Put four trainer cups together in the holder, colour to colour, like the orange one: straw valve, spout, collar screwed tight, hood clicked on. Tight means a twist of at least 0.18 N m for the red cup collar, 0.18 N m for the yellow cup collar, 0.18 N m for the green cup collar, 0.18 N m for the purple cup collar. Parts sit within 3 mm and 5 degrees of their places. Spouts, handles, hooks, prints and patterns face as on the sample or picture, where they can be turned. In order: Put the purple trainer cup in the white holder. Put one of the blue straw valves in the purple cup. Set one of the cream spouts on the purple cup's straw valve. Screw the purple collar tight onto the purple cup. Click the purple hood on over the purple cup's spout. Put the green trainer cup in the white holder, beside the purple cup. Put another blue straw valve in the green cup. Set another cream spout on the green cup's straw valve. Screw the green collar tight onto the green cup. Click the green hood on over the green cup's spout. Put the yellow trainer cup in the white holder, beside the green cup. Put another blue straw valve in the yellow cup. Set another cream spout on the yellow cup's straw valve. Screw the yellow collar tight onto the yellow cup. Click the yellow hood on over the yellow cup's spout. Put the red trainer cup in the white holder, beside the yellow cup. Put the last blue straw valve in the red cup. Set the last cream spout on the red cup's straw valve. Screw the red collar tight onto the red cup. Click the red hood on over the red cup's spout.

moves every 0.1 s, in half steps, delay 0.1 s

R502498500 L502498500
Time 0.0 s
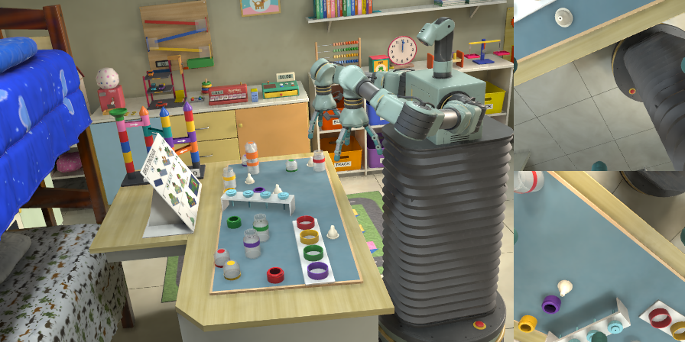C523 R554668739499600500514500401142t500418647i571541647m429541647e567627805 L567656650500600500487500599142t500582647i571459647m429459647e600614590

B501500503
B503501512
B507502524
B510503537
B514503549
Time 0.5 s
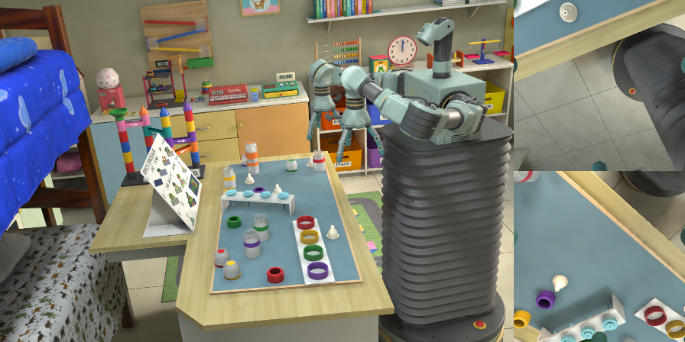C523 R551668732499600500519500402142t500418647i571541647m429541647e559627799 L569656644500600500481500598142t500582647i571459647m429459647e605614586

B516504560
B519506568
B521507575
B522507580
B523507584
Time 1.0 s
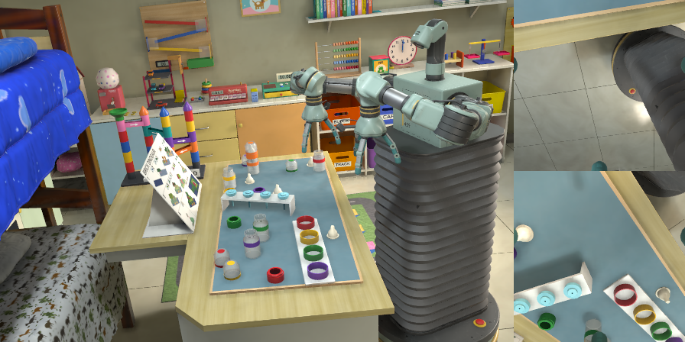C523 R540668699500600500542500409142t500418647i571541647m429541647e532627767 L578656619500600500458500591142t500582647i571459647m429459647e627614571

B523507585
B523507584
B522507581
B521506576
B519506569
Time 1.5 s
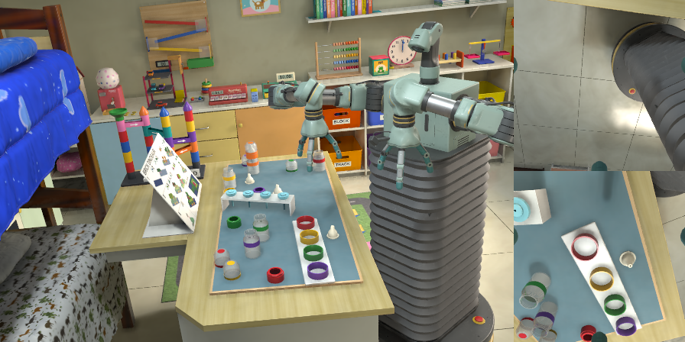C523 R537668659500600500566500425142t500418647i571541647m429541647e511627722 L597656592500600500434500575142t500582647i571459647m429459647e657614561

B516505560
B514504550
B511502538
B507502526
B503501513
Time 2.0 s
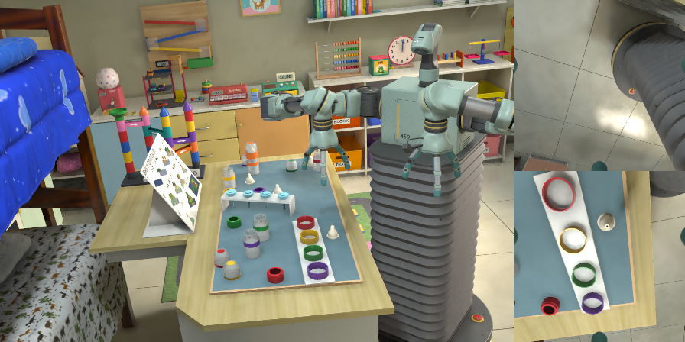C523 R541668636499600500577501437142t500418647i571541647m429541647e505627694 L611656580500600500423500563142t500582647i571459647m429459647e676614559

hold
hold
hold
hold
hold
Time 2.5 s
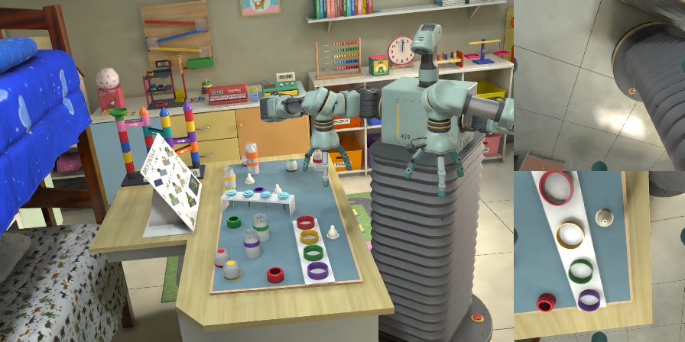C523 R542668636500600500578500437142t500418647i571541647m429541647e505627693 L612656580500600500422500563142t500582647i571459647m429459647e676614559

hold
hold
hold
R486496498500502500500t500506500i495497500m505497500
R468496493t500512500i490494500m510494500
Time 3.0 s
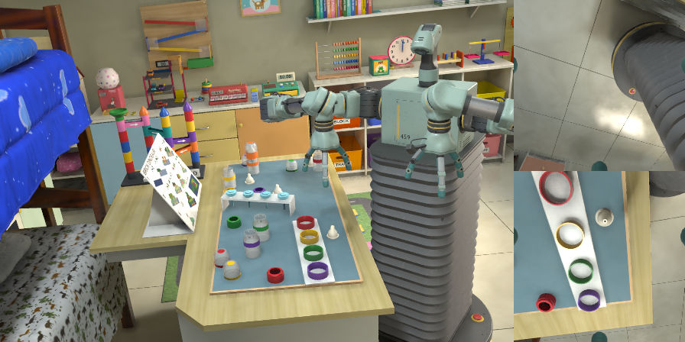C523 R541668635500600500578500437142t500419647i570540647m430540647e505627693 L612656580500600500422500563142t500582647i571459647m429459647e676614559

R440498485500506500500t500511500i490494500m510494500
R418504479500508500500t500509499i491495499m509495499
R393516472500510500500t500506500i491495500m509495500
R375530468498512500500t500505500i490495500m510495500
R363542464498512500500t500506500i490494500m510494500
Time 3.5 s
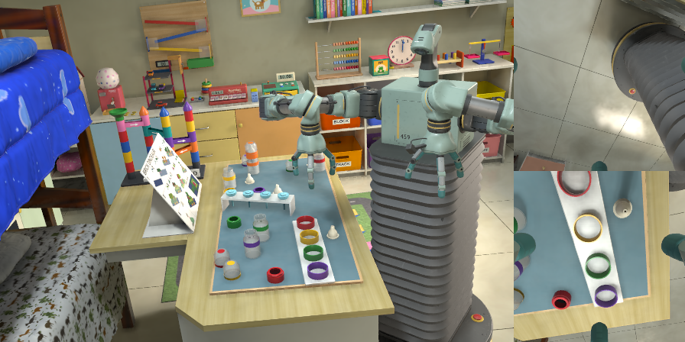C523 R526670631500600500574500433111t500434647i554531647m446531647e504626696 L612656580500600500422500563142t500582647i571459647m429459647e676614559

R361552464498512500500t500507500i490494500m510494500
R361558464500512502500t500508500i490494500m510494500
R363560464500512502500t500508500i490494500m510494500
R365564464500512502500t500508500i496498500m504498500
R367568464498512502500t500508500i496498500m504498500
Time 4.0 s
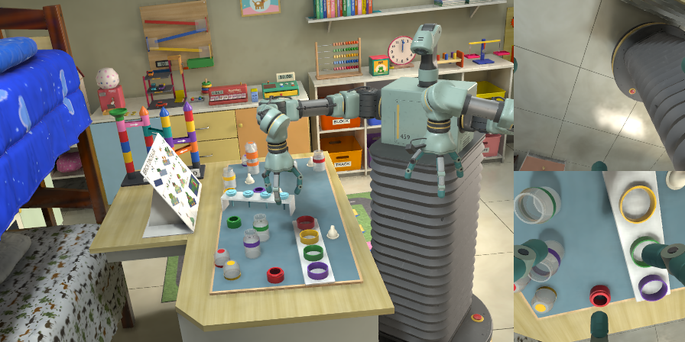C523 R499681624501600500569500427082t500446647i540523647m460523647e504631694 L612656580500600500422500563142t500582647i571459647m429459647e676614559

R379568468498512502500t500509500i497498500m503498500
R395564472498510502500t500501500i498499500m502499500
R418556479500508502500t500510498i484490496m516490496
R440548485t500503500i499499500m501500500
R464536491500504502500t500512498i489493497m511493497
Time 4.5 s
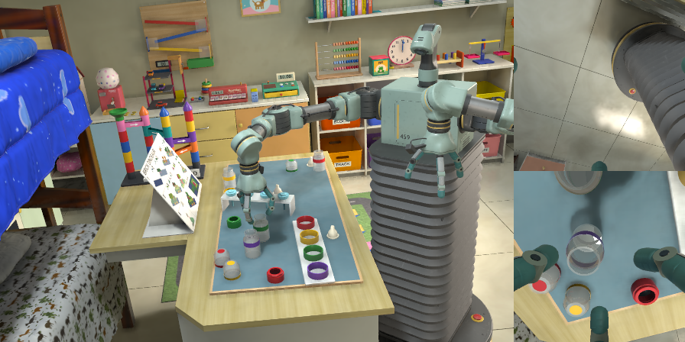C523 R479693619501600500564500423060t500457646i531517645m469518645e507636684 L612656580500600500422500563142t500582647i571459647m429459647e676614559

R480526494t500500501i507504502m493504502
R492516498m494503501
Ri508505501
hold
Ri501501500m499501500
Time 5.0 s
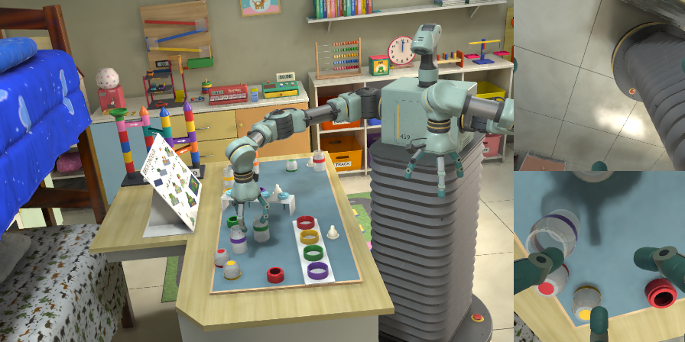C523 R476697618500600500563500423070t500457647i537521647m463521647e508638681 L612656580500600500422500563142t500582647i571459647m429459647e677614559

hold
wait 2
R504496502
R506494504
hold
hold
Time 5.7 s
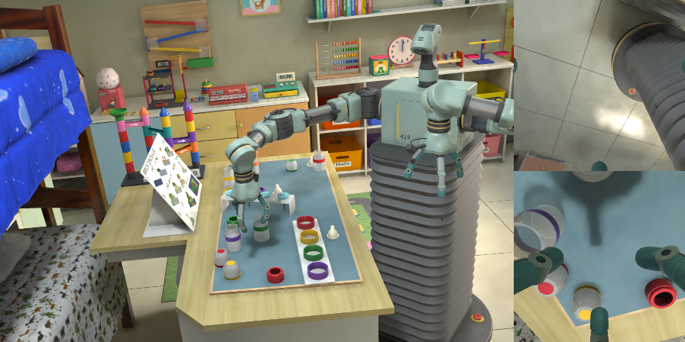C523 R476696618500600500563500423070t500457647i538522647m463522647e508638681 L612656580500600500422500563142t500582647i571459647m429459647e677614559

hold
hold
R496488508500496500500
R484480514500492500500
R466478529498484500500
R451482541498476500500
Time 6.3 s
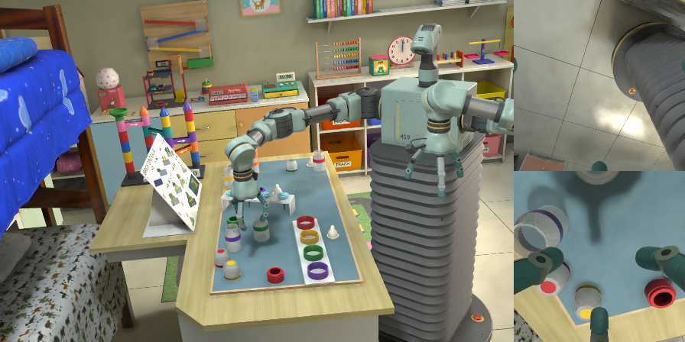C523 R474695619500600500566500425070t500457647i538522647m463522647e508637682 L612656580500600500422500563142t500582647i571459647m429459647e676614559

R439492549498470500500
R435502553500468502500
R441510547500472502500
R453516539500478502500
R468516527500484500500
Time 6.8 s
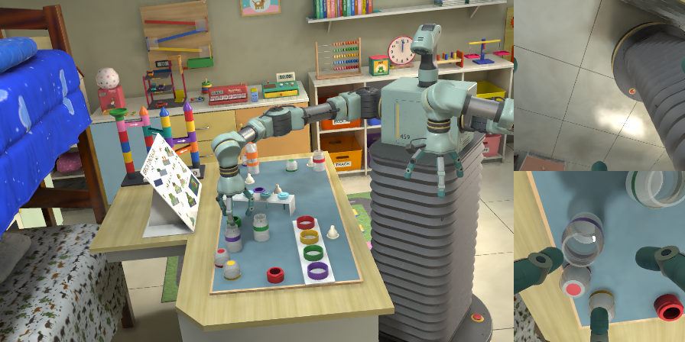C523 R462695628500600500579500438070t500457647i538522647m463522647e507636683 L612656580500600500422500563142t500582647i571459647m429459647e677614559

R482516518
hold
hold
hold
hold
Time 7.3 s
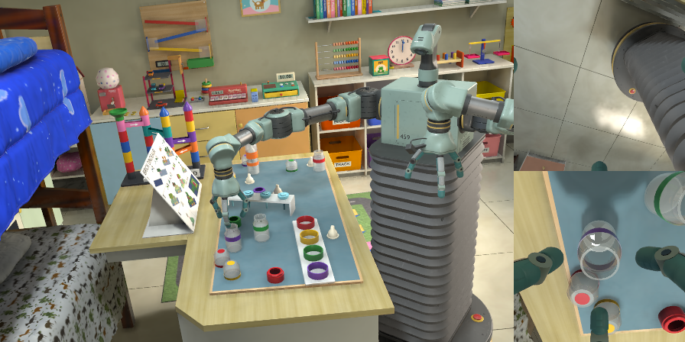C523 R460698630500600500581500442070t500457647i538522647m463522647e507637682 L612656580500600500422500563142t500582647i571459647m429459647e677614559

hold
hold
hold
R506496502
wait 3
R504514504t500504500i496498500m504498500
R504530504t500505500m504497500
R504544504t500505500i495497500m504497500
R504546504500500502500t500506500i495497500m505497500
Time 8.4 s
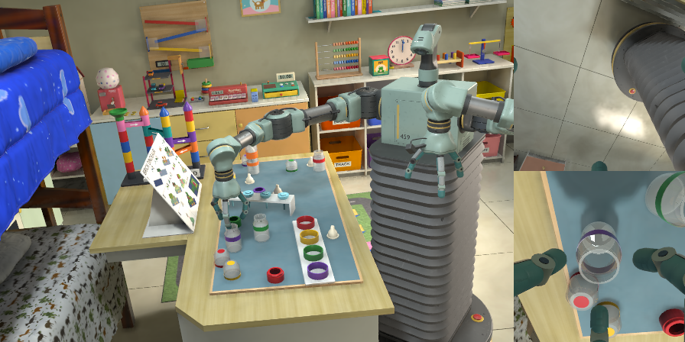C523 R460701630500600500581500442062t500461647i534520647m466519647e507639682 L612656580500600500422500563142t500582647i571459647m429459647e677614559

R504540504t500506500i495497500m505498500
R504528502t500506500i495497500m505498500
R504516504t500506500i495497500m505497500
R504506502t500506500i495497500m504497500
Rt500506500i495497500m505497500
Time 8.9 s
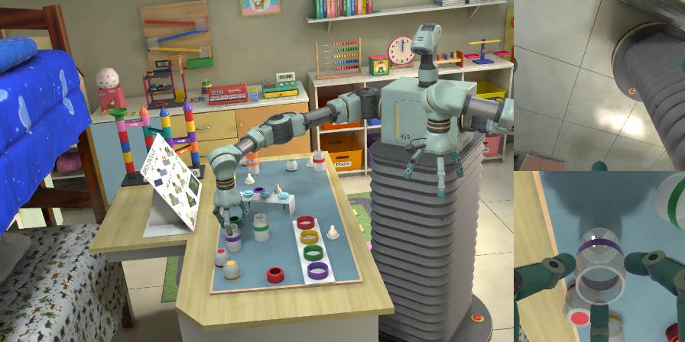C523 R460707630500600500581500442046t500470647i527516647m473516647e508643683 L612656580500600500422500563142t500582647i571459647m429459647e677614559

Rt500506500i495497500m505497500
Rt500506500i495497500m505497500
Rt500501499i498499499m501499499
Rt500509496i489493495m511493495
Rt500517492i479488489m521488489
Rt500522489i473484484m528484484
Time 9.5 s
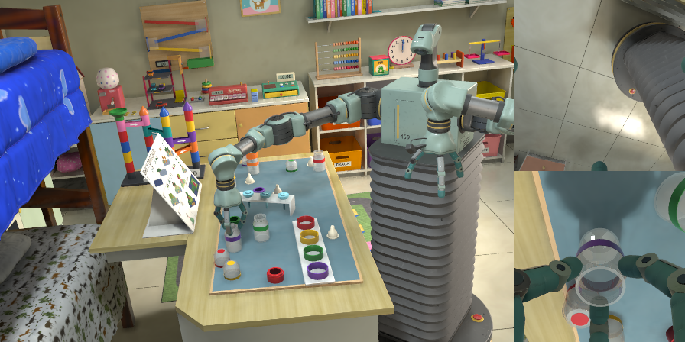C523 R460707630500600500581500442036t500475646i523513646m476514646e508643682 L612656580500600500422500563142t500582647i571459647m429459647e677614559

Rt500521490i473485485m527485485
R504494504i474486485
R506482502
R510466500500498500500
R526454486500488500500
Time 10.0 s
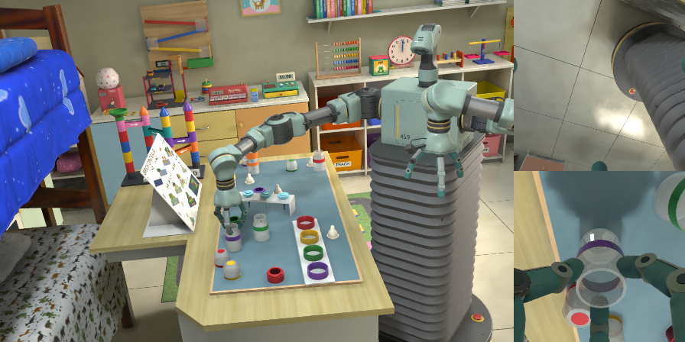C523 R460706630500600500581500442035t500477646i523512646m476514646e507642683 L612656580500600500422500563142t500582647i571459647m429459647e677614559

R546450471500478500500
R569452455500466500500
R585456443500458500500
R595464434500454500500i473487485
R599468430500452500500
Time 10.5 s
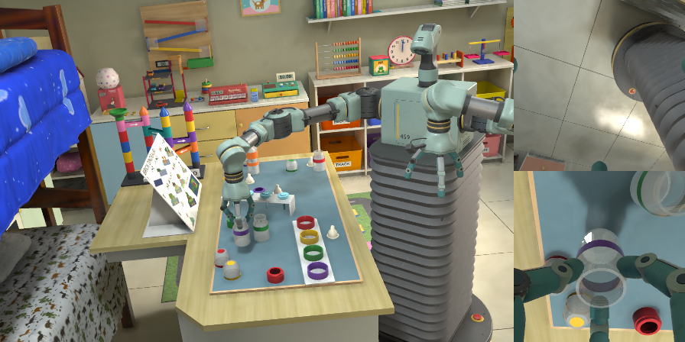C523 R471698621499600500591501460035t500477646i523512646m476514646e507637683 L612656580500600500422500563142t500582647i571459647m429459647e677614559

R599474430500452500500
R599478430500450498500
R599480430498452498500
R599482430498450498500
R599486430498452500500
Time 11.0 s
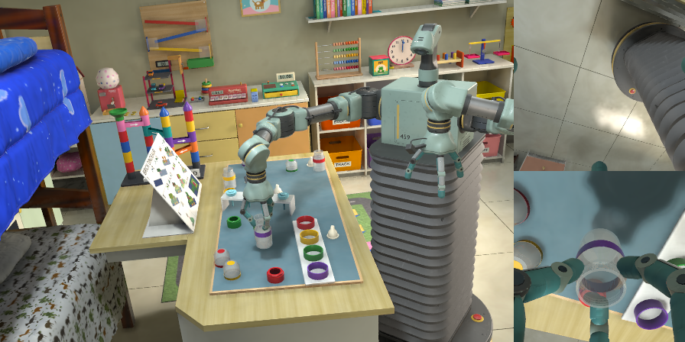C523 R489694607500600500600500491035t500477646i522513646m476514646e510634676 L612656580500600500422500563142t500582647i571459647m429459647e676614559

R599488430500450500500
R599490430500452500500
R599492430500450500500
R599494430500452500500
R597498432498452500500t500519491i473488485
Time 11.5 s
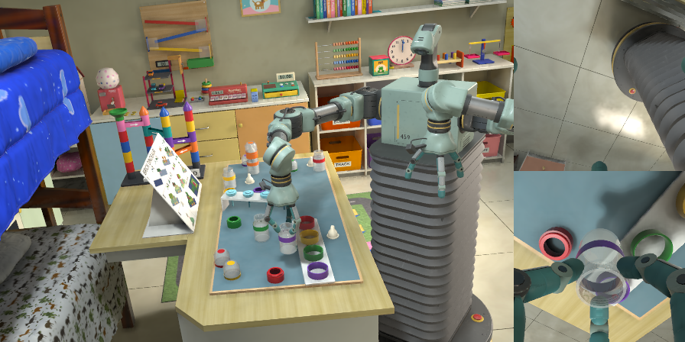C523 R508692593500600500597500523035t500477646i522513646m476514646e517633664 L612656580500600500422500563142t500582647i571459647m429459647e676614559

R589502436498456500500
R579508445498460500500
R565512455500466500500
R551516465500474500500
R536516477500482500500
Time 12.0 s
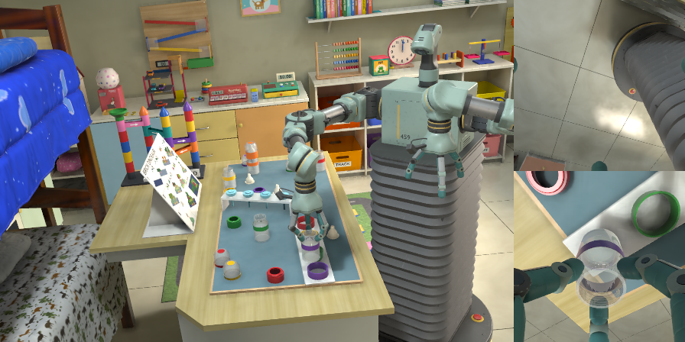C523 R523694582500600500588500548035t500477646i522513646m476513646e526633654 L612656580500600500422500563142t500582647i571459647m429459647e676614559

R522516488
hold
hold
hold
hold
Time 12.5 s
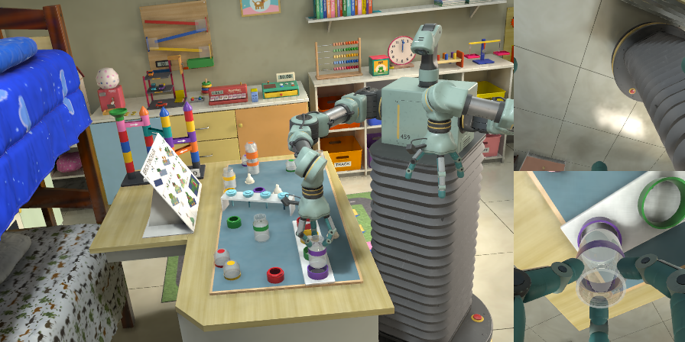C523 R525697580500600500586500551035t500477646i522513646m476513646e527635651 L612656580500600500422500563142t500582647i571459647m429459647e677614559

hold
hold
R498498506
hold
Rm528486485
R498498504
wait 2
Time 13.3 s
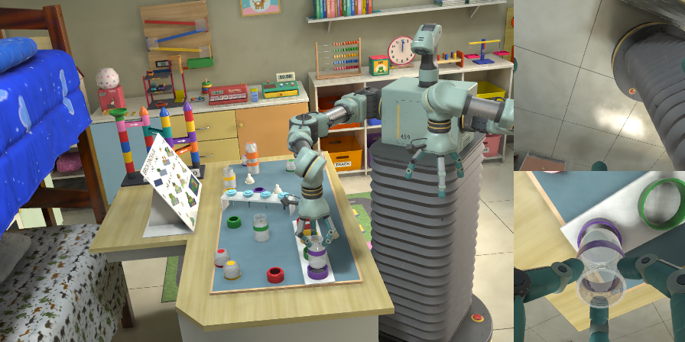C523 R525697580500600500586500551035t500477646i522513646m476514646e527635652 L612656580500600500422500563142t500582647i571459647m429459647e677614559

hold
R500508504
R500520504e506526494 Le496500500
R500530504
R500534504
R500532504
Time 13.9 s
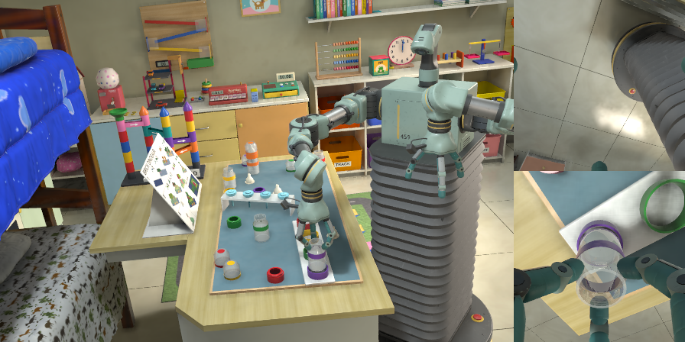C523 R525701580500600500586500551035t500477646i522513646m476514646e527638652 L612656580500600500422500563142t500582647i571459647m429459647e677614559

R500528504
R500522504
R500518504t500519492i472489486
hold
hold
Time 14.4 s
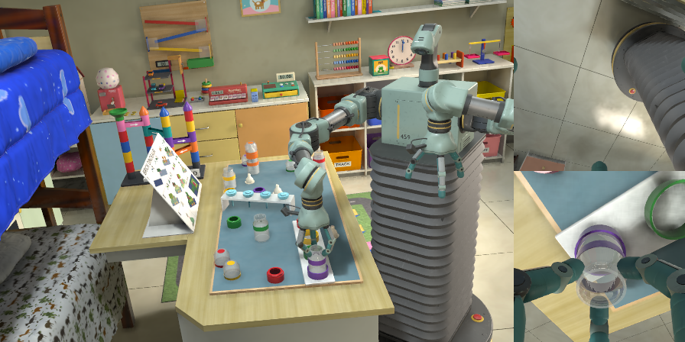C523 R525706580500600500586500551035t500477646i522514646m476514646e527641652 L612656580500600500422500563142t500582647i571459647m429459647e677614559

hold
R502498504t500514494i479490490m522489490
R502496504t500505498i492497497m508496497
Rt500499500i501500500m499500500
R500494504t500498500i502501500m499501500
R500482504t500497500i502501500m498501500
R500466506t500496500i503502500m497502500
R492444518t500486500i510506500m489506500
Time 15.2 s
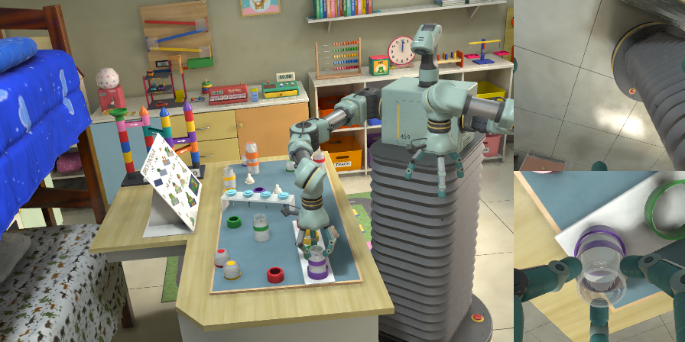C523 R525705581500600500586500551041t500474646i525515646m473515647e527641652 L612656580500600500422500563142t500582647i571459647m429459647e677614559

R483434538500502500500t500484500i512507500m488507500
R463436571500506500500m492505500
R450444599500510500500i506503500
R436458619500512500500t500498500
R432468629500512500500
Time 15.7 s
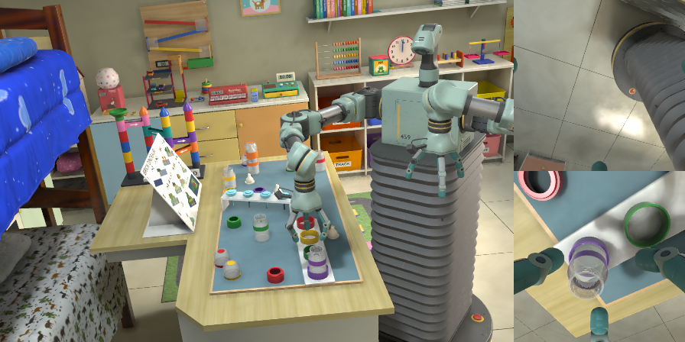C523 R518693593499600500588501548070t500457646i537522646m463522647e517633664 L612656580500600500422500563142t500582647i571459647m429459647e677614559

R430476633500512498500i501500500
R430480633500512498500
R430484633502512498500
R430488633502512500500
R430490633502512500500
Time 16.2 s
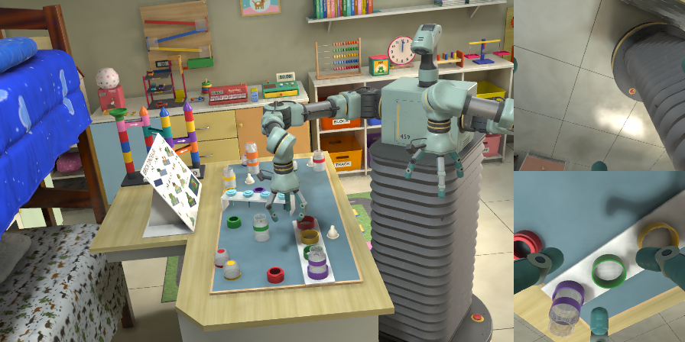C523 R504690618500600500591500541070t500457646i537522646m463522647e505631689 L612656580500600500422500563142t500582647i571459647m429459647e677614559

R430492633500512500500
R430492633500512500500
R430494633500512500500
R430496631500512500500
R430498631500512500500
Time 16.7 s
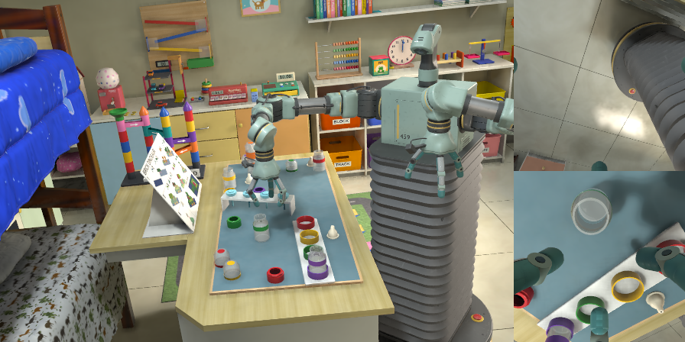C523 R490689643500600499594500533070t500457646i538522646m463522647e501631713 L612656580500600500422500563142t500582647i571459647m429459647e677614559

R430500631502512500500
R430502631502512500500
R432504631502512500500
R432506631500512500500
R432508633500512502500
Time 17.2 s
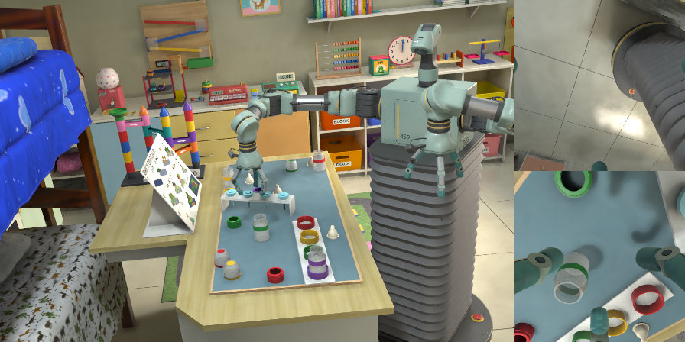C523 R477690668500600500597500526070t500457646i538522646m463522647e503632734 L612656580500600500422500563142t500582647i571459647m429459647e677614559

R432510633500512502500
R432514631500512502500
R432518627500512500500
R438522617500512500500
R446524605500510500500
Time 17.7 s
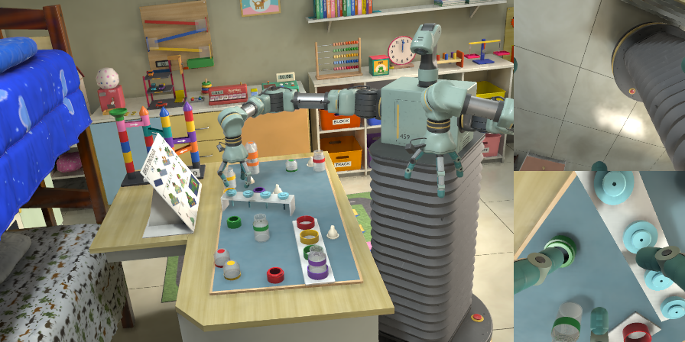C523 R463693692500600499598500518070t500457646i538522646m463522647e507634748 L611656580500600500422500563142t500582647i571459647m429459647e676614559

R457526585502508502500
R469526563502506502500
R481524540
R490520522
R496512510
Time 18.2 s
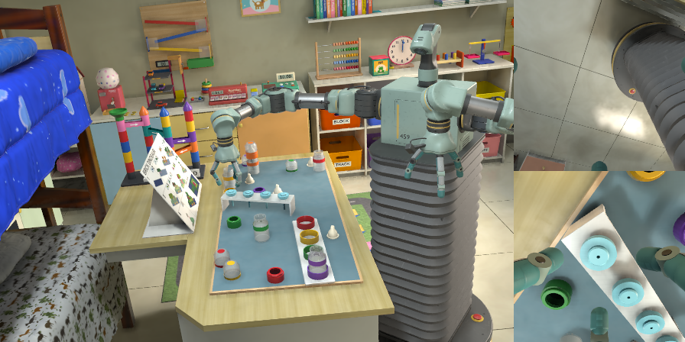C523 R457699705500600500599500514070t500457646i538522646m463522647e509636753 L611656580500600500422500563142t500582647i571459647m429459647e677614559

hold
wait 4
R504496500
R506496498
R506496496
hold
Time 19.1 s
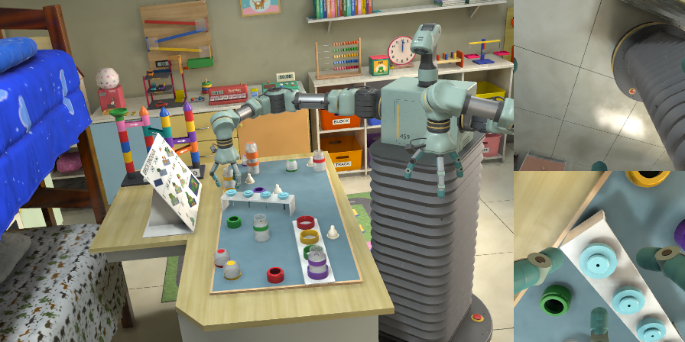C523 R456700705500600500599500514070t500457646i538522646m463522647e509636753 L611656580500600500422500563142t500582647i571459647m429459647e677614559

hold
hold
hold
R502512500t500504500i496497500m504497500
R500526500
R500540500t500504500m504497500
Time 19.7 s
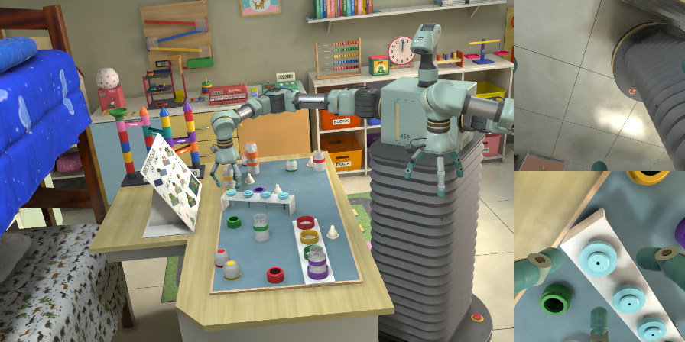C523 R457701705500600500599500514067t500459646i536521646m464521647e509637752 L612656580500600500422500563142t500582647i571459647m429459647e677614559

R500542500498502500500t500504500i496498500m505498500
R500538500t500504500i496498500m505498500
R502526500t500504500i496498500m505498500
R502514500500500500500t500504500i496498500m504497500
Rt500504500i496498500m504497500
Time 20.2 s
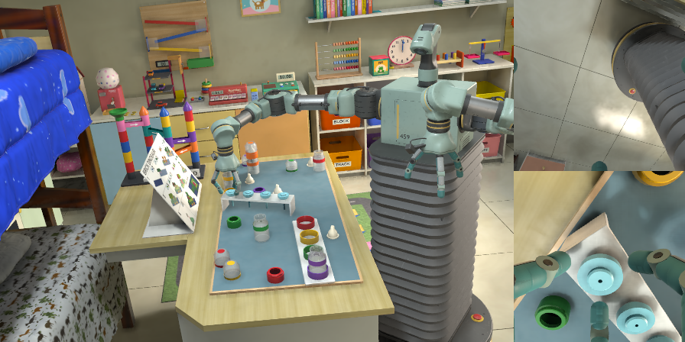C523 R456708705500600500599500513054t500465646i531518646m471517647e509639752 L611656580500600500422500563142t500582647i571459647m429459647e677614559

Rt500504500i496498500m504497500
Rt500504500i496498500m504498500
Rt500504500i496498500m504498500
Rt500504500i496498500m504498500
Rt500504500i496498500m504498500
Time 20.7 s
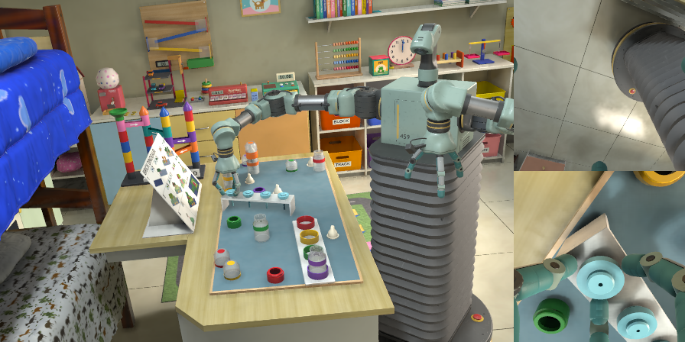C523 R456709705500600500599500513041t500471646i525515646m476514647e508639751 L612656580500600500422500563142t500582647i571459647m429459647e677614559

Rt500504500i496497500m505497500
Rt500503499i495497498m506497498
Rt500508497i488493495m512493494
R502494500t500512495i483490492m517490491
R502482500i484491492m516491492
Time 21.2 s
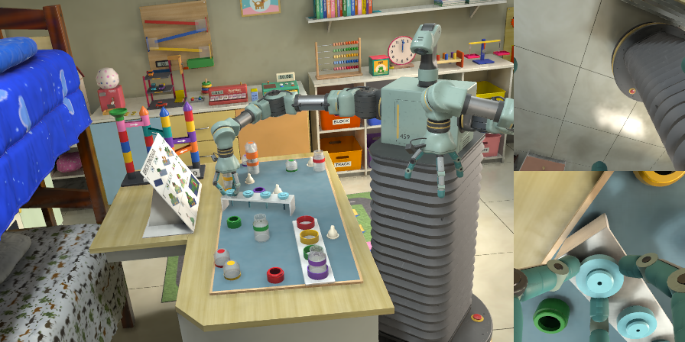C523 R456709705500600500599500513036t500473646i523513646m479512646e508639751 L612656580500600500422500563142t500582647i571459647m429459647e677614559

R502462500m515491493
R502434500i484492493
R504410500
R506384496500498500500
R512370488500496500500
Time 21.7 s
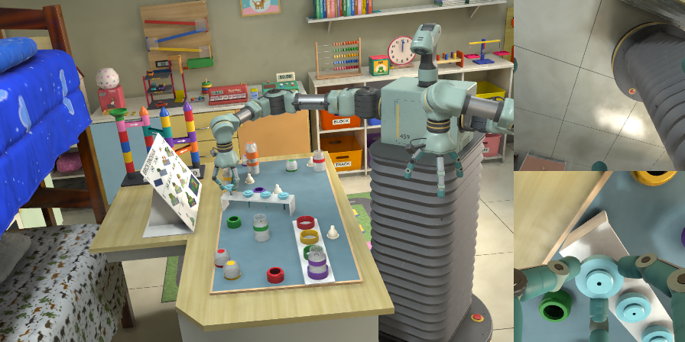C523 R456700705500600500599500513036t500473646i523513646m479512646e509636752 L611656580500600500422500563142t500582647i571459647m429459647e677614559

R529382455500488500500
R549408419500478500500
R564436389500470500500
R572456375500466500500e481474438
R576466369500464500500
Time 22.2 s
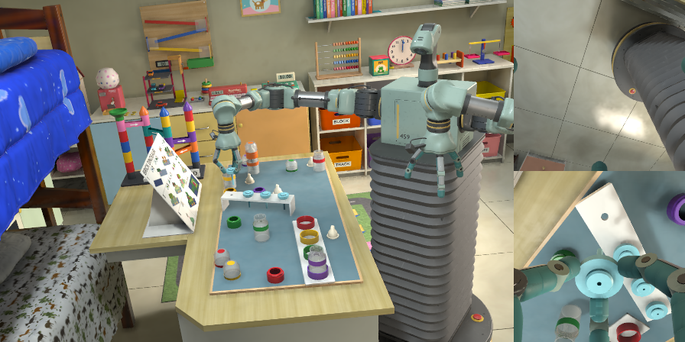C523 R462681693500600500597500524036t500473646i523513646m479512646e507631746 L612656580500600500422500563142t500582647i571459647m429459647e677614559

R578472369500464500500
R580476369500464500500
R580480369500464500500
R580484367500464500500
R580486367500464500500
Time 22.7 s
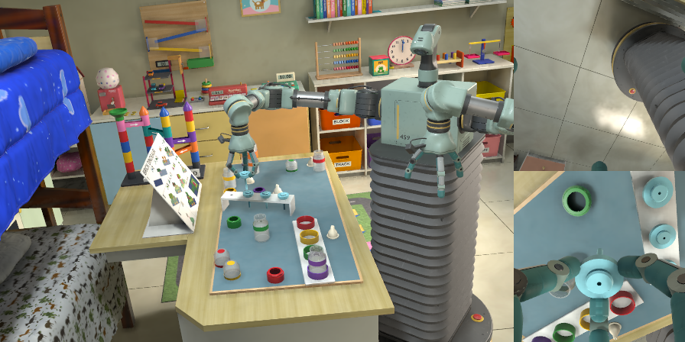C523 R476677667500600500589500547036t500473646i523513646m479512646e503627731 L612656580500600500422500563142t500582647i571459647m429459647e676614559

R578488365500464500500
R578488365500464498500
R578490365498464500500
R578492367498464500500
R580494367498464500500
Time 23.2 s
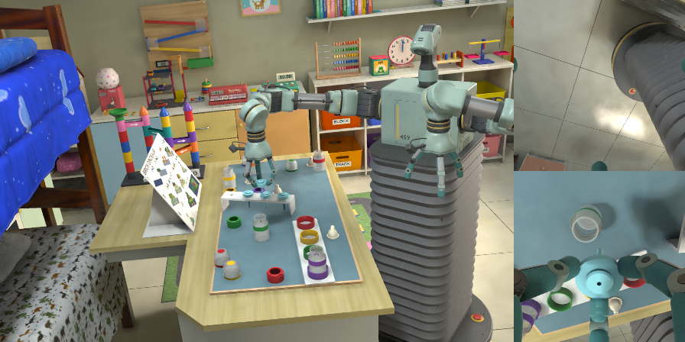C523 R491675641500600500575500566036t500473646i523513646m479512646e502624709 L612656580500600500422500563142t500582647i571459647m429459647e676614559

R580496367500464500500
R580498367500464500500
R578500367498462500500
R578504367498464500500
R578508369498464500500
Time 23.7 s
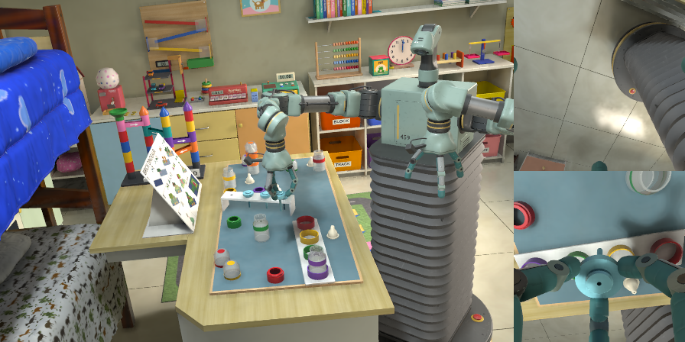C523 R505675615500600500557500582036t500473646i523513646m479512646e508622684 L612656580500600500422500563142t500582647i571459647m429459647e676614559

R578512369498464500500
R576516371498464500500
R570522381498466500500
R562526395500472500500
R549530419498478500500
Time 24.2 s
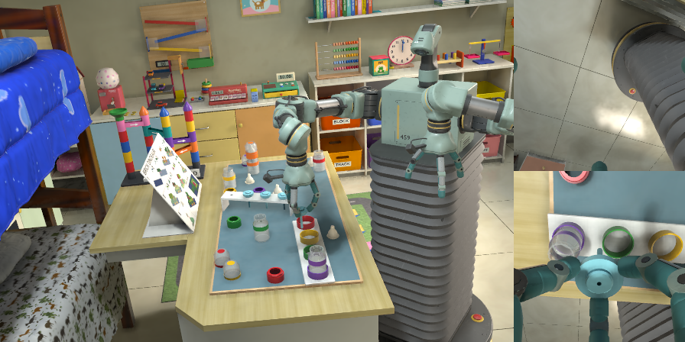C523 R519678590500600500536500593036t500473646i523513646m479512646e522623659 L612656580500600500422500563142t500582647i571459647m429459647e677614559

R537532441498484500500
R523530466498490500500
R512524482
Rt500512495i485493493m514491493
R502506500
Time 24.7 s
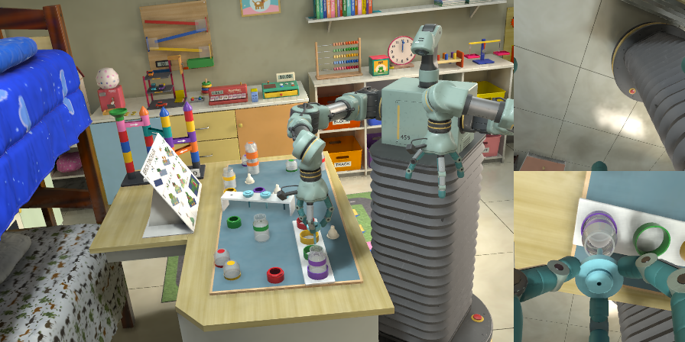C523 R525684580500600500527500596036t500473646i523513646m479512646e529627651 L612656580500600500422500563142t500582647i571459647m429459647e677614559

hold
hold
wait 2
R500498504500498500500
R498498508
hold
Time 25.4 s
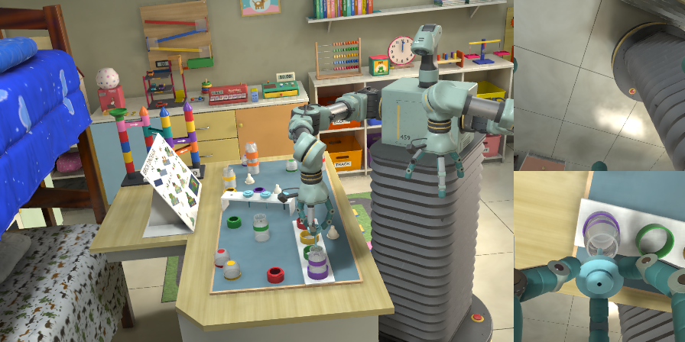C523 R525685580500600500527500596036t500474646i523513646m479512646e529627651 L612656580500600500422500563142t500582647i571459647m429459647e677614559

hold
hold
hold
R502522506
R504546508
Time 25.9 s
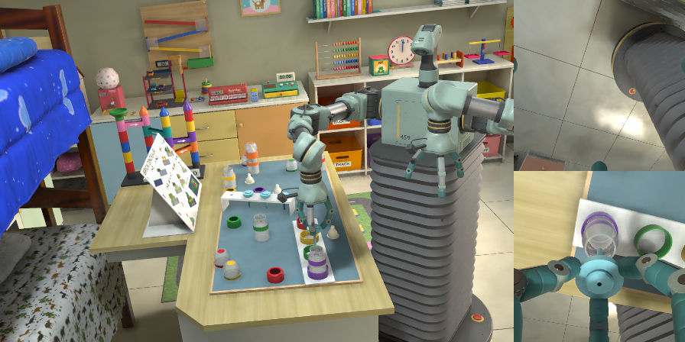C523 R525685580500600500526500596036t500474646i523513646m479512646e528627651 L612656580500600500422500563142t500582647i571459647m429459647e677614559

R504568508
R504574508
R502564506
R502550506
R502534504
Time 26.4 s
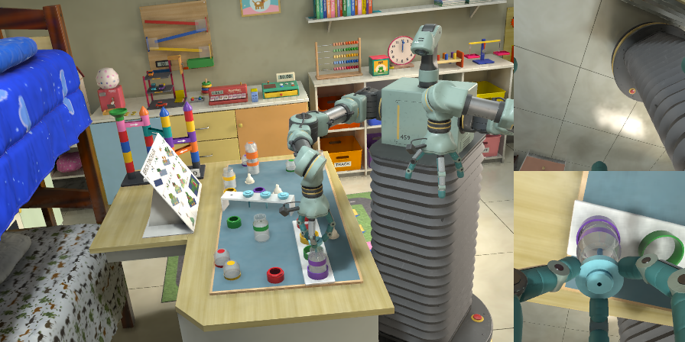C523 R525698581500600500526500596036t500474646i523513646m479512646e527635652 L612656580500600500422500563142t500582647i571459647m429459647e677614559

R502524504
R500516504i486491494m515491493
R500510504
hold
hold
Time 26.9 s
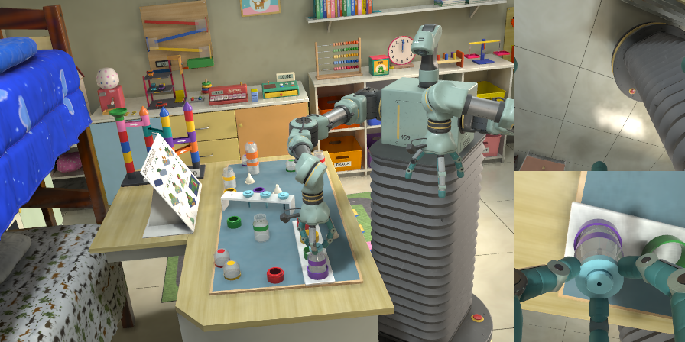C523 R525702581500600500526500597036t500474646i523513646m479512646e527637652 L612656580500600500422500563142t500582647i571459647m429459647e677614559

hold
R500498504t500506498i492496497m508495497
Rt500501500i499500500m501500500
R500496504t500499500i501501500m499501500
R500494504t500497500i502501500m498501500
R502482504t500496500i503502500m497502500
R502466506t500492500i507504500m491505500
R506446520500502502500t500492500i508505500m490506500
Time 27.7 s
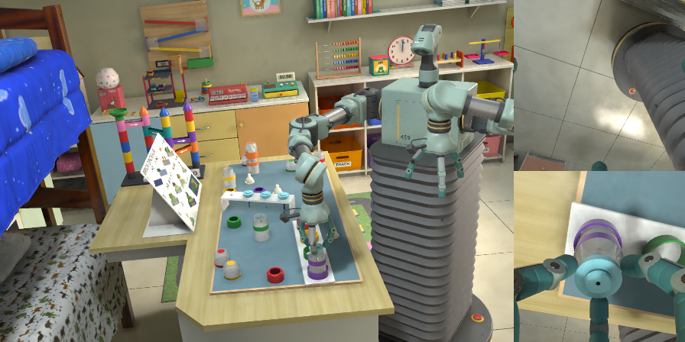C523 R525700581500600500526500596046t500468646i527515646m474515647e527636652 L612656580500600500422500563142t500582647i571459647m429459647e677614559

R515436540
R525446574500504502500t500497500e449478563
R536466605500506500500
R542492627500508500500
R544512637500508498500
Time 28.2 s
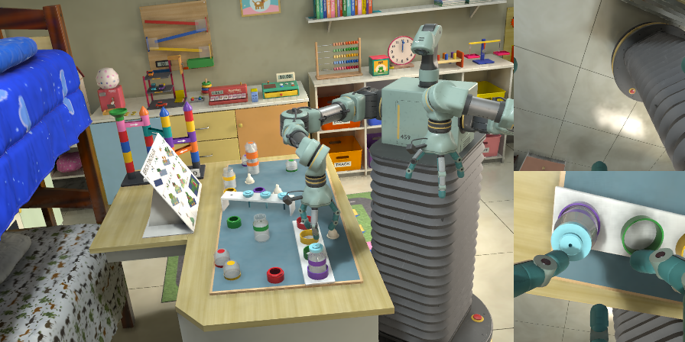C523 R530692594499600500529500596061t500462646i533519646m466519647e517632664 L612656580500600500422500563142t500582647i571459647m429459647e677614559

R546526639500508498500t500499500
R548534637500508498500
R548542635502508500500
R546546631502508500500
R542550621
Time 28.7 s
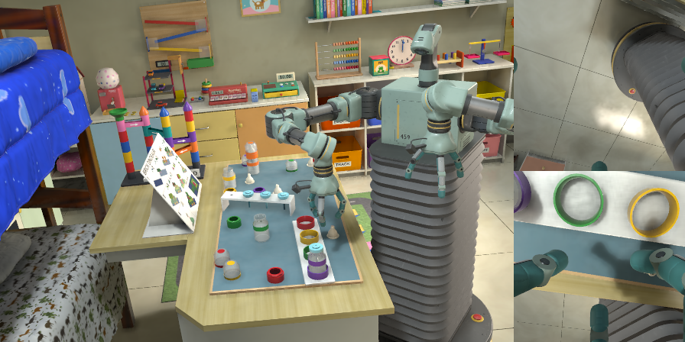C523 R539699619499600499534501594061t500461646i533519646m466519647e507638683 L612656580500600500422500563142t500582647i571459647m429459647e677614559

R538550605502506500500
R529546584
R523540564
R515532540500502498500
R510524524
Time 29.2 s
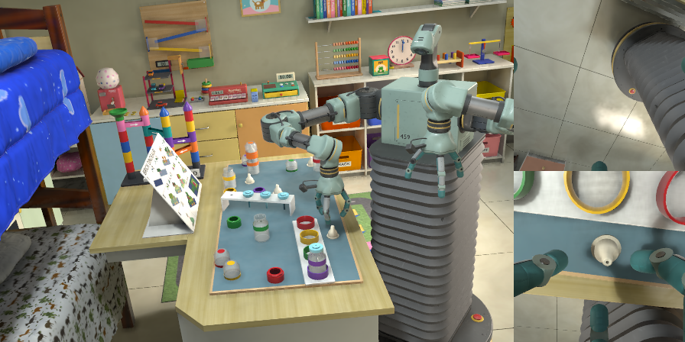C523 R544708635499600500537500593061t500461646i533519646m466519647e504645693 L612656580500600500422500563142t500582647i571459647m429459647e677614559

R504514512
hold
hold
hold
R502498502
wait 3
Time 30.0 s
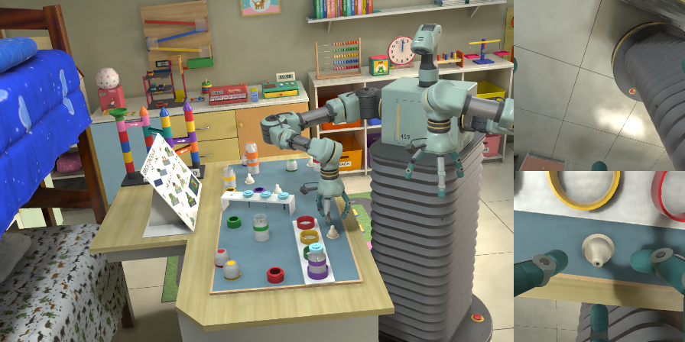C523 R545710637500600500537500593061t500461646i533519646m466519647e504646694 L612656580500600500422500563142t500582647i571459647m429459647e676614559

R502498500
R502498498
hold
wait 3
R502522502t500504500i496498500m504498500
R500546500
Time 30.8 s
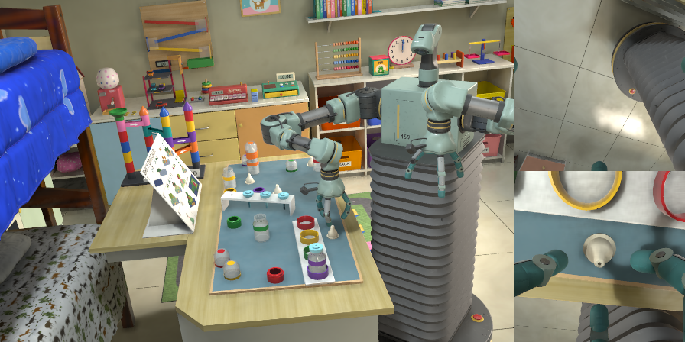C523 R545710636500600500537500593060t500462646i533519646m467519647e504647694 L612656580500600500422500563142t500582647i571459647m429459647e676614559

R500566502t500504500m504498500
R498570500500500502500t500504500i496498500m504497500
R500560502t500504500i497498500m504497500
R502544502t500504500i497498500m504497500
R502526502t500504501i497498501m505498500
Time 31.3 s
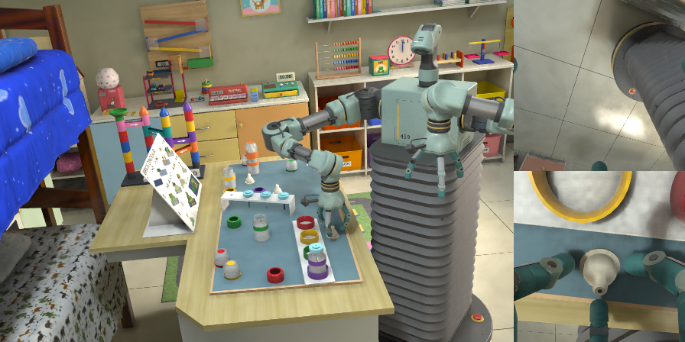C523 R545722636500600500537500593047t500469646i527516646m473515647e505654694 L612656580500600500422500563142t500582647i571459647m429459647e676614559

Rt500504501i497498501m505498500
Rt500504500i496498500m505498500
Rt500506500i495497500m504497500
Rt500506500i495497500m504497500
Rt500505500i495497500m504497500
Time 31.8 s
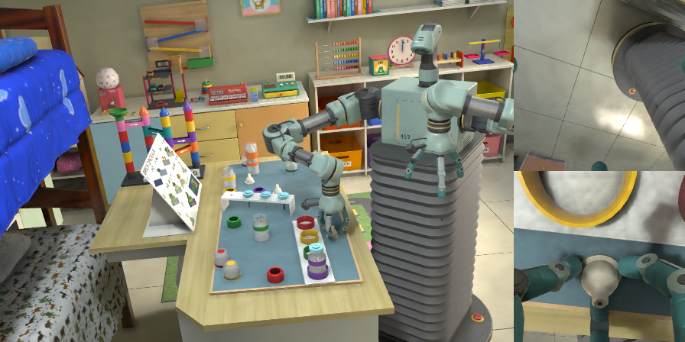C523 R545724636500600500537500593033t500476647i522513647m479512647e506655694 L612656580500600500422500563142t500582647i571459647m429459647e676614559

Rt500505500i495497500m505498500
Rt500501500i498498500m501500500
Rt500504498i494497497m505497497
Rt500508496i489494494m511494494
R500496502t500512494i485492492m514492492
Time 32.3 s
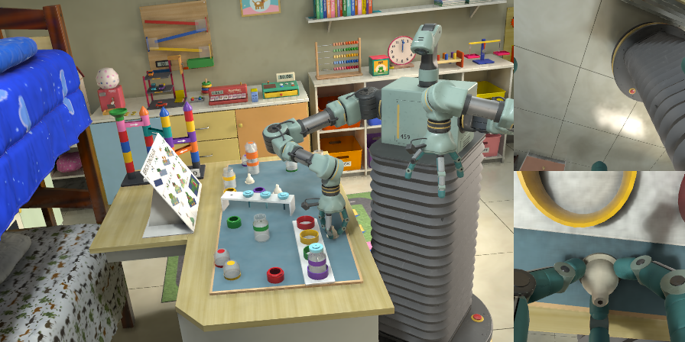C523 R545724636500600500537500593027t500479646i519511647m481510646e506655694 L612656580500600500422500563142t500582647i571459647m429459647e676614559

R500482500t500511495i486492493m514492493
R500464498
R496442482500498500500t500510496
R487426462500494500500
R479416432500488500500
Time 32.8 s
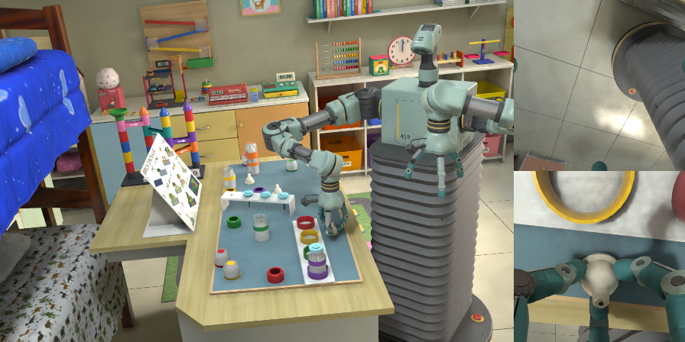C523 R544718634500600500536500593026t500479646i519511646m482510646e505651692 L612656580500600500422500563142t500582647i571459647m429459647e676614559

R470410408500484500500
R464412393500482500500
R460414383500482500500
R460420379500480500500
R458426375498480500500
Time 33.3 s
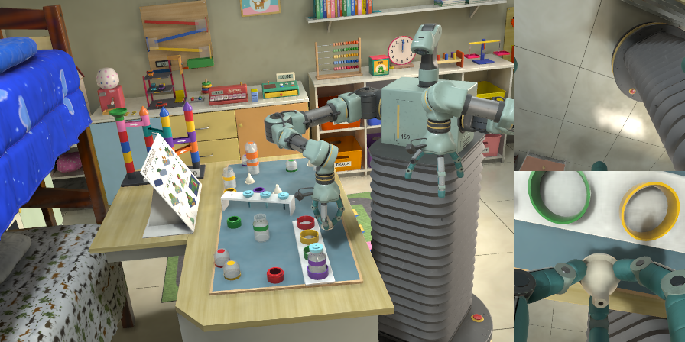C523 R537702614500600501526500597026t500479646i518511646m482510646e509639679 L612656580500600500422500563142t500582647i571459647m429459647e676614559

R458432373498478500500
R456438373498478500500
R458450379498480500500
R462462391498482500500
R468480411498486500500
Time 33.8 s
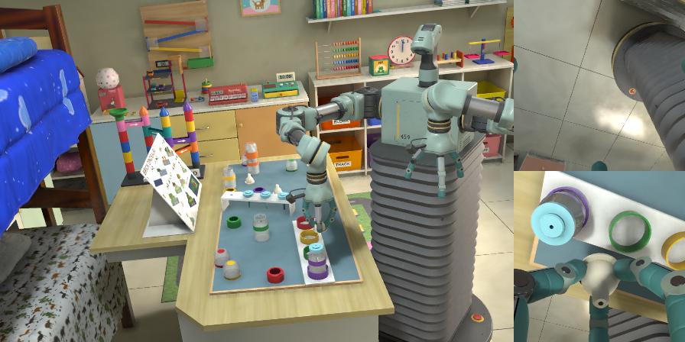C523 R529691590500600501512499599026t500479646i518511646m482510646e520630661 L612656580500600500422500563142t500582647i571459647m429459647e676614559

R475494430498488502500
R483508456
R492514476
hold
Ri487491494m513493494
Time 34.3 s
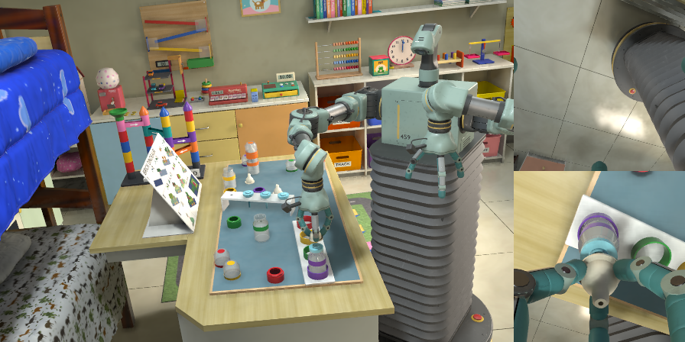C523 R525692580500600501507500600026t500479646i518511646m482510646e528630652 L612656580500600500422500563142t500582647i571459647m429459647e677614559

hold
R500498504
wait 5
R500498506
hold
hold
hold
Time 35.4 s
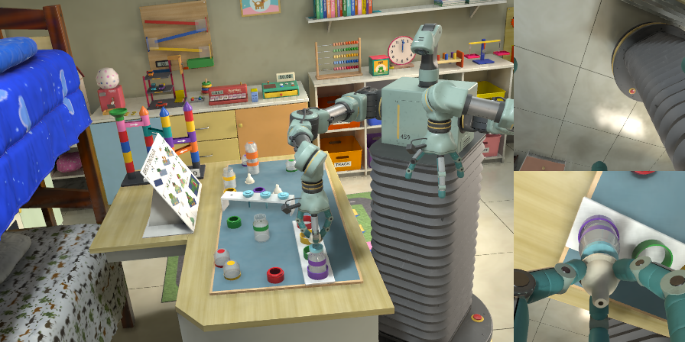C523 R525692581499600500507500600026t500479646i519511646m482510646e527631652 L612656580500600500422500563142t500582647i571459647m429459647e677614559

R502510504
R502522504
R502530504500500498500
R502528504
R502522504
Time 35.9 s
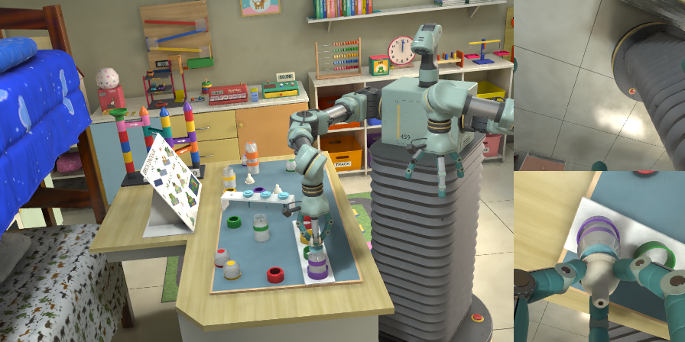C523 R525696581500600500507500600026t500479646i519511646m482510646e527633652 L612656580500600500422500563142t500582647i571459647m429459647e677614559

R502514504
R500508504
hold
hold
hold
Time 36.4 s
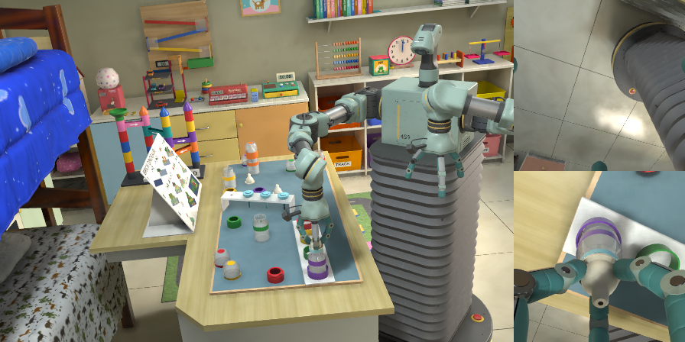C523 R525698581500600500507500600026t500479646i518511646m482510646e527634652 L612656580500600500422500563142t500582647i571459647m429459647e677614559

R502498502t500508497i490493495m510495496
R502496502t500503499i497498499m503498499
Rt500499500i501500500m499500500
R500494504t500498500i502501500m498501500
R500480504t500497500i503502500m497502500
R500460506t500496500i503502500m497502500
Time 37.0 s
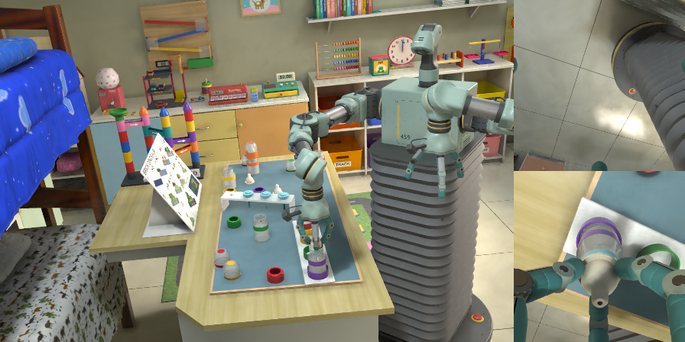C523 R525698581500600500507500600031t500477647i521512647m479511646e527634652 L612656580500600500422500563142t500582647i571459647m429459647e677614559

R500432508t500488500i510506500m490506500
R496414518500498500500t500481500i517509500m484510500
R487414554500494500500t500479500i519511500m481511500e465456547
R474426594500490500500
R464448629500488500500m492505500
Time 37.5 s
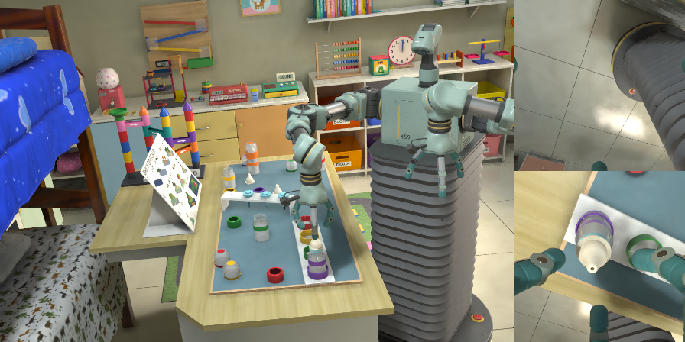C523 R524684586500600500505500600075t500454647i539523647m461522647e523626657 L612656580500600500422500563142t500582647i571459647m429459647e677614559

R459468647500488500500t500497500
R457484655500488500500
R459492657500486500500
R459500657500486500500
R459504655500486498500
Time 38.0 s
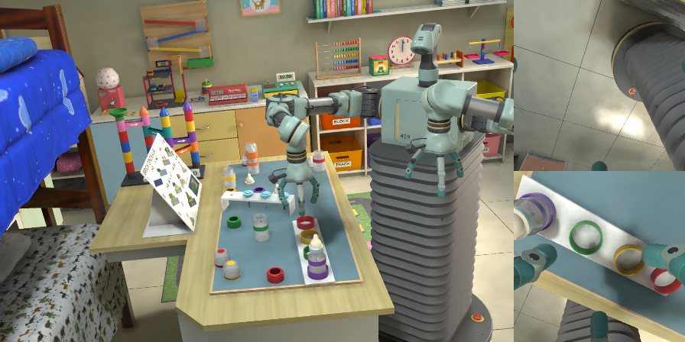C523 R516681614500600499496501600082t500451647i542525647m458524647e507623685 L612656580500600500422500563142t500582647i571459647m429459647e677614559

R459508655502486498500
R459510655502486498500
R459514655502486500500
R459516653500486500500
R459518653500486500500
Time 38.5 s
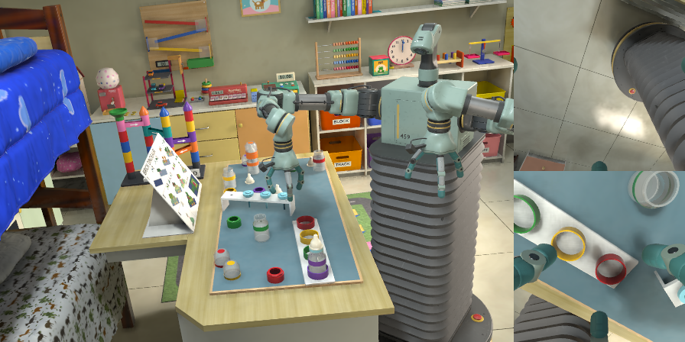C523 R507683643500600500487500599082t500451647i542525647m458524647e502625715 L612656580500600500422500563142t500582647i571459647m429459647e677614559

R459520653500488500500
R459522653502488500500
R461524651502488500500
R461528651502486500500
R461530651500486500500
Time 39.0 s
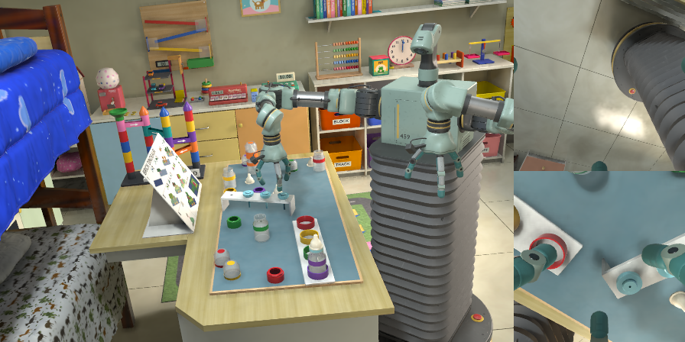C523 R499688672500600500479500598082t500451647i542525647m458524647e506630743 L612656580500600500422500563142t500582647i571459647m429459647e677614559

R461532651500486500500
R461534649500486500500
R461538647500486502500
R461544647502486502500
R462550645502488502500
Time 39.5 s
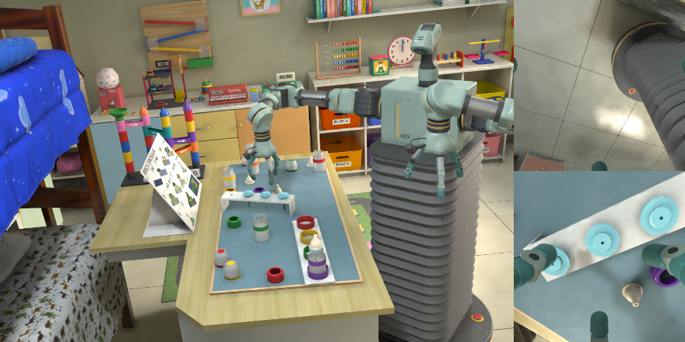C523 R491695701500600499469501595082t500451647i542525647m458524647e517637767 L612656580500600500422500563142t500582647i571459647m429459647e676614559

R464554641502488500500e561528577
R466556629500490500500e555528563
R472558610500490500500
R479556582
R487552558500494502500
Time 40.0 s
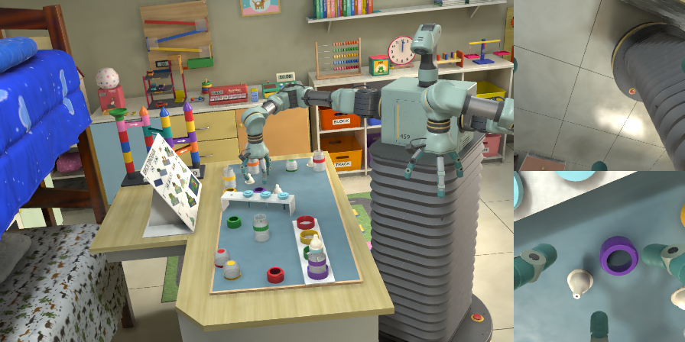C523 R484706724501600500463501593082t500451647i542525647m458524647e528641780 L612656580500600500422500563142t500582647i571459647m429459647e676614559

R493542536
R496530520
R500516508
hold
R502500500500500500500
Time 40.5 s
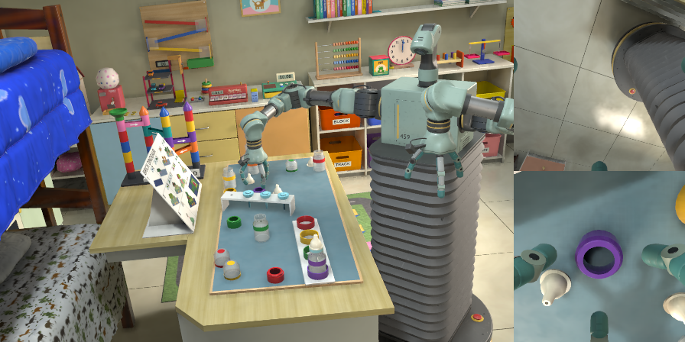C523 R483713729500600500461500592082t500451647i542525647m458524647e529642782 L611656580500600500422500563142t500582647i571459647m429459647e676614559

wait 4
R504496500
R504496498
hold
R504496498
hold
hold
hold
R502514498t500505500i496497500m504498500
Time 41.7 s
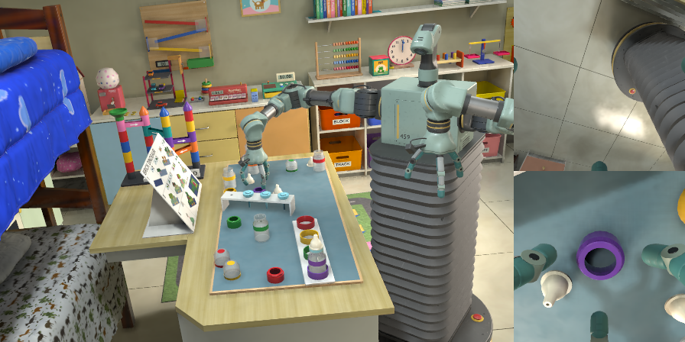C523 R483713729500600500461500592082t500451647i542525647m458524647e529642781 L611656580500600500422500563142t500582647i571459647m429459647e676614559

R500530498
R500546498t500505500i496497500m504498500
R500550498t500505500i496498500m504497500
R502542498t500505500i496498500m504497500
R502530500t500505500i495498500m504497500
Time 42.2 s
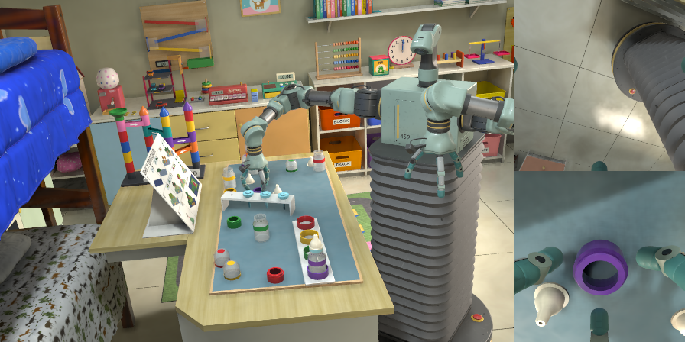C523 R483721728500600500461500592069t500458647i537521647m463521647e527642779 L611656580500600500422500563142t500582647i571459647m429459647e676614559

R502516500t500505500i496497500m505498500
Rt500505500i496497500m505498500
Rt500505500i495497500m505498500
Rt500505500i495498500m504497500
Rt500505500i495498500m504497500
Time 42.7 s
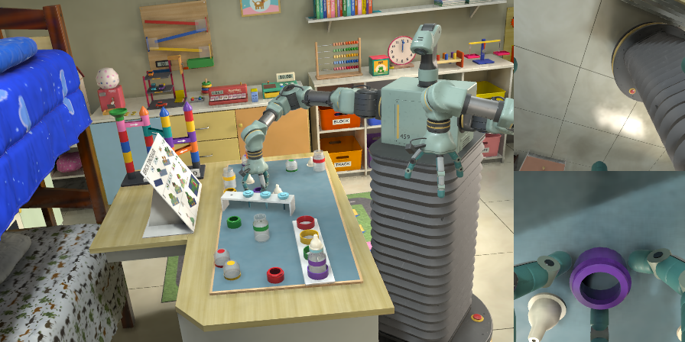C523 R482723728500600500461500592054t500466647i530518647m469518647e527642779 L612656580500600500422500563142t500582647i571459647m429459647e676614559

Rt500505500i495497500m504497500
Rt500505500i495497500m505498500
Rt500507498i492495497m508495497
Rt500521491i475485487m526485487
Rt500533482i461477473m539477473
R504494500t500536479i458475468m542476468
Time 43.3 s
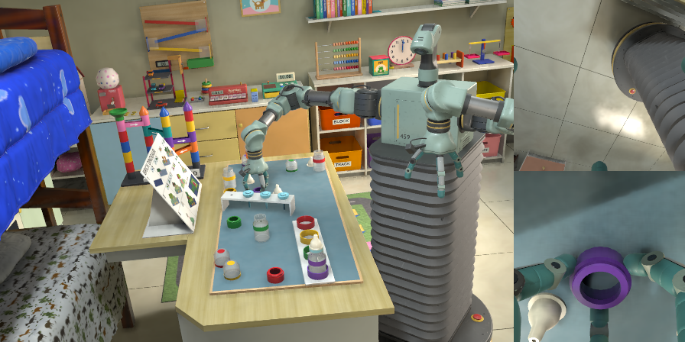C523 R482723728500600500461500592045t500471646i527516646m473516646e527642779 L612656580500600500422500563142t500582647i571459647m429459647e676614559

R504480500t500535480m542476469
R504462498t500534481i459475469
R506438488500496500500t500533481
R510416474500492500500m541475470
R519402446500482500500
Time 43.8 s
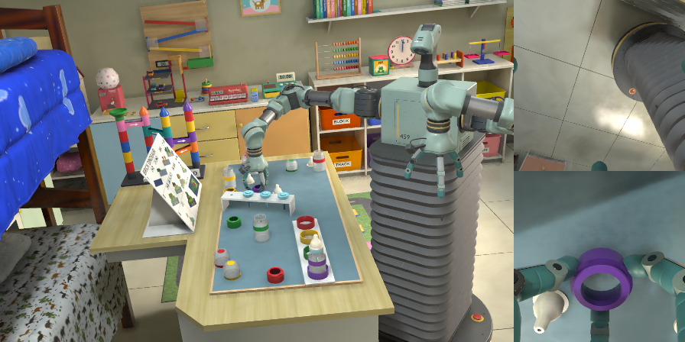C523 R483718727500600500461500592044t500472646i526516646m473516646e527641780 L611656580500600500422500563142t500582647i571459647m429459647e676614559

R527398418500474500500
R534404393502466500500
R538412377502462500500
R542424369500460500500
R542432363500458500500
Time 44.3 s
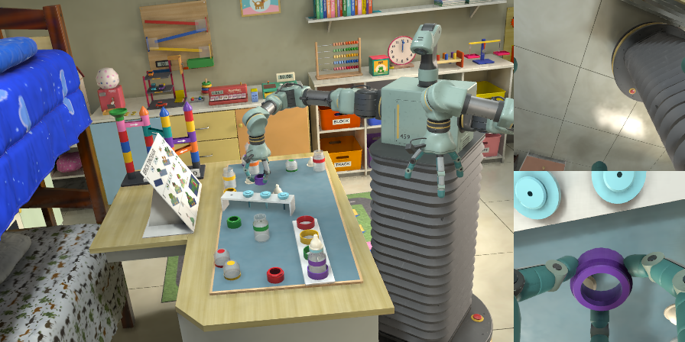C523 R488700710500600500444500583044t500472645i526516646m473516646e520638771 L612656580500600500422500563142t500582647i571459647m429459647e676614559

R544440361500456500500e434466395 Le498500500
R544446359500456500500e436462383
R546450357500454500500e442456379
R546454357500454500500e448458371
R546458355500454500500e456456365
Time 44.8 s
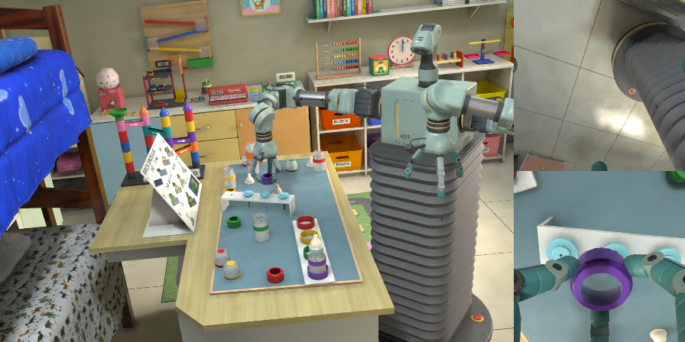C523 R495690683500600501423500564044t500472645i526516646m473516646e508631750 L611656580500600500422500563142t500582647i571459647m429459647e676614559

R545460353498454500500
R547464353498454500500
R547466353498454500500
R547468353498454500500
R547472353500454500500
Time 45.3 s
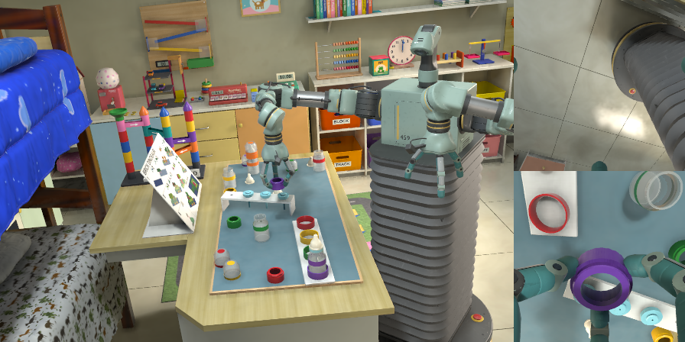C523 R503683655500600500407500537044t500472645i526516646m473516646e503624723 L612656580500600500422500563142t500582647i571459647m429459647e676614559

R545474351500454500500
R547478351500454500500
R545480351498452500500
R547484351498452500500
R545486351498452500500
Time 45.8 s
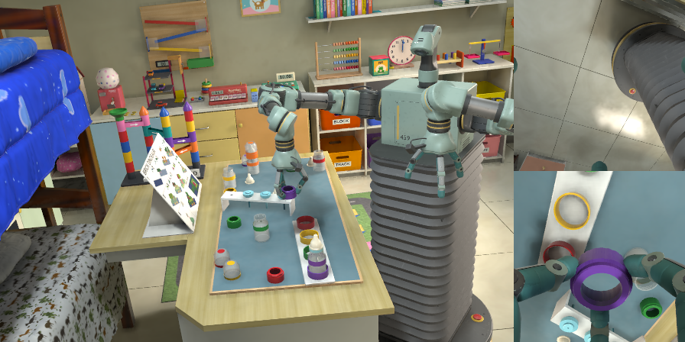C523 R512679626500600501400500507044t500472645i526516646m473516646e506619694 L612656580500600500422500563142t500582647i571459647m429459647e676614559

R547490351498454500500
R547494353498454500500
R546500355498454500500
R542506365498456500500
R538512381498462500500
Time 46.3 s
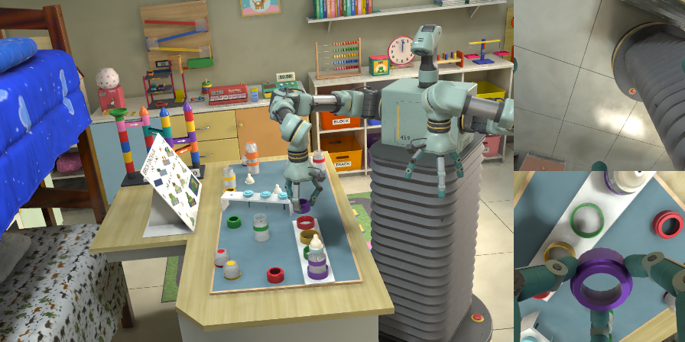C523 R520678598500600501403500476044t500472645i526516646m473516646e519617666 L612656580500600500422500563142t500582647i571459647m429459647e677614559

R530518405498470500500
R523522430498476500500
R515522456
R508520476498490500500
R504512492
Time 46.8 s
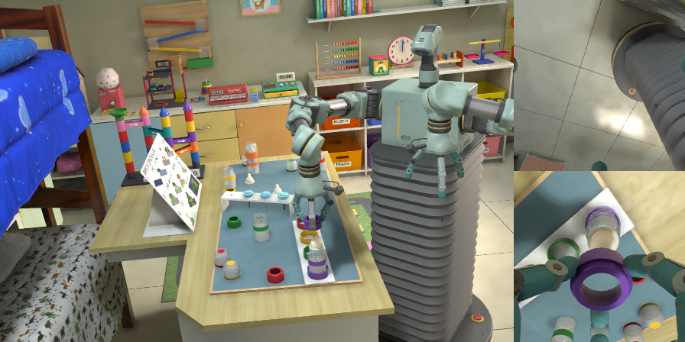C523 R525682581500600501409501459044t500472645i526516646m473516646e529621652 L612656580500600500422500563142t500582647i571459647m429459647e677614559

hold
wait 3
Rt500533482i458476469m542476470
R500498504
R498498506
hold
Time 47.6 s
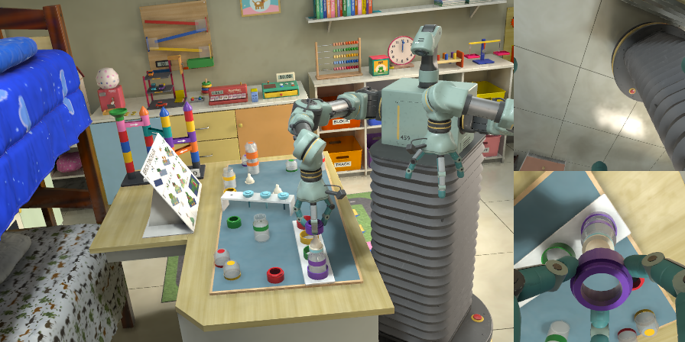C523 R525683580500600500409500458044t500472646i526517646m473516646e530622651 L612656580500600500422500563142t500582647i571459647m429459647e677614559

hold
R500498506
hold
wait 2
R504520506
R506542506
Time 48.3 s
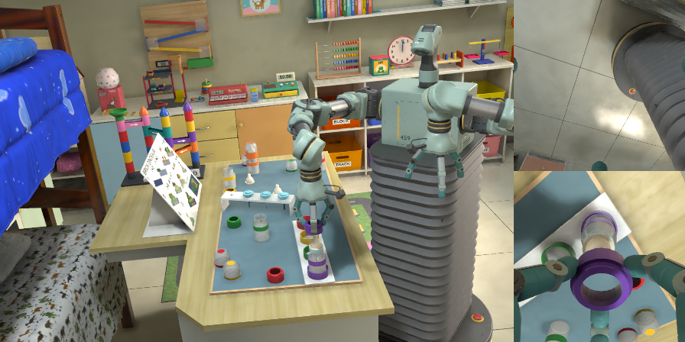C523 R525684580500600500409500458044t500472646i526517646m473516646e529622652 L612656580500600500422500563142t500582647i571459647m429459647e677614559

R506564508
R504568506
R502560504
R502548504
R502534504
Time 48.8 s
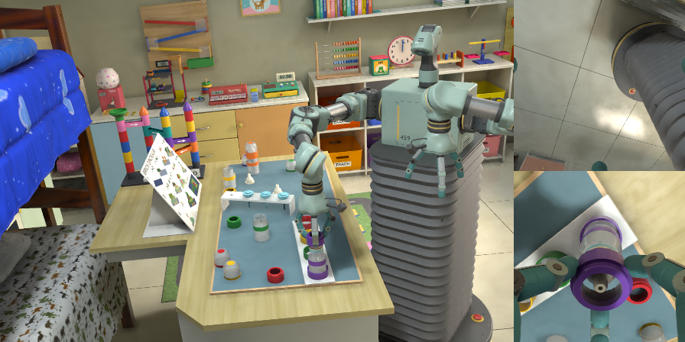C523 R526696581500600500409500458044t500472646i526517646m473516646e528629652 L612656580500600500422500563142t500582647i571459647m429459647e677614559

R502526504
R500522504
R500522504
R500516504
R500508504500500502500
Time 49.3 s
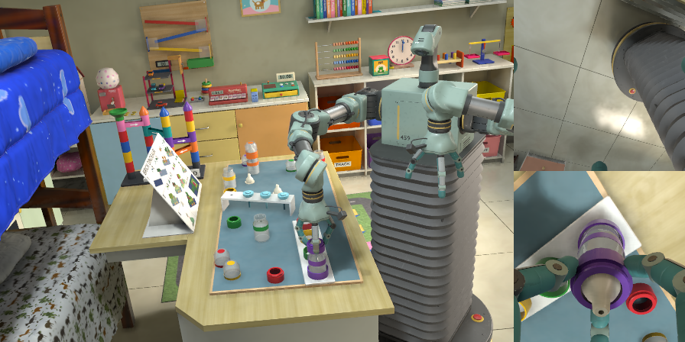C523 R526701581500600500409500458044t500472646i526517646m473516646e528632651 L612656580500600500422500563142t500582647i571459647m429459647e677614559

hold
hold
hold
R500504504500506500500
R500506504500536500500
R500508504500572500500
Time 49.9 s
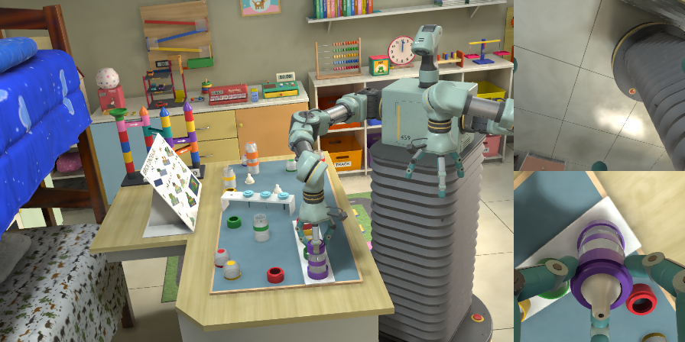C523 R526701581500600500409500459044t500472645i526516646m473516646e528632651 L612656580500600500422500563142t500582647i571459647m429459647e677614559

R500508506500600500500
R500508506502616500500
R498508506502622500500
R498510506502624500500
R498510506502624500500
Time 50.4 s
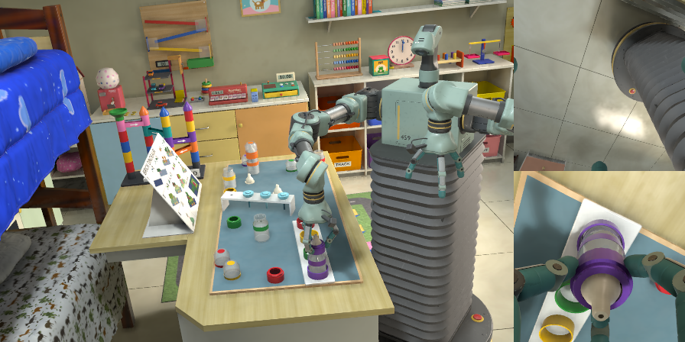C523 R526701581500600500403500522044t500472645i526516646m473516646e528634651 L612656580500600500422500563142t500582647i571459647m429459647e677614559

R500510506500624500500
R500510508500624500500
R500510508502624500500
R500510508502624498500
R500510508502624498500
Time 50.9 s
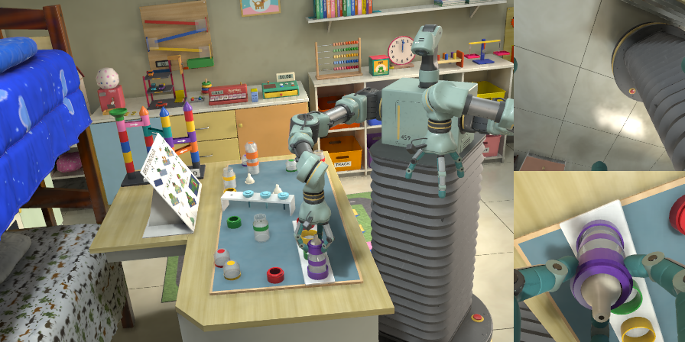C523 R526701580499600499448500586044t500472645i526516646m473516646e527635652 L612656580500600500422500563142t500582647i571459647m429459647e676614559

R500512508502624498500
R500512508502624498500
R502510508502624498500
R502510508502624498500
R502510508502624498500
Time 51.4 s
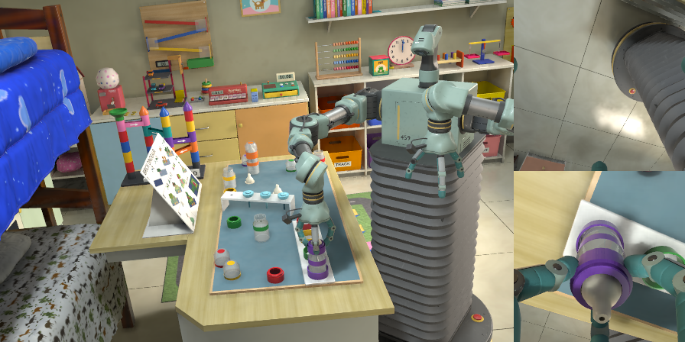C523 R525701580500600499526501597044t500472646i526516646m473516646e527637652 L612656580500600500422500563142t500582647i571459647m429459647e676614559

R502510508504624498500
R502510508504624498500
R504510506504624498500
R504510506502624498500
R504510506502624498500
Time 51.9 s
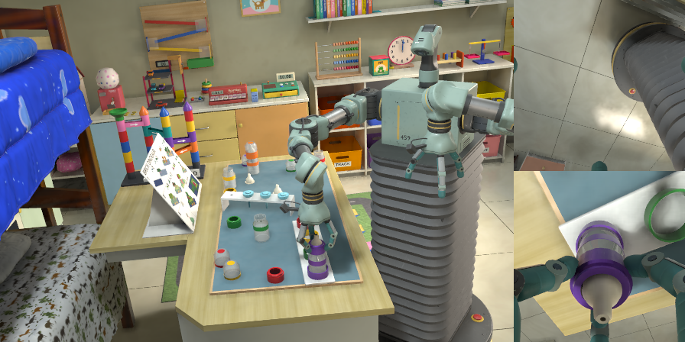C523 R525701580499600499588501548044t500472645i526516646m473516646e527639652 L612656580500600500422500563142t500582647i571459647m429459647e677614559

R504512506502624498500
R504510506502624498500
R504510506502624498500
R504510506502624498500
R504510506502624498500
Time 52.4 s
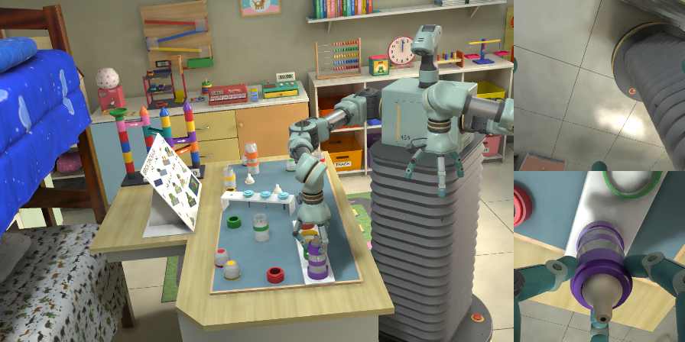C523 R525701581499600500595500470044t500472645i526516646m473516646e527641652 L612656580500600500422500563142t500582647i571459647m429459647e676614559

R504510504502624498500
R504510504502624500500
R504510504502624500500
R504510504500624500500
R502510504500624498500
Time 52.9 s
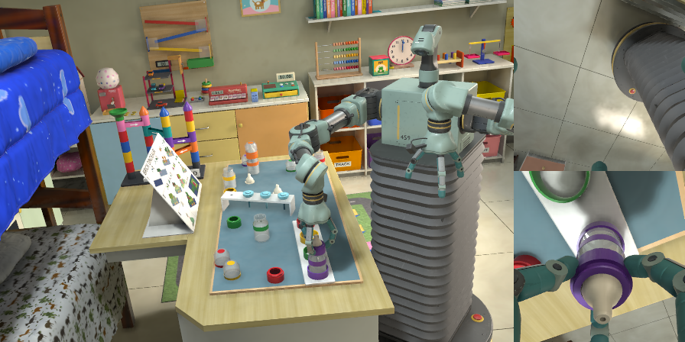C523 R525701581499600500544500410044t500472645i526516646m473516646e527644652 L612656580500600500422500563142t500582647i571459647m429459647e676614559

R502510504500624498500
R502510504500608498500
R502510502502574500500
hold
R500508502500516500500
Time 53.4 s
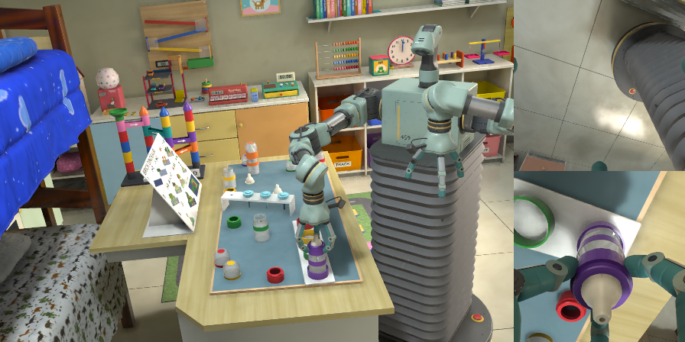C523 R526701581500600500477500403044t500472645i526516646m473516646e528646652 L612656580500600500422500563142t500582647i571459647m429459647e676614559

hold
hold
hold
R500502504t500519492i474485486m526485487
R500496504t500502500i497498500m503498500
R500494502t500499500i501500500m499500500
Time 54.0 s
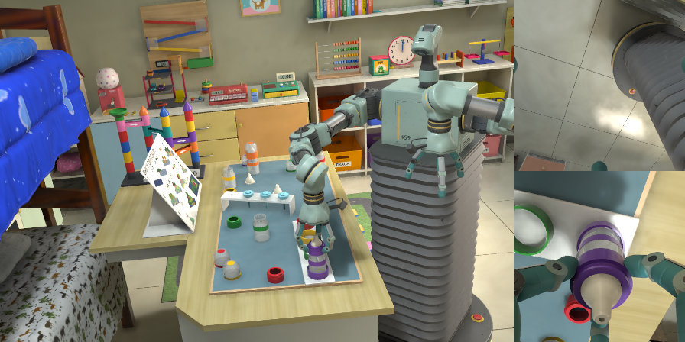C523 R526701581500600500473500404045t500471646i527517646m473516646e528646652 L612656580500600500422500563142t500582647i571459647m429459647e676614559

R500496500500494500500t500498500i502501500m498501500
R500496500500456500500t500497500i502502500m498502500
R500496502500412500500t500493500i505503500m495503500
R500496504500374500500t500492500i505502500m495503500
R500496504500356500500t500494500m497501500
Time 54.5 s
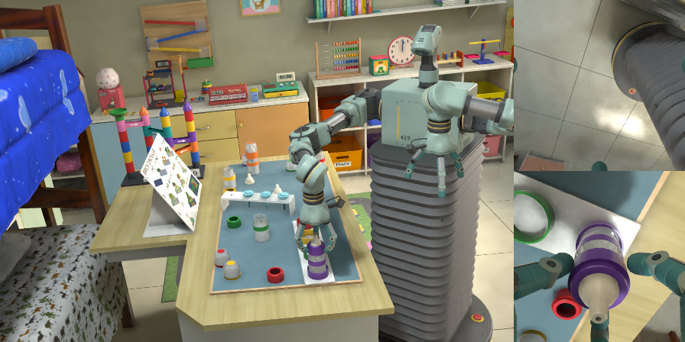C523 R526701580500600500507500400058t500464646i532519646m468519646e528644651 L612656580500600500422500563142t500582647i571459647m429459647e677614559

R500498504498348498500
R500496504498346498500
R500496504498346498500
R502496504498346500500
R502496502498346500500
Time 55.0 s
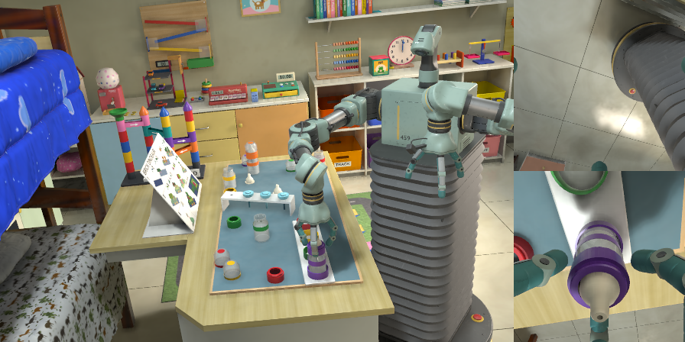C523 R526701581500600500588500452062t500461646i534520646m466519646e527640652 L612656580500600500422500563142t500582647i571459647m429459647e677614559

R502498502498346500500
R500498504500346500500
R500498504498348500500
R500498504498348500500
R500498504498346500500
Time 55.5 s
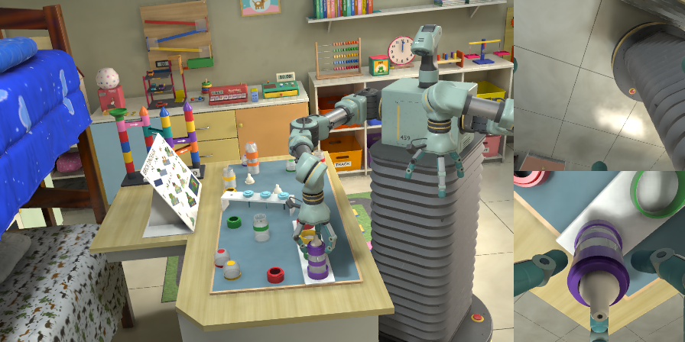C523 R526701580500600500587500548062t500461646i534520646m466519646e527637652 L612656580500600500422500563142t500582647i571459647m429459647e677614559

R500496504498346500500
R502496502498346500500
R502498504498346500500
R502498504498346500500
R500496504498346500500
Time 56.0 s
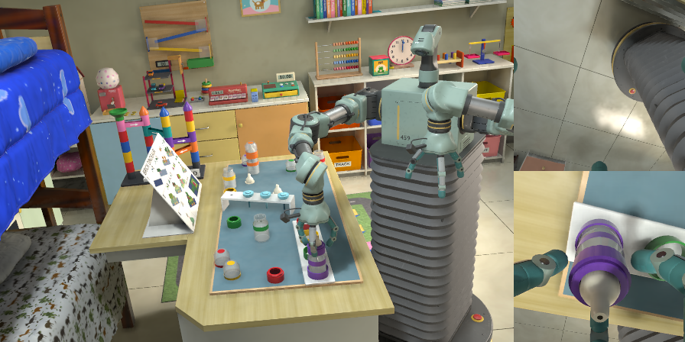C523 R526701581500600500505500600062t500461646i534520646m466519646e528634651 L612656580500600500422500563142t500582647i571459647m429459647e677614559

R500496504498346500500
R500496502500346500500
R502498504500346500500
R502498502498346500500
R500498504498346500500
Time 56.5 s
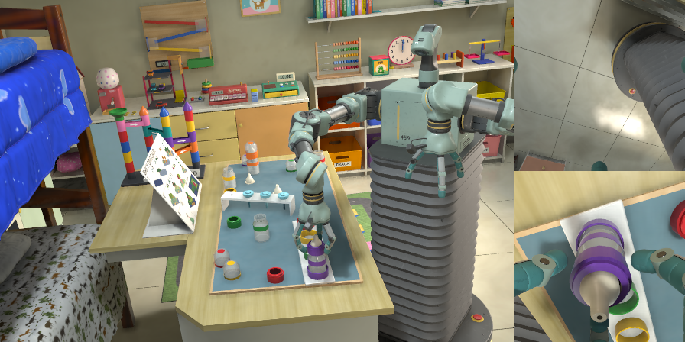C523 R526701580500600500418500557062t500461646i534520646m466519646e528632651 L612656580500600500422500563142t500582647i571459647m429459647e677614559

R500498504498346500500
R500498504498346500500
R500498504500346500500
R502496504500354500500
R500496504500392500500
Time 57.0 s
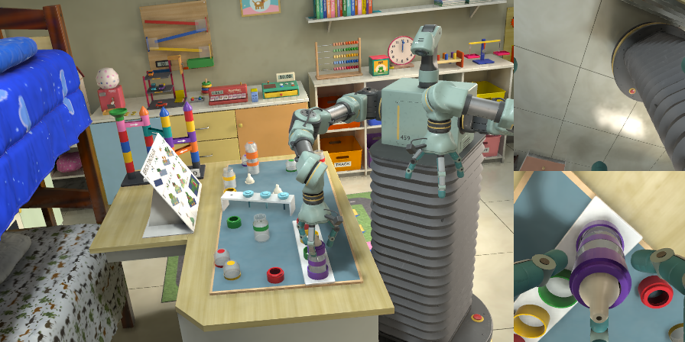C523 R525701581500600500408500461062t500461646i534520646m466519646e529630651 L612656580500600500422500563142t500582647i571459647m429459647e677614559

R502496504500436500500
R500498504500472500500
R500498504
hold
hold
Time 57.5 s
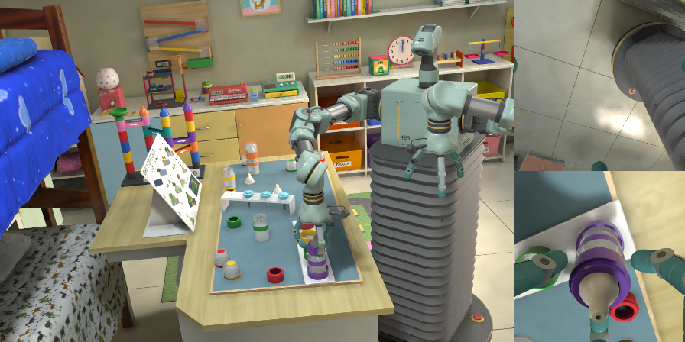C523 R526701581500600501422500437062t500461646i534520646m466519646e529630650 L612656580500600500422500563142t500582647i571459647m429459647e677614559

Rt500503500i497498500m503498500
Rt500504500i496497500m504498500
hold
Rt500504500i496498500m504498500
Rt500504500i496498500m504498500
Ri496498500
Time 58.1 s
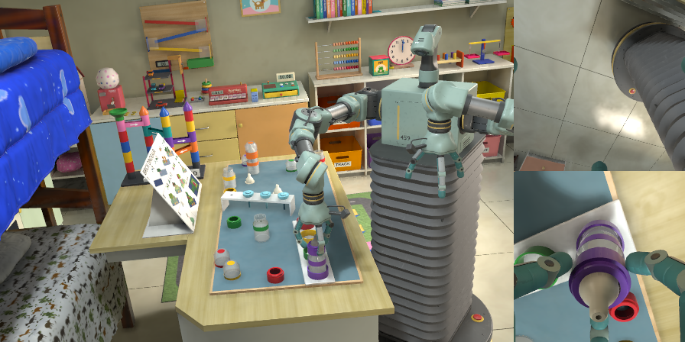C523 R526701581500600501422500437050t500467646i529517646m471517646e529630650 L612656580500600500422500563142t500582647i571459647m429459647e677614559

Rt500504500i501500500m499500500
R502500504t500506499i492495498m508495498
R502506504t500520493i474485488m526485488
R500512504t500531485i460477474m540477474
R500516504t500534481i458476469m542476469
R500520504
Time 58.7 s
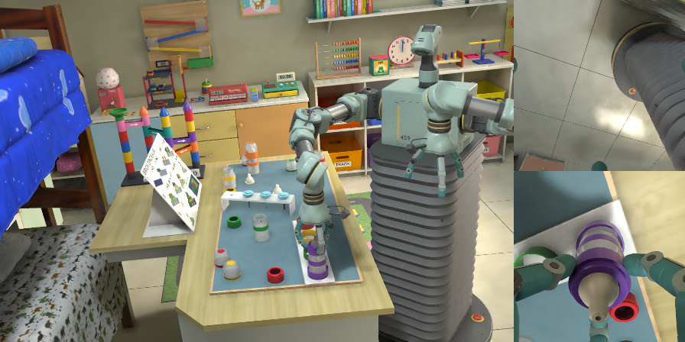C523 R526702581500600500422500437045t500470646i526515646m473515646e529630650 L612656580500600500422500563142t500582647i571459647m429459647e677614559

R500524504t500533482i459477470m542477470
R500526504
R500528504t500532483i460476471m541477471
R500530504
hold
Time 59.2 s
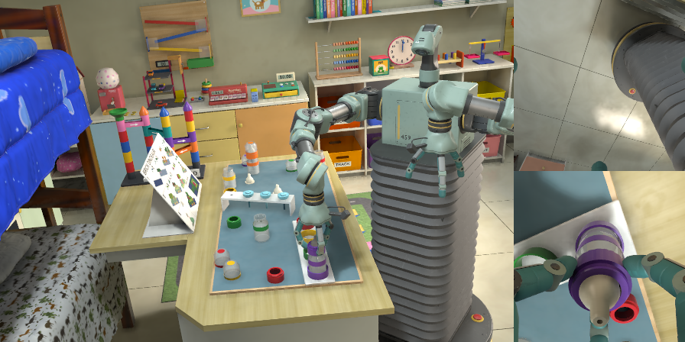C523 R526702580499600500422499437044t500471645i526516645m473515645e529631650 L612656580500600500422500563142t500582647i571459647m429459647e676614559

R500530504
R500532504502506498500
R500532504502536498500
R500532504502570498500
R500532506502600500500
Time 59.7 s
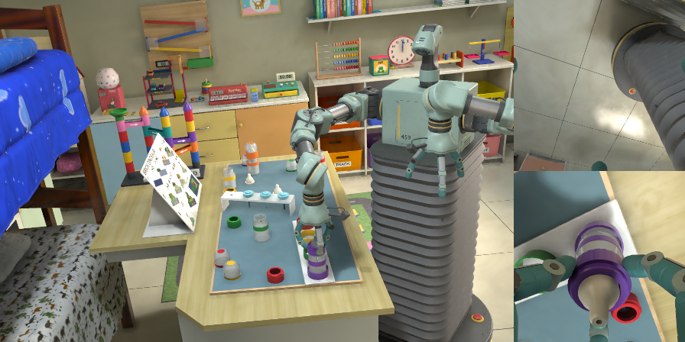C523 R525702580500600500415500448044t500470645i526515645m473515645e529631650 L612656580500600500422500563142t500582647i571459647m429459647e676614559

R500532506502614500500
R502532506502622500500
R502532506502624500500
R500532506502624498500
R500532506502624498500
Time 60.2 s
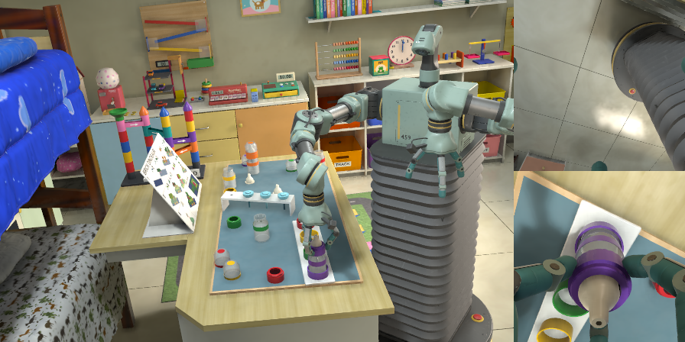C523 R526702580499600499403499522044t500471645i526515645m473515645e529632650 L612656580500600500422500563142t500582647i571459647m429459647e676614559

R500532506502624498500
R502530506502624498500
R502530506502624498500
R502532506502624498500
R502532506504624498500
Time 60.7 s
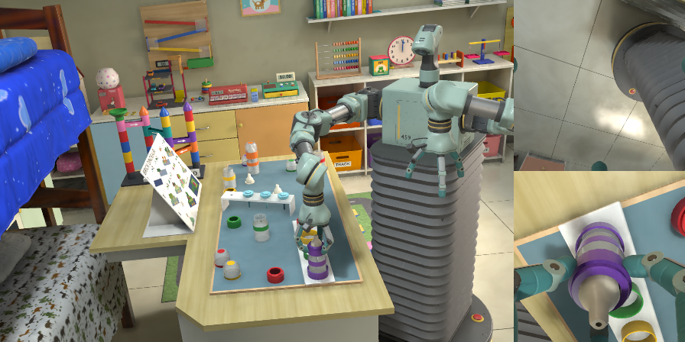C523 R525702580500600499442501581044t500471645i526515645m473515645e529633650 L612656580500600500422500563142t500582647i571459647m429459647e676614559

R502532506504624498500
R502532506504624498500
R502532506502624498500
R502532506502624498500
R502532508502624498500
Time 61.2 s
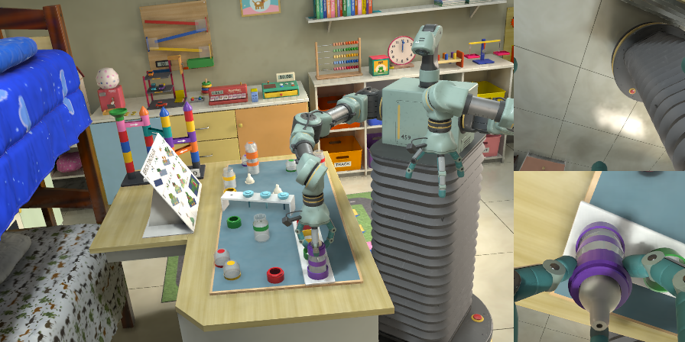C523 R525703580499600499527501596044t500471645i526515645m473516645e528634650 L612656580500600500422500563142t500582647i571459647m429459647e676614559

R504532506502624498500
R504532506502624498500
R504532506504624498500
R504532506504622498500
R504532506502622498500
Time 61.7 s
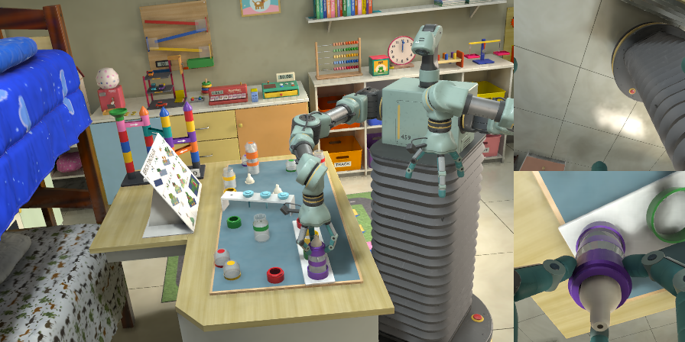C523 R525703580499600499588501547044t500471645i526515645m473516645e528636651 L612656580500600500422500563142t500582647i571459647m429459647e676614559

R504532506502624498500
R502532506502624498500
R502532506502624498500
R502532504502624498500
R504532504502624498500
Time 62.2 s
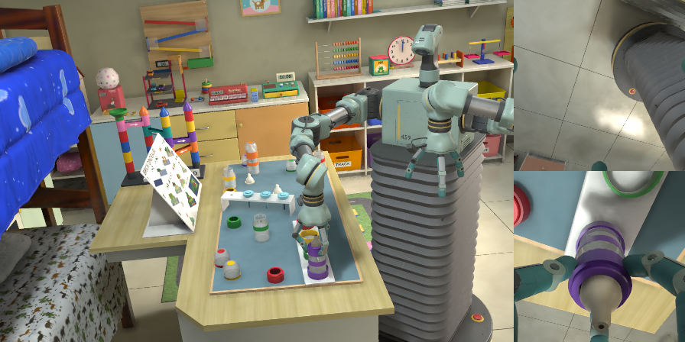C523 R525703580499600499595501469044t500471645i526515645m473516645e528637651 L612656580500600500422500563142t500582647i571459647m429459647e676614559

R502532504502624498500
R502532504502624498500
R504532506502624498500
R500500502500482500500
hold
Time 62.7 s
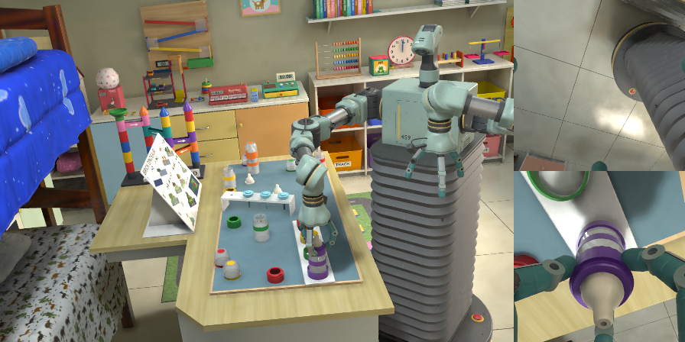C523 R525703580499600500550500413045t500470644i532510645m479519644e528639651 L612656580500600500422500563142t500582647i571459647m429459647e676614559

R500500500m534473474
hold
Ri458477471m539476472
hold
R500500504t500524490i469482483m530482483
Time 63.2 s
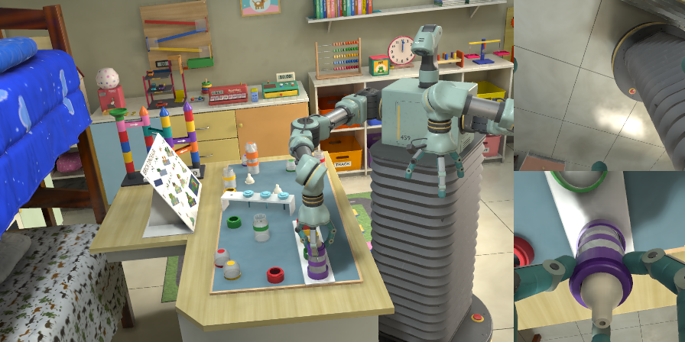C523 R525703580499600500575500434045t500470645i529513645m476517645e528638651 L612656580500600500422500563142t500582647i571459647m429459647e677614559

R502498504t500507498i489495497m510494497
R502494506t500499500i500501500m499500500
Rt500498500i501501500m498500500
Rt500497500i502502500m498501500
Rt500496500i503502500m496502500
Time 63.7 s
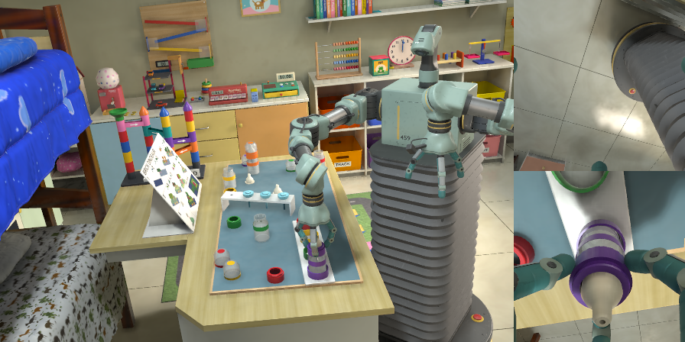C523 R525702580499600500576500434051t500467645i531515646m473518646e527637652 L612656580500600500422500563142t500582647i571459647m429459647e677614559

R502492504t500485501i511508501m486507501
R502478504i511508501m485507501
R500460506t500489501m488505501
R498434510i504504500
R496414522500502500500m498500500
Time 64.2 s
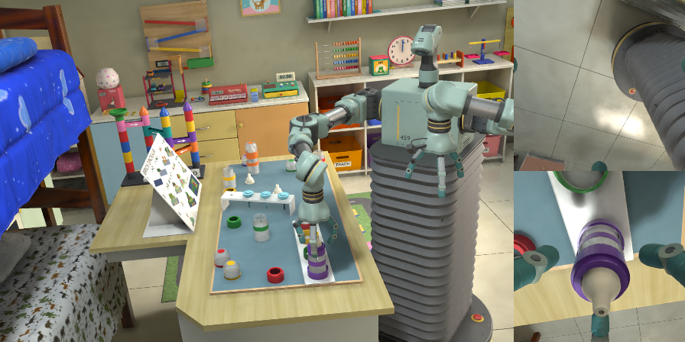C523 R525698581499600500576500434080t500452646i542523647m458525647e527634652 L612656580500600500422500563142t500582647i571459647m429459647e677614559

R489400552500508500500t500499500
R481398582500514500500
R474410612500518498500
R470424631500520498500
R466440643500522498500
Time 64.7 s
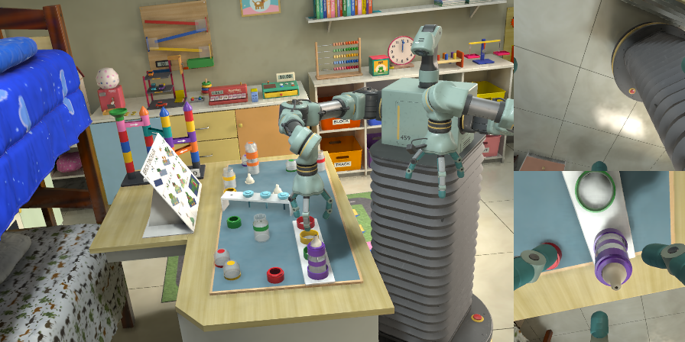C523 R521680595499600499570500428082t500451646i542524647m458525647e517623666 L612656580500600500422500563142t500582647i571459647m429459647e677614559

R465452647500524500500
R465460651500524500500
R465466651500524500500
R465472651502524498500
R465476651502526498500
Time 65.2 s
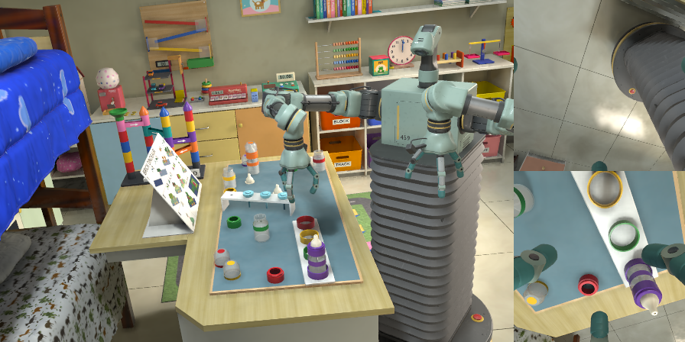C523 R514673623499600499558499418082t500451646i542524647m458525647e506620694 L612656580500600500422500563142t500582647i571459647m429459647e677614559

R465480651502526498500
R465482653502526500500
R465486653500524500500
R465488653500524500500
R465490653500524500500
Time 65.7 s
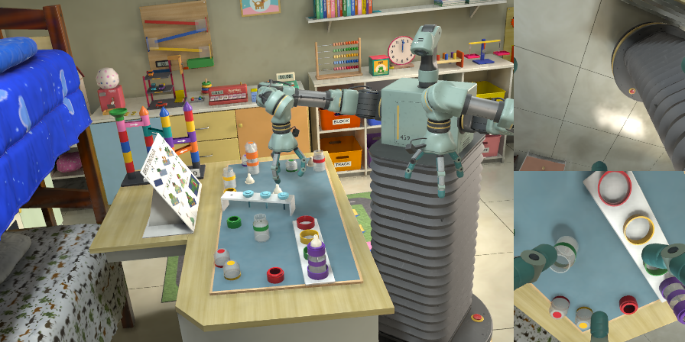C523 R507670652499600499543499410082t500451646i542524647m458525647e503621722 L612656580500600500422500563142t500582647i571459647m429459647e677614559

R465492651502524500500
R467494651502526500500
R467496651502526500500
R467496651502526500500
R465498651500524500500
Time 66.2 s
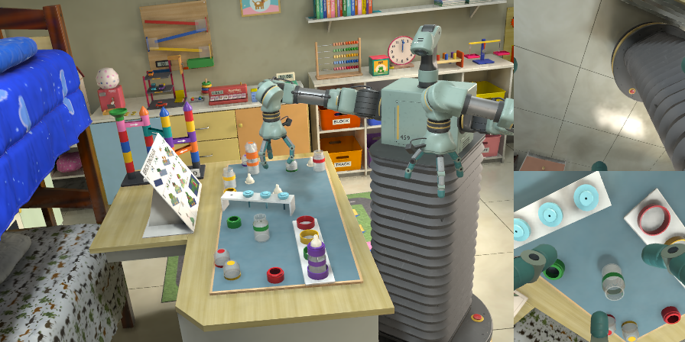C523 R500669681499600499527499404082t500451646i542524647m458525647e509626750 L612656580500600500422500563142t500582647i571459647m429459647e676614559

R465500651500524500500
R465502651500524500500
R465502651502526500500
R467504651502526498500
R467504651502526500500
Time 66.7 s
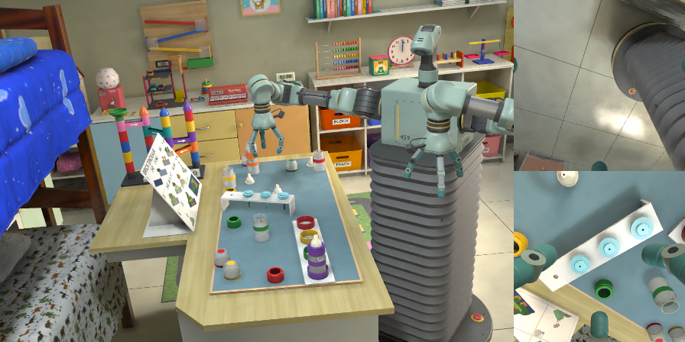C523 R492670709499600499511499401082t500451646i542524647m458525647e519637770 L611656580500600500422500563142t500582647i571459647m429459647e676614559

R467506651502526500500e561532575
R467506651502524500500e565512571 Le498500500
R467508653502524500500e565492569
R465508653502524500500e565482563
R465510651502526502500e563472555 Le498500500
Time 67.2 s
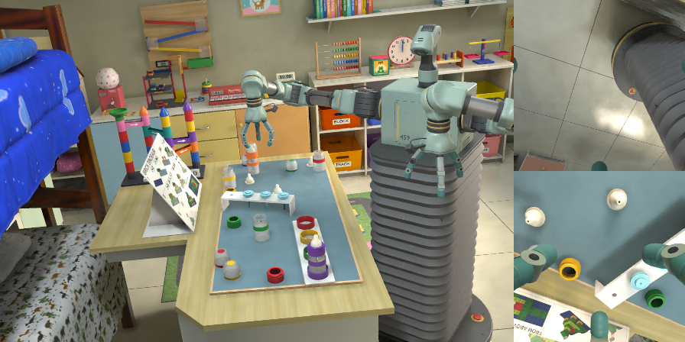C523 R486672735500600499497499400082t500451646i542524647m458525647e530641782 L611656580500600500422500563142t500582647i571459647m429459647e676614559

R465510651500526502500e559466545
R465512651500526502500e551460537
R465514651500526502500
R465516651502526502500
R467520649502524502500
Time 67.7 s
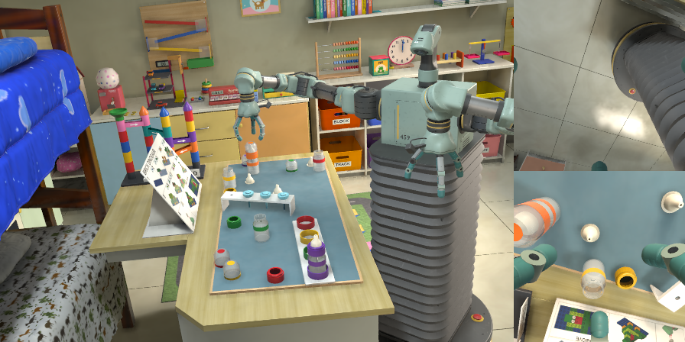C523 R478675767500600499478499402082t500451646i542524647m458525647e542634792 L612656580500600500422500563142t500582647i571459647m429459647e677614559

R467522649502524502500
R467526649500524500500
R467530647500524500500
R466536643502524500500
R468544637502524502500
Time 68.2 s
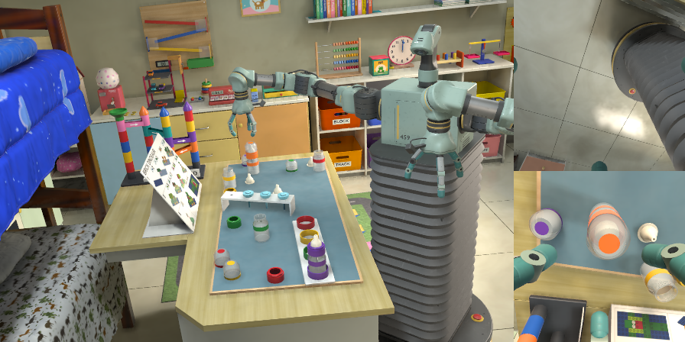C523 R471681795500600498463499407082t500451646i542524647m458525647e540632791 L612656580500600500422500563142t500582647i571459647m429459647e677614559

R474560616502520502500
R478578596502516502500
R485592564502510500500
R493600536
R498592516502504500500
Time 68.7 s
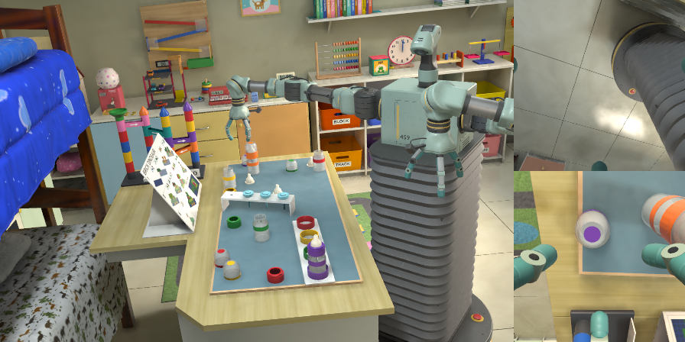C523 R467696813501600498454499411082t500451646i542524647m458525647e529637781 L611656580500600500422500563142t500582647i571459647m429459647e677614559

R502578506502502502500
R502558502
R502540500
R502524498
R502510498
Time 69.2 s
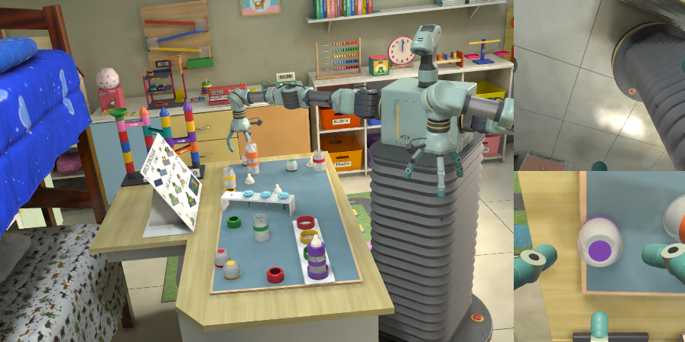C523 R466708814500600499453499412082t500451646i542524647m458525647e528642780 L612656580500600500422500563142t500582647i571459647m429459647e677614559

hold
hold
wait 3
R508492500500494500500
R510488500500488500500e508506510
R514486500500478500500e520502520
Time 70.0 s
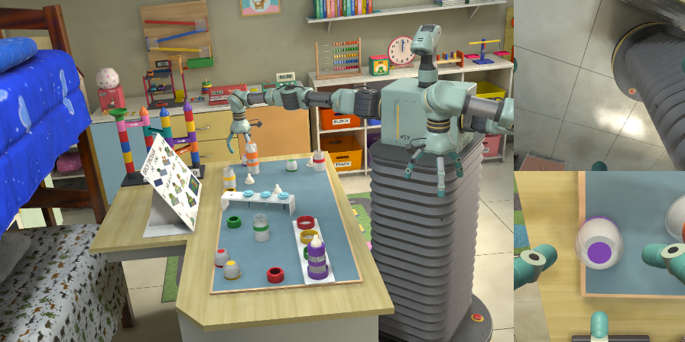C523 R466709814500600499454499411082t500451646i542524647m458525647e528643780 L611656580500600500422500563142t500582647i571459647m429459647e677614559

R514486500500470500500e524502520
R518490500502464500500e522500524
R518490500502462500500
R516492498500466500500
R514498500500472500500
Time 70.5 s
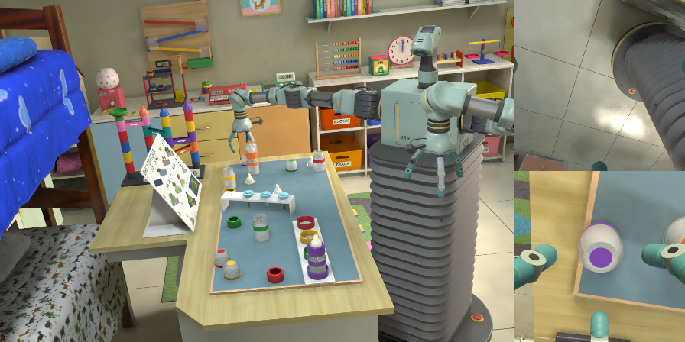C523 R469707814500600500473500404082t500451646i542524647m458525647e533643785 L611656580500600500422500563142t500582647i571459647m429459647e677614559

R512500500500480500500
R508502500500486500500
hold
hold
hold
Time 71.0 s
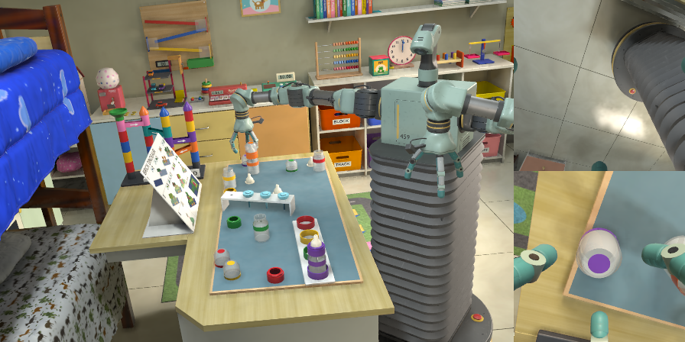C523 R470708814500600500484500401082t500451646i542524647m458525647e534643786 L612656580500600500422500563142t500582647i571459647m429459647e677614559

R504496500
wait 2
R504520502t500504500i496498500m504498500
R502542502t500505500
R502560502t500505500i496498500m504497500
R500564500t500505500i496497500m504497500
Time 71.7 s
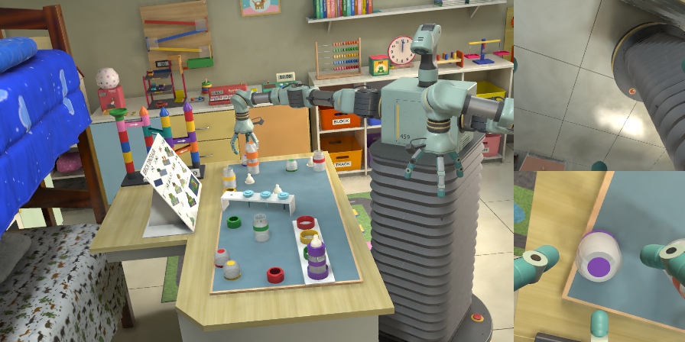C523 R470712814501600500485500401075t500455646i540523647m460523647e533645785 L612656580500600500422500563142t500582647i571459647m429459647e677614559

R502554500t500505500i496497500m504497500
R504540500t500505500i496497500m505498500
R504522500t500505500i496498500m505498500
Rt500505500i495498500m505497500
Rt500505500i495498500m505497500
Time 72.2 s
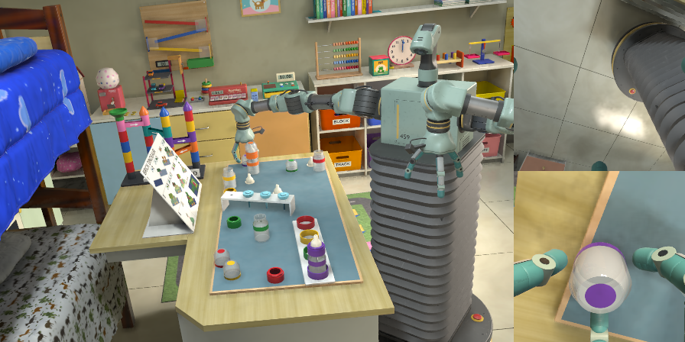C523 R470721814500600500485500401062t500462646i534520647m466520647e531649783 L611656580500600500422500563142t500582647i571459647m429459647e677614559

Rt500505500i496498500m505497500
Rt500504500i496497500m505497500
Rt500504500i496497500m505497500
Rt500504500i496497500m505497500
Rt500506498i492496497m508495497
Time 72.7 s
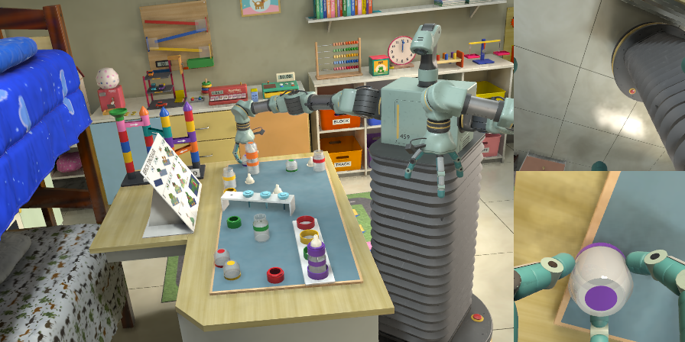C523 R470721814500600500485500401049t500468647i529516647m472516647e531649782 L612656580500600500422500563142t500582647i571459647m429459647e677614559

Rt500520492i475486488m525485487
Rt500532484i461478475m539478473
Rt500535481i458476470m542476468
hold
R504496498
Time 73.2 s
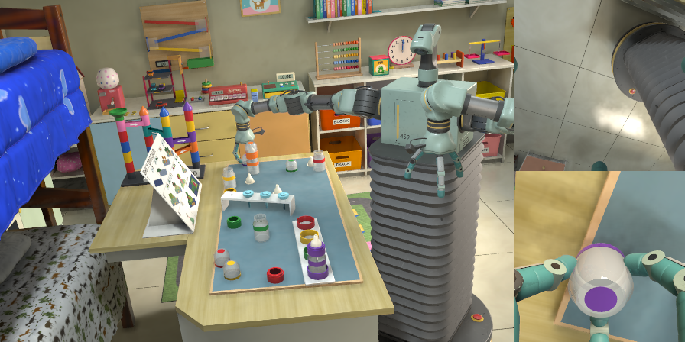C523 R470721814500600500485500401044t500471645i527516646m474515646e531649782 L611656580500600500422500563142t500582647i571459647m429459647e677614559

R506496496
R508494496
hold
hold
hold
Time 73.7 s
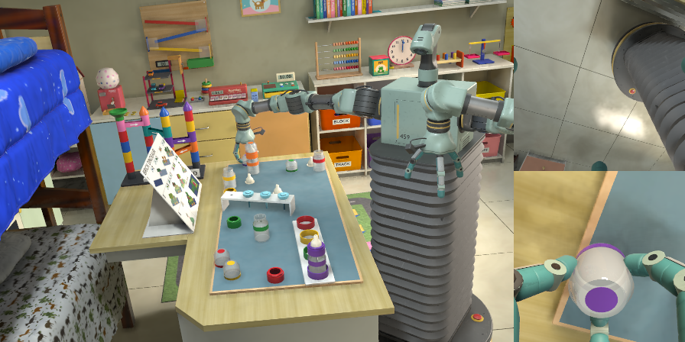C523 R470721814500600500485500401044t500471645i527516646m474515646e533649784 L612656580500600500422500563142t500582647i571459647m429459647e677614559

hold
R502480500
R502460500
R504432500
R504406498
R506380496e516446520
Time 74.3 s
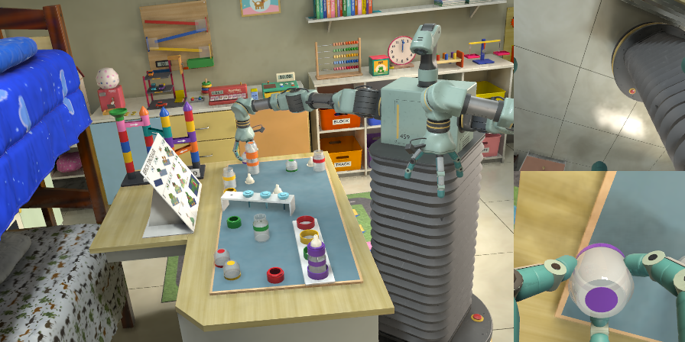C523 R470715814500600500485500401044t500471645i527516646m474515646e534645786 L611656580500600500422500563142t500582647i571459647m429459647e677614559

R504360492500498502500e514442516 Le496500502
R508352476500494502500e522440520
R513352456500488500500
R519362428500482500500
R526378406500476500500
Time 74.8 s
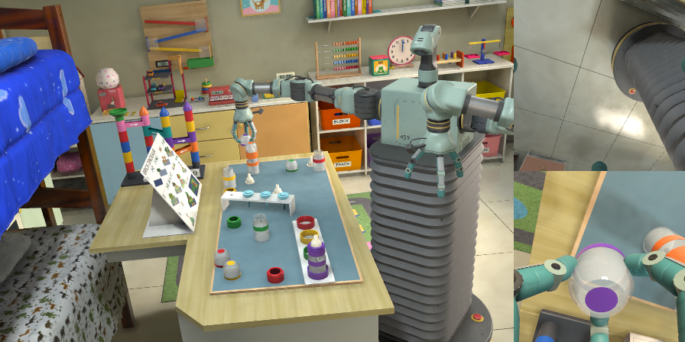C523 R471690810500600500488500401044t500471645i527516646m474515646e540633790 L611656580500600500422500563142t500582647i571459647m429459647e677614559

R530396385500470500500
R534412373500466500500
R536426365500464500500e516476508
R538440359498462500500
R540458355498462498500
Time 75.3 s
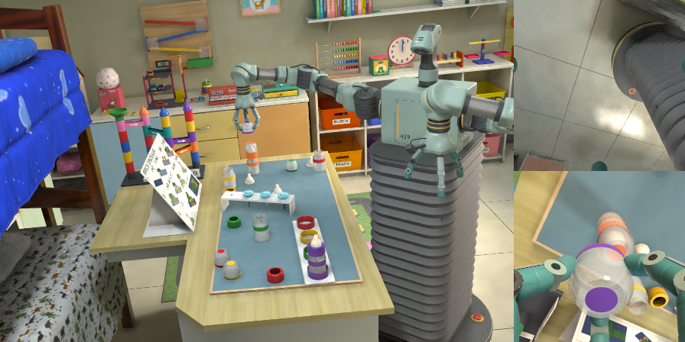C523 R476672788500600501508501400044t500471645i527516646m474515646e546626793 L612656580500600500422500563142t500582647i571459647m429459647e677614559

R539476351498460498500
R539488349500460498500
R539496347498460500500
R539496347498460500500e456520473
R539498347498460500500
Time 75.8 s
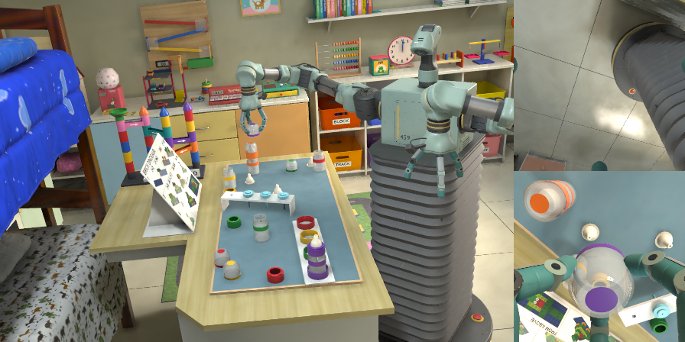C523 R483668759500600501534501406044t500471645i527516646m474515646e542627791 L611656580500600500422500563142t500582647i571459647m429459647e677614559

R539496347498460500500
R539496347500460500500
R539498347500460500500
R541498347500460500500
R539498349498460498500
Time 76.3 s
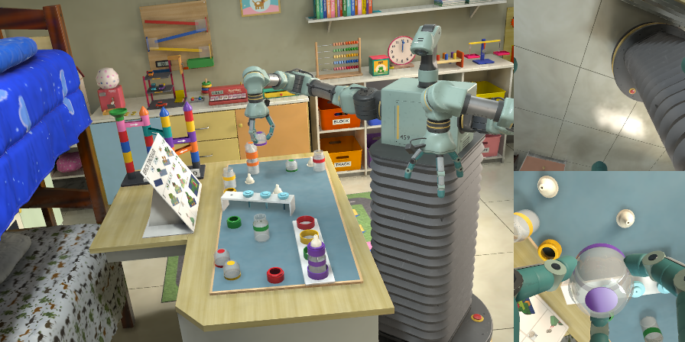C523 R489668732500600501555501417044t500471645i527516646m474515646e532629784 L611656580500600500422500563142t500582647i571459647m429459647e677614559

R539498349498460498500
R539498349498460500500
R539498347498460500500
R539498347500460500500e420528365 Le498500500
R539496347500460500500e430510361 Le498500500
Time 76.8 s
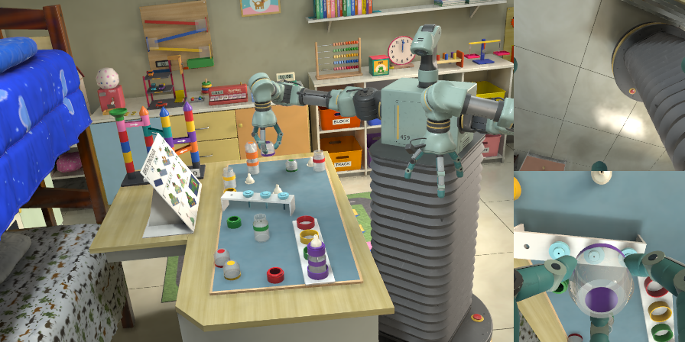C523 R496669700500600500577500436044t500471645i527516646m474515646e513637760 L611656580500600500422500563142t500582647i571459647m429459647e677614559

R539494347500460500500e442490361 Le498500500
R539494347500460500500e452478361
R539496347498460500500e462468361
R539496347498460500500
R539496349498460500500
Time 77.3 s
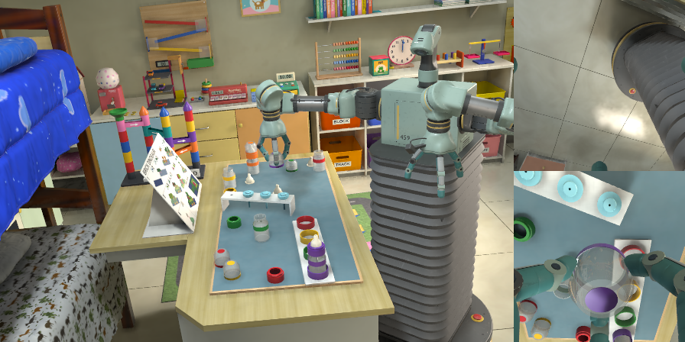C523 R503668671500600500591500459044t500471645i527516646m474515646e503634734 L612656580500600500422500563142t500582647i571459647m429459647e677614559

R539496349498460500500
R539496349498460500500
R539498347500460500500
R539498347498460500500
R539498347498460502500
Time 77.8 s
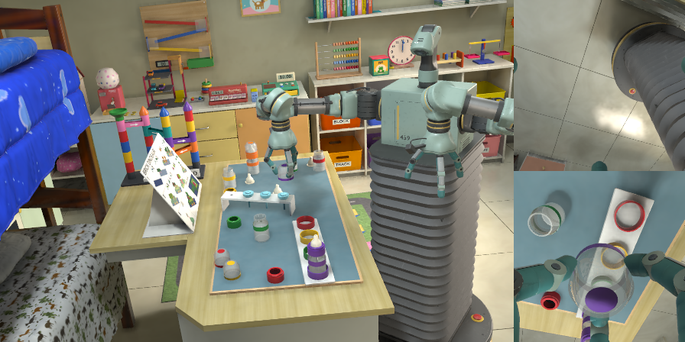C523 R510668642501600501599500484044t500471645i527516646m474515646e502630705 L612656580500600500422500563142t500582647i571459647m429459647e677614559

R539496349498460502500
R539498349498460502500
R539504349498460500500
R539514351498460500500
R537524353498460500500
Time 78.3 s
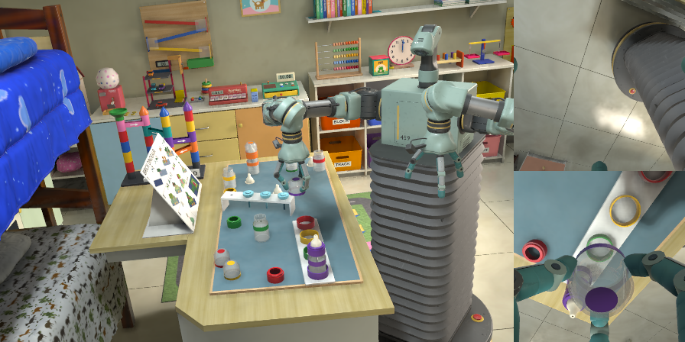C523 R517669612500600500599500511044t500471645i527516646m474515646e510627677 L612656580500600500422500563142t500582647i571459647m429459647e677614559

R536534357498462502500
R532540369498466502500
R528544388498470500500
R523544414498476500500
R517544438498482500500
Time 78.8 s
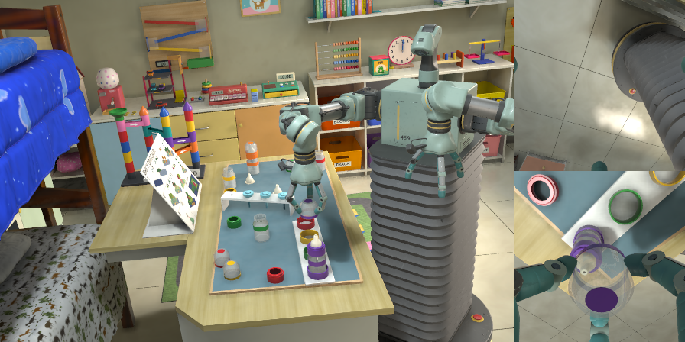C523 R523676586500600501594499534044t500471645i527516646m474515646e525628654 L612656580500600500422500563142t500582647i571459647m429459647e677613559

R509536464
R506528482
R502516494
hold
hold
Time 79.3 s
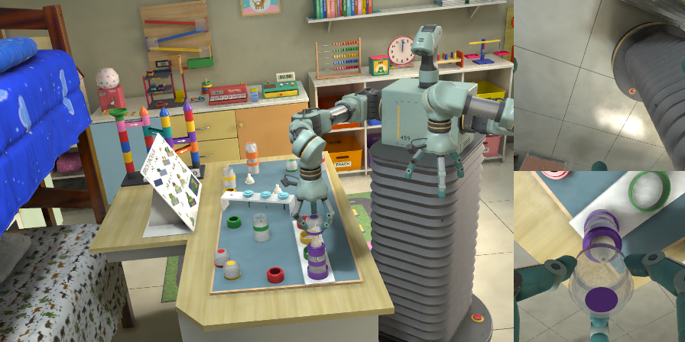C523 R525682579500600500592500540044t500471645i527516646m474515646e530631649 L612656580500600500422500563142t500582647i571459647m429459647e677614559

hold
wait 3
R498498508
hold
R498498508
hold
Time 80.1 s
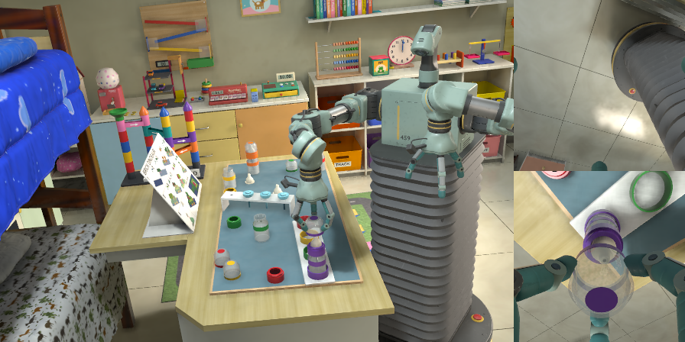C523 R525682579500600500592500539044t500471645i527516646m474515646e529631650 L612656580500600500422500563142t500582647i571459647m429459647e677614559

hold
hold
R502514506
R502532508
R502548510
R502552508
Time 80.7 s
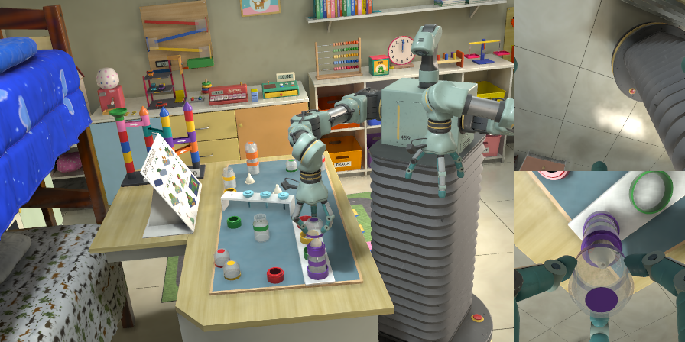C523 R525685580500600500592500539044t500471645i527516646m474515646e529633650 L612656580500600500422500563142t500582647i571459647m429459647e677614559

R502546506
R502534504
R502524504
R502518504e506522494 Le496500500
R502518504
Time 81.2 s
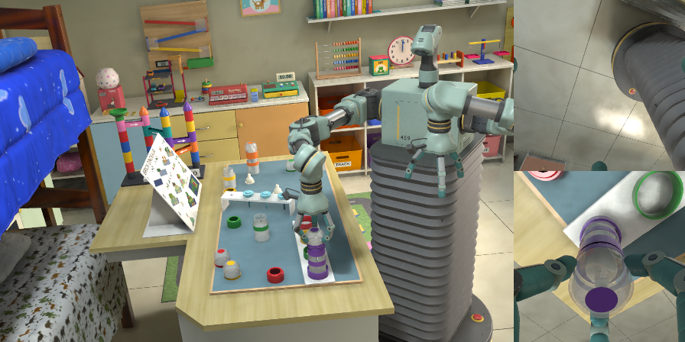C523 R525693580500600500592500539044t500471645i527516646m474515646e528639651 L612656580500600500422500563142t500582647i571459647m429459647e677614559

R502522504
R500526504i459475470m542477470
R500528504
R500532504
R500536504i459476471m541475469
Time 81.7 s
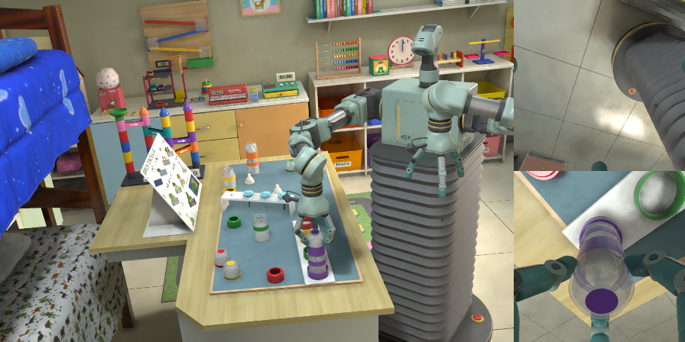C523 R525695580500600499592501539044t500472645i527516645m475516646e528641651 L612656580500600500422500563142t500582647i571459647m429459647e677613559

hold
R498534504
hold
hold
R498514504
R498498504
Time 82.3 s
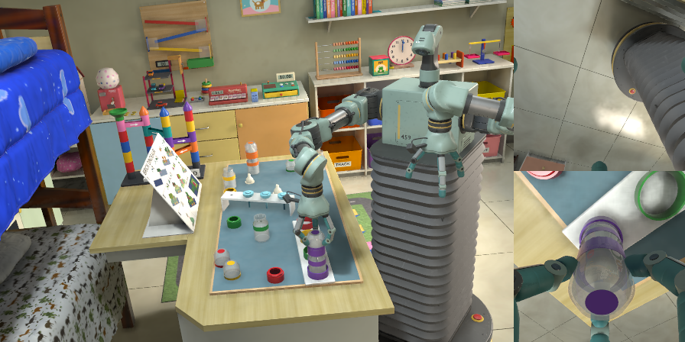C523 R525695580500600499592501540044t500472645i527516645m475515645e528641651 L612656580500600500422500563142t500582647i571459647m429459647e677614559

R498490504
R500484504
R500484506
hold
hold
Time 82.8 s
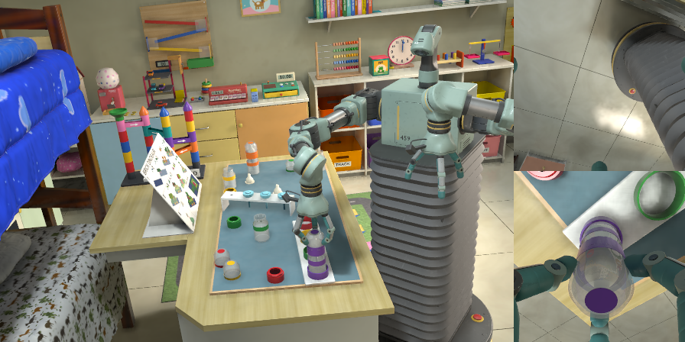C523 R525694580500600500592500539044t500471645i527516645m474515646e528640651 L612656579500600500422500563142t500582647i571459647m429459647e677613559

hold
hold
hold
R500504504
R502510504
R502512504
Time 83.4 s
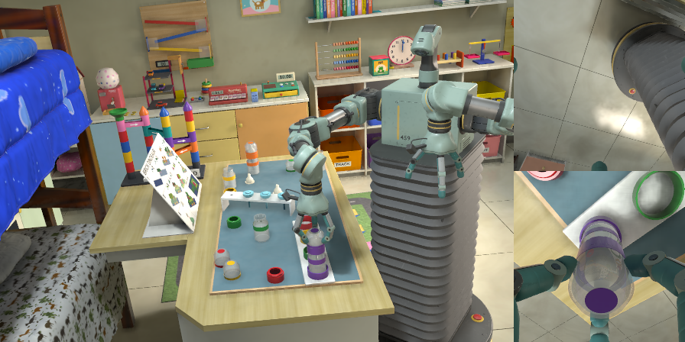C523 R525694580500600500592500539044t500471645i527516645m474515646e528640651 L612656580500600500422500563142t500582647i571459647m429459647e677613559

hold
hold
hold
R500498504t500518493i477486490m524486489
R500496504t500499500i499500500m501500500
Rt500498500i501500500m499500500
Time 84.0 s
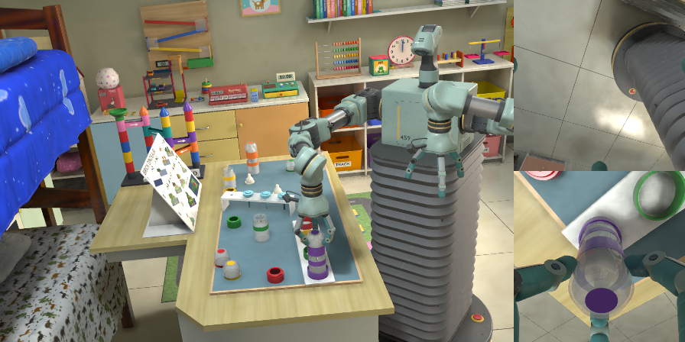C523 R525695580500600500592500539046t500470645i528516646m474516646e528640651 L612656580500600500422500563142t500582647i571459647m429459647e677613559

Rt500498500i502501500m498501500
Rt500497500i502501500m498501500
R500494504t500492500i506504500m493504500
R500480504t500489501i509505501m490506500
R500462504i507504501m492504500
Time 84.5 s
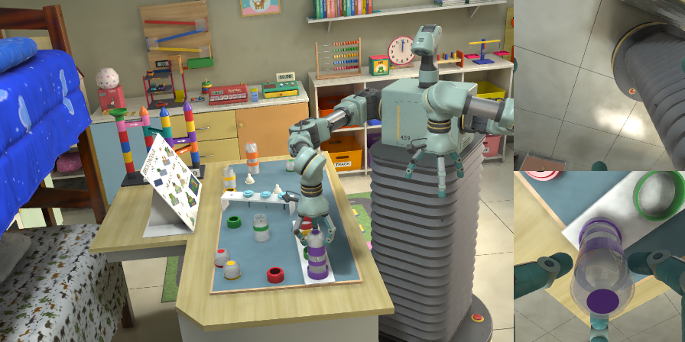C523 R525694580500600500592500539061t500462646i534520646m467519646e528640651 L612656580500600500422500563142t500582647i571459647m429459647e677613559

R496436510500498500500
R490418520i501500500
R467424553500494500500
R446444589500490500500
R424472619500486500500e418494603
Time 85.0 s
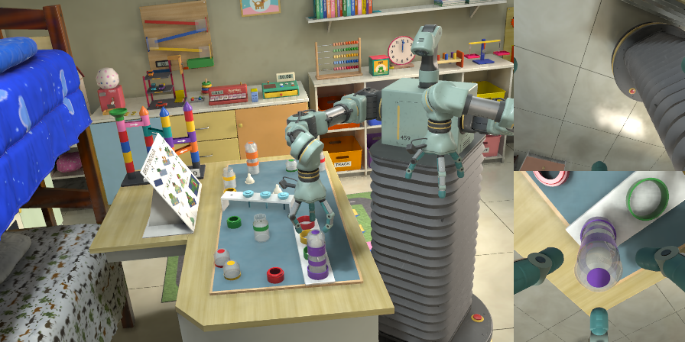C523 R521682585500600500591500542070t500457646i537522647m462521646e523632656 L612656580500600500422500563142t500582647i571459647m429459647e677613559

R414492633500484500500t500499500
R412506638500484500500
R414516635500484500500
R416522635500484500500
R416528633500484500500
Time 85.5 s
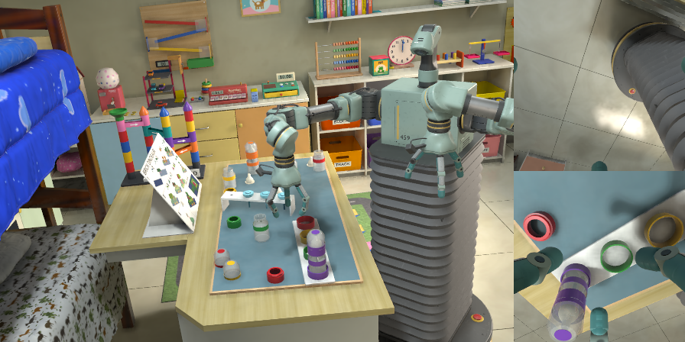C523 R505683611500600500586500551071t500456646i537522647m462521646e508634681 L612656580500600500422500563142t500582647i571459647m429459647e677613559

R416534633500486500500
R418540629502486500500
R424542619502488500500
R434542605500488500500
R449540583500490500500
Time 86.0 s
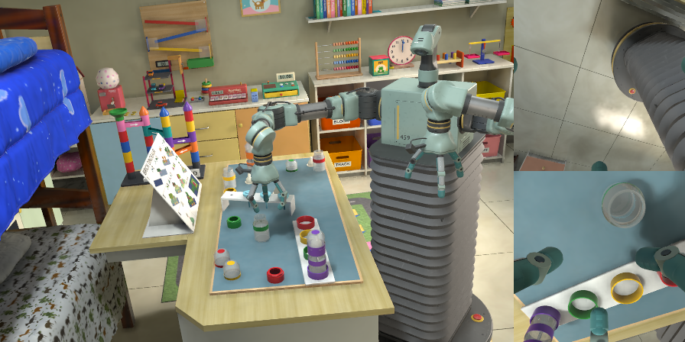C523 R489691634500600500581500559071t500456646i537522647m462521646e502637704 L612656580500600500422500563142t500582647i571459647m429459647e677613559

R463538565500492500500
R477530540
R486524524
R494514512
hold
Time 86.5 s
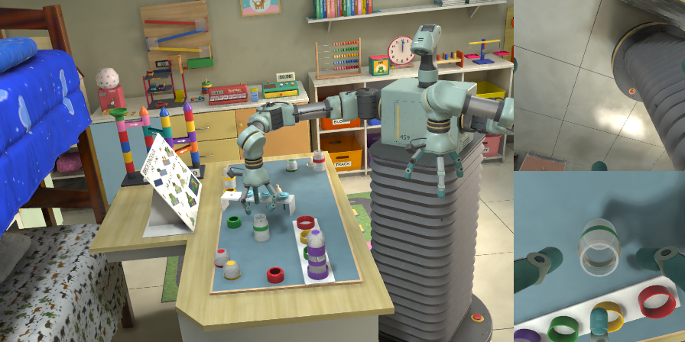C523 R484697643500600500579500561071t500456646i537522647m462521646e501640712 L612656580500600500422500563142t500582647i571459647m429459647e677613559

hold
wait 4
R504496498
R504496496
hold
hold
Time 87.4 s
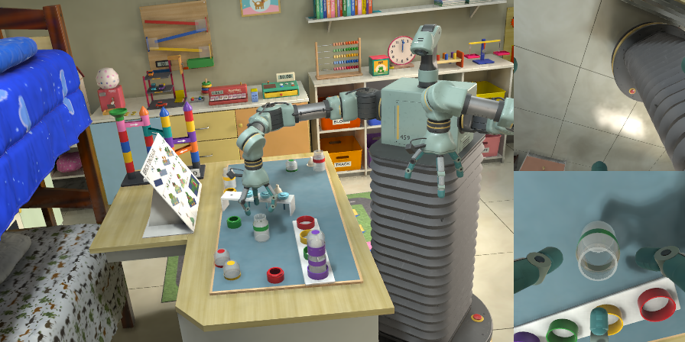C523 R484698643500600500579500561071t500456646i537522647m462521646e501640711 L612656580500600500422500563142t500582647i571459647m429459647e677613559

hold
hold
R502514502t500505500i496497500m504498500
R502530500
R502544500i496497500m504498500
R502546500t500505500i495498500m504498500
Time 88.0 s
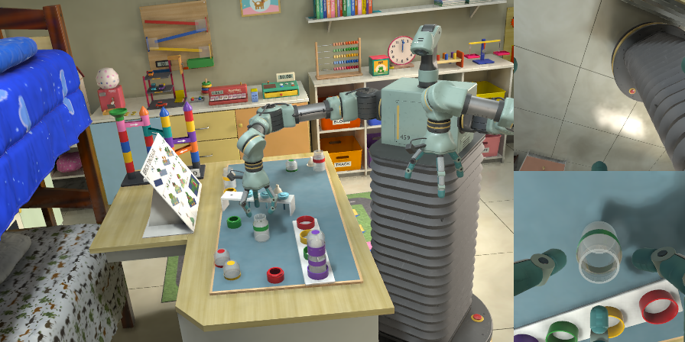C523 R484701642500600500579500561063t500461646i534519647m466520646e501642711 L612656580500600500422500563142t500582647i571459647m429459647e677613559

R502538500i495498500m504498500
R502528502t500504500i495498500m504498500
Rt500504500i495497500m504498500
R502506502t500504500i496497500m504498500
Rt500504500i496497500m504498500
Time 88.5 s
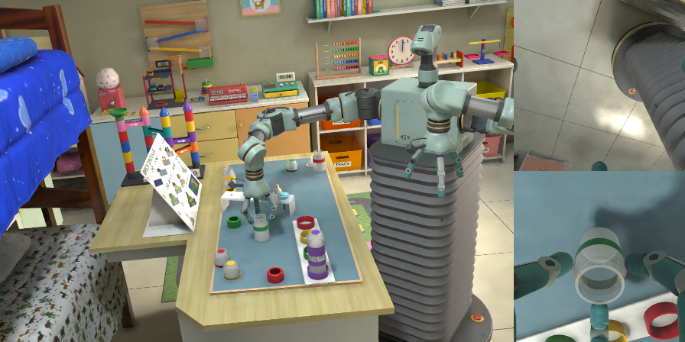C523 R483707642500600500579500561049t500467646i527516647m471517646e502645711 L612656580500600500422500563142t500582647i571459647m429459647e677613559

Rt500504500i495497500m504498500
Rt500504500m504498500
Rt500504500i495498500m504498500
Rt500504500i495497500m504498500
Rt500504500i499500500m499500500
Rt500503499i495497498m504497498
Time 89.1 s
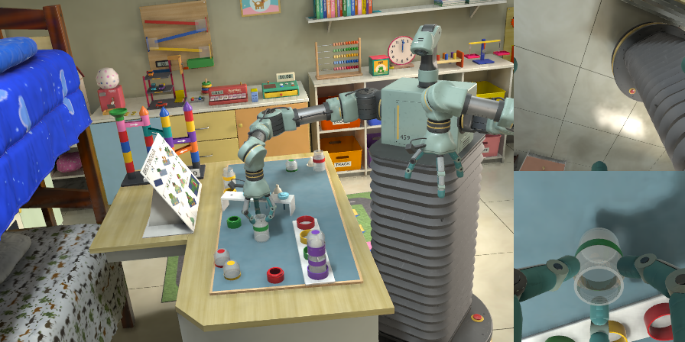C523 R483707642500600500579500561038t500473647i522513647m475514647e502645711 L612656580500600500422500563142t500582647i571459647m429459647e677613559

Rt500511495i484491492m515491493
R504494500t500518492i475485486m525486487
R504482500t500520490i473484483m528485485
R508466496500498500500t500520491i474485484
R524452480500492500500m526486486
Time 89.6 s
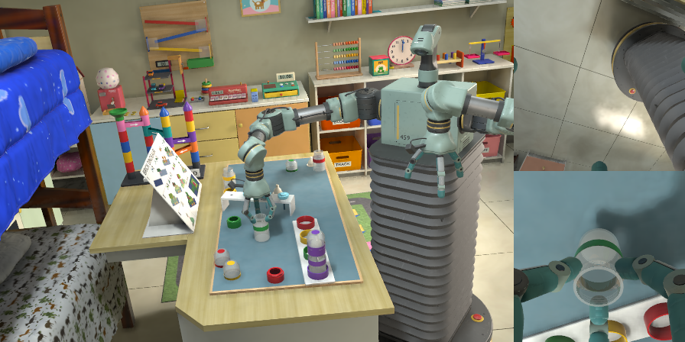C523 R484706642500600500579500561035t500475646i521512646m477513646e502645711 L612656580500600500422500563142t500582647i571459647m429459647e677613559

R545446461500484500500
R573448437500476500500
R591454420500468500500e509486424
R604460408500464500500
R610468404500462500500
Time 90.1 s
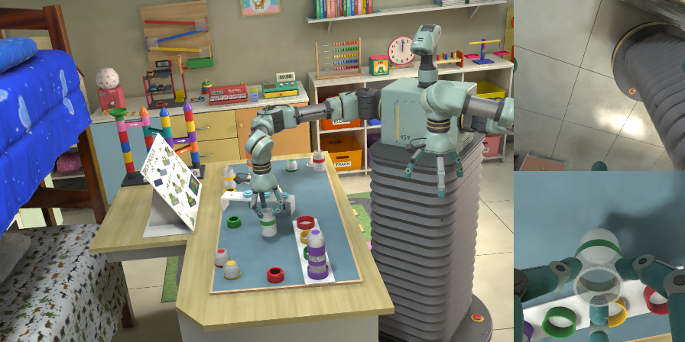C523 R494697633500600500570500571034t500475646i521512646m477513646e502641702 L612656580500600500422500563142t500582647i571459647m429459647e677613559

R612474402500462500500
R612480402500462500500
R604486410500464500500
R593494420500468500500
R575502435498474500500
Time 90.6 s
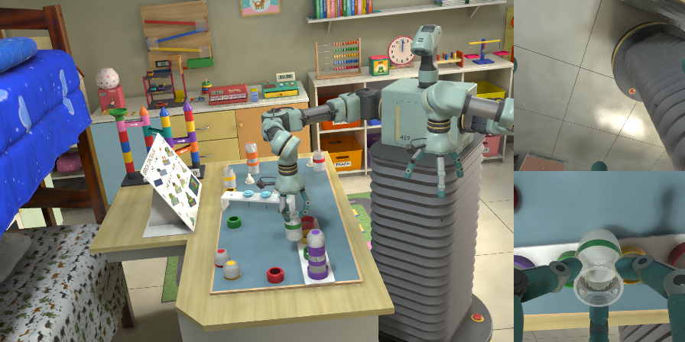C523 R514694614500600501551500586034t500475646i521512646m477513646e507638683 L612656580500600500422500563142t500582647i571459647m429459647e677613559

R559508449498480500500
R539512467498486500500
R526514482
hold
hold
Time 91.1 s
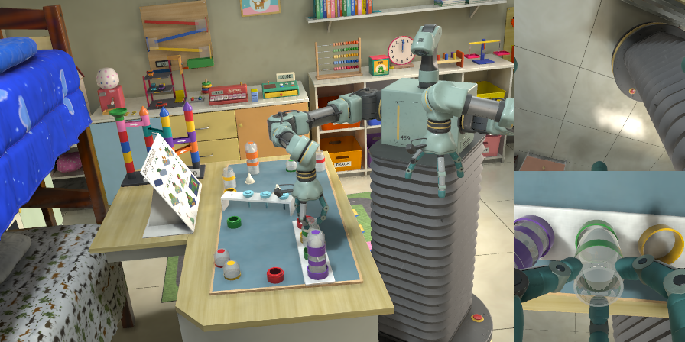C523 R524696606500600500540500592034t500475646i521512646m477513646e511640675 L612656580500600500422500563142t500582647i571459647m429459647e677613559

hold
Rm527487486
hold
hold
hold
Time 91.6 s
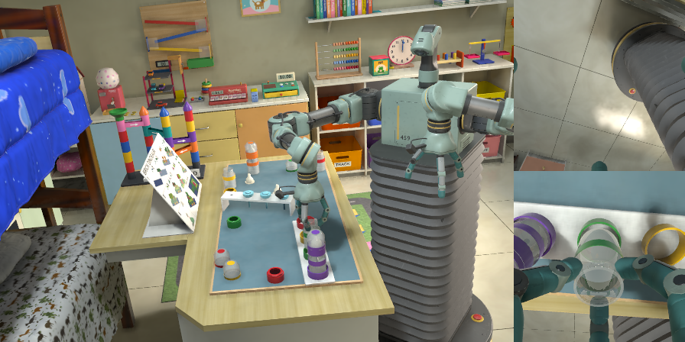C523 R524696605500600500540500592034t500475646i521512646m477513646e511640675 L612656580500600500422500563142t500582647i571459647m429459647e677613559

hold
R500498504
R498498504
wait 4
R504510502
R506522502
R506532502
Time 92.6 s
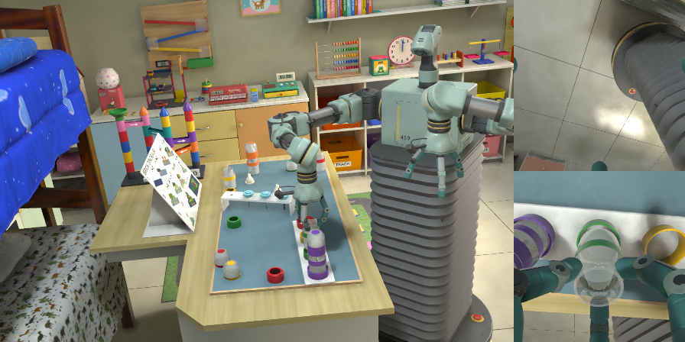C523 R524697605500600500540500592034t500475646i521512646m477513646e511641675 L612656580500600500422500563142t500582647i571459647m429459647e677613559

R504534502
R502532502
R502528502
R500522502
R500516502
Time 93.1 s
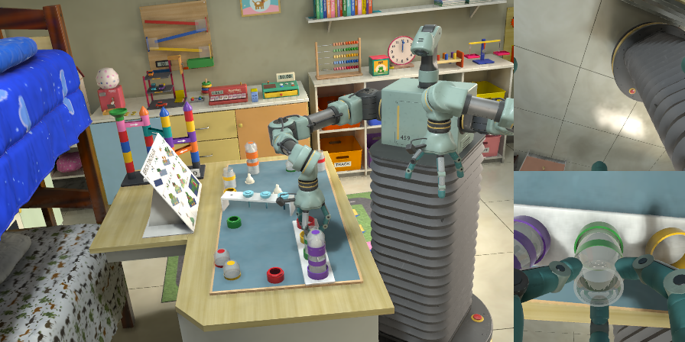C523 R524704605500600500540500592034t500475646i521512646m477513646e511645675 L612656580500600500422500563142t500582647i571459647m429459647e677613559

R500510502
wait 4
Rt500515494i480489490m521490491
R502496502t500505498i493496497m507496497
Rt500499500i501500500m499500500
R502494502t500498500i502501500m498501500
R500482502t500497500i502501500m498502500
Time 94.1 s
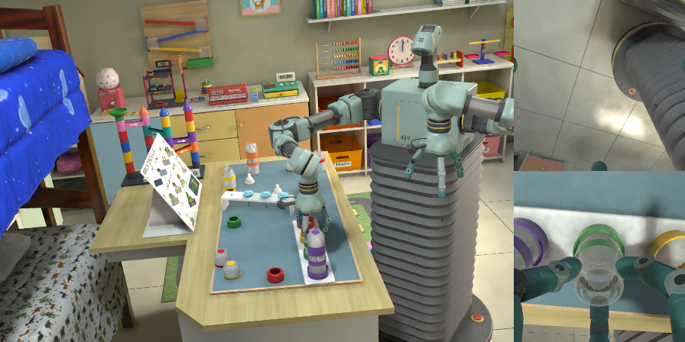C523 R524705605500600500540500592038t500473646i522513647m475514646e511646675 L612656580500600500422500563142t500582647i571459647m429459647e677613559

R500466506t500496500i503502500m497502500
R492448520500498500500t500487500i512507500m490506500
R481438538t500486500i514508500m489506500
R463440571500496500500
R448450597t500495501i506504500e466480589
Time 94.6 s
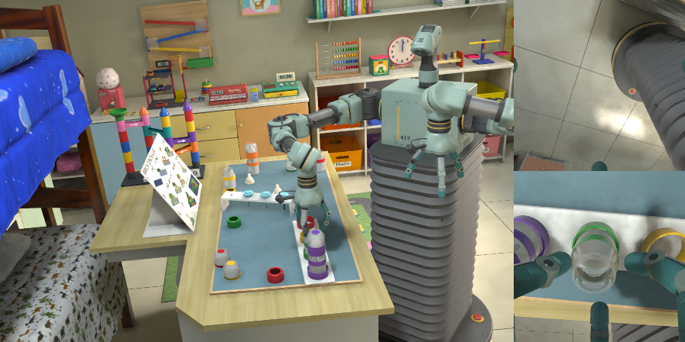C523 R523698608500600500540500592063t500460646i534519647m466520646e509640679 L612656580500600500422500563142t500582647i571459647m429459647e677613559

R438464617500496500500e462486609
R432474627500496498500
R430480629502494498500
R430484631502494500500
R432488629502494500500
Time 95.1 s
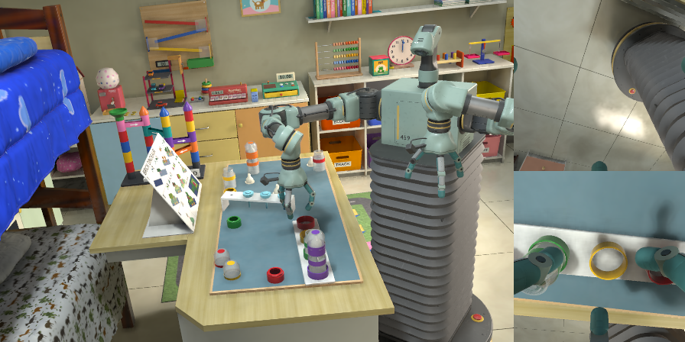C523 R510692630500600500537500593070t500457647i537522647m463521646e502637703 L612656580500600500422500563142t500582647i571459647m429459647e677613559

R432492629500494500500
R432494629
R432496631500496500500
R432498631500496500500
R432500629500494500500
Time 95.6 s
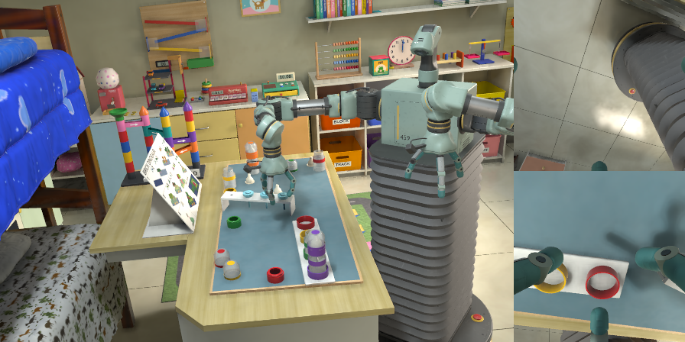C523 R497691655500600500534500594070t500457647i537522647m463521646e502636728 L612656580500600500422500563142t500582647i571459647m429459647e677613559

R432504629
R432506629500494500500
R432510629
R432514627502494502500
R438518617
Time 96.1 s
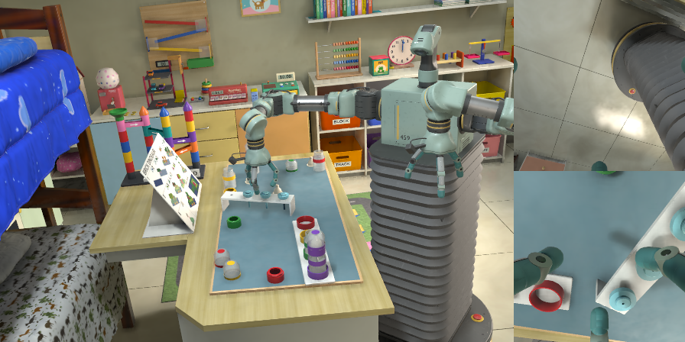C523 R484693679501600500530500595070t500457647i537522647m463521646e507637748 L612656580500600500422500563142t500582647i571459647m429459647e677613559

R446520603502496502500
R457522583
R469524563500498500500
R481522542500498500500
R488518524
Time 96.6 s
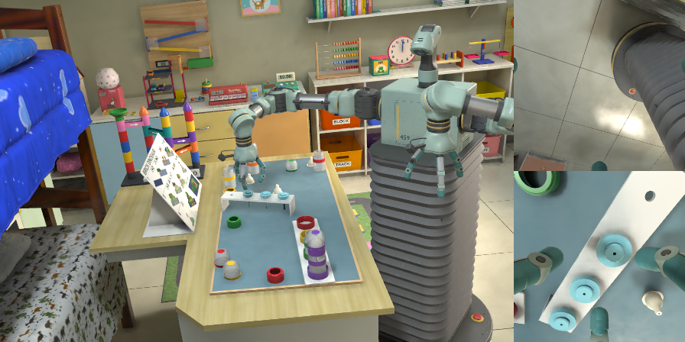C523 R474697696500600500528500596070t500457647i537522647m463521646e511638757 L611656580500600500422500563142t500582647i571459647m429459647e677613559

R496512512
hold
hold
hold
R504496500
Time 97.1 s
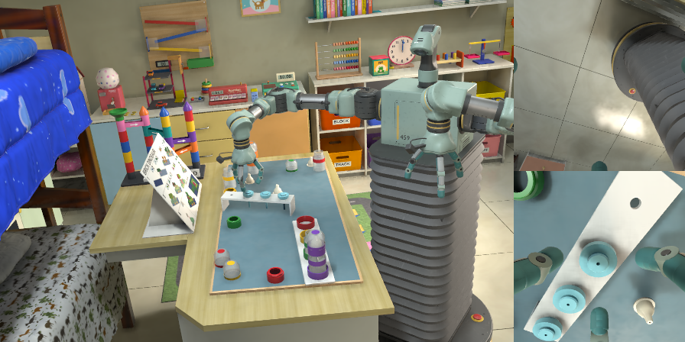C523 R473700699500600500528500596070t500457647i537522647m463521646e512638758 L612656580500600500422500563142t500582647i571459647m429459647e677613559

hold
R504498500t500505500i496498500m503498501
R504512498i496497500m504498501
R504528498t500506500i496497500
R504540496t500506500i496497500m505497500
R502544498t500506500i495498500m505497500
R502536498t500506500i495498500m505497500
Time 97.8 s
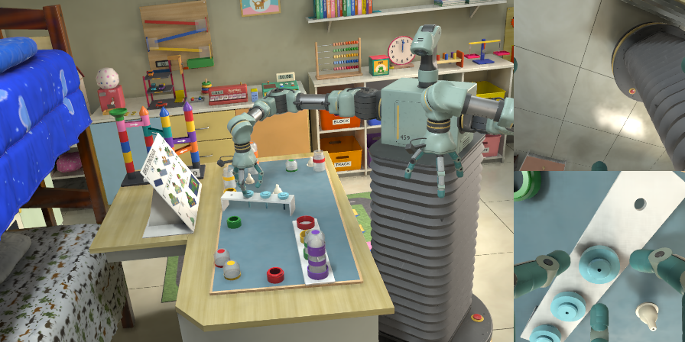C523 R473705699501600500528499596056t500465647i532518647m469518647e511639758 L611656580500600500422500563142t500582647i571459647m429459647e677613559

R502528500t500506500i495498500m505497500
Rt500506500i495497500m505497500
Rt500506500i496497500m505497500
Rt500506500i496497500m505497500
Rt500506500i495497500m505497500
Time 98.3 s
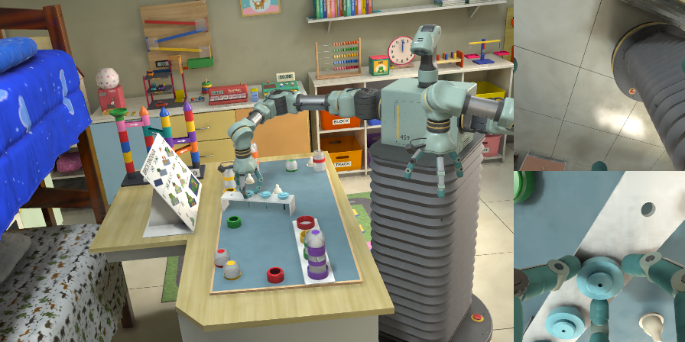C523 R473709699501600500528500596040t500474647i525515647m476514647e511640757 L611656580500600500422500563142t500582647i571459647m429459647e677613559

Rt500501500m502498500
Rt500504498i496498498m505497498
Rt500509496i490494495m511493495
Rt500514494i484491493m517490492
Rt500514494i483490492m518490491
Rm517490492
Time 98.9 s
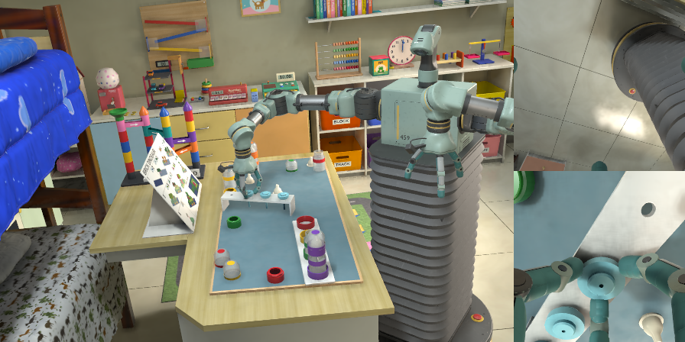C523 R473709699501600500528500596035t500476646i523513646m477513647e511640757 L611656580500600500422500563142t500582647i571459647m429459647e677613559

hold
Ri484491493
R504496498
hold
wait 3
R504480500
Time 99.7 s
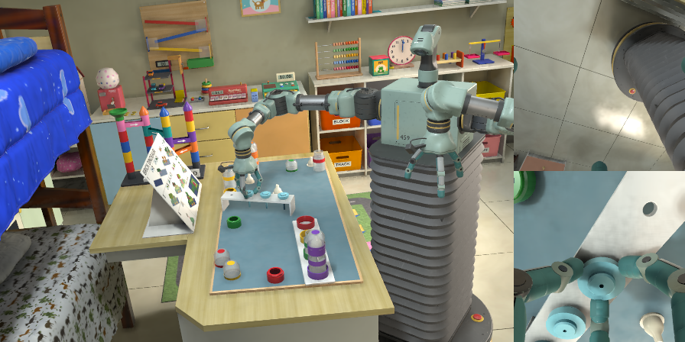C523 R473709698500600500528500596035t500476646i523513646m478513646e511640757 L611656580500600500422500563142t500582647i571459647m429459647e677613559

R504462500
R504432500
R504410500
R506384496500498500500
R512372486500496500500
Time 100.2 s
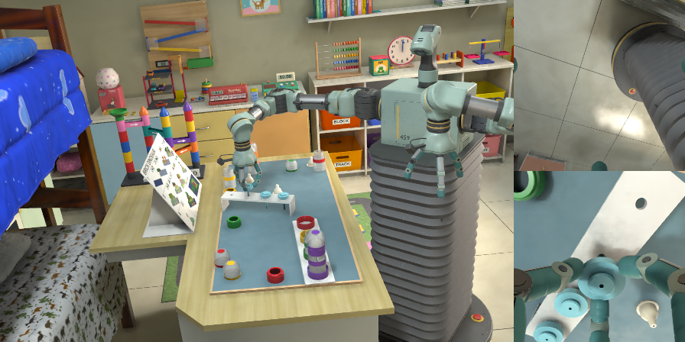C523 R473697698500600500527500596035t500476646i523513646m478513646e512638758 L611656580500600500422500563142t500582647i571459647m429459647e677613559

R529386453500486500500
R549412419500476500500
R564440389500466500500e469474423
R572458375500462500500
R576470369500460500500
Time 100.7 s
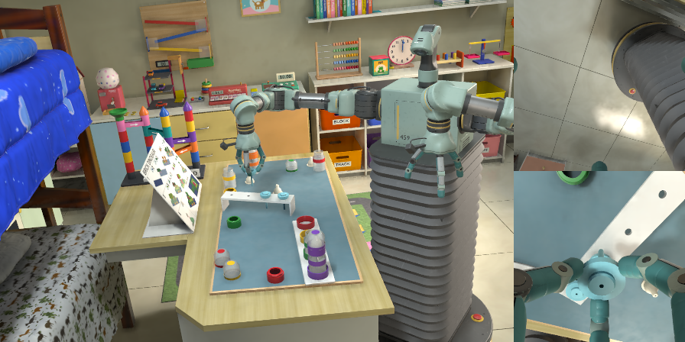C523 R481681684500600500513500599035t500476646i523513646m478513646e507633748 L612656580500600500422500563142t500582647i571459647m429459647e677614559

R578476369500458500500
R580482369500458500500
R580484367500458500500
R580488367500460500500
R578490367500460500500
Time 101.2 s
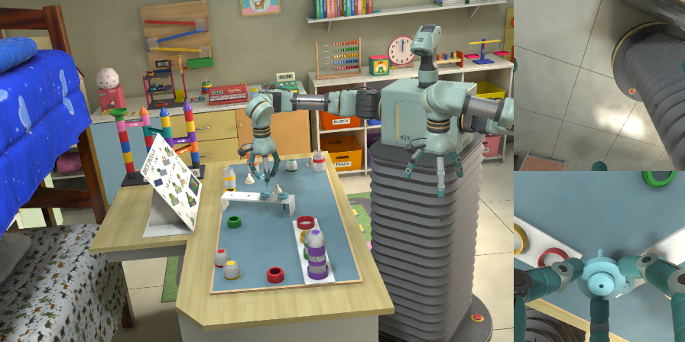C523 R495678658500600501485499599035t500476646i523513646m478513646e502630728 L611656580500600500422500563142t500582647i571459647m429459647e677613559

R578492367498460500500
R578494367498458500500
R580496367498458500500
R580500367500458500500
R578504367500460500500
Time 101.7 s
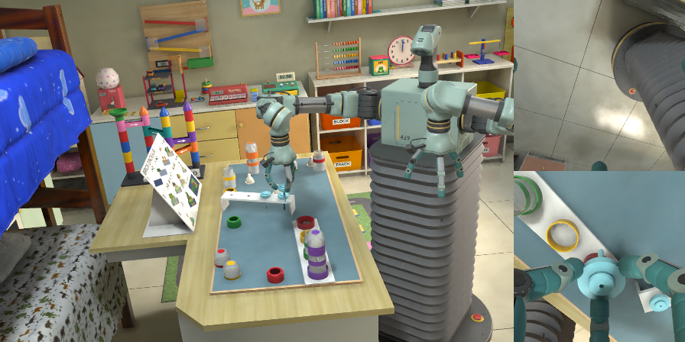C523 R509677632500600501459499591035t500476646i523513646m478513646e503628702 L612656580500600500422500563142t500582647i571459647m429459647e677613559

R576510369498460500500
R570516381498464500500
R562522395498466500500
R551526417498474500500
R539528439498480500500
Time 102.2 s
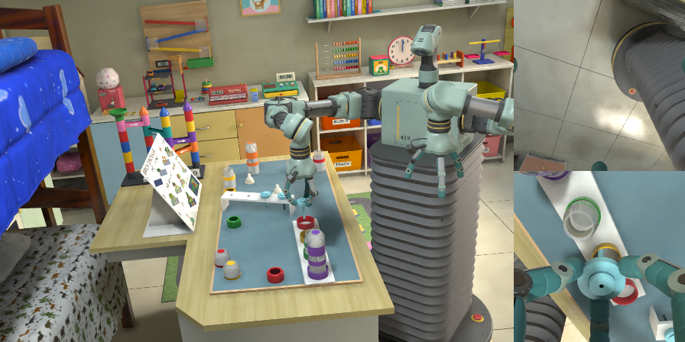C523 R522681610500600501439499579035t500476646i523513646m478513646e509628679 L612656580500600500422500563142t500582647i571459647m429459647e677613559

R525526462
R514522480
hold
R502508500500498500500
hold
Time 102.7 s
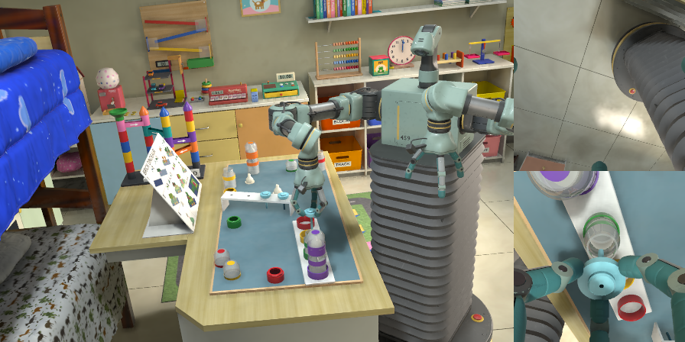C523 R525685604500600500435500576035t500476646i523513646m478513646e512630674 L612656580500600500422500563142t500582647i571459647m429459647e677613559

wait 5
R500498504
hold
hold
R498520506
R498544506
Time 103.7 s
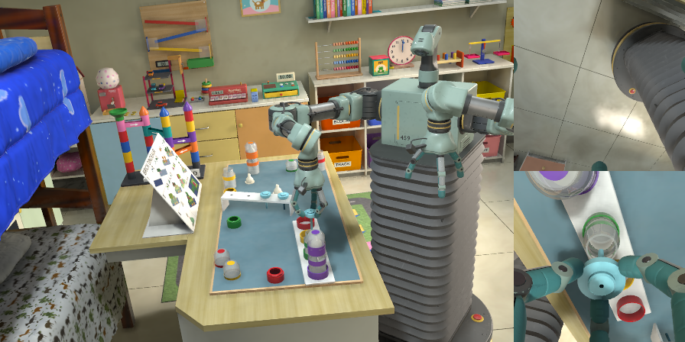C523 R525686605500600500434500575035t500476646i523513646m478513646e512630674 L612656580500600500422500563142t500582647i571459647m429459647e677613559

R498564506
R498570504e498556498
R500562504
R500550504
R500534502
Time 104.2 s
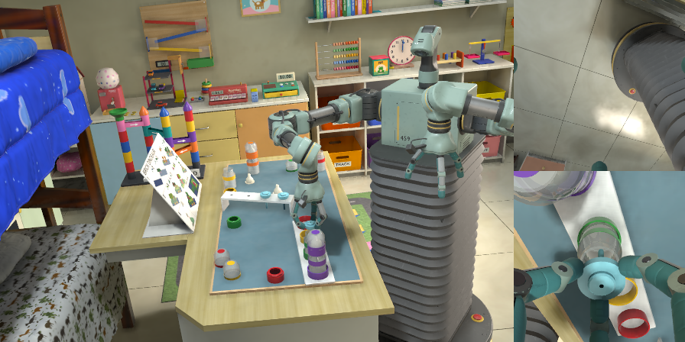C523 R525698605500600500434500575035t500476646i523513646m478513646e511639675 L612656580500600500422500563142t500582647i571459647m429459647e677614559

R502524502
R502516502
R502512502
hold
hold
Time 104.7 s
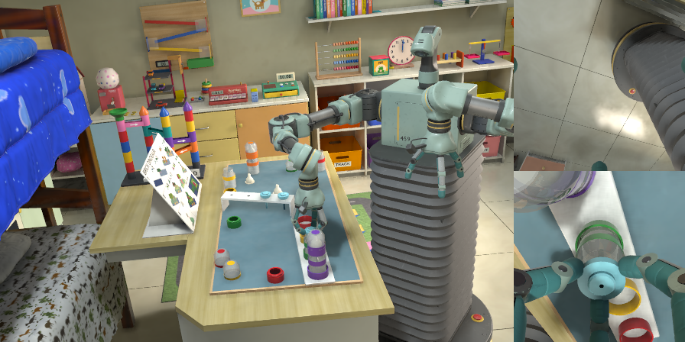C523 R525702605500600500434500575035t500476646i523513646m478513646e511642675 L612656580500600500422500563142t500582647i571459647m429459647e677614559

hold
R500498502t500510497i487493495m512492495
R500496502t500503499i496498499m504497499
Rt500499500i501500500m499500500
R500494502t500498500i502501500m498501500
R500480502t500497500i503502500m498502500
R500464506t500496500i503502500m497502500
R496448526500502500500t500488500i509506500m491506500
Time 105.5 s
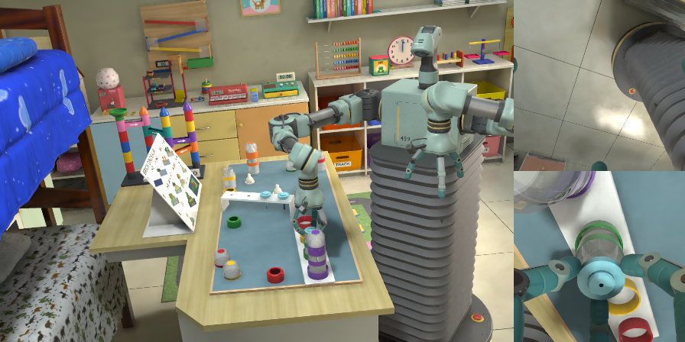C523 R524700605500600500434500575043t500472647i526515647m475515647e511640675 L612656580500600500422500563142t500582647i571459647m429459647e677614559

R493442554500504500500i507504500m492505500
R486450592500506500500
R478464624500508500500
R474478644500508500500
R473488654500510500500
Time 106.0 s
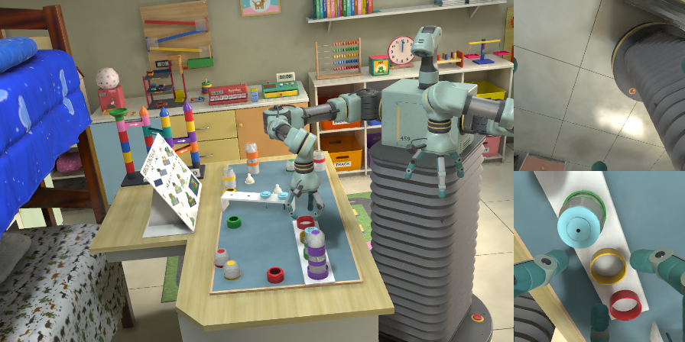C523 R522692621500600500437500578061t500462647i533519647m467520647e505635690 L612656580500600500422500563142t500582647i571459647m429459647e677614559

R473494656500510500500
R473500656500510500500
R473504656502510498500
R473506654502510498500
R473508654502510498500
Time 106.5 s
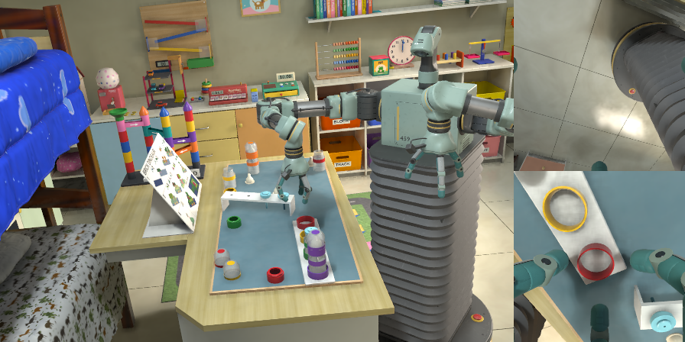C523 R516692651500600500442500582061t500462647i533519647m467520647e501636720 L612656580500600500422500563142t500582647i571459647m429459647e677614559

R475510654500510500500
R475514654500510500500
R475516654500510500500
R475518654502510500500
R475520654502510500500
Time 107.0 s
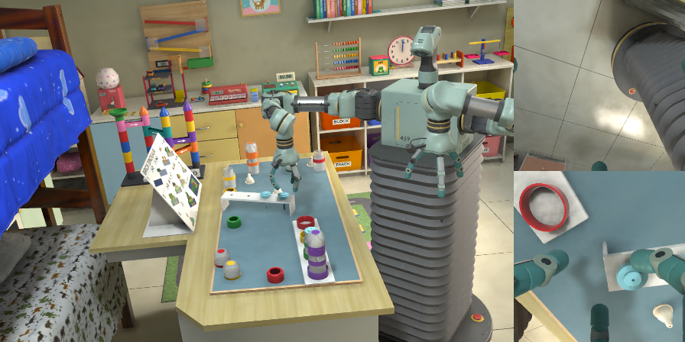C523 R510695680500600499448501585061t500462647i533519647m467520647e508638751 L612656580500600500422500563142t500582647i571459647m429459647e677614559

R475522652502510500500
R475524652500510500500
R475528650500510502500
R475530650500510502500
R476534636502508502500
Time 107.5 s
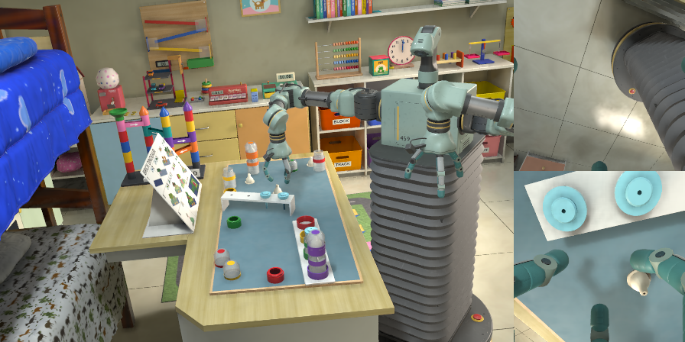C523 R505700709500600499454501589061t500462647i533519647m467520647e525638777 L612656580500600500422500563142t500582647i571459647m429459647e677614559

R480534620502508500500
R486536596502506500500
R489534572
R495530546
R496522528
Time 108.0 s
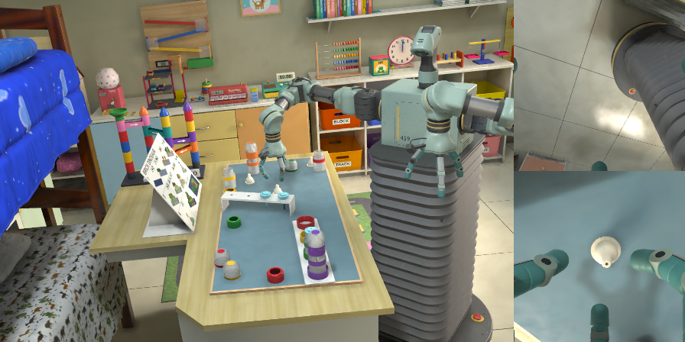C523 R502708728500600500457500590061t500462647i533519647m467520647e537637788 L612656580500600500422500563142t500582647i571459647m429459647e677614559

R500514512
hold
R502500502
hold
hold
hold
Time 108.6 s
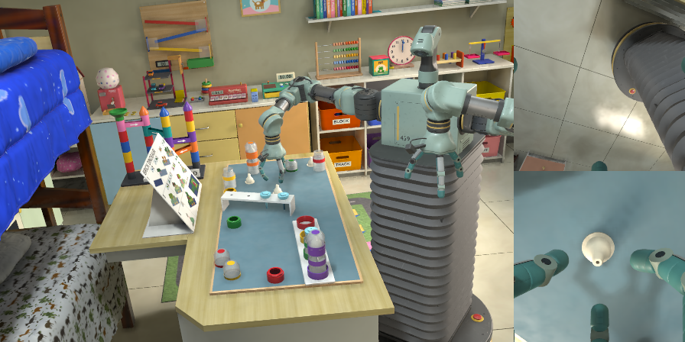C523 R501710729500600500457500590061t500462647i533519647m467520647e537637789 L611656580500600500422500563142t500582647i571459647m429459647e677614559

hold
R504496498
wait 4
R502522498t500506500i496498500m505497500
R502546496
R502566496500502500500t500506500i496498500m505497500
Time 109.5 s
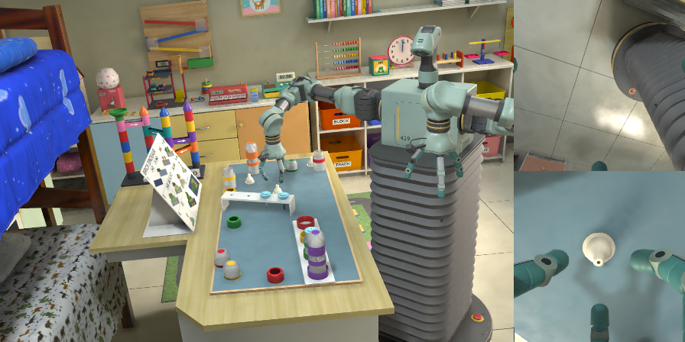C523 R501711729500600500457500590057t500464647i532518647m468519647e537637788 L612656580500600500422500563142t500582647i571459647m429459647e677614559

R502570496t500506500i496497500m505497500
R502558498t500506500i496497500m505497500
R504544500t500506500i496498500m505497500
R504526500t500506500i496498500m505497500
Rt500506500i496498500m505497500
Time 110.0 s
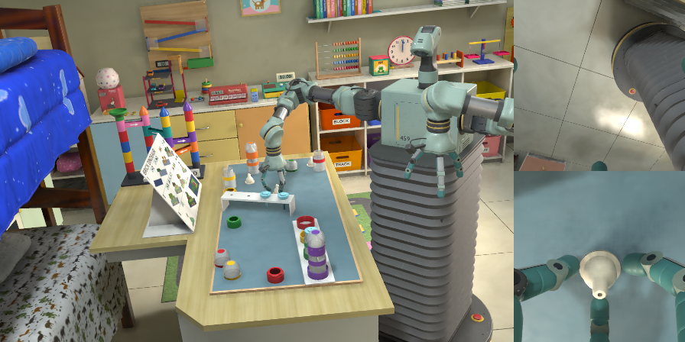C523 R501723728500600500458500591041t500474647i526515647m476514647e534638786 L611656580500600500422500563142t500582647i571459647m429459647e677614559

Rt500506500i496498500m505497500
Rt500506500i496498500m505497500
Rt500506500i496498500m505497500
Rt500501500i496497500m501499500
Rt500503498i496497498m505497497
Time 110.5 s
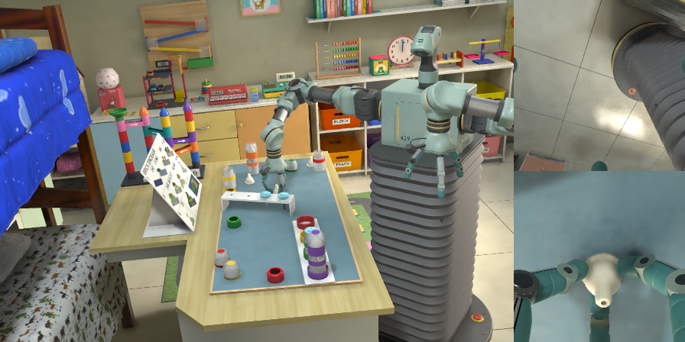C523 R502724728500600500458500591029t500481648i522513647m481512648e534638785 L612656580500600500422500563142t500582647i571459647m429459647e677614559

Rt500507496i491495496m510493495
Rt500511495i488494494m513492493
Rt500509496i491495496m510494495
R502494500t500508497
R502480500
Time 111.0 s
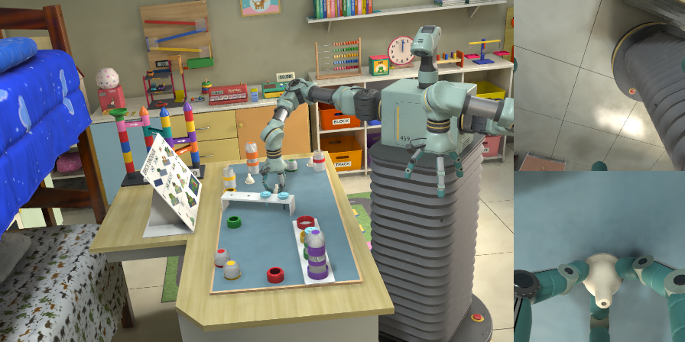C523 R501724728500600500458500591027t500481646i521512646m482511647e534638785 L611656580500600500422500563142t500582647i571459647m429459647e677614559

R502462498
R504438492500498500500
R508420478500494500500
R513410448500488500500
R519408418500482500500
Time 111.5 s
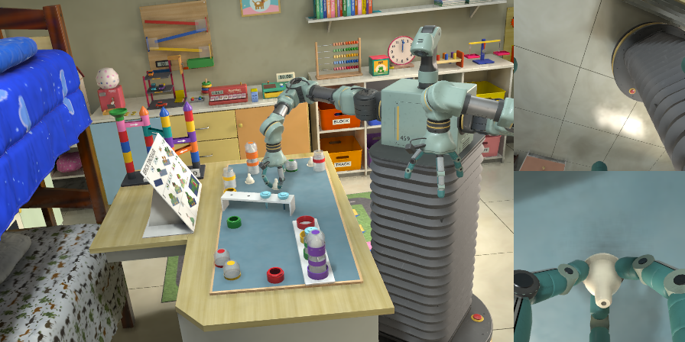C523 R502714726500600500456500590027t500481647i521512646m482511647e534637786 L612656580500600500422500563142t500582647i571459647m429459647e677614559

R524416392500476500500
R526424376500474500500
R528436368500472500500
R530444363500470500500e412506389
R530452361500470500500e414500377 Le498500498
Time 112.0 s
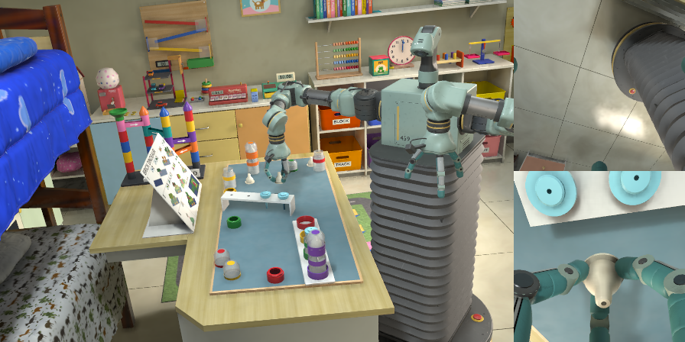C523 R506700703500600500441500581027t500481647i521512646m482511647e521638772 L611656580500600500422500563142t500582647i571459647m429459647e677614559

R530456359500470500500
R530460357500470500500
R530462357500470500500
R532466355498468500500
R532470355498468500500
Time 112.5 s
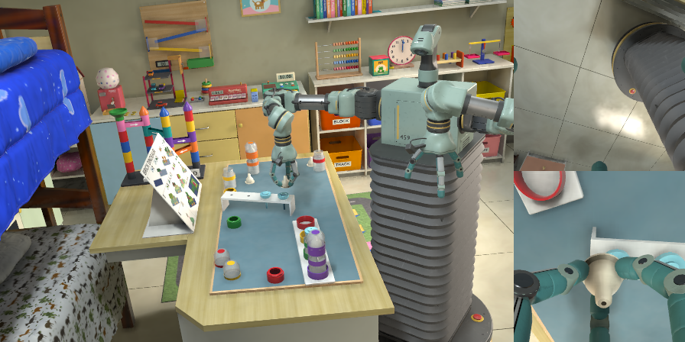C523 R511693676500600500426500568027t500481647i521512646m482511647e506637746 L611656580500600500422500563142t500582647i571459647m429459647e677614559

R532472355498468500500
R532476355498470500500
R532478355500470500500
R531482353500470500500
R531484353500468500500
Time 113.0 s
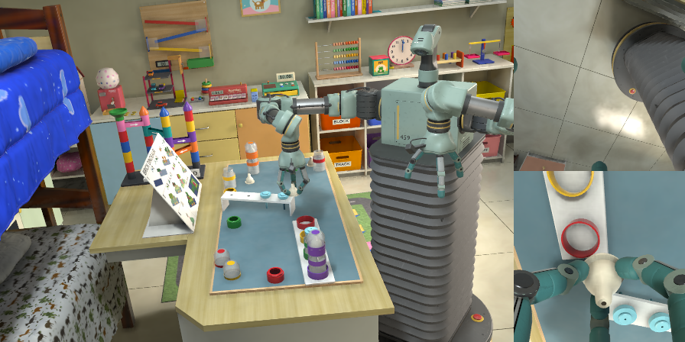C523 R516689648500600500414500551027t500481647i521512646m482511647e501634716 L612656580500600500422500563142t500582647i571459647m429459647e677614559

R531488353498468500500
R531492353498468500500
R530498357498470500500
R528502368498472502500
R524508382498474502500i490495495m510493495
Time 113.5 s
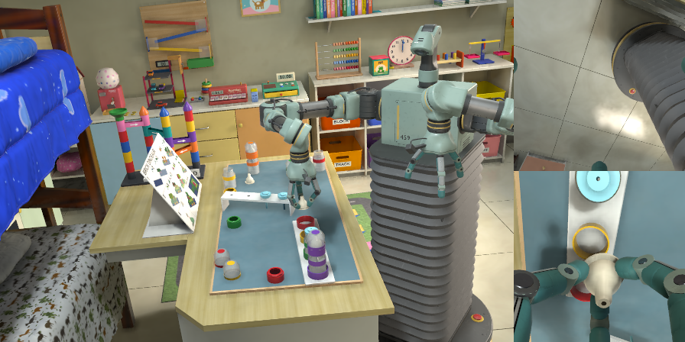C523 R522688620501600501405500533027t500481647i521512646m482511647e506632688 L612656580500600500422500563142t500582647i571459647m429459647e677614559

R520514406498480502500t500510496i488494495m511492495
R517518430498484500500m512492494
R511520456498490500500
R506518476
R502512490i489493495
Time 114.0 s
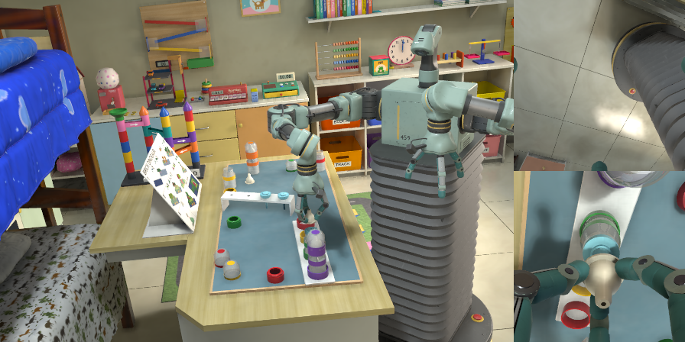C523 R525691605500600500403500522026t500482647i520512646m482511647e511633675 L612656580500600500422500563142t500582647i571459647m429459647e677614559

hold
R502500500
hold
hold
R502512504
R504526508
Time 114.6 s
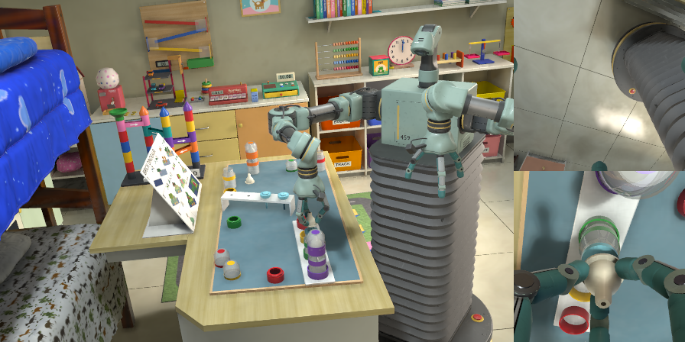C523 R525692605500600500402500522026t500482647i521512646m482511647e511634675 L612656580500600500422500563142t500582647i571459647m429459647e677614559

R504532508
R502530506
R502522504
R500514502
R502508502
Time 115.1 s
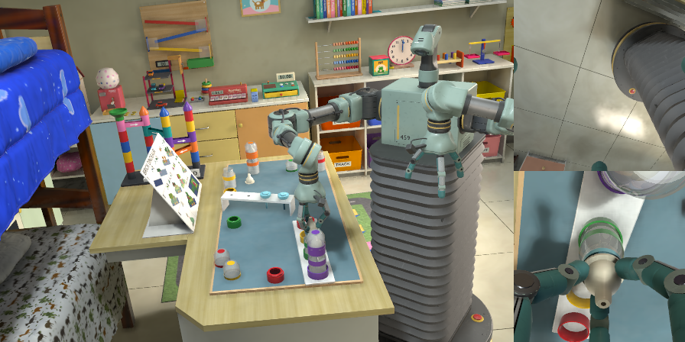C523 R525698605500600500402500522026t500482647i521512646m482511647e511637675 L612656580500600500422500563142t500582647i571459647m429459647e677614559

hold
Rt500511495i488493494m513492494
Ri487492494
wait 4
Ri488493494
R500498504t500505498i494497498m506496498
Rt500499500i500500501m500500501
R500496504t500498500i501501500m499501500
R502494502t500497500i502501500m497501500
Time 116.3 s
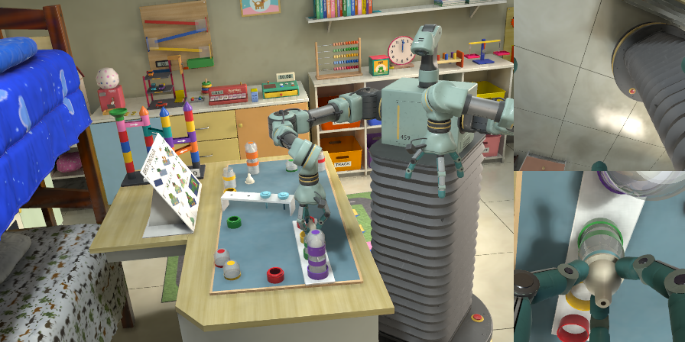C523 R525698605500600500402500522029t500480647i522512647m481511647e511637675 L612656580500600500422500563142t500582647i571459647m429459647e677614559

R502482502t500497499i503502499m497502499
R502462502t500490500i508505500m492504500
R500434504t500482500i514509500m486508500
R492414512t500476500i520512500m480511500
R465418539500504500500t500481500i515509500m484509500
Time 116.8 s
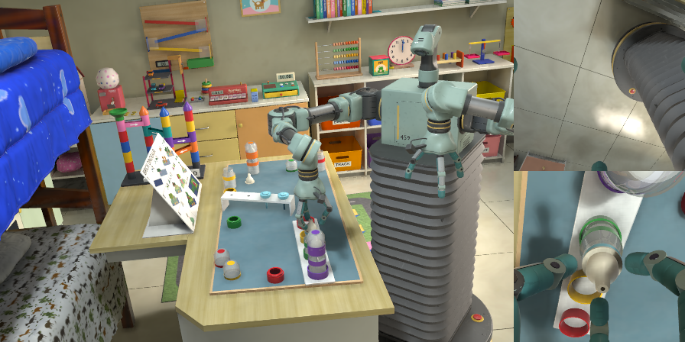C523 R525691606500600500402500522061t500462647i535520647m468518647e511632676 L612656580500600500422500563142t500582647i571459647m429459647e677614559

R435436567500508500500i508504500
R408466594500512500500i502501500e466486589
R394492606500514500500e464504603
R390512612500514500500m499501500
R390524612500514500500
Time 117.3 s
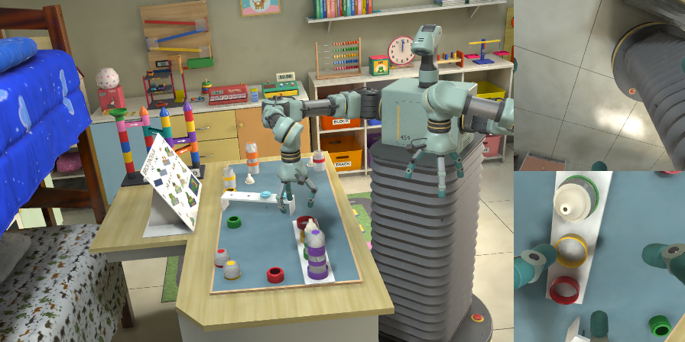C523 R509684621500600499404500529082t500451647i543525647m458524647e505628692 L612656580500600500422500563142t500582647i571459647m429459647e677614559

R392532610502514500500
R394538608502514500500
R394542608500514500500
R394546608500514500500
R396548608500514502500
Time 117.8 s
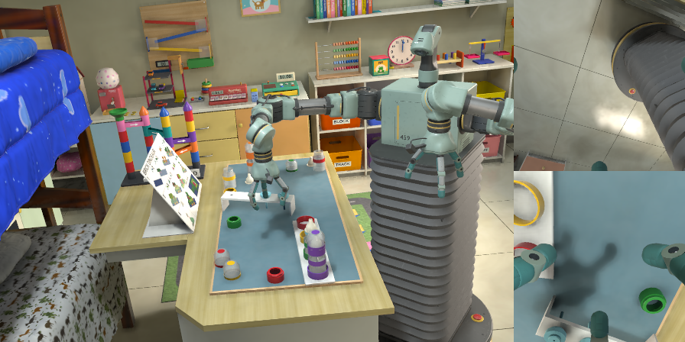C523 R488691642501600500407501537082t500451647i543525647m458524647e501632712 L612656580500600500422500563142t500582647i571459647m429459647e677614559

R396552606500514502500
R398556604500514502500
R400560602500514502500
R410560594500512500500
R421556581500510500500
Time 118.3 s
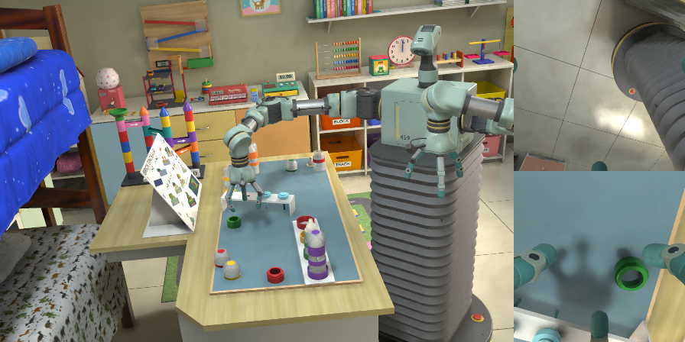C523 R468703661500600500411500546082t500451647i543525647m458524647e502638724 L612656580500600500422500563142t500582647i571459647m429459647e677614559

R439550565500508502500
R455544547500506502500
R473536530
R484526518
R494514508
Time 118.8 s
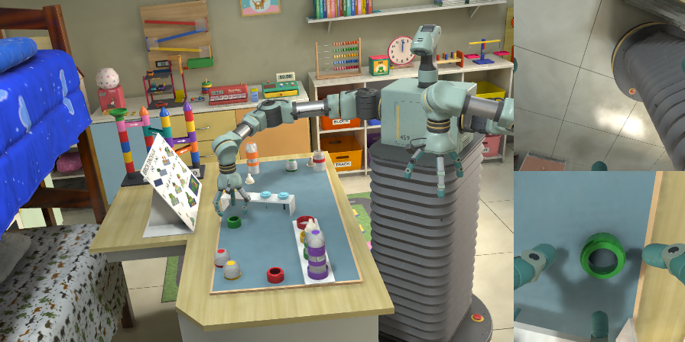C523 R459712670500600500413500549082t500451647i543525647m458524647e502642726 L611656580500600500422500563142t500582647i571459647m429459647e677614559

R500506504
hold
hold
hold
R504514500t500504500i496498500m504498500
R504530498500502500500t500505500m504497500
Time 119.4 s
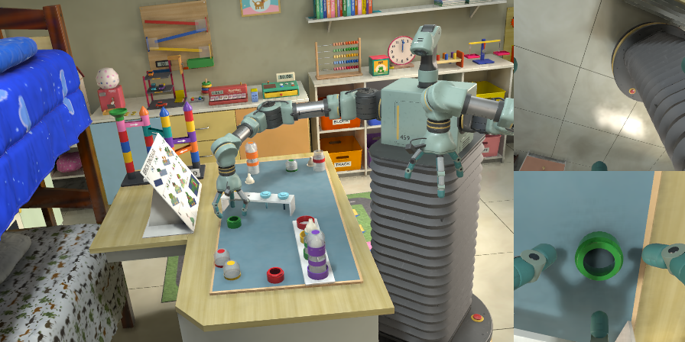C523 R458713671500600500413500549082t500451647i543525647m458524647e502642726 L612656580500600500422500563142t500582647i571459647m429459647e677614559

R504546498t500505500i496497500m504497500
R504550498t500505500i496497500m504497500
R504542498t500505500i496497500m504498500
R504530500t500505500i496498500m505498500
R504516500t500505500i496498500m505498500
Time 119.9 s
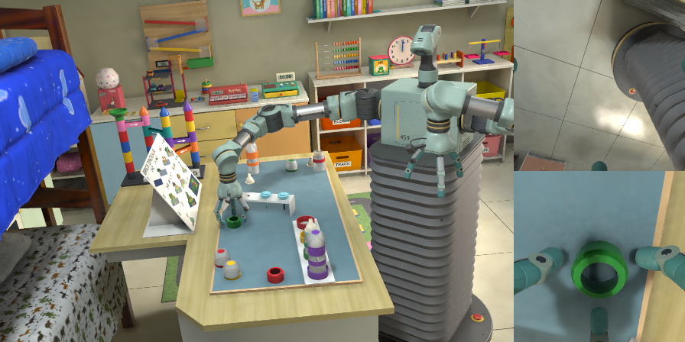C523 R458722670500600500413500550067t500459647i537521647m464521647e502647725 L611656580500600500422500563142t500582647i571459647m429459647e677614559

R504506500t500505500i496498500m505497500
Rt500505500i496498500m505497500
Rt500506500i496498500m505497500
Rt500506500i496498500m505497500
Rt500506500i496498500m505497500
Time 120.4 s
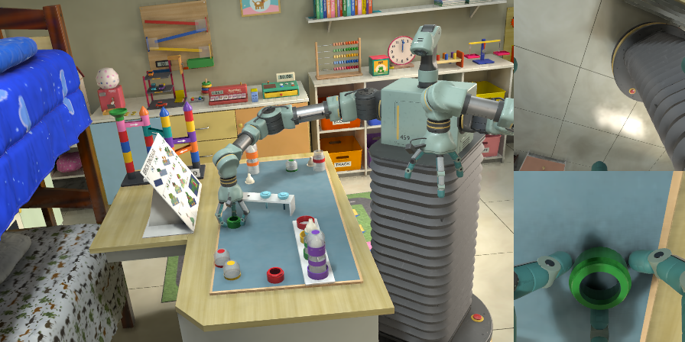C523 R459723670500600500413500550054t500466647i532518647m470517647e502647724 L612656580500600500422500563142t500582647i571459647m429459647e677614559

Rt500506500i496498500m505497500
Rt500500499i499499500m500499500
Rt500514494i483490493m518489492
Rt500528486i467481481m534480479
R502494500t500537479i457475469m543475466
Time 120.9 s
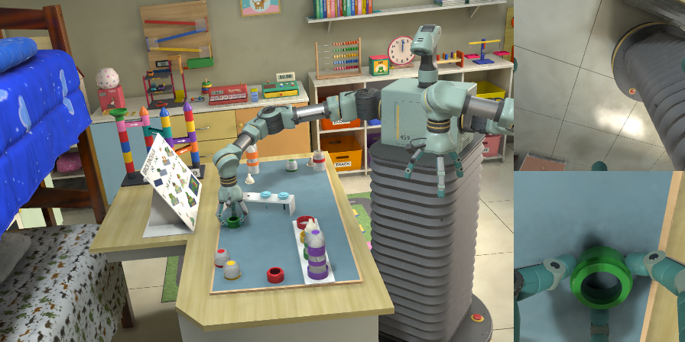C523 R459723670500600500413500550045t500471646i528516646m474516646e502647724 L611656580500600500422500563142t500582647i571459647m429459647e677614559

R504480500t500536480i458476470m542475468
R506464498502498500500
R520444484502490500500
R537432465500480500500
R561422443500470500500
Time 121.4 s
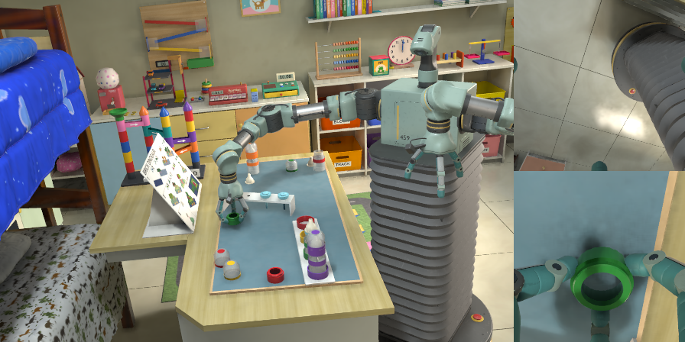C523 R460717668500600500412500547044t500472645i527516646m475516646e502644725 L611656580500600500422500563142t500582647i571459647m429459647e677614559

R579418427500460500500
R591418414500454500500
R596422408500452500500
R600426404500450500500
R600428404500450500500
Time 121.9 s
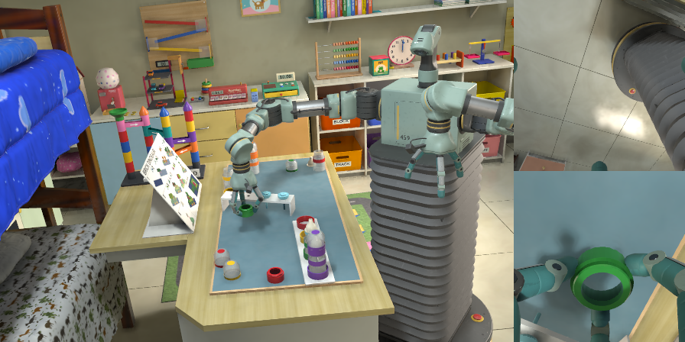C523 R476703653500600500402500520044t500472645i527516646m475516646e501637719 L612656580500600500422500563142t500582647i571459647m429459647e677614559

R602430402500448500500
R602434402500448500500
R602438402500448500500
R602440402500448500500
R602444402500448498500
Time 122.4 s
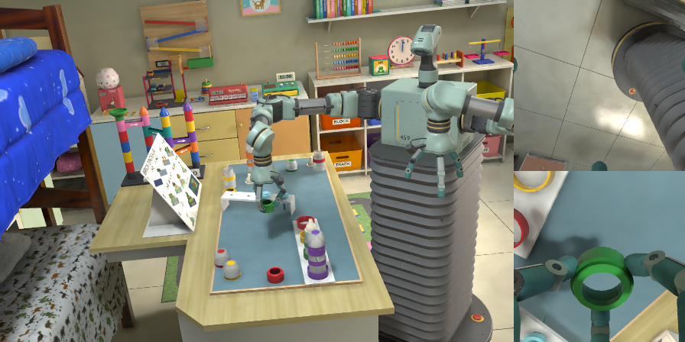C523 R495691634499600500401499486044t500472645i527516646m475516646e502630704 L612656580500600500422500563142t500582647i571459647m429459647e677614559

R602446402500448498500
R602452402500448498500
R600458404500448500500e534480395
R594466410498452500500e536484399
R585478421498456500500
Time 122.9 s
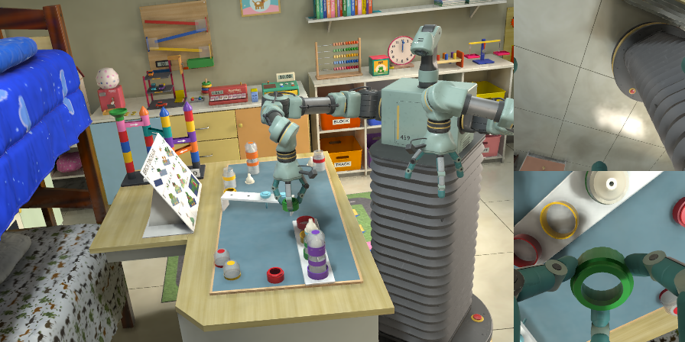C523 R514682615500600501412500453044t500472645i527516646m475516646e508624685 L612656580500600500422500563142t500582647i571459647m429459647e677614559

R569492437498464500500
R553502451498472500500
R535512469500482500500
R522514484
R510512494
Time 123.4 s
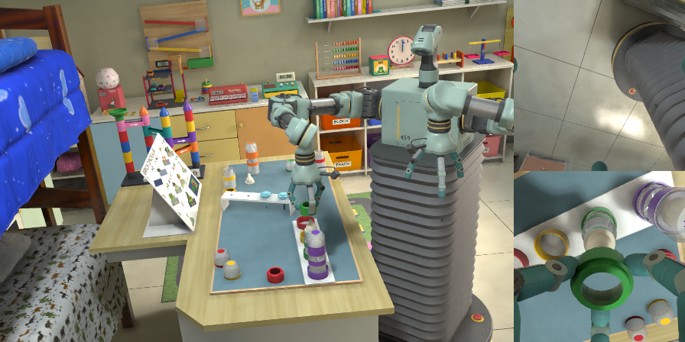C523 R524683605500600500422500438044t500472645i527516646m475516646e512623675 L612656580500600500422500563142t500582647i571459647m429459647e677614559

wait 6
R500498504
hold
hold
R500520508
R502542510
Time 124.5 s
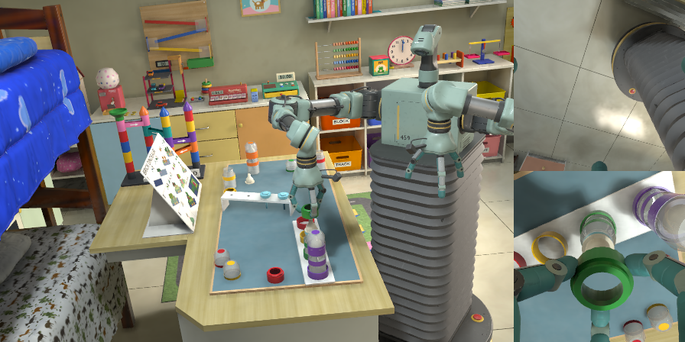C523 R524684605500600500422500437044t500472645i527516646m475516646e512624675 L612656580500600500422500563142t500582647i571459647m429459647e677614559

R502562510t500534481m541474468
R502570508
R500560506
R502548506
R502534504
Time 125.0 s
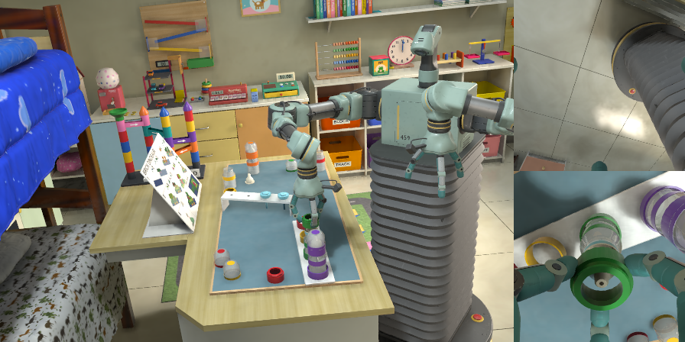C523 R524695606500600500422500437044t500472645i527516646m474515646e511631675 L612656580500600500422500563142t500582647i571459647m429459647e677614559

R502526504
R500524502
R500522502
R500516502
hold
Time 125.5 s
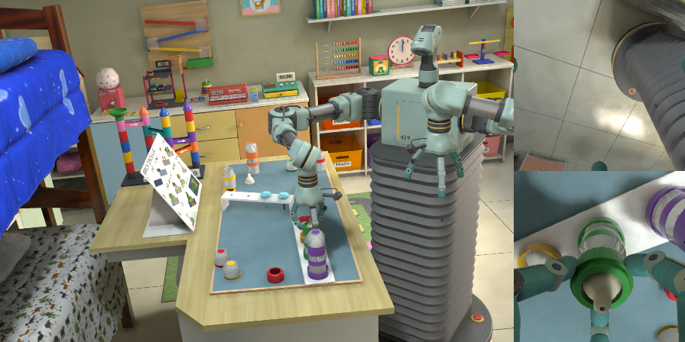C523 R524701606500600500422500437044t500472645i527516645m474515646e511634675 L612656580500600500422500563142t500582647i571459647m429459647e677614559

hold
hold
hold
R500504504500520500500
R500506504500554500500
R500508504500588500500
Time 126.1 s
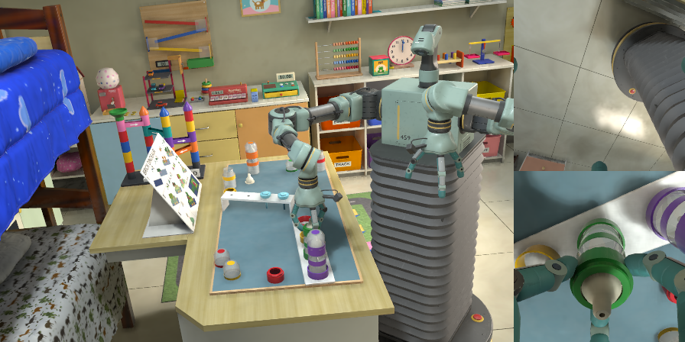C523 R525701606500600500420500440044t500472645i527516645m474515646e511635675 L612656580500600500422500563142t500582647i571459647m429459647e677614559

R498508504500610500500
R498508504502620500500
R498508504502624500500
R498510504502624500500
R498510504502626500500
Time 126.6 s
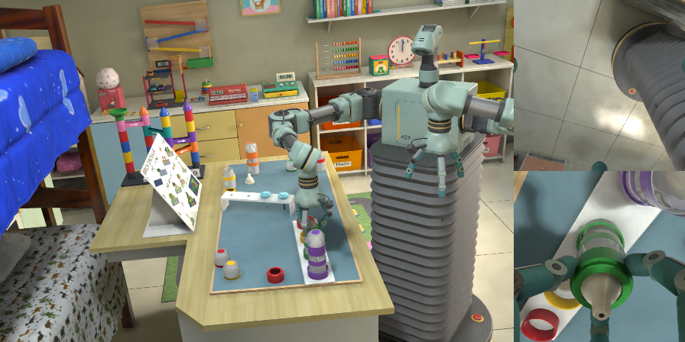C523 R525701606500600500400500506044t500472645i527516645m474515646e511638675 L612656580500600500422500563142t500582647i571459647m429459647e677614559

R498510504502626500500
R496508506502626500500
R496510506502626500500
R496508506502624500500
R498510506502624500500
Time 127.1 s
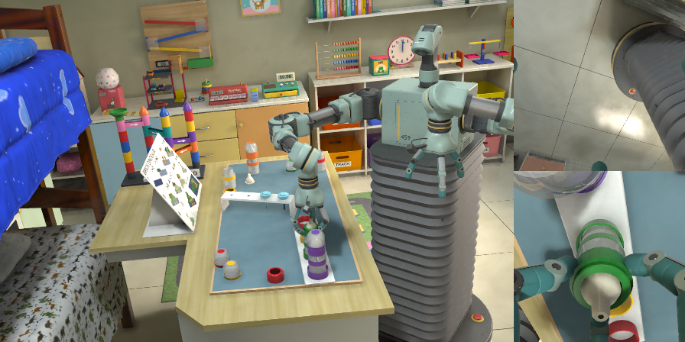C523 R525701605500600499436501577044t500471645i527516645m474515646e511642675 L612656580500600500422500563142t500582647i571459647m429459647e677614559

R498510506502626500500
R498510506502626500500
R498510508504626500500
R498510508504626500500
R498510508504626500500
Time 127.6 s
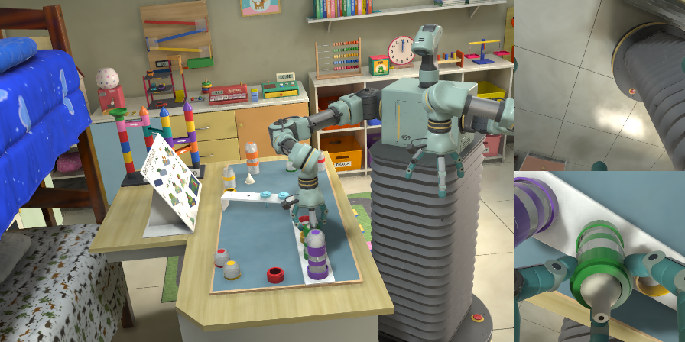C523 R525701605500600499512501599044t500471645i527516645m474515646e511647675 L612656580500600500422500563142t500582647i571459647m429459647e677614559

R498510508502626500500
R500510508502624500500
R500510508502624500500
R500510508504624498500
R500510508504626498500
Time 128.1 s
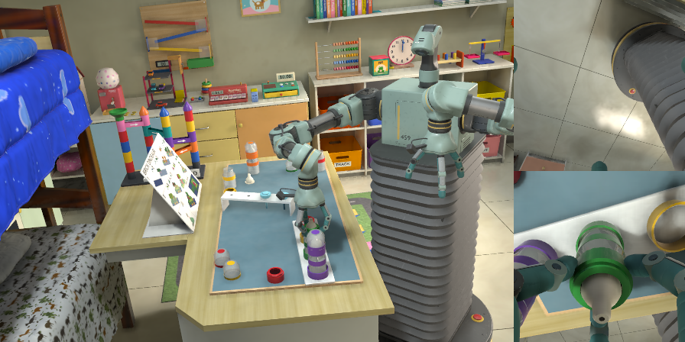C523 R524701605499600499580501560044t500472645i527516645m474515646e512651675 L612656580500600500422500563142t500582647i571459647m429459647e677614559

R500510506504626498500
R502510506502626500500
R502510506502626500500
R502510506502624500500
R502510506502624498500
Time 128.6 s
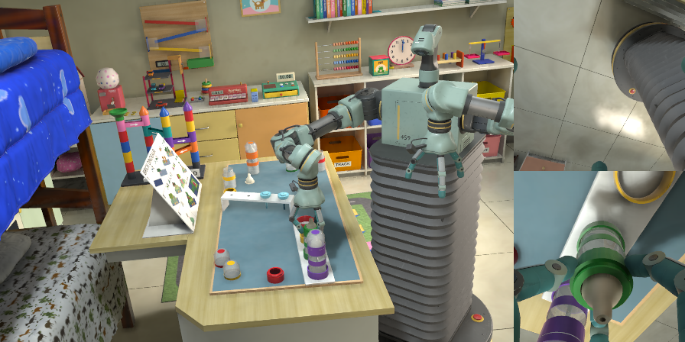C523 R524702606499600499598501482044t500472645i527516645m474515646e513656675 L612656580500600500422500563142t500582647i571459647m429459647e677614559

R502510506502624498500
R502510506502626498500
R502510506502626498500
R502510506502626498500
R500510504502624498500
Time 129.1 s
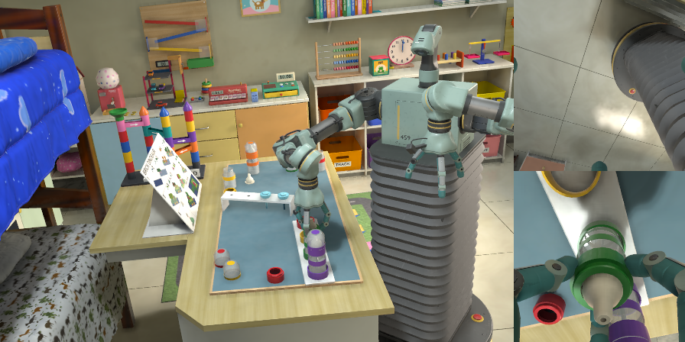C523 R524702606500600499555500416044t500472645i527516645m474515646e515662674 L612656580500600500422500563142t500582647i571459647m429459647e677614559

R500510504502620500500
R500510504502592500500
hold
R500508504500526500500
hold
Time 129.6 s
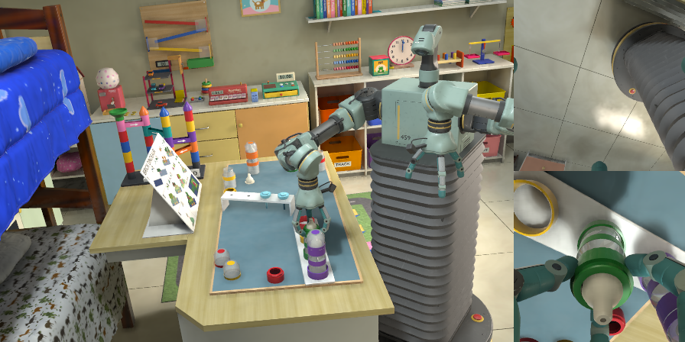C523 R524702606500600500496500400044t500472645i527516645m474515646e516663673 L612656580500600500422500563142t500582647i571459647m429459647e677614559

hold
hold
R500502504t500528487i465480479m535478478
R500496504t500511496i485491494m515491494e496486498
R502496502t500499500i500500501m500500501e496484498
R502496500500494500500t500498500i501501500m499501500e494478498
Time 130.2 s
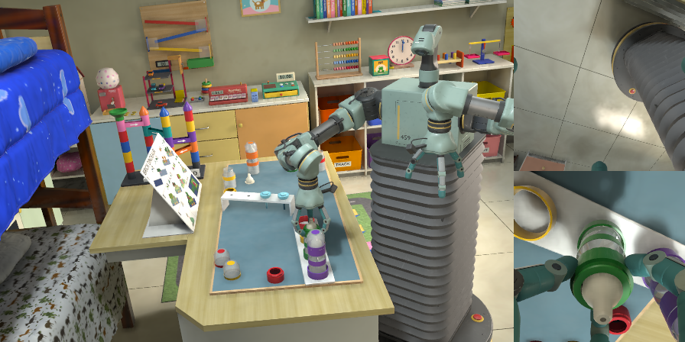C523 R524702606500600500493500400045t500471645i528516646m474516646e515662674 L612656580500600500422500563142t500582647i571459647m429459647e677614559

R502496500500454500500t500497500i502501500m498501500e488460502
R502496502500410500500t500497500i503502500m497502500e482436504
R502496502500372498500t500493500i505503500m495503500
R502496502500354498500i505502500m495503500
R502498502500348498500t500496500i502501500m496502500
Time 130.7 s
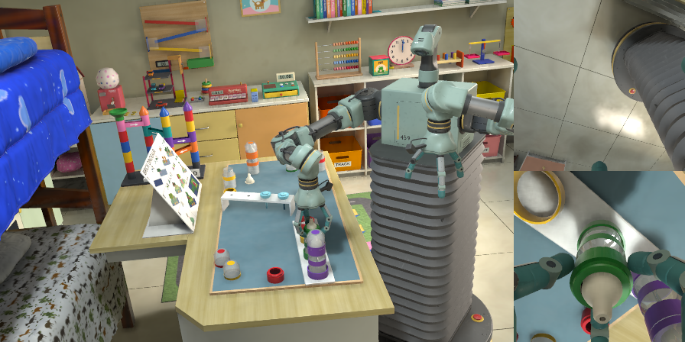C523 R525701606500600500537500407057t500464646i532519646m469519646e512652675 L612656580500600500422500563142t500582647i571459647m429459647e677614559

R500498502498346500500t500498501
R500496502498344500500i500500501m499500500
R500496502498344500500
R502496502500344500500
R502498502500344500500
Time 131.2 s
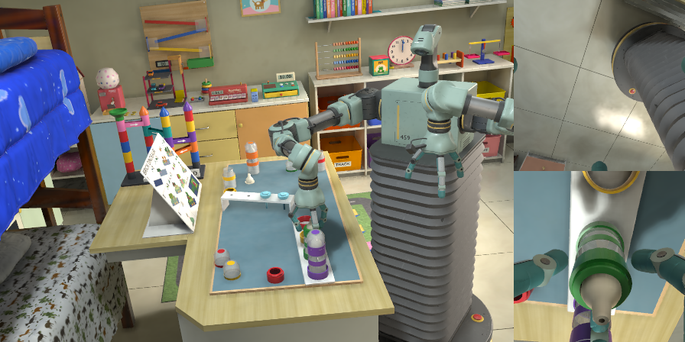C523 R524701606500600500599500483062t500461647i534520647m466520646e511645675 L612656580500600500422500563142t500582647i571459647m429459647e677614559

R502496502500344500500
R500498502498344498500
R500498502498344498500
R500498502498344498500
R500496502498344500500
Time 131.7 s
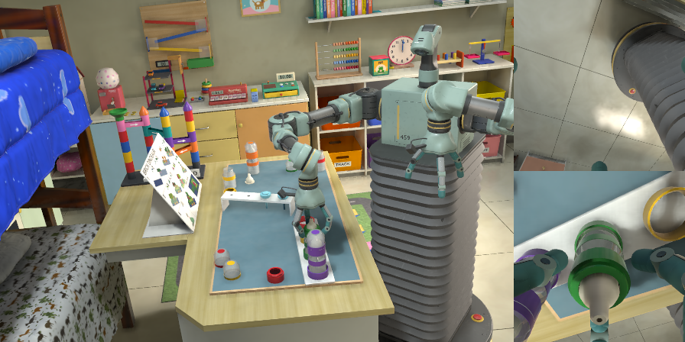C523 R524702606500600500566500575062t500461647i534520647m466520646e511638675 L612656580500600500422500563142t500582647i571459647m429459647e677614559

R502496502498344500500
R502496502498344500500
R502498502498344500500
R502498502498344500500
R502498502498344500500
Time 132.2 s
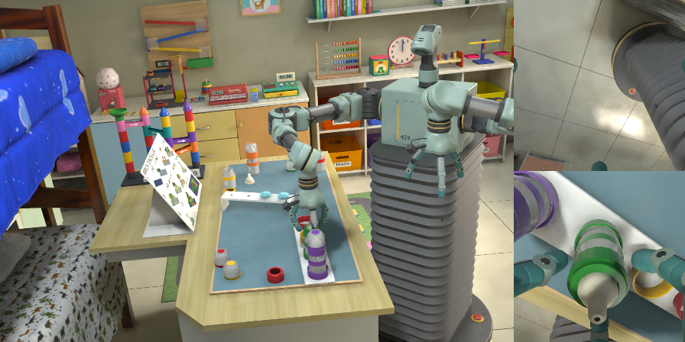C523 R525701606500600500469500595062t500461647i534520647m466520646e511633675 L612656580500600500422500563142t500582647i571459647m429459647e677614559

R502498502500344500500
R500496502498344500500
R500496502498344500500
R500496502498344500500
R500498504498342500500
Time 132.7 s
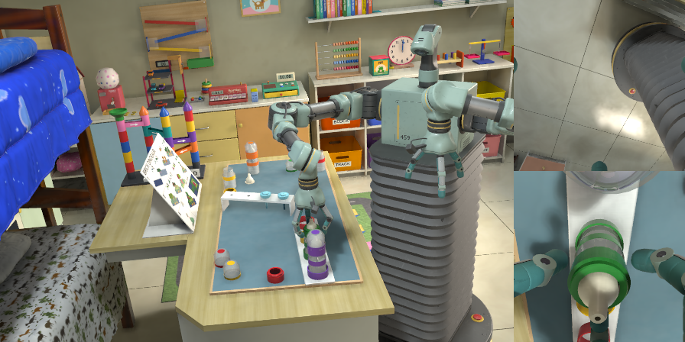C523 R524701605500600500403500523062t500461647i534520647m466520646e512628674 L612656580500600500422500563142t500582647i571459647m429459647e677614559

R502498504500350500500
R500498502500388500500
R502498502500434500500
hold
hold
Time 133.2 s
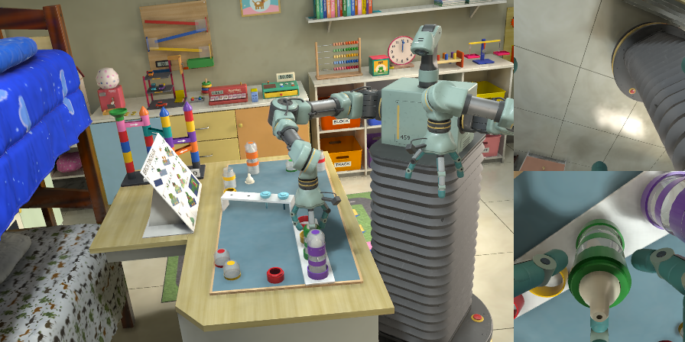C523 R524702606500600500415500448062t500461647i534520647m466520646e512626674 L612656580500600500422500563142t500582647i571459647m429459647e677614559

hold
hold
Rt500504500i496497500m503498500
Rt500505500i495497500m504498500
Rt500505500m504498500
Rt500505500i495497500m504498500
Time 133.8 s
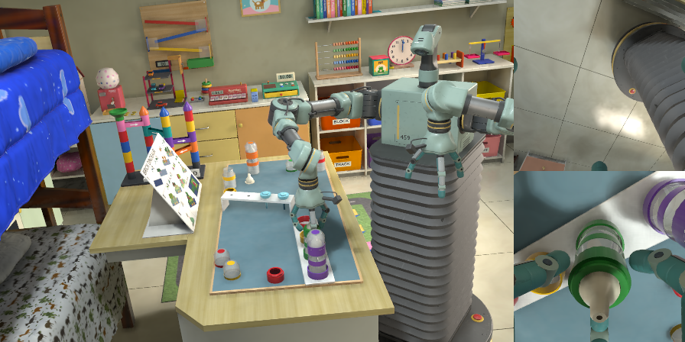C523 R525702606500600500416500446055t500465647i531518647m469518646e512626674 L612656580500600500422500563142t500582647i571459647m429459647e677614559

Rt500505500i495497500m504498500
Rt500505500i495497500m504498500
R500500502t500500499i500500499m504498501
R500506502t500508497i490494496m509495497
R500512502t500522491i472484486m525485487
R500516502t500535483i459476472m538477473
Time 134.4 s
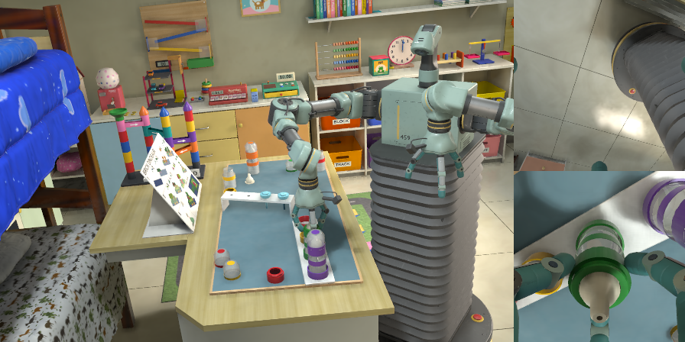C523 R525702606500600500416500446047t500469646i527516646m473516647e512626674 L612656580500600500422500563142t500582647i571459647m429459647e677614559

R500520502t500537480i457475468m540476470
R500522504m540477471
R500524504i458476469
R500526504t500535481
R500528502
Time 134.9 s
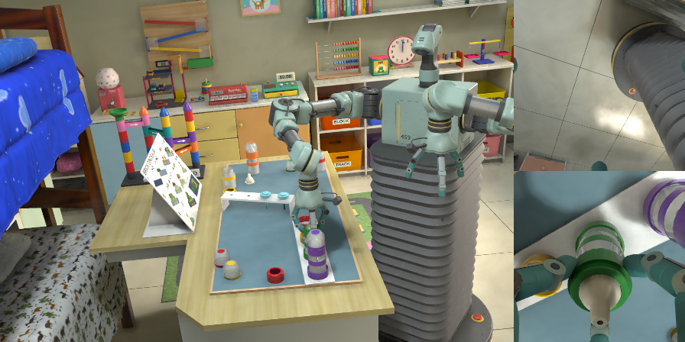C523 R525702606500600499416500446044t500471645i526516646m474516645e512627673 L612656580500600500422500563142t500582647i571459647m429459647e677614559

R498530502
R498530504502506500500
R498530504502536500500
R498530504502572500500
R498530504502600500500
R498528504502616500500
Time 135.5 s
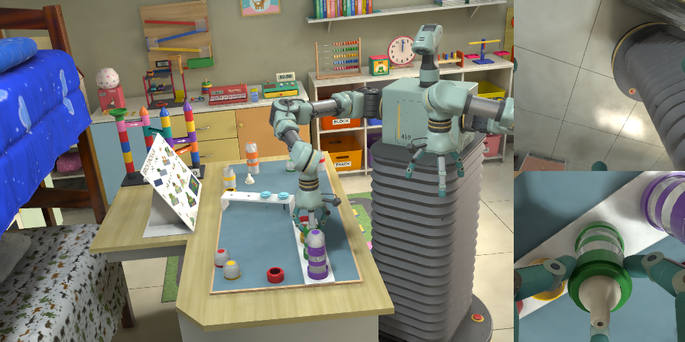C523 R525703605500600499407500464044t500471645i526516645m474515645e512628673 L612656580500600500422500563142t500582647i571459647m429459647e676614559

R498528504502622500500
R498530504502624500500
R498530504502624500500
R498530506502624500500
R498528506502626498500
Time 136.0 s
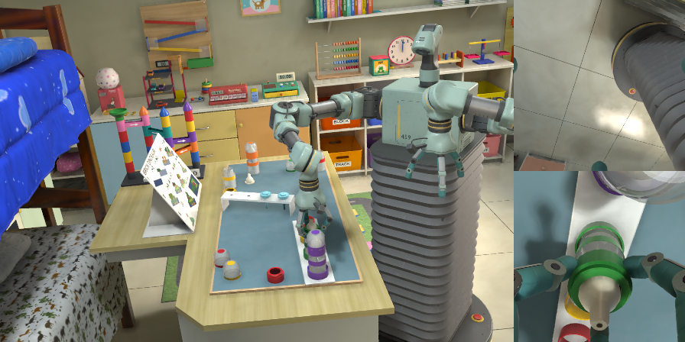C523 R525703605500600499409500541044t500471645i525516645m474516645e512630673 L612656580500600500422500563142t500582647i571459647m429459647e676614559

R498528506502626498500
R498530506502626498500
R498530506502624500500
R500530506502624500500
R500530506504624500500
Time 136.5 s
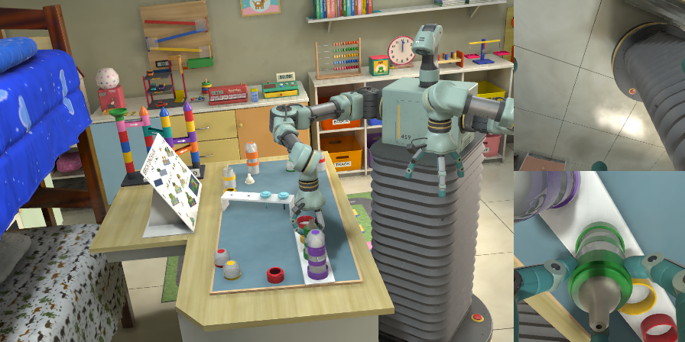C523 R525703605500600499467501594044t500471645i525516645m474516645e511634674 L612656580500600500422500563142t500582647i571459647m429459647e676614559

R500530506504626498500
R500530506502626498500
R500530506502624498500
R500530506502624500500
R500530506502624498500
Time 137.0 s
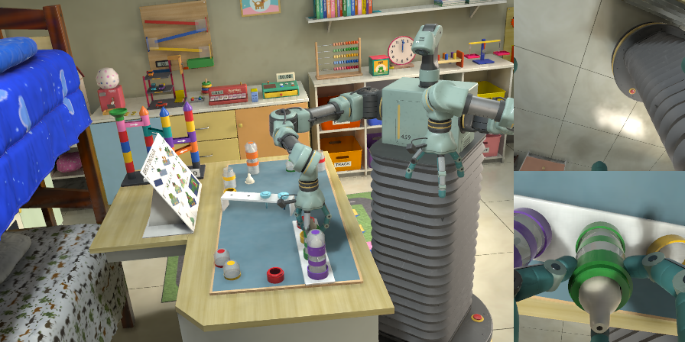C523 R525703605500600499546501589044t500471645i526516645m474516645e511637675 L612656580500600500422500563142t500582647i571459647m429459647e676614559

R500530506504626498500
R500530506502624498500
R500530506504624498500
R502530506502624500500
R502530506502626498500
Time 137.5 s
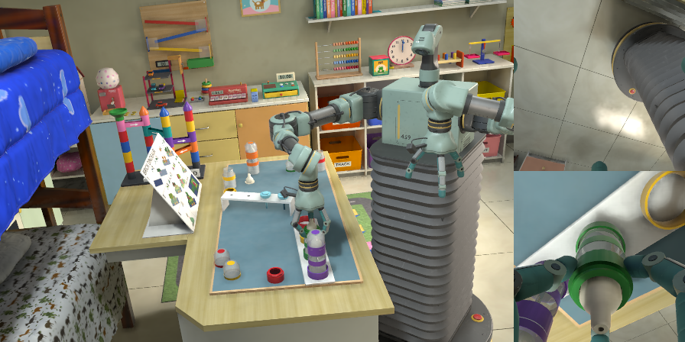C523 R524703605500600499596501528044t500471645i526516645m474516645e511642675 L612656580500600500422500563142t500582647i571459647m429459647e676614559

R502530506502626498500
R500530506502626498500
R500530504504624498500
R502530504504624498500
R502530504502624498500
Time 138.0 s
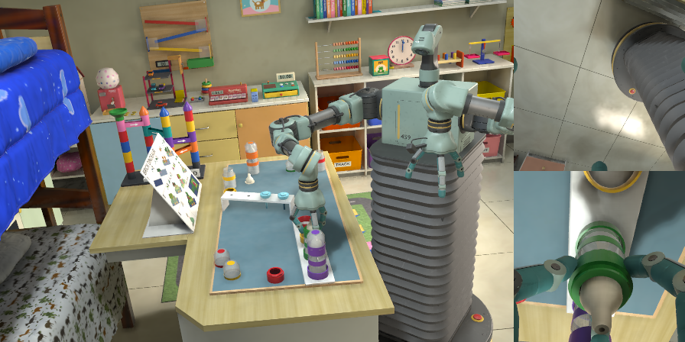C523 R524703605500600499586500449044t500471645i526516645m475516645e511646675 L612656580500600500422500563142t500582647i571459647m429459647e676614559

R502530504502624500500
R502530506502626500500
R500498500500486500500
R500498500
hold
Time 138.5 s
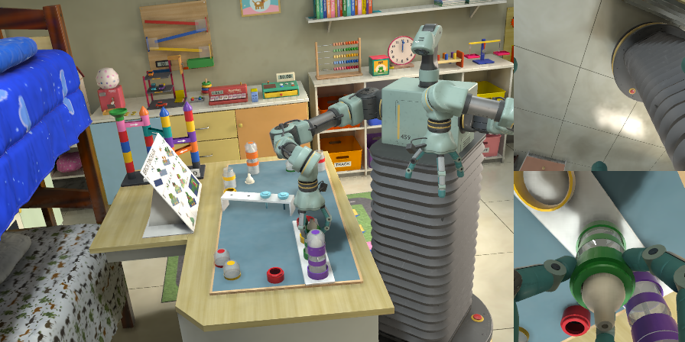C523 R524703605500600500543500410044t500471645i530513645m479519644e512648675 L612656580500600500422500563142t500582647i571459647m429459647e676614559

hold
Ri456475470m538475472
hold
hold
hold
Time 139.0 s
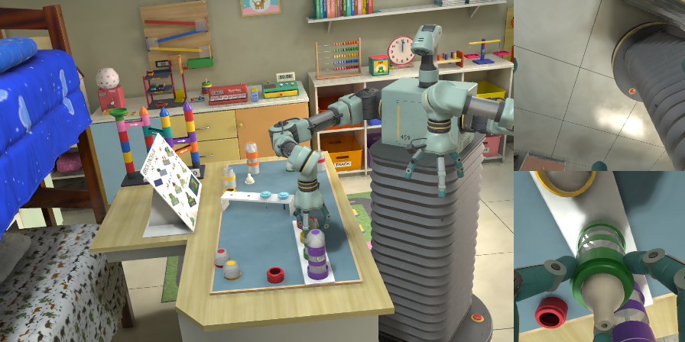C523 R524703605500600500564500424044t500471645i529514646m477518645e511647675 L612656580500600500422500563142t500582647i571459647m429459647e677614559

R502500504t500520492i473484487m524485487
R502496504t500502500i497498500m503498500
Rt500499500i501501500m499500500
Rt500498500i501501500m498501500
Rt500497500i502501500m497501500
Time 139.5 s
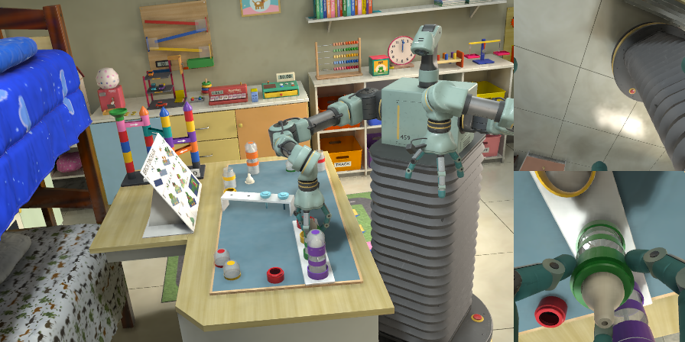C523 R524703605500600499565500424049t500469645i531516646m475519646e511647675 L612656580500600500422500563142t500582647i571459647m429459647e677614559

R500496502t500493500i505503500m492503500
R502482502t500483501i513509500m482507501
R502464502t500485501i510508500m485505501
R502436502
R500414508m496500500
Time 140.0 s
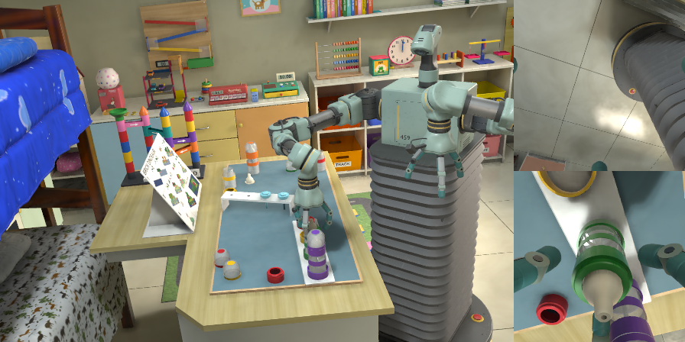C523 R524699605500600500565500424080t500452647i542523646m459525647e511645675 L612656580500600500422500563142t500582647i571459647m429459647e677614559

R497400534500504500500
R493402568500508500500
R488420606500514500500
R486442632500518500500
R485464646500520500500
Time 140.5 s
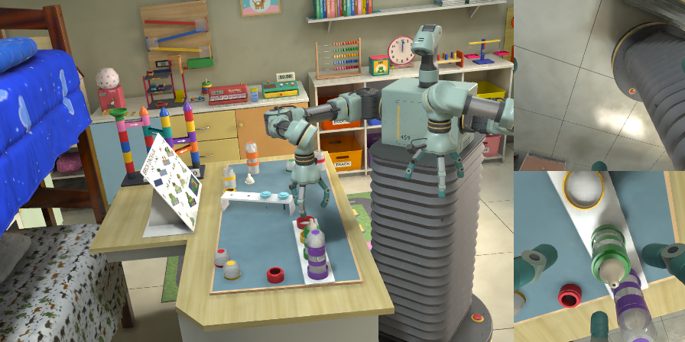C523 R523683618500600499560500420081t500452647i542524646m458524647e506635686 L612656580500600500422500563142t500582647i571459647m429459647e677614559

R485478652500520500500
R487486652502520498500
R489494654502520498500
R491496652502520498500
R491500654502522500500
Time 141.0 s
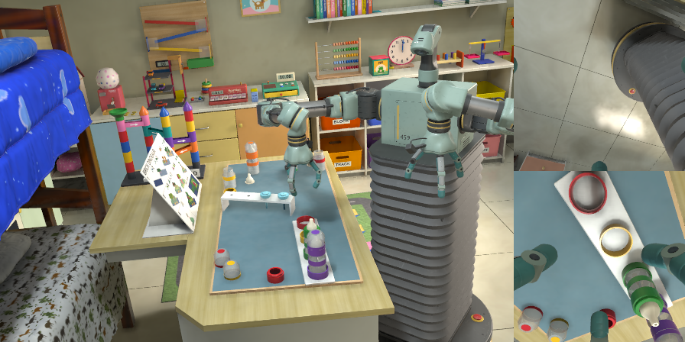C523 R520680646500600499549499413081t500452647i542524646m458524647e501635714 L612656580500600500422500563142t500582647i571459647m429459647e677614559

R491502654502522500500
R493506654502522500500
R495508652502520500500
R495508652500520500500
R497510652500520500500
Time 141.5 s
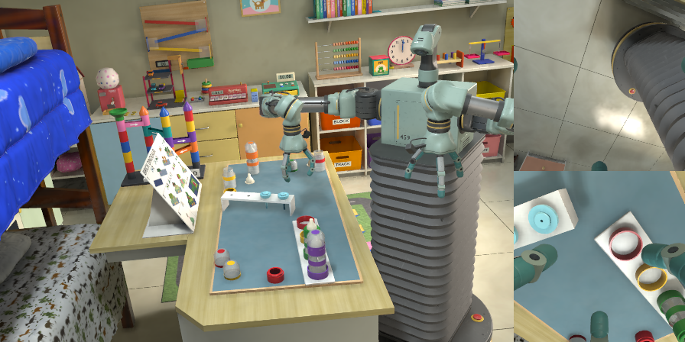C523 R518682676500600499536499407081t500452647i542524646m458524647e506637744 L612656580500600500422500563142t500582647i571459647m429459647e677614559

R499510652500520500500
R499512652502520500500
R501514652502520500500
R501516652502520500500
R503518652502520500500
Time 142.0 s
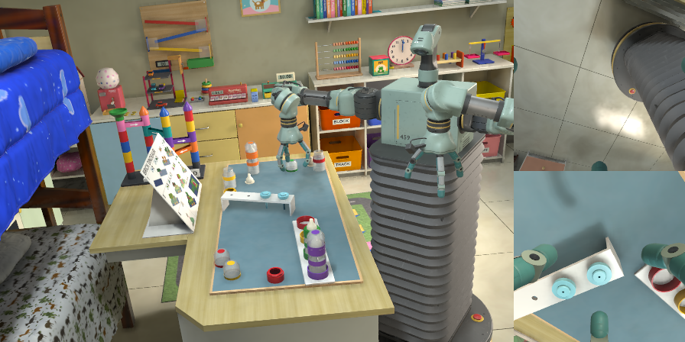C523 R517685705500600499523499403081t500452647i542524646m458524647e523635775 L612656580500600500422500563142t500582647i571459647m429459647e677614559

R503520650500522500500e632488622
R503520650500522500500
R505522650500522500500
R505524650502520500500
R507526650502520500500
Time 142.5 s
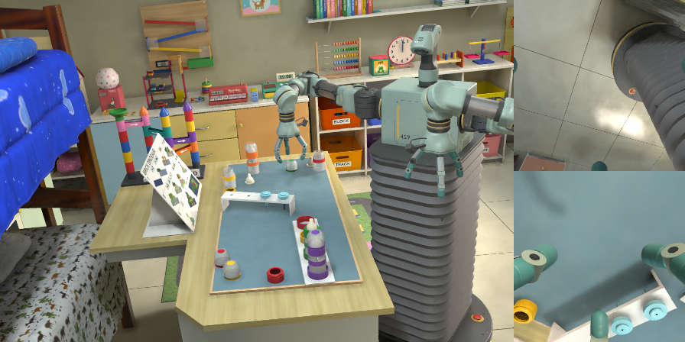C523 R517689734500600499510499400081t500452647i542524646m458524647e550632796 L612656580500600500422500563142t500582647i571459647m429459647e677614559

R507528650502520502500
R507530650500520502500e623498542
R509534650500520502500e613504532
R509538648500522500500e600506524
R508542644502520500500e586510519
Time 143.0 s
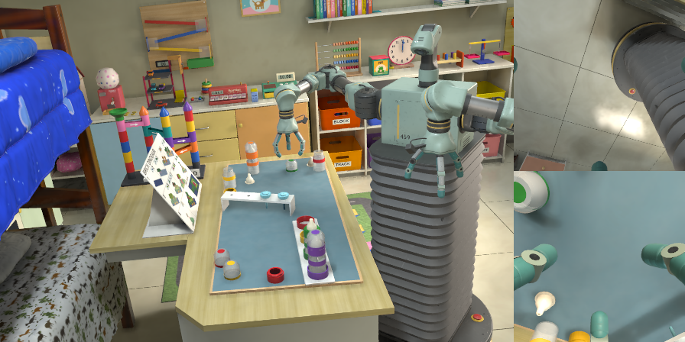C523 R518696762500600499496499400081t500452647i542524646m458524647e574631805 L612656580500600500422500563142t500582647i571459647m429459647e676614559

R510544632502520500500e566510511
R510544614502516502500e552514507
R508542590502514502500e538516505
R507540566
R505532542500506500500
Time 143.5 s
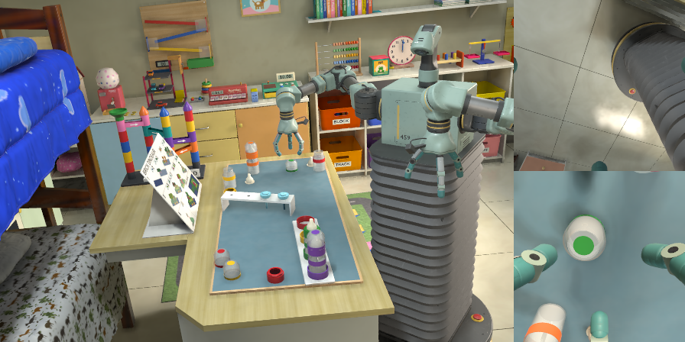C523 R519704783500600499486499401081t500452647i542524646m458524647e585634807 L612656580500600500422500563142t500582647i571459647m429459647e676614559

R504526524
R502516512500502500500
hold
hold
hold
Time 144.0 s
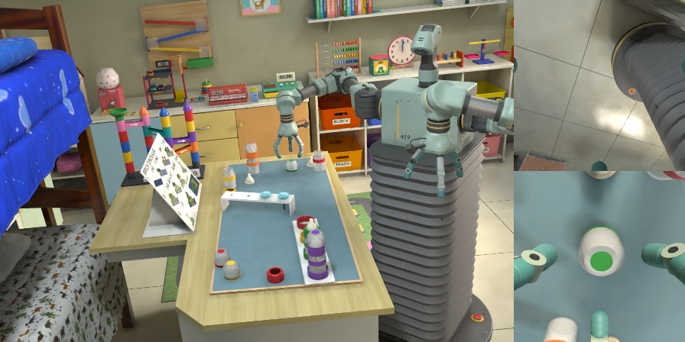C523 R519708786500600500484500401081t500452647i542524646m458524647e585636807 L612656580500600500422500563142t500582647i571459647m429459647e676614559

hold
hold
hold
R504496498
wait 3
R506520500t500504500i496498500m504498500
R506542500t500505500i495498500
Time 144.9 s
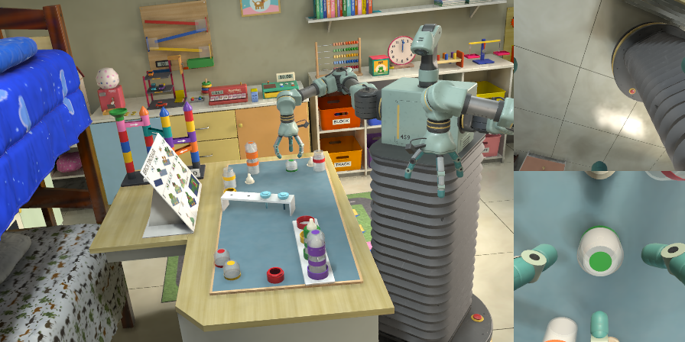C523 R519709786500600500484500401080t500452647i542524646m458524647e586636807 L612656580500600500422500563142t500582647i571459647m429459647e676614559

R508560500t500505500m504497500
R506562500t500505500i496498500m504497500
R506554500t500505500i496498500m504497500
R504540500t500505500i496498500m504498500
R502524500t500505500i496498500m505498500
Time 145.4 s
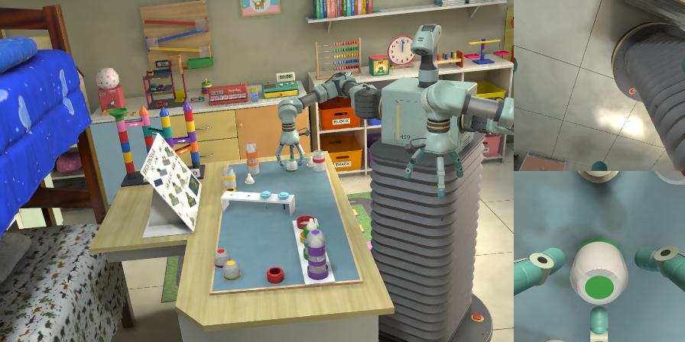C523 R520720786500600499484499401065t500460647i536521646m464520647e585642807 L611656580500600500422500563142t500582647i571459647m429459647e676614559

R502510500502500500500t500505500i496498500m505498500
Rt500505500i496497500m505497500
Rt500505500i496497500m504497500
Rt500505500i496497500m504497500
Rt500505500i496498500m504497500
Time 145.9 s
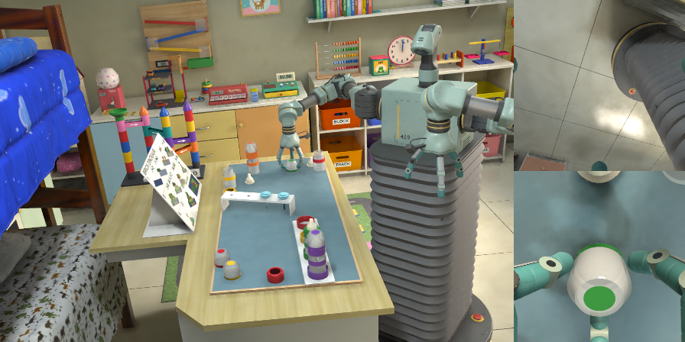C523 R520721786500600500484500401051t500468647i530517646m470517647e585643807 L612656580500600500422500563142t500582647i571459647m429459647e676614559

Rt500505500i496498500m505497500
Rt500501500i499500500m502499500
Rt500514495i482489493m519489492
Rt500528487i466480481m534480480
R502494500t500536479i457475469m543475468
R502482500e502500500
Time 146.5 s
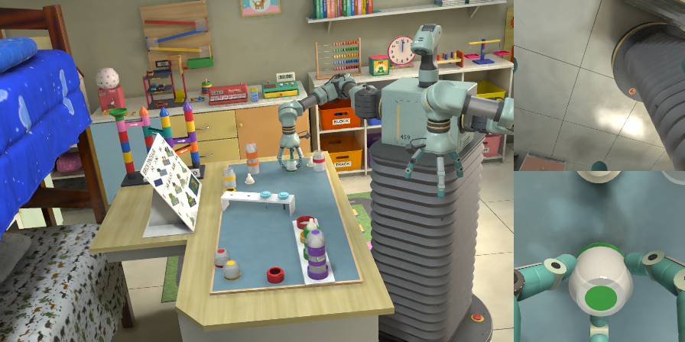C523 R520721786500600500484500401045t500471646i527516646m473515646e585643807 L612656580500600500422500563142t500582647i571459647m429459647e676614559

R502464494500498500500i459476470
R502446474500492500500t500533481
R499434448500486500500t500533482
R499430414500476500500
R496432388500470500500
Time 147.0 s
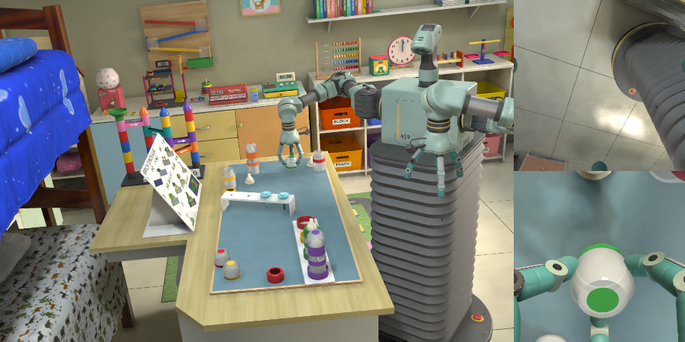C523 R520714782500600500488500401044t500472645i527517646m473516646e583638807 L612656580500600500422500563142t500582647i571459647m429459647e676614559

R496436370500464500500
R496440360498462500500e414484481
R498446356498462500500e406492478
R499450354498462500500e393500470
R499454352500462500500
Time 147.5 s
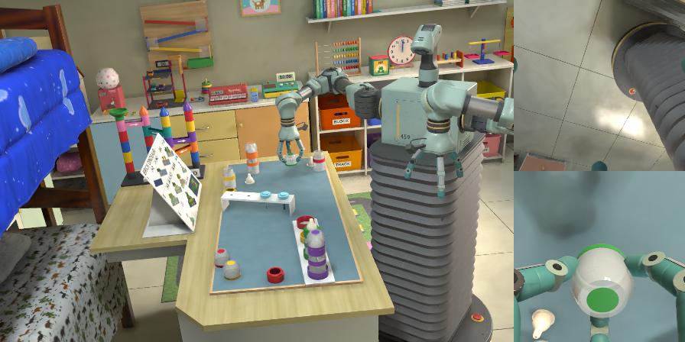C523 R518702757500600500512500401044t500472645i527517646m473516646e568634804 L611656580500600500422500563142t500582647i571459647m429459647e676614559

R499454352500460500500
R499458350500460500500
R501460350498460500500
R503462350498460500500
R503462350498462500500
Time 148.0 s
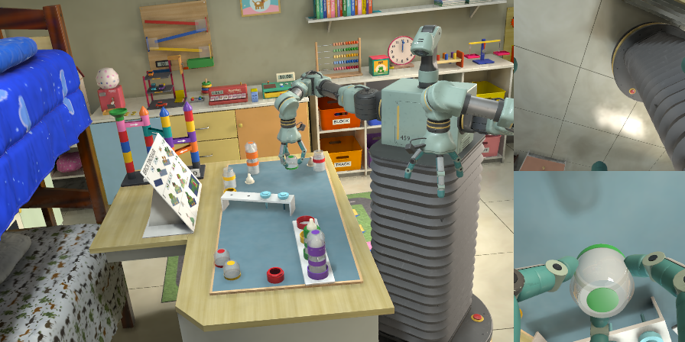C523 R517694728500600501537501407044t500472645i527517646m473516646e541634791 L611656580500600500422500563142t500582647i571459647m429459647e676614559

R503464350500460500500
R503464350500462500500
R505466348500460500500e377514350
R507468348498460500500e391510344
R507468348498460500500i460474469e405502338 Le498500498
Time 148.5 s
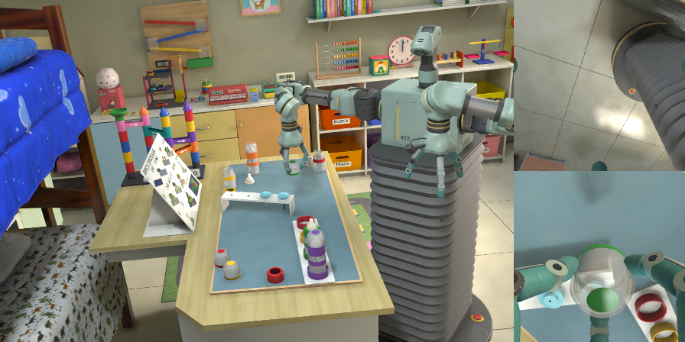C523 R518688699500600501560501420044t500472645i527517646m473516646e516637766 L611656580500600500422500563142t500582647i571459647m429459647e676614559

R509470348498462500500
R509470348500462500500
R509472348500460500500
R511472348500460500500
R513476348498460500500
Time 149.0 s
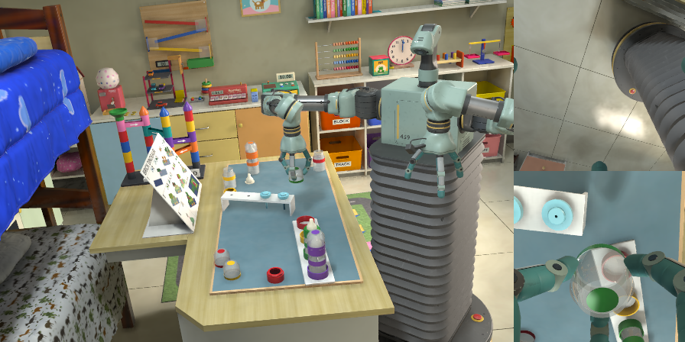C523 R518683670500600501578500438044t500472645i527516646m473516646e503636734 L611656580500600500422500563142t500582647i571459647m429459647e676614559

R515476348498460500500
R515480348498460500500
R515480348498460500500
R515484348498460500500
R517488348498460500500
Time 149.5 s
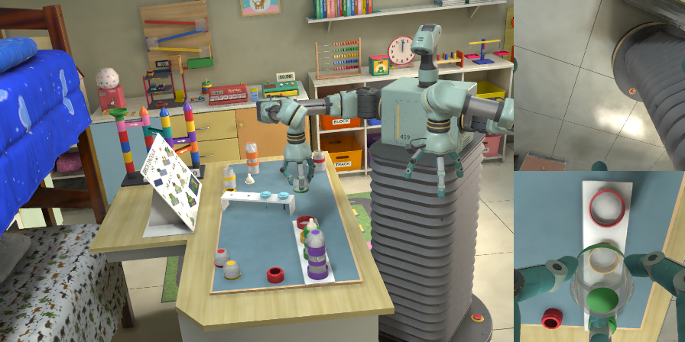C523 R521679640501600501592500461044t500472645i527516646m473516646e502632704 L612656580500600500422500563142t500582647i571459647m429459647e677614559

R517492350498462502500
R518498362498464502500
R516504378498468502500
R514512402498474500500
R511518426498480500500m542476468
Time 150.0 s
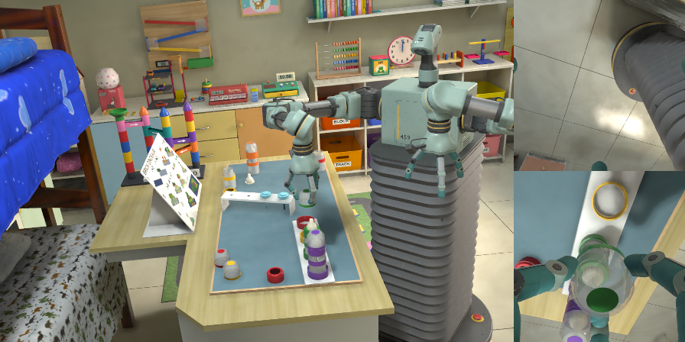C523 R523679613500600501599500484044t500472645i527516646m473516646e509629680 L612656580500600500422500563142t500582647i571459647m429459647e677614559

R507520454498486500500
R504518476
R502512490
hold
hold
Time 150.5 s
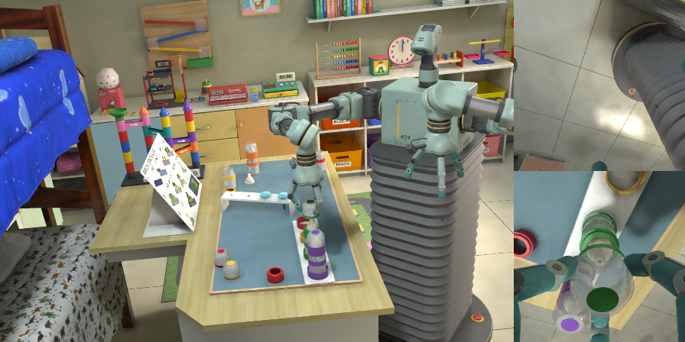C523 R524682605500600500600500492044t500472645i527516646m474516646e511631674 L612656580500600500422500563142t500582647i571459647m429459647e677614559

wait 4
R500498504
R500498506
hold
hold
hold
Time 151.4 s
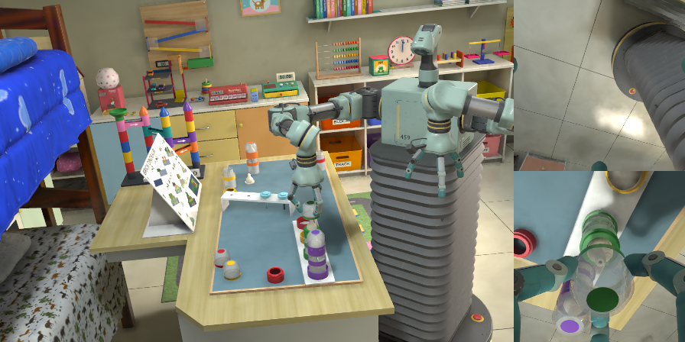C523 R524683605500600500600500492044t500472645i527516646m474516646e511631675 L612656580500600500422500563142t500582647i571459647m429459647e677614559

hold
R500514502
R498530500
R498546502t500532483i459475469m542476469
R498550502
R500544502
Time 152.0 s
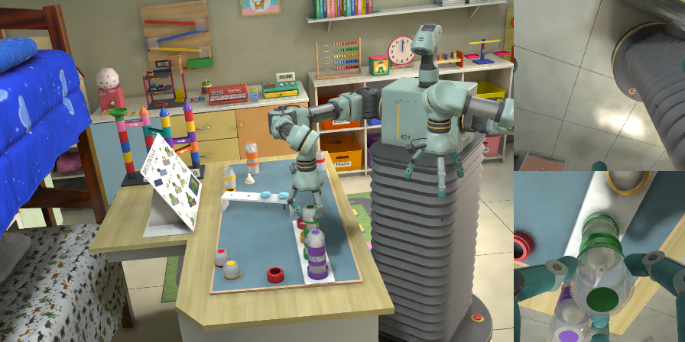C523 R524689605500600500600500492044t500472645i527516646m474516646e511635675 L612656580500600500422500563142t500582647i571459647m429459647e677614559

R502534502
R502524502
R502518502
R500518502
R500520502
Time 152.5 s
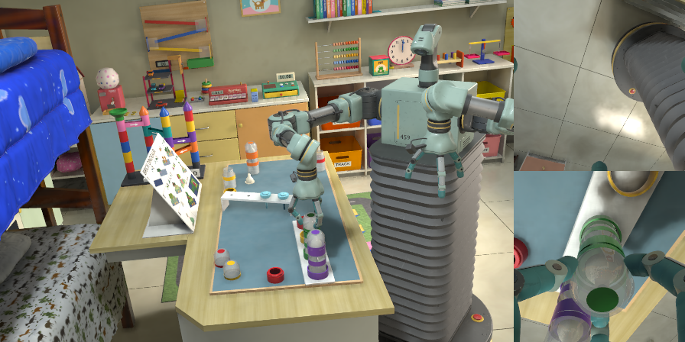C523 R524694605500600500600500492044t500472645i527516646m474516646e511639675 L612656580500600500422500563142t500582647i571459647m429459647e677614559

R500524502
R500530504
R500536504
R500538502502500500500t500534481i459476471m541475470
hold
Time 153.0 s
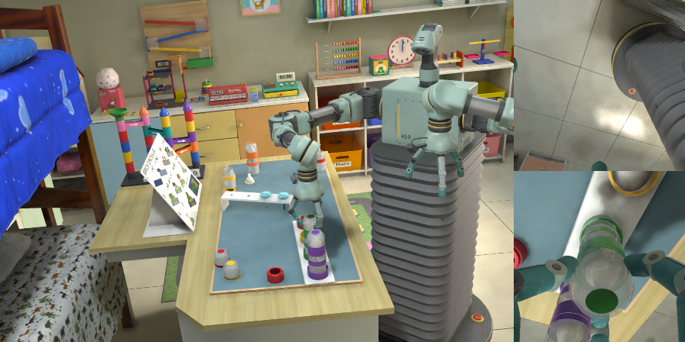C523 R524695605500600499600500492044t500472645i527516645m474516645e511640675 L612656580500600500422500563142t500582647i571459647m429459647e676614559

hold
hold
R500516504
R500500504
R500490504
R500486504
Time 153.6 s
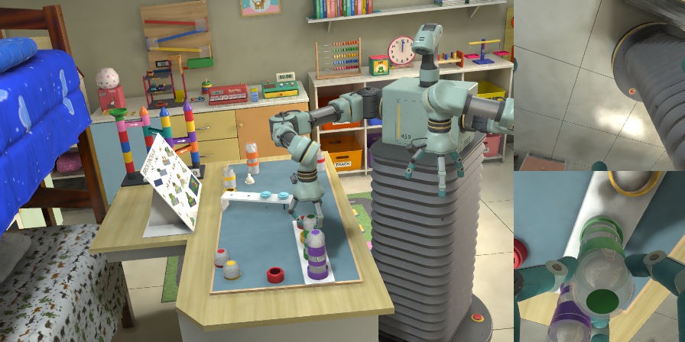C523 R524695605500600500600500492044t500472645i527516645m474516646e511639674 L612656580500600500422500563142t500582647i571459647m429459647e676614559

R502486504
hold
hold
hold
hold
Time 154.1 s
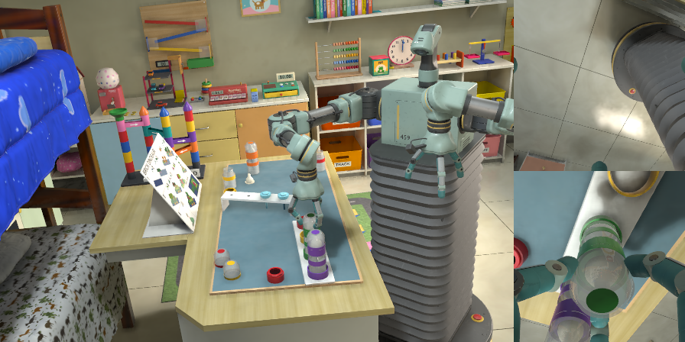C523 R524694605500600500600500492044t500472645i527516645m473516646e511638675 L612656580500600500422500563142t500582647i571459647m429459647e677614559

hold
R500504502
R500508502
R500510502
hold
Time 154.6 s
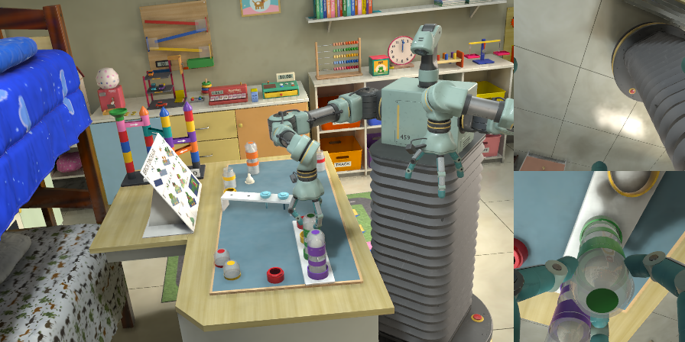C523 R524695605500600500600500492044t500472645i527516645m473516646e511639675 L612656580500600500422500563142t500582647i571459647m429459647e677614559

hold
R502500502
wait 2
R502498502t500518493i477486490m524486489
R502496502t500501500i499500500m501500500
Rt500499500i501501500m499501500
Rt500498500i502501500m498501500
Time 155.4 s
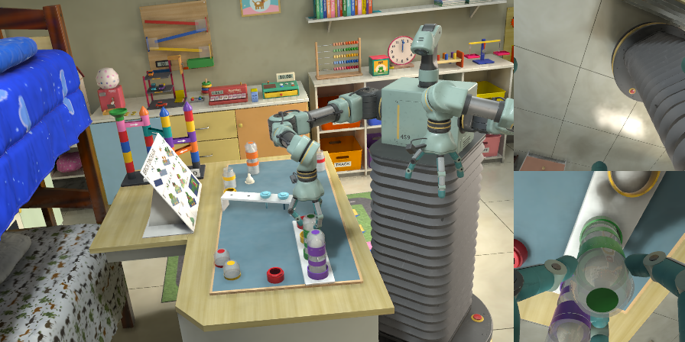C523 R524695605500600500600500492049t500470646i529518646m471517646e511639675 L612656580500600500422500563142t500582647i571459647m429459647e677614559

Rt500497500i502501500m498501500
R500496502t500491500i506503500m494503500
R500482502t500488500i510505500m491504500
R500464504t500490501i508504501m493504500
R498436510i504501501m496502500
R492420520500504500500
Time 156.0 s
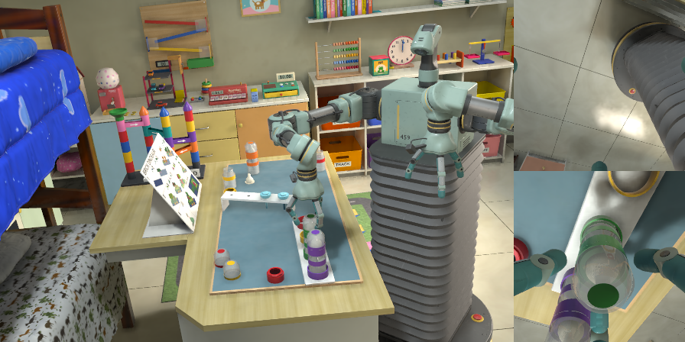C523 R524692605500600500600500492070t500458646i538522646m463521646e511636675 L612656580500600500422500563142t500582647i571459647m429459647e677614559

R477420554500510500500
R460434589500518500500
R444452619500522500500
R438468633500524500500
R434480639500526500500
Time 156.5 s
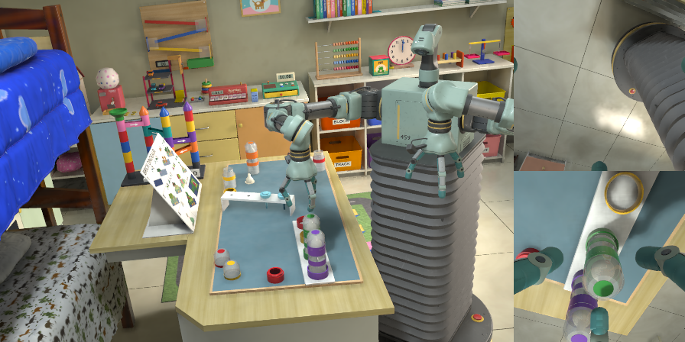C523 R518680618500600500599500483070t500457647i538521647m463522646e505629690 L612656580500600500422500563142t500582647i571459647m429459647e677614559

R436488641502526500500
R436492641502528500500
R436494639502526500500
R434496639500526500500
R434498641500526500500
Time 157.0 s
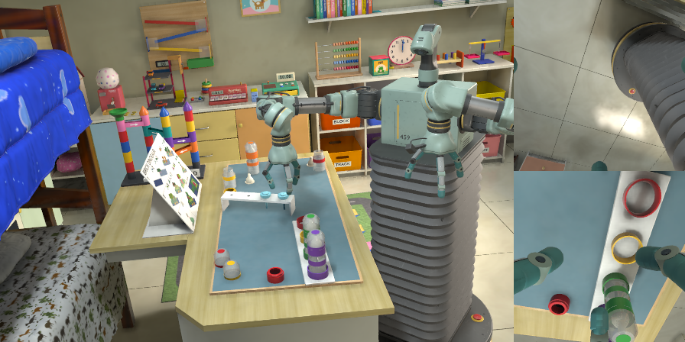C523 R505678644500600500594500466070t500457647i538521647m463522646e502630717 L612656580500600500422500563142t500582647i571459647m429459647e677614559

R434502641500528500500
R436504641502528500500
R436506639502526500500
R436506639502526500500
R436506639500526500500
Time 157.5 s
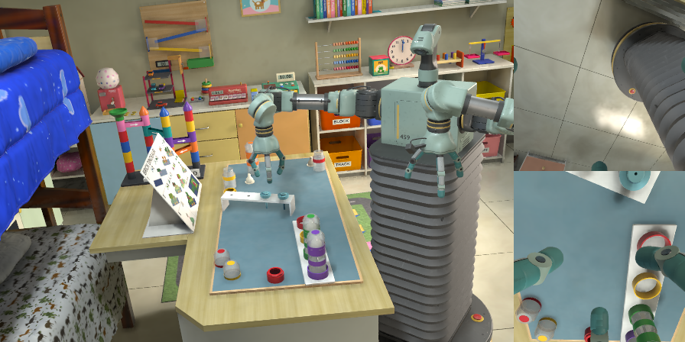C523 R492679671500600500587500450070t500457647i538521647m463522646e505632742 L612656580500600500422500563142t500582647i571459647m429459647e677614559

R436508639500526500500
R436510639500526502500
R436512637500528502500
R436512637502528502500
R436514637502528500500
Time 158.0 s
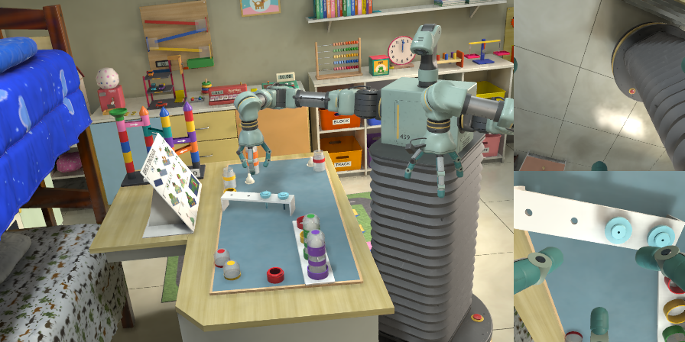C523 R479681697500600500576500436070t500457647i538521647m463522646e513635761 L611656580500600500422500563142t500582647i571459647m429459647e677614559

R436516637502526500500
R436518637500526500500
R436520639500526502500
R436524639500526502500
R438528637500526502500
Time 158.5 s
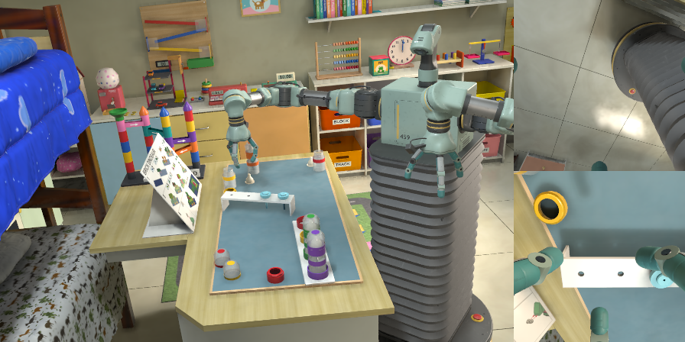C523 R466685724501600500564499423070t500457647i538521647m463522646e520637771 L611656580500600500422500563142t500582647i571459647m429459647e677614559

R438530633502526502500
R444534623502524502500
R452534609502520502500
R463536587500516502500
R473534564500512502500
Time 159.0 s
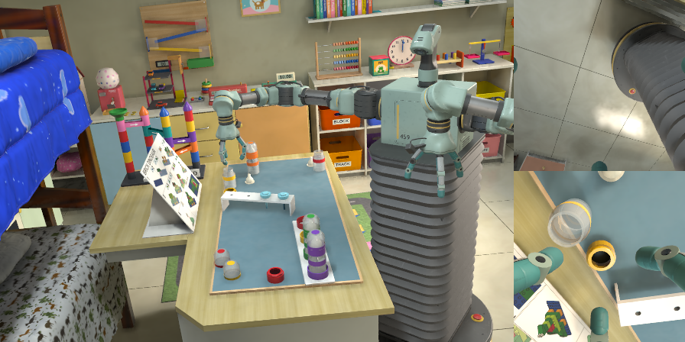C523 R455692747500600500551500414070t500457647i538521647m463522646e521637773 L611656580500600500422500563142t500582647i571459647m429459647e677614559

R485530540500508500500
R492522522
R498512510
hold
hold
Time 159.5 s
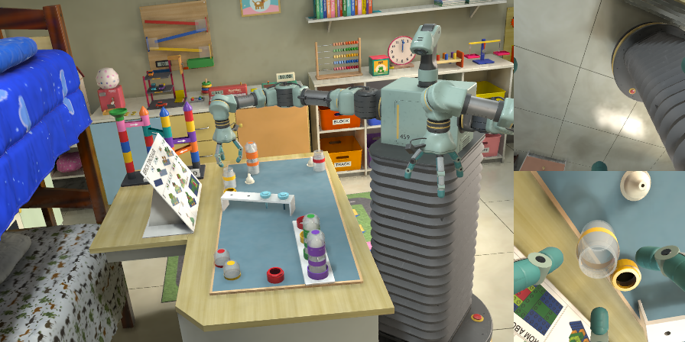C523 R452697754500600500547500412070t500457647i538521647m463522646e520637772 L611656580500600500422500563142t500582647i571459647m429459647e677614559

R502498500
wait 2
R502514500t500504500i496498500m503498500
R502530500t500505500i495498500m504497500
R502542500t500505500i495498500
R502544500500502502500t500505500i495497500m504498500
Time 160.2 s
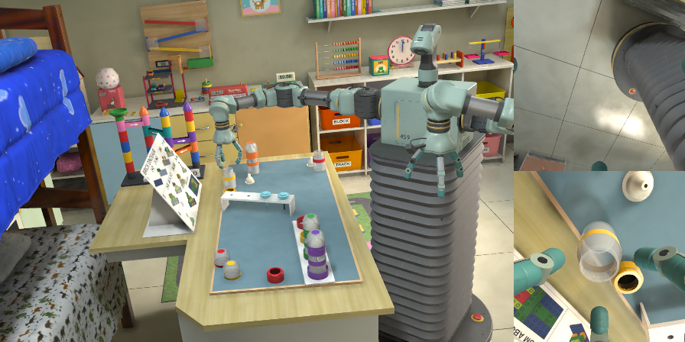C523 R452700754501600500547500412064t500460647i535520647m465520646e520638771 L612656580500600500422500563142t500582647i571459647m429459647e677614559

R502538500t500505500i495497500m504498500
R502528500t500505500i495497500m504498500
R502516500t500505500i495497500m504498500
Rt500505500i495497500m504498500
Rt500505500i495497500m504498500
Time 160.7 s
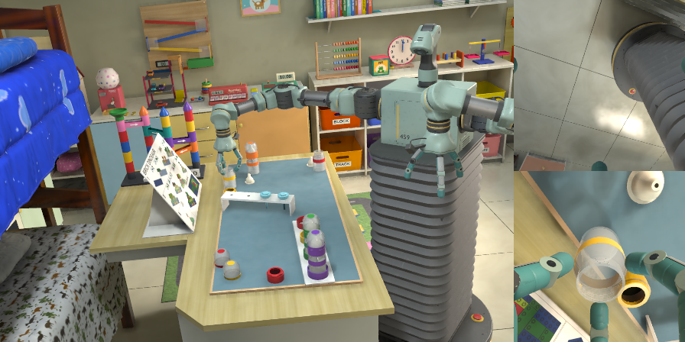C523 R451707754500600500547500412049t500468647i528516647m471517646e520638771 L611656580500600500422500563142t500582647i571459647m429459647e677614559

Rt500505500i495497500m504498500
Rt500505500i495497500m504498500
Rt500505500i495497500m504498500
Rt500501500i499499500m504497500
Rt500508497i490494495m509494496
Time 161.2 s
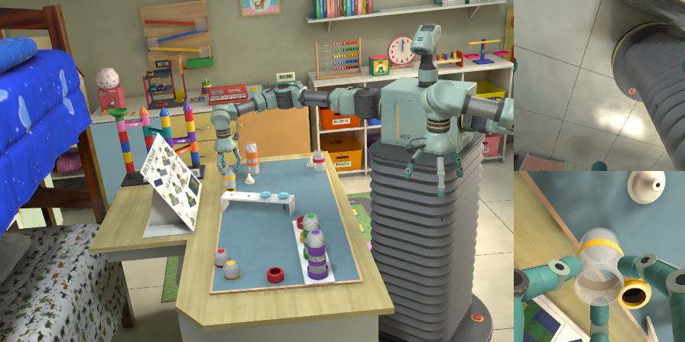C523 R451707754500600500547500412039t500474647i523513648m475515647e520638771 L612656580500600500422500563142t500582647i571459647m429459647e677614559

Rt500516493i479488489m519489491
Rt500517492i479488488m520489490
Rt500516493i481489490m518490491
Rt500515494
R504494500i482488491m519490491
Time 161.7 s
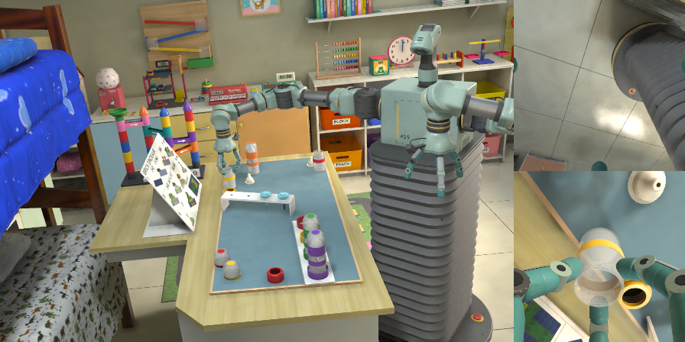C523 R451707754500600500547500412035t500475646i521513646m476513646e520638771 L611656580500600500422500563142t500582647i571459647m429459647e677614559

R506494498
hold
hold
hold
hold
R502480500
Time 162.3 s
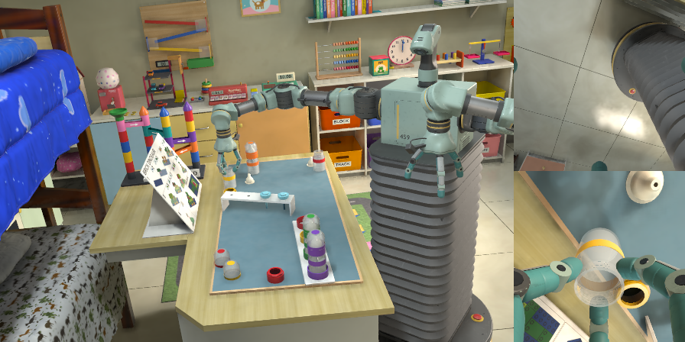C523 R452707754500600500547500412035t500475646i521513646m476513646e520638771 L611656580500600500422500563142t500582647i571459647m429459647e677614559

R504462498500498500500
R508436492500494500500
R518420478500490500500
R531412451500478500500
R547416423500466500500
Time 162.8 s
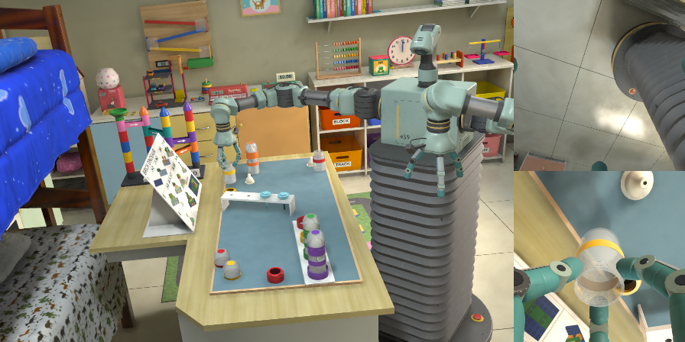C523 R453697751500600500551500414035t500475646i521513646m476513646e521637773 L611656580500600500422500563142t500582647i571459647m429459647e677614559

R558428403500456500500i482487491m519491491
R566442393502450500500t500517493i480486489m522490490
R568456389500450500500t500519492i477484487m524488488
R570466389500448500500t500517492i478486488m522489489
R570472387500448498500t500514494i482488491m518491492
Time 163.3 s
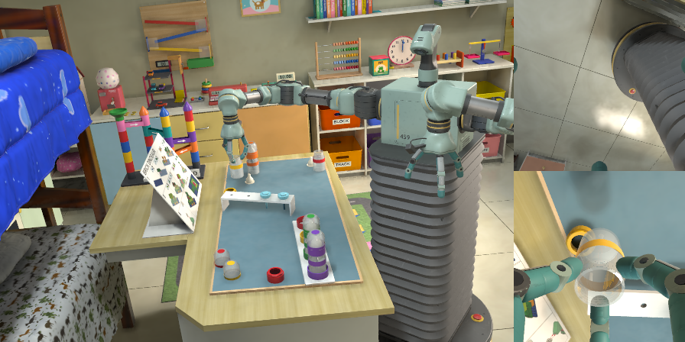C523 R464686731499600500574501433035t500475646i522512646m477514646e521636773 L612656580500600500422500563142t500582647i571459647m429459647e677614559

R570476387500448498500
R570480387500448498500
R568484387500448500500
R568486389500448500500
R568488389500448500500
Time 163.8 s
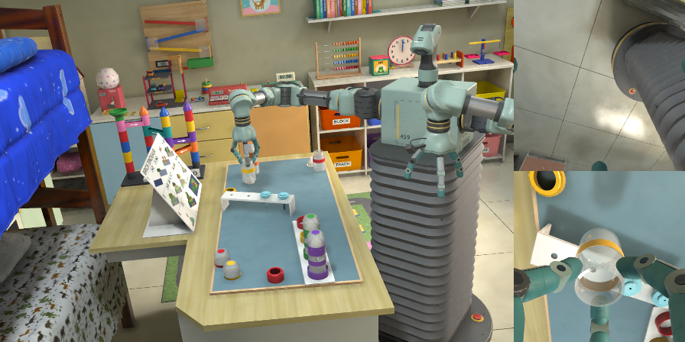C523 R477683710500600501593501462035t500475646i522512646m477514646e517636767 L611656580500600500422500563142t500582647i571459647m429459647e677614559

R570490387498448500500e463496439 Le498500500
R570494387498450498500e463494433
R568494387498450500500
R568496389500450500500
R568498389500448500500
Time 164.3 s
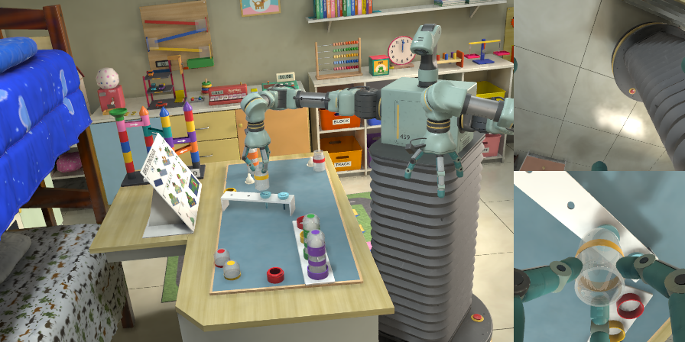C523 R489682688499600500600501495035t500475646i522512646m477514646e510635755 L611656580500600500422500563142t500582647i571459647m429459647e677614559

R570502389500448500500
R570504387500448498500
R570506387500448498500
R568508387500448498500
R568510387498448500500
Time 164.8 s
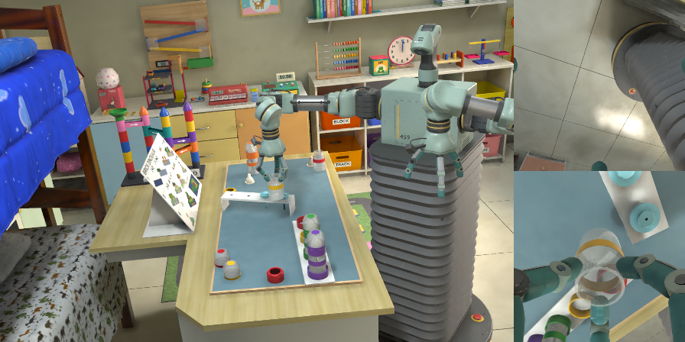C523 R502683666500600501596500530035t500475646i522512646m477514646e503635736 L611656580500600500422500563142t500582647i571459647m429459647e677614559

R568512389498450500500
R570514389498450500500
R570520389500450500500
R568526389500450500500
R562530397500452500500
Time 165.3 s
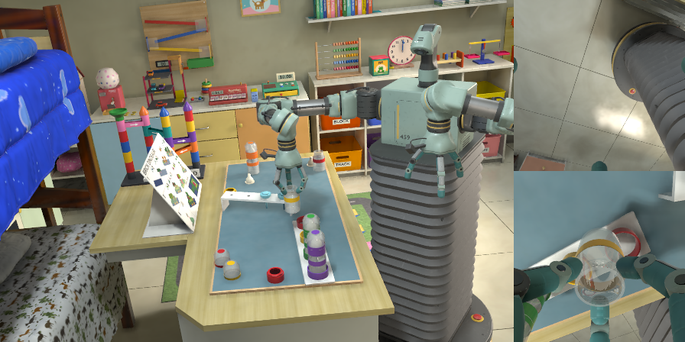C523 R515687645500600501580500560035t500475646i522512646m477514646e501636713 L612656580500600500422500563142t500582647i571459647m429459647e677614559

R556534409498458500500
R545536429498466500500i481488490m518490491
R533538447498476500500
R521532468498484500500
R512526482
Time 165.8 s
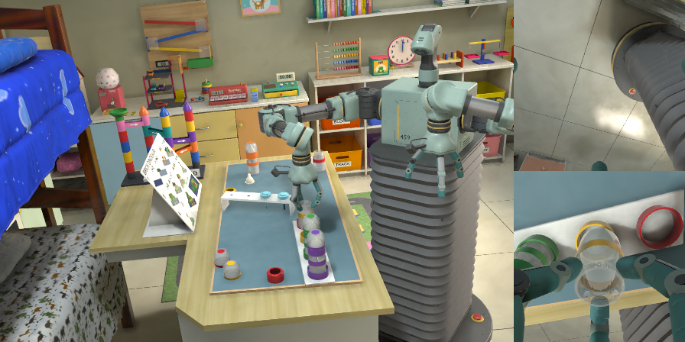C523 R523694630500600501565500576035t500475646i522512646m477514646e503640698 L612656580500600500422500563142t500582647i571459647m429459647e677614559

hold
R504506500500498500500
hold
hold
R502498502
hold
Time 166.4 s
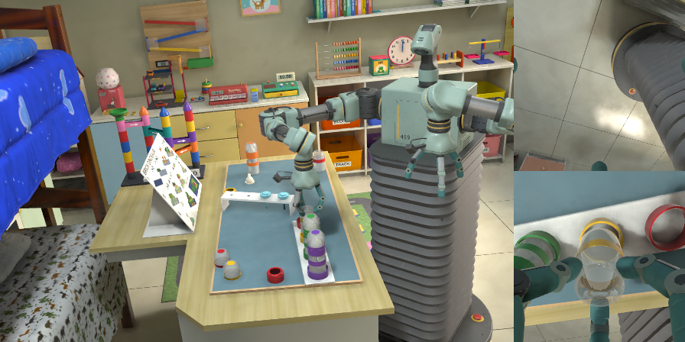C523 R524697629500600500563500577035t500475646i522512646m477514646e503641697 L612656580500600500422500563142t500582647i571459647m429459647e677614559

hold
hold
R500498502
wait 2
R500510506
R502522508
R502532510
R502534506
R500532504
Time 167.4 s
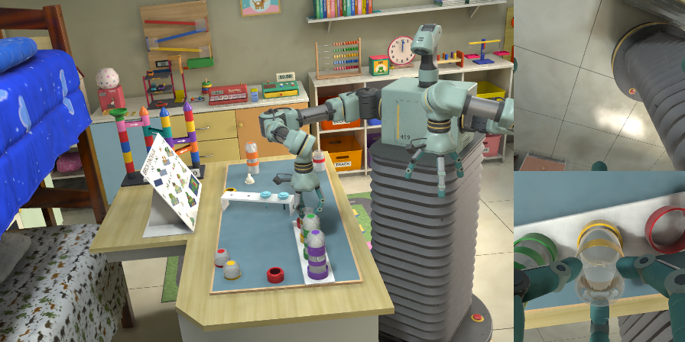C523 R523699630500600500563500577035t500475646i522512646m477514646e503643698 L612656580500600500422500563142t500582647i571459647m429459647e677614559

R502528502
R500522502
R502516502
R502510502
hold
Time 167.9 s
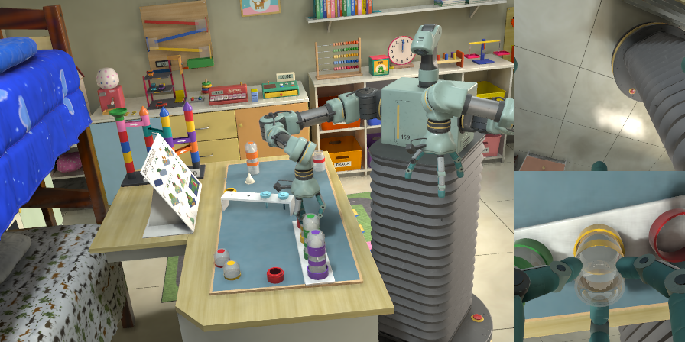C523 R523705630500600500563500577035t500475646i522512646m477514646e503646698 L612656580500600500422500563142t500582647i571459647m429459647e677614559

hold
Rt500512496i484491493m515492494
R500498502t500504499i494497498m505497498
Rt500499500i501500500m499500500
R500494502t500498500i502501500m499501500
R500482502t500497500i503501500m498501500
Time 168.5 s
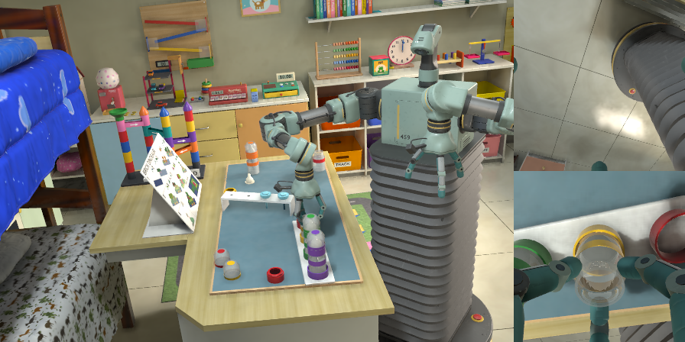C523 R523705630500600500563500577039t500473646i523514647m475515646e503646698 L612656580500600500422500563142t500582647i571459647m429459647e677614559

R500468504t500496500i504502500m497502500
R492450518500498500500t500488500i511506500m489506500
R483442538500494500500t500485500i513507500m487507500
R465444569498488500500m491505500
R452456595500482500500
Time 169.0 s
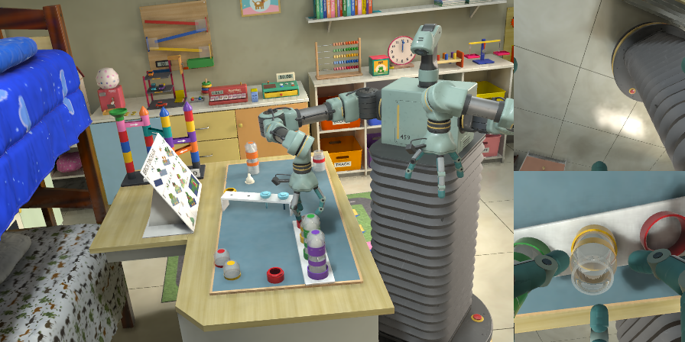C523 R521698635500600500562500579067t500458647i535520647m463521646e502641703 L612656580500600500422500563142t500582647i571459647m429459647e677614559

R442468615500478500500
R436480625500476500500i501501500
R434486627500476500500
R434492627500476500500
R434496627500478500500
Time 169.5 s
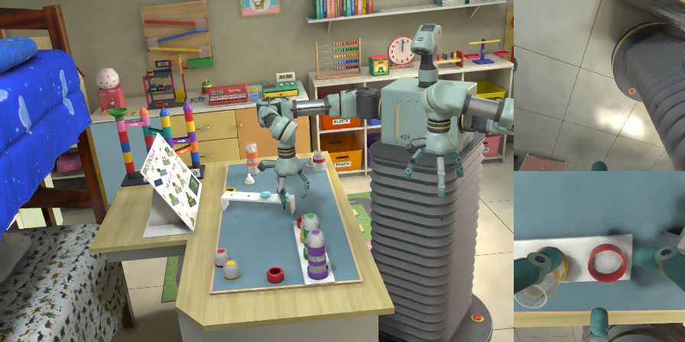C523 R509694657500600500549500587071t500456647i537522647m463521646e502637728 L612656580500600500422500563142t500582647i571459647m429459647e677614559

R436500627500478500500
R436504627500478500500
R436508625500476500500
R440512615500478500500
R448514603500480500500
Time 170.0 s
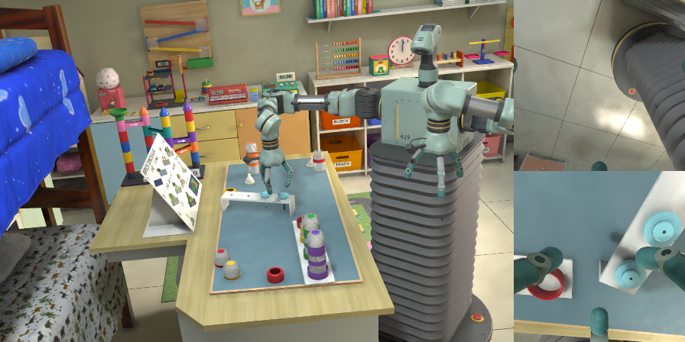C523 R496695681500600500536500593071t500456647i538522647m463521646e508637751 L612656580500600500422500563142t500582647i571459647m429459647e677614559

R459518583500484502500
R469520563502488502500
R481520542
R488518524
R496512512500498500500
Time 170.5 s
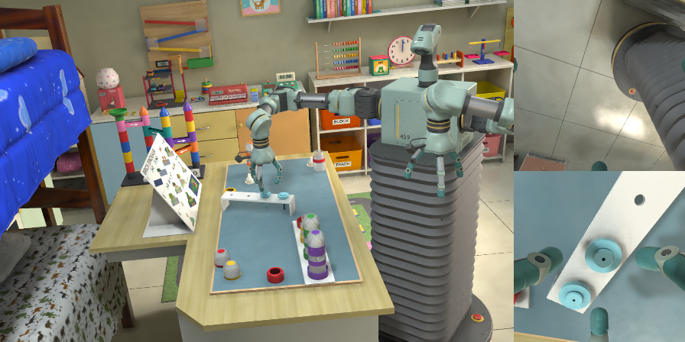C523 R490699693500600500528500596071t500456647i538522647m463521646e512638760 L612656580500600500422500563142t500582647i571459647m429459647e677614559

hold
hold
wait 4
R504494498
hold
hold
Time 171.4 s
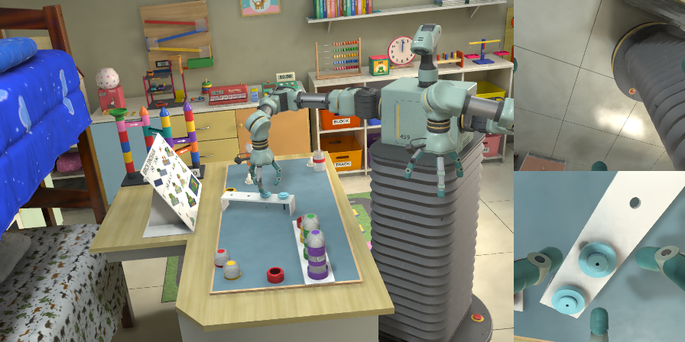C523 R489700694500600500528500596071t500456647i538522647m463521646e513638760 L611656580500600500422500563142t500582647i571459647m429459647e677614559

R504496500
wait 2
R502514500t500505500i496497500m504498500
R502528498
R502542498t500505500i496497500
R502544498t500505500i495498500m504498500
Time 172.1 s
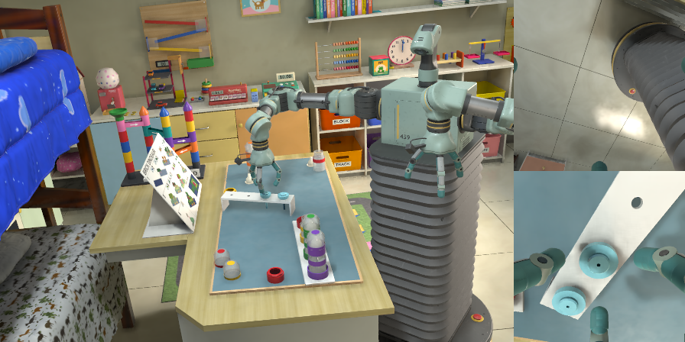C523 R489703693500600500528500596064t500460647i535520647m465520646e513638760 L612656580500600500422500563142t500582647i571459647m429459647e677614559

R502538498t500505500i495498500m504498500
R502526500t500505500i495498500m504498500
R502514500t500505500i495497500m504498500
Rt500505500i495497500m504498500
Rt500505500i495497500m503498500
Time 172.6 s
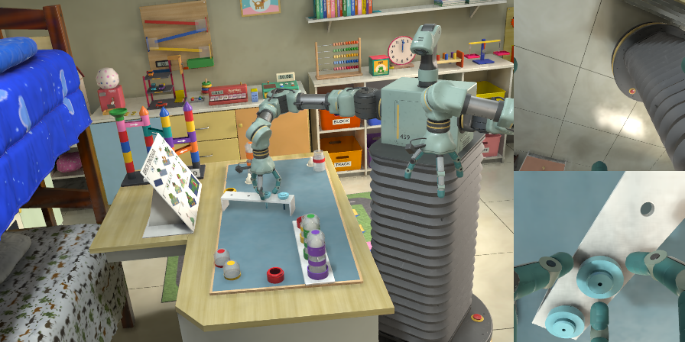C523 R489709693500600500528500596050t500468647i528516647m470517646e512639759 L611656580500600500422500563142t500582647i571459647m429459647e677614559

Rt500505500i495497500m503498500
Rt500505500i495497500m503498500
Rt500505500i495497500m503498500
Rt500505500i495497500m503498501
Rt500502499i496498498m502499499
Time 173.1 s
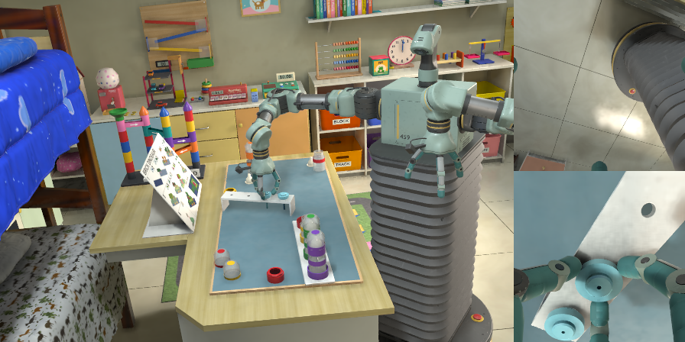C523 R489709693500600500528500596038t500474647i522513647m474515647e512640759 L612656580500600500422500563142t500582647i571459647m429459647e677614559

Rt500507497i490494495m509495496
Rt500512495i485491492m515491493
R504496500t500513495i484490492m516491493
R504482500
R504464500
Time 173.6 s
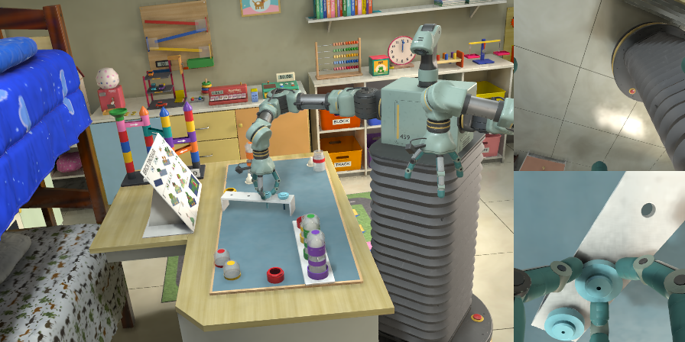C523 R489709693500600500528500596035t500475646i521512646m476514646e512639759 L611656580500600500422500563142t500582647i571459647m429459647e677614559

R502438500
R502414500
R502390500
R506376496500498500500
R519384470500488500500
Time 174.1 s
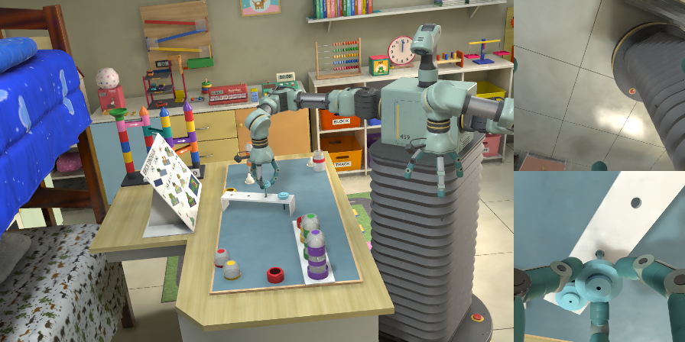C523 R489694693500600500527500596035t500475646i521512646m476514646e513637760 L612656580500600500422500563142t500582647i571459647m429459647e677614559

R537406439500476500500e473472442
R552434409502462500500e463474417
R560456393502456500500e460472403
R566472385500452500500
R566480383500452500500
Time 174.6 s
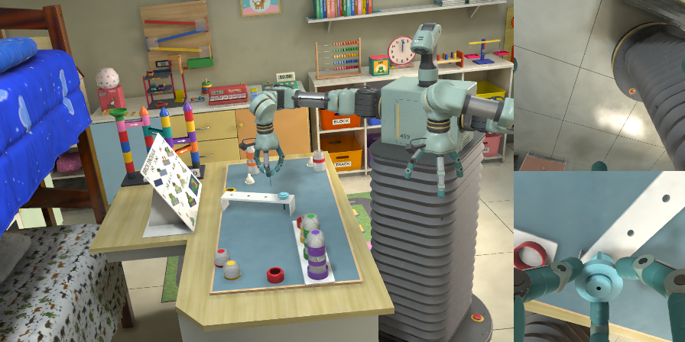C523 R498681678500600501506499600035t500475646i521512646m476514646e507632747 L612656580500600500422500563142t500582647i571459647m429459647e677614559

R568484381498450500500
R568488381500450500500
R568492381500450500500
R568494381500450500500
R566500381498450500500
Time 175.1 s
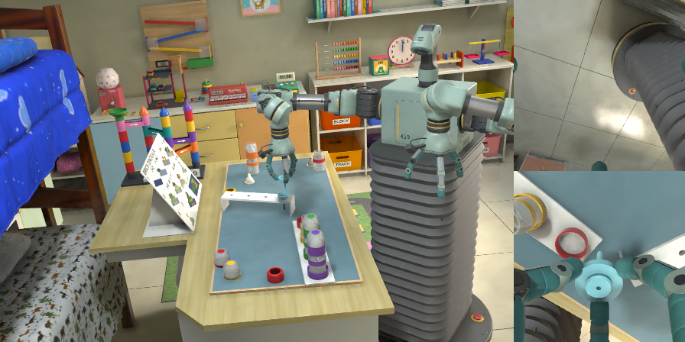C523 R510679655500600501473499596035t500475646i521512646m476514646e502629724 L612656580500600500422500563142t500582647i571459647m429459647e677614559

R566504383498452500500
R562510393498456500500
R554516405500460500500
R545522425500468500500t500513495i484492493m514490494
R533528443500474500500
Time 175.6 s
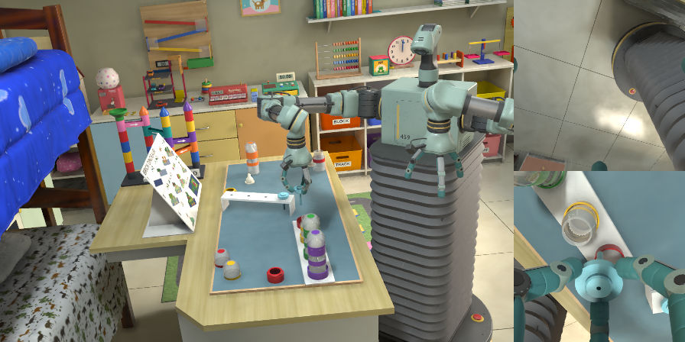C523 R521681634500600501447499585035t500475646i521512646m476514646e503628702 L612656580500600500422500563142t500582647i571459647m429459647e677614559

R521526464
R514522482t500509497i490494496m510494497
R506512492498496500500
R504506500
Rt500509496m511494496
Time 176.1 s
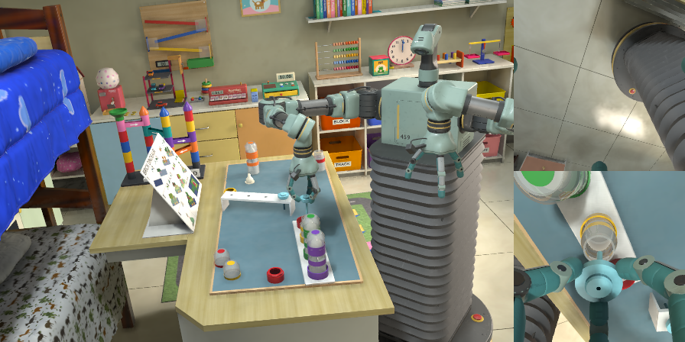C523 R523685629500600500441499581036t500475647i521513646m475514646e503631697 L612656580500600500422500563142t500582647i571459647m429459647e677614559

hold
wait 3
R500498502
hold
hold
R500520504
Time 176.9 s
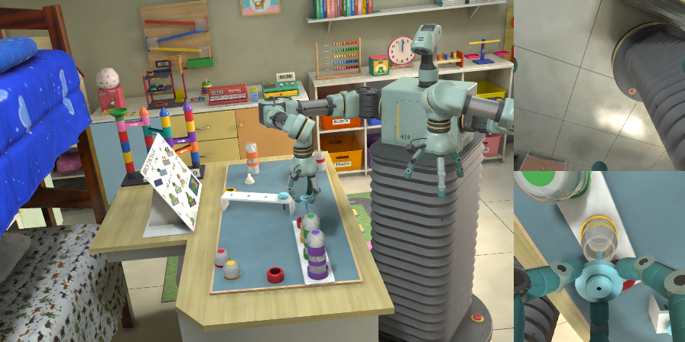C523 R523686629500600500441500580036t500476646i521513646m475514646e503631697 L612656580500600500422500563142t500582647i571459647m429459647e677614559

R500544504
R500564504
R500570504
R500562502
R502550502
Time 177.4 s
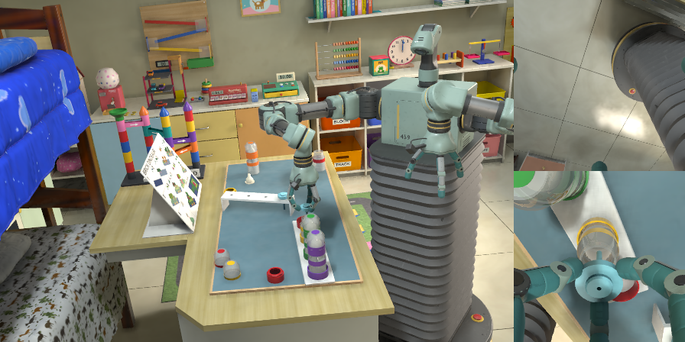C523 R523696630500600500441500580036t500476646i521513646m475514646e503637697 L612656580500600500422500563142t500582647i571459647m429459647e677614559

R502534502
R502524502
R502516502
R502510502
R500506502
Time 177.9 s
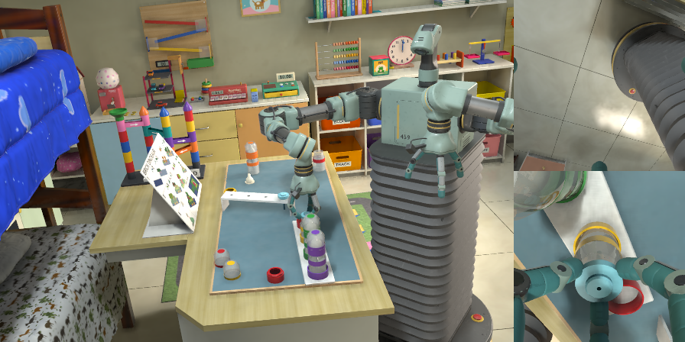C523 R523702630500600500440500580036t500476646i521513646m475514646e503640698 L612656580500600500422500563142t500582647i571459647m429459647e677614559

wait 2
R500498502t500507498i492494497m509495497
Rt500502499i497498499m503498499
Rt500499500i501500500m499500500
R500494502t500498500i502501500m498501500
R502482502t500497500i503502500m497502500
R500466504t500496500i504502500m497502500
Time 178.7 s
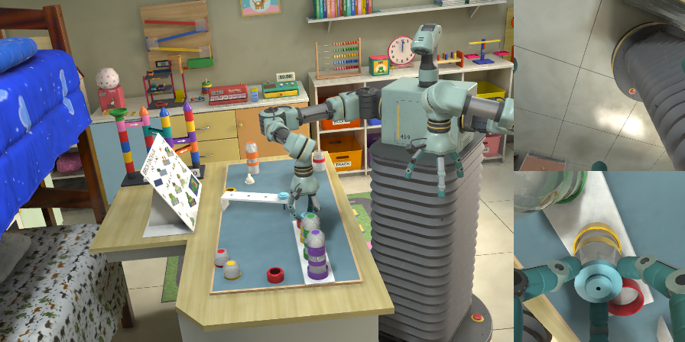C523 R523702630500600500441500580041t500473646i523514647m473515646e503640698 L612656580500600500422500563142t500582647i571459647m429459647e677614559

R494448520500504500500t500489500i511506500m491505500
R487440544500510500500m494504500
R473446580500518500500m497502500
R462458609500524500500t500497500
R452472629500526500500
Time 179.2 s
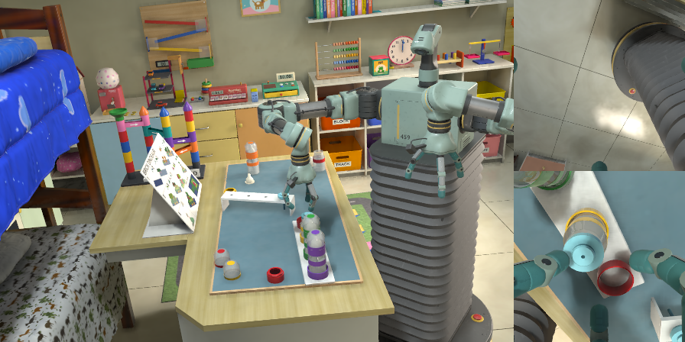C523 R520692639499600500446500584061t500462646i533519647m466519646e502635707 L612656580500600500422500563142t500582647i571459647m429459647e677614559

R450482639500528498500
R450490641500530498500
R450494643500530500500
R450498643502530500500
R450500643502530500500
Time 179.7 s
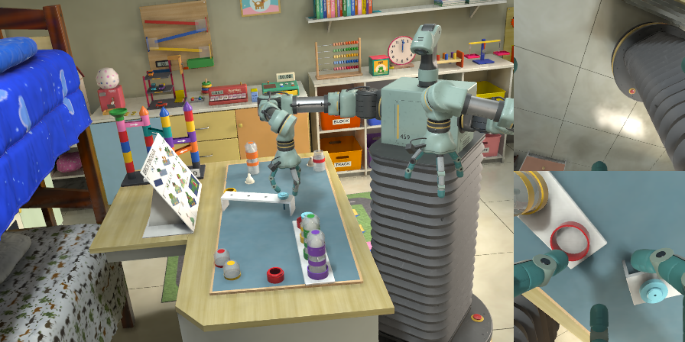C523 R510691665500600499464501593061t500461646i534520647m467519646e504635736 L612656580500600500422500563142t500582647i571459647m429459647e677614559

R450504641502530500500
R450506641500530500500
R450508641500530500500
R448508641500530500500
R448510641502530502500
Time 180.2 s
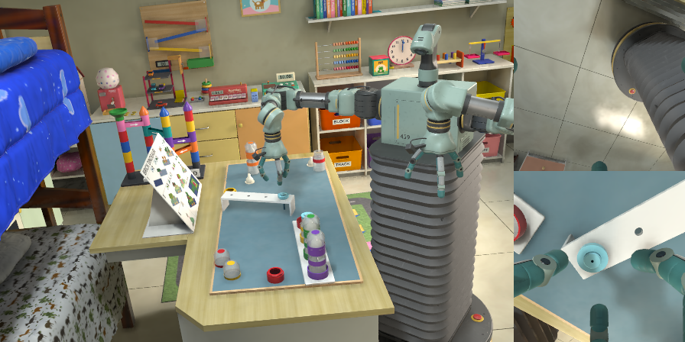C523 R500692692501600499483501599061t500461646i534520647m467519646e514636762 L612656580500600500422500563142t500582647i571459647m429459647e677614559

R450512641502530502500
R450514641502530502500
R450514641500530500500
R450516641500530500500e561506567
R450518641500530500500e557506559
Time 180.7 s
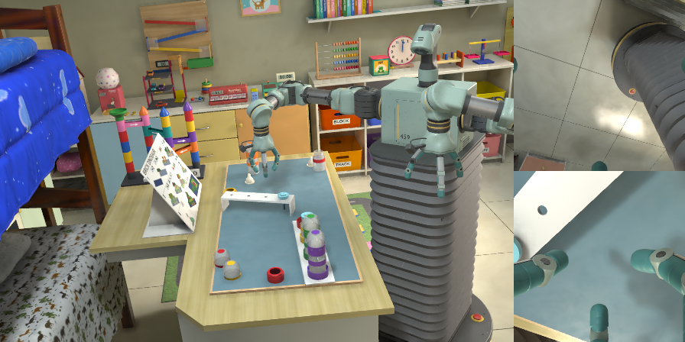C523 R489695719501600500503500600061t500461646i534520647m467519646e527637779 L612656580500600500422500563142t500582647i571459647m429459647e677614559

R450522639502530502500e553508549 Le496502500
R450522639502530502500e547506541
R452526637502528502500e539504531
R452532637500528500500e532504525
R458534625500526500500e520506516
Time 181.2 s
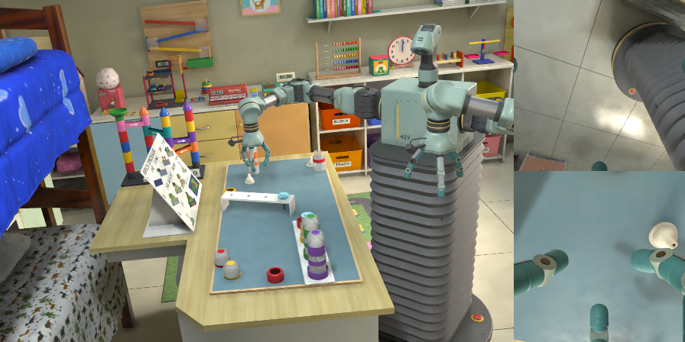C523 R479701746501600500522500598061t500461646i534520647m467519646e536638788 L612656580500600500422500563142t500582647i571459647m429459647e676614559

R462536611500524502500
R471534587502518502500
R479534566502514502500
R487528542
R494522524
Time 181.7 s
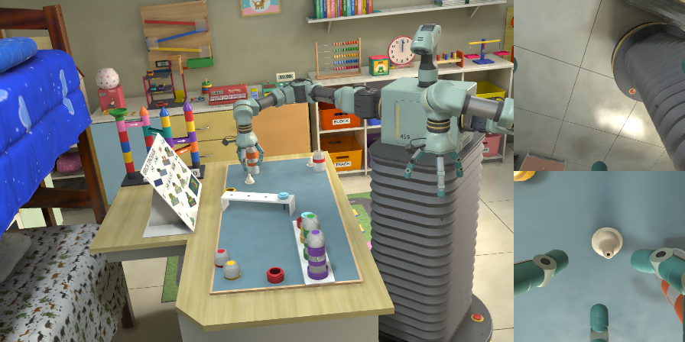C523 R473708763500600500534500594061t500461646i534520647m467519646e538639789 L611656580500600500422500563142t500582647i571459647m429459647e677614559

R498512510
R502504504500502500500
hold
R502498500
hold
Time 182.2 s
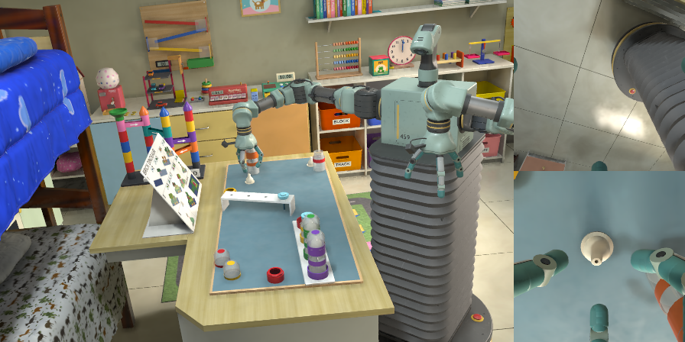C523 R473710764500600500535500594061t500461646i534520647m467519646e538640789 L612656580500600500422500563142t500582647i571459647m429459647e677614559

hold
hold
hold
hold
R504496498
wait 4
R502520500t500505500i495497500m504498500
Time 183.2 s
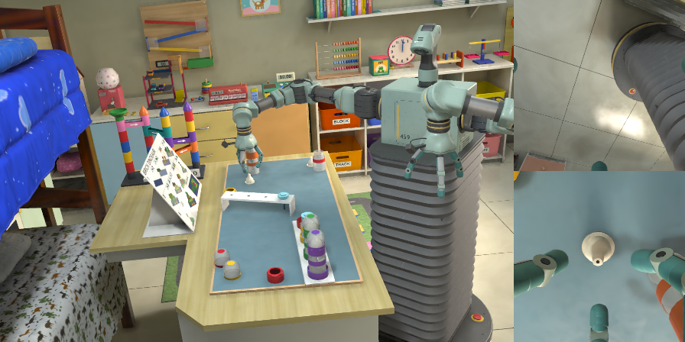C523 R473710764500600500535500594061t500461646i534520647m467519646e538640789 L611656580500600500422500563142t500582647i571459647m429459647e677614559

R500544498
R498564496m504498500e484520486
R498568496t500505500i495497500m504498500
R500558498t500505500i495497500m504498500
R502544500m504498500
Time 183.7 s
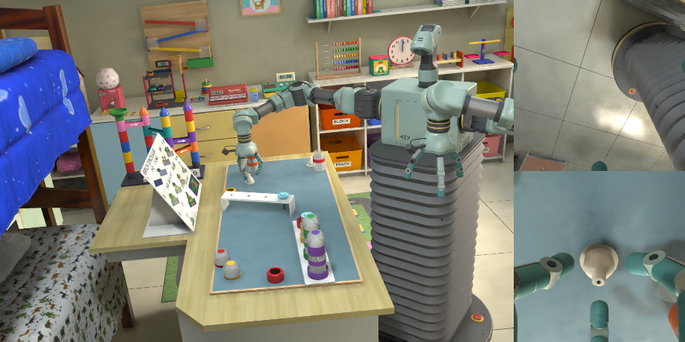C523 R472720763501600500535500594047t500469646i527516647m472516646e536642787 L611656580500600500422500563142t500582647i571459647m429459647e677614559

R504524500500500502500t500505500i495497500m504498500
Rt500504500i495497500m504498500
R502502500t500504500m504498500
Rt500504500i495497500m504498500
Rt500504500i495497500m504498500
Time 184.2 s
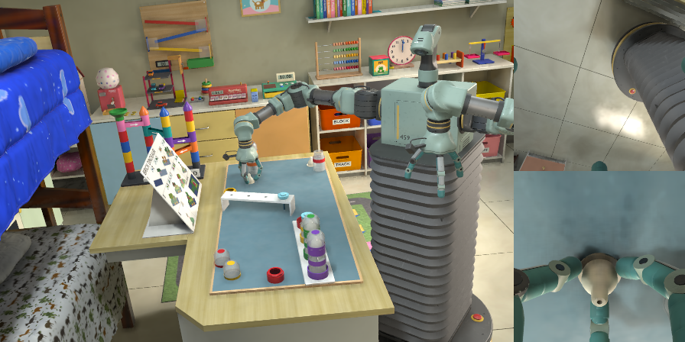C523 R472724763500600500535500594034t500475646i521512647m478513646e535643787 L612656580500600500422500563142t500582647i571459647m429459647e677614559

Rt500504500i495497500m504498500
Rt500502500i499499499m504498500
Rt500503498i495497497m504497498
Rt500507497i490494495m509494496
Rt500509496i487493494m511493494
R502494500t500507497i490495496m509495496
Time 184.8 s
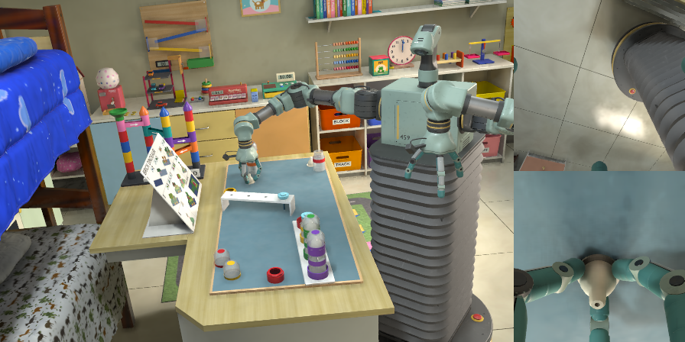C523 R472724763500600500535500594028t500478646i518510646m480511646e535643787 L612656580500600500422500563142t500582647i571459647m429459647e677614559

R504480498i491495496
R506464494500498500500
R514446476500490500500
R523436450500480500500t500508498i490494496
R535432417500468500500t500508497i490494495
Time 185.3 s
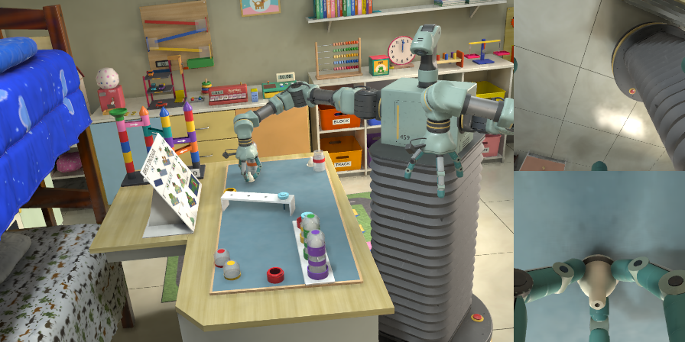C523 R473719761500600500533500594028t500478646i517510646m480512646e536641788 L611656580500600500422500563142t500582647i571459647m429459647e677614559

R544434393500460500500m510494495e494492494
R550438377500454500500i489494495
R552444369500450500500
R554448365500448500500
R556454365500446498500t500509496m511493495
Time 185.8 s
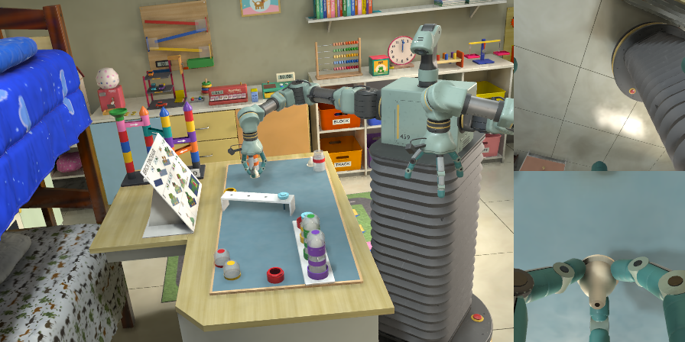C523 R481708740499600500506500600027t500478646i517510646m480512646e534639786 L612656580500600500422500563142t500582647i571459647m429459647e676614559

R556456363500446498500i488493494
R556458365500448498500
R556460363498448500500
R556462365498448500500t500509496m512493494
R556464365498448500500
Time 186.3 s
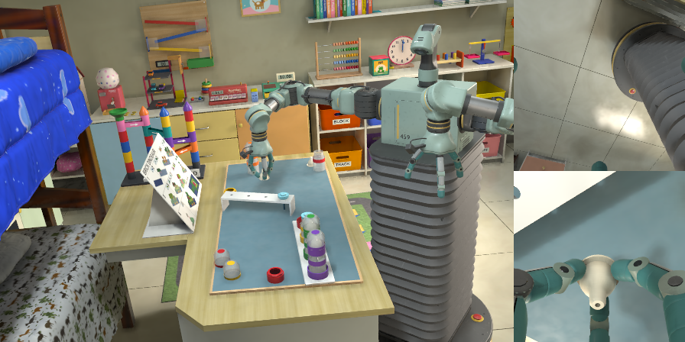C523 R491700714500600500471500596027t500478646i517510646m480512646e523637775 L611656580500600500422500563142t500582647i571459647m429459647e676614559

R556466365500448500500t500510496m512492494
R556466363500448500500
R556468363500448500500e434488383 Le498500500
R556470363500448500500e438482375
R556472365500448500500
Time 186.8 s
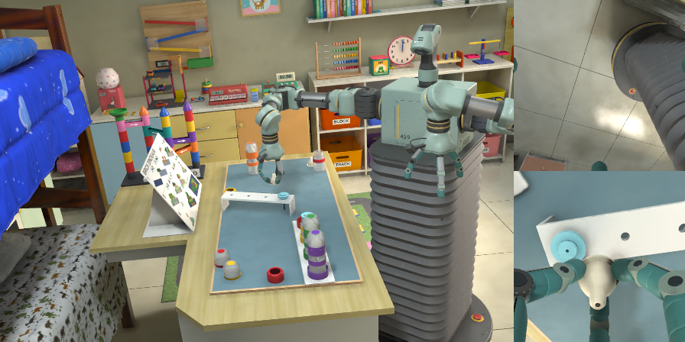C523 R501694688500600500440500580027t500478646i517510646m480512646e510636755 L611656580500600500422500563142t500582647i571459647m429459647e676614559

R556472365500448500500
R556474365498448498500
R556478363498448498500
R556480363498446500500
R556484363500446500500
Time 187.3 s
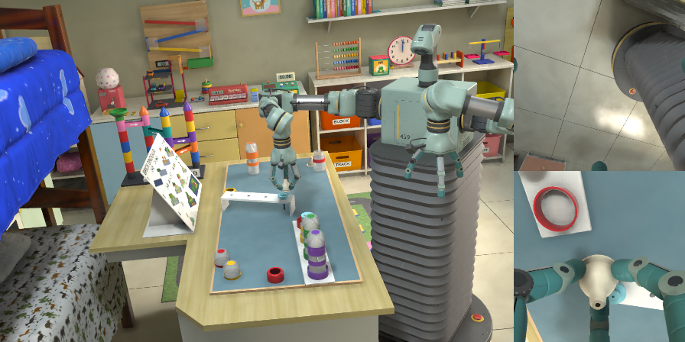C523 R511690662500600500417500555027t500478646i517510646m480512646e502633729 L612656580500600500422500563142t500582647i571459647m429459647e676614559

R556488367500448500500
R552494377500452500500
R546500389498458500500
R538508411498466500500
R529514431498474500500
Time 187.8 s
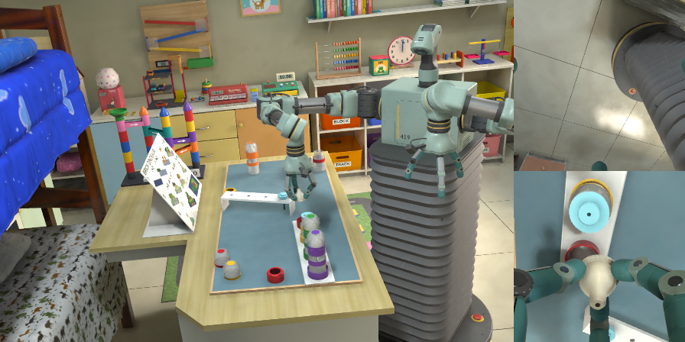C523 R520689637500600501403500526027t500478646i517510646m480512646e502630704 L612656580500600500422500563142t500582647i571459647m429459647e677614559

R519518456498482500500
R512516474
R506512490498494500500
hold
hold
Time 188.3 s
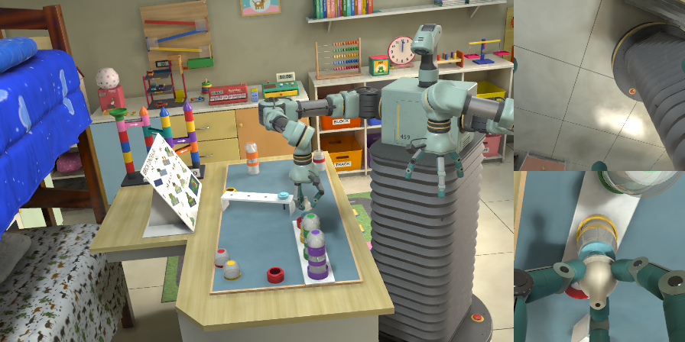C523 R523692630500600500401500516027t500478646i517510646m480512646e503632698 L612656580500600500422500563142t500582647i571459647m429459647e677614559

R502498502
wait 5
R500498502
hold
hold
R502512504
R504524504502500500500
R504530506
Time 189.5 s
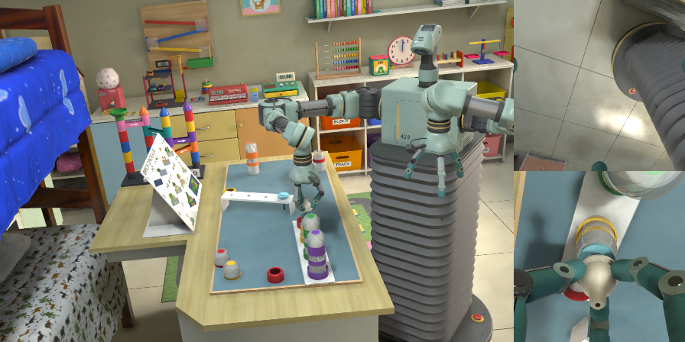C523 R523693630500600500401500515027t500478646i517510646m480512646e503633698 L612656580500600500422500563142t500582647i571459647m429459647e677614559

R502528504
R502522502
R502516502
hold
hold
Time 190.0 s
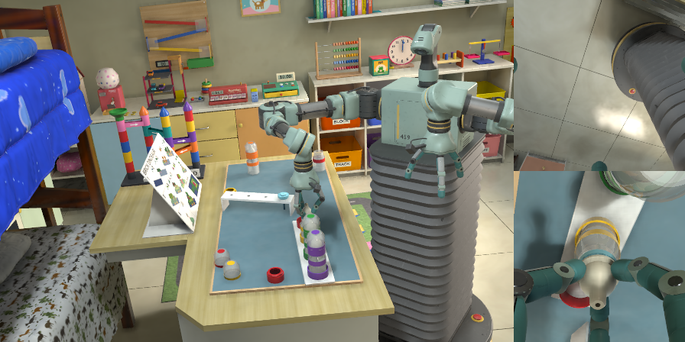C523 R523698630500600500401500515027t500478646i517510646m480511646e503635698 L612656580500600500422500563142t500582647i571459647m429459647e677614559

hold
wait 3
R502498502t500505498i494496497m506496497
Rt500501500i499500500m501500500
Rt500498500i501501500m499501500
R500494502t500497500i502501500m498501500
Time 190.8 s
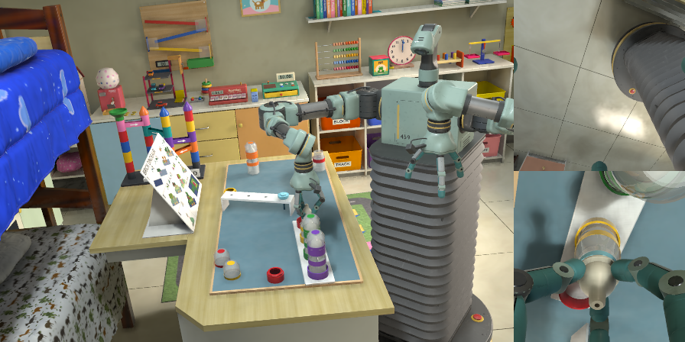C523 R523698630500600500401500515030t500477646i518511647m479512646e503635698 L612656580500600500422500563142t500582647i571459647m429459647e677614559

R500482502t500496500i503502500m497501500
R500462502t500492500i510505500m493504500
R500436504t500484500i516509500m486508500
R496416512500502500500t500478500i521512500m481511500
R475418540500510500500t500483500
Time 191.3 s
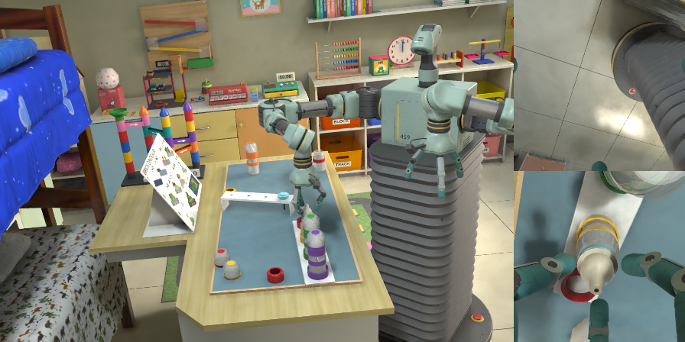C523 R523691630500600500401500515061t500461646i532519647m467519646e503631698 L612656580500600500422500563142t500582647i571459647m429459647e677614559

R451432575500518500500m491505500
R432456605500524500500
R420478621500526500500
R416494627500528500500
R416504627500528500500
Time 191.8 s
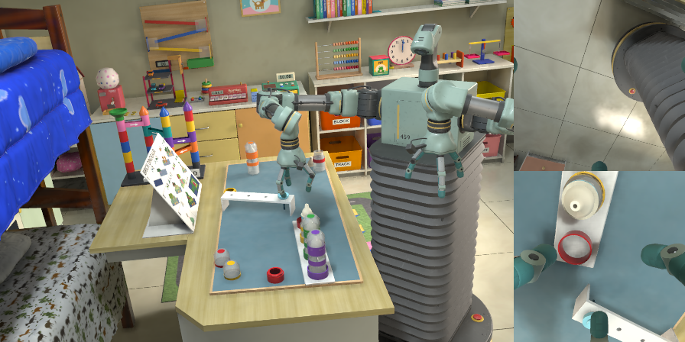C523 R513683646500600500404500527081t500451646i542524646m458524646e502627713 L612656580500600500422500563142t500582647i571459647m429459647e677614559

R416510627500528500500
R418514627500528500500
R416516627500528502500
R418520627500528502500
R418522625502528502500
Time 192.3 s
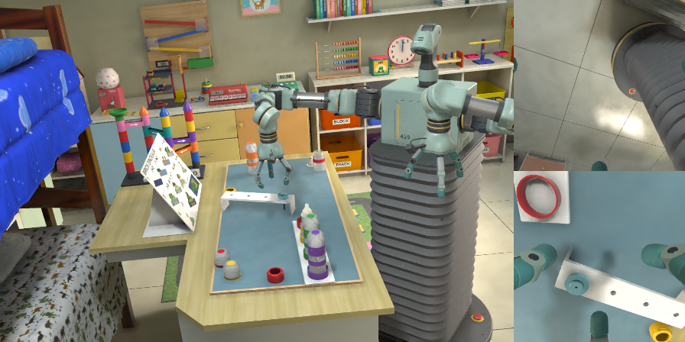C523 R494686672500600500411500546081t500451646i542524646m458524646e505631742 L612656580500600500422500563142t500582647i571459647m429459647e677614559

R418526625502530500500
R418528625502528500500
R418530625500528500500
R418532625500528502500
R420536623500528502500
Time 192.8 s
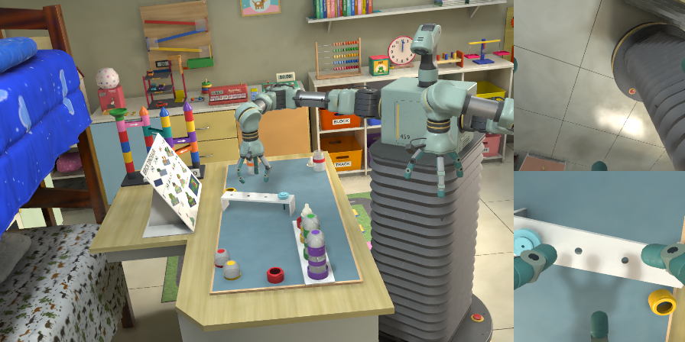C523 R478692696501600500422501562081t500451646i542524646m458524646e512635759 L611656580500600500422500563142t500582647i571459647m429459647e677614559

R420538623502528502500
R420542621502528502500
R422546619500528502500
R424550617500526502500
R432552607500524502500
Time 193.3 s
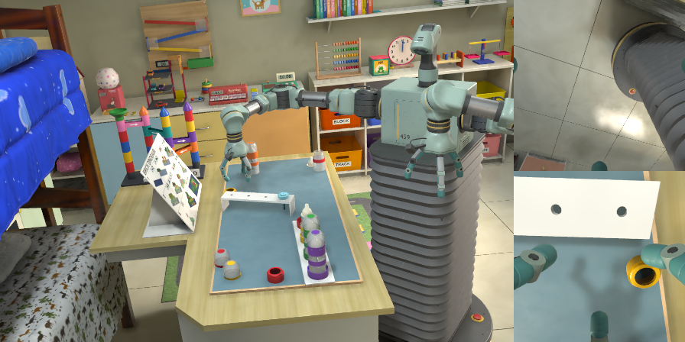C523 R463701719500600500434500575081t500451646i542524646m458524646e516637766 L611656580500600500422500563142t500582647i571459647m429459647e677614559

R440552595500520502500
R455550573500516502500
R467546553502512502500
R481536532
R490526518
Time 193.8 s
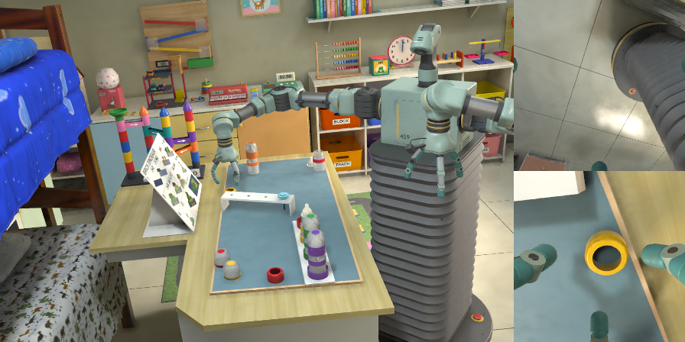C523 R453711733500600500443500582081t500451646i542524646m458524646e516639765 L611656580500600500422500563142t500582647i571459647m429459647e677614559

R498514508500502500500
hold
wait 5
R504496498
hold
hold
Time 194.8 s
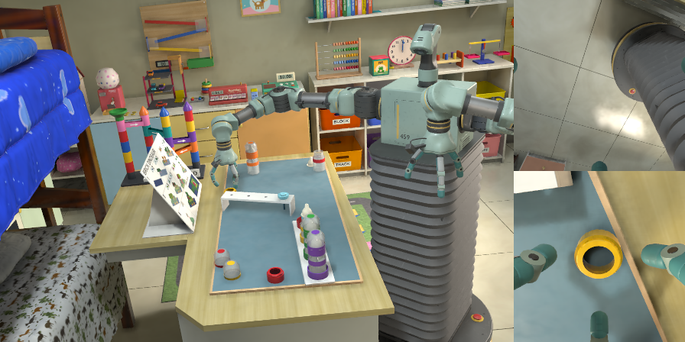C523 R453713734500600500443500582081t500451646i542524646m458524646e515639764 L611656580500600500422500563142t500582647i571459647m429459647e677614559

hold
hold
R502514498t500505500i496498500m504498500
R502532496
R502548496t500505500i496498500m504498500
R502550496t500505500i496498500m504498500
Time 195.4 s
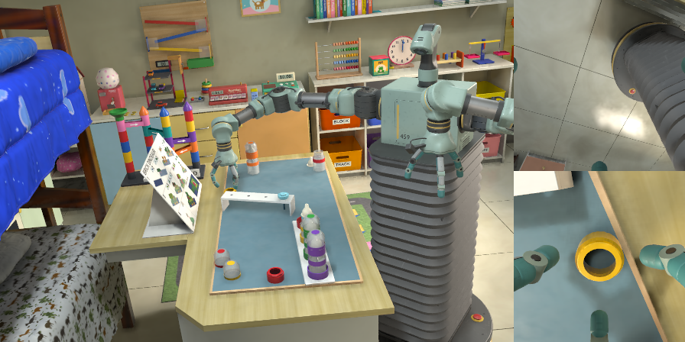C523 R453716734500600500443500582074t500455646i539523646m461523646e514640763 L612656580500600500422500563142t500582647i571459647m429459647e677614559

R502542498t500505500i496498500m504498500
R502530500i496497500m504497500
R504518500t500504500i496497500m504497500
Rt500504500i496497500m504498500
Rt500504500i496498500m504498500
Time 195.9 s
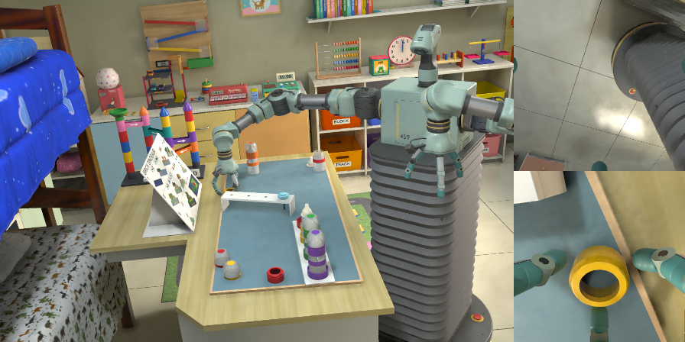C523 R453723733500600500443500582062t500461646i534519647m466519646e513641761 L611656580500600500422500563142t500582647i571459647m429459647e677614559

R502496500t500504500i496498500m504498500
Rt500504500i496498500m504498500
Rt500504500i496498500m504498500
Rt500504500i496498500m504498500
Rt500504500i496498500m504498500
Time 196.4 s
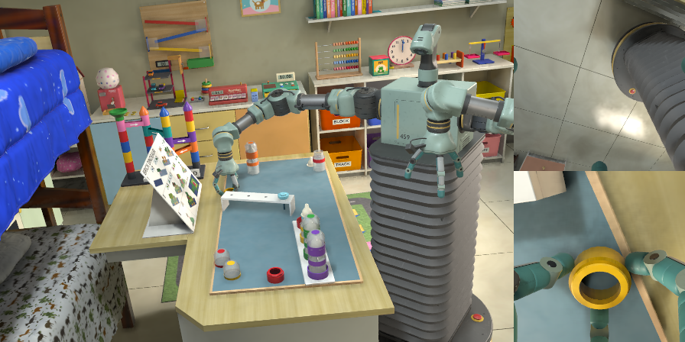C523 R453723733500600500443500582049t500468647i528516647m472517647e513641761 L611656580500600500422500563142t500582647i571459647m429459647e677614559

Rt500506499i492495498m508495498
Rt500520492i475485488m525485488
R502494500t500532484i461477474m539478474
R502480500t500535480i458476468m542476468
R504462498t500534481i459476469m541476470
R510436490500494502500
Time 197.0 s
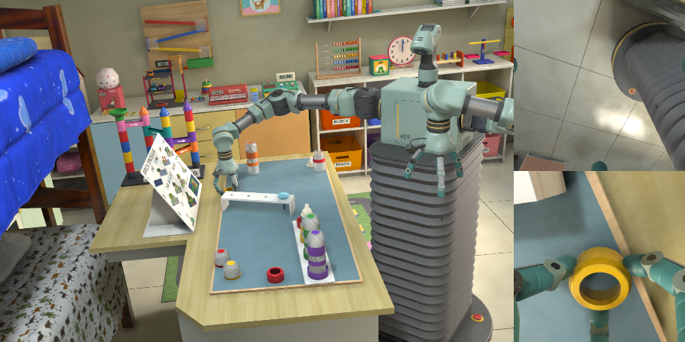C523 R452722733500600500443500582044t500471645i526516646m473515646e514641762 L611656580500600500422500563142t500582647i571459647m429459647e677614559

R522414478500488500500t500533482
R537400453500476500500
R551394431500466500500
R565398413500458500500
R572408401500452500500
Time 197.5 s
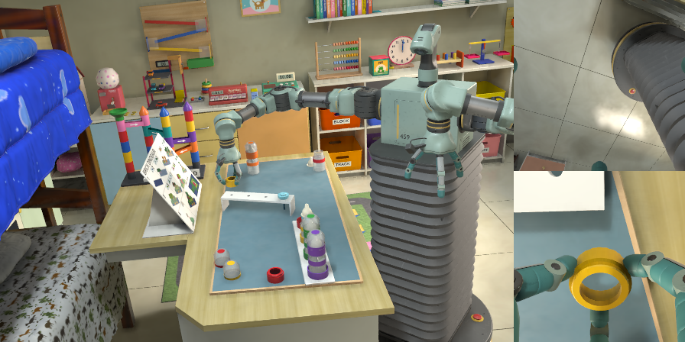C523 R459705724500600500431500573044t500471645i526516646m473515646e516638766 L612656580500600500422500563142t500582647i571459647m429459647e677614559

R576420395500448500500
R578430393500446500500
R578438391500446500500
R578444391500446498500e475480454 Le496502500
R578450393500446498500
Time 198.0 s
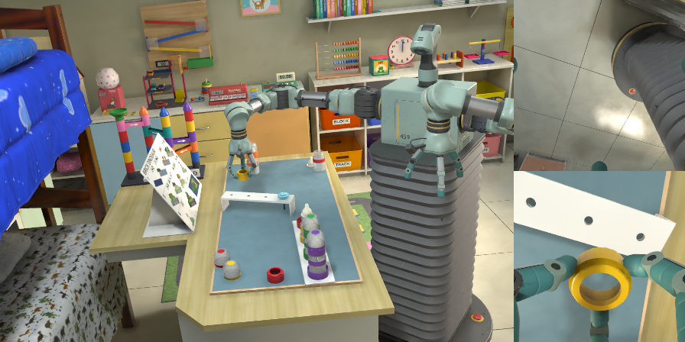C523 R473691704499600500411499545044t500471645i526516646m473515646e514636762 L611656580500600500422500563142t500582647i571459647m429459647e677614559

R578452393500446498500
R578456393500446500500
R580460393500446500500
R580464391500446500500
R580468391500446500500
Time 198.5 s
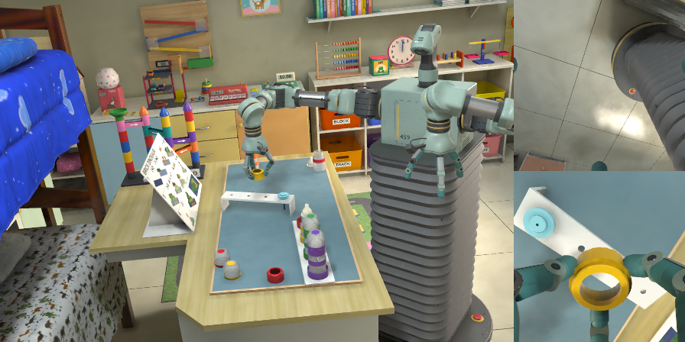C523 R487684683499600500401499511044t500471645i526516646m473515646e508631750 L611656580500600500422500563142t500582647i571459647m429459647e676614559

R578470391500446498500m541477470
R578474391500446498500
R578476393500446498500
R578480393498446500500
R578482393498446500500
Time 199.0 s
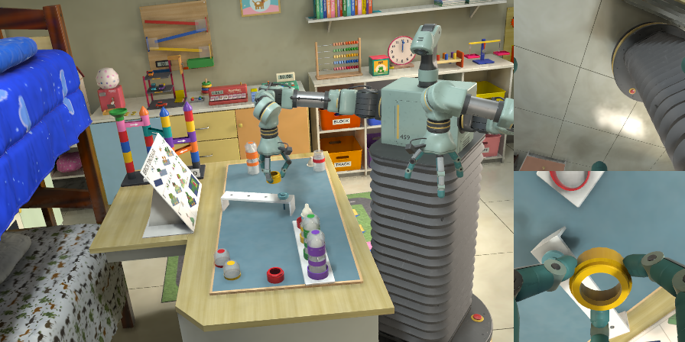C523 R501679662500600501403500475044t500471645i526516646m474516646e503627732 L611656580500600500422500563142t500582647i571459647m429459647e676614559

R578486393498446500500
R580492393500446500500
R578496393500448500500
R572504401500452500500
R564510411498456500500
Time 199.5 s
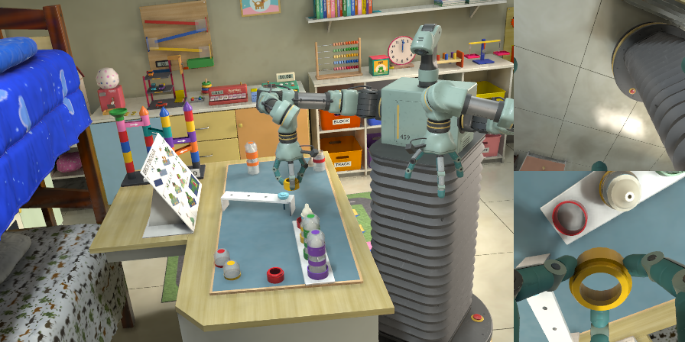C523 R516678641500600501418500443044t500471645i526516646m474516646e502623710 L612656580500600500422500563142t500582647i571459647m429459647e676614559

R553518429498464500500
R541524445498472500500
R527524466500482500500
R516522482
R508514494
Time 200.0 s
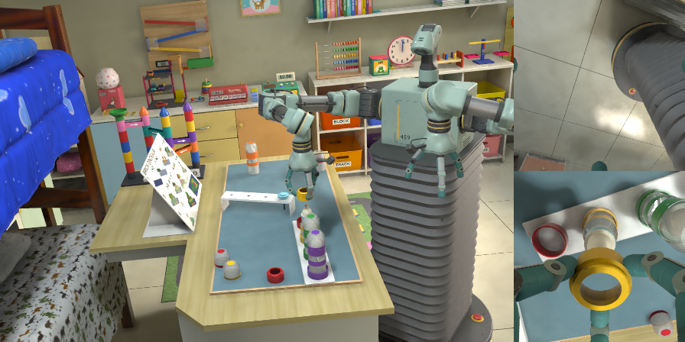C523 R523682630499600501430500429044t500471645i526516646m474516646e504624698 L612656580500600500422500563142t500582647i571459647m429459647e677614559

hold
hold
R502498502498500500500
hold
hold
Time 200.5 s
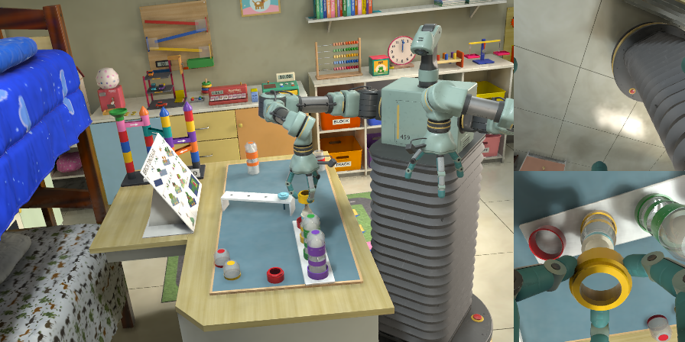C523 R524684630500600500430500429044t500471645i526516646m474516646e504625698 L612656580500600500422500563142t500582647i571459647m429459647e677614559

R502520504
R504542506
R504564506
R504568504500500498500
R502560504
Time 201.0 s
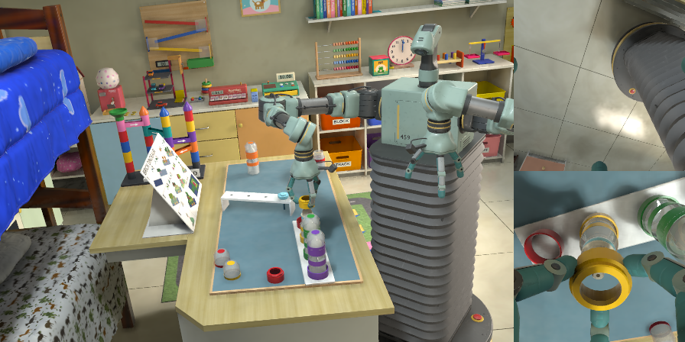C523 R524691630500600500430500429044t500471645i526516646m474516646e503630698 L612656580500600500422500563142t500582647i571459647m429459647e677614559

R502548502
R500534502
R502526502
R502524502
R502522502
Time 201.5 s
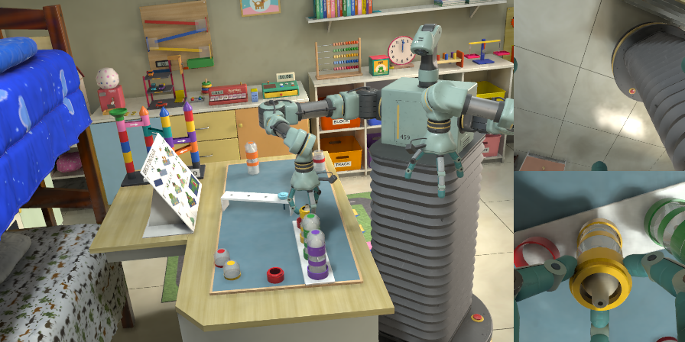C523 R524699630501600500430500429044t500471645i526516646m474516646e503634698 L612656580500600500422500563142t500582647i571459647m429459647e677614559

R502516502
hold
hold
hold
hold
R500504502500520500500
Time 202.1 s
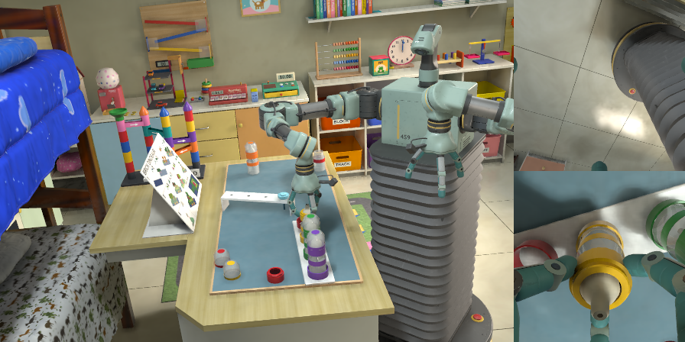C523 R524701630500600500430500428044t500471645i526516646m474516645e503635698 L612656580500600500422500563142t500582647i571459647m429459647e676614559

R500506502500554500500
R500508502502588500500
R500508502502610500500
R500508502502620500500
R500508502502624500500
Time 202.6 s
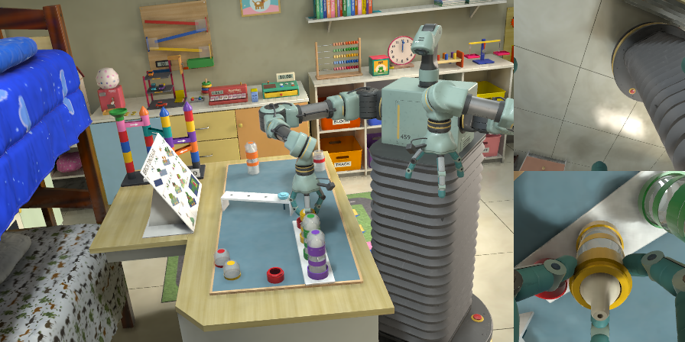C523 R524701630500600500404500471044t500471645i527515646m474516645e503638698 L612656580500600500422500563142t500582647i571459647m429459647e676614559

R500508504502626500500
R500508504502626500500
R500508504502626500500
R500508504502626500500
R500508504502626500500
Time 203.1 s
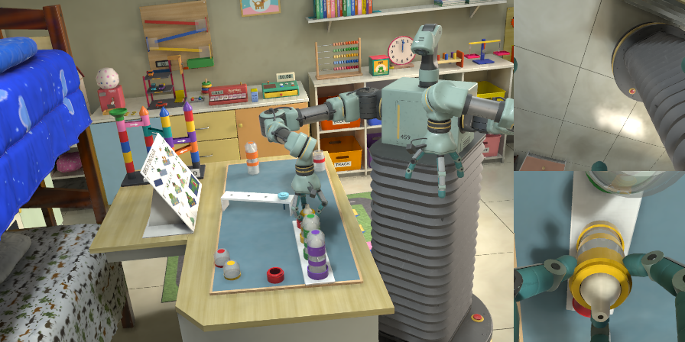C523 R524701630500600500413501550044t500471645i527515646m474516645e503643698 L612656580500600500422500563142t500582647i571459647m429459647e676614559

R500508504502626500500
R500508504502626500500
R500508506502626500500
R500508506502624500500
R500508506502624500500
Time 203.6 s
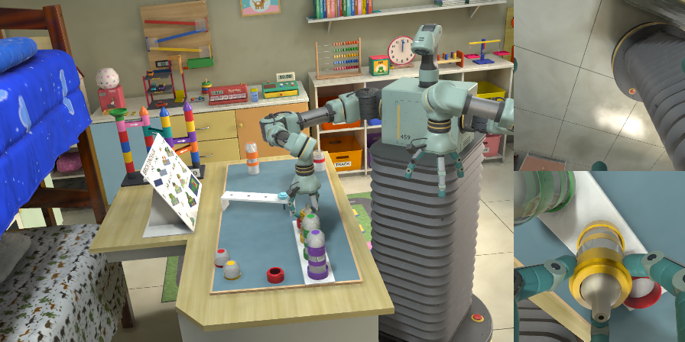C523 R524701630500600499477501597044t500471645i527515646m474516645e504648698 L612656580500600500422500563142t500582647i571459647m429459647e676614559

R500508506502626500500
R502510504502626500500
R502508504502626500500
R502510504502626500500
R502508506502626498500
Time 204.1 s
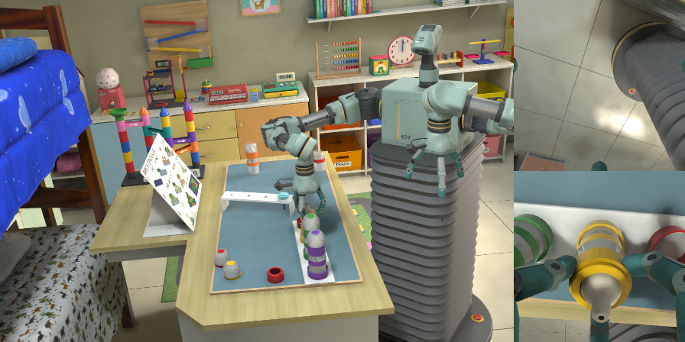C523 R524701630500600499555501584044t500471645i527515646m474516645e504653697 L612656580500600500422500563142t500582647i571459647m429459647e676614559

R502508506502626498500
R502510506502624498500
R502510504502624498500
R502508504502624498500
R502508504502626498500
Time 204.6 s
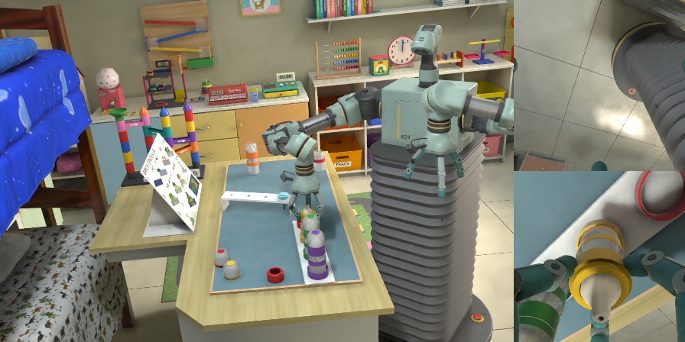C523 R524701630500600499598500518044t500471645i526515646m474516645e506659697 L612656580500600500422500563142t500582647i571459647m429459647e676614559

R502508504502626500500
R502508504502626500500
R504508504502626500500
R502508504502626498500
R502508504502626498500
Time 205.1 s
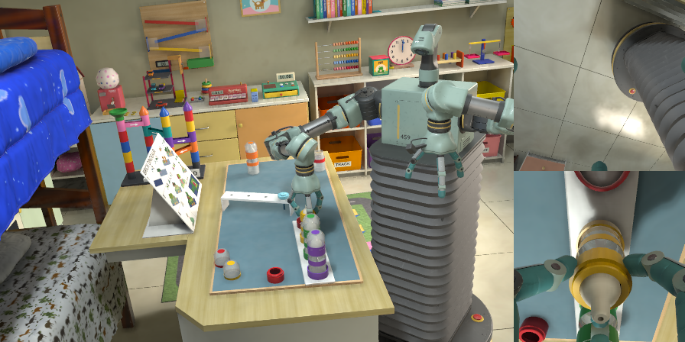C523 R524702630499600500580500440044t500471645i526515646m474516645e508664696 L612656580500600500422500563142t500582647i571459647m429459647e676614559

R502510502502624498500
R502510502502624500500
R502508502502620500500
R502508502500594500500t500532483i458477470
hold
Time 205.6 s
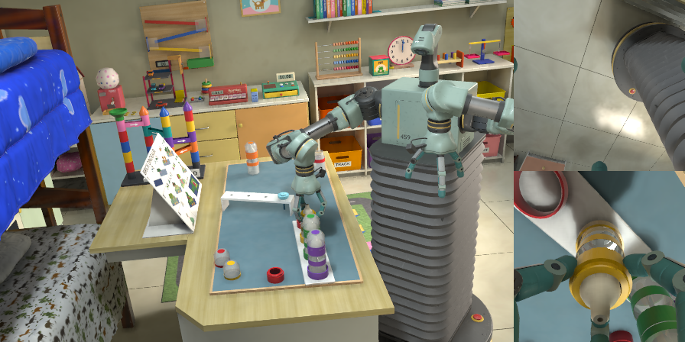C523 R524702630500600500515500401044t500471645i527515646m474516645e509667695 L612656580500600500422500563142t500582647i571459647m429459647e676614559

hold
hold
hold
hold
R500500502t500527487i465480478m535480479e498494500
R500494502t500511496i485492494m515492494e496486498
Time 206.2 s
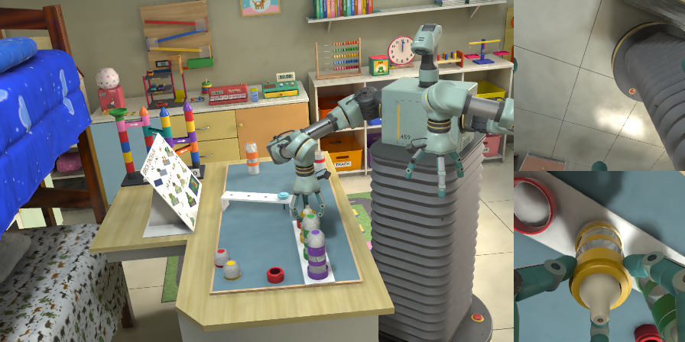C523 R524702630500600500503500400044t500471645i526516646m474516645e509667695 L612656580500600500422500563142t500582647i571459647m429459647e676614559

Rt500499500i500500501m500500501e496484498
R502494500500494500500t500498500i501501500m499501500
R502494500500456500500t500497500i502501500m498501500e488462502
R502496500500412500500t500497500i503502500m497502500e480434506
R502496500500374500500t500494500i505503500m495503500
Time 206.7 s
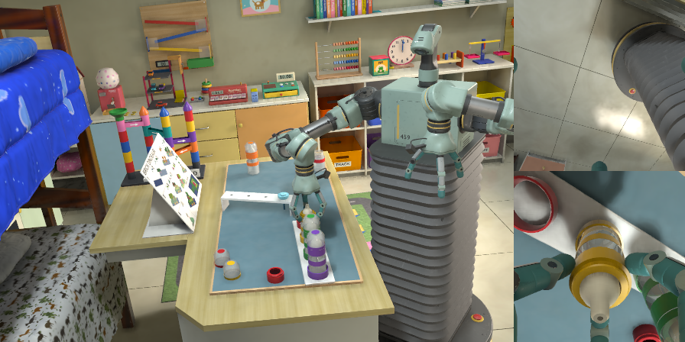C523 R524701630500600500513500401051t500467646i529517646m471517646e507661695 L612656580500600500422500563142t500582647i571459647m429459647e677614559

R502496502500356498500t500495501
R502496502498350498500t500496501
R502496502498348498500
R502498502498346498500
R502498502498346500500
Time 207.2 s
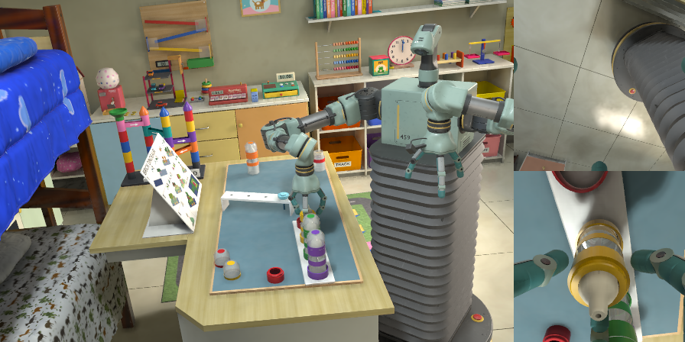C523 R524701630500600500588500452062t500461646i533520646m467520646e504651697 L612656580500600500422500563142t500582647i571459647m429459647e677614559

R502498502500346500500
R502496502498346500500
R502496502500346500500
R500498502498346500500
R500498502498346500500
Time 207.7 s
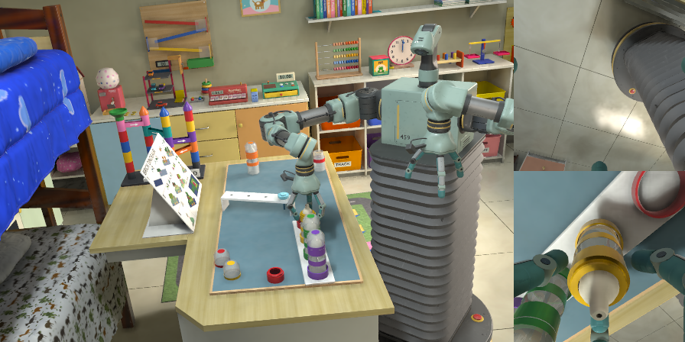C523 R524701630500600500587500550062t500461647i534520646m466520646e503643697 L612656580500600500422500563142t500582647i571459647m429459647e677614559

R500498500498346500500
R502496500500346500500e500478496
R502498500500346500500
R502498502500346500500
R502498502498346500500
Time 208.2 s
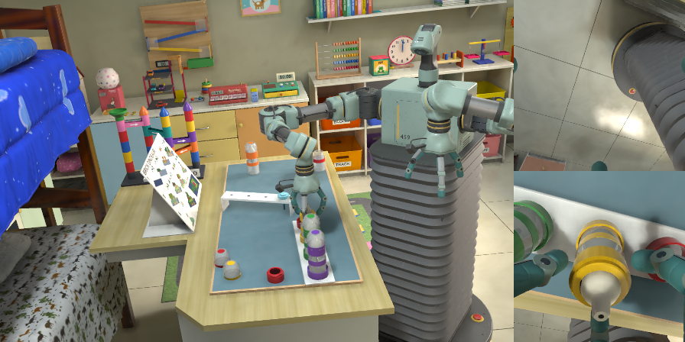C523 R524701630500600500504500600062t500461647i534520646m466520646e503638697 L612656580500600500422500563142t500582647i571459647m429459647e677614559

R502496502498346500500
R502496502498346500500
R502496502500346500500
R502498502500346500500
R502498502500346500500
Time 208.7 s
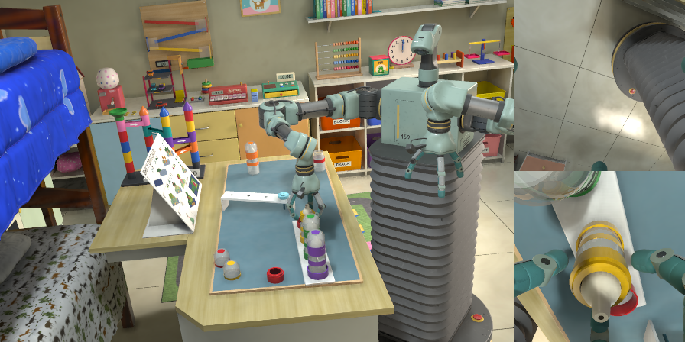C523 R524701630500600500417500556062t500461647i534520646m466520646e503632697 L612656580500600500422500563142t500582647i571459647m429459647e677614559

R500498500500346498500
R500498500498346498500
R502496500498354498500
R502496502498392500500
R502496502500436500500
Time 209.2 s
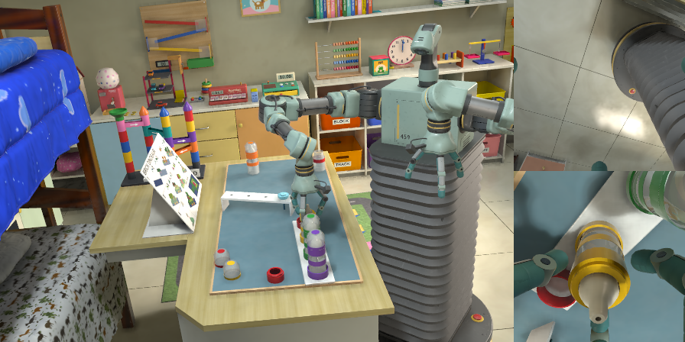C523 R524701630500600500405500469062t500461647i534520646m466520646e504628696 L612656580500600500422500563142t500582647i571459647m429459647e677614559

R502498502500472500500
hold
hold
hold
Rt500504500i497498500m503498500
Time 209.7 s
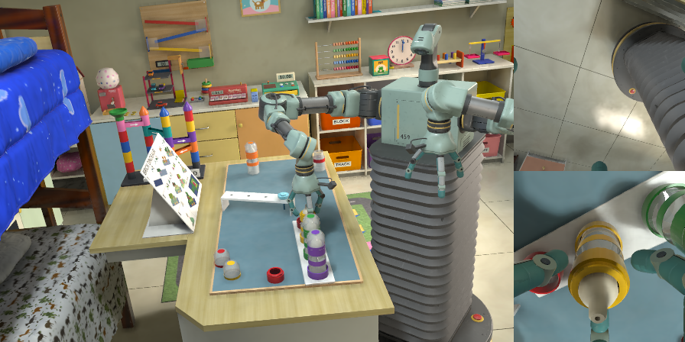C523 R524701630500600500417500444062t500461647i534520646m466520646e504627696 L612656580500600500422500563142t500582647i571459647m429459647e677614559

Rt500505500i496497500
Rt500505500m503498500
Rt500505500i496498500m503498500
Rt500505500i496498500m503498500
Rt500505500i496498500m503498500
R502500502t500499500i496498500m499500500
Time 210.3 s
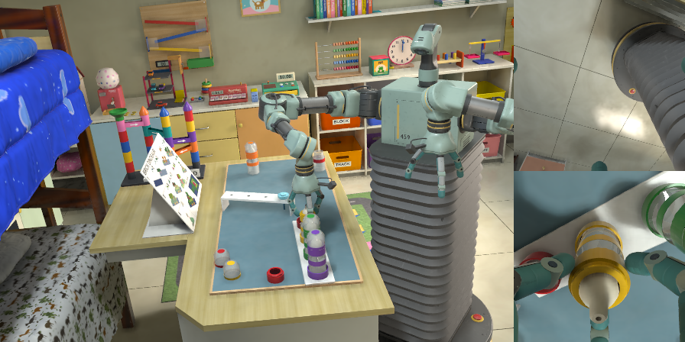C523 R524701630501600500417500444050t500469647i528516646m470517646e504627696 L612656580500600500422500563142t500582647i571459647m429459647e677614559

R500506502t500507498i493495498m507495498
R500512502t500521491i476486488m525485488
R500516502t500534483i463478475m539478476
R500520502t500537480i459477470m542476471
R500522502i460477471
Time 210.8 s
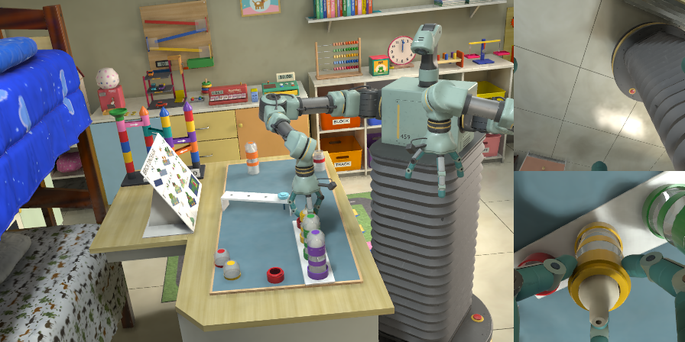C523 R524702630500600500417500444044t500471646i525515645m472516645e504627696 L612656580500600500422500563142t500582647i571459647m429459647e677614559

R500524502t500535481
Rm541476472
R498526502
hold
R498528502502506500500
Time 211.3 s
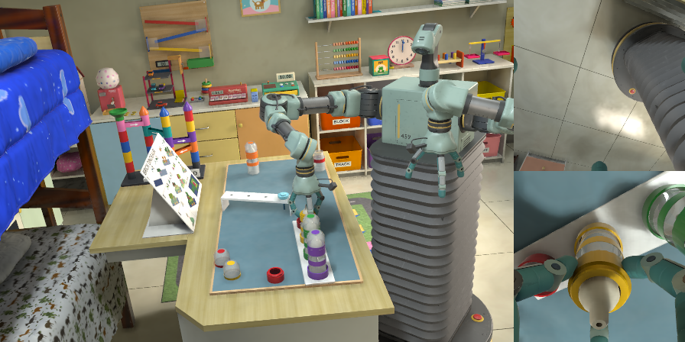C523 R524702630500600500417500444044t500471645i525515645m472516645e504628696 L612656580500600500422500563142t500582647i571459647m429459647e676614559

R500528504502536500500
R498528504502574500500
R498526504502604500500
R498526504502620500500
R498526504502626500500
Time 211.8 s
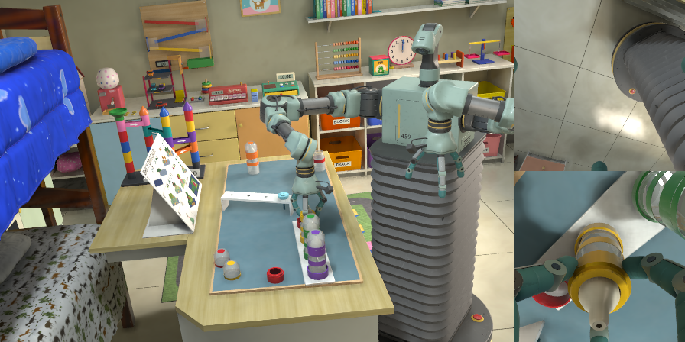C523 R524702630500600500401500484044t500471645i524516645m472516645e504630696 L612656580500600500422500563142t500582647i571459647m429459647e676614559

R500528504502628500500
R500528506502628500500
R500528506502628500500
R500526506502628500500
R500528506502628500500
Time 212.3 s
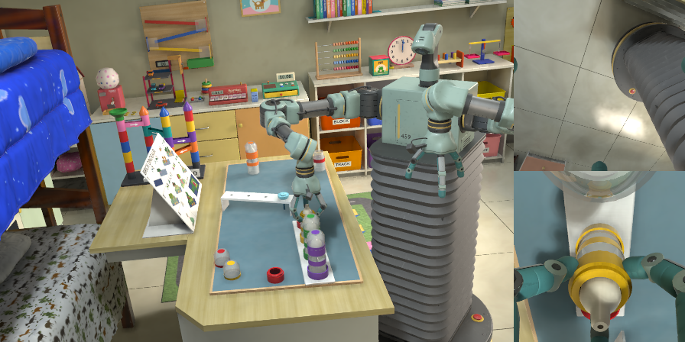C523 R524703629500600499422500562044t500472645i525516645m472517645e503634696 L612656580500600500422500563142t500582647i571459647m429459647e676614559

R502528506502628500500
R502528506502628500500
R502528506502628498500
R502528506502628498500
R504528506502628498500
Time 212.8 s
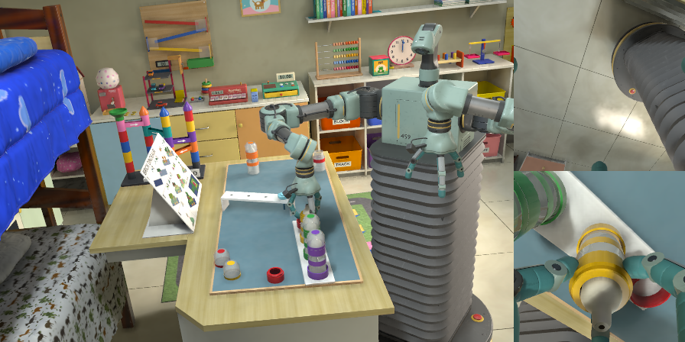C523 R524703629500600499493501600044t500472645i525516645m473517645e503639697 L612656580500600500422500563142t500582647i571459647m429459647e676614559

R504528506502628498500
R504528506504628498500
R504526506504628498500
R504526504504628498500
R506528504502628500500
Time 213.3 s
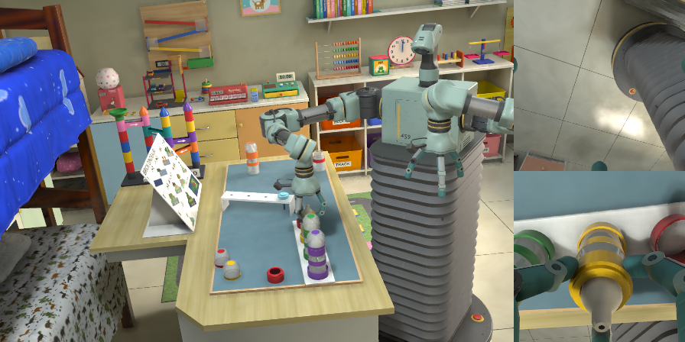C523 R524703630500600499570501572044t500472645i526515645m473517645e503644698 L612656580500600500422500563142t500582647i571459647m429459647e676614559

R506528504502628500500
R506528504502628498500
R504528502502628498500
R504528502502628498500
R504526502502628498500
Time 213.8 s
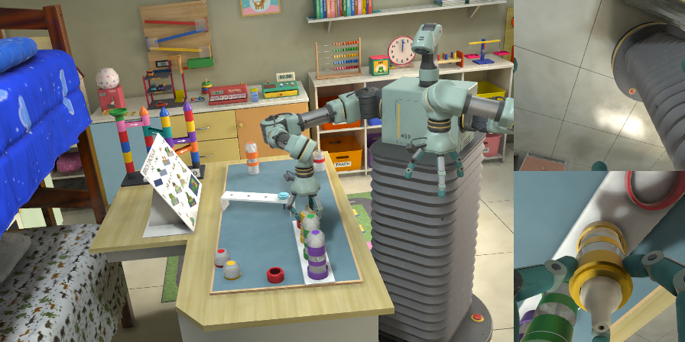C523 R524703630499600499600501497044t500472645i526515645m474517645e504650698 L612656580500600500422500563142t500582647i571459647m429459647e676614559

R504528502502628498500
R504528500502628498500
R504526500502628498500
R504528500502628498500
R504528502502628498500
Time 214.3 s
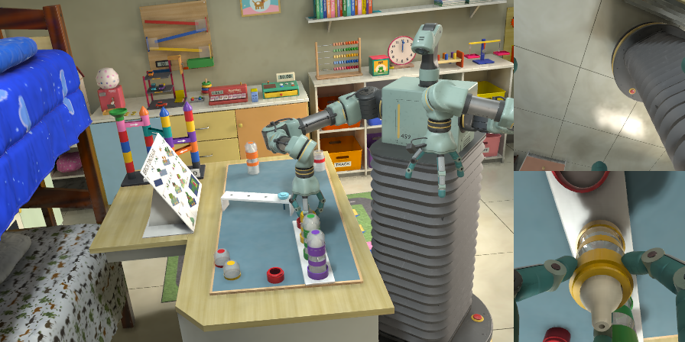C523 R524703630500600500565500424044t500471645i530511645m478520644e505656697 L612656580500600500422500563142t500582647i571459647m429459647e676614559

R504528502502626500500
R500498500500466500500m533472475
hold
hold
Rm535474473
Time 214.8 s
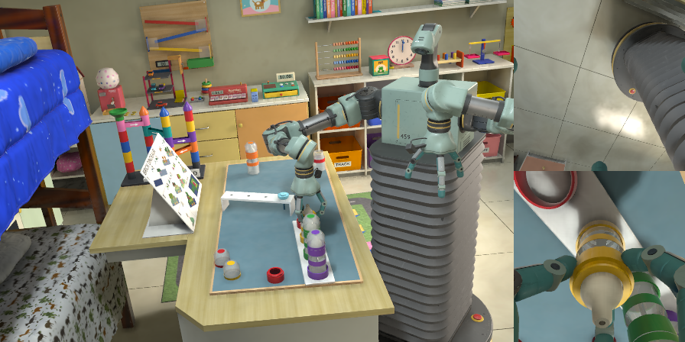C523 R523703630500600500557500418044t500471645i529513645m477518645e505656696 L612656580500600500422500563142t500582647i571459647m429459647e676614559

R502502502i457478472m538475472
hold
Rt500534482i459476472m539476471
hold
Rt500528487i465480480m533480479
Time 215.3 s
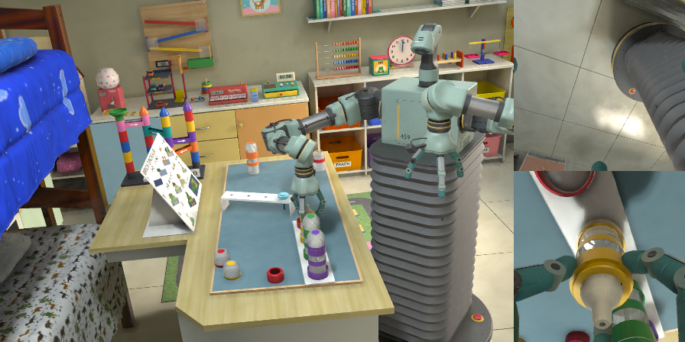C523 R523703630500600500564500423044t500471645i529512645m477519645e505655697 L612656580500600500422500563142t500582647i571459647m429459647e677614559

R504500502t500511496i485492495m514491494
R504496504t500499500i500501500m499500500
Rt500498500i501501500m498500500
Rt500498500i502502500m498501500
Rt500497500i502502500m497501500
R502496502t500493501i505505501m492502501
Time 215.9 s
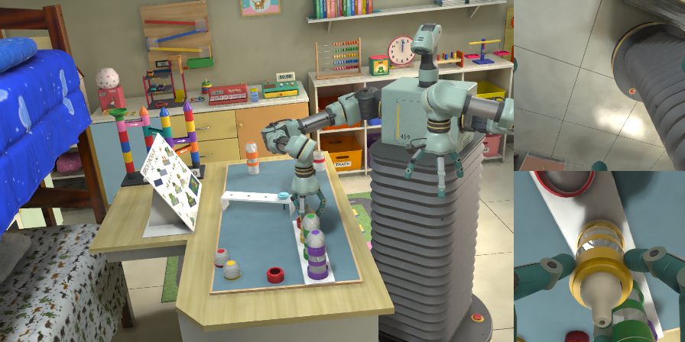C523 R524702630500600500564500423051t500468645i532514646m474520646e505655697 L612656580500600500422500563142t500582647i571459647m429459647e677614559

R502486502t500493501i504505501m492501501
R502472502i502504501
R502450502
R502432502i500501500m498500500
R502420502t500499500i500501500
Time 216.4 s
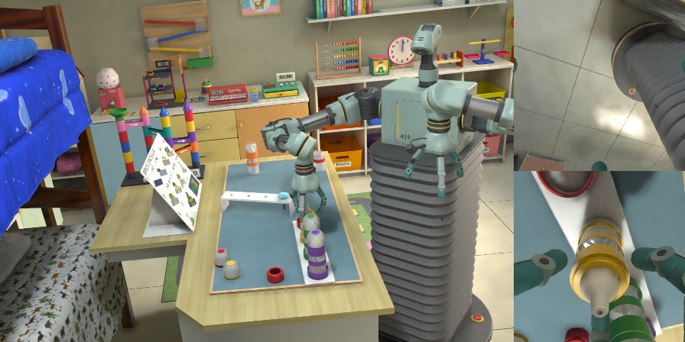C523 R524698630500600500564500423064t500460646i535519647m466521646e504651697 L612656580500600500422500563142t500582647i571459647m429459647e677614559

R502416502
R502424502
R502434502
R502452502
R502466502
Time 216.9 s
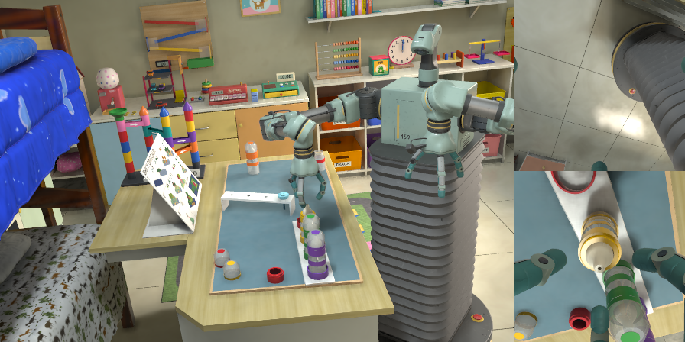C523 R524684630500600500564500423065t500460646i535520647m465521646e504642696 L612656580500600500422500563142t500582647i571459647m429459647e677614559

R502480502
hold
hold
hold
hold
hold
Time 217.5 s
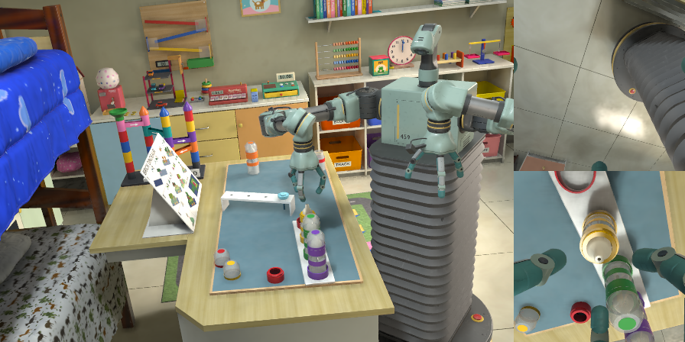C523 R524681630500600500564500423065t500460646i535520647m465521646e504641695 L612656580500600500422500563142t500582647i571459647m429459647e677614559

R500498502
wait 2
B501502499
B506507495
R502498502 B515515489
B524524483
B531532478
B538539473
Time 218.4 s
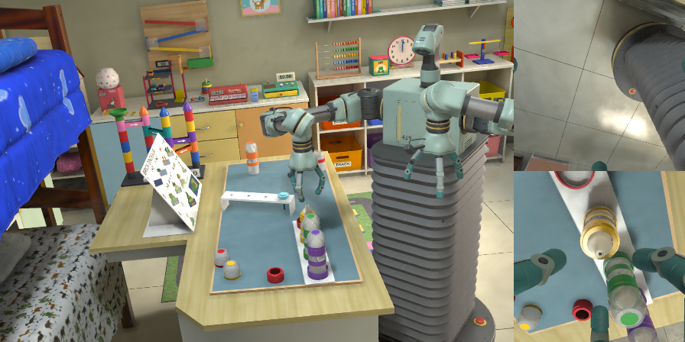C523 R523681626500600499561500421065t500460646i535520647m465521646e505641689 L609656573500600500425500566142t500582647i571459647m429459647e672614546

B544544469
B548548466
B550550465
B550550464
B549549465
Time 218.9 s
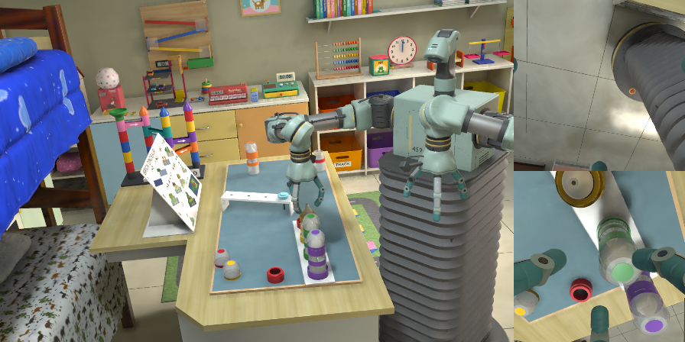C523 R519681606500600500552500415065t500460646i535520647m465521646e509641672 L599656544500600500432500574142t500582647i571459647m429459647e658614510

B547547466
B543543469
B538538473
B530531479
B523523484
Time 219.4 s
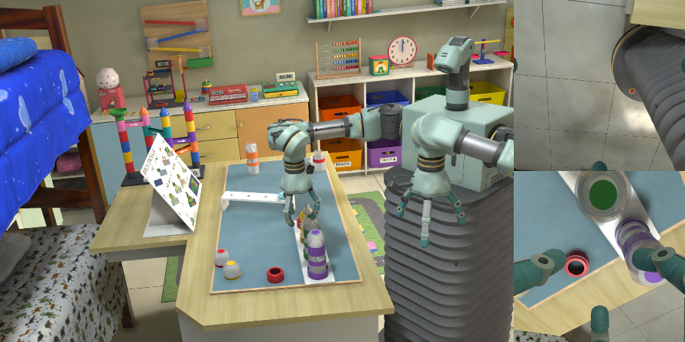C523 R513681589500600500542500409065t500460646i535520647m465521646e510641657 L586657518500600501441500580142t500582647i571459647m429459647e642614480

B514514490
hold
hold
hold
hold
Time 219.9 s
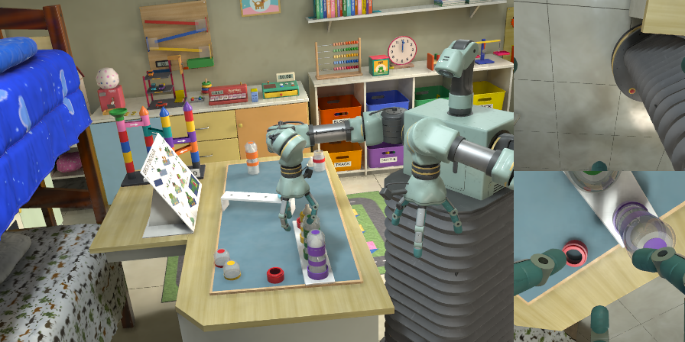C523 R512681586500600500540500408065t500460646i535520647m465521646e510641654 L582656513500600500443500582142t500582647i571459647m429459647e639614475

hold
hold
hold
hold
hold
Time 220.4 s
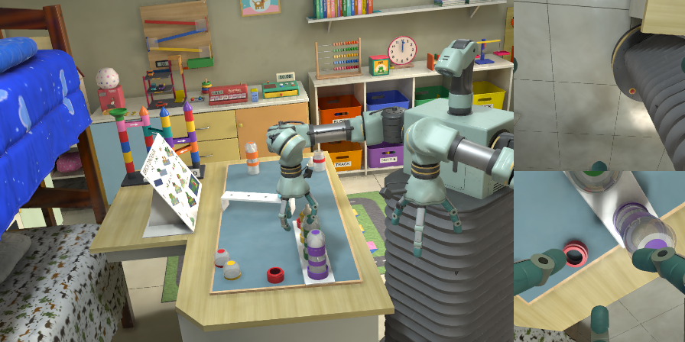C523 R511681585500600500540500408065t500460646i535520647m465521646e510641654 L582656513500600500443500582142t500582647i571459647m429459647e639614475

hold
hold
hold
R488492502500504500500t500495500i505503500m495502500
R474490502500510500500t500491500i507505500m493504500
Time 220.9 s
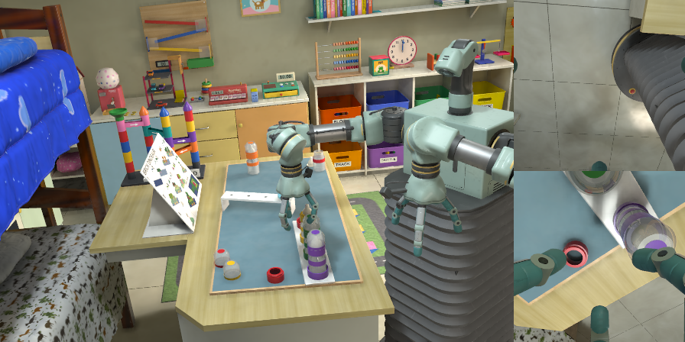C523 R512681586500600500540500408065t500460646i535520647m465521646e510641654 L582656513500600500443500582142t500582647i571459647m429459647e639614475

R446494507500518500500i507504500
R420508509500526500500
R394524510500534500500m498501500
R376540512500538500500
R368552512500542500500
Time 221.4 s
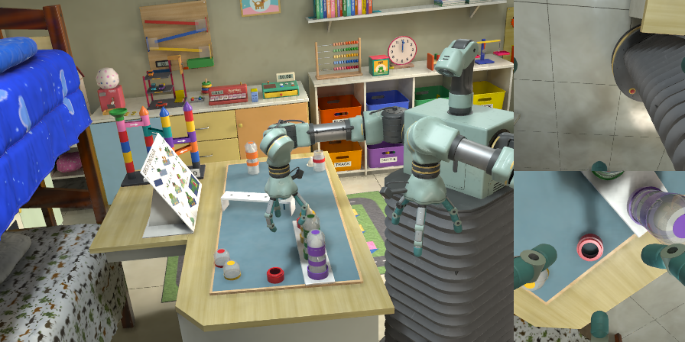C523 R499683587500600500527500404081t500451646i542524647m458524646e510641654 L582656513500600500443500582142t500582647i571459647m429459647e639614475

R364560512500542502500
R366566514500542502500
R370570514500542502500
R384572512500538502500
R402572510500532502500
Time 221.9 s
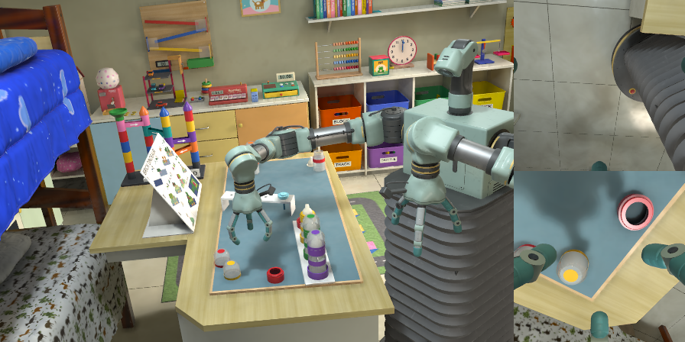C523 R473695589501600500499500400082t500451646i542524647m458525646e510646647 L582656513500600500443500582142t500582647i571459647m429459647e639614475

R426564507500524502500
R448556507500518502500
R470542505
R484530502
hold
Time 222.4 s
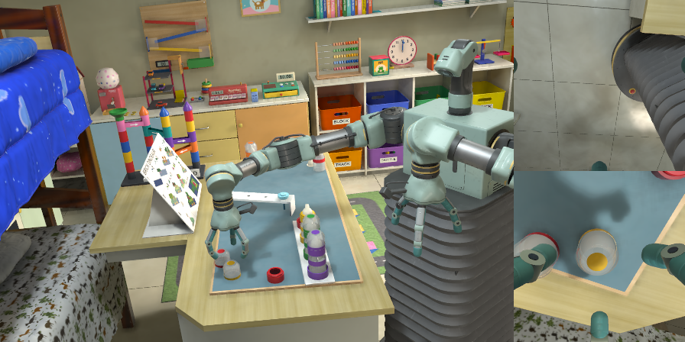C523 R460706590501600500485500401082t500451646i542524647m458525646e511650639 L582656513500600500443500582142t500582647i571459647m429459647e639614475

R500508500500502502500
hold
hold
hold
hold
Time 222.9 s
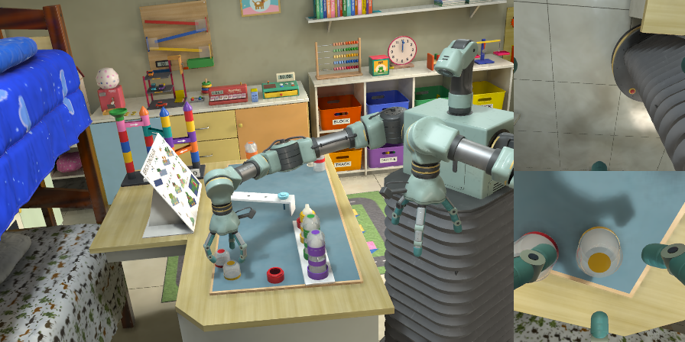C523 R459708590500600500484500401082t500451646i542524647m458525646e511650638 L582656513500600500443500582142t500582647i571459647m429459647e639614475

hold
R504518504t500504500i496498500m504498500
R504540504t500505500m504497500
R506560504t500505500i496498500m504497500
R506564504t500505500i496498500m504497500
R506554502t500505500i496497500m504498500
R504540502t500505500i496497500m504498500
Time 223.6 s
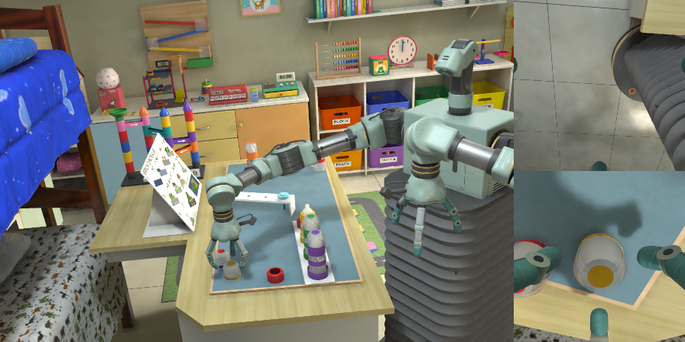C523 R459717590500600500484500401070t500457646i538522647m463521647e513656638 L582656513500600500443500582142t500582647i571459647m429459647e639614475

R504522502t500505500i496497500m504498500
Rt500505500i495498500m504498500
Rt500505500i495498500m504498500
Rt500505500i495498500m504498500
Rt500504500i496497500m504497500
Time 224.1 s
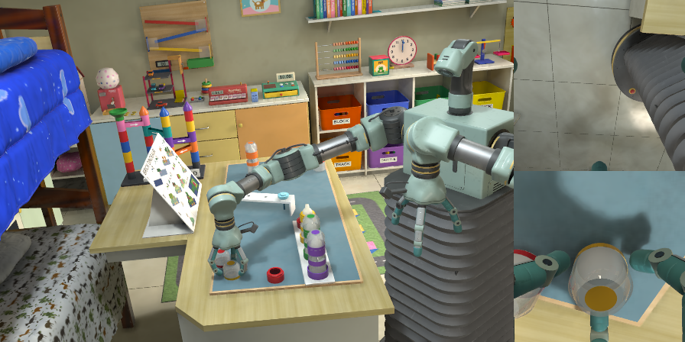C523 R459721591500600500484500401056t500465646i531518647m468519647e513658637 L582656513500600500443500582142t500582647i571459647m429459647e639614475

Rt500504500i496497500m504497500
Rt500504500i496497500m504497500
Rt500506498i492495497m508496497
Rt500520492i474485488m525486488
Rt500532484i461478474m539478475
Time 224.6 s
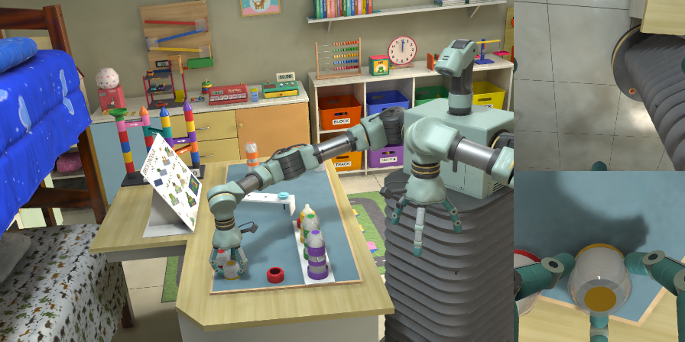C523 R459721591500600500484500401048t500469646i528516646m472516646e513658637 L582656513500600500443500582142t500582647i571459647m429459647e639614475

R504494502t500535481i457476469m542476470
R504480502
R506462504500498500500t500533482
R520440512500490500500t500532483
R538422523500480500500
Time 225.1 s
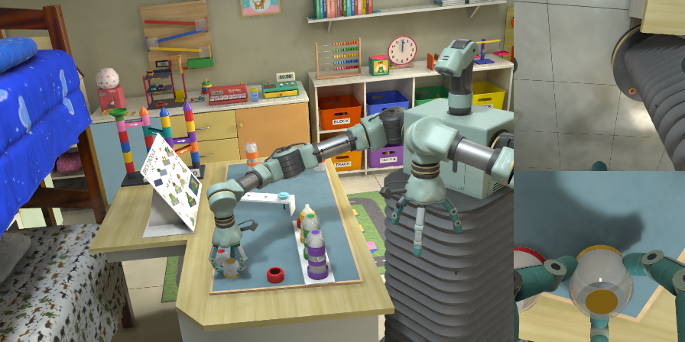C523 R460717591500600500485500401045t500471645i527515646m472516646e512656639 L582656513500600500443500582142t500582647i571459647m429459647e639614475

R567410539500468500500
R587404553500460500500
R605406564500452500500
R611410568500448498500
R615416570500446498500i457478470
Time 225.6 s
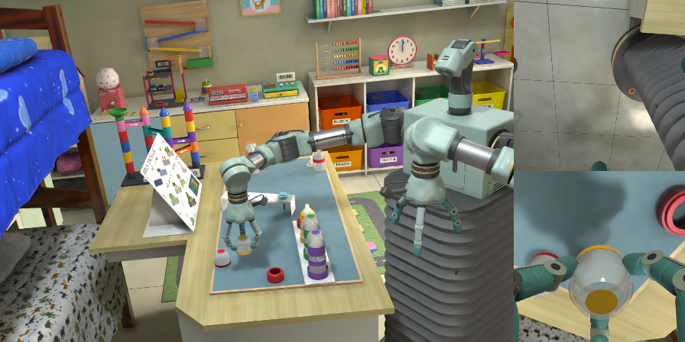C523 R475700600499600500510500401045t500471645i527515646m472516646e511648661 L582656513500600500443500582142t500582647i571459647m429459647e639614475

R615422568500446498500
R615428568500446498500
R615432568500444498500
R613436568502444498500
R613440568500444498500
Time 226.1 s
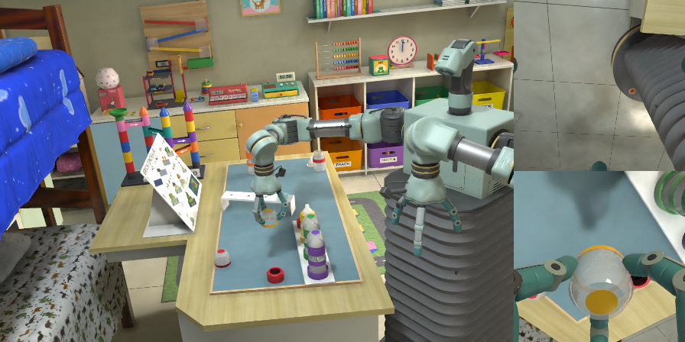C523 R496687613499600500545500411045t500471645i527515646m472516646e515641680 L582656513500600500443500582142t500582647i571459647m429459647e639614475

R613446568500446498500
R611454566500446498500
R605466562500450498500
R593480554502454498500
R577496545502464498500
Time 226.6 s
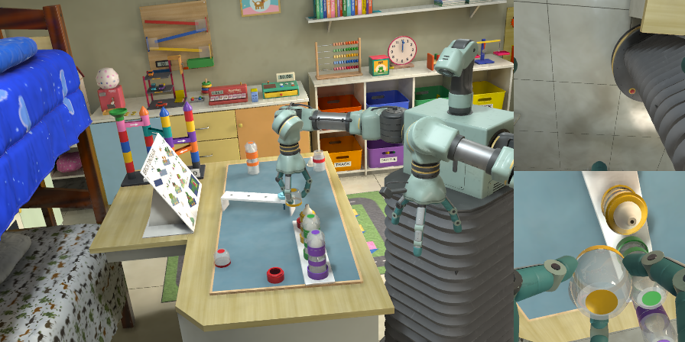C523 R516679625500600500572500431045t500471645i527515646m472516646e522637694 L582656513500600500443500582142t500582647i571459647m429459647e639614475

R559510533500472500500
R538518521500482500500i457479470m542476470
R522520514
R512514506
hold
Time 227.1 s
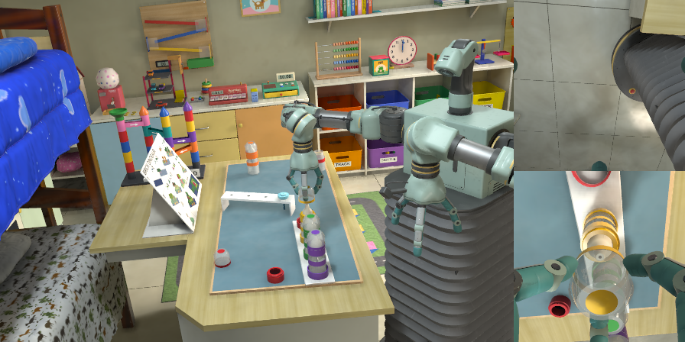C523 R524682630500600500581500441045t500471645i527516646m472516646e525638699 L582656513500600500443500582142t500582647i571459647m429459647e639614475

hold
hold
hold
R500514502
R500532506
R498548506e506514510
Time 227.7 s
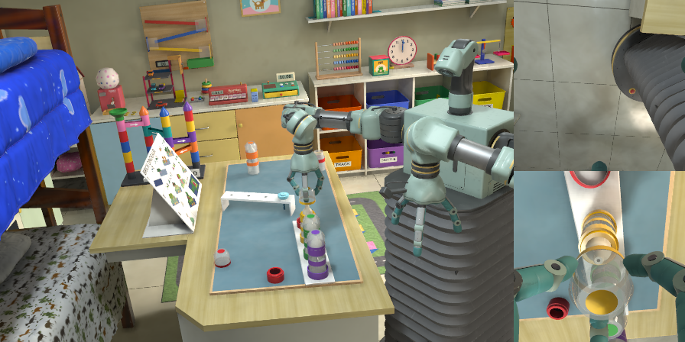C523 R524684630500600500581500441045t500471645i527516646m472516646e525638699 L582656513500600500443500582142t500582647i571459647m429459647e639614475

R500552506e506514508
R500546504
R502536502
R502524500
R502518500i457479469m543477469
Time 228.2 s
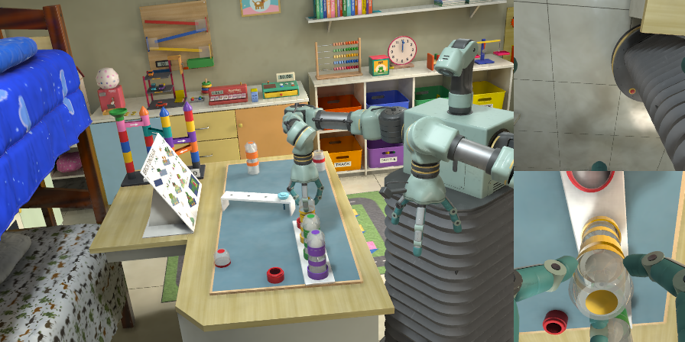C523 R523693631500600500581500441045t500471645i527516646m472516646e526641701 L582656513500600500443500582142t500582647i571459647m429459647e639614475

R502518500
R502522500
R502524500
R502528500
R502532502t500532483i459476471m542476471
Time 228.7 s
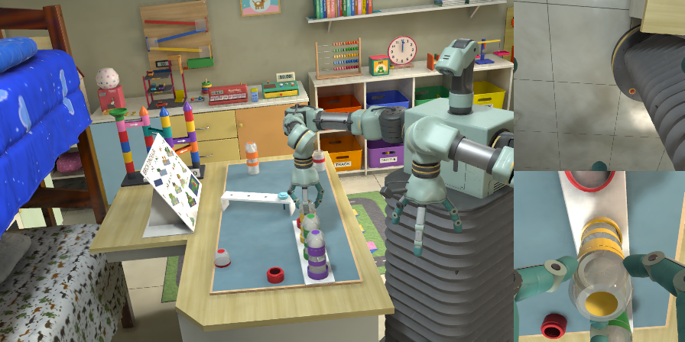C523 R523695631500600500581500441045t500472645i526516645m472516645e526642701 L583656513500600500443500582142t500582647i571459647m429459647e639614475

R502534502
hold
R500532502
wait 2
R502514502
R502496502
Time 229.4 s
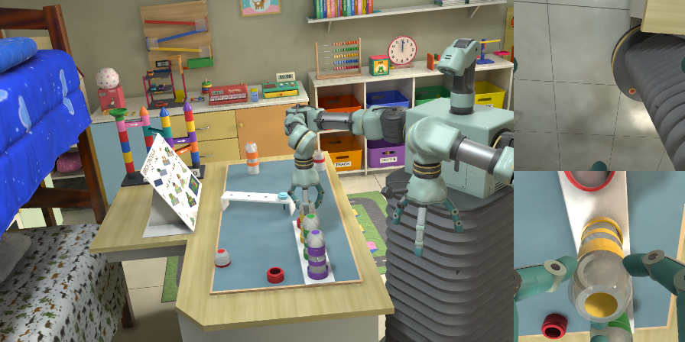C523 R523696630499600499580500441045t500471644i527515645m472516645e526642701 L583656513500600500443500582142t500582647i571459647m429459647e639614475

R502488502
R502484502
R502484502
hold
hold
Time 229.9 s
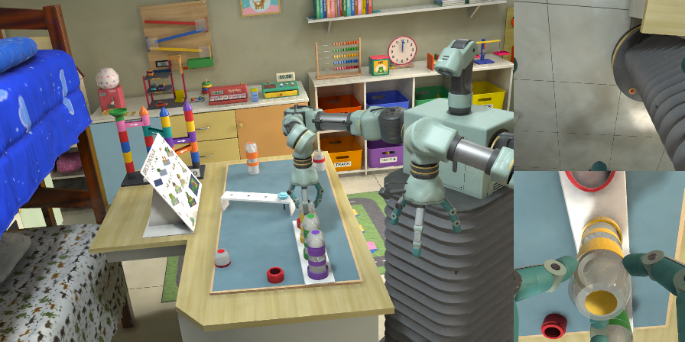C523 R523694631500600500581500441045t500471645i527515645m472516645e526641701 L582656513500600500443500582142t500582647i571459647m429459647e639614475

hold
R502496500
hold
R502498500
R502506500
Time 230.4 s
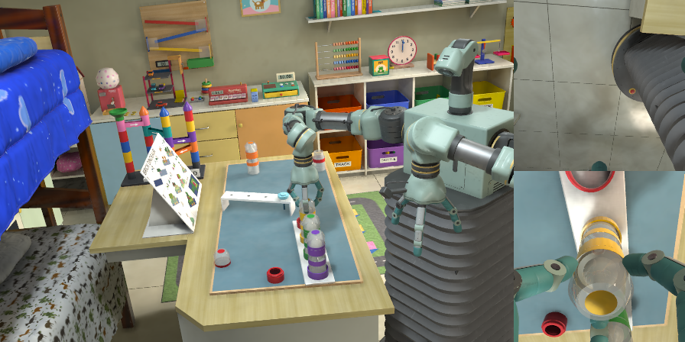C523 R523694631500600500581500441045t500471645i527515645m472516645e526641701 L582656513500600500443500582142t500582647i571459647m429459647e639614475

R504512500
R504512500
hold
R502502502
hold
hold
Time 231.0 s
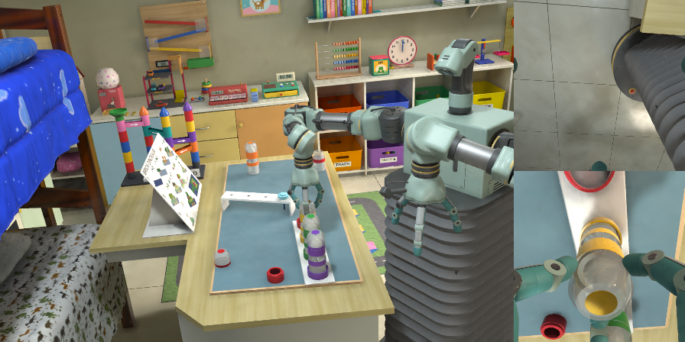C523 R523695631500600500581500441045t500471645i527515645m472516645e526642701 L582656513500600500443500582142t500582647i571459647m429459647e639614475

hold
R502500500t500517493i476487489m524486489
R502498500t500499500i499500500m501500500
Rt500499500i501501500m499500500
Rt500498500i502501500m498501500
Rt500497500i502501500m498501500
R502496500t500492500i506504500m494504500
R502482500t500489501i509506500m492504500
R502462502i507505501m494503501
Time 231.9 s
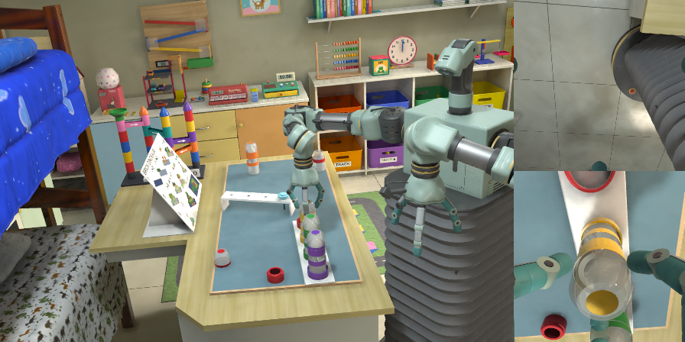C523 R523695631500600500581500441062t500462645i534519646m466520646e526642701 L582656513500600500443500582142t500582647i571459647m429459647e639614475

R504436506500502500500t500495501
R504418516500504500500i501501501
R509420552500516500500
R514434590500528500500
R518454626500538500500
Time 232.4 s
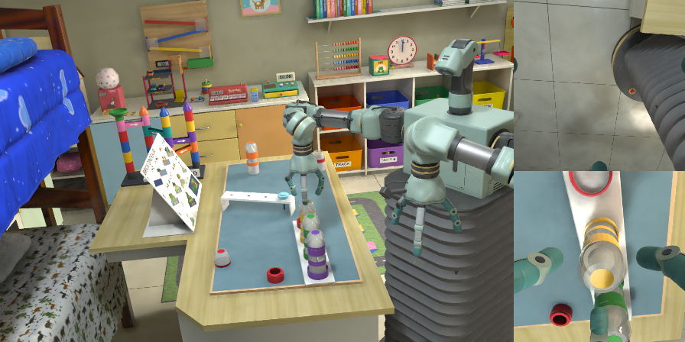C523 R524684634500600500578500438071t500457646i538522647m462521647e527638702 L582656513500600500443500582142t500582647i571459647m429459647e639614475

R520470642500542500500
R523480650500544500500
R523488650502544500500e640490608
R523494650502544500500e646494594
R523496648502544500500e647496579
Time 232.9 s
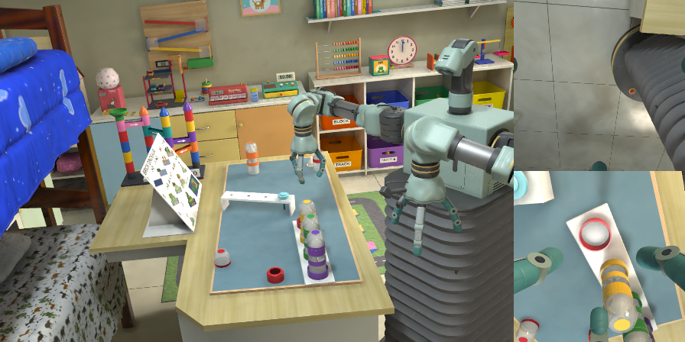C523 R527679664500600500556500417071t500457646i538522647m463521647e555634728 L582656513500600500443500582142t500582647i571459647m429459647e639614475

R525500648500544500500e651496567
R527502650500544500500e647498553
R527504650500546500500e643492542
R527504650502544500500e635492532
R527506648502544500500e622494522
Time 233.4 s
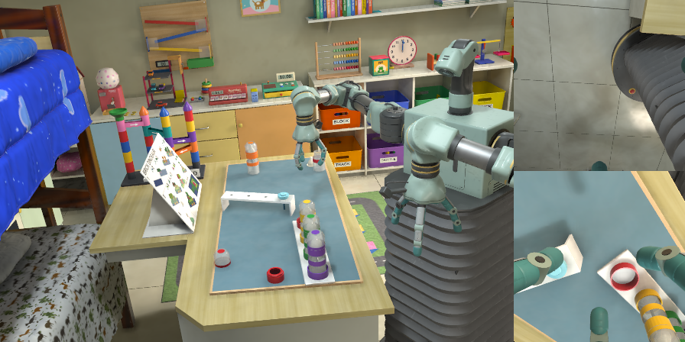C523 R531680693500600499529499404071t500457646i538522647m463521647e584633739 L582656513500600500443500582142t500582647i571459647m429459647e639614475

R529508648502544500500
R529510648502544500500
R531512649502544500500
R533512649502544500500
R535514647502544502500
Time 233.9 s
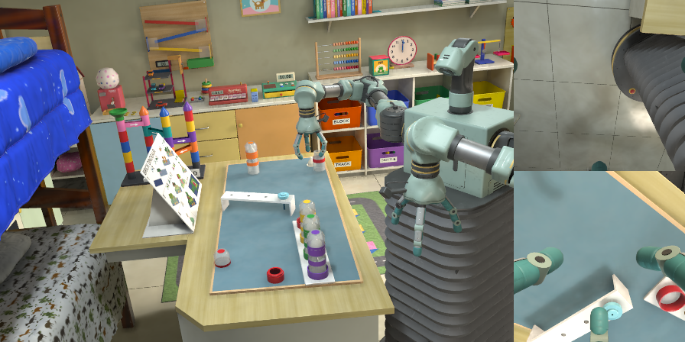C523 R536682721501600499500499400071t500457646i538522647m463521647e604632740 L582656513500600500443500582142t500582647i571459647m429459647e639614475

R535516647502542502500e554506497
R535518647502542502500
R537520645502542500500
R537522645502542500500
R538526643502544500500
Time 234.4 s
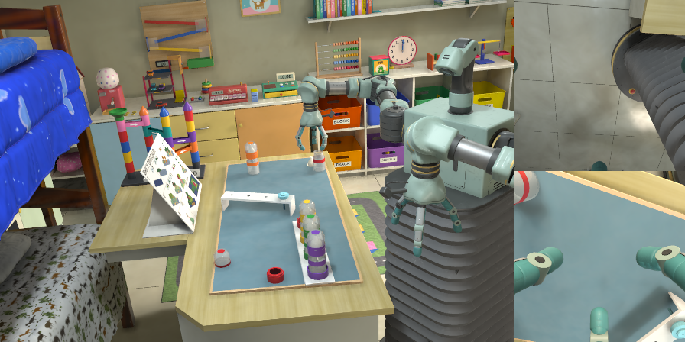C523 R543686749500600500473500404071t500457646i538522647m463521647e612633740 L582656513500600500443500582142t500582647i571459647m429459647e639614475

R538530641502542500500
R536534629502538500500
R532536613502534500500e482524502
R526536590502528500500
R521534566502520500500
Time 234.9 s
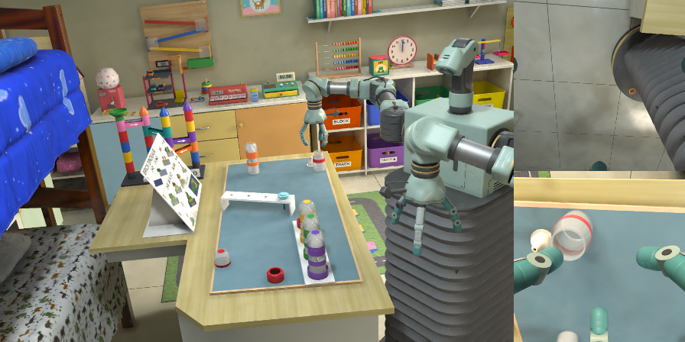C523 R549693774500600500450500414071t500457646i538522647m463521647e610636740 L582656513500600500443500582142t500582647i571459647m429459647e639614475

R515528542502512500500
R510522524
R506514512500504500500
hold
hold
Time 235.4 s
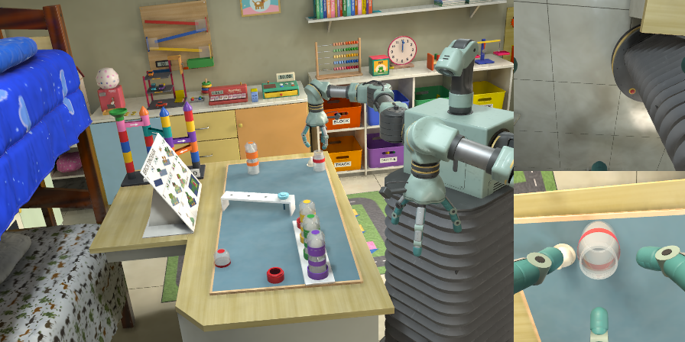C523 R550698779501600500445500417071t500457646i538522647m463521647e609638740 L582656513500600500443500582142t500582647i571459647m429459647e639614475

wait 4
R504496498
hold
hold
R502496498
hold
hold
R502514500t500504501i495497500m505498500
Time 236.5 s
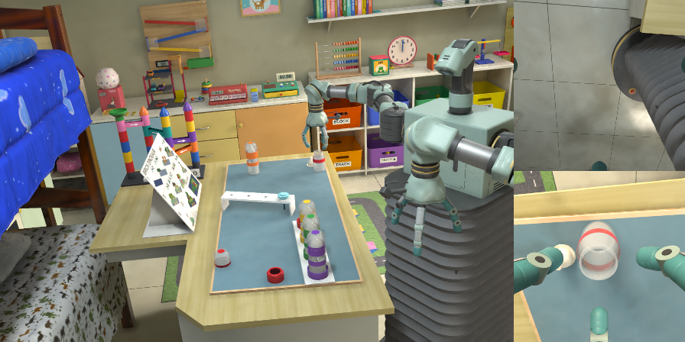C523 R550698779501600500444500417071t500457646i538522647m463521647e609638740 L582656513500600500443500582142t500582647i571459647m429459647e639614475

R502530502
R502544502500500502500t500505500m505497500
R502546502t500506500i495497500m505497500
R502540500t500506500i495497500m505497500
R502530500t500505500i495497500m505497500
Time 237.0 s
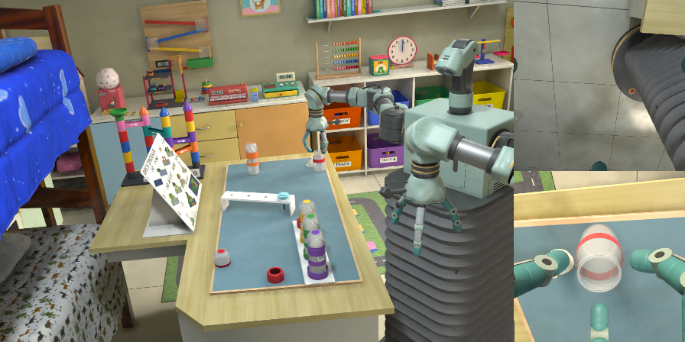C523 R550705779500600500444500417055t500465647i531518647m469518647e609643740 L582656513500600500443500582142t500582647i571459647m429459647e639614475

Rt500505500i495497500m505497500
Rt500506500i495497500m505497500
Ri495497500m505497500
Rt500505500i495497500m505497500
Rt500506500i495497500m505497500
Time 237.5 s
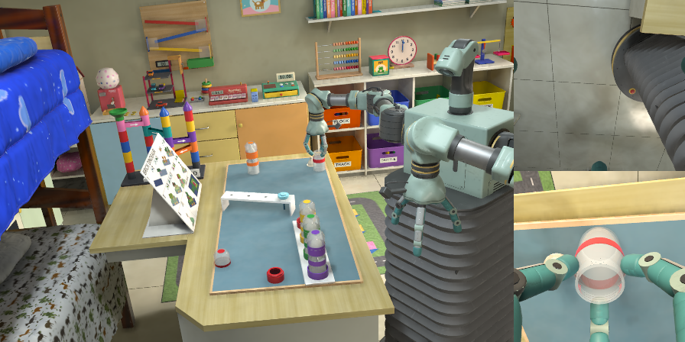C523 R550707779500600500444500417040t500472647i525514647m476514647e608644740 L582656513500600500443500582142t500582647i571459647m429459647e639614475

Rt500501500i499499500m501499500
Rt500508497i489494495m511494495
Rt500516493i479488489m521488489
Rt500522489i472484483m528484483
Ri474485485
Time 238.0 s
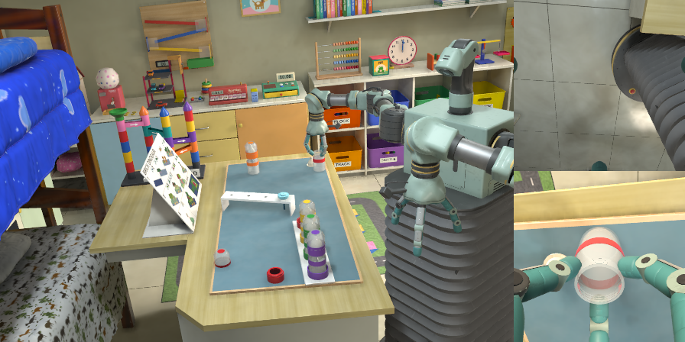C523 R550707779500600500444500417035t500474646i522513646m478513646e608644740 L582656513500600500443500582142t500582647i571459647m429459647e639614475

R504494500m527485485
R504480498
R502466492500498500500t500520491i475484486
R495450470502492500500e514476500
R489444440502484500500e520476500
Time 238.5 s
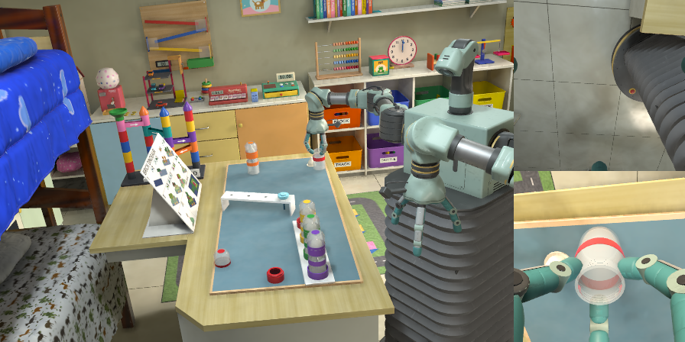C523 R550704778500600500445500416035t500475646i522514646m478513646e609642740 L582656513500600500443500582142t500582647i571459647m429459647e639614475

R482446406500474500500e528480498
R476450378500466500500
R474458360500462500500
R471466352500460500500
R471472350498458500500
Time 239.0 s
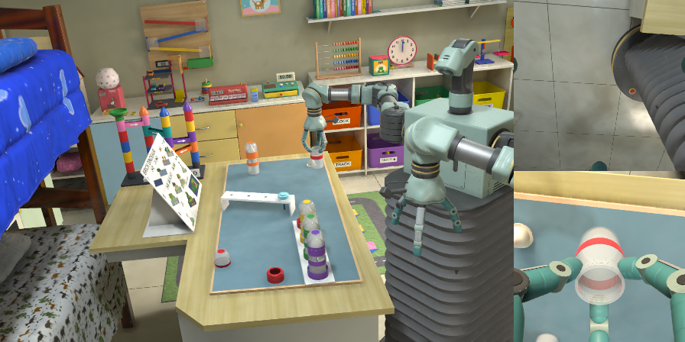C523 R545695757500600501463501407035t500475646i522514646m478513646e614638740 L582656513500600500443500582142t500582647i571459647m429459647e639614475

R471476348498458500500e482496502
R471478348498458500500e466502503
R471480346498458500500m527486485e456502505
R471482346498458500500e438504503
R471486346498458500500e428504503
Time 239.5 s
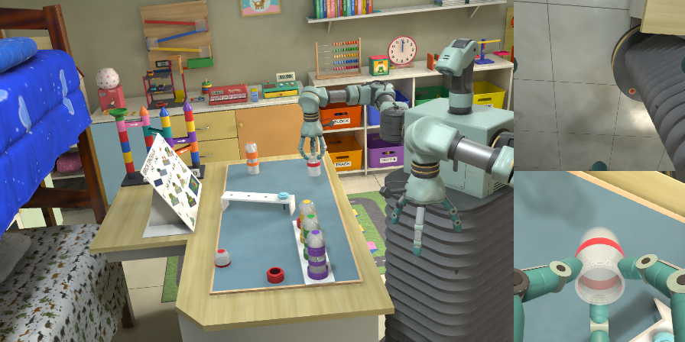C523 R539691728500600501491501400035t500475646i522514646m478513646e608638740 L582656513500600500443500582142t500582647i571459647m429459647e639614475

R469488349498458500500e410506500
R469490349500458500500e398504498
R469492349500458500500e386506492
R471494346500458500500e372506484
R471496346498458500500e360506472
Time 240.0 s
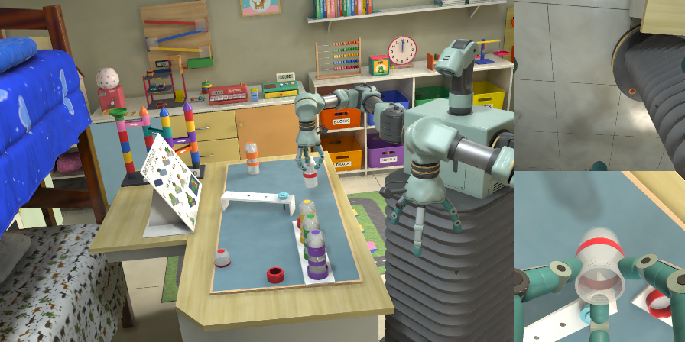C523 R533690702500600501516501401035t500475646i522514646m478513646e594638740 L582656513500600500443500582142t500582647i571459647m429459647e639614475

R471500348498458500500
R471502348498458500500
R471506350498458500500
R474512360500460500500
R476516376500466500500
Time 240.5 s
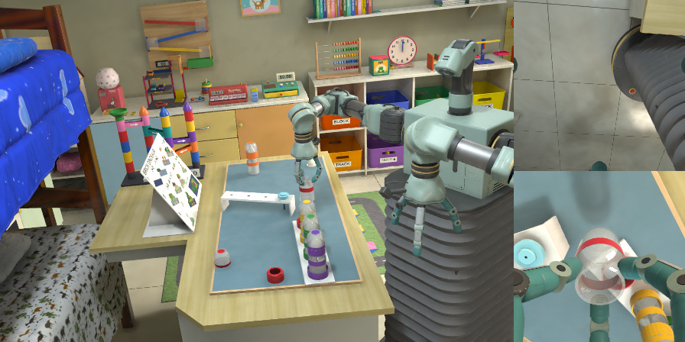C523 R526691670500600501545501411035t500475646i522514646m478513646e561638731 L582656513500600500443500582142t500582647i571459647m429459647e639614475

R482520400500472500500
R489522424498480500500
R493522452498486500500
R498520472
Ri475483485m528486484
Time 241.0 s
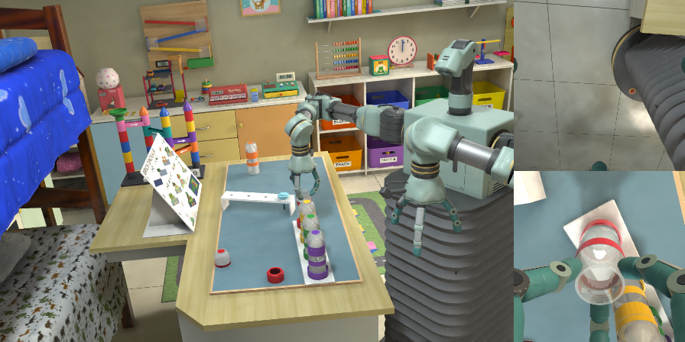C523 R523696655500600500557500418035t500475646i522514646m478513646e546637722 L582656513500600500443500582142t500582647i571459647m429459647e639614475

hold
R502500498
hold
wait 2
R504508502
R504520504
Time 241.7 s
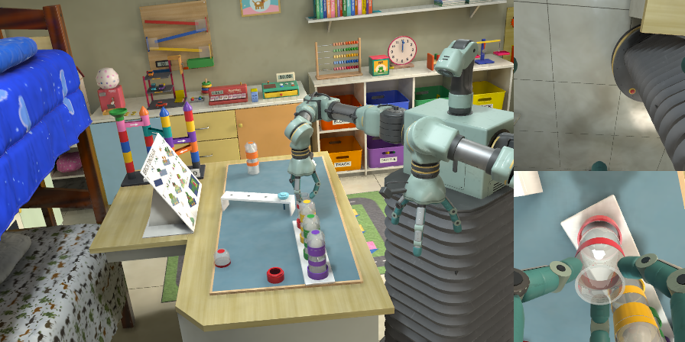C523 R523697655500600500557500418035t500475646i522513646m478513646e546637722 L582656513500600500443500582142t500582647i571459647m429459647e639614475

R504530504
R502532502
R502530500
R502528500
R502522500
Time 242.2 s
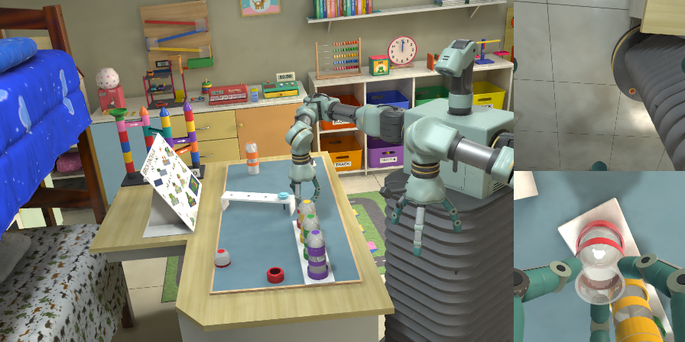C523 R523703655500600500557500418035t500475646i522513646m478513646e546638722 L582656513500600500443500582142t500582647i571459647m429459647e639614475

R504516500
R502508500
hold
R502500500
hold
hold
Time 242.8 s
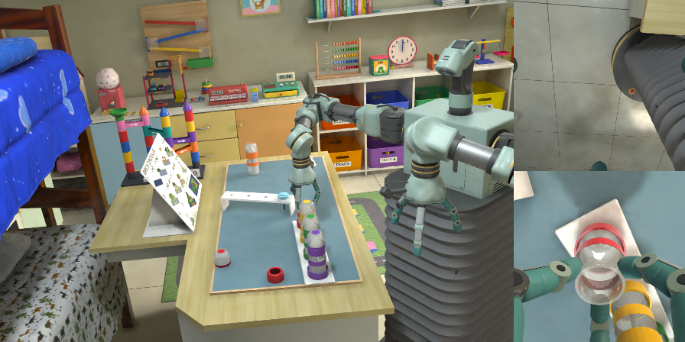C523 R523705655500600500557500418035t500475646i523513646m478513646e546638722 L582656513500600500443500582142t500582647i571459647m429459647e639614475

R502498500t500515494i480488491m521489490
R502496500t500505498i493496497m507496497
Rt500499500i501500500m499500500
R502494500t500498500i501501500m498501500
R502482500t500497500i502501500m498502500
R502468502t500496500i503502500m497502500
R494450514500498500500t500488500i511506500m489506500
R485442532t500486500i512507500m487507500
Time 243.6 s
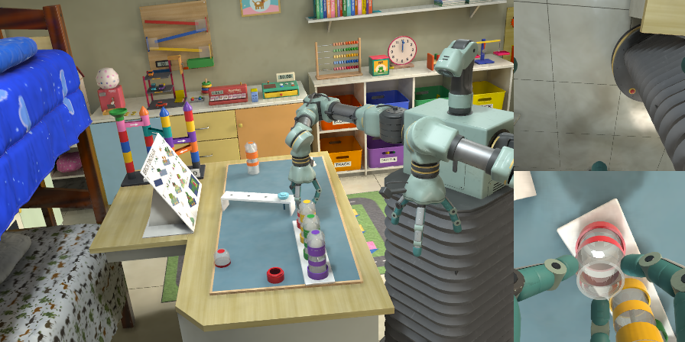C523 R523702656500600500557500418048t500468646i528516647m473516646e547638722 L582656513500600500443500582142t500582647i571459647m429459647e639614475

R469446565500496500500
R456456591500494500500m494503500
R446470611500492500500e559504537 Le498500500
R442484617500490500500
R446498611
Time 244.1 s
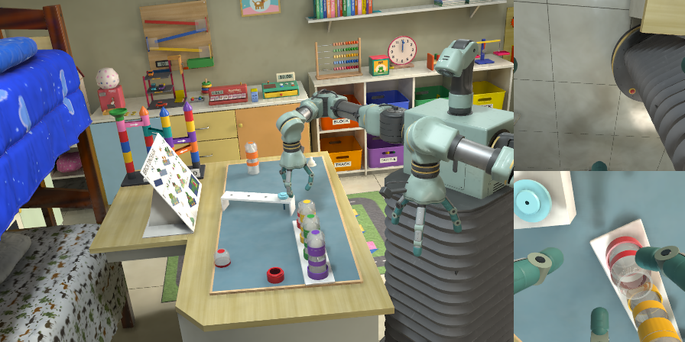C523 R514694672500600500560500420070t500457646i537522647m463522646e556638729 L582656513500600500443500582142t500582647i571459647m429459647e639614475

R452508599500492502500
R463518579
R473524558502496502500
R485524536
R492520520
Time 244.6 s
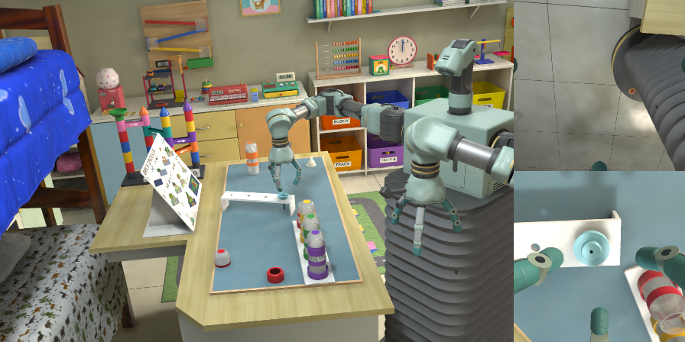C523 R507698687500600500563500423070t500457646i538522647m463522646e562637731 L582656513500600500443500582142t500582647i571459647m429459647e639614475

R498512508
R502506502
hold
hold
hold
R502512500t500504500i496498500m503498500
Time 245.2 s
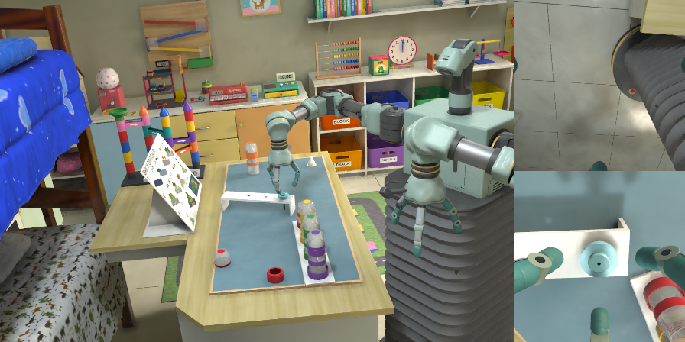C523 R506700688500600500563500423070t500457646i538522647m463522646e562637731 L582656513500600500443500582142t500582647i571459647m429459647e639614475

R502528500m504497500
R502542500t500504500i496498500
R502544500t500504500i496498500m504497500
R502538500t500504500i496497500m504498500
R502528500t500504500i496497500m504498500
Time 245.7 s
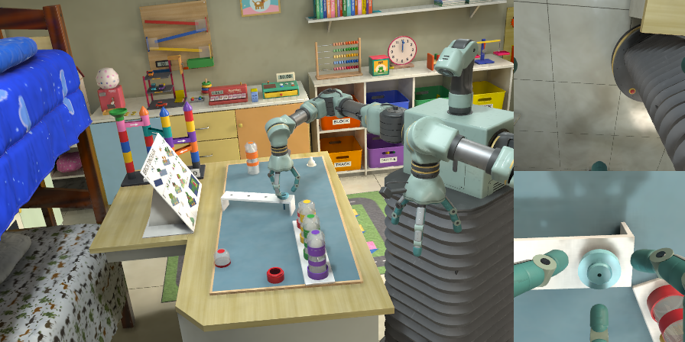C523 R506707688500600500563500423058t500463646i532519647m468518647e561638731 L582656513500600500443500582142t500582647i571459647m429459647e639614475

Rt500504500i496497500m504498500
Rt500504500i496498500m504498500
Rt500504500i496498500m504498500
Rt500504500i496498500m504498500
Rt500504500i496498500m504498500
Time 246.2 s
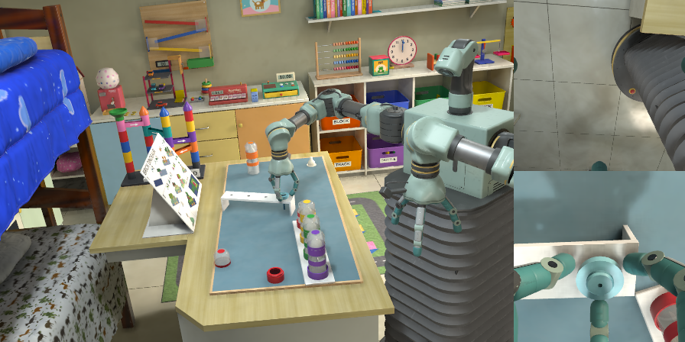C523 R506709688500600500563500423046t500469646i527515647m473516646e561638731 L582656513500600500443500582142t500582647i571459647m429459647e639614475

Rt500504500i496498500m504498500
Rt500504500i496498500m504498500
Rt500504500i496498500m504497500
Rt500501500i497498499m503498499
Rt500506498i491495496m509495496
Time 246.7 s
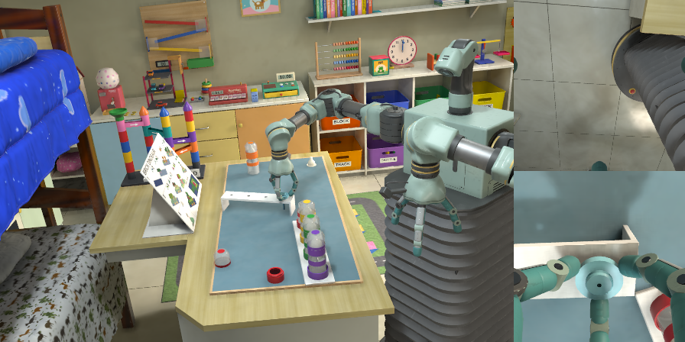C523 R506709688500600500563500423039t500473647i523514647m476514647e561638731 L582656513500600500443500582142t500582647i571459647m429459647e639614475

R502494500t500511496i485491493m515491493
R502482500t500513494i484491492m516491492e500506498
R502464500
R502436500t500512495i485491493
R504412500500498500500
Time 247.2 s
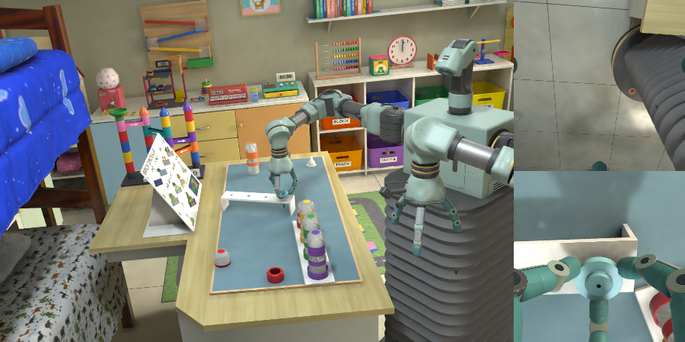C523 R506706688500600500563500423036t500474646i522513646m477513646e562638731 L582656513500600500443500582142t500582647i571459647m429459647e639614475

R504388496
R508376490500494500500
R519392470500482500500
R531418447500466498500
R541446429500456498500
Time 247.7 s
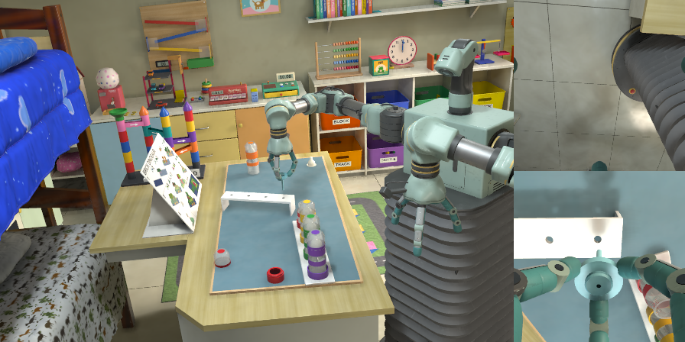C523 R508686685500600500569500428036t500474646i522513646m477513646e561636731 L582656513500600500443500582142t500582647i571459647m429459647e639614475

R543462421500450498500e462502483
R545472419500450500500
R545478419500448500500
R547484419500448500500
R547490421500450500500
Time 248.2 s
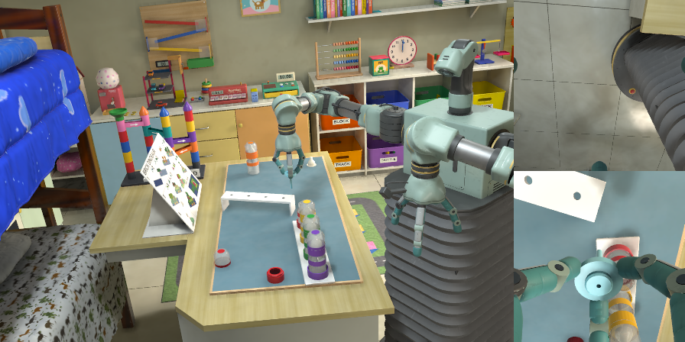C523 R515680670500600501589500454036t500474646i522513646m477513646e554636727 L582656513500600500443500582142t500582647i571459647m429459647e639614475

R543498425498454500500
R539506433498458500500
R531516445498466498500
R525524460500474500500
R518526474500484500500
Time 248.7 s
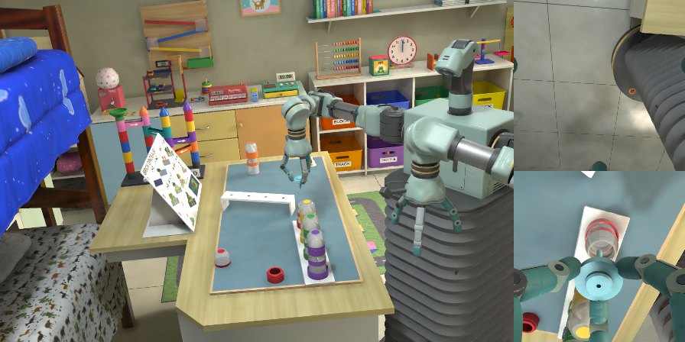C523 R522682657500600500598500479036t500474646i522513646m477513646e547635722 L582656513500600500443500582142t500582647i571459647m429459647e639614475

R512522486
R506514494i486490493m516493493
hold
hold
hold
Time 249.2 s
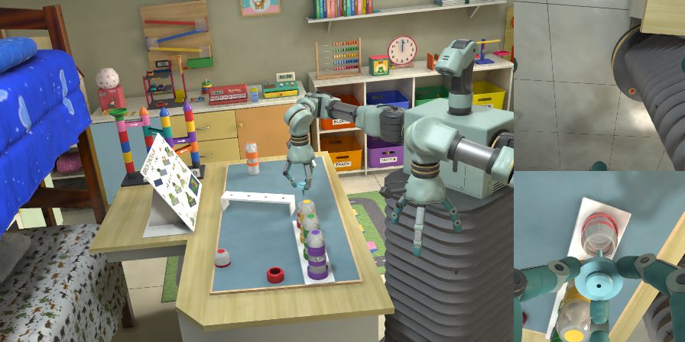C523 R523685656500600500599500483036t500474646i522512646m478513646e546636722 L582656513500600500443500582142t500582647i571459647m429459647e639614475

hold
R504520498
R504544498
R504566498
R504570500
R504562500
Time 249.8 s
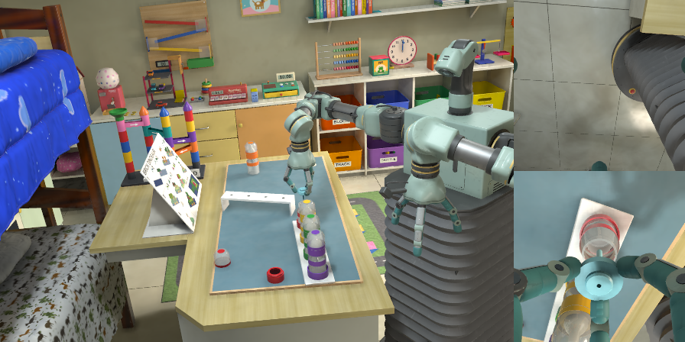C523 R523694655500600500599500483036t500474646i522512646m478513646e546636722 L582656513500600500443500582142t500582647i571459647m429459647e639614475

R504548500
R504534500500500500500i485491493m515491493
R504524500
R502516500
R502510500
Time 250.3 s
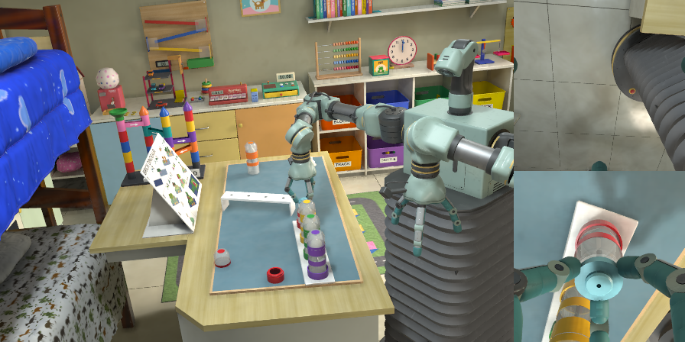C523 R523701655500600500599500483036t500474646i522512646m478513646e546637722 L582656513500600500443500582142t500582647i571459647m429459647e639614475

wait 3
Rt500509497i489493495m511494495
R502496500t500503499i496498499m504498499
Rt500499500i501500500m499500500
R502494500t500498500i502501500m498501500
R502480500t500497500i503501500m497502500
R504464504t500496500i503502500m497502500
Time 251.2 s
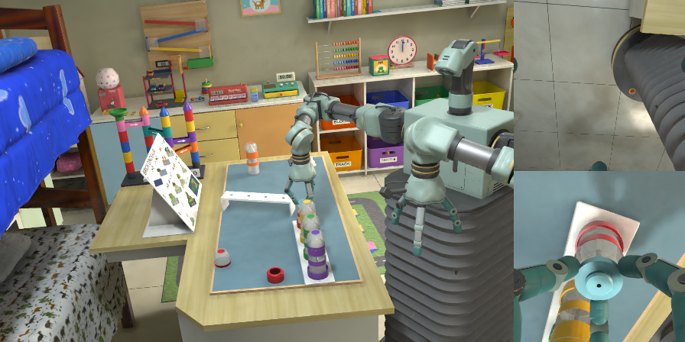C523 R523702655500600500599500483040t500472646i524514646m476514646e546637722 L582656513500600500443500582142t500582647i571459647m429459647e639614475

R506446524500506500500t500491500i509505500m492505500
R511440550500512500500i508505500
R516446590500524500500m494504500e583492555
R520458622500532500500t500497500e615494568
R522472644500538500500e639498572
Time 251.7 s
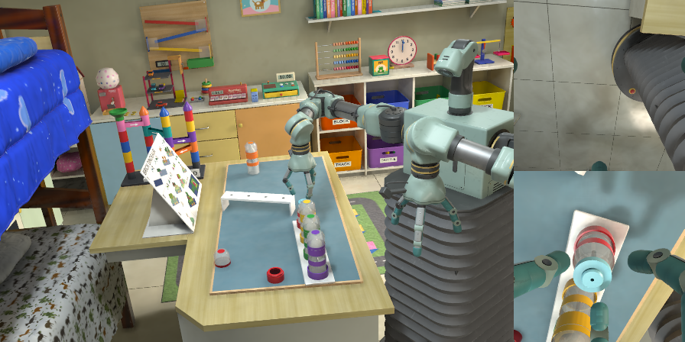C523 R524693663500600500597500476059t500462646i533519646m468519646e557635729 L582656513500600500443500582142t500582647i571459647m429459647e639614475

R525484654500540500500
R527492658500540500500
R527496658502542500500
R527500658502542500500
R527502658502542500500e612494518
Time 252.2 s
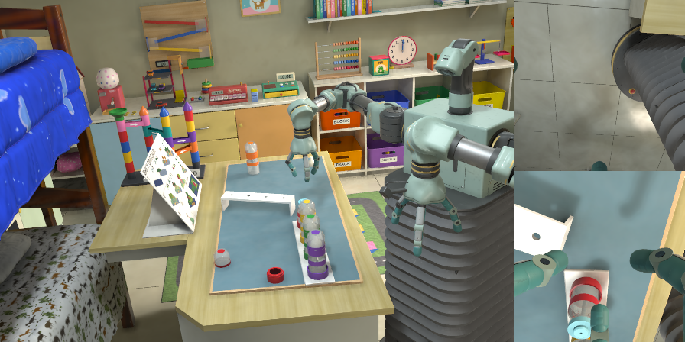C523 R528691693500600500587499451061t500461646i533519646m467520646e585634739 L582656513500600500443500582142t500582647i571459647m429459647e639614475

R527504660502542500500
R525506660500542502500
R525508660502540502500
R527512658502540502500
R527512658502540500500e544500499
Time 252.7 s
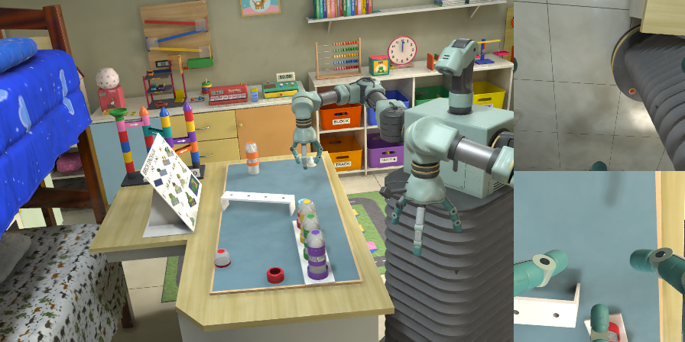C523 R533692723500600499571499429061t500461646i533519646m467520646e602633740 L582656513500600500443500582142t500582647i571459647m429459647e639614475

R527514658502542500500e530506499
R525516658502542500500e516510500
R525518658502542500500
R527522658502542500500
R525524656502540502500
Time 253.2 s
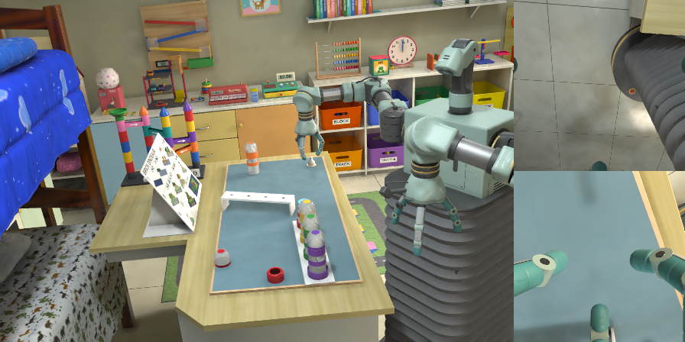C523 R537696754501600500549499413061t500461646i533519646m467520646e606634740 L582656513500600500443500582142t500582647i571459647m429459647e639614475

R527528654502540502500
R525532652502540502500
R522536640502538500500e428530497 Le500500500
R520536624502532500500
R516536598502526500500
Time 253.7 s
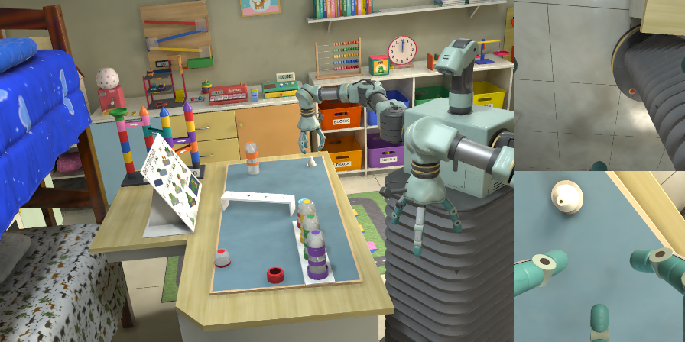C523 R541702782500600499524499403061t500461646i533519646m467520646e596638740 L582656513500600500443500582142t500582647i571459647m429459647e639614475

R513534574502520500500
R509530546
R506522526
R504514512
hold
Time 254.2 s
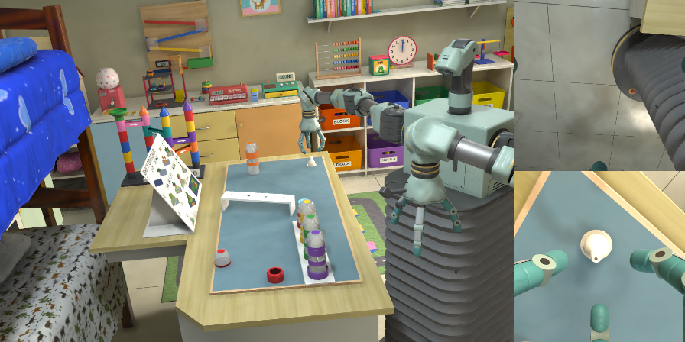C523 R543709794500600500514500401061t500461646i533519646m467520646e585642739 L582656513500600500443500582142t500582647i571459647m429459647e639614475

hold
hold
hold
R502522500t500504500i496498500m504498500
R500546500
R500568500i496498500m504497500
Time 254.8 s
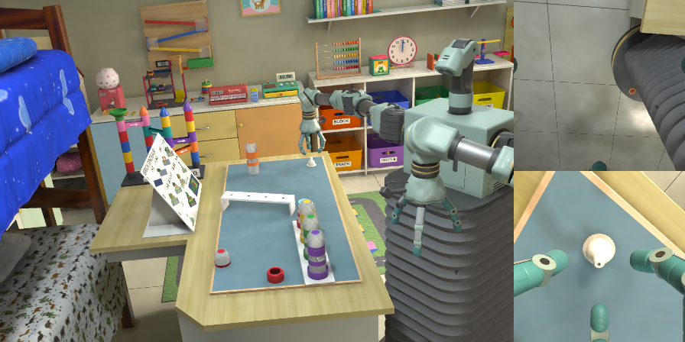C523 R543711795500600500514500401058t500463646i532518646m468519646e584644738 L582656513500600500443500582142t500582647i571459647m429459647e639614475

R500572500t500504500i496498500m503497500
R502560500i496498500m503498500
R504544500t500504500i496498500m504498500
R504524500t500504500i496498500
R502510498i496498500m504498500
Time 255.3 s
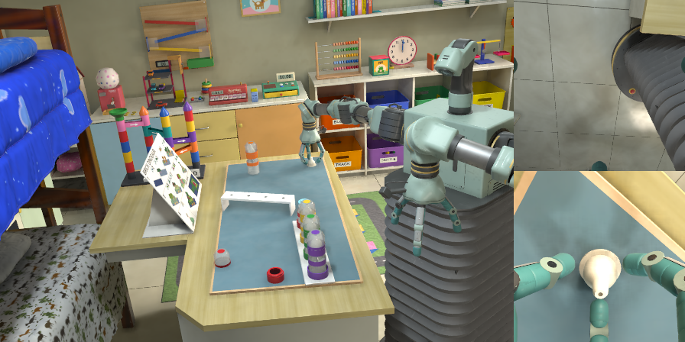C523 R543723795500600500514500401046t500469646i526515646m473515646e580651737 L582656513500600500443500582142t500582647i571459647m429459647e639614475

R502502498t500503500i496498500m503498500
Rt500503500i496498500m503498500
Rt500503500i496498500m503498500
Rt500503500i496498500m503498500
Rt500503500i496498500m503498500
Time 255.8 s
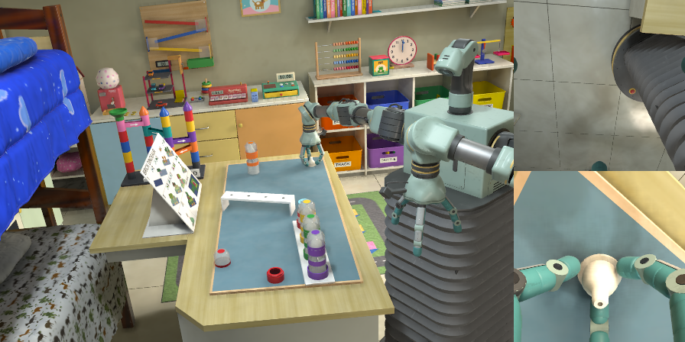C523 R543724795500600500514500401035t500474646i521512646m478513646e580652736 L582656513500600500443500582142t500582647i571459647m429459647e639614475

Rt500503500i496498500m503498500
Rt500503500i496498500m504498500
Rt500503501i501500500m500501500
Rt500501500i498499499m502499499
Rt500504498i492495496m507496497
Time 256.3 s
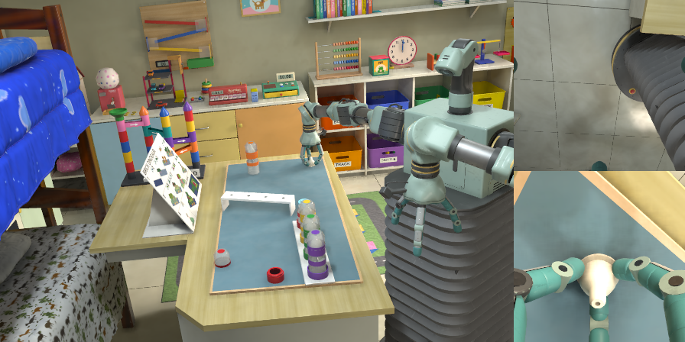C523 R543724795500600500514500401030t500477647i519511647m480512647e580652736 L582656513500600500443500582142t500582647i571459647m429459647e639614475

Rt500508496i486492493m513492494
Rt500509496i486492493m514492494
hold
hold
R502480498
R502464494500498500500
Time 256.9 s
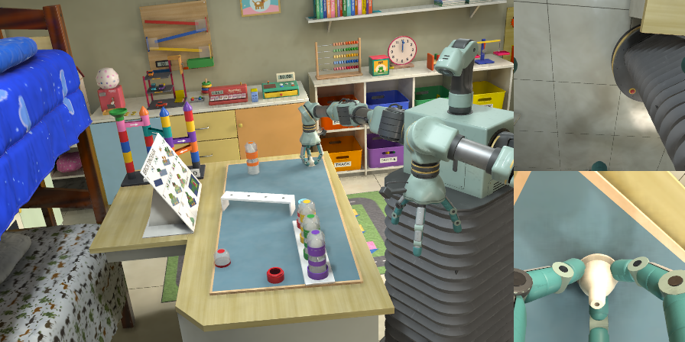C523 R543724795500600500514500401026t500477646i517510646m481510646e580652737 L582656513500600500443500582142t500582647i571459647m429459647e639614475

R500450476500490500500
R497442452500482500500e580464519
R493438422500470500500
R488436398500460502500
R486438380500452500500
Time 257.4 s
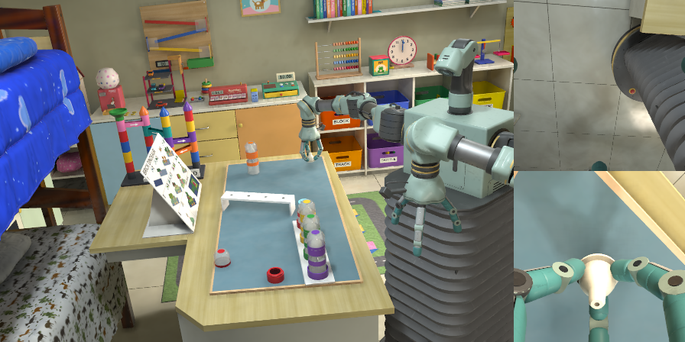C523 R542714786501600501526500403026t500477646i517510646m481510646e594645740 L582656513500600500443500582142t500582647i571459647m429459647e639614475

R484444370500448500500
R484450366498446500500e554470501
R484456366498446500500
R484458366498444500500
R484462366498446500500
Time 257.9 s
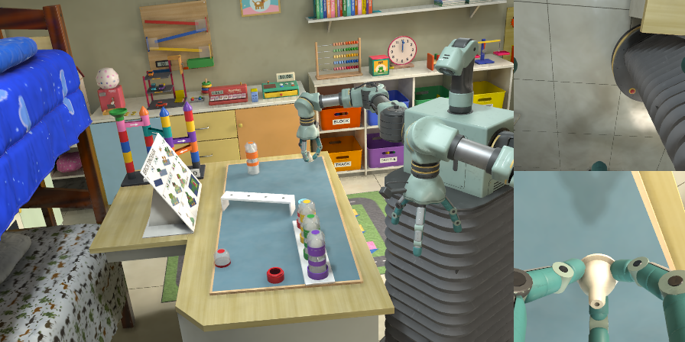C523 R538705761500600501558501418026t500477646i517510646m481510646e605638740 L582656513500600500443500582142t500582647i571459647m429459647e639613475

R484462366498446500500
R486464366498446500500
R486466368498446500500e488484500
R486468368498446500500e478490500
R484468368498446500500
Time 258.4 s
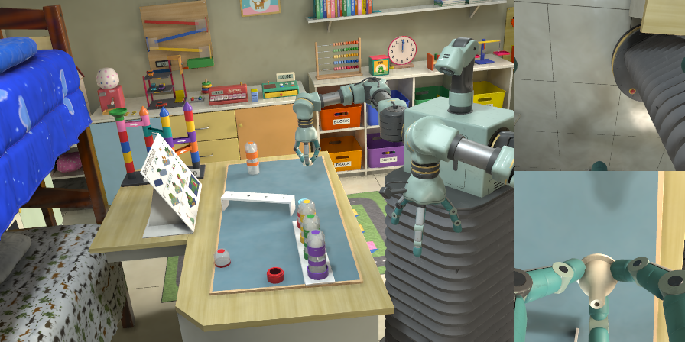C523 R534699736500600501583500444026t500477646i517510646m481510646e605634740 L582656513500600500443500582142t500582647i571459647m429459647e639614475

R484470368498446500500
R484470368500446500500
R484472368500446500500
R484474368500446500500e424494493
R484476368498446500500e418500491
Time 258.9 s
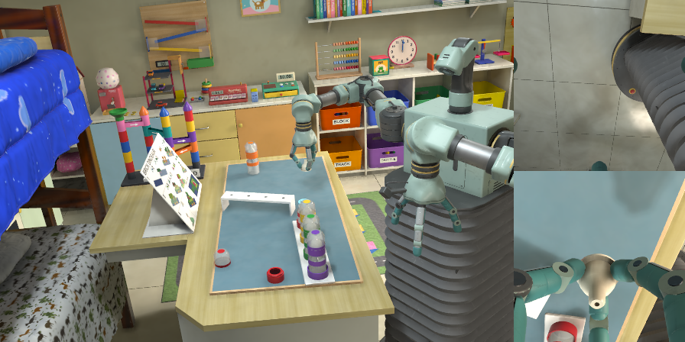C523 R530693711500600501597500476026t500477646i517510646m481510646e595631740 L582656513500600500443500582142t500582647i571459647m429459647e639614475

R486478368498446500500t500509496i487494494e410504488
R486478368498446500500e400504482
R486480368498446500500e390504474
R484482368500446500500e379506466
R484486368500446500500e373512458
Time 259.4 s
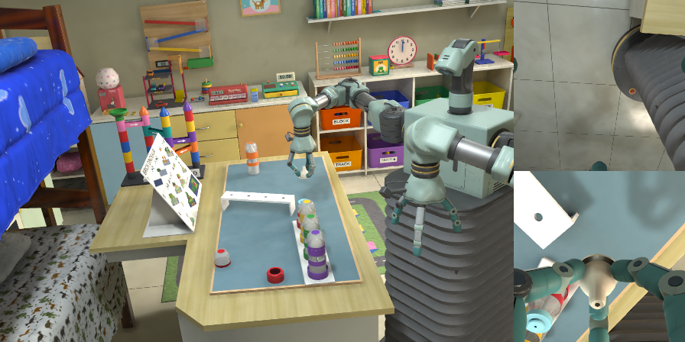C523 R527690686500600500599500512026t500478646i517510646m481510646e576631737 L582656513500600500443500582142t500582647i571459647m429459647e639614475

R484490370500448498500
R486494376498450500500
R486500388498454500500
R490506406498462500500
R493512424500470500500
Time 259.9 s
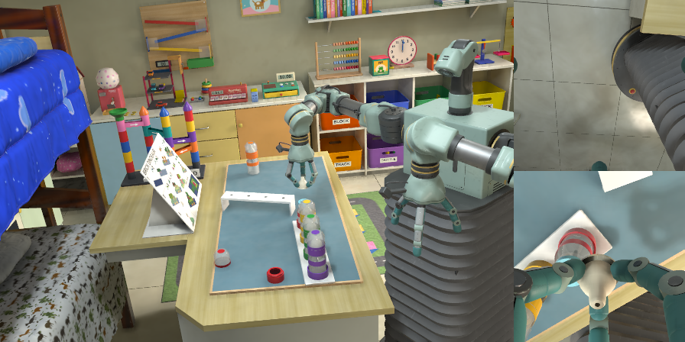C523 R523689663500600500590500543026t500478646i517510646m481510646e553634727 L582656513500600500443500582142t500582647i571459647m429459647e639614475

R497516448500478500500
R499516468
R500512484
hold
R502502498
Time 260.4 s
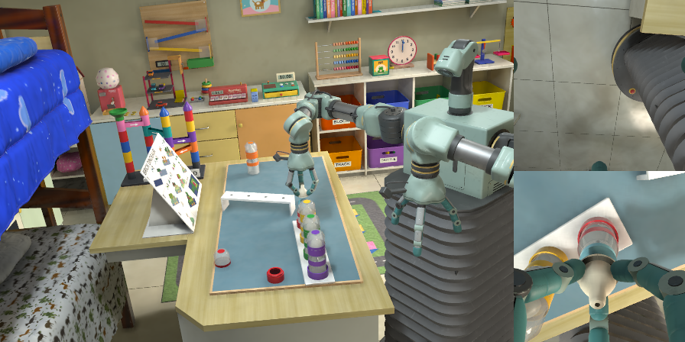C523 R522693656500600500585500552026t500478646i517510646m481510646e546636722 L582656513500600500443500582142t500582647i571459647m429459647e639614475

hold
hold
hold
R506510500
R508520500
R510528500
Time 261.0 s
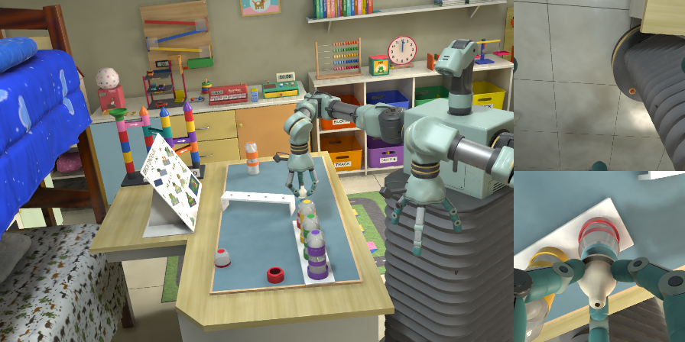C523 R523693656500600500586500552026t500478646i517510646m481510646e546636722 L582656513500600500443500582142t500582647i571459647m429459647e639614475

R508524500
R504520500
R504514500
R502508500
hold
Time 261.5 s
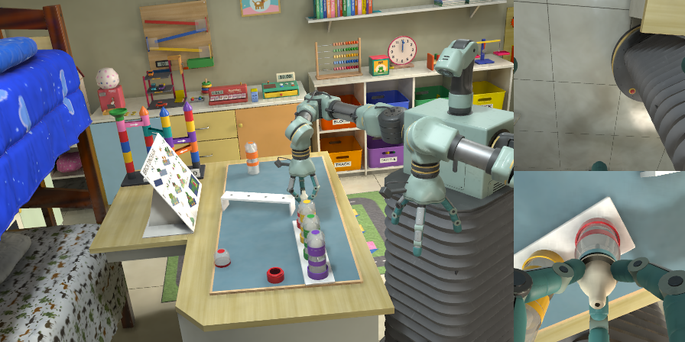C523 R523698656500600500586500552026t500478646i517510646m481510646e547636722 L582656513500600500443500582142t500582647i571459647m429459647e639614475

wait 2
R502498498t500505498i494497497m507497497
R502496498t500501500i499500500m501500500
Rt500498500i501501500m499501500
R502494500t500497500i502501500m497501500
R502482500t500496500i503502500m497502500
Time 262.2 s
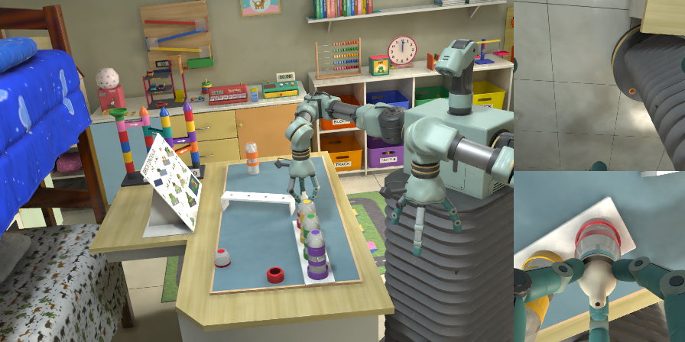C523 R523698656500600500586500552030t500476646i518511646m480511646e546636722 L582656513500600500443500582142t500582647i571459647m429459647e639614475

R502464500t500492500i509505500m492504500
R502438498500498500500t500484500i516509500m486508500
R500418492500496500500t500478500i521512500m481511500
R485414468500484500500t500484500
R467422443500470500500m490506500
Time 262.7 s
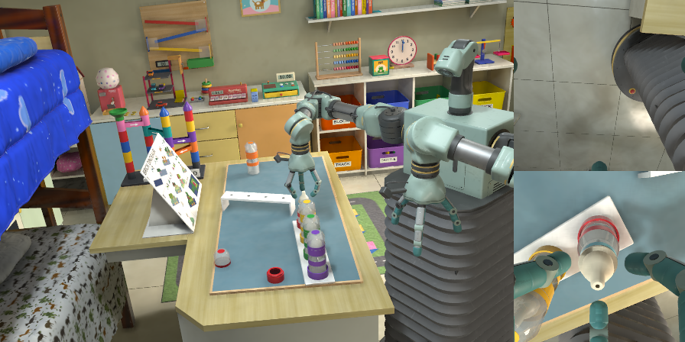C523 R523690655500600500585500553068t500456646i535521646m464520647e545636721 L582656513500600500443500582142t500582647i571459647m429459647e639614475

R455442419500458500500m496503500
R448460407500452500500e408504408 Le498500500
R448474401500450500500e414502403
R450484401500450500500e420498401
R452492401500450500500e428496401 Le498502500
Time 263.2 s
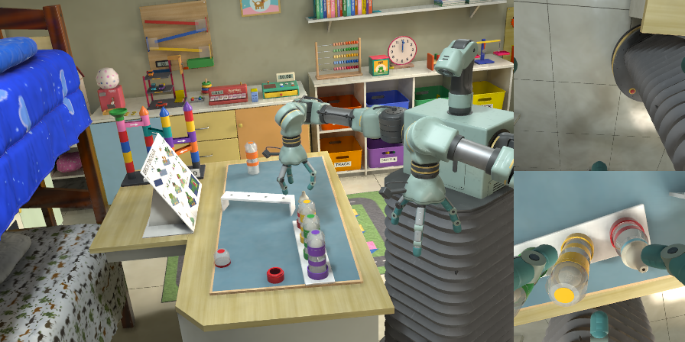C523 R514680640500600500568500574081t500452646i542524646m458524647e529637705 L582656513500600500443500582142t500582647i571459647m429459647e639614475

R454498399500450500500
R454504399498450502500
R458508397498450502500
R460514397498450502500
R462520395500450500500
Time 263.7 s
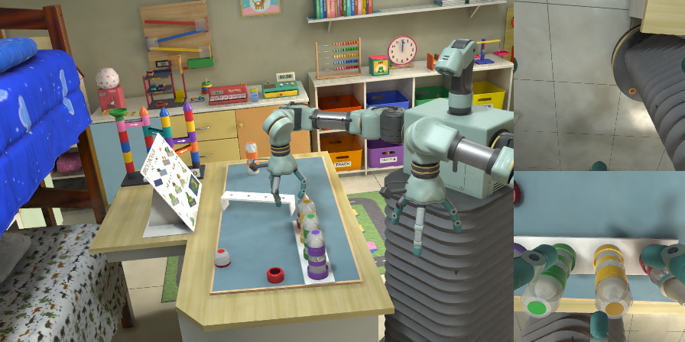C523 R504681621500600500540500592081t500452646i542524646m458524647e518636686 L582656513500600500443500582142t500582647i571459647m429459647e639614475

R464526395500450500500
R468532395500450500500
R470542392498450502500
R472554392498450502500
R474570394498452502500
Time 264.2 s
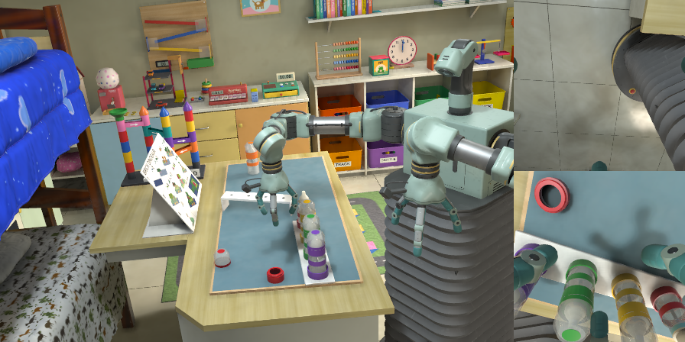C523 R497687600501600501507499600081t500452646i542524646m458524647e512638667 L582656513500600500443500582142t500582647i571459647m429459647e639614475

R478586402498454502500
R483594420498462502500
R489596440498472500500
R493584462498482500500
R498570478
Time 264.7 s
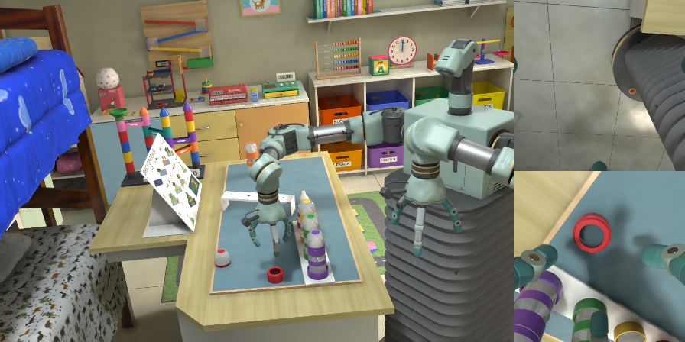C523 R493704584501600500481500598081t500452646i542524646m458524647e510646652 L582656513500600500443500582142t500582647i571459647m429459647e639614475

R500550490500494502500
R502534496
R502518500
R502508500
hold
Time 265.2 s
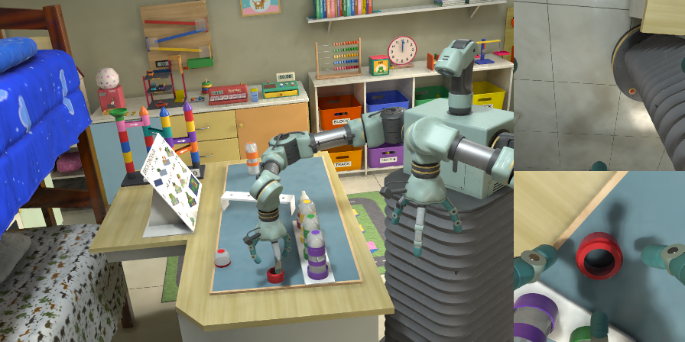C523 R493713581500600500477500597081t500452646i542524646m458524647e511650650 L582656513500600500443500582142t500582647i571459647m429459647e639614475

hold
hold
R502514502t500504500i496498500m504498500
R504532502t500505500i496497500
R504548502m504497500
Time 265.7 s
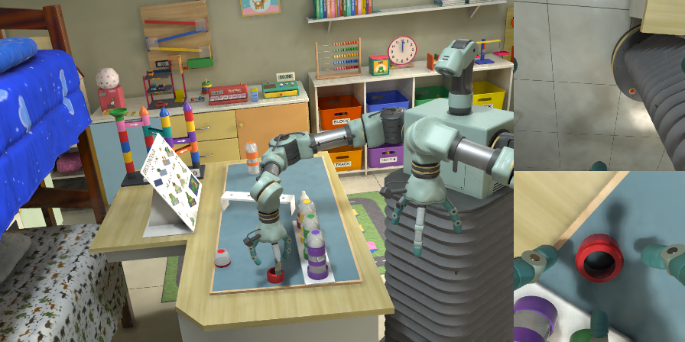C523 R493715581500600500477500597075t500455646i540523646m460523647e511651650 L582656513500600500443500582142t500582647i571459647m429459647e639614475

R504550502t500504500i496498500m504497500
R502542502498500500500t500504500i496498500m504497500
R502532502t500504500i496498500m504498500
Rt500504500i496498500m505498500
Rt500504500i496498500m505498500
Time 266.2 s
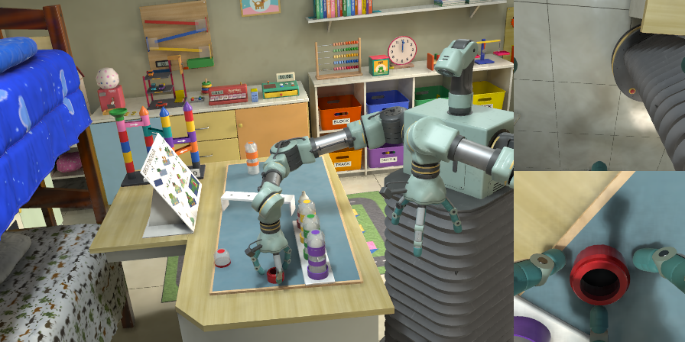C523 R493723581500600500477500597063t500460646i535520646m466520647e512656650 L582656513500600500443500582142t500582647i571459647m429459647e639614475

R502500500t500504500i496498500m504498500
Rt500504500i496498500m504497500
Rt500504500i496498500m504497500
Rt500504500i496498500m504497500
Rt500504500i496498500m504498500
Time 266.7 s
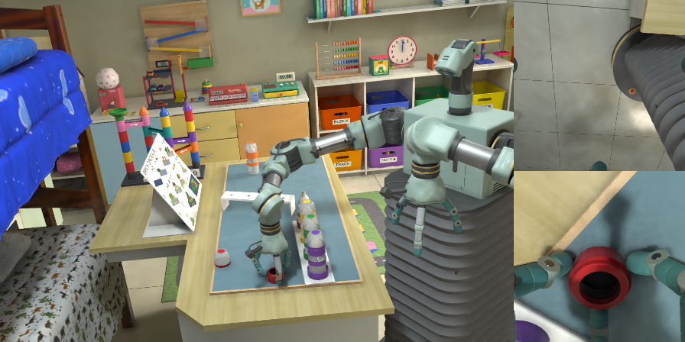C523 R493723581500600500477500597051t500466646i529517646m471516647e512656650 L582656513500600500443500582142t500582647i571459647m429459647e639614475

Rt500499500i500499500m501500500
Rt500513496i483490493m518490492
Rt500526488i467481481m534481480
Rt500536481i457476469m542476468
Ri459476471m541477470
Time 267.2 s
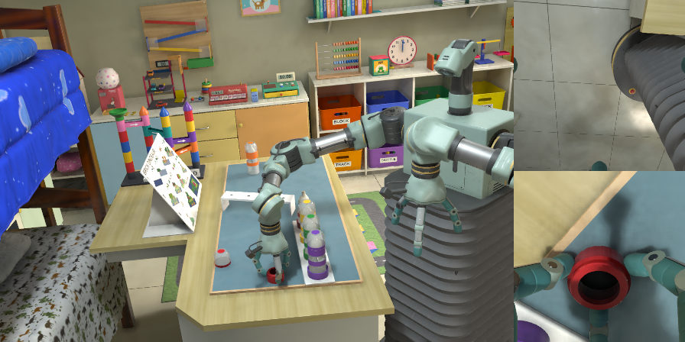C523 R493723581500600500477500597046t500469645i527516645m474515645e512656650 L582656513500600500443500582142t500582647i571459647m429459647e639614475

R502498502t500534483
Rt500533483
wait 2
R502482502e500500496
R502464502
R502436506500498500500
R504412510500496500500
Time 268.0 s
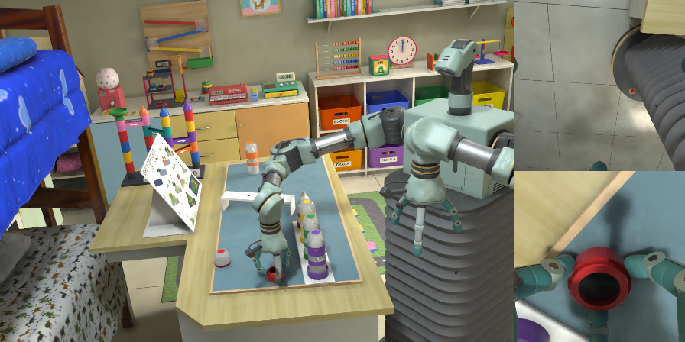C523 R493721582500600500477500597045t500470645i526516645m473514645e512655650 L582656513500600500443500582142t500582647i571459647m429459647e639614475

R510390524500488500500
R517376538500480500500
R525372556500470500500
R531378569500460500500
R535394581500454500500
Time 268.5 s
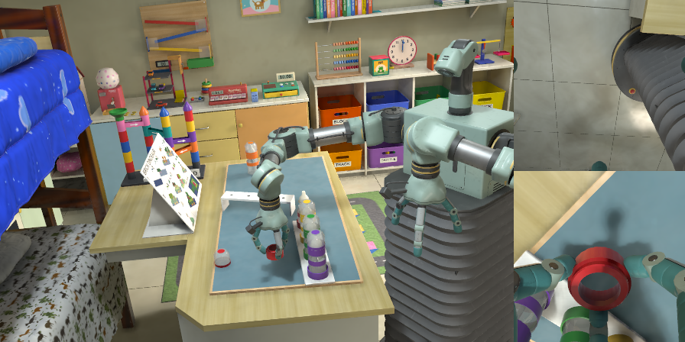C523 R495700587500600499467500594045t500470645i526516645m473514645e510641659 L582656513500600500443500582142t500582647i571459647m429459647e639614475

R538410587500450500500
R540426589500450498500
R540436589502450498500
R540448589502450498500
R538456589500450500500
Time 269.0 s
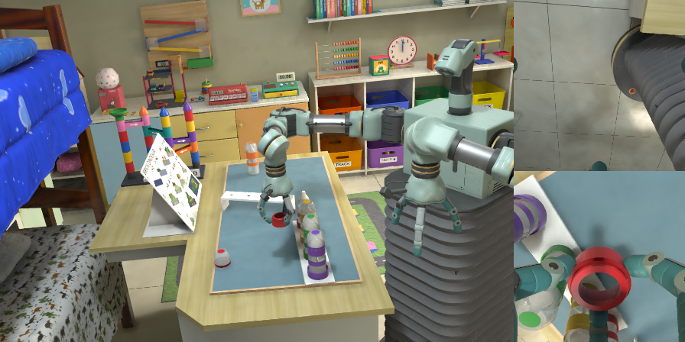C523 R502685604500600499438500579045t500470645i526516645m473514645e514631675 L582656513500600500443500582142t500582647i571459647m429459647e639614475

R540462589500450500500
R540468591500450500500
R540474591500450500500
R540478589500450500500i461475472m542478471
R538482589500448500500
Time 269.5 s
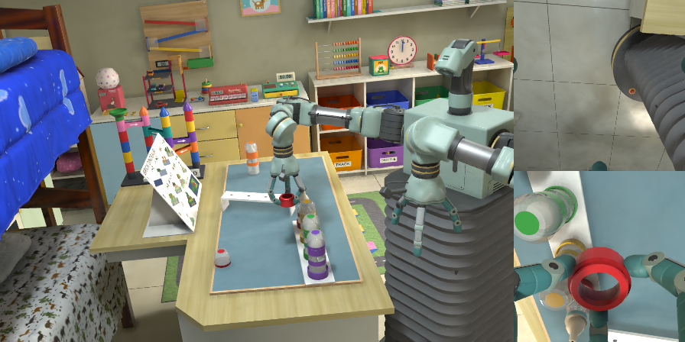C523 R509678621500600499416500554045t500470645i526516645m473514645e521629692 L582656513500600500443500582142t500582647i571459647m429459647e639614475

R540486587500448500500
R540492589502448500500
R540496589500450500500
R540502589500450500500
R540506587500450500500
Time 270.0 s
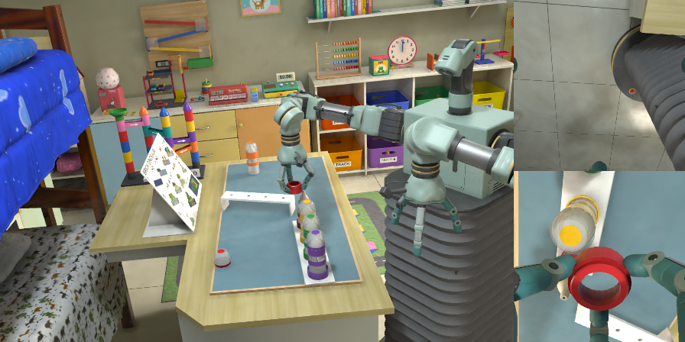C523 R516677638500600499403500523045t500469645i527516645m474515645e532630708 L582656513500600500443500582142t500582647i571459647m429459647e639614475

R537512581502454500500
R533518571502458500500
R527524560502466500500
R521526546500474500500
R515526530500482500500
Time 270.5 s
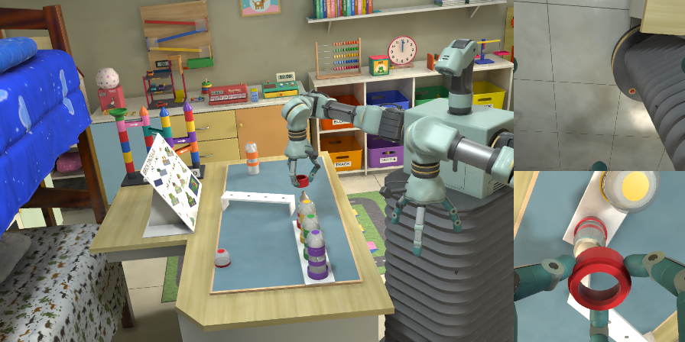C523 R522680653500600500400500495045t500469645i527516645m474515645e543635720 L582656513500600500443500582142t500582647i571459647m429459647e639614475

R510520518
R506512508
hold
hold
hold
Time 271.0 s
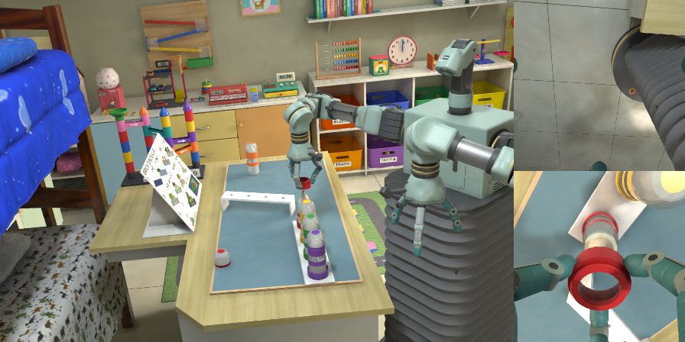C523 R523684656500600500401500488045t500469645i527516645m474515645e546636722 L582656513500600500443500582142t500582647i571459647m429459647e639614475

R504498500
hold
R504502500
R502520498
R500542498
R500560498
R502566498
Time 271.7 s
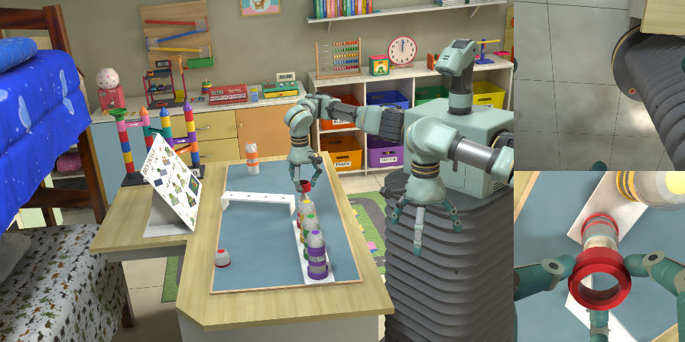C523 R523689655500600500401500489045t500469645i527516645m474515645e546637722 L582656513500600500443500582142t500582647i571459647m429459647e639614475

R502558500
R502546500
R502534500
R502526500
R504522500
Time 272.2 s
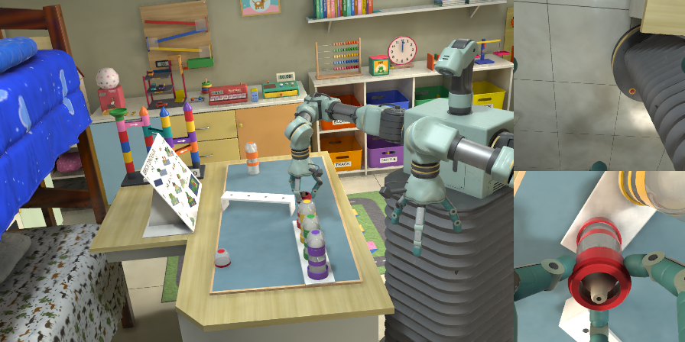C523 R523699655500600500401500489045t500469645i527516645m474515645e547638722 L582656513500600500443500582142t500582647i571459647m429459647e639614475

R504520500
R504514500
hold
hold
R502502500
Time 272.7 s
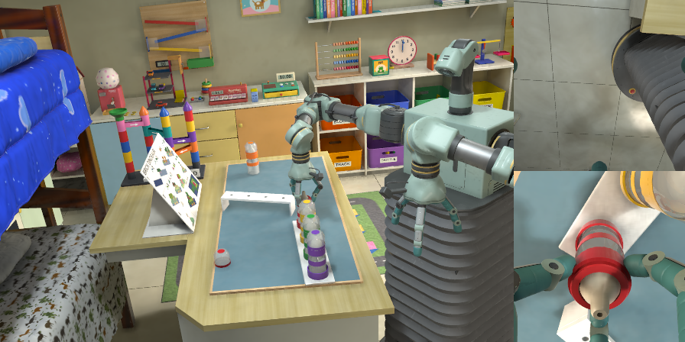C523 R523701655500600500401500488045t500470645i527516645m474515645e547638722 L582656513500600500443500582142t500582647i571459647m429459647e639614475

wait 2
R502502500500518500500
R502504500500554500500
R502504500500588500500
R502506500500610500500
R502504500500620500500
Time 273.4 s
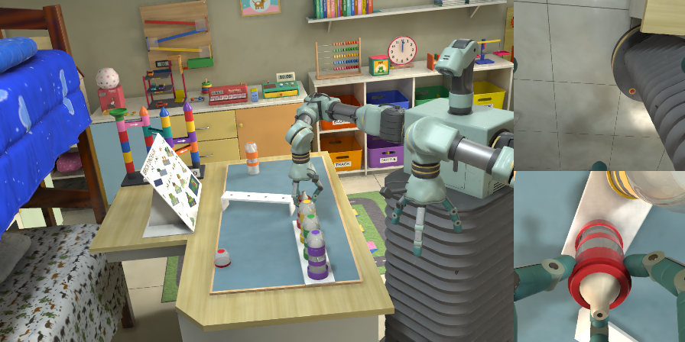C523 R523701655500600500403500523045t500470645i527516645m474515645e546638722 L582656513500600500443500582142t500582647i571459647m429459647e639614475

R502504500500624500500
R502504502500626500500
R502506502500626500500
R502506502500624500500
R502504500502624500500
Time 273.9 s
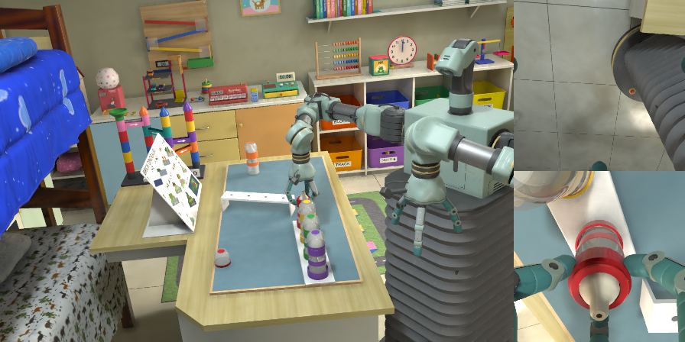C523 R523701655500600500449500586045t500470645i527516645m474515645e547638722 L582656513500600500443500582142t500582647i571459647m429459647e639614475

R502504502502624500500
R502506502502626498500
R502506502500626500500
R502506502500626500500
R502504502500626500500
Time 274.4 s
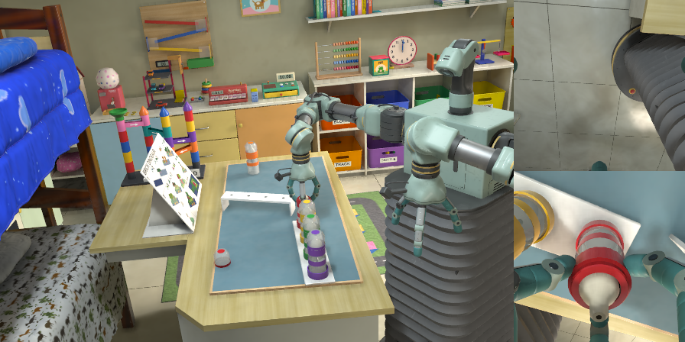C523 R523701655500600500527500596045t500470645i527516645m474515645e546638722 L582656513500600500443500582142t500582647i571459647m429459647e639614475

R502504502502624500500
R502506502502624498500
R502506502502624498500
R502506502500626498500
R502506502500626500500
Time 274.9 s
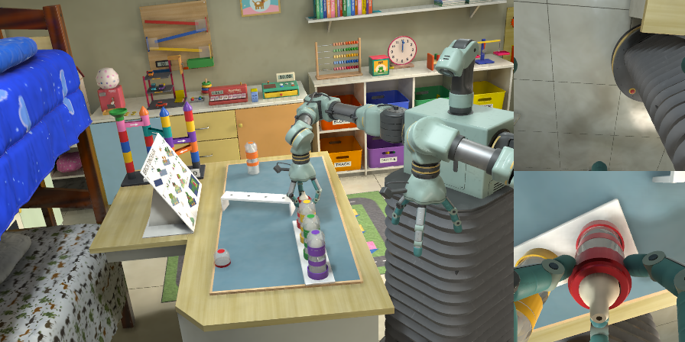C523 R523702655500600500589500547045t500470645i527516645m474515645e546638722 L582656513500600500443500582142t500582647i571459647m429459647e639614475

R502504502502626500500
R502506502502626500500
R502506502502626498500
R502506502500626498500
R504506502500624498500
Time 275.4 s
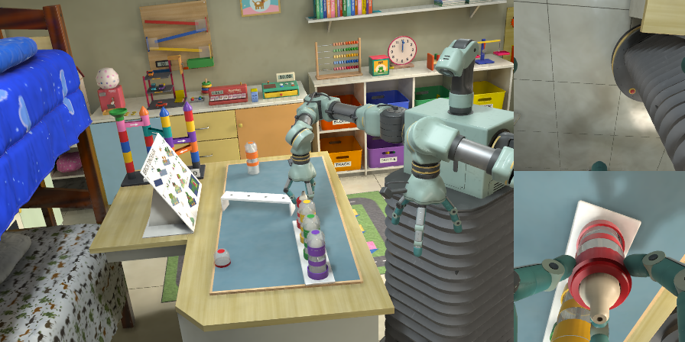C523 R523702655500600500594500467045t500470645i527516645m474515645e546637722 L582656513500600500443500582142t500582647i571459647m429459647e639614475

R504506502500624498500
R504506502500624498500
R504504502502626498500
R504506502502626498500
R504506502502626498500
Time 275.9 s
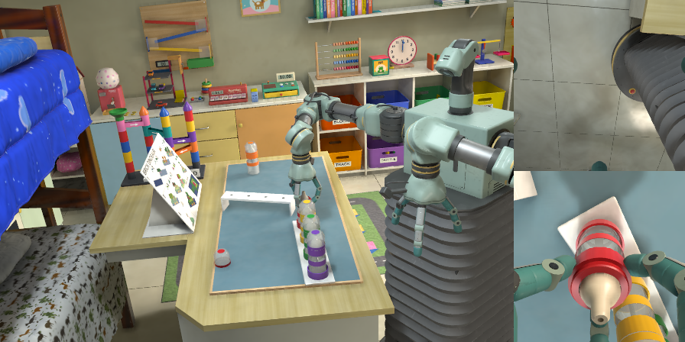C523 R523702655500600500541500409045t500470645i527516645m474515645e546637722 L582656513500600500443500582142t500582647i571459647m429459647e639614475

R504506502500626500500
R504504502500624500500
R504506502500624500500
R502506502500620498500
R502506502500592498500
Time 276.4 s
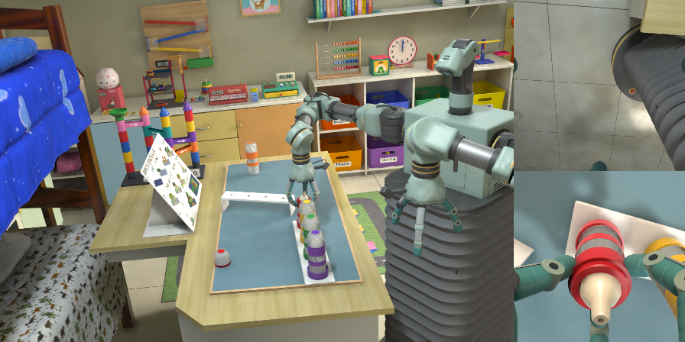C523 R523702655499600500462500407045t500470645i527516645m474515645e546637722 L582656513500600500443500582142t500582647i571459647m429459647e639614475

R502506502500558498500
hold
hold
hold
hold
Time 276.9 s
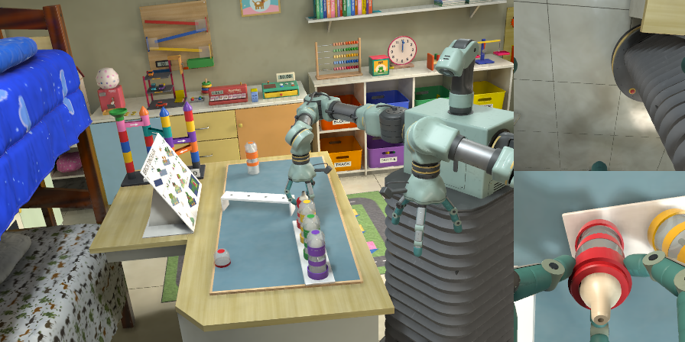C523 R523702655500600500441500420045t500470645i527516645m474515645e546637722 L582656513500600500443500582142t500582647i571459647m429459647e639614475

R504498500t500527488i466479479m534480479
R504492500t500511497i486491495m515492495
R504490500t500499500i500500501m500500501
R504492500500492500500t500498500i501501500m499501500
R504494500500456500500t500497500i502501500m498501500
R504494498500412500500t500497499i503501499m498502499
R504496498500374500500m498502499
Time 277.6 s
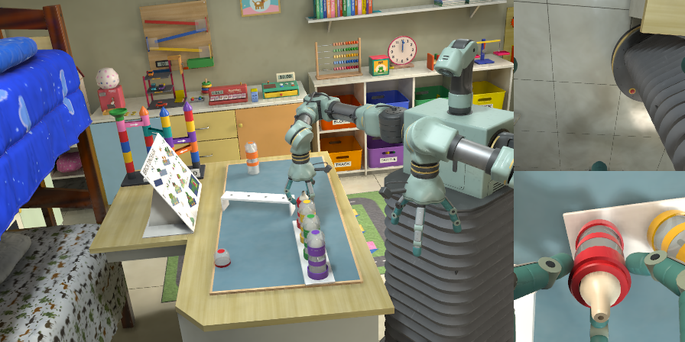C523 R523701655500600500449500414052t500466645i530518646m471516646e546637722 L582656513500600500443500582142t500582647i571459647m429459647e639614475

R504496498498354500500t500499500i502501500m498502500
R502498500498348500500t500498501i502501500m497502500
R502496500498346500500i502501501m497501501
R502496500500346502500t500498502m497501501
R502496500500346502500t500498501
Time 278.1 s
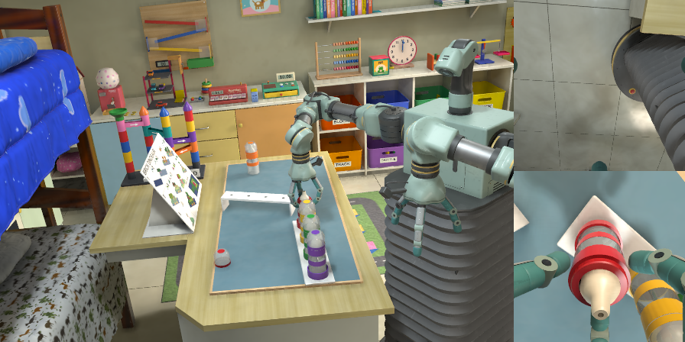C523 R523701655501600500539499408059t500463646i533519646m468519646e546637722 L582656513500600500443500582142t500582647i571459647m429459647e639614475

R504498500500346502500
R504498500500346500500
R504498500500346500500
R502498500498346500500
R502498500498346500500
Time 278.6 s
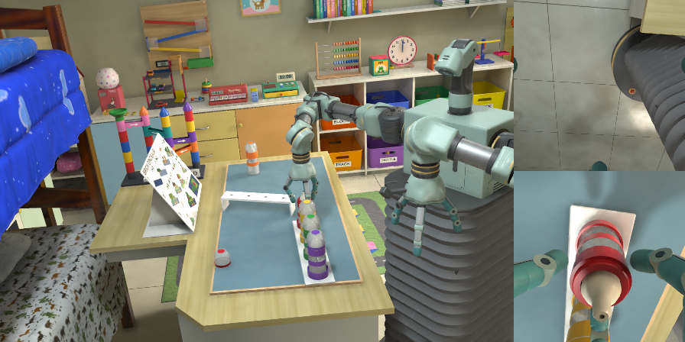C523 R523701655500600500599500484061t500461647i533519646m467519647e546637722 L582656513500600500443500582142t500582647i571459647m429459647e639614475

R502496500498344500500
R502496500500344500500
R502496500500344500500
R502498500500346500500
R502498500498346500500
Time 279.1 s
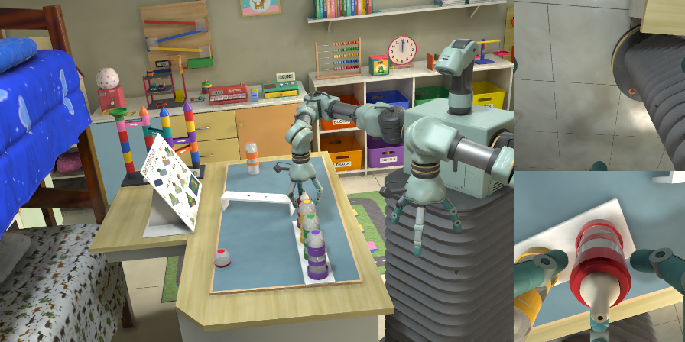C523 R523701655501600500565500576061t500461647i533519646m467519647e546636722 L582656513500600500443500582142t500582647i571459647m429459647e639614475

R502498500498346500500
R504496500498346500500
R504496500498346502500
R504496500498346502500
R502498500498346500500
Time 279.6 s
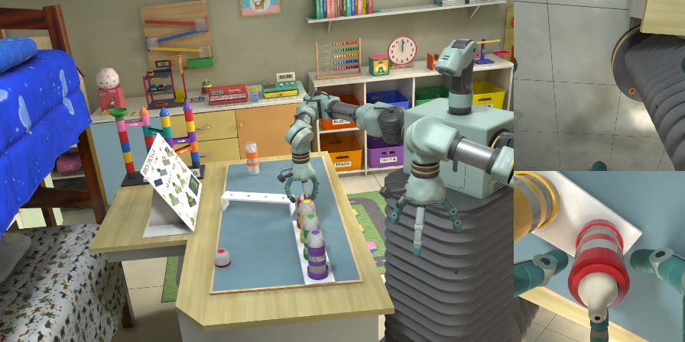C523 R523701655500600500470500595061t500461647i533519646m467519647e546636722 L582656513500600500443500582142t500582647i571459647m429459647e639614475

R502498500500346500500
R502498500500346500500
R502498498500344500500e494506496
R502496498498344500500
R502496500498352500500
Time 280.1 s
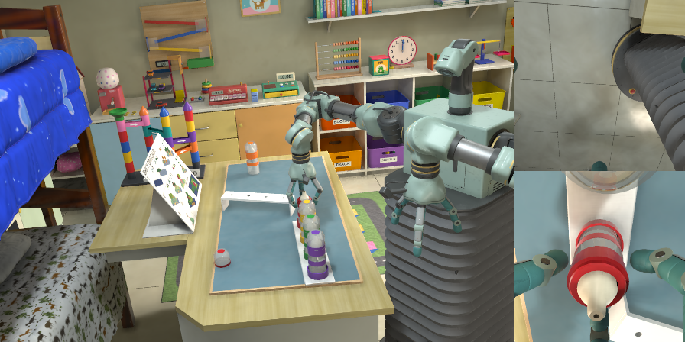C523 R523701655500600500403500525061t500461647i533519646m467519647e546636722 L582656513500600500443500582142t500582647i571459647m429459647e639614475

R502496500500390500500
hold
hold
hold
hold
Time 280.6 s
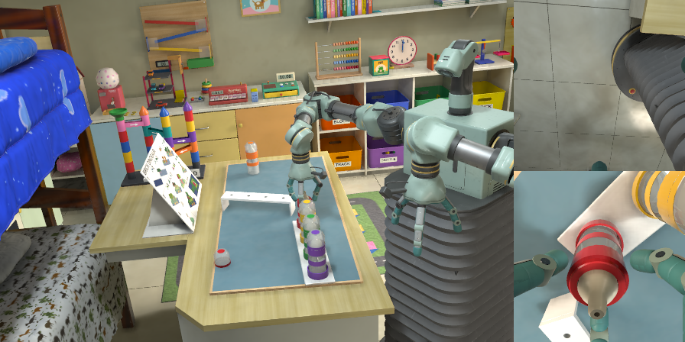C523 R523701655500600500405501467061t500461647i533519646m467519647e546636722 L582656513500600500443500582142t500582647i571459647m429459647e639614475

hold
Rt500504500i496498500m504498500
Rt500505500
Rt500505500i496498500m505497500
Rt500505500i496498500m504497500
Rt500505500i496498500m504497500
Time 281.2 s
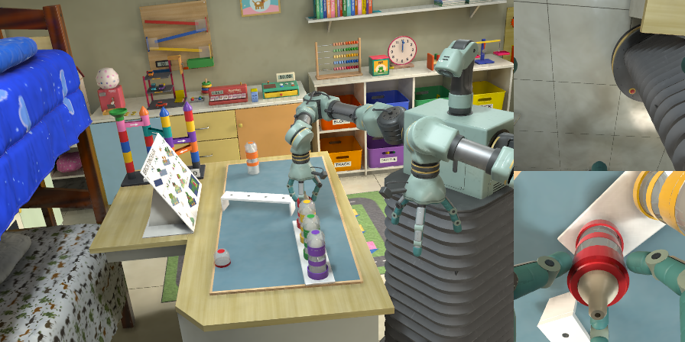C523 R523701655501600500406501467052t500466647i530517646m471517647e546636722 L582656513500600500443500582142t500582647i571459647m429459647e639614475

Rt500499500i496498500m502499500
R502502500t500507498i491495497m510494497
R502508500t500522491i474485487m527485486
R504514500t500535483i461478474m540477473
R502518500t500537480i459476470m542476469
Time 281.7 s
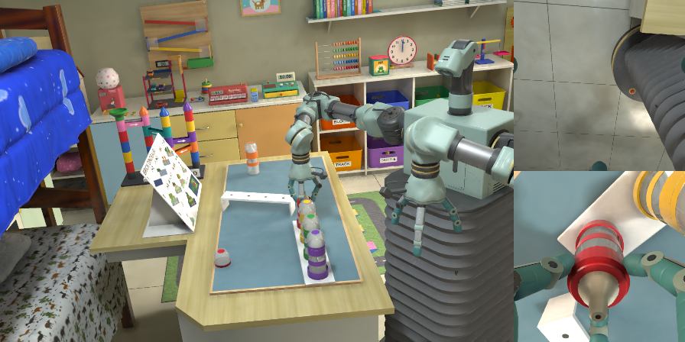C523 R523702655500600500405501467045t500469646i526515645m474515646e546636722 L582656513500600500443500582142t500582647i571459647m429459647e639614475

R502518500
R502520500t500535482i460476472
hold
R500520500
R500520500498504500500
R502522500500534500500
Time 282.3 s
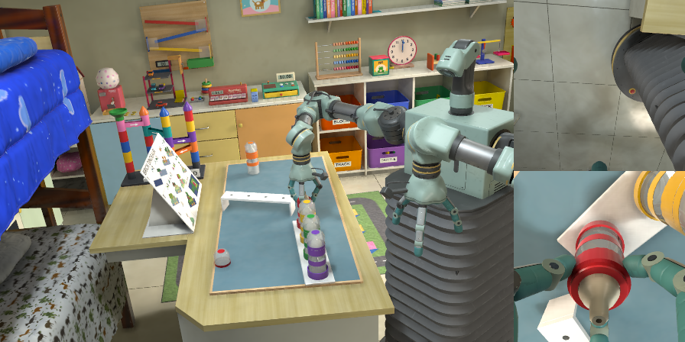C523 R523702655500600500405500468045t500470645i526515645m474515645e546636722 L583656513500600500443500582142t500582647i571459647m429459647e639614475

R502522500500570500500
R502520500500600498500
R500520500500616498500
R500522500500622498500
R502522500500624500500
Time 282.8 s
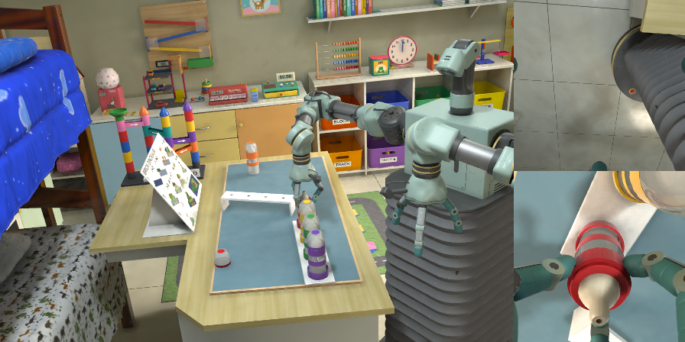C523 R523702655500600500401500516044t500470645i526515645m474516645e546636722 L583656513500600500443500582142t500582647i571459647m429459647e639614475

R502520500500624500500
R502520500500624500500
R500522500500624500500
R500522500500624498500
R500520500500624498500
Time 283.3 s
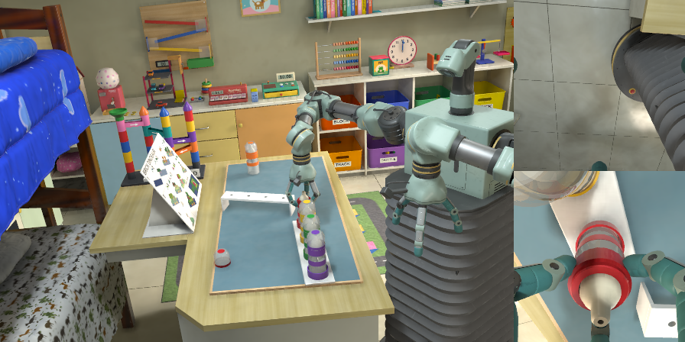C523 R523702655500600500444500583044t500470645i526515645m474516645e546636722 L583656513500600500443500582142t500582647i571459647m429459647e639614475

R500520500500624498500
R500522500502624498500
R500522500502624498500
R500522500502624500500
R500522500500624500500
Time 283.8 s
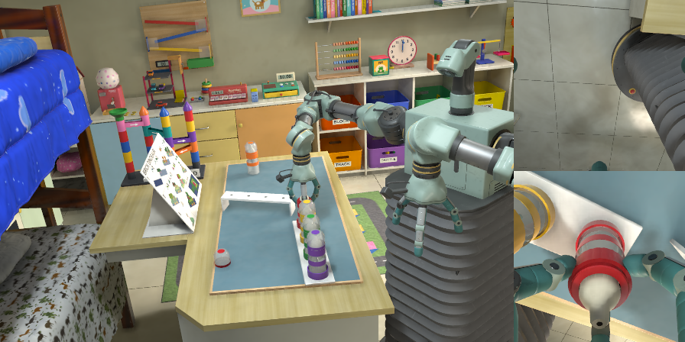C523 R523703655500600500521500598044t500470645i527515645m475516645e546636721 L583656513500600500443500582142t500582647i571459647m429459647e639614475

R500522502500624500500
R500522502500624498500
R500522502500624498500
R500522502500624498500
R500522502500624498500
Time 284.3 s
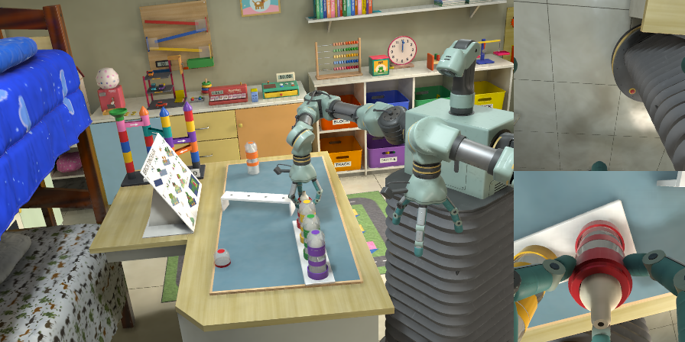C523 R523703655499600500585500552044t500470645i527515645m475517645e546636722 L583656513500600500443500582142t500582647i571459647m429459647e639614475

R500520502500624498500
R502522502500624498500
R502522502500624498500
R502522502500624498500
R502522502500624498500
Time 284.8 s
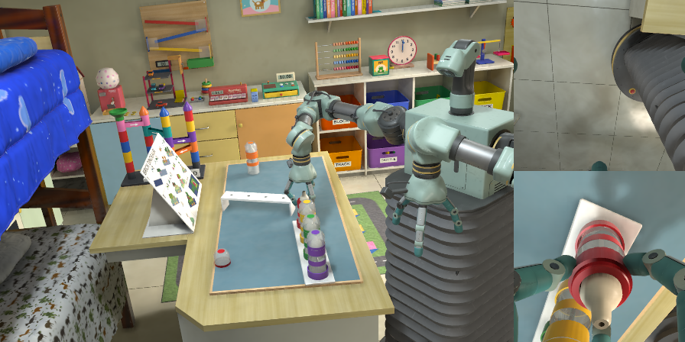C523 R523703655499600500597501474044t500470645i528514645m476517645e546636721 L583656513500600500443500582142t500582647i571459647m429459647e639614475

R502522502500624498500
R502522502500624498500
R502522502500624498500
R502520502500624498500
R504522502500626498500i457479472m537474472
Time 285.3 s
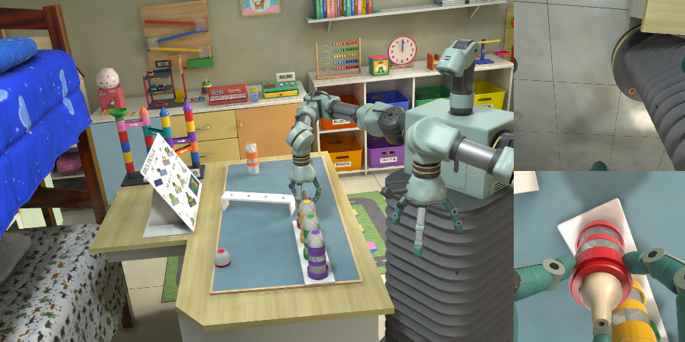C523 R523703655499600500549500413044t500470645i530512645m479519644e546636721 L583656513500600500443500582142t500582647i571459647m429459647e639614475

R504520502500626498500
R502498502500482500500
Rm529469475
hold
hold
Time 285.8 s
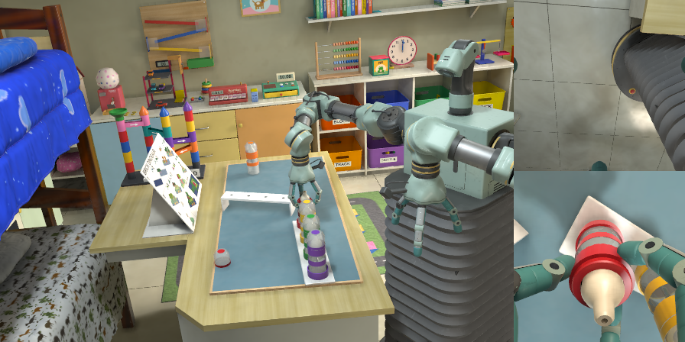C523 R523703655501600500520500402045t500470645i533506644m484522643e545636721 L582656513500600500443500582142t500582647i571459647m429459647e639614475

Rm531471473
hold
Ri454484472m532471473
Rt500525489i466486484m525480483
R500498502t500508498i489496498m508493497
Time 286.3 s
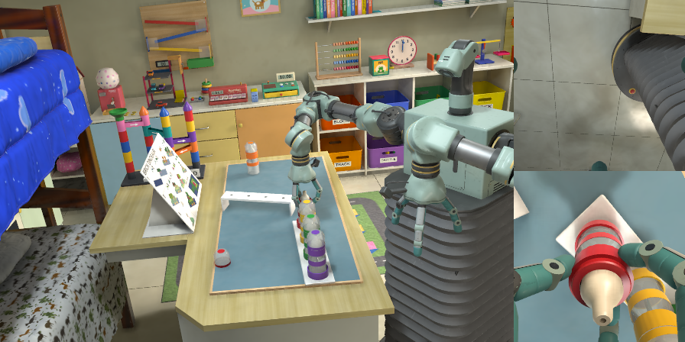C523 R523703655500600500534500406045t500470645i533507644m484522644e546636721 L582656513500600500443500582142t500582647i571459647m429459647e639614475

Rt500499500i500501500m499500500
Rt500498500i501501500m498500500
R502498502t500497500i501502500m497501500
Rt500496499i502502500m495501500
R504494502t500486500i510510501m482506502
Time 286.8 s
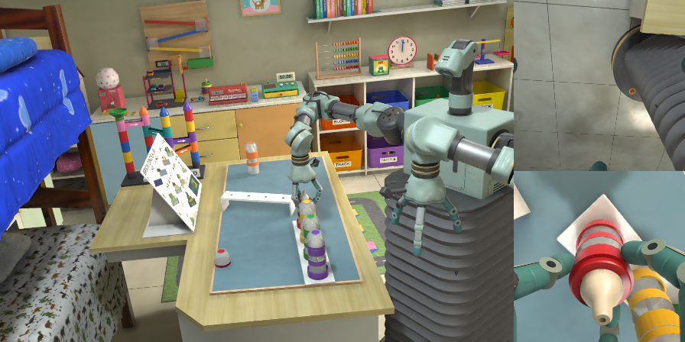C523 R523703655500600500534500406051t500466646i536508645m481524644e546636721 L582656513500600500443500582142t500582647i571459647m429459647e639614475

R502480500t500486500i509514501m477503502
R502460500t500489501i505513501m482501502
R500434498
R492416492m497499501
R468408475500502500500i500502500m498499500
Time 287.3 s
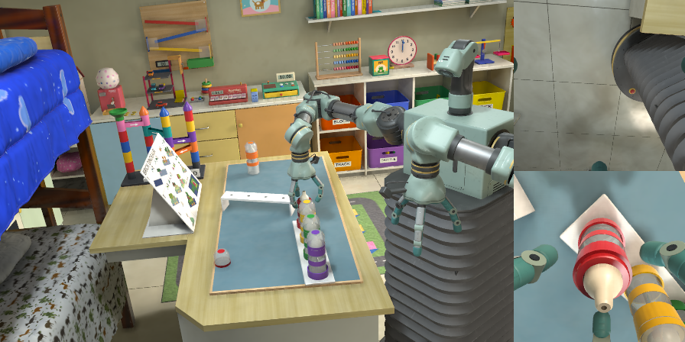C523 R522697655500600500534500406081t500451646i543523646m459526646e546635722 L582656513500600500443500582142t500582647i571459647m429459647e639614475

R439412457500506500500
R411434438500508500500i500501500
R393458428500510500500
R385482420500512500500e410534398
R383500420500512500500
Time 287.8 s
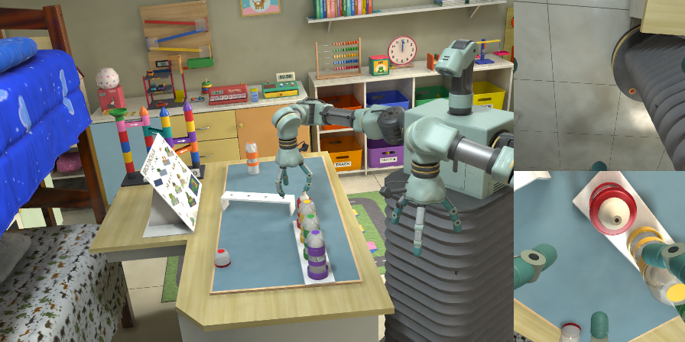C523 R508684646500600500530500405082t500451646i543524646m458525646e532642708 L582656513500600500443500582142t500582647i571459647m429459647e639614475

R383512420500512502500
R383522422500510502500
R383530422500510502500
R383536422500510502500
R383542422500512502500e450510381
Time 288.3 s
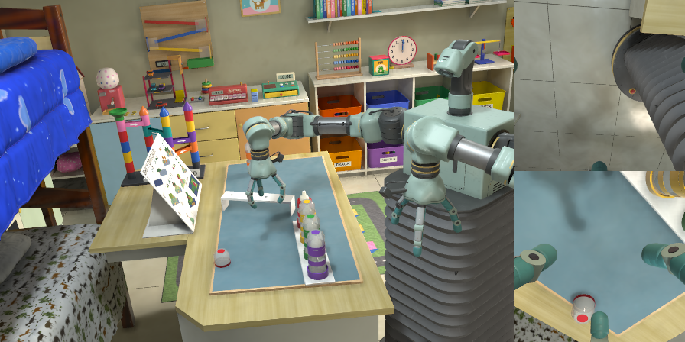C523 R485687631501600500523500403082t500451646i543524646m458525646e519646688 L582656513500600500443500582142t500582647i571459647m429459647e639614475

R385546424500512502500
R387552426500510504500
R391556428500510504500
R401558436500510504500e474508362
R413556443e484502368
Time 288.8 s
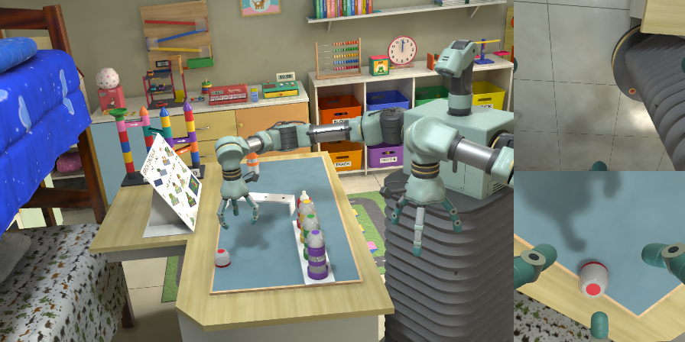C523 R463697617501600500516500401082t500451646i543524646m458525646e512648664 L582656513500600500443500582142t500582647i571459647m429459647e639614475

R433550457500506504500e490504386
R451542469
R470534483500504502500
R484524490
R496514496
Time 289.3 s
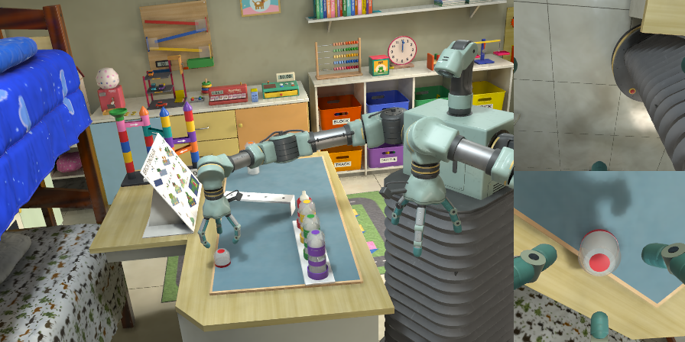C523 R451706609500600501512501401082t500451646i543524646m458525646e511648647 L582656513500600500443500582142t500582647i571459647m429459647e639614475

hold
hold
hold
hold
hold
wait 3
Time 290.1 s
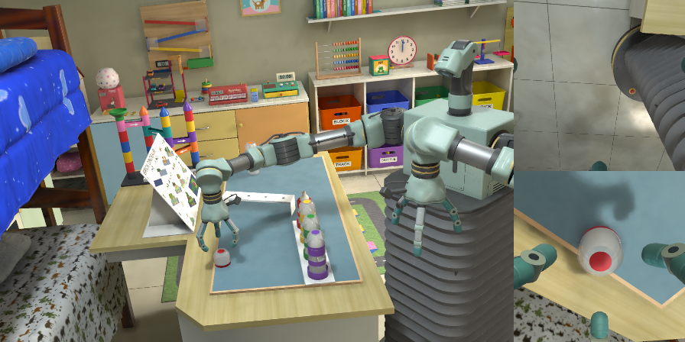C523 R450708609500600501512501401082t500451646i543524646m458525646e511649647 L582656513500600500443500582142t500582647i571459647m429459647e639614475

R506520502t500505500i495498500m504497500
R508544502
R508564502t500505500m504497500
R506568502t500505500i496498500m504498500
R504556502t500505500i496497500m504498500
R504540500t500505500i496497500m504498500
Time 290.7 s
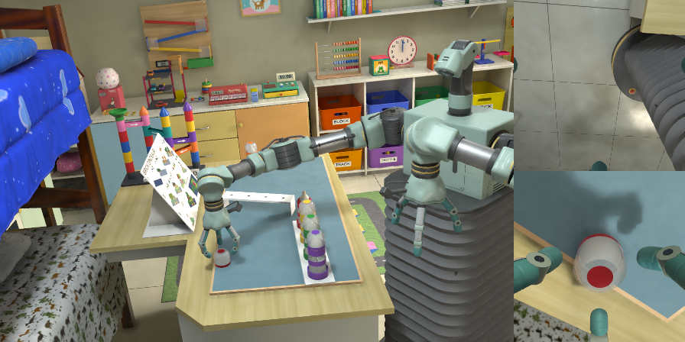C523 R451717609500600501512501401070t500458647i537522646m462522646e511654646 L582656513500600500443500582142t500582647i571459647m429459647e639614475

R504522502t500505500i496498500m504498500
Rt500505500i496498500m504498500
Rt500505500i496498500m504498500
R506498500498500500500t500505500i496498500m504498500
Rt500505500i496498500m504498500
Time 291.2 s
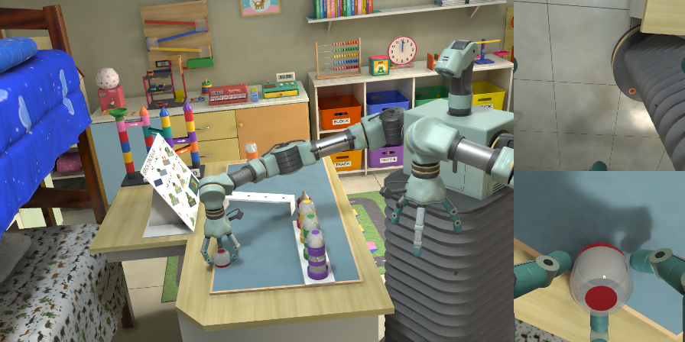C523 R451721609500600501512501401057t500465646i532518646m468519647e512656645 L582656513500600500443500582142t500582647i571459647m429459647e639614475

Rt500505500i496498500m504498500
Rt500505500i496498500m504498500
Rt500506498i493495498m508495498
R504498502t500519492i475485489m525485489
Rt500531483i462477475m539477475
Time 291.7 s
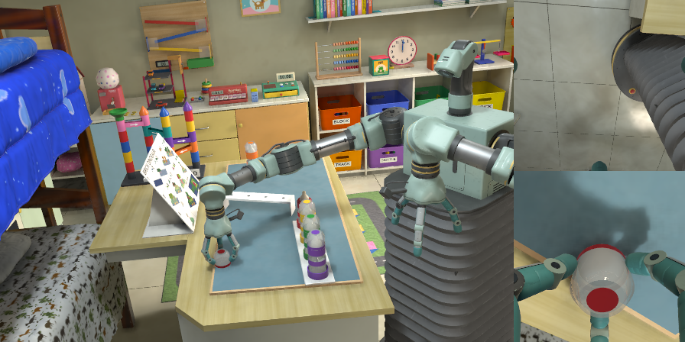C523 R451721609500600500512500401047t500471646i528517646m472516646e512656645 L582656513500600500443500582142t500582647i571459647m429459647e639614475

R504494502t500535480i458475469m542476469
R504482500t500533481m542477470
R508464502500498500500
R520446512500492502500t500532482
R540432525500486502500
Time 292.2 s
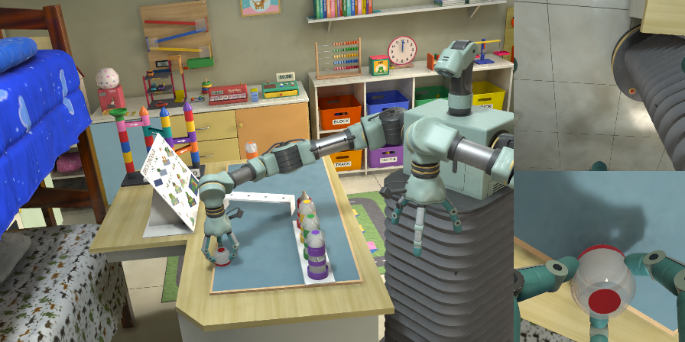C523 R451718609500600500513500401045t500473645i528516646m472516646e512655647 L582656513500600500443500582142t500582647i571459647m429459647e639614475

R565422541500476500500
R585418555500468500500
R599420562500462498500
R605422568500460498500
R609426568500458498500
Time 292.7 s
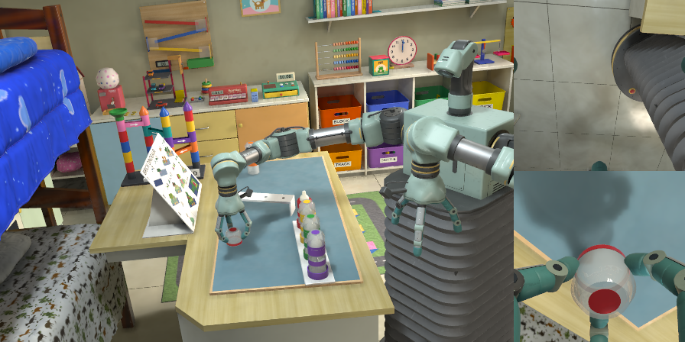C523 R466704618499600500532500405045t500473645i528516646m472516646e513649672 L582656513500600500443500582142t500582647i571459647m429459647e639614475

R609428570500456498500
R611432570500456500500
R613434572502456498500t500532483i458476469m542478471
R613436570502456498500
R613438570502456498500
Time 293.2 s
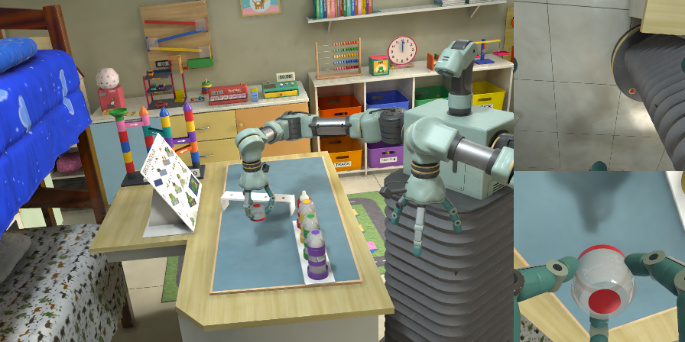C523 R486691632499600500557501418045t500473645i528516646m473516646e521642693 L582656513500600500443500582142t500582647i571459647m429459647e639614475

R615442572500454498500
R615446574500454500500
R617452574500454500500
R617458574500454500500
R611470568500456498500
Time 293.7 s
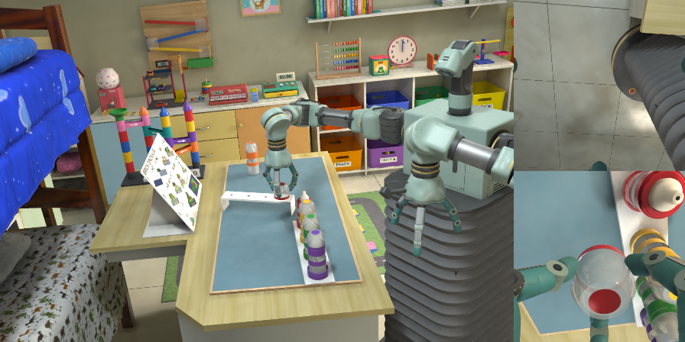C523 R508681646499600500579501439045t500473645i528516646m473516646e534637710 L582656513500600500443500582142t500582647i571459647m429459647e639614475

R599482562500460498500
R579498549500468498500t500531483m543479470
R561512537502476498500
R538518521
R522520512
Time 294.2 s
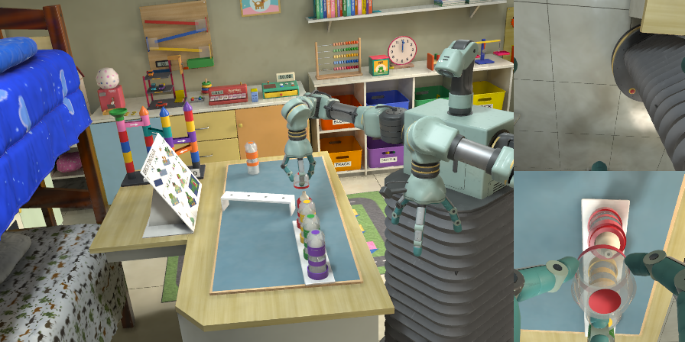C523 R523681655499600500590500457045t500473645i528516646m473516646e545635721 L582656513500600500443500582142t500582647i571459647m429459647e639614475

hold
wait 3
Ri457477469
hold
hold
hold
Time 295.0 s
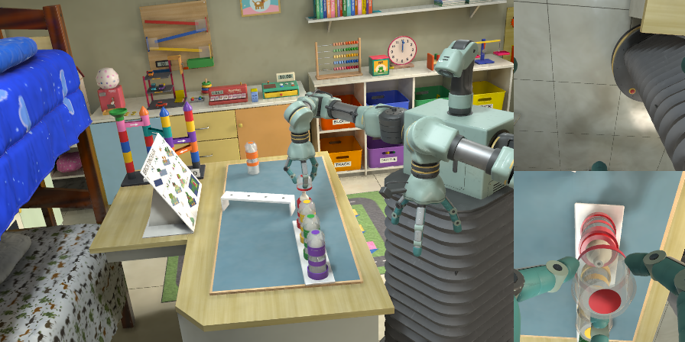C523 R523683656500600500590500457045t500473645i528516646m473516646e546635722 L582656513500600500443500582142t500582647i571459647m429459647e639614475

R502498498
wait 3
R500512500
R498528500
R496544500
R498548500
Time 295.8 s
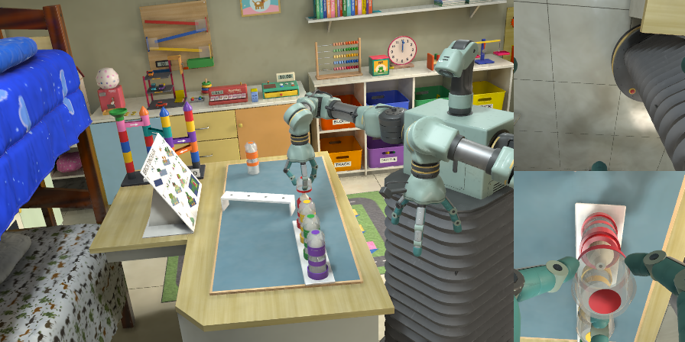C523 R523687656500600500591500457045t500473645i528516646m473516646e546636722 L582656513500600500443500582142t500582647i571459647m429459647e639614475

R500542500t500530484i456477468m543479470
R502532500
R502524500
R502518500
R502520500
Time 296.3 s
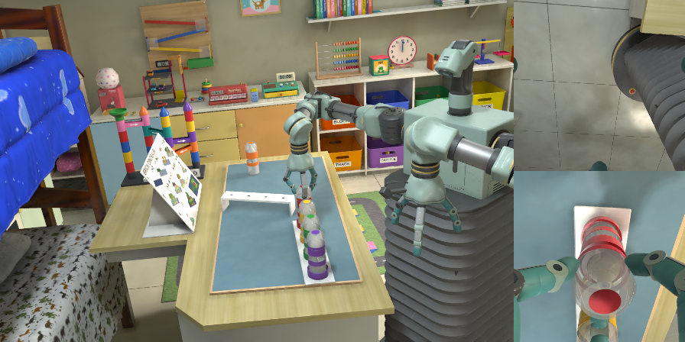C523 R522694656500600500591500457045t500473645i528517646m473516646e546636722 L582656513500600500443500582142t500582647i571459647m429459647e639614475

R502520500
R502526500
R502526500i457477469
R502530500
R502532502t500532483i459476472m540476472
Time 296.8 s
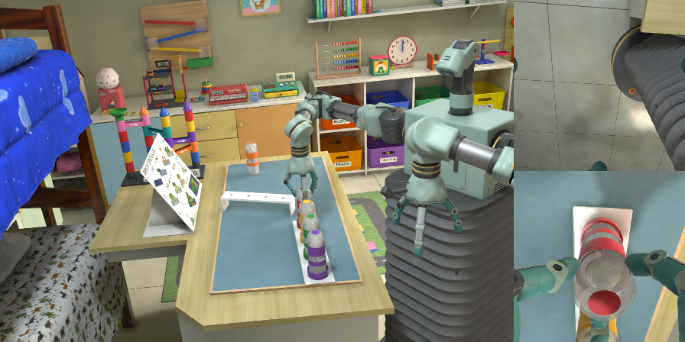C523 R523696655499600500590500457045t500473645i528516645m473516645e546636722 L583656513500600500443500582142t500582647i571459647m429459647e639614475

R502532502500498500500
hold
hold
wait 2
R502512502500500498500
R502494502
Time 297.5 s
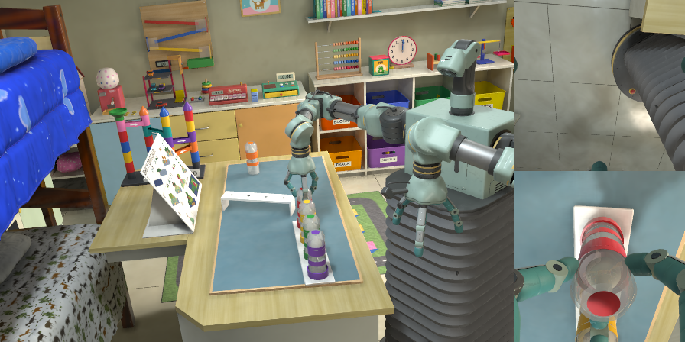C523 R523696655499600500591501458044t500473645i528516644m473515645e547636722 L583656513500600500443500582142t500582647i571459647m429459647e639614475

R502486502
R502482502
R502482502
hold
hold
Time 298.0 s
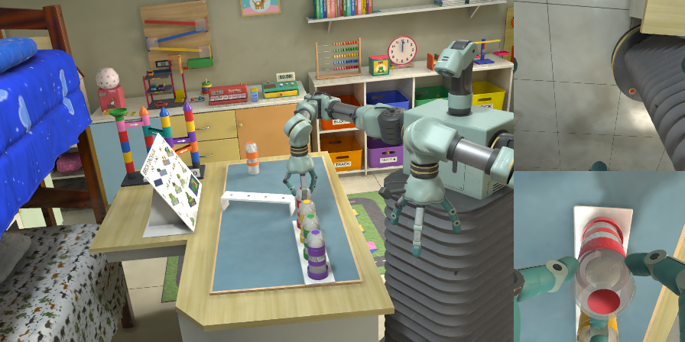C523 R522694656500600500591500458045t500473645i528516645m473515645e547636722 L582656513500600500443500582142t500582647i571459647m429459647e639614475

hold
hold
hold
R502506500
R504514500
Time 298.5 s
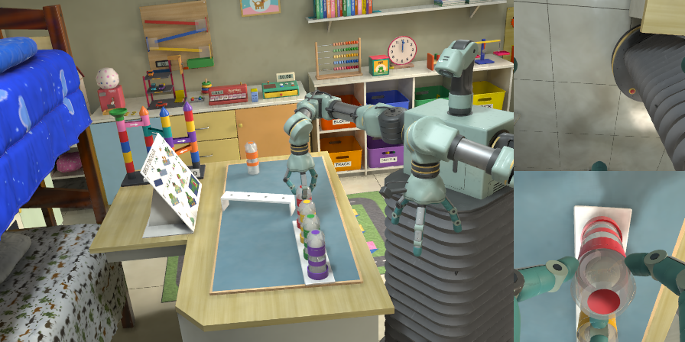C523 R522694656500600500591500458045t500473645i528516645m473515645e547636722 L582656513500600500443500582142t500582647i571459647m429459647e639614475

R504514500
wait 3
R502498500t500525488i467481482m533482482
R502496500t500509497i487493496m512493496
Rt500499500i500500501m500500501
Rt500498500i502501500m499501500
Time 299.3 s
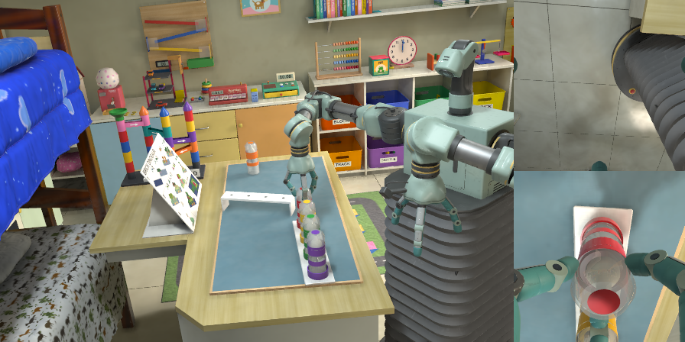C523 R522695656500600500591500458046t500472645i529517645m472516646e547636722 L582656513500600500443500582142t500582647i571459647m429459647e639614475

Rt500497500i502501500m498501500
R504496500t500497500i503501500m497501500
R504482500t500490500i507504500m493504500
R504464500t500490501i507504501
R504438500i504502501
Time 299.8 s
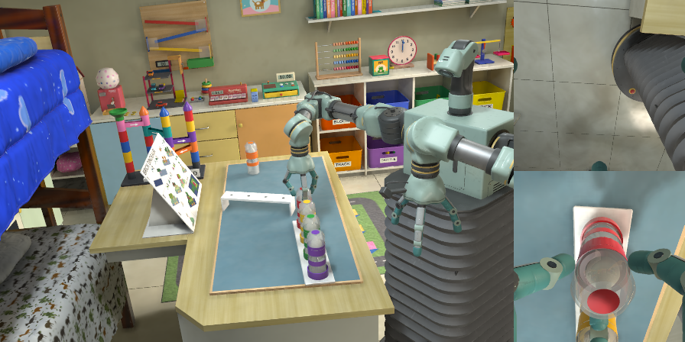C523 R522694656500600500591500458060t500464646i534519646m467519646e547636722 L582656513500600500443500582142t500582647i571459647m429459647e639614475

R508416500
R514402498
R520398498t500499500
R524408498m500500501
R522424498
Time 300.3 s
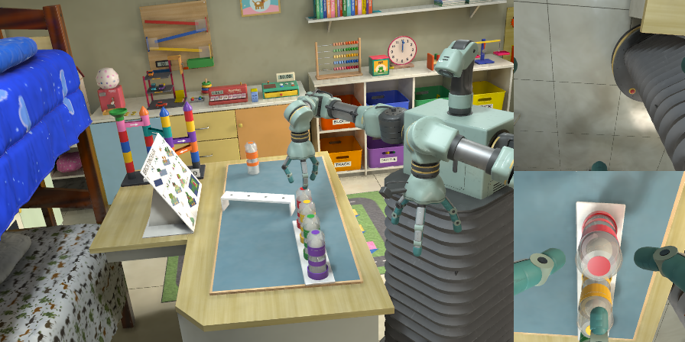C523 R524679656499600500591500458068t500459646i537521647m463521646e545635721 L582656513500600500443500582142t500582647i571459647m429459647e639614475

R520446498
R514464500
R510480500
hold
hold
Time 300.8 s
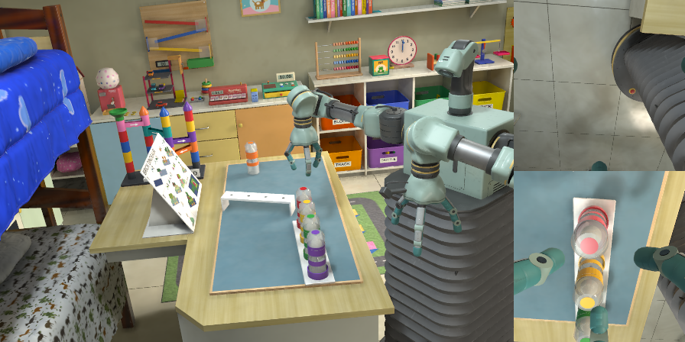C523 R527670655500600500591500458068t500458646i537521647m463521647e544634720 L582656513500600500443500582142t500582647i571459647m429459647e639614475

hold
hold
hold
hold
hold
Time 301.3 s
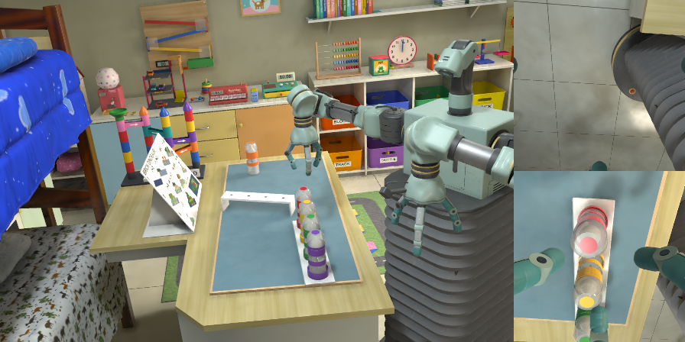C523 R527670655500600500591500458068t500458646i537521647m463521647e544634720 L582656513500600500443500582142t500582647i571459647m429459647e639614475

hold
hold
hold
hold
hold
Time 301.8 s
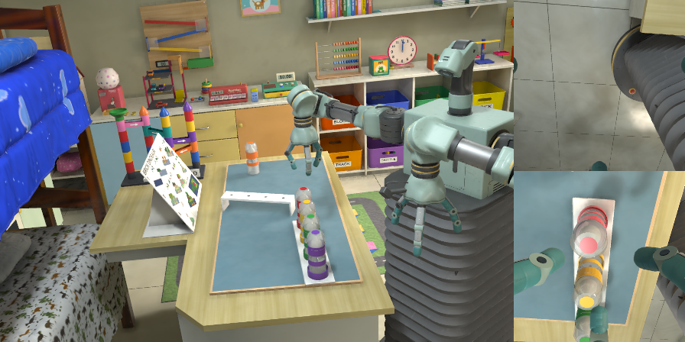C523 R527670655500600500591500458068t500458646i537521647m463521647e544634720 L582656513500600500443500582142t500582647i571459647m429459647e639614475

done
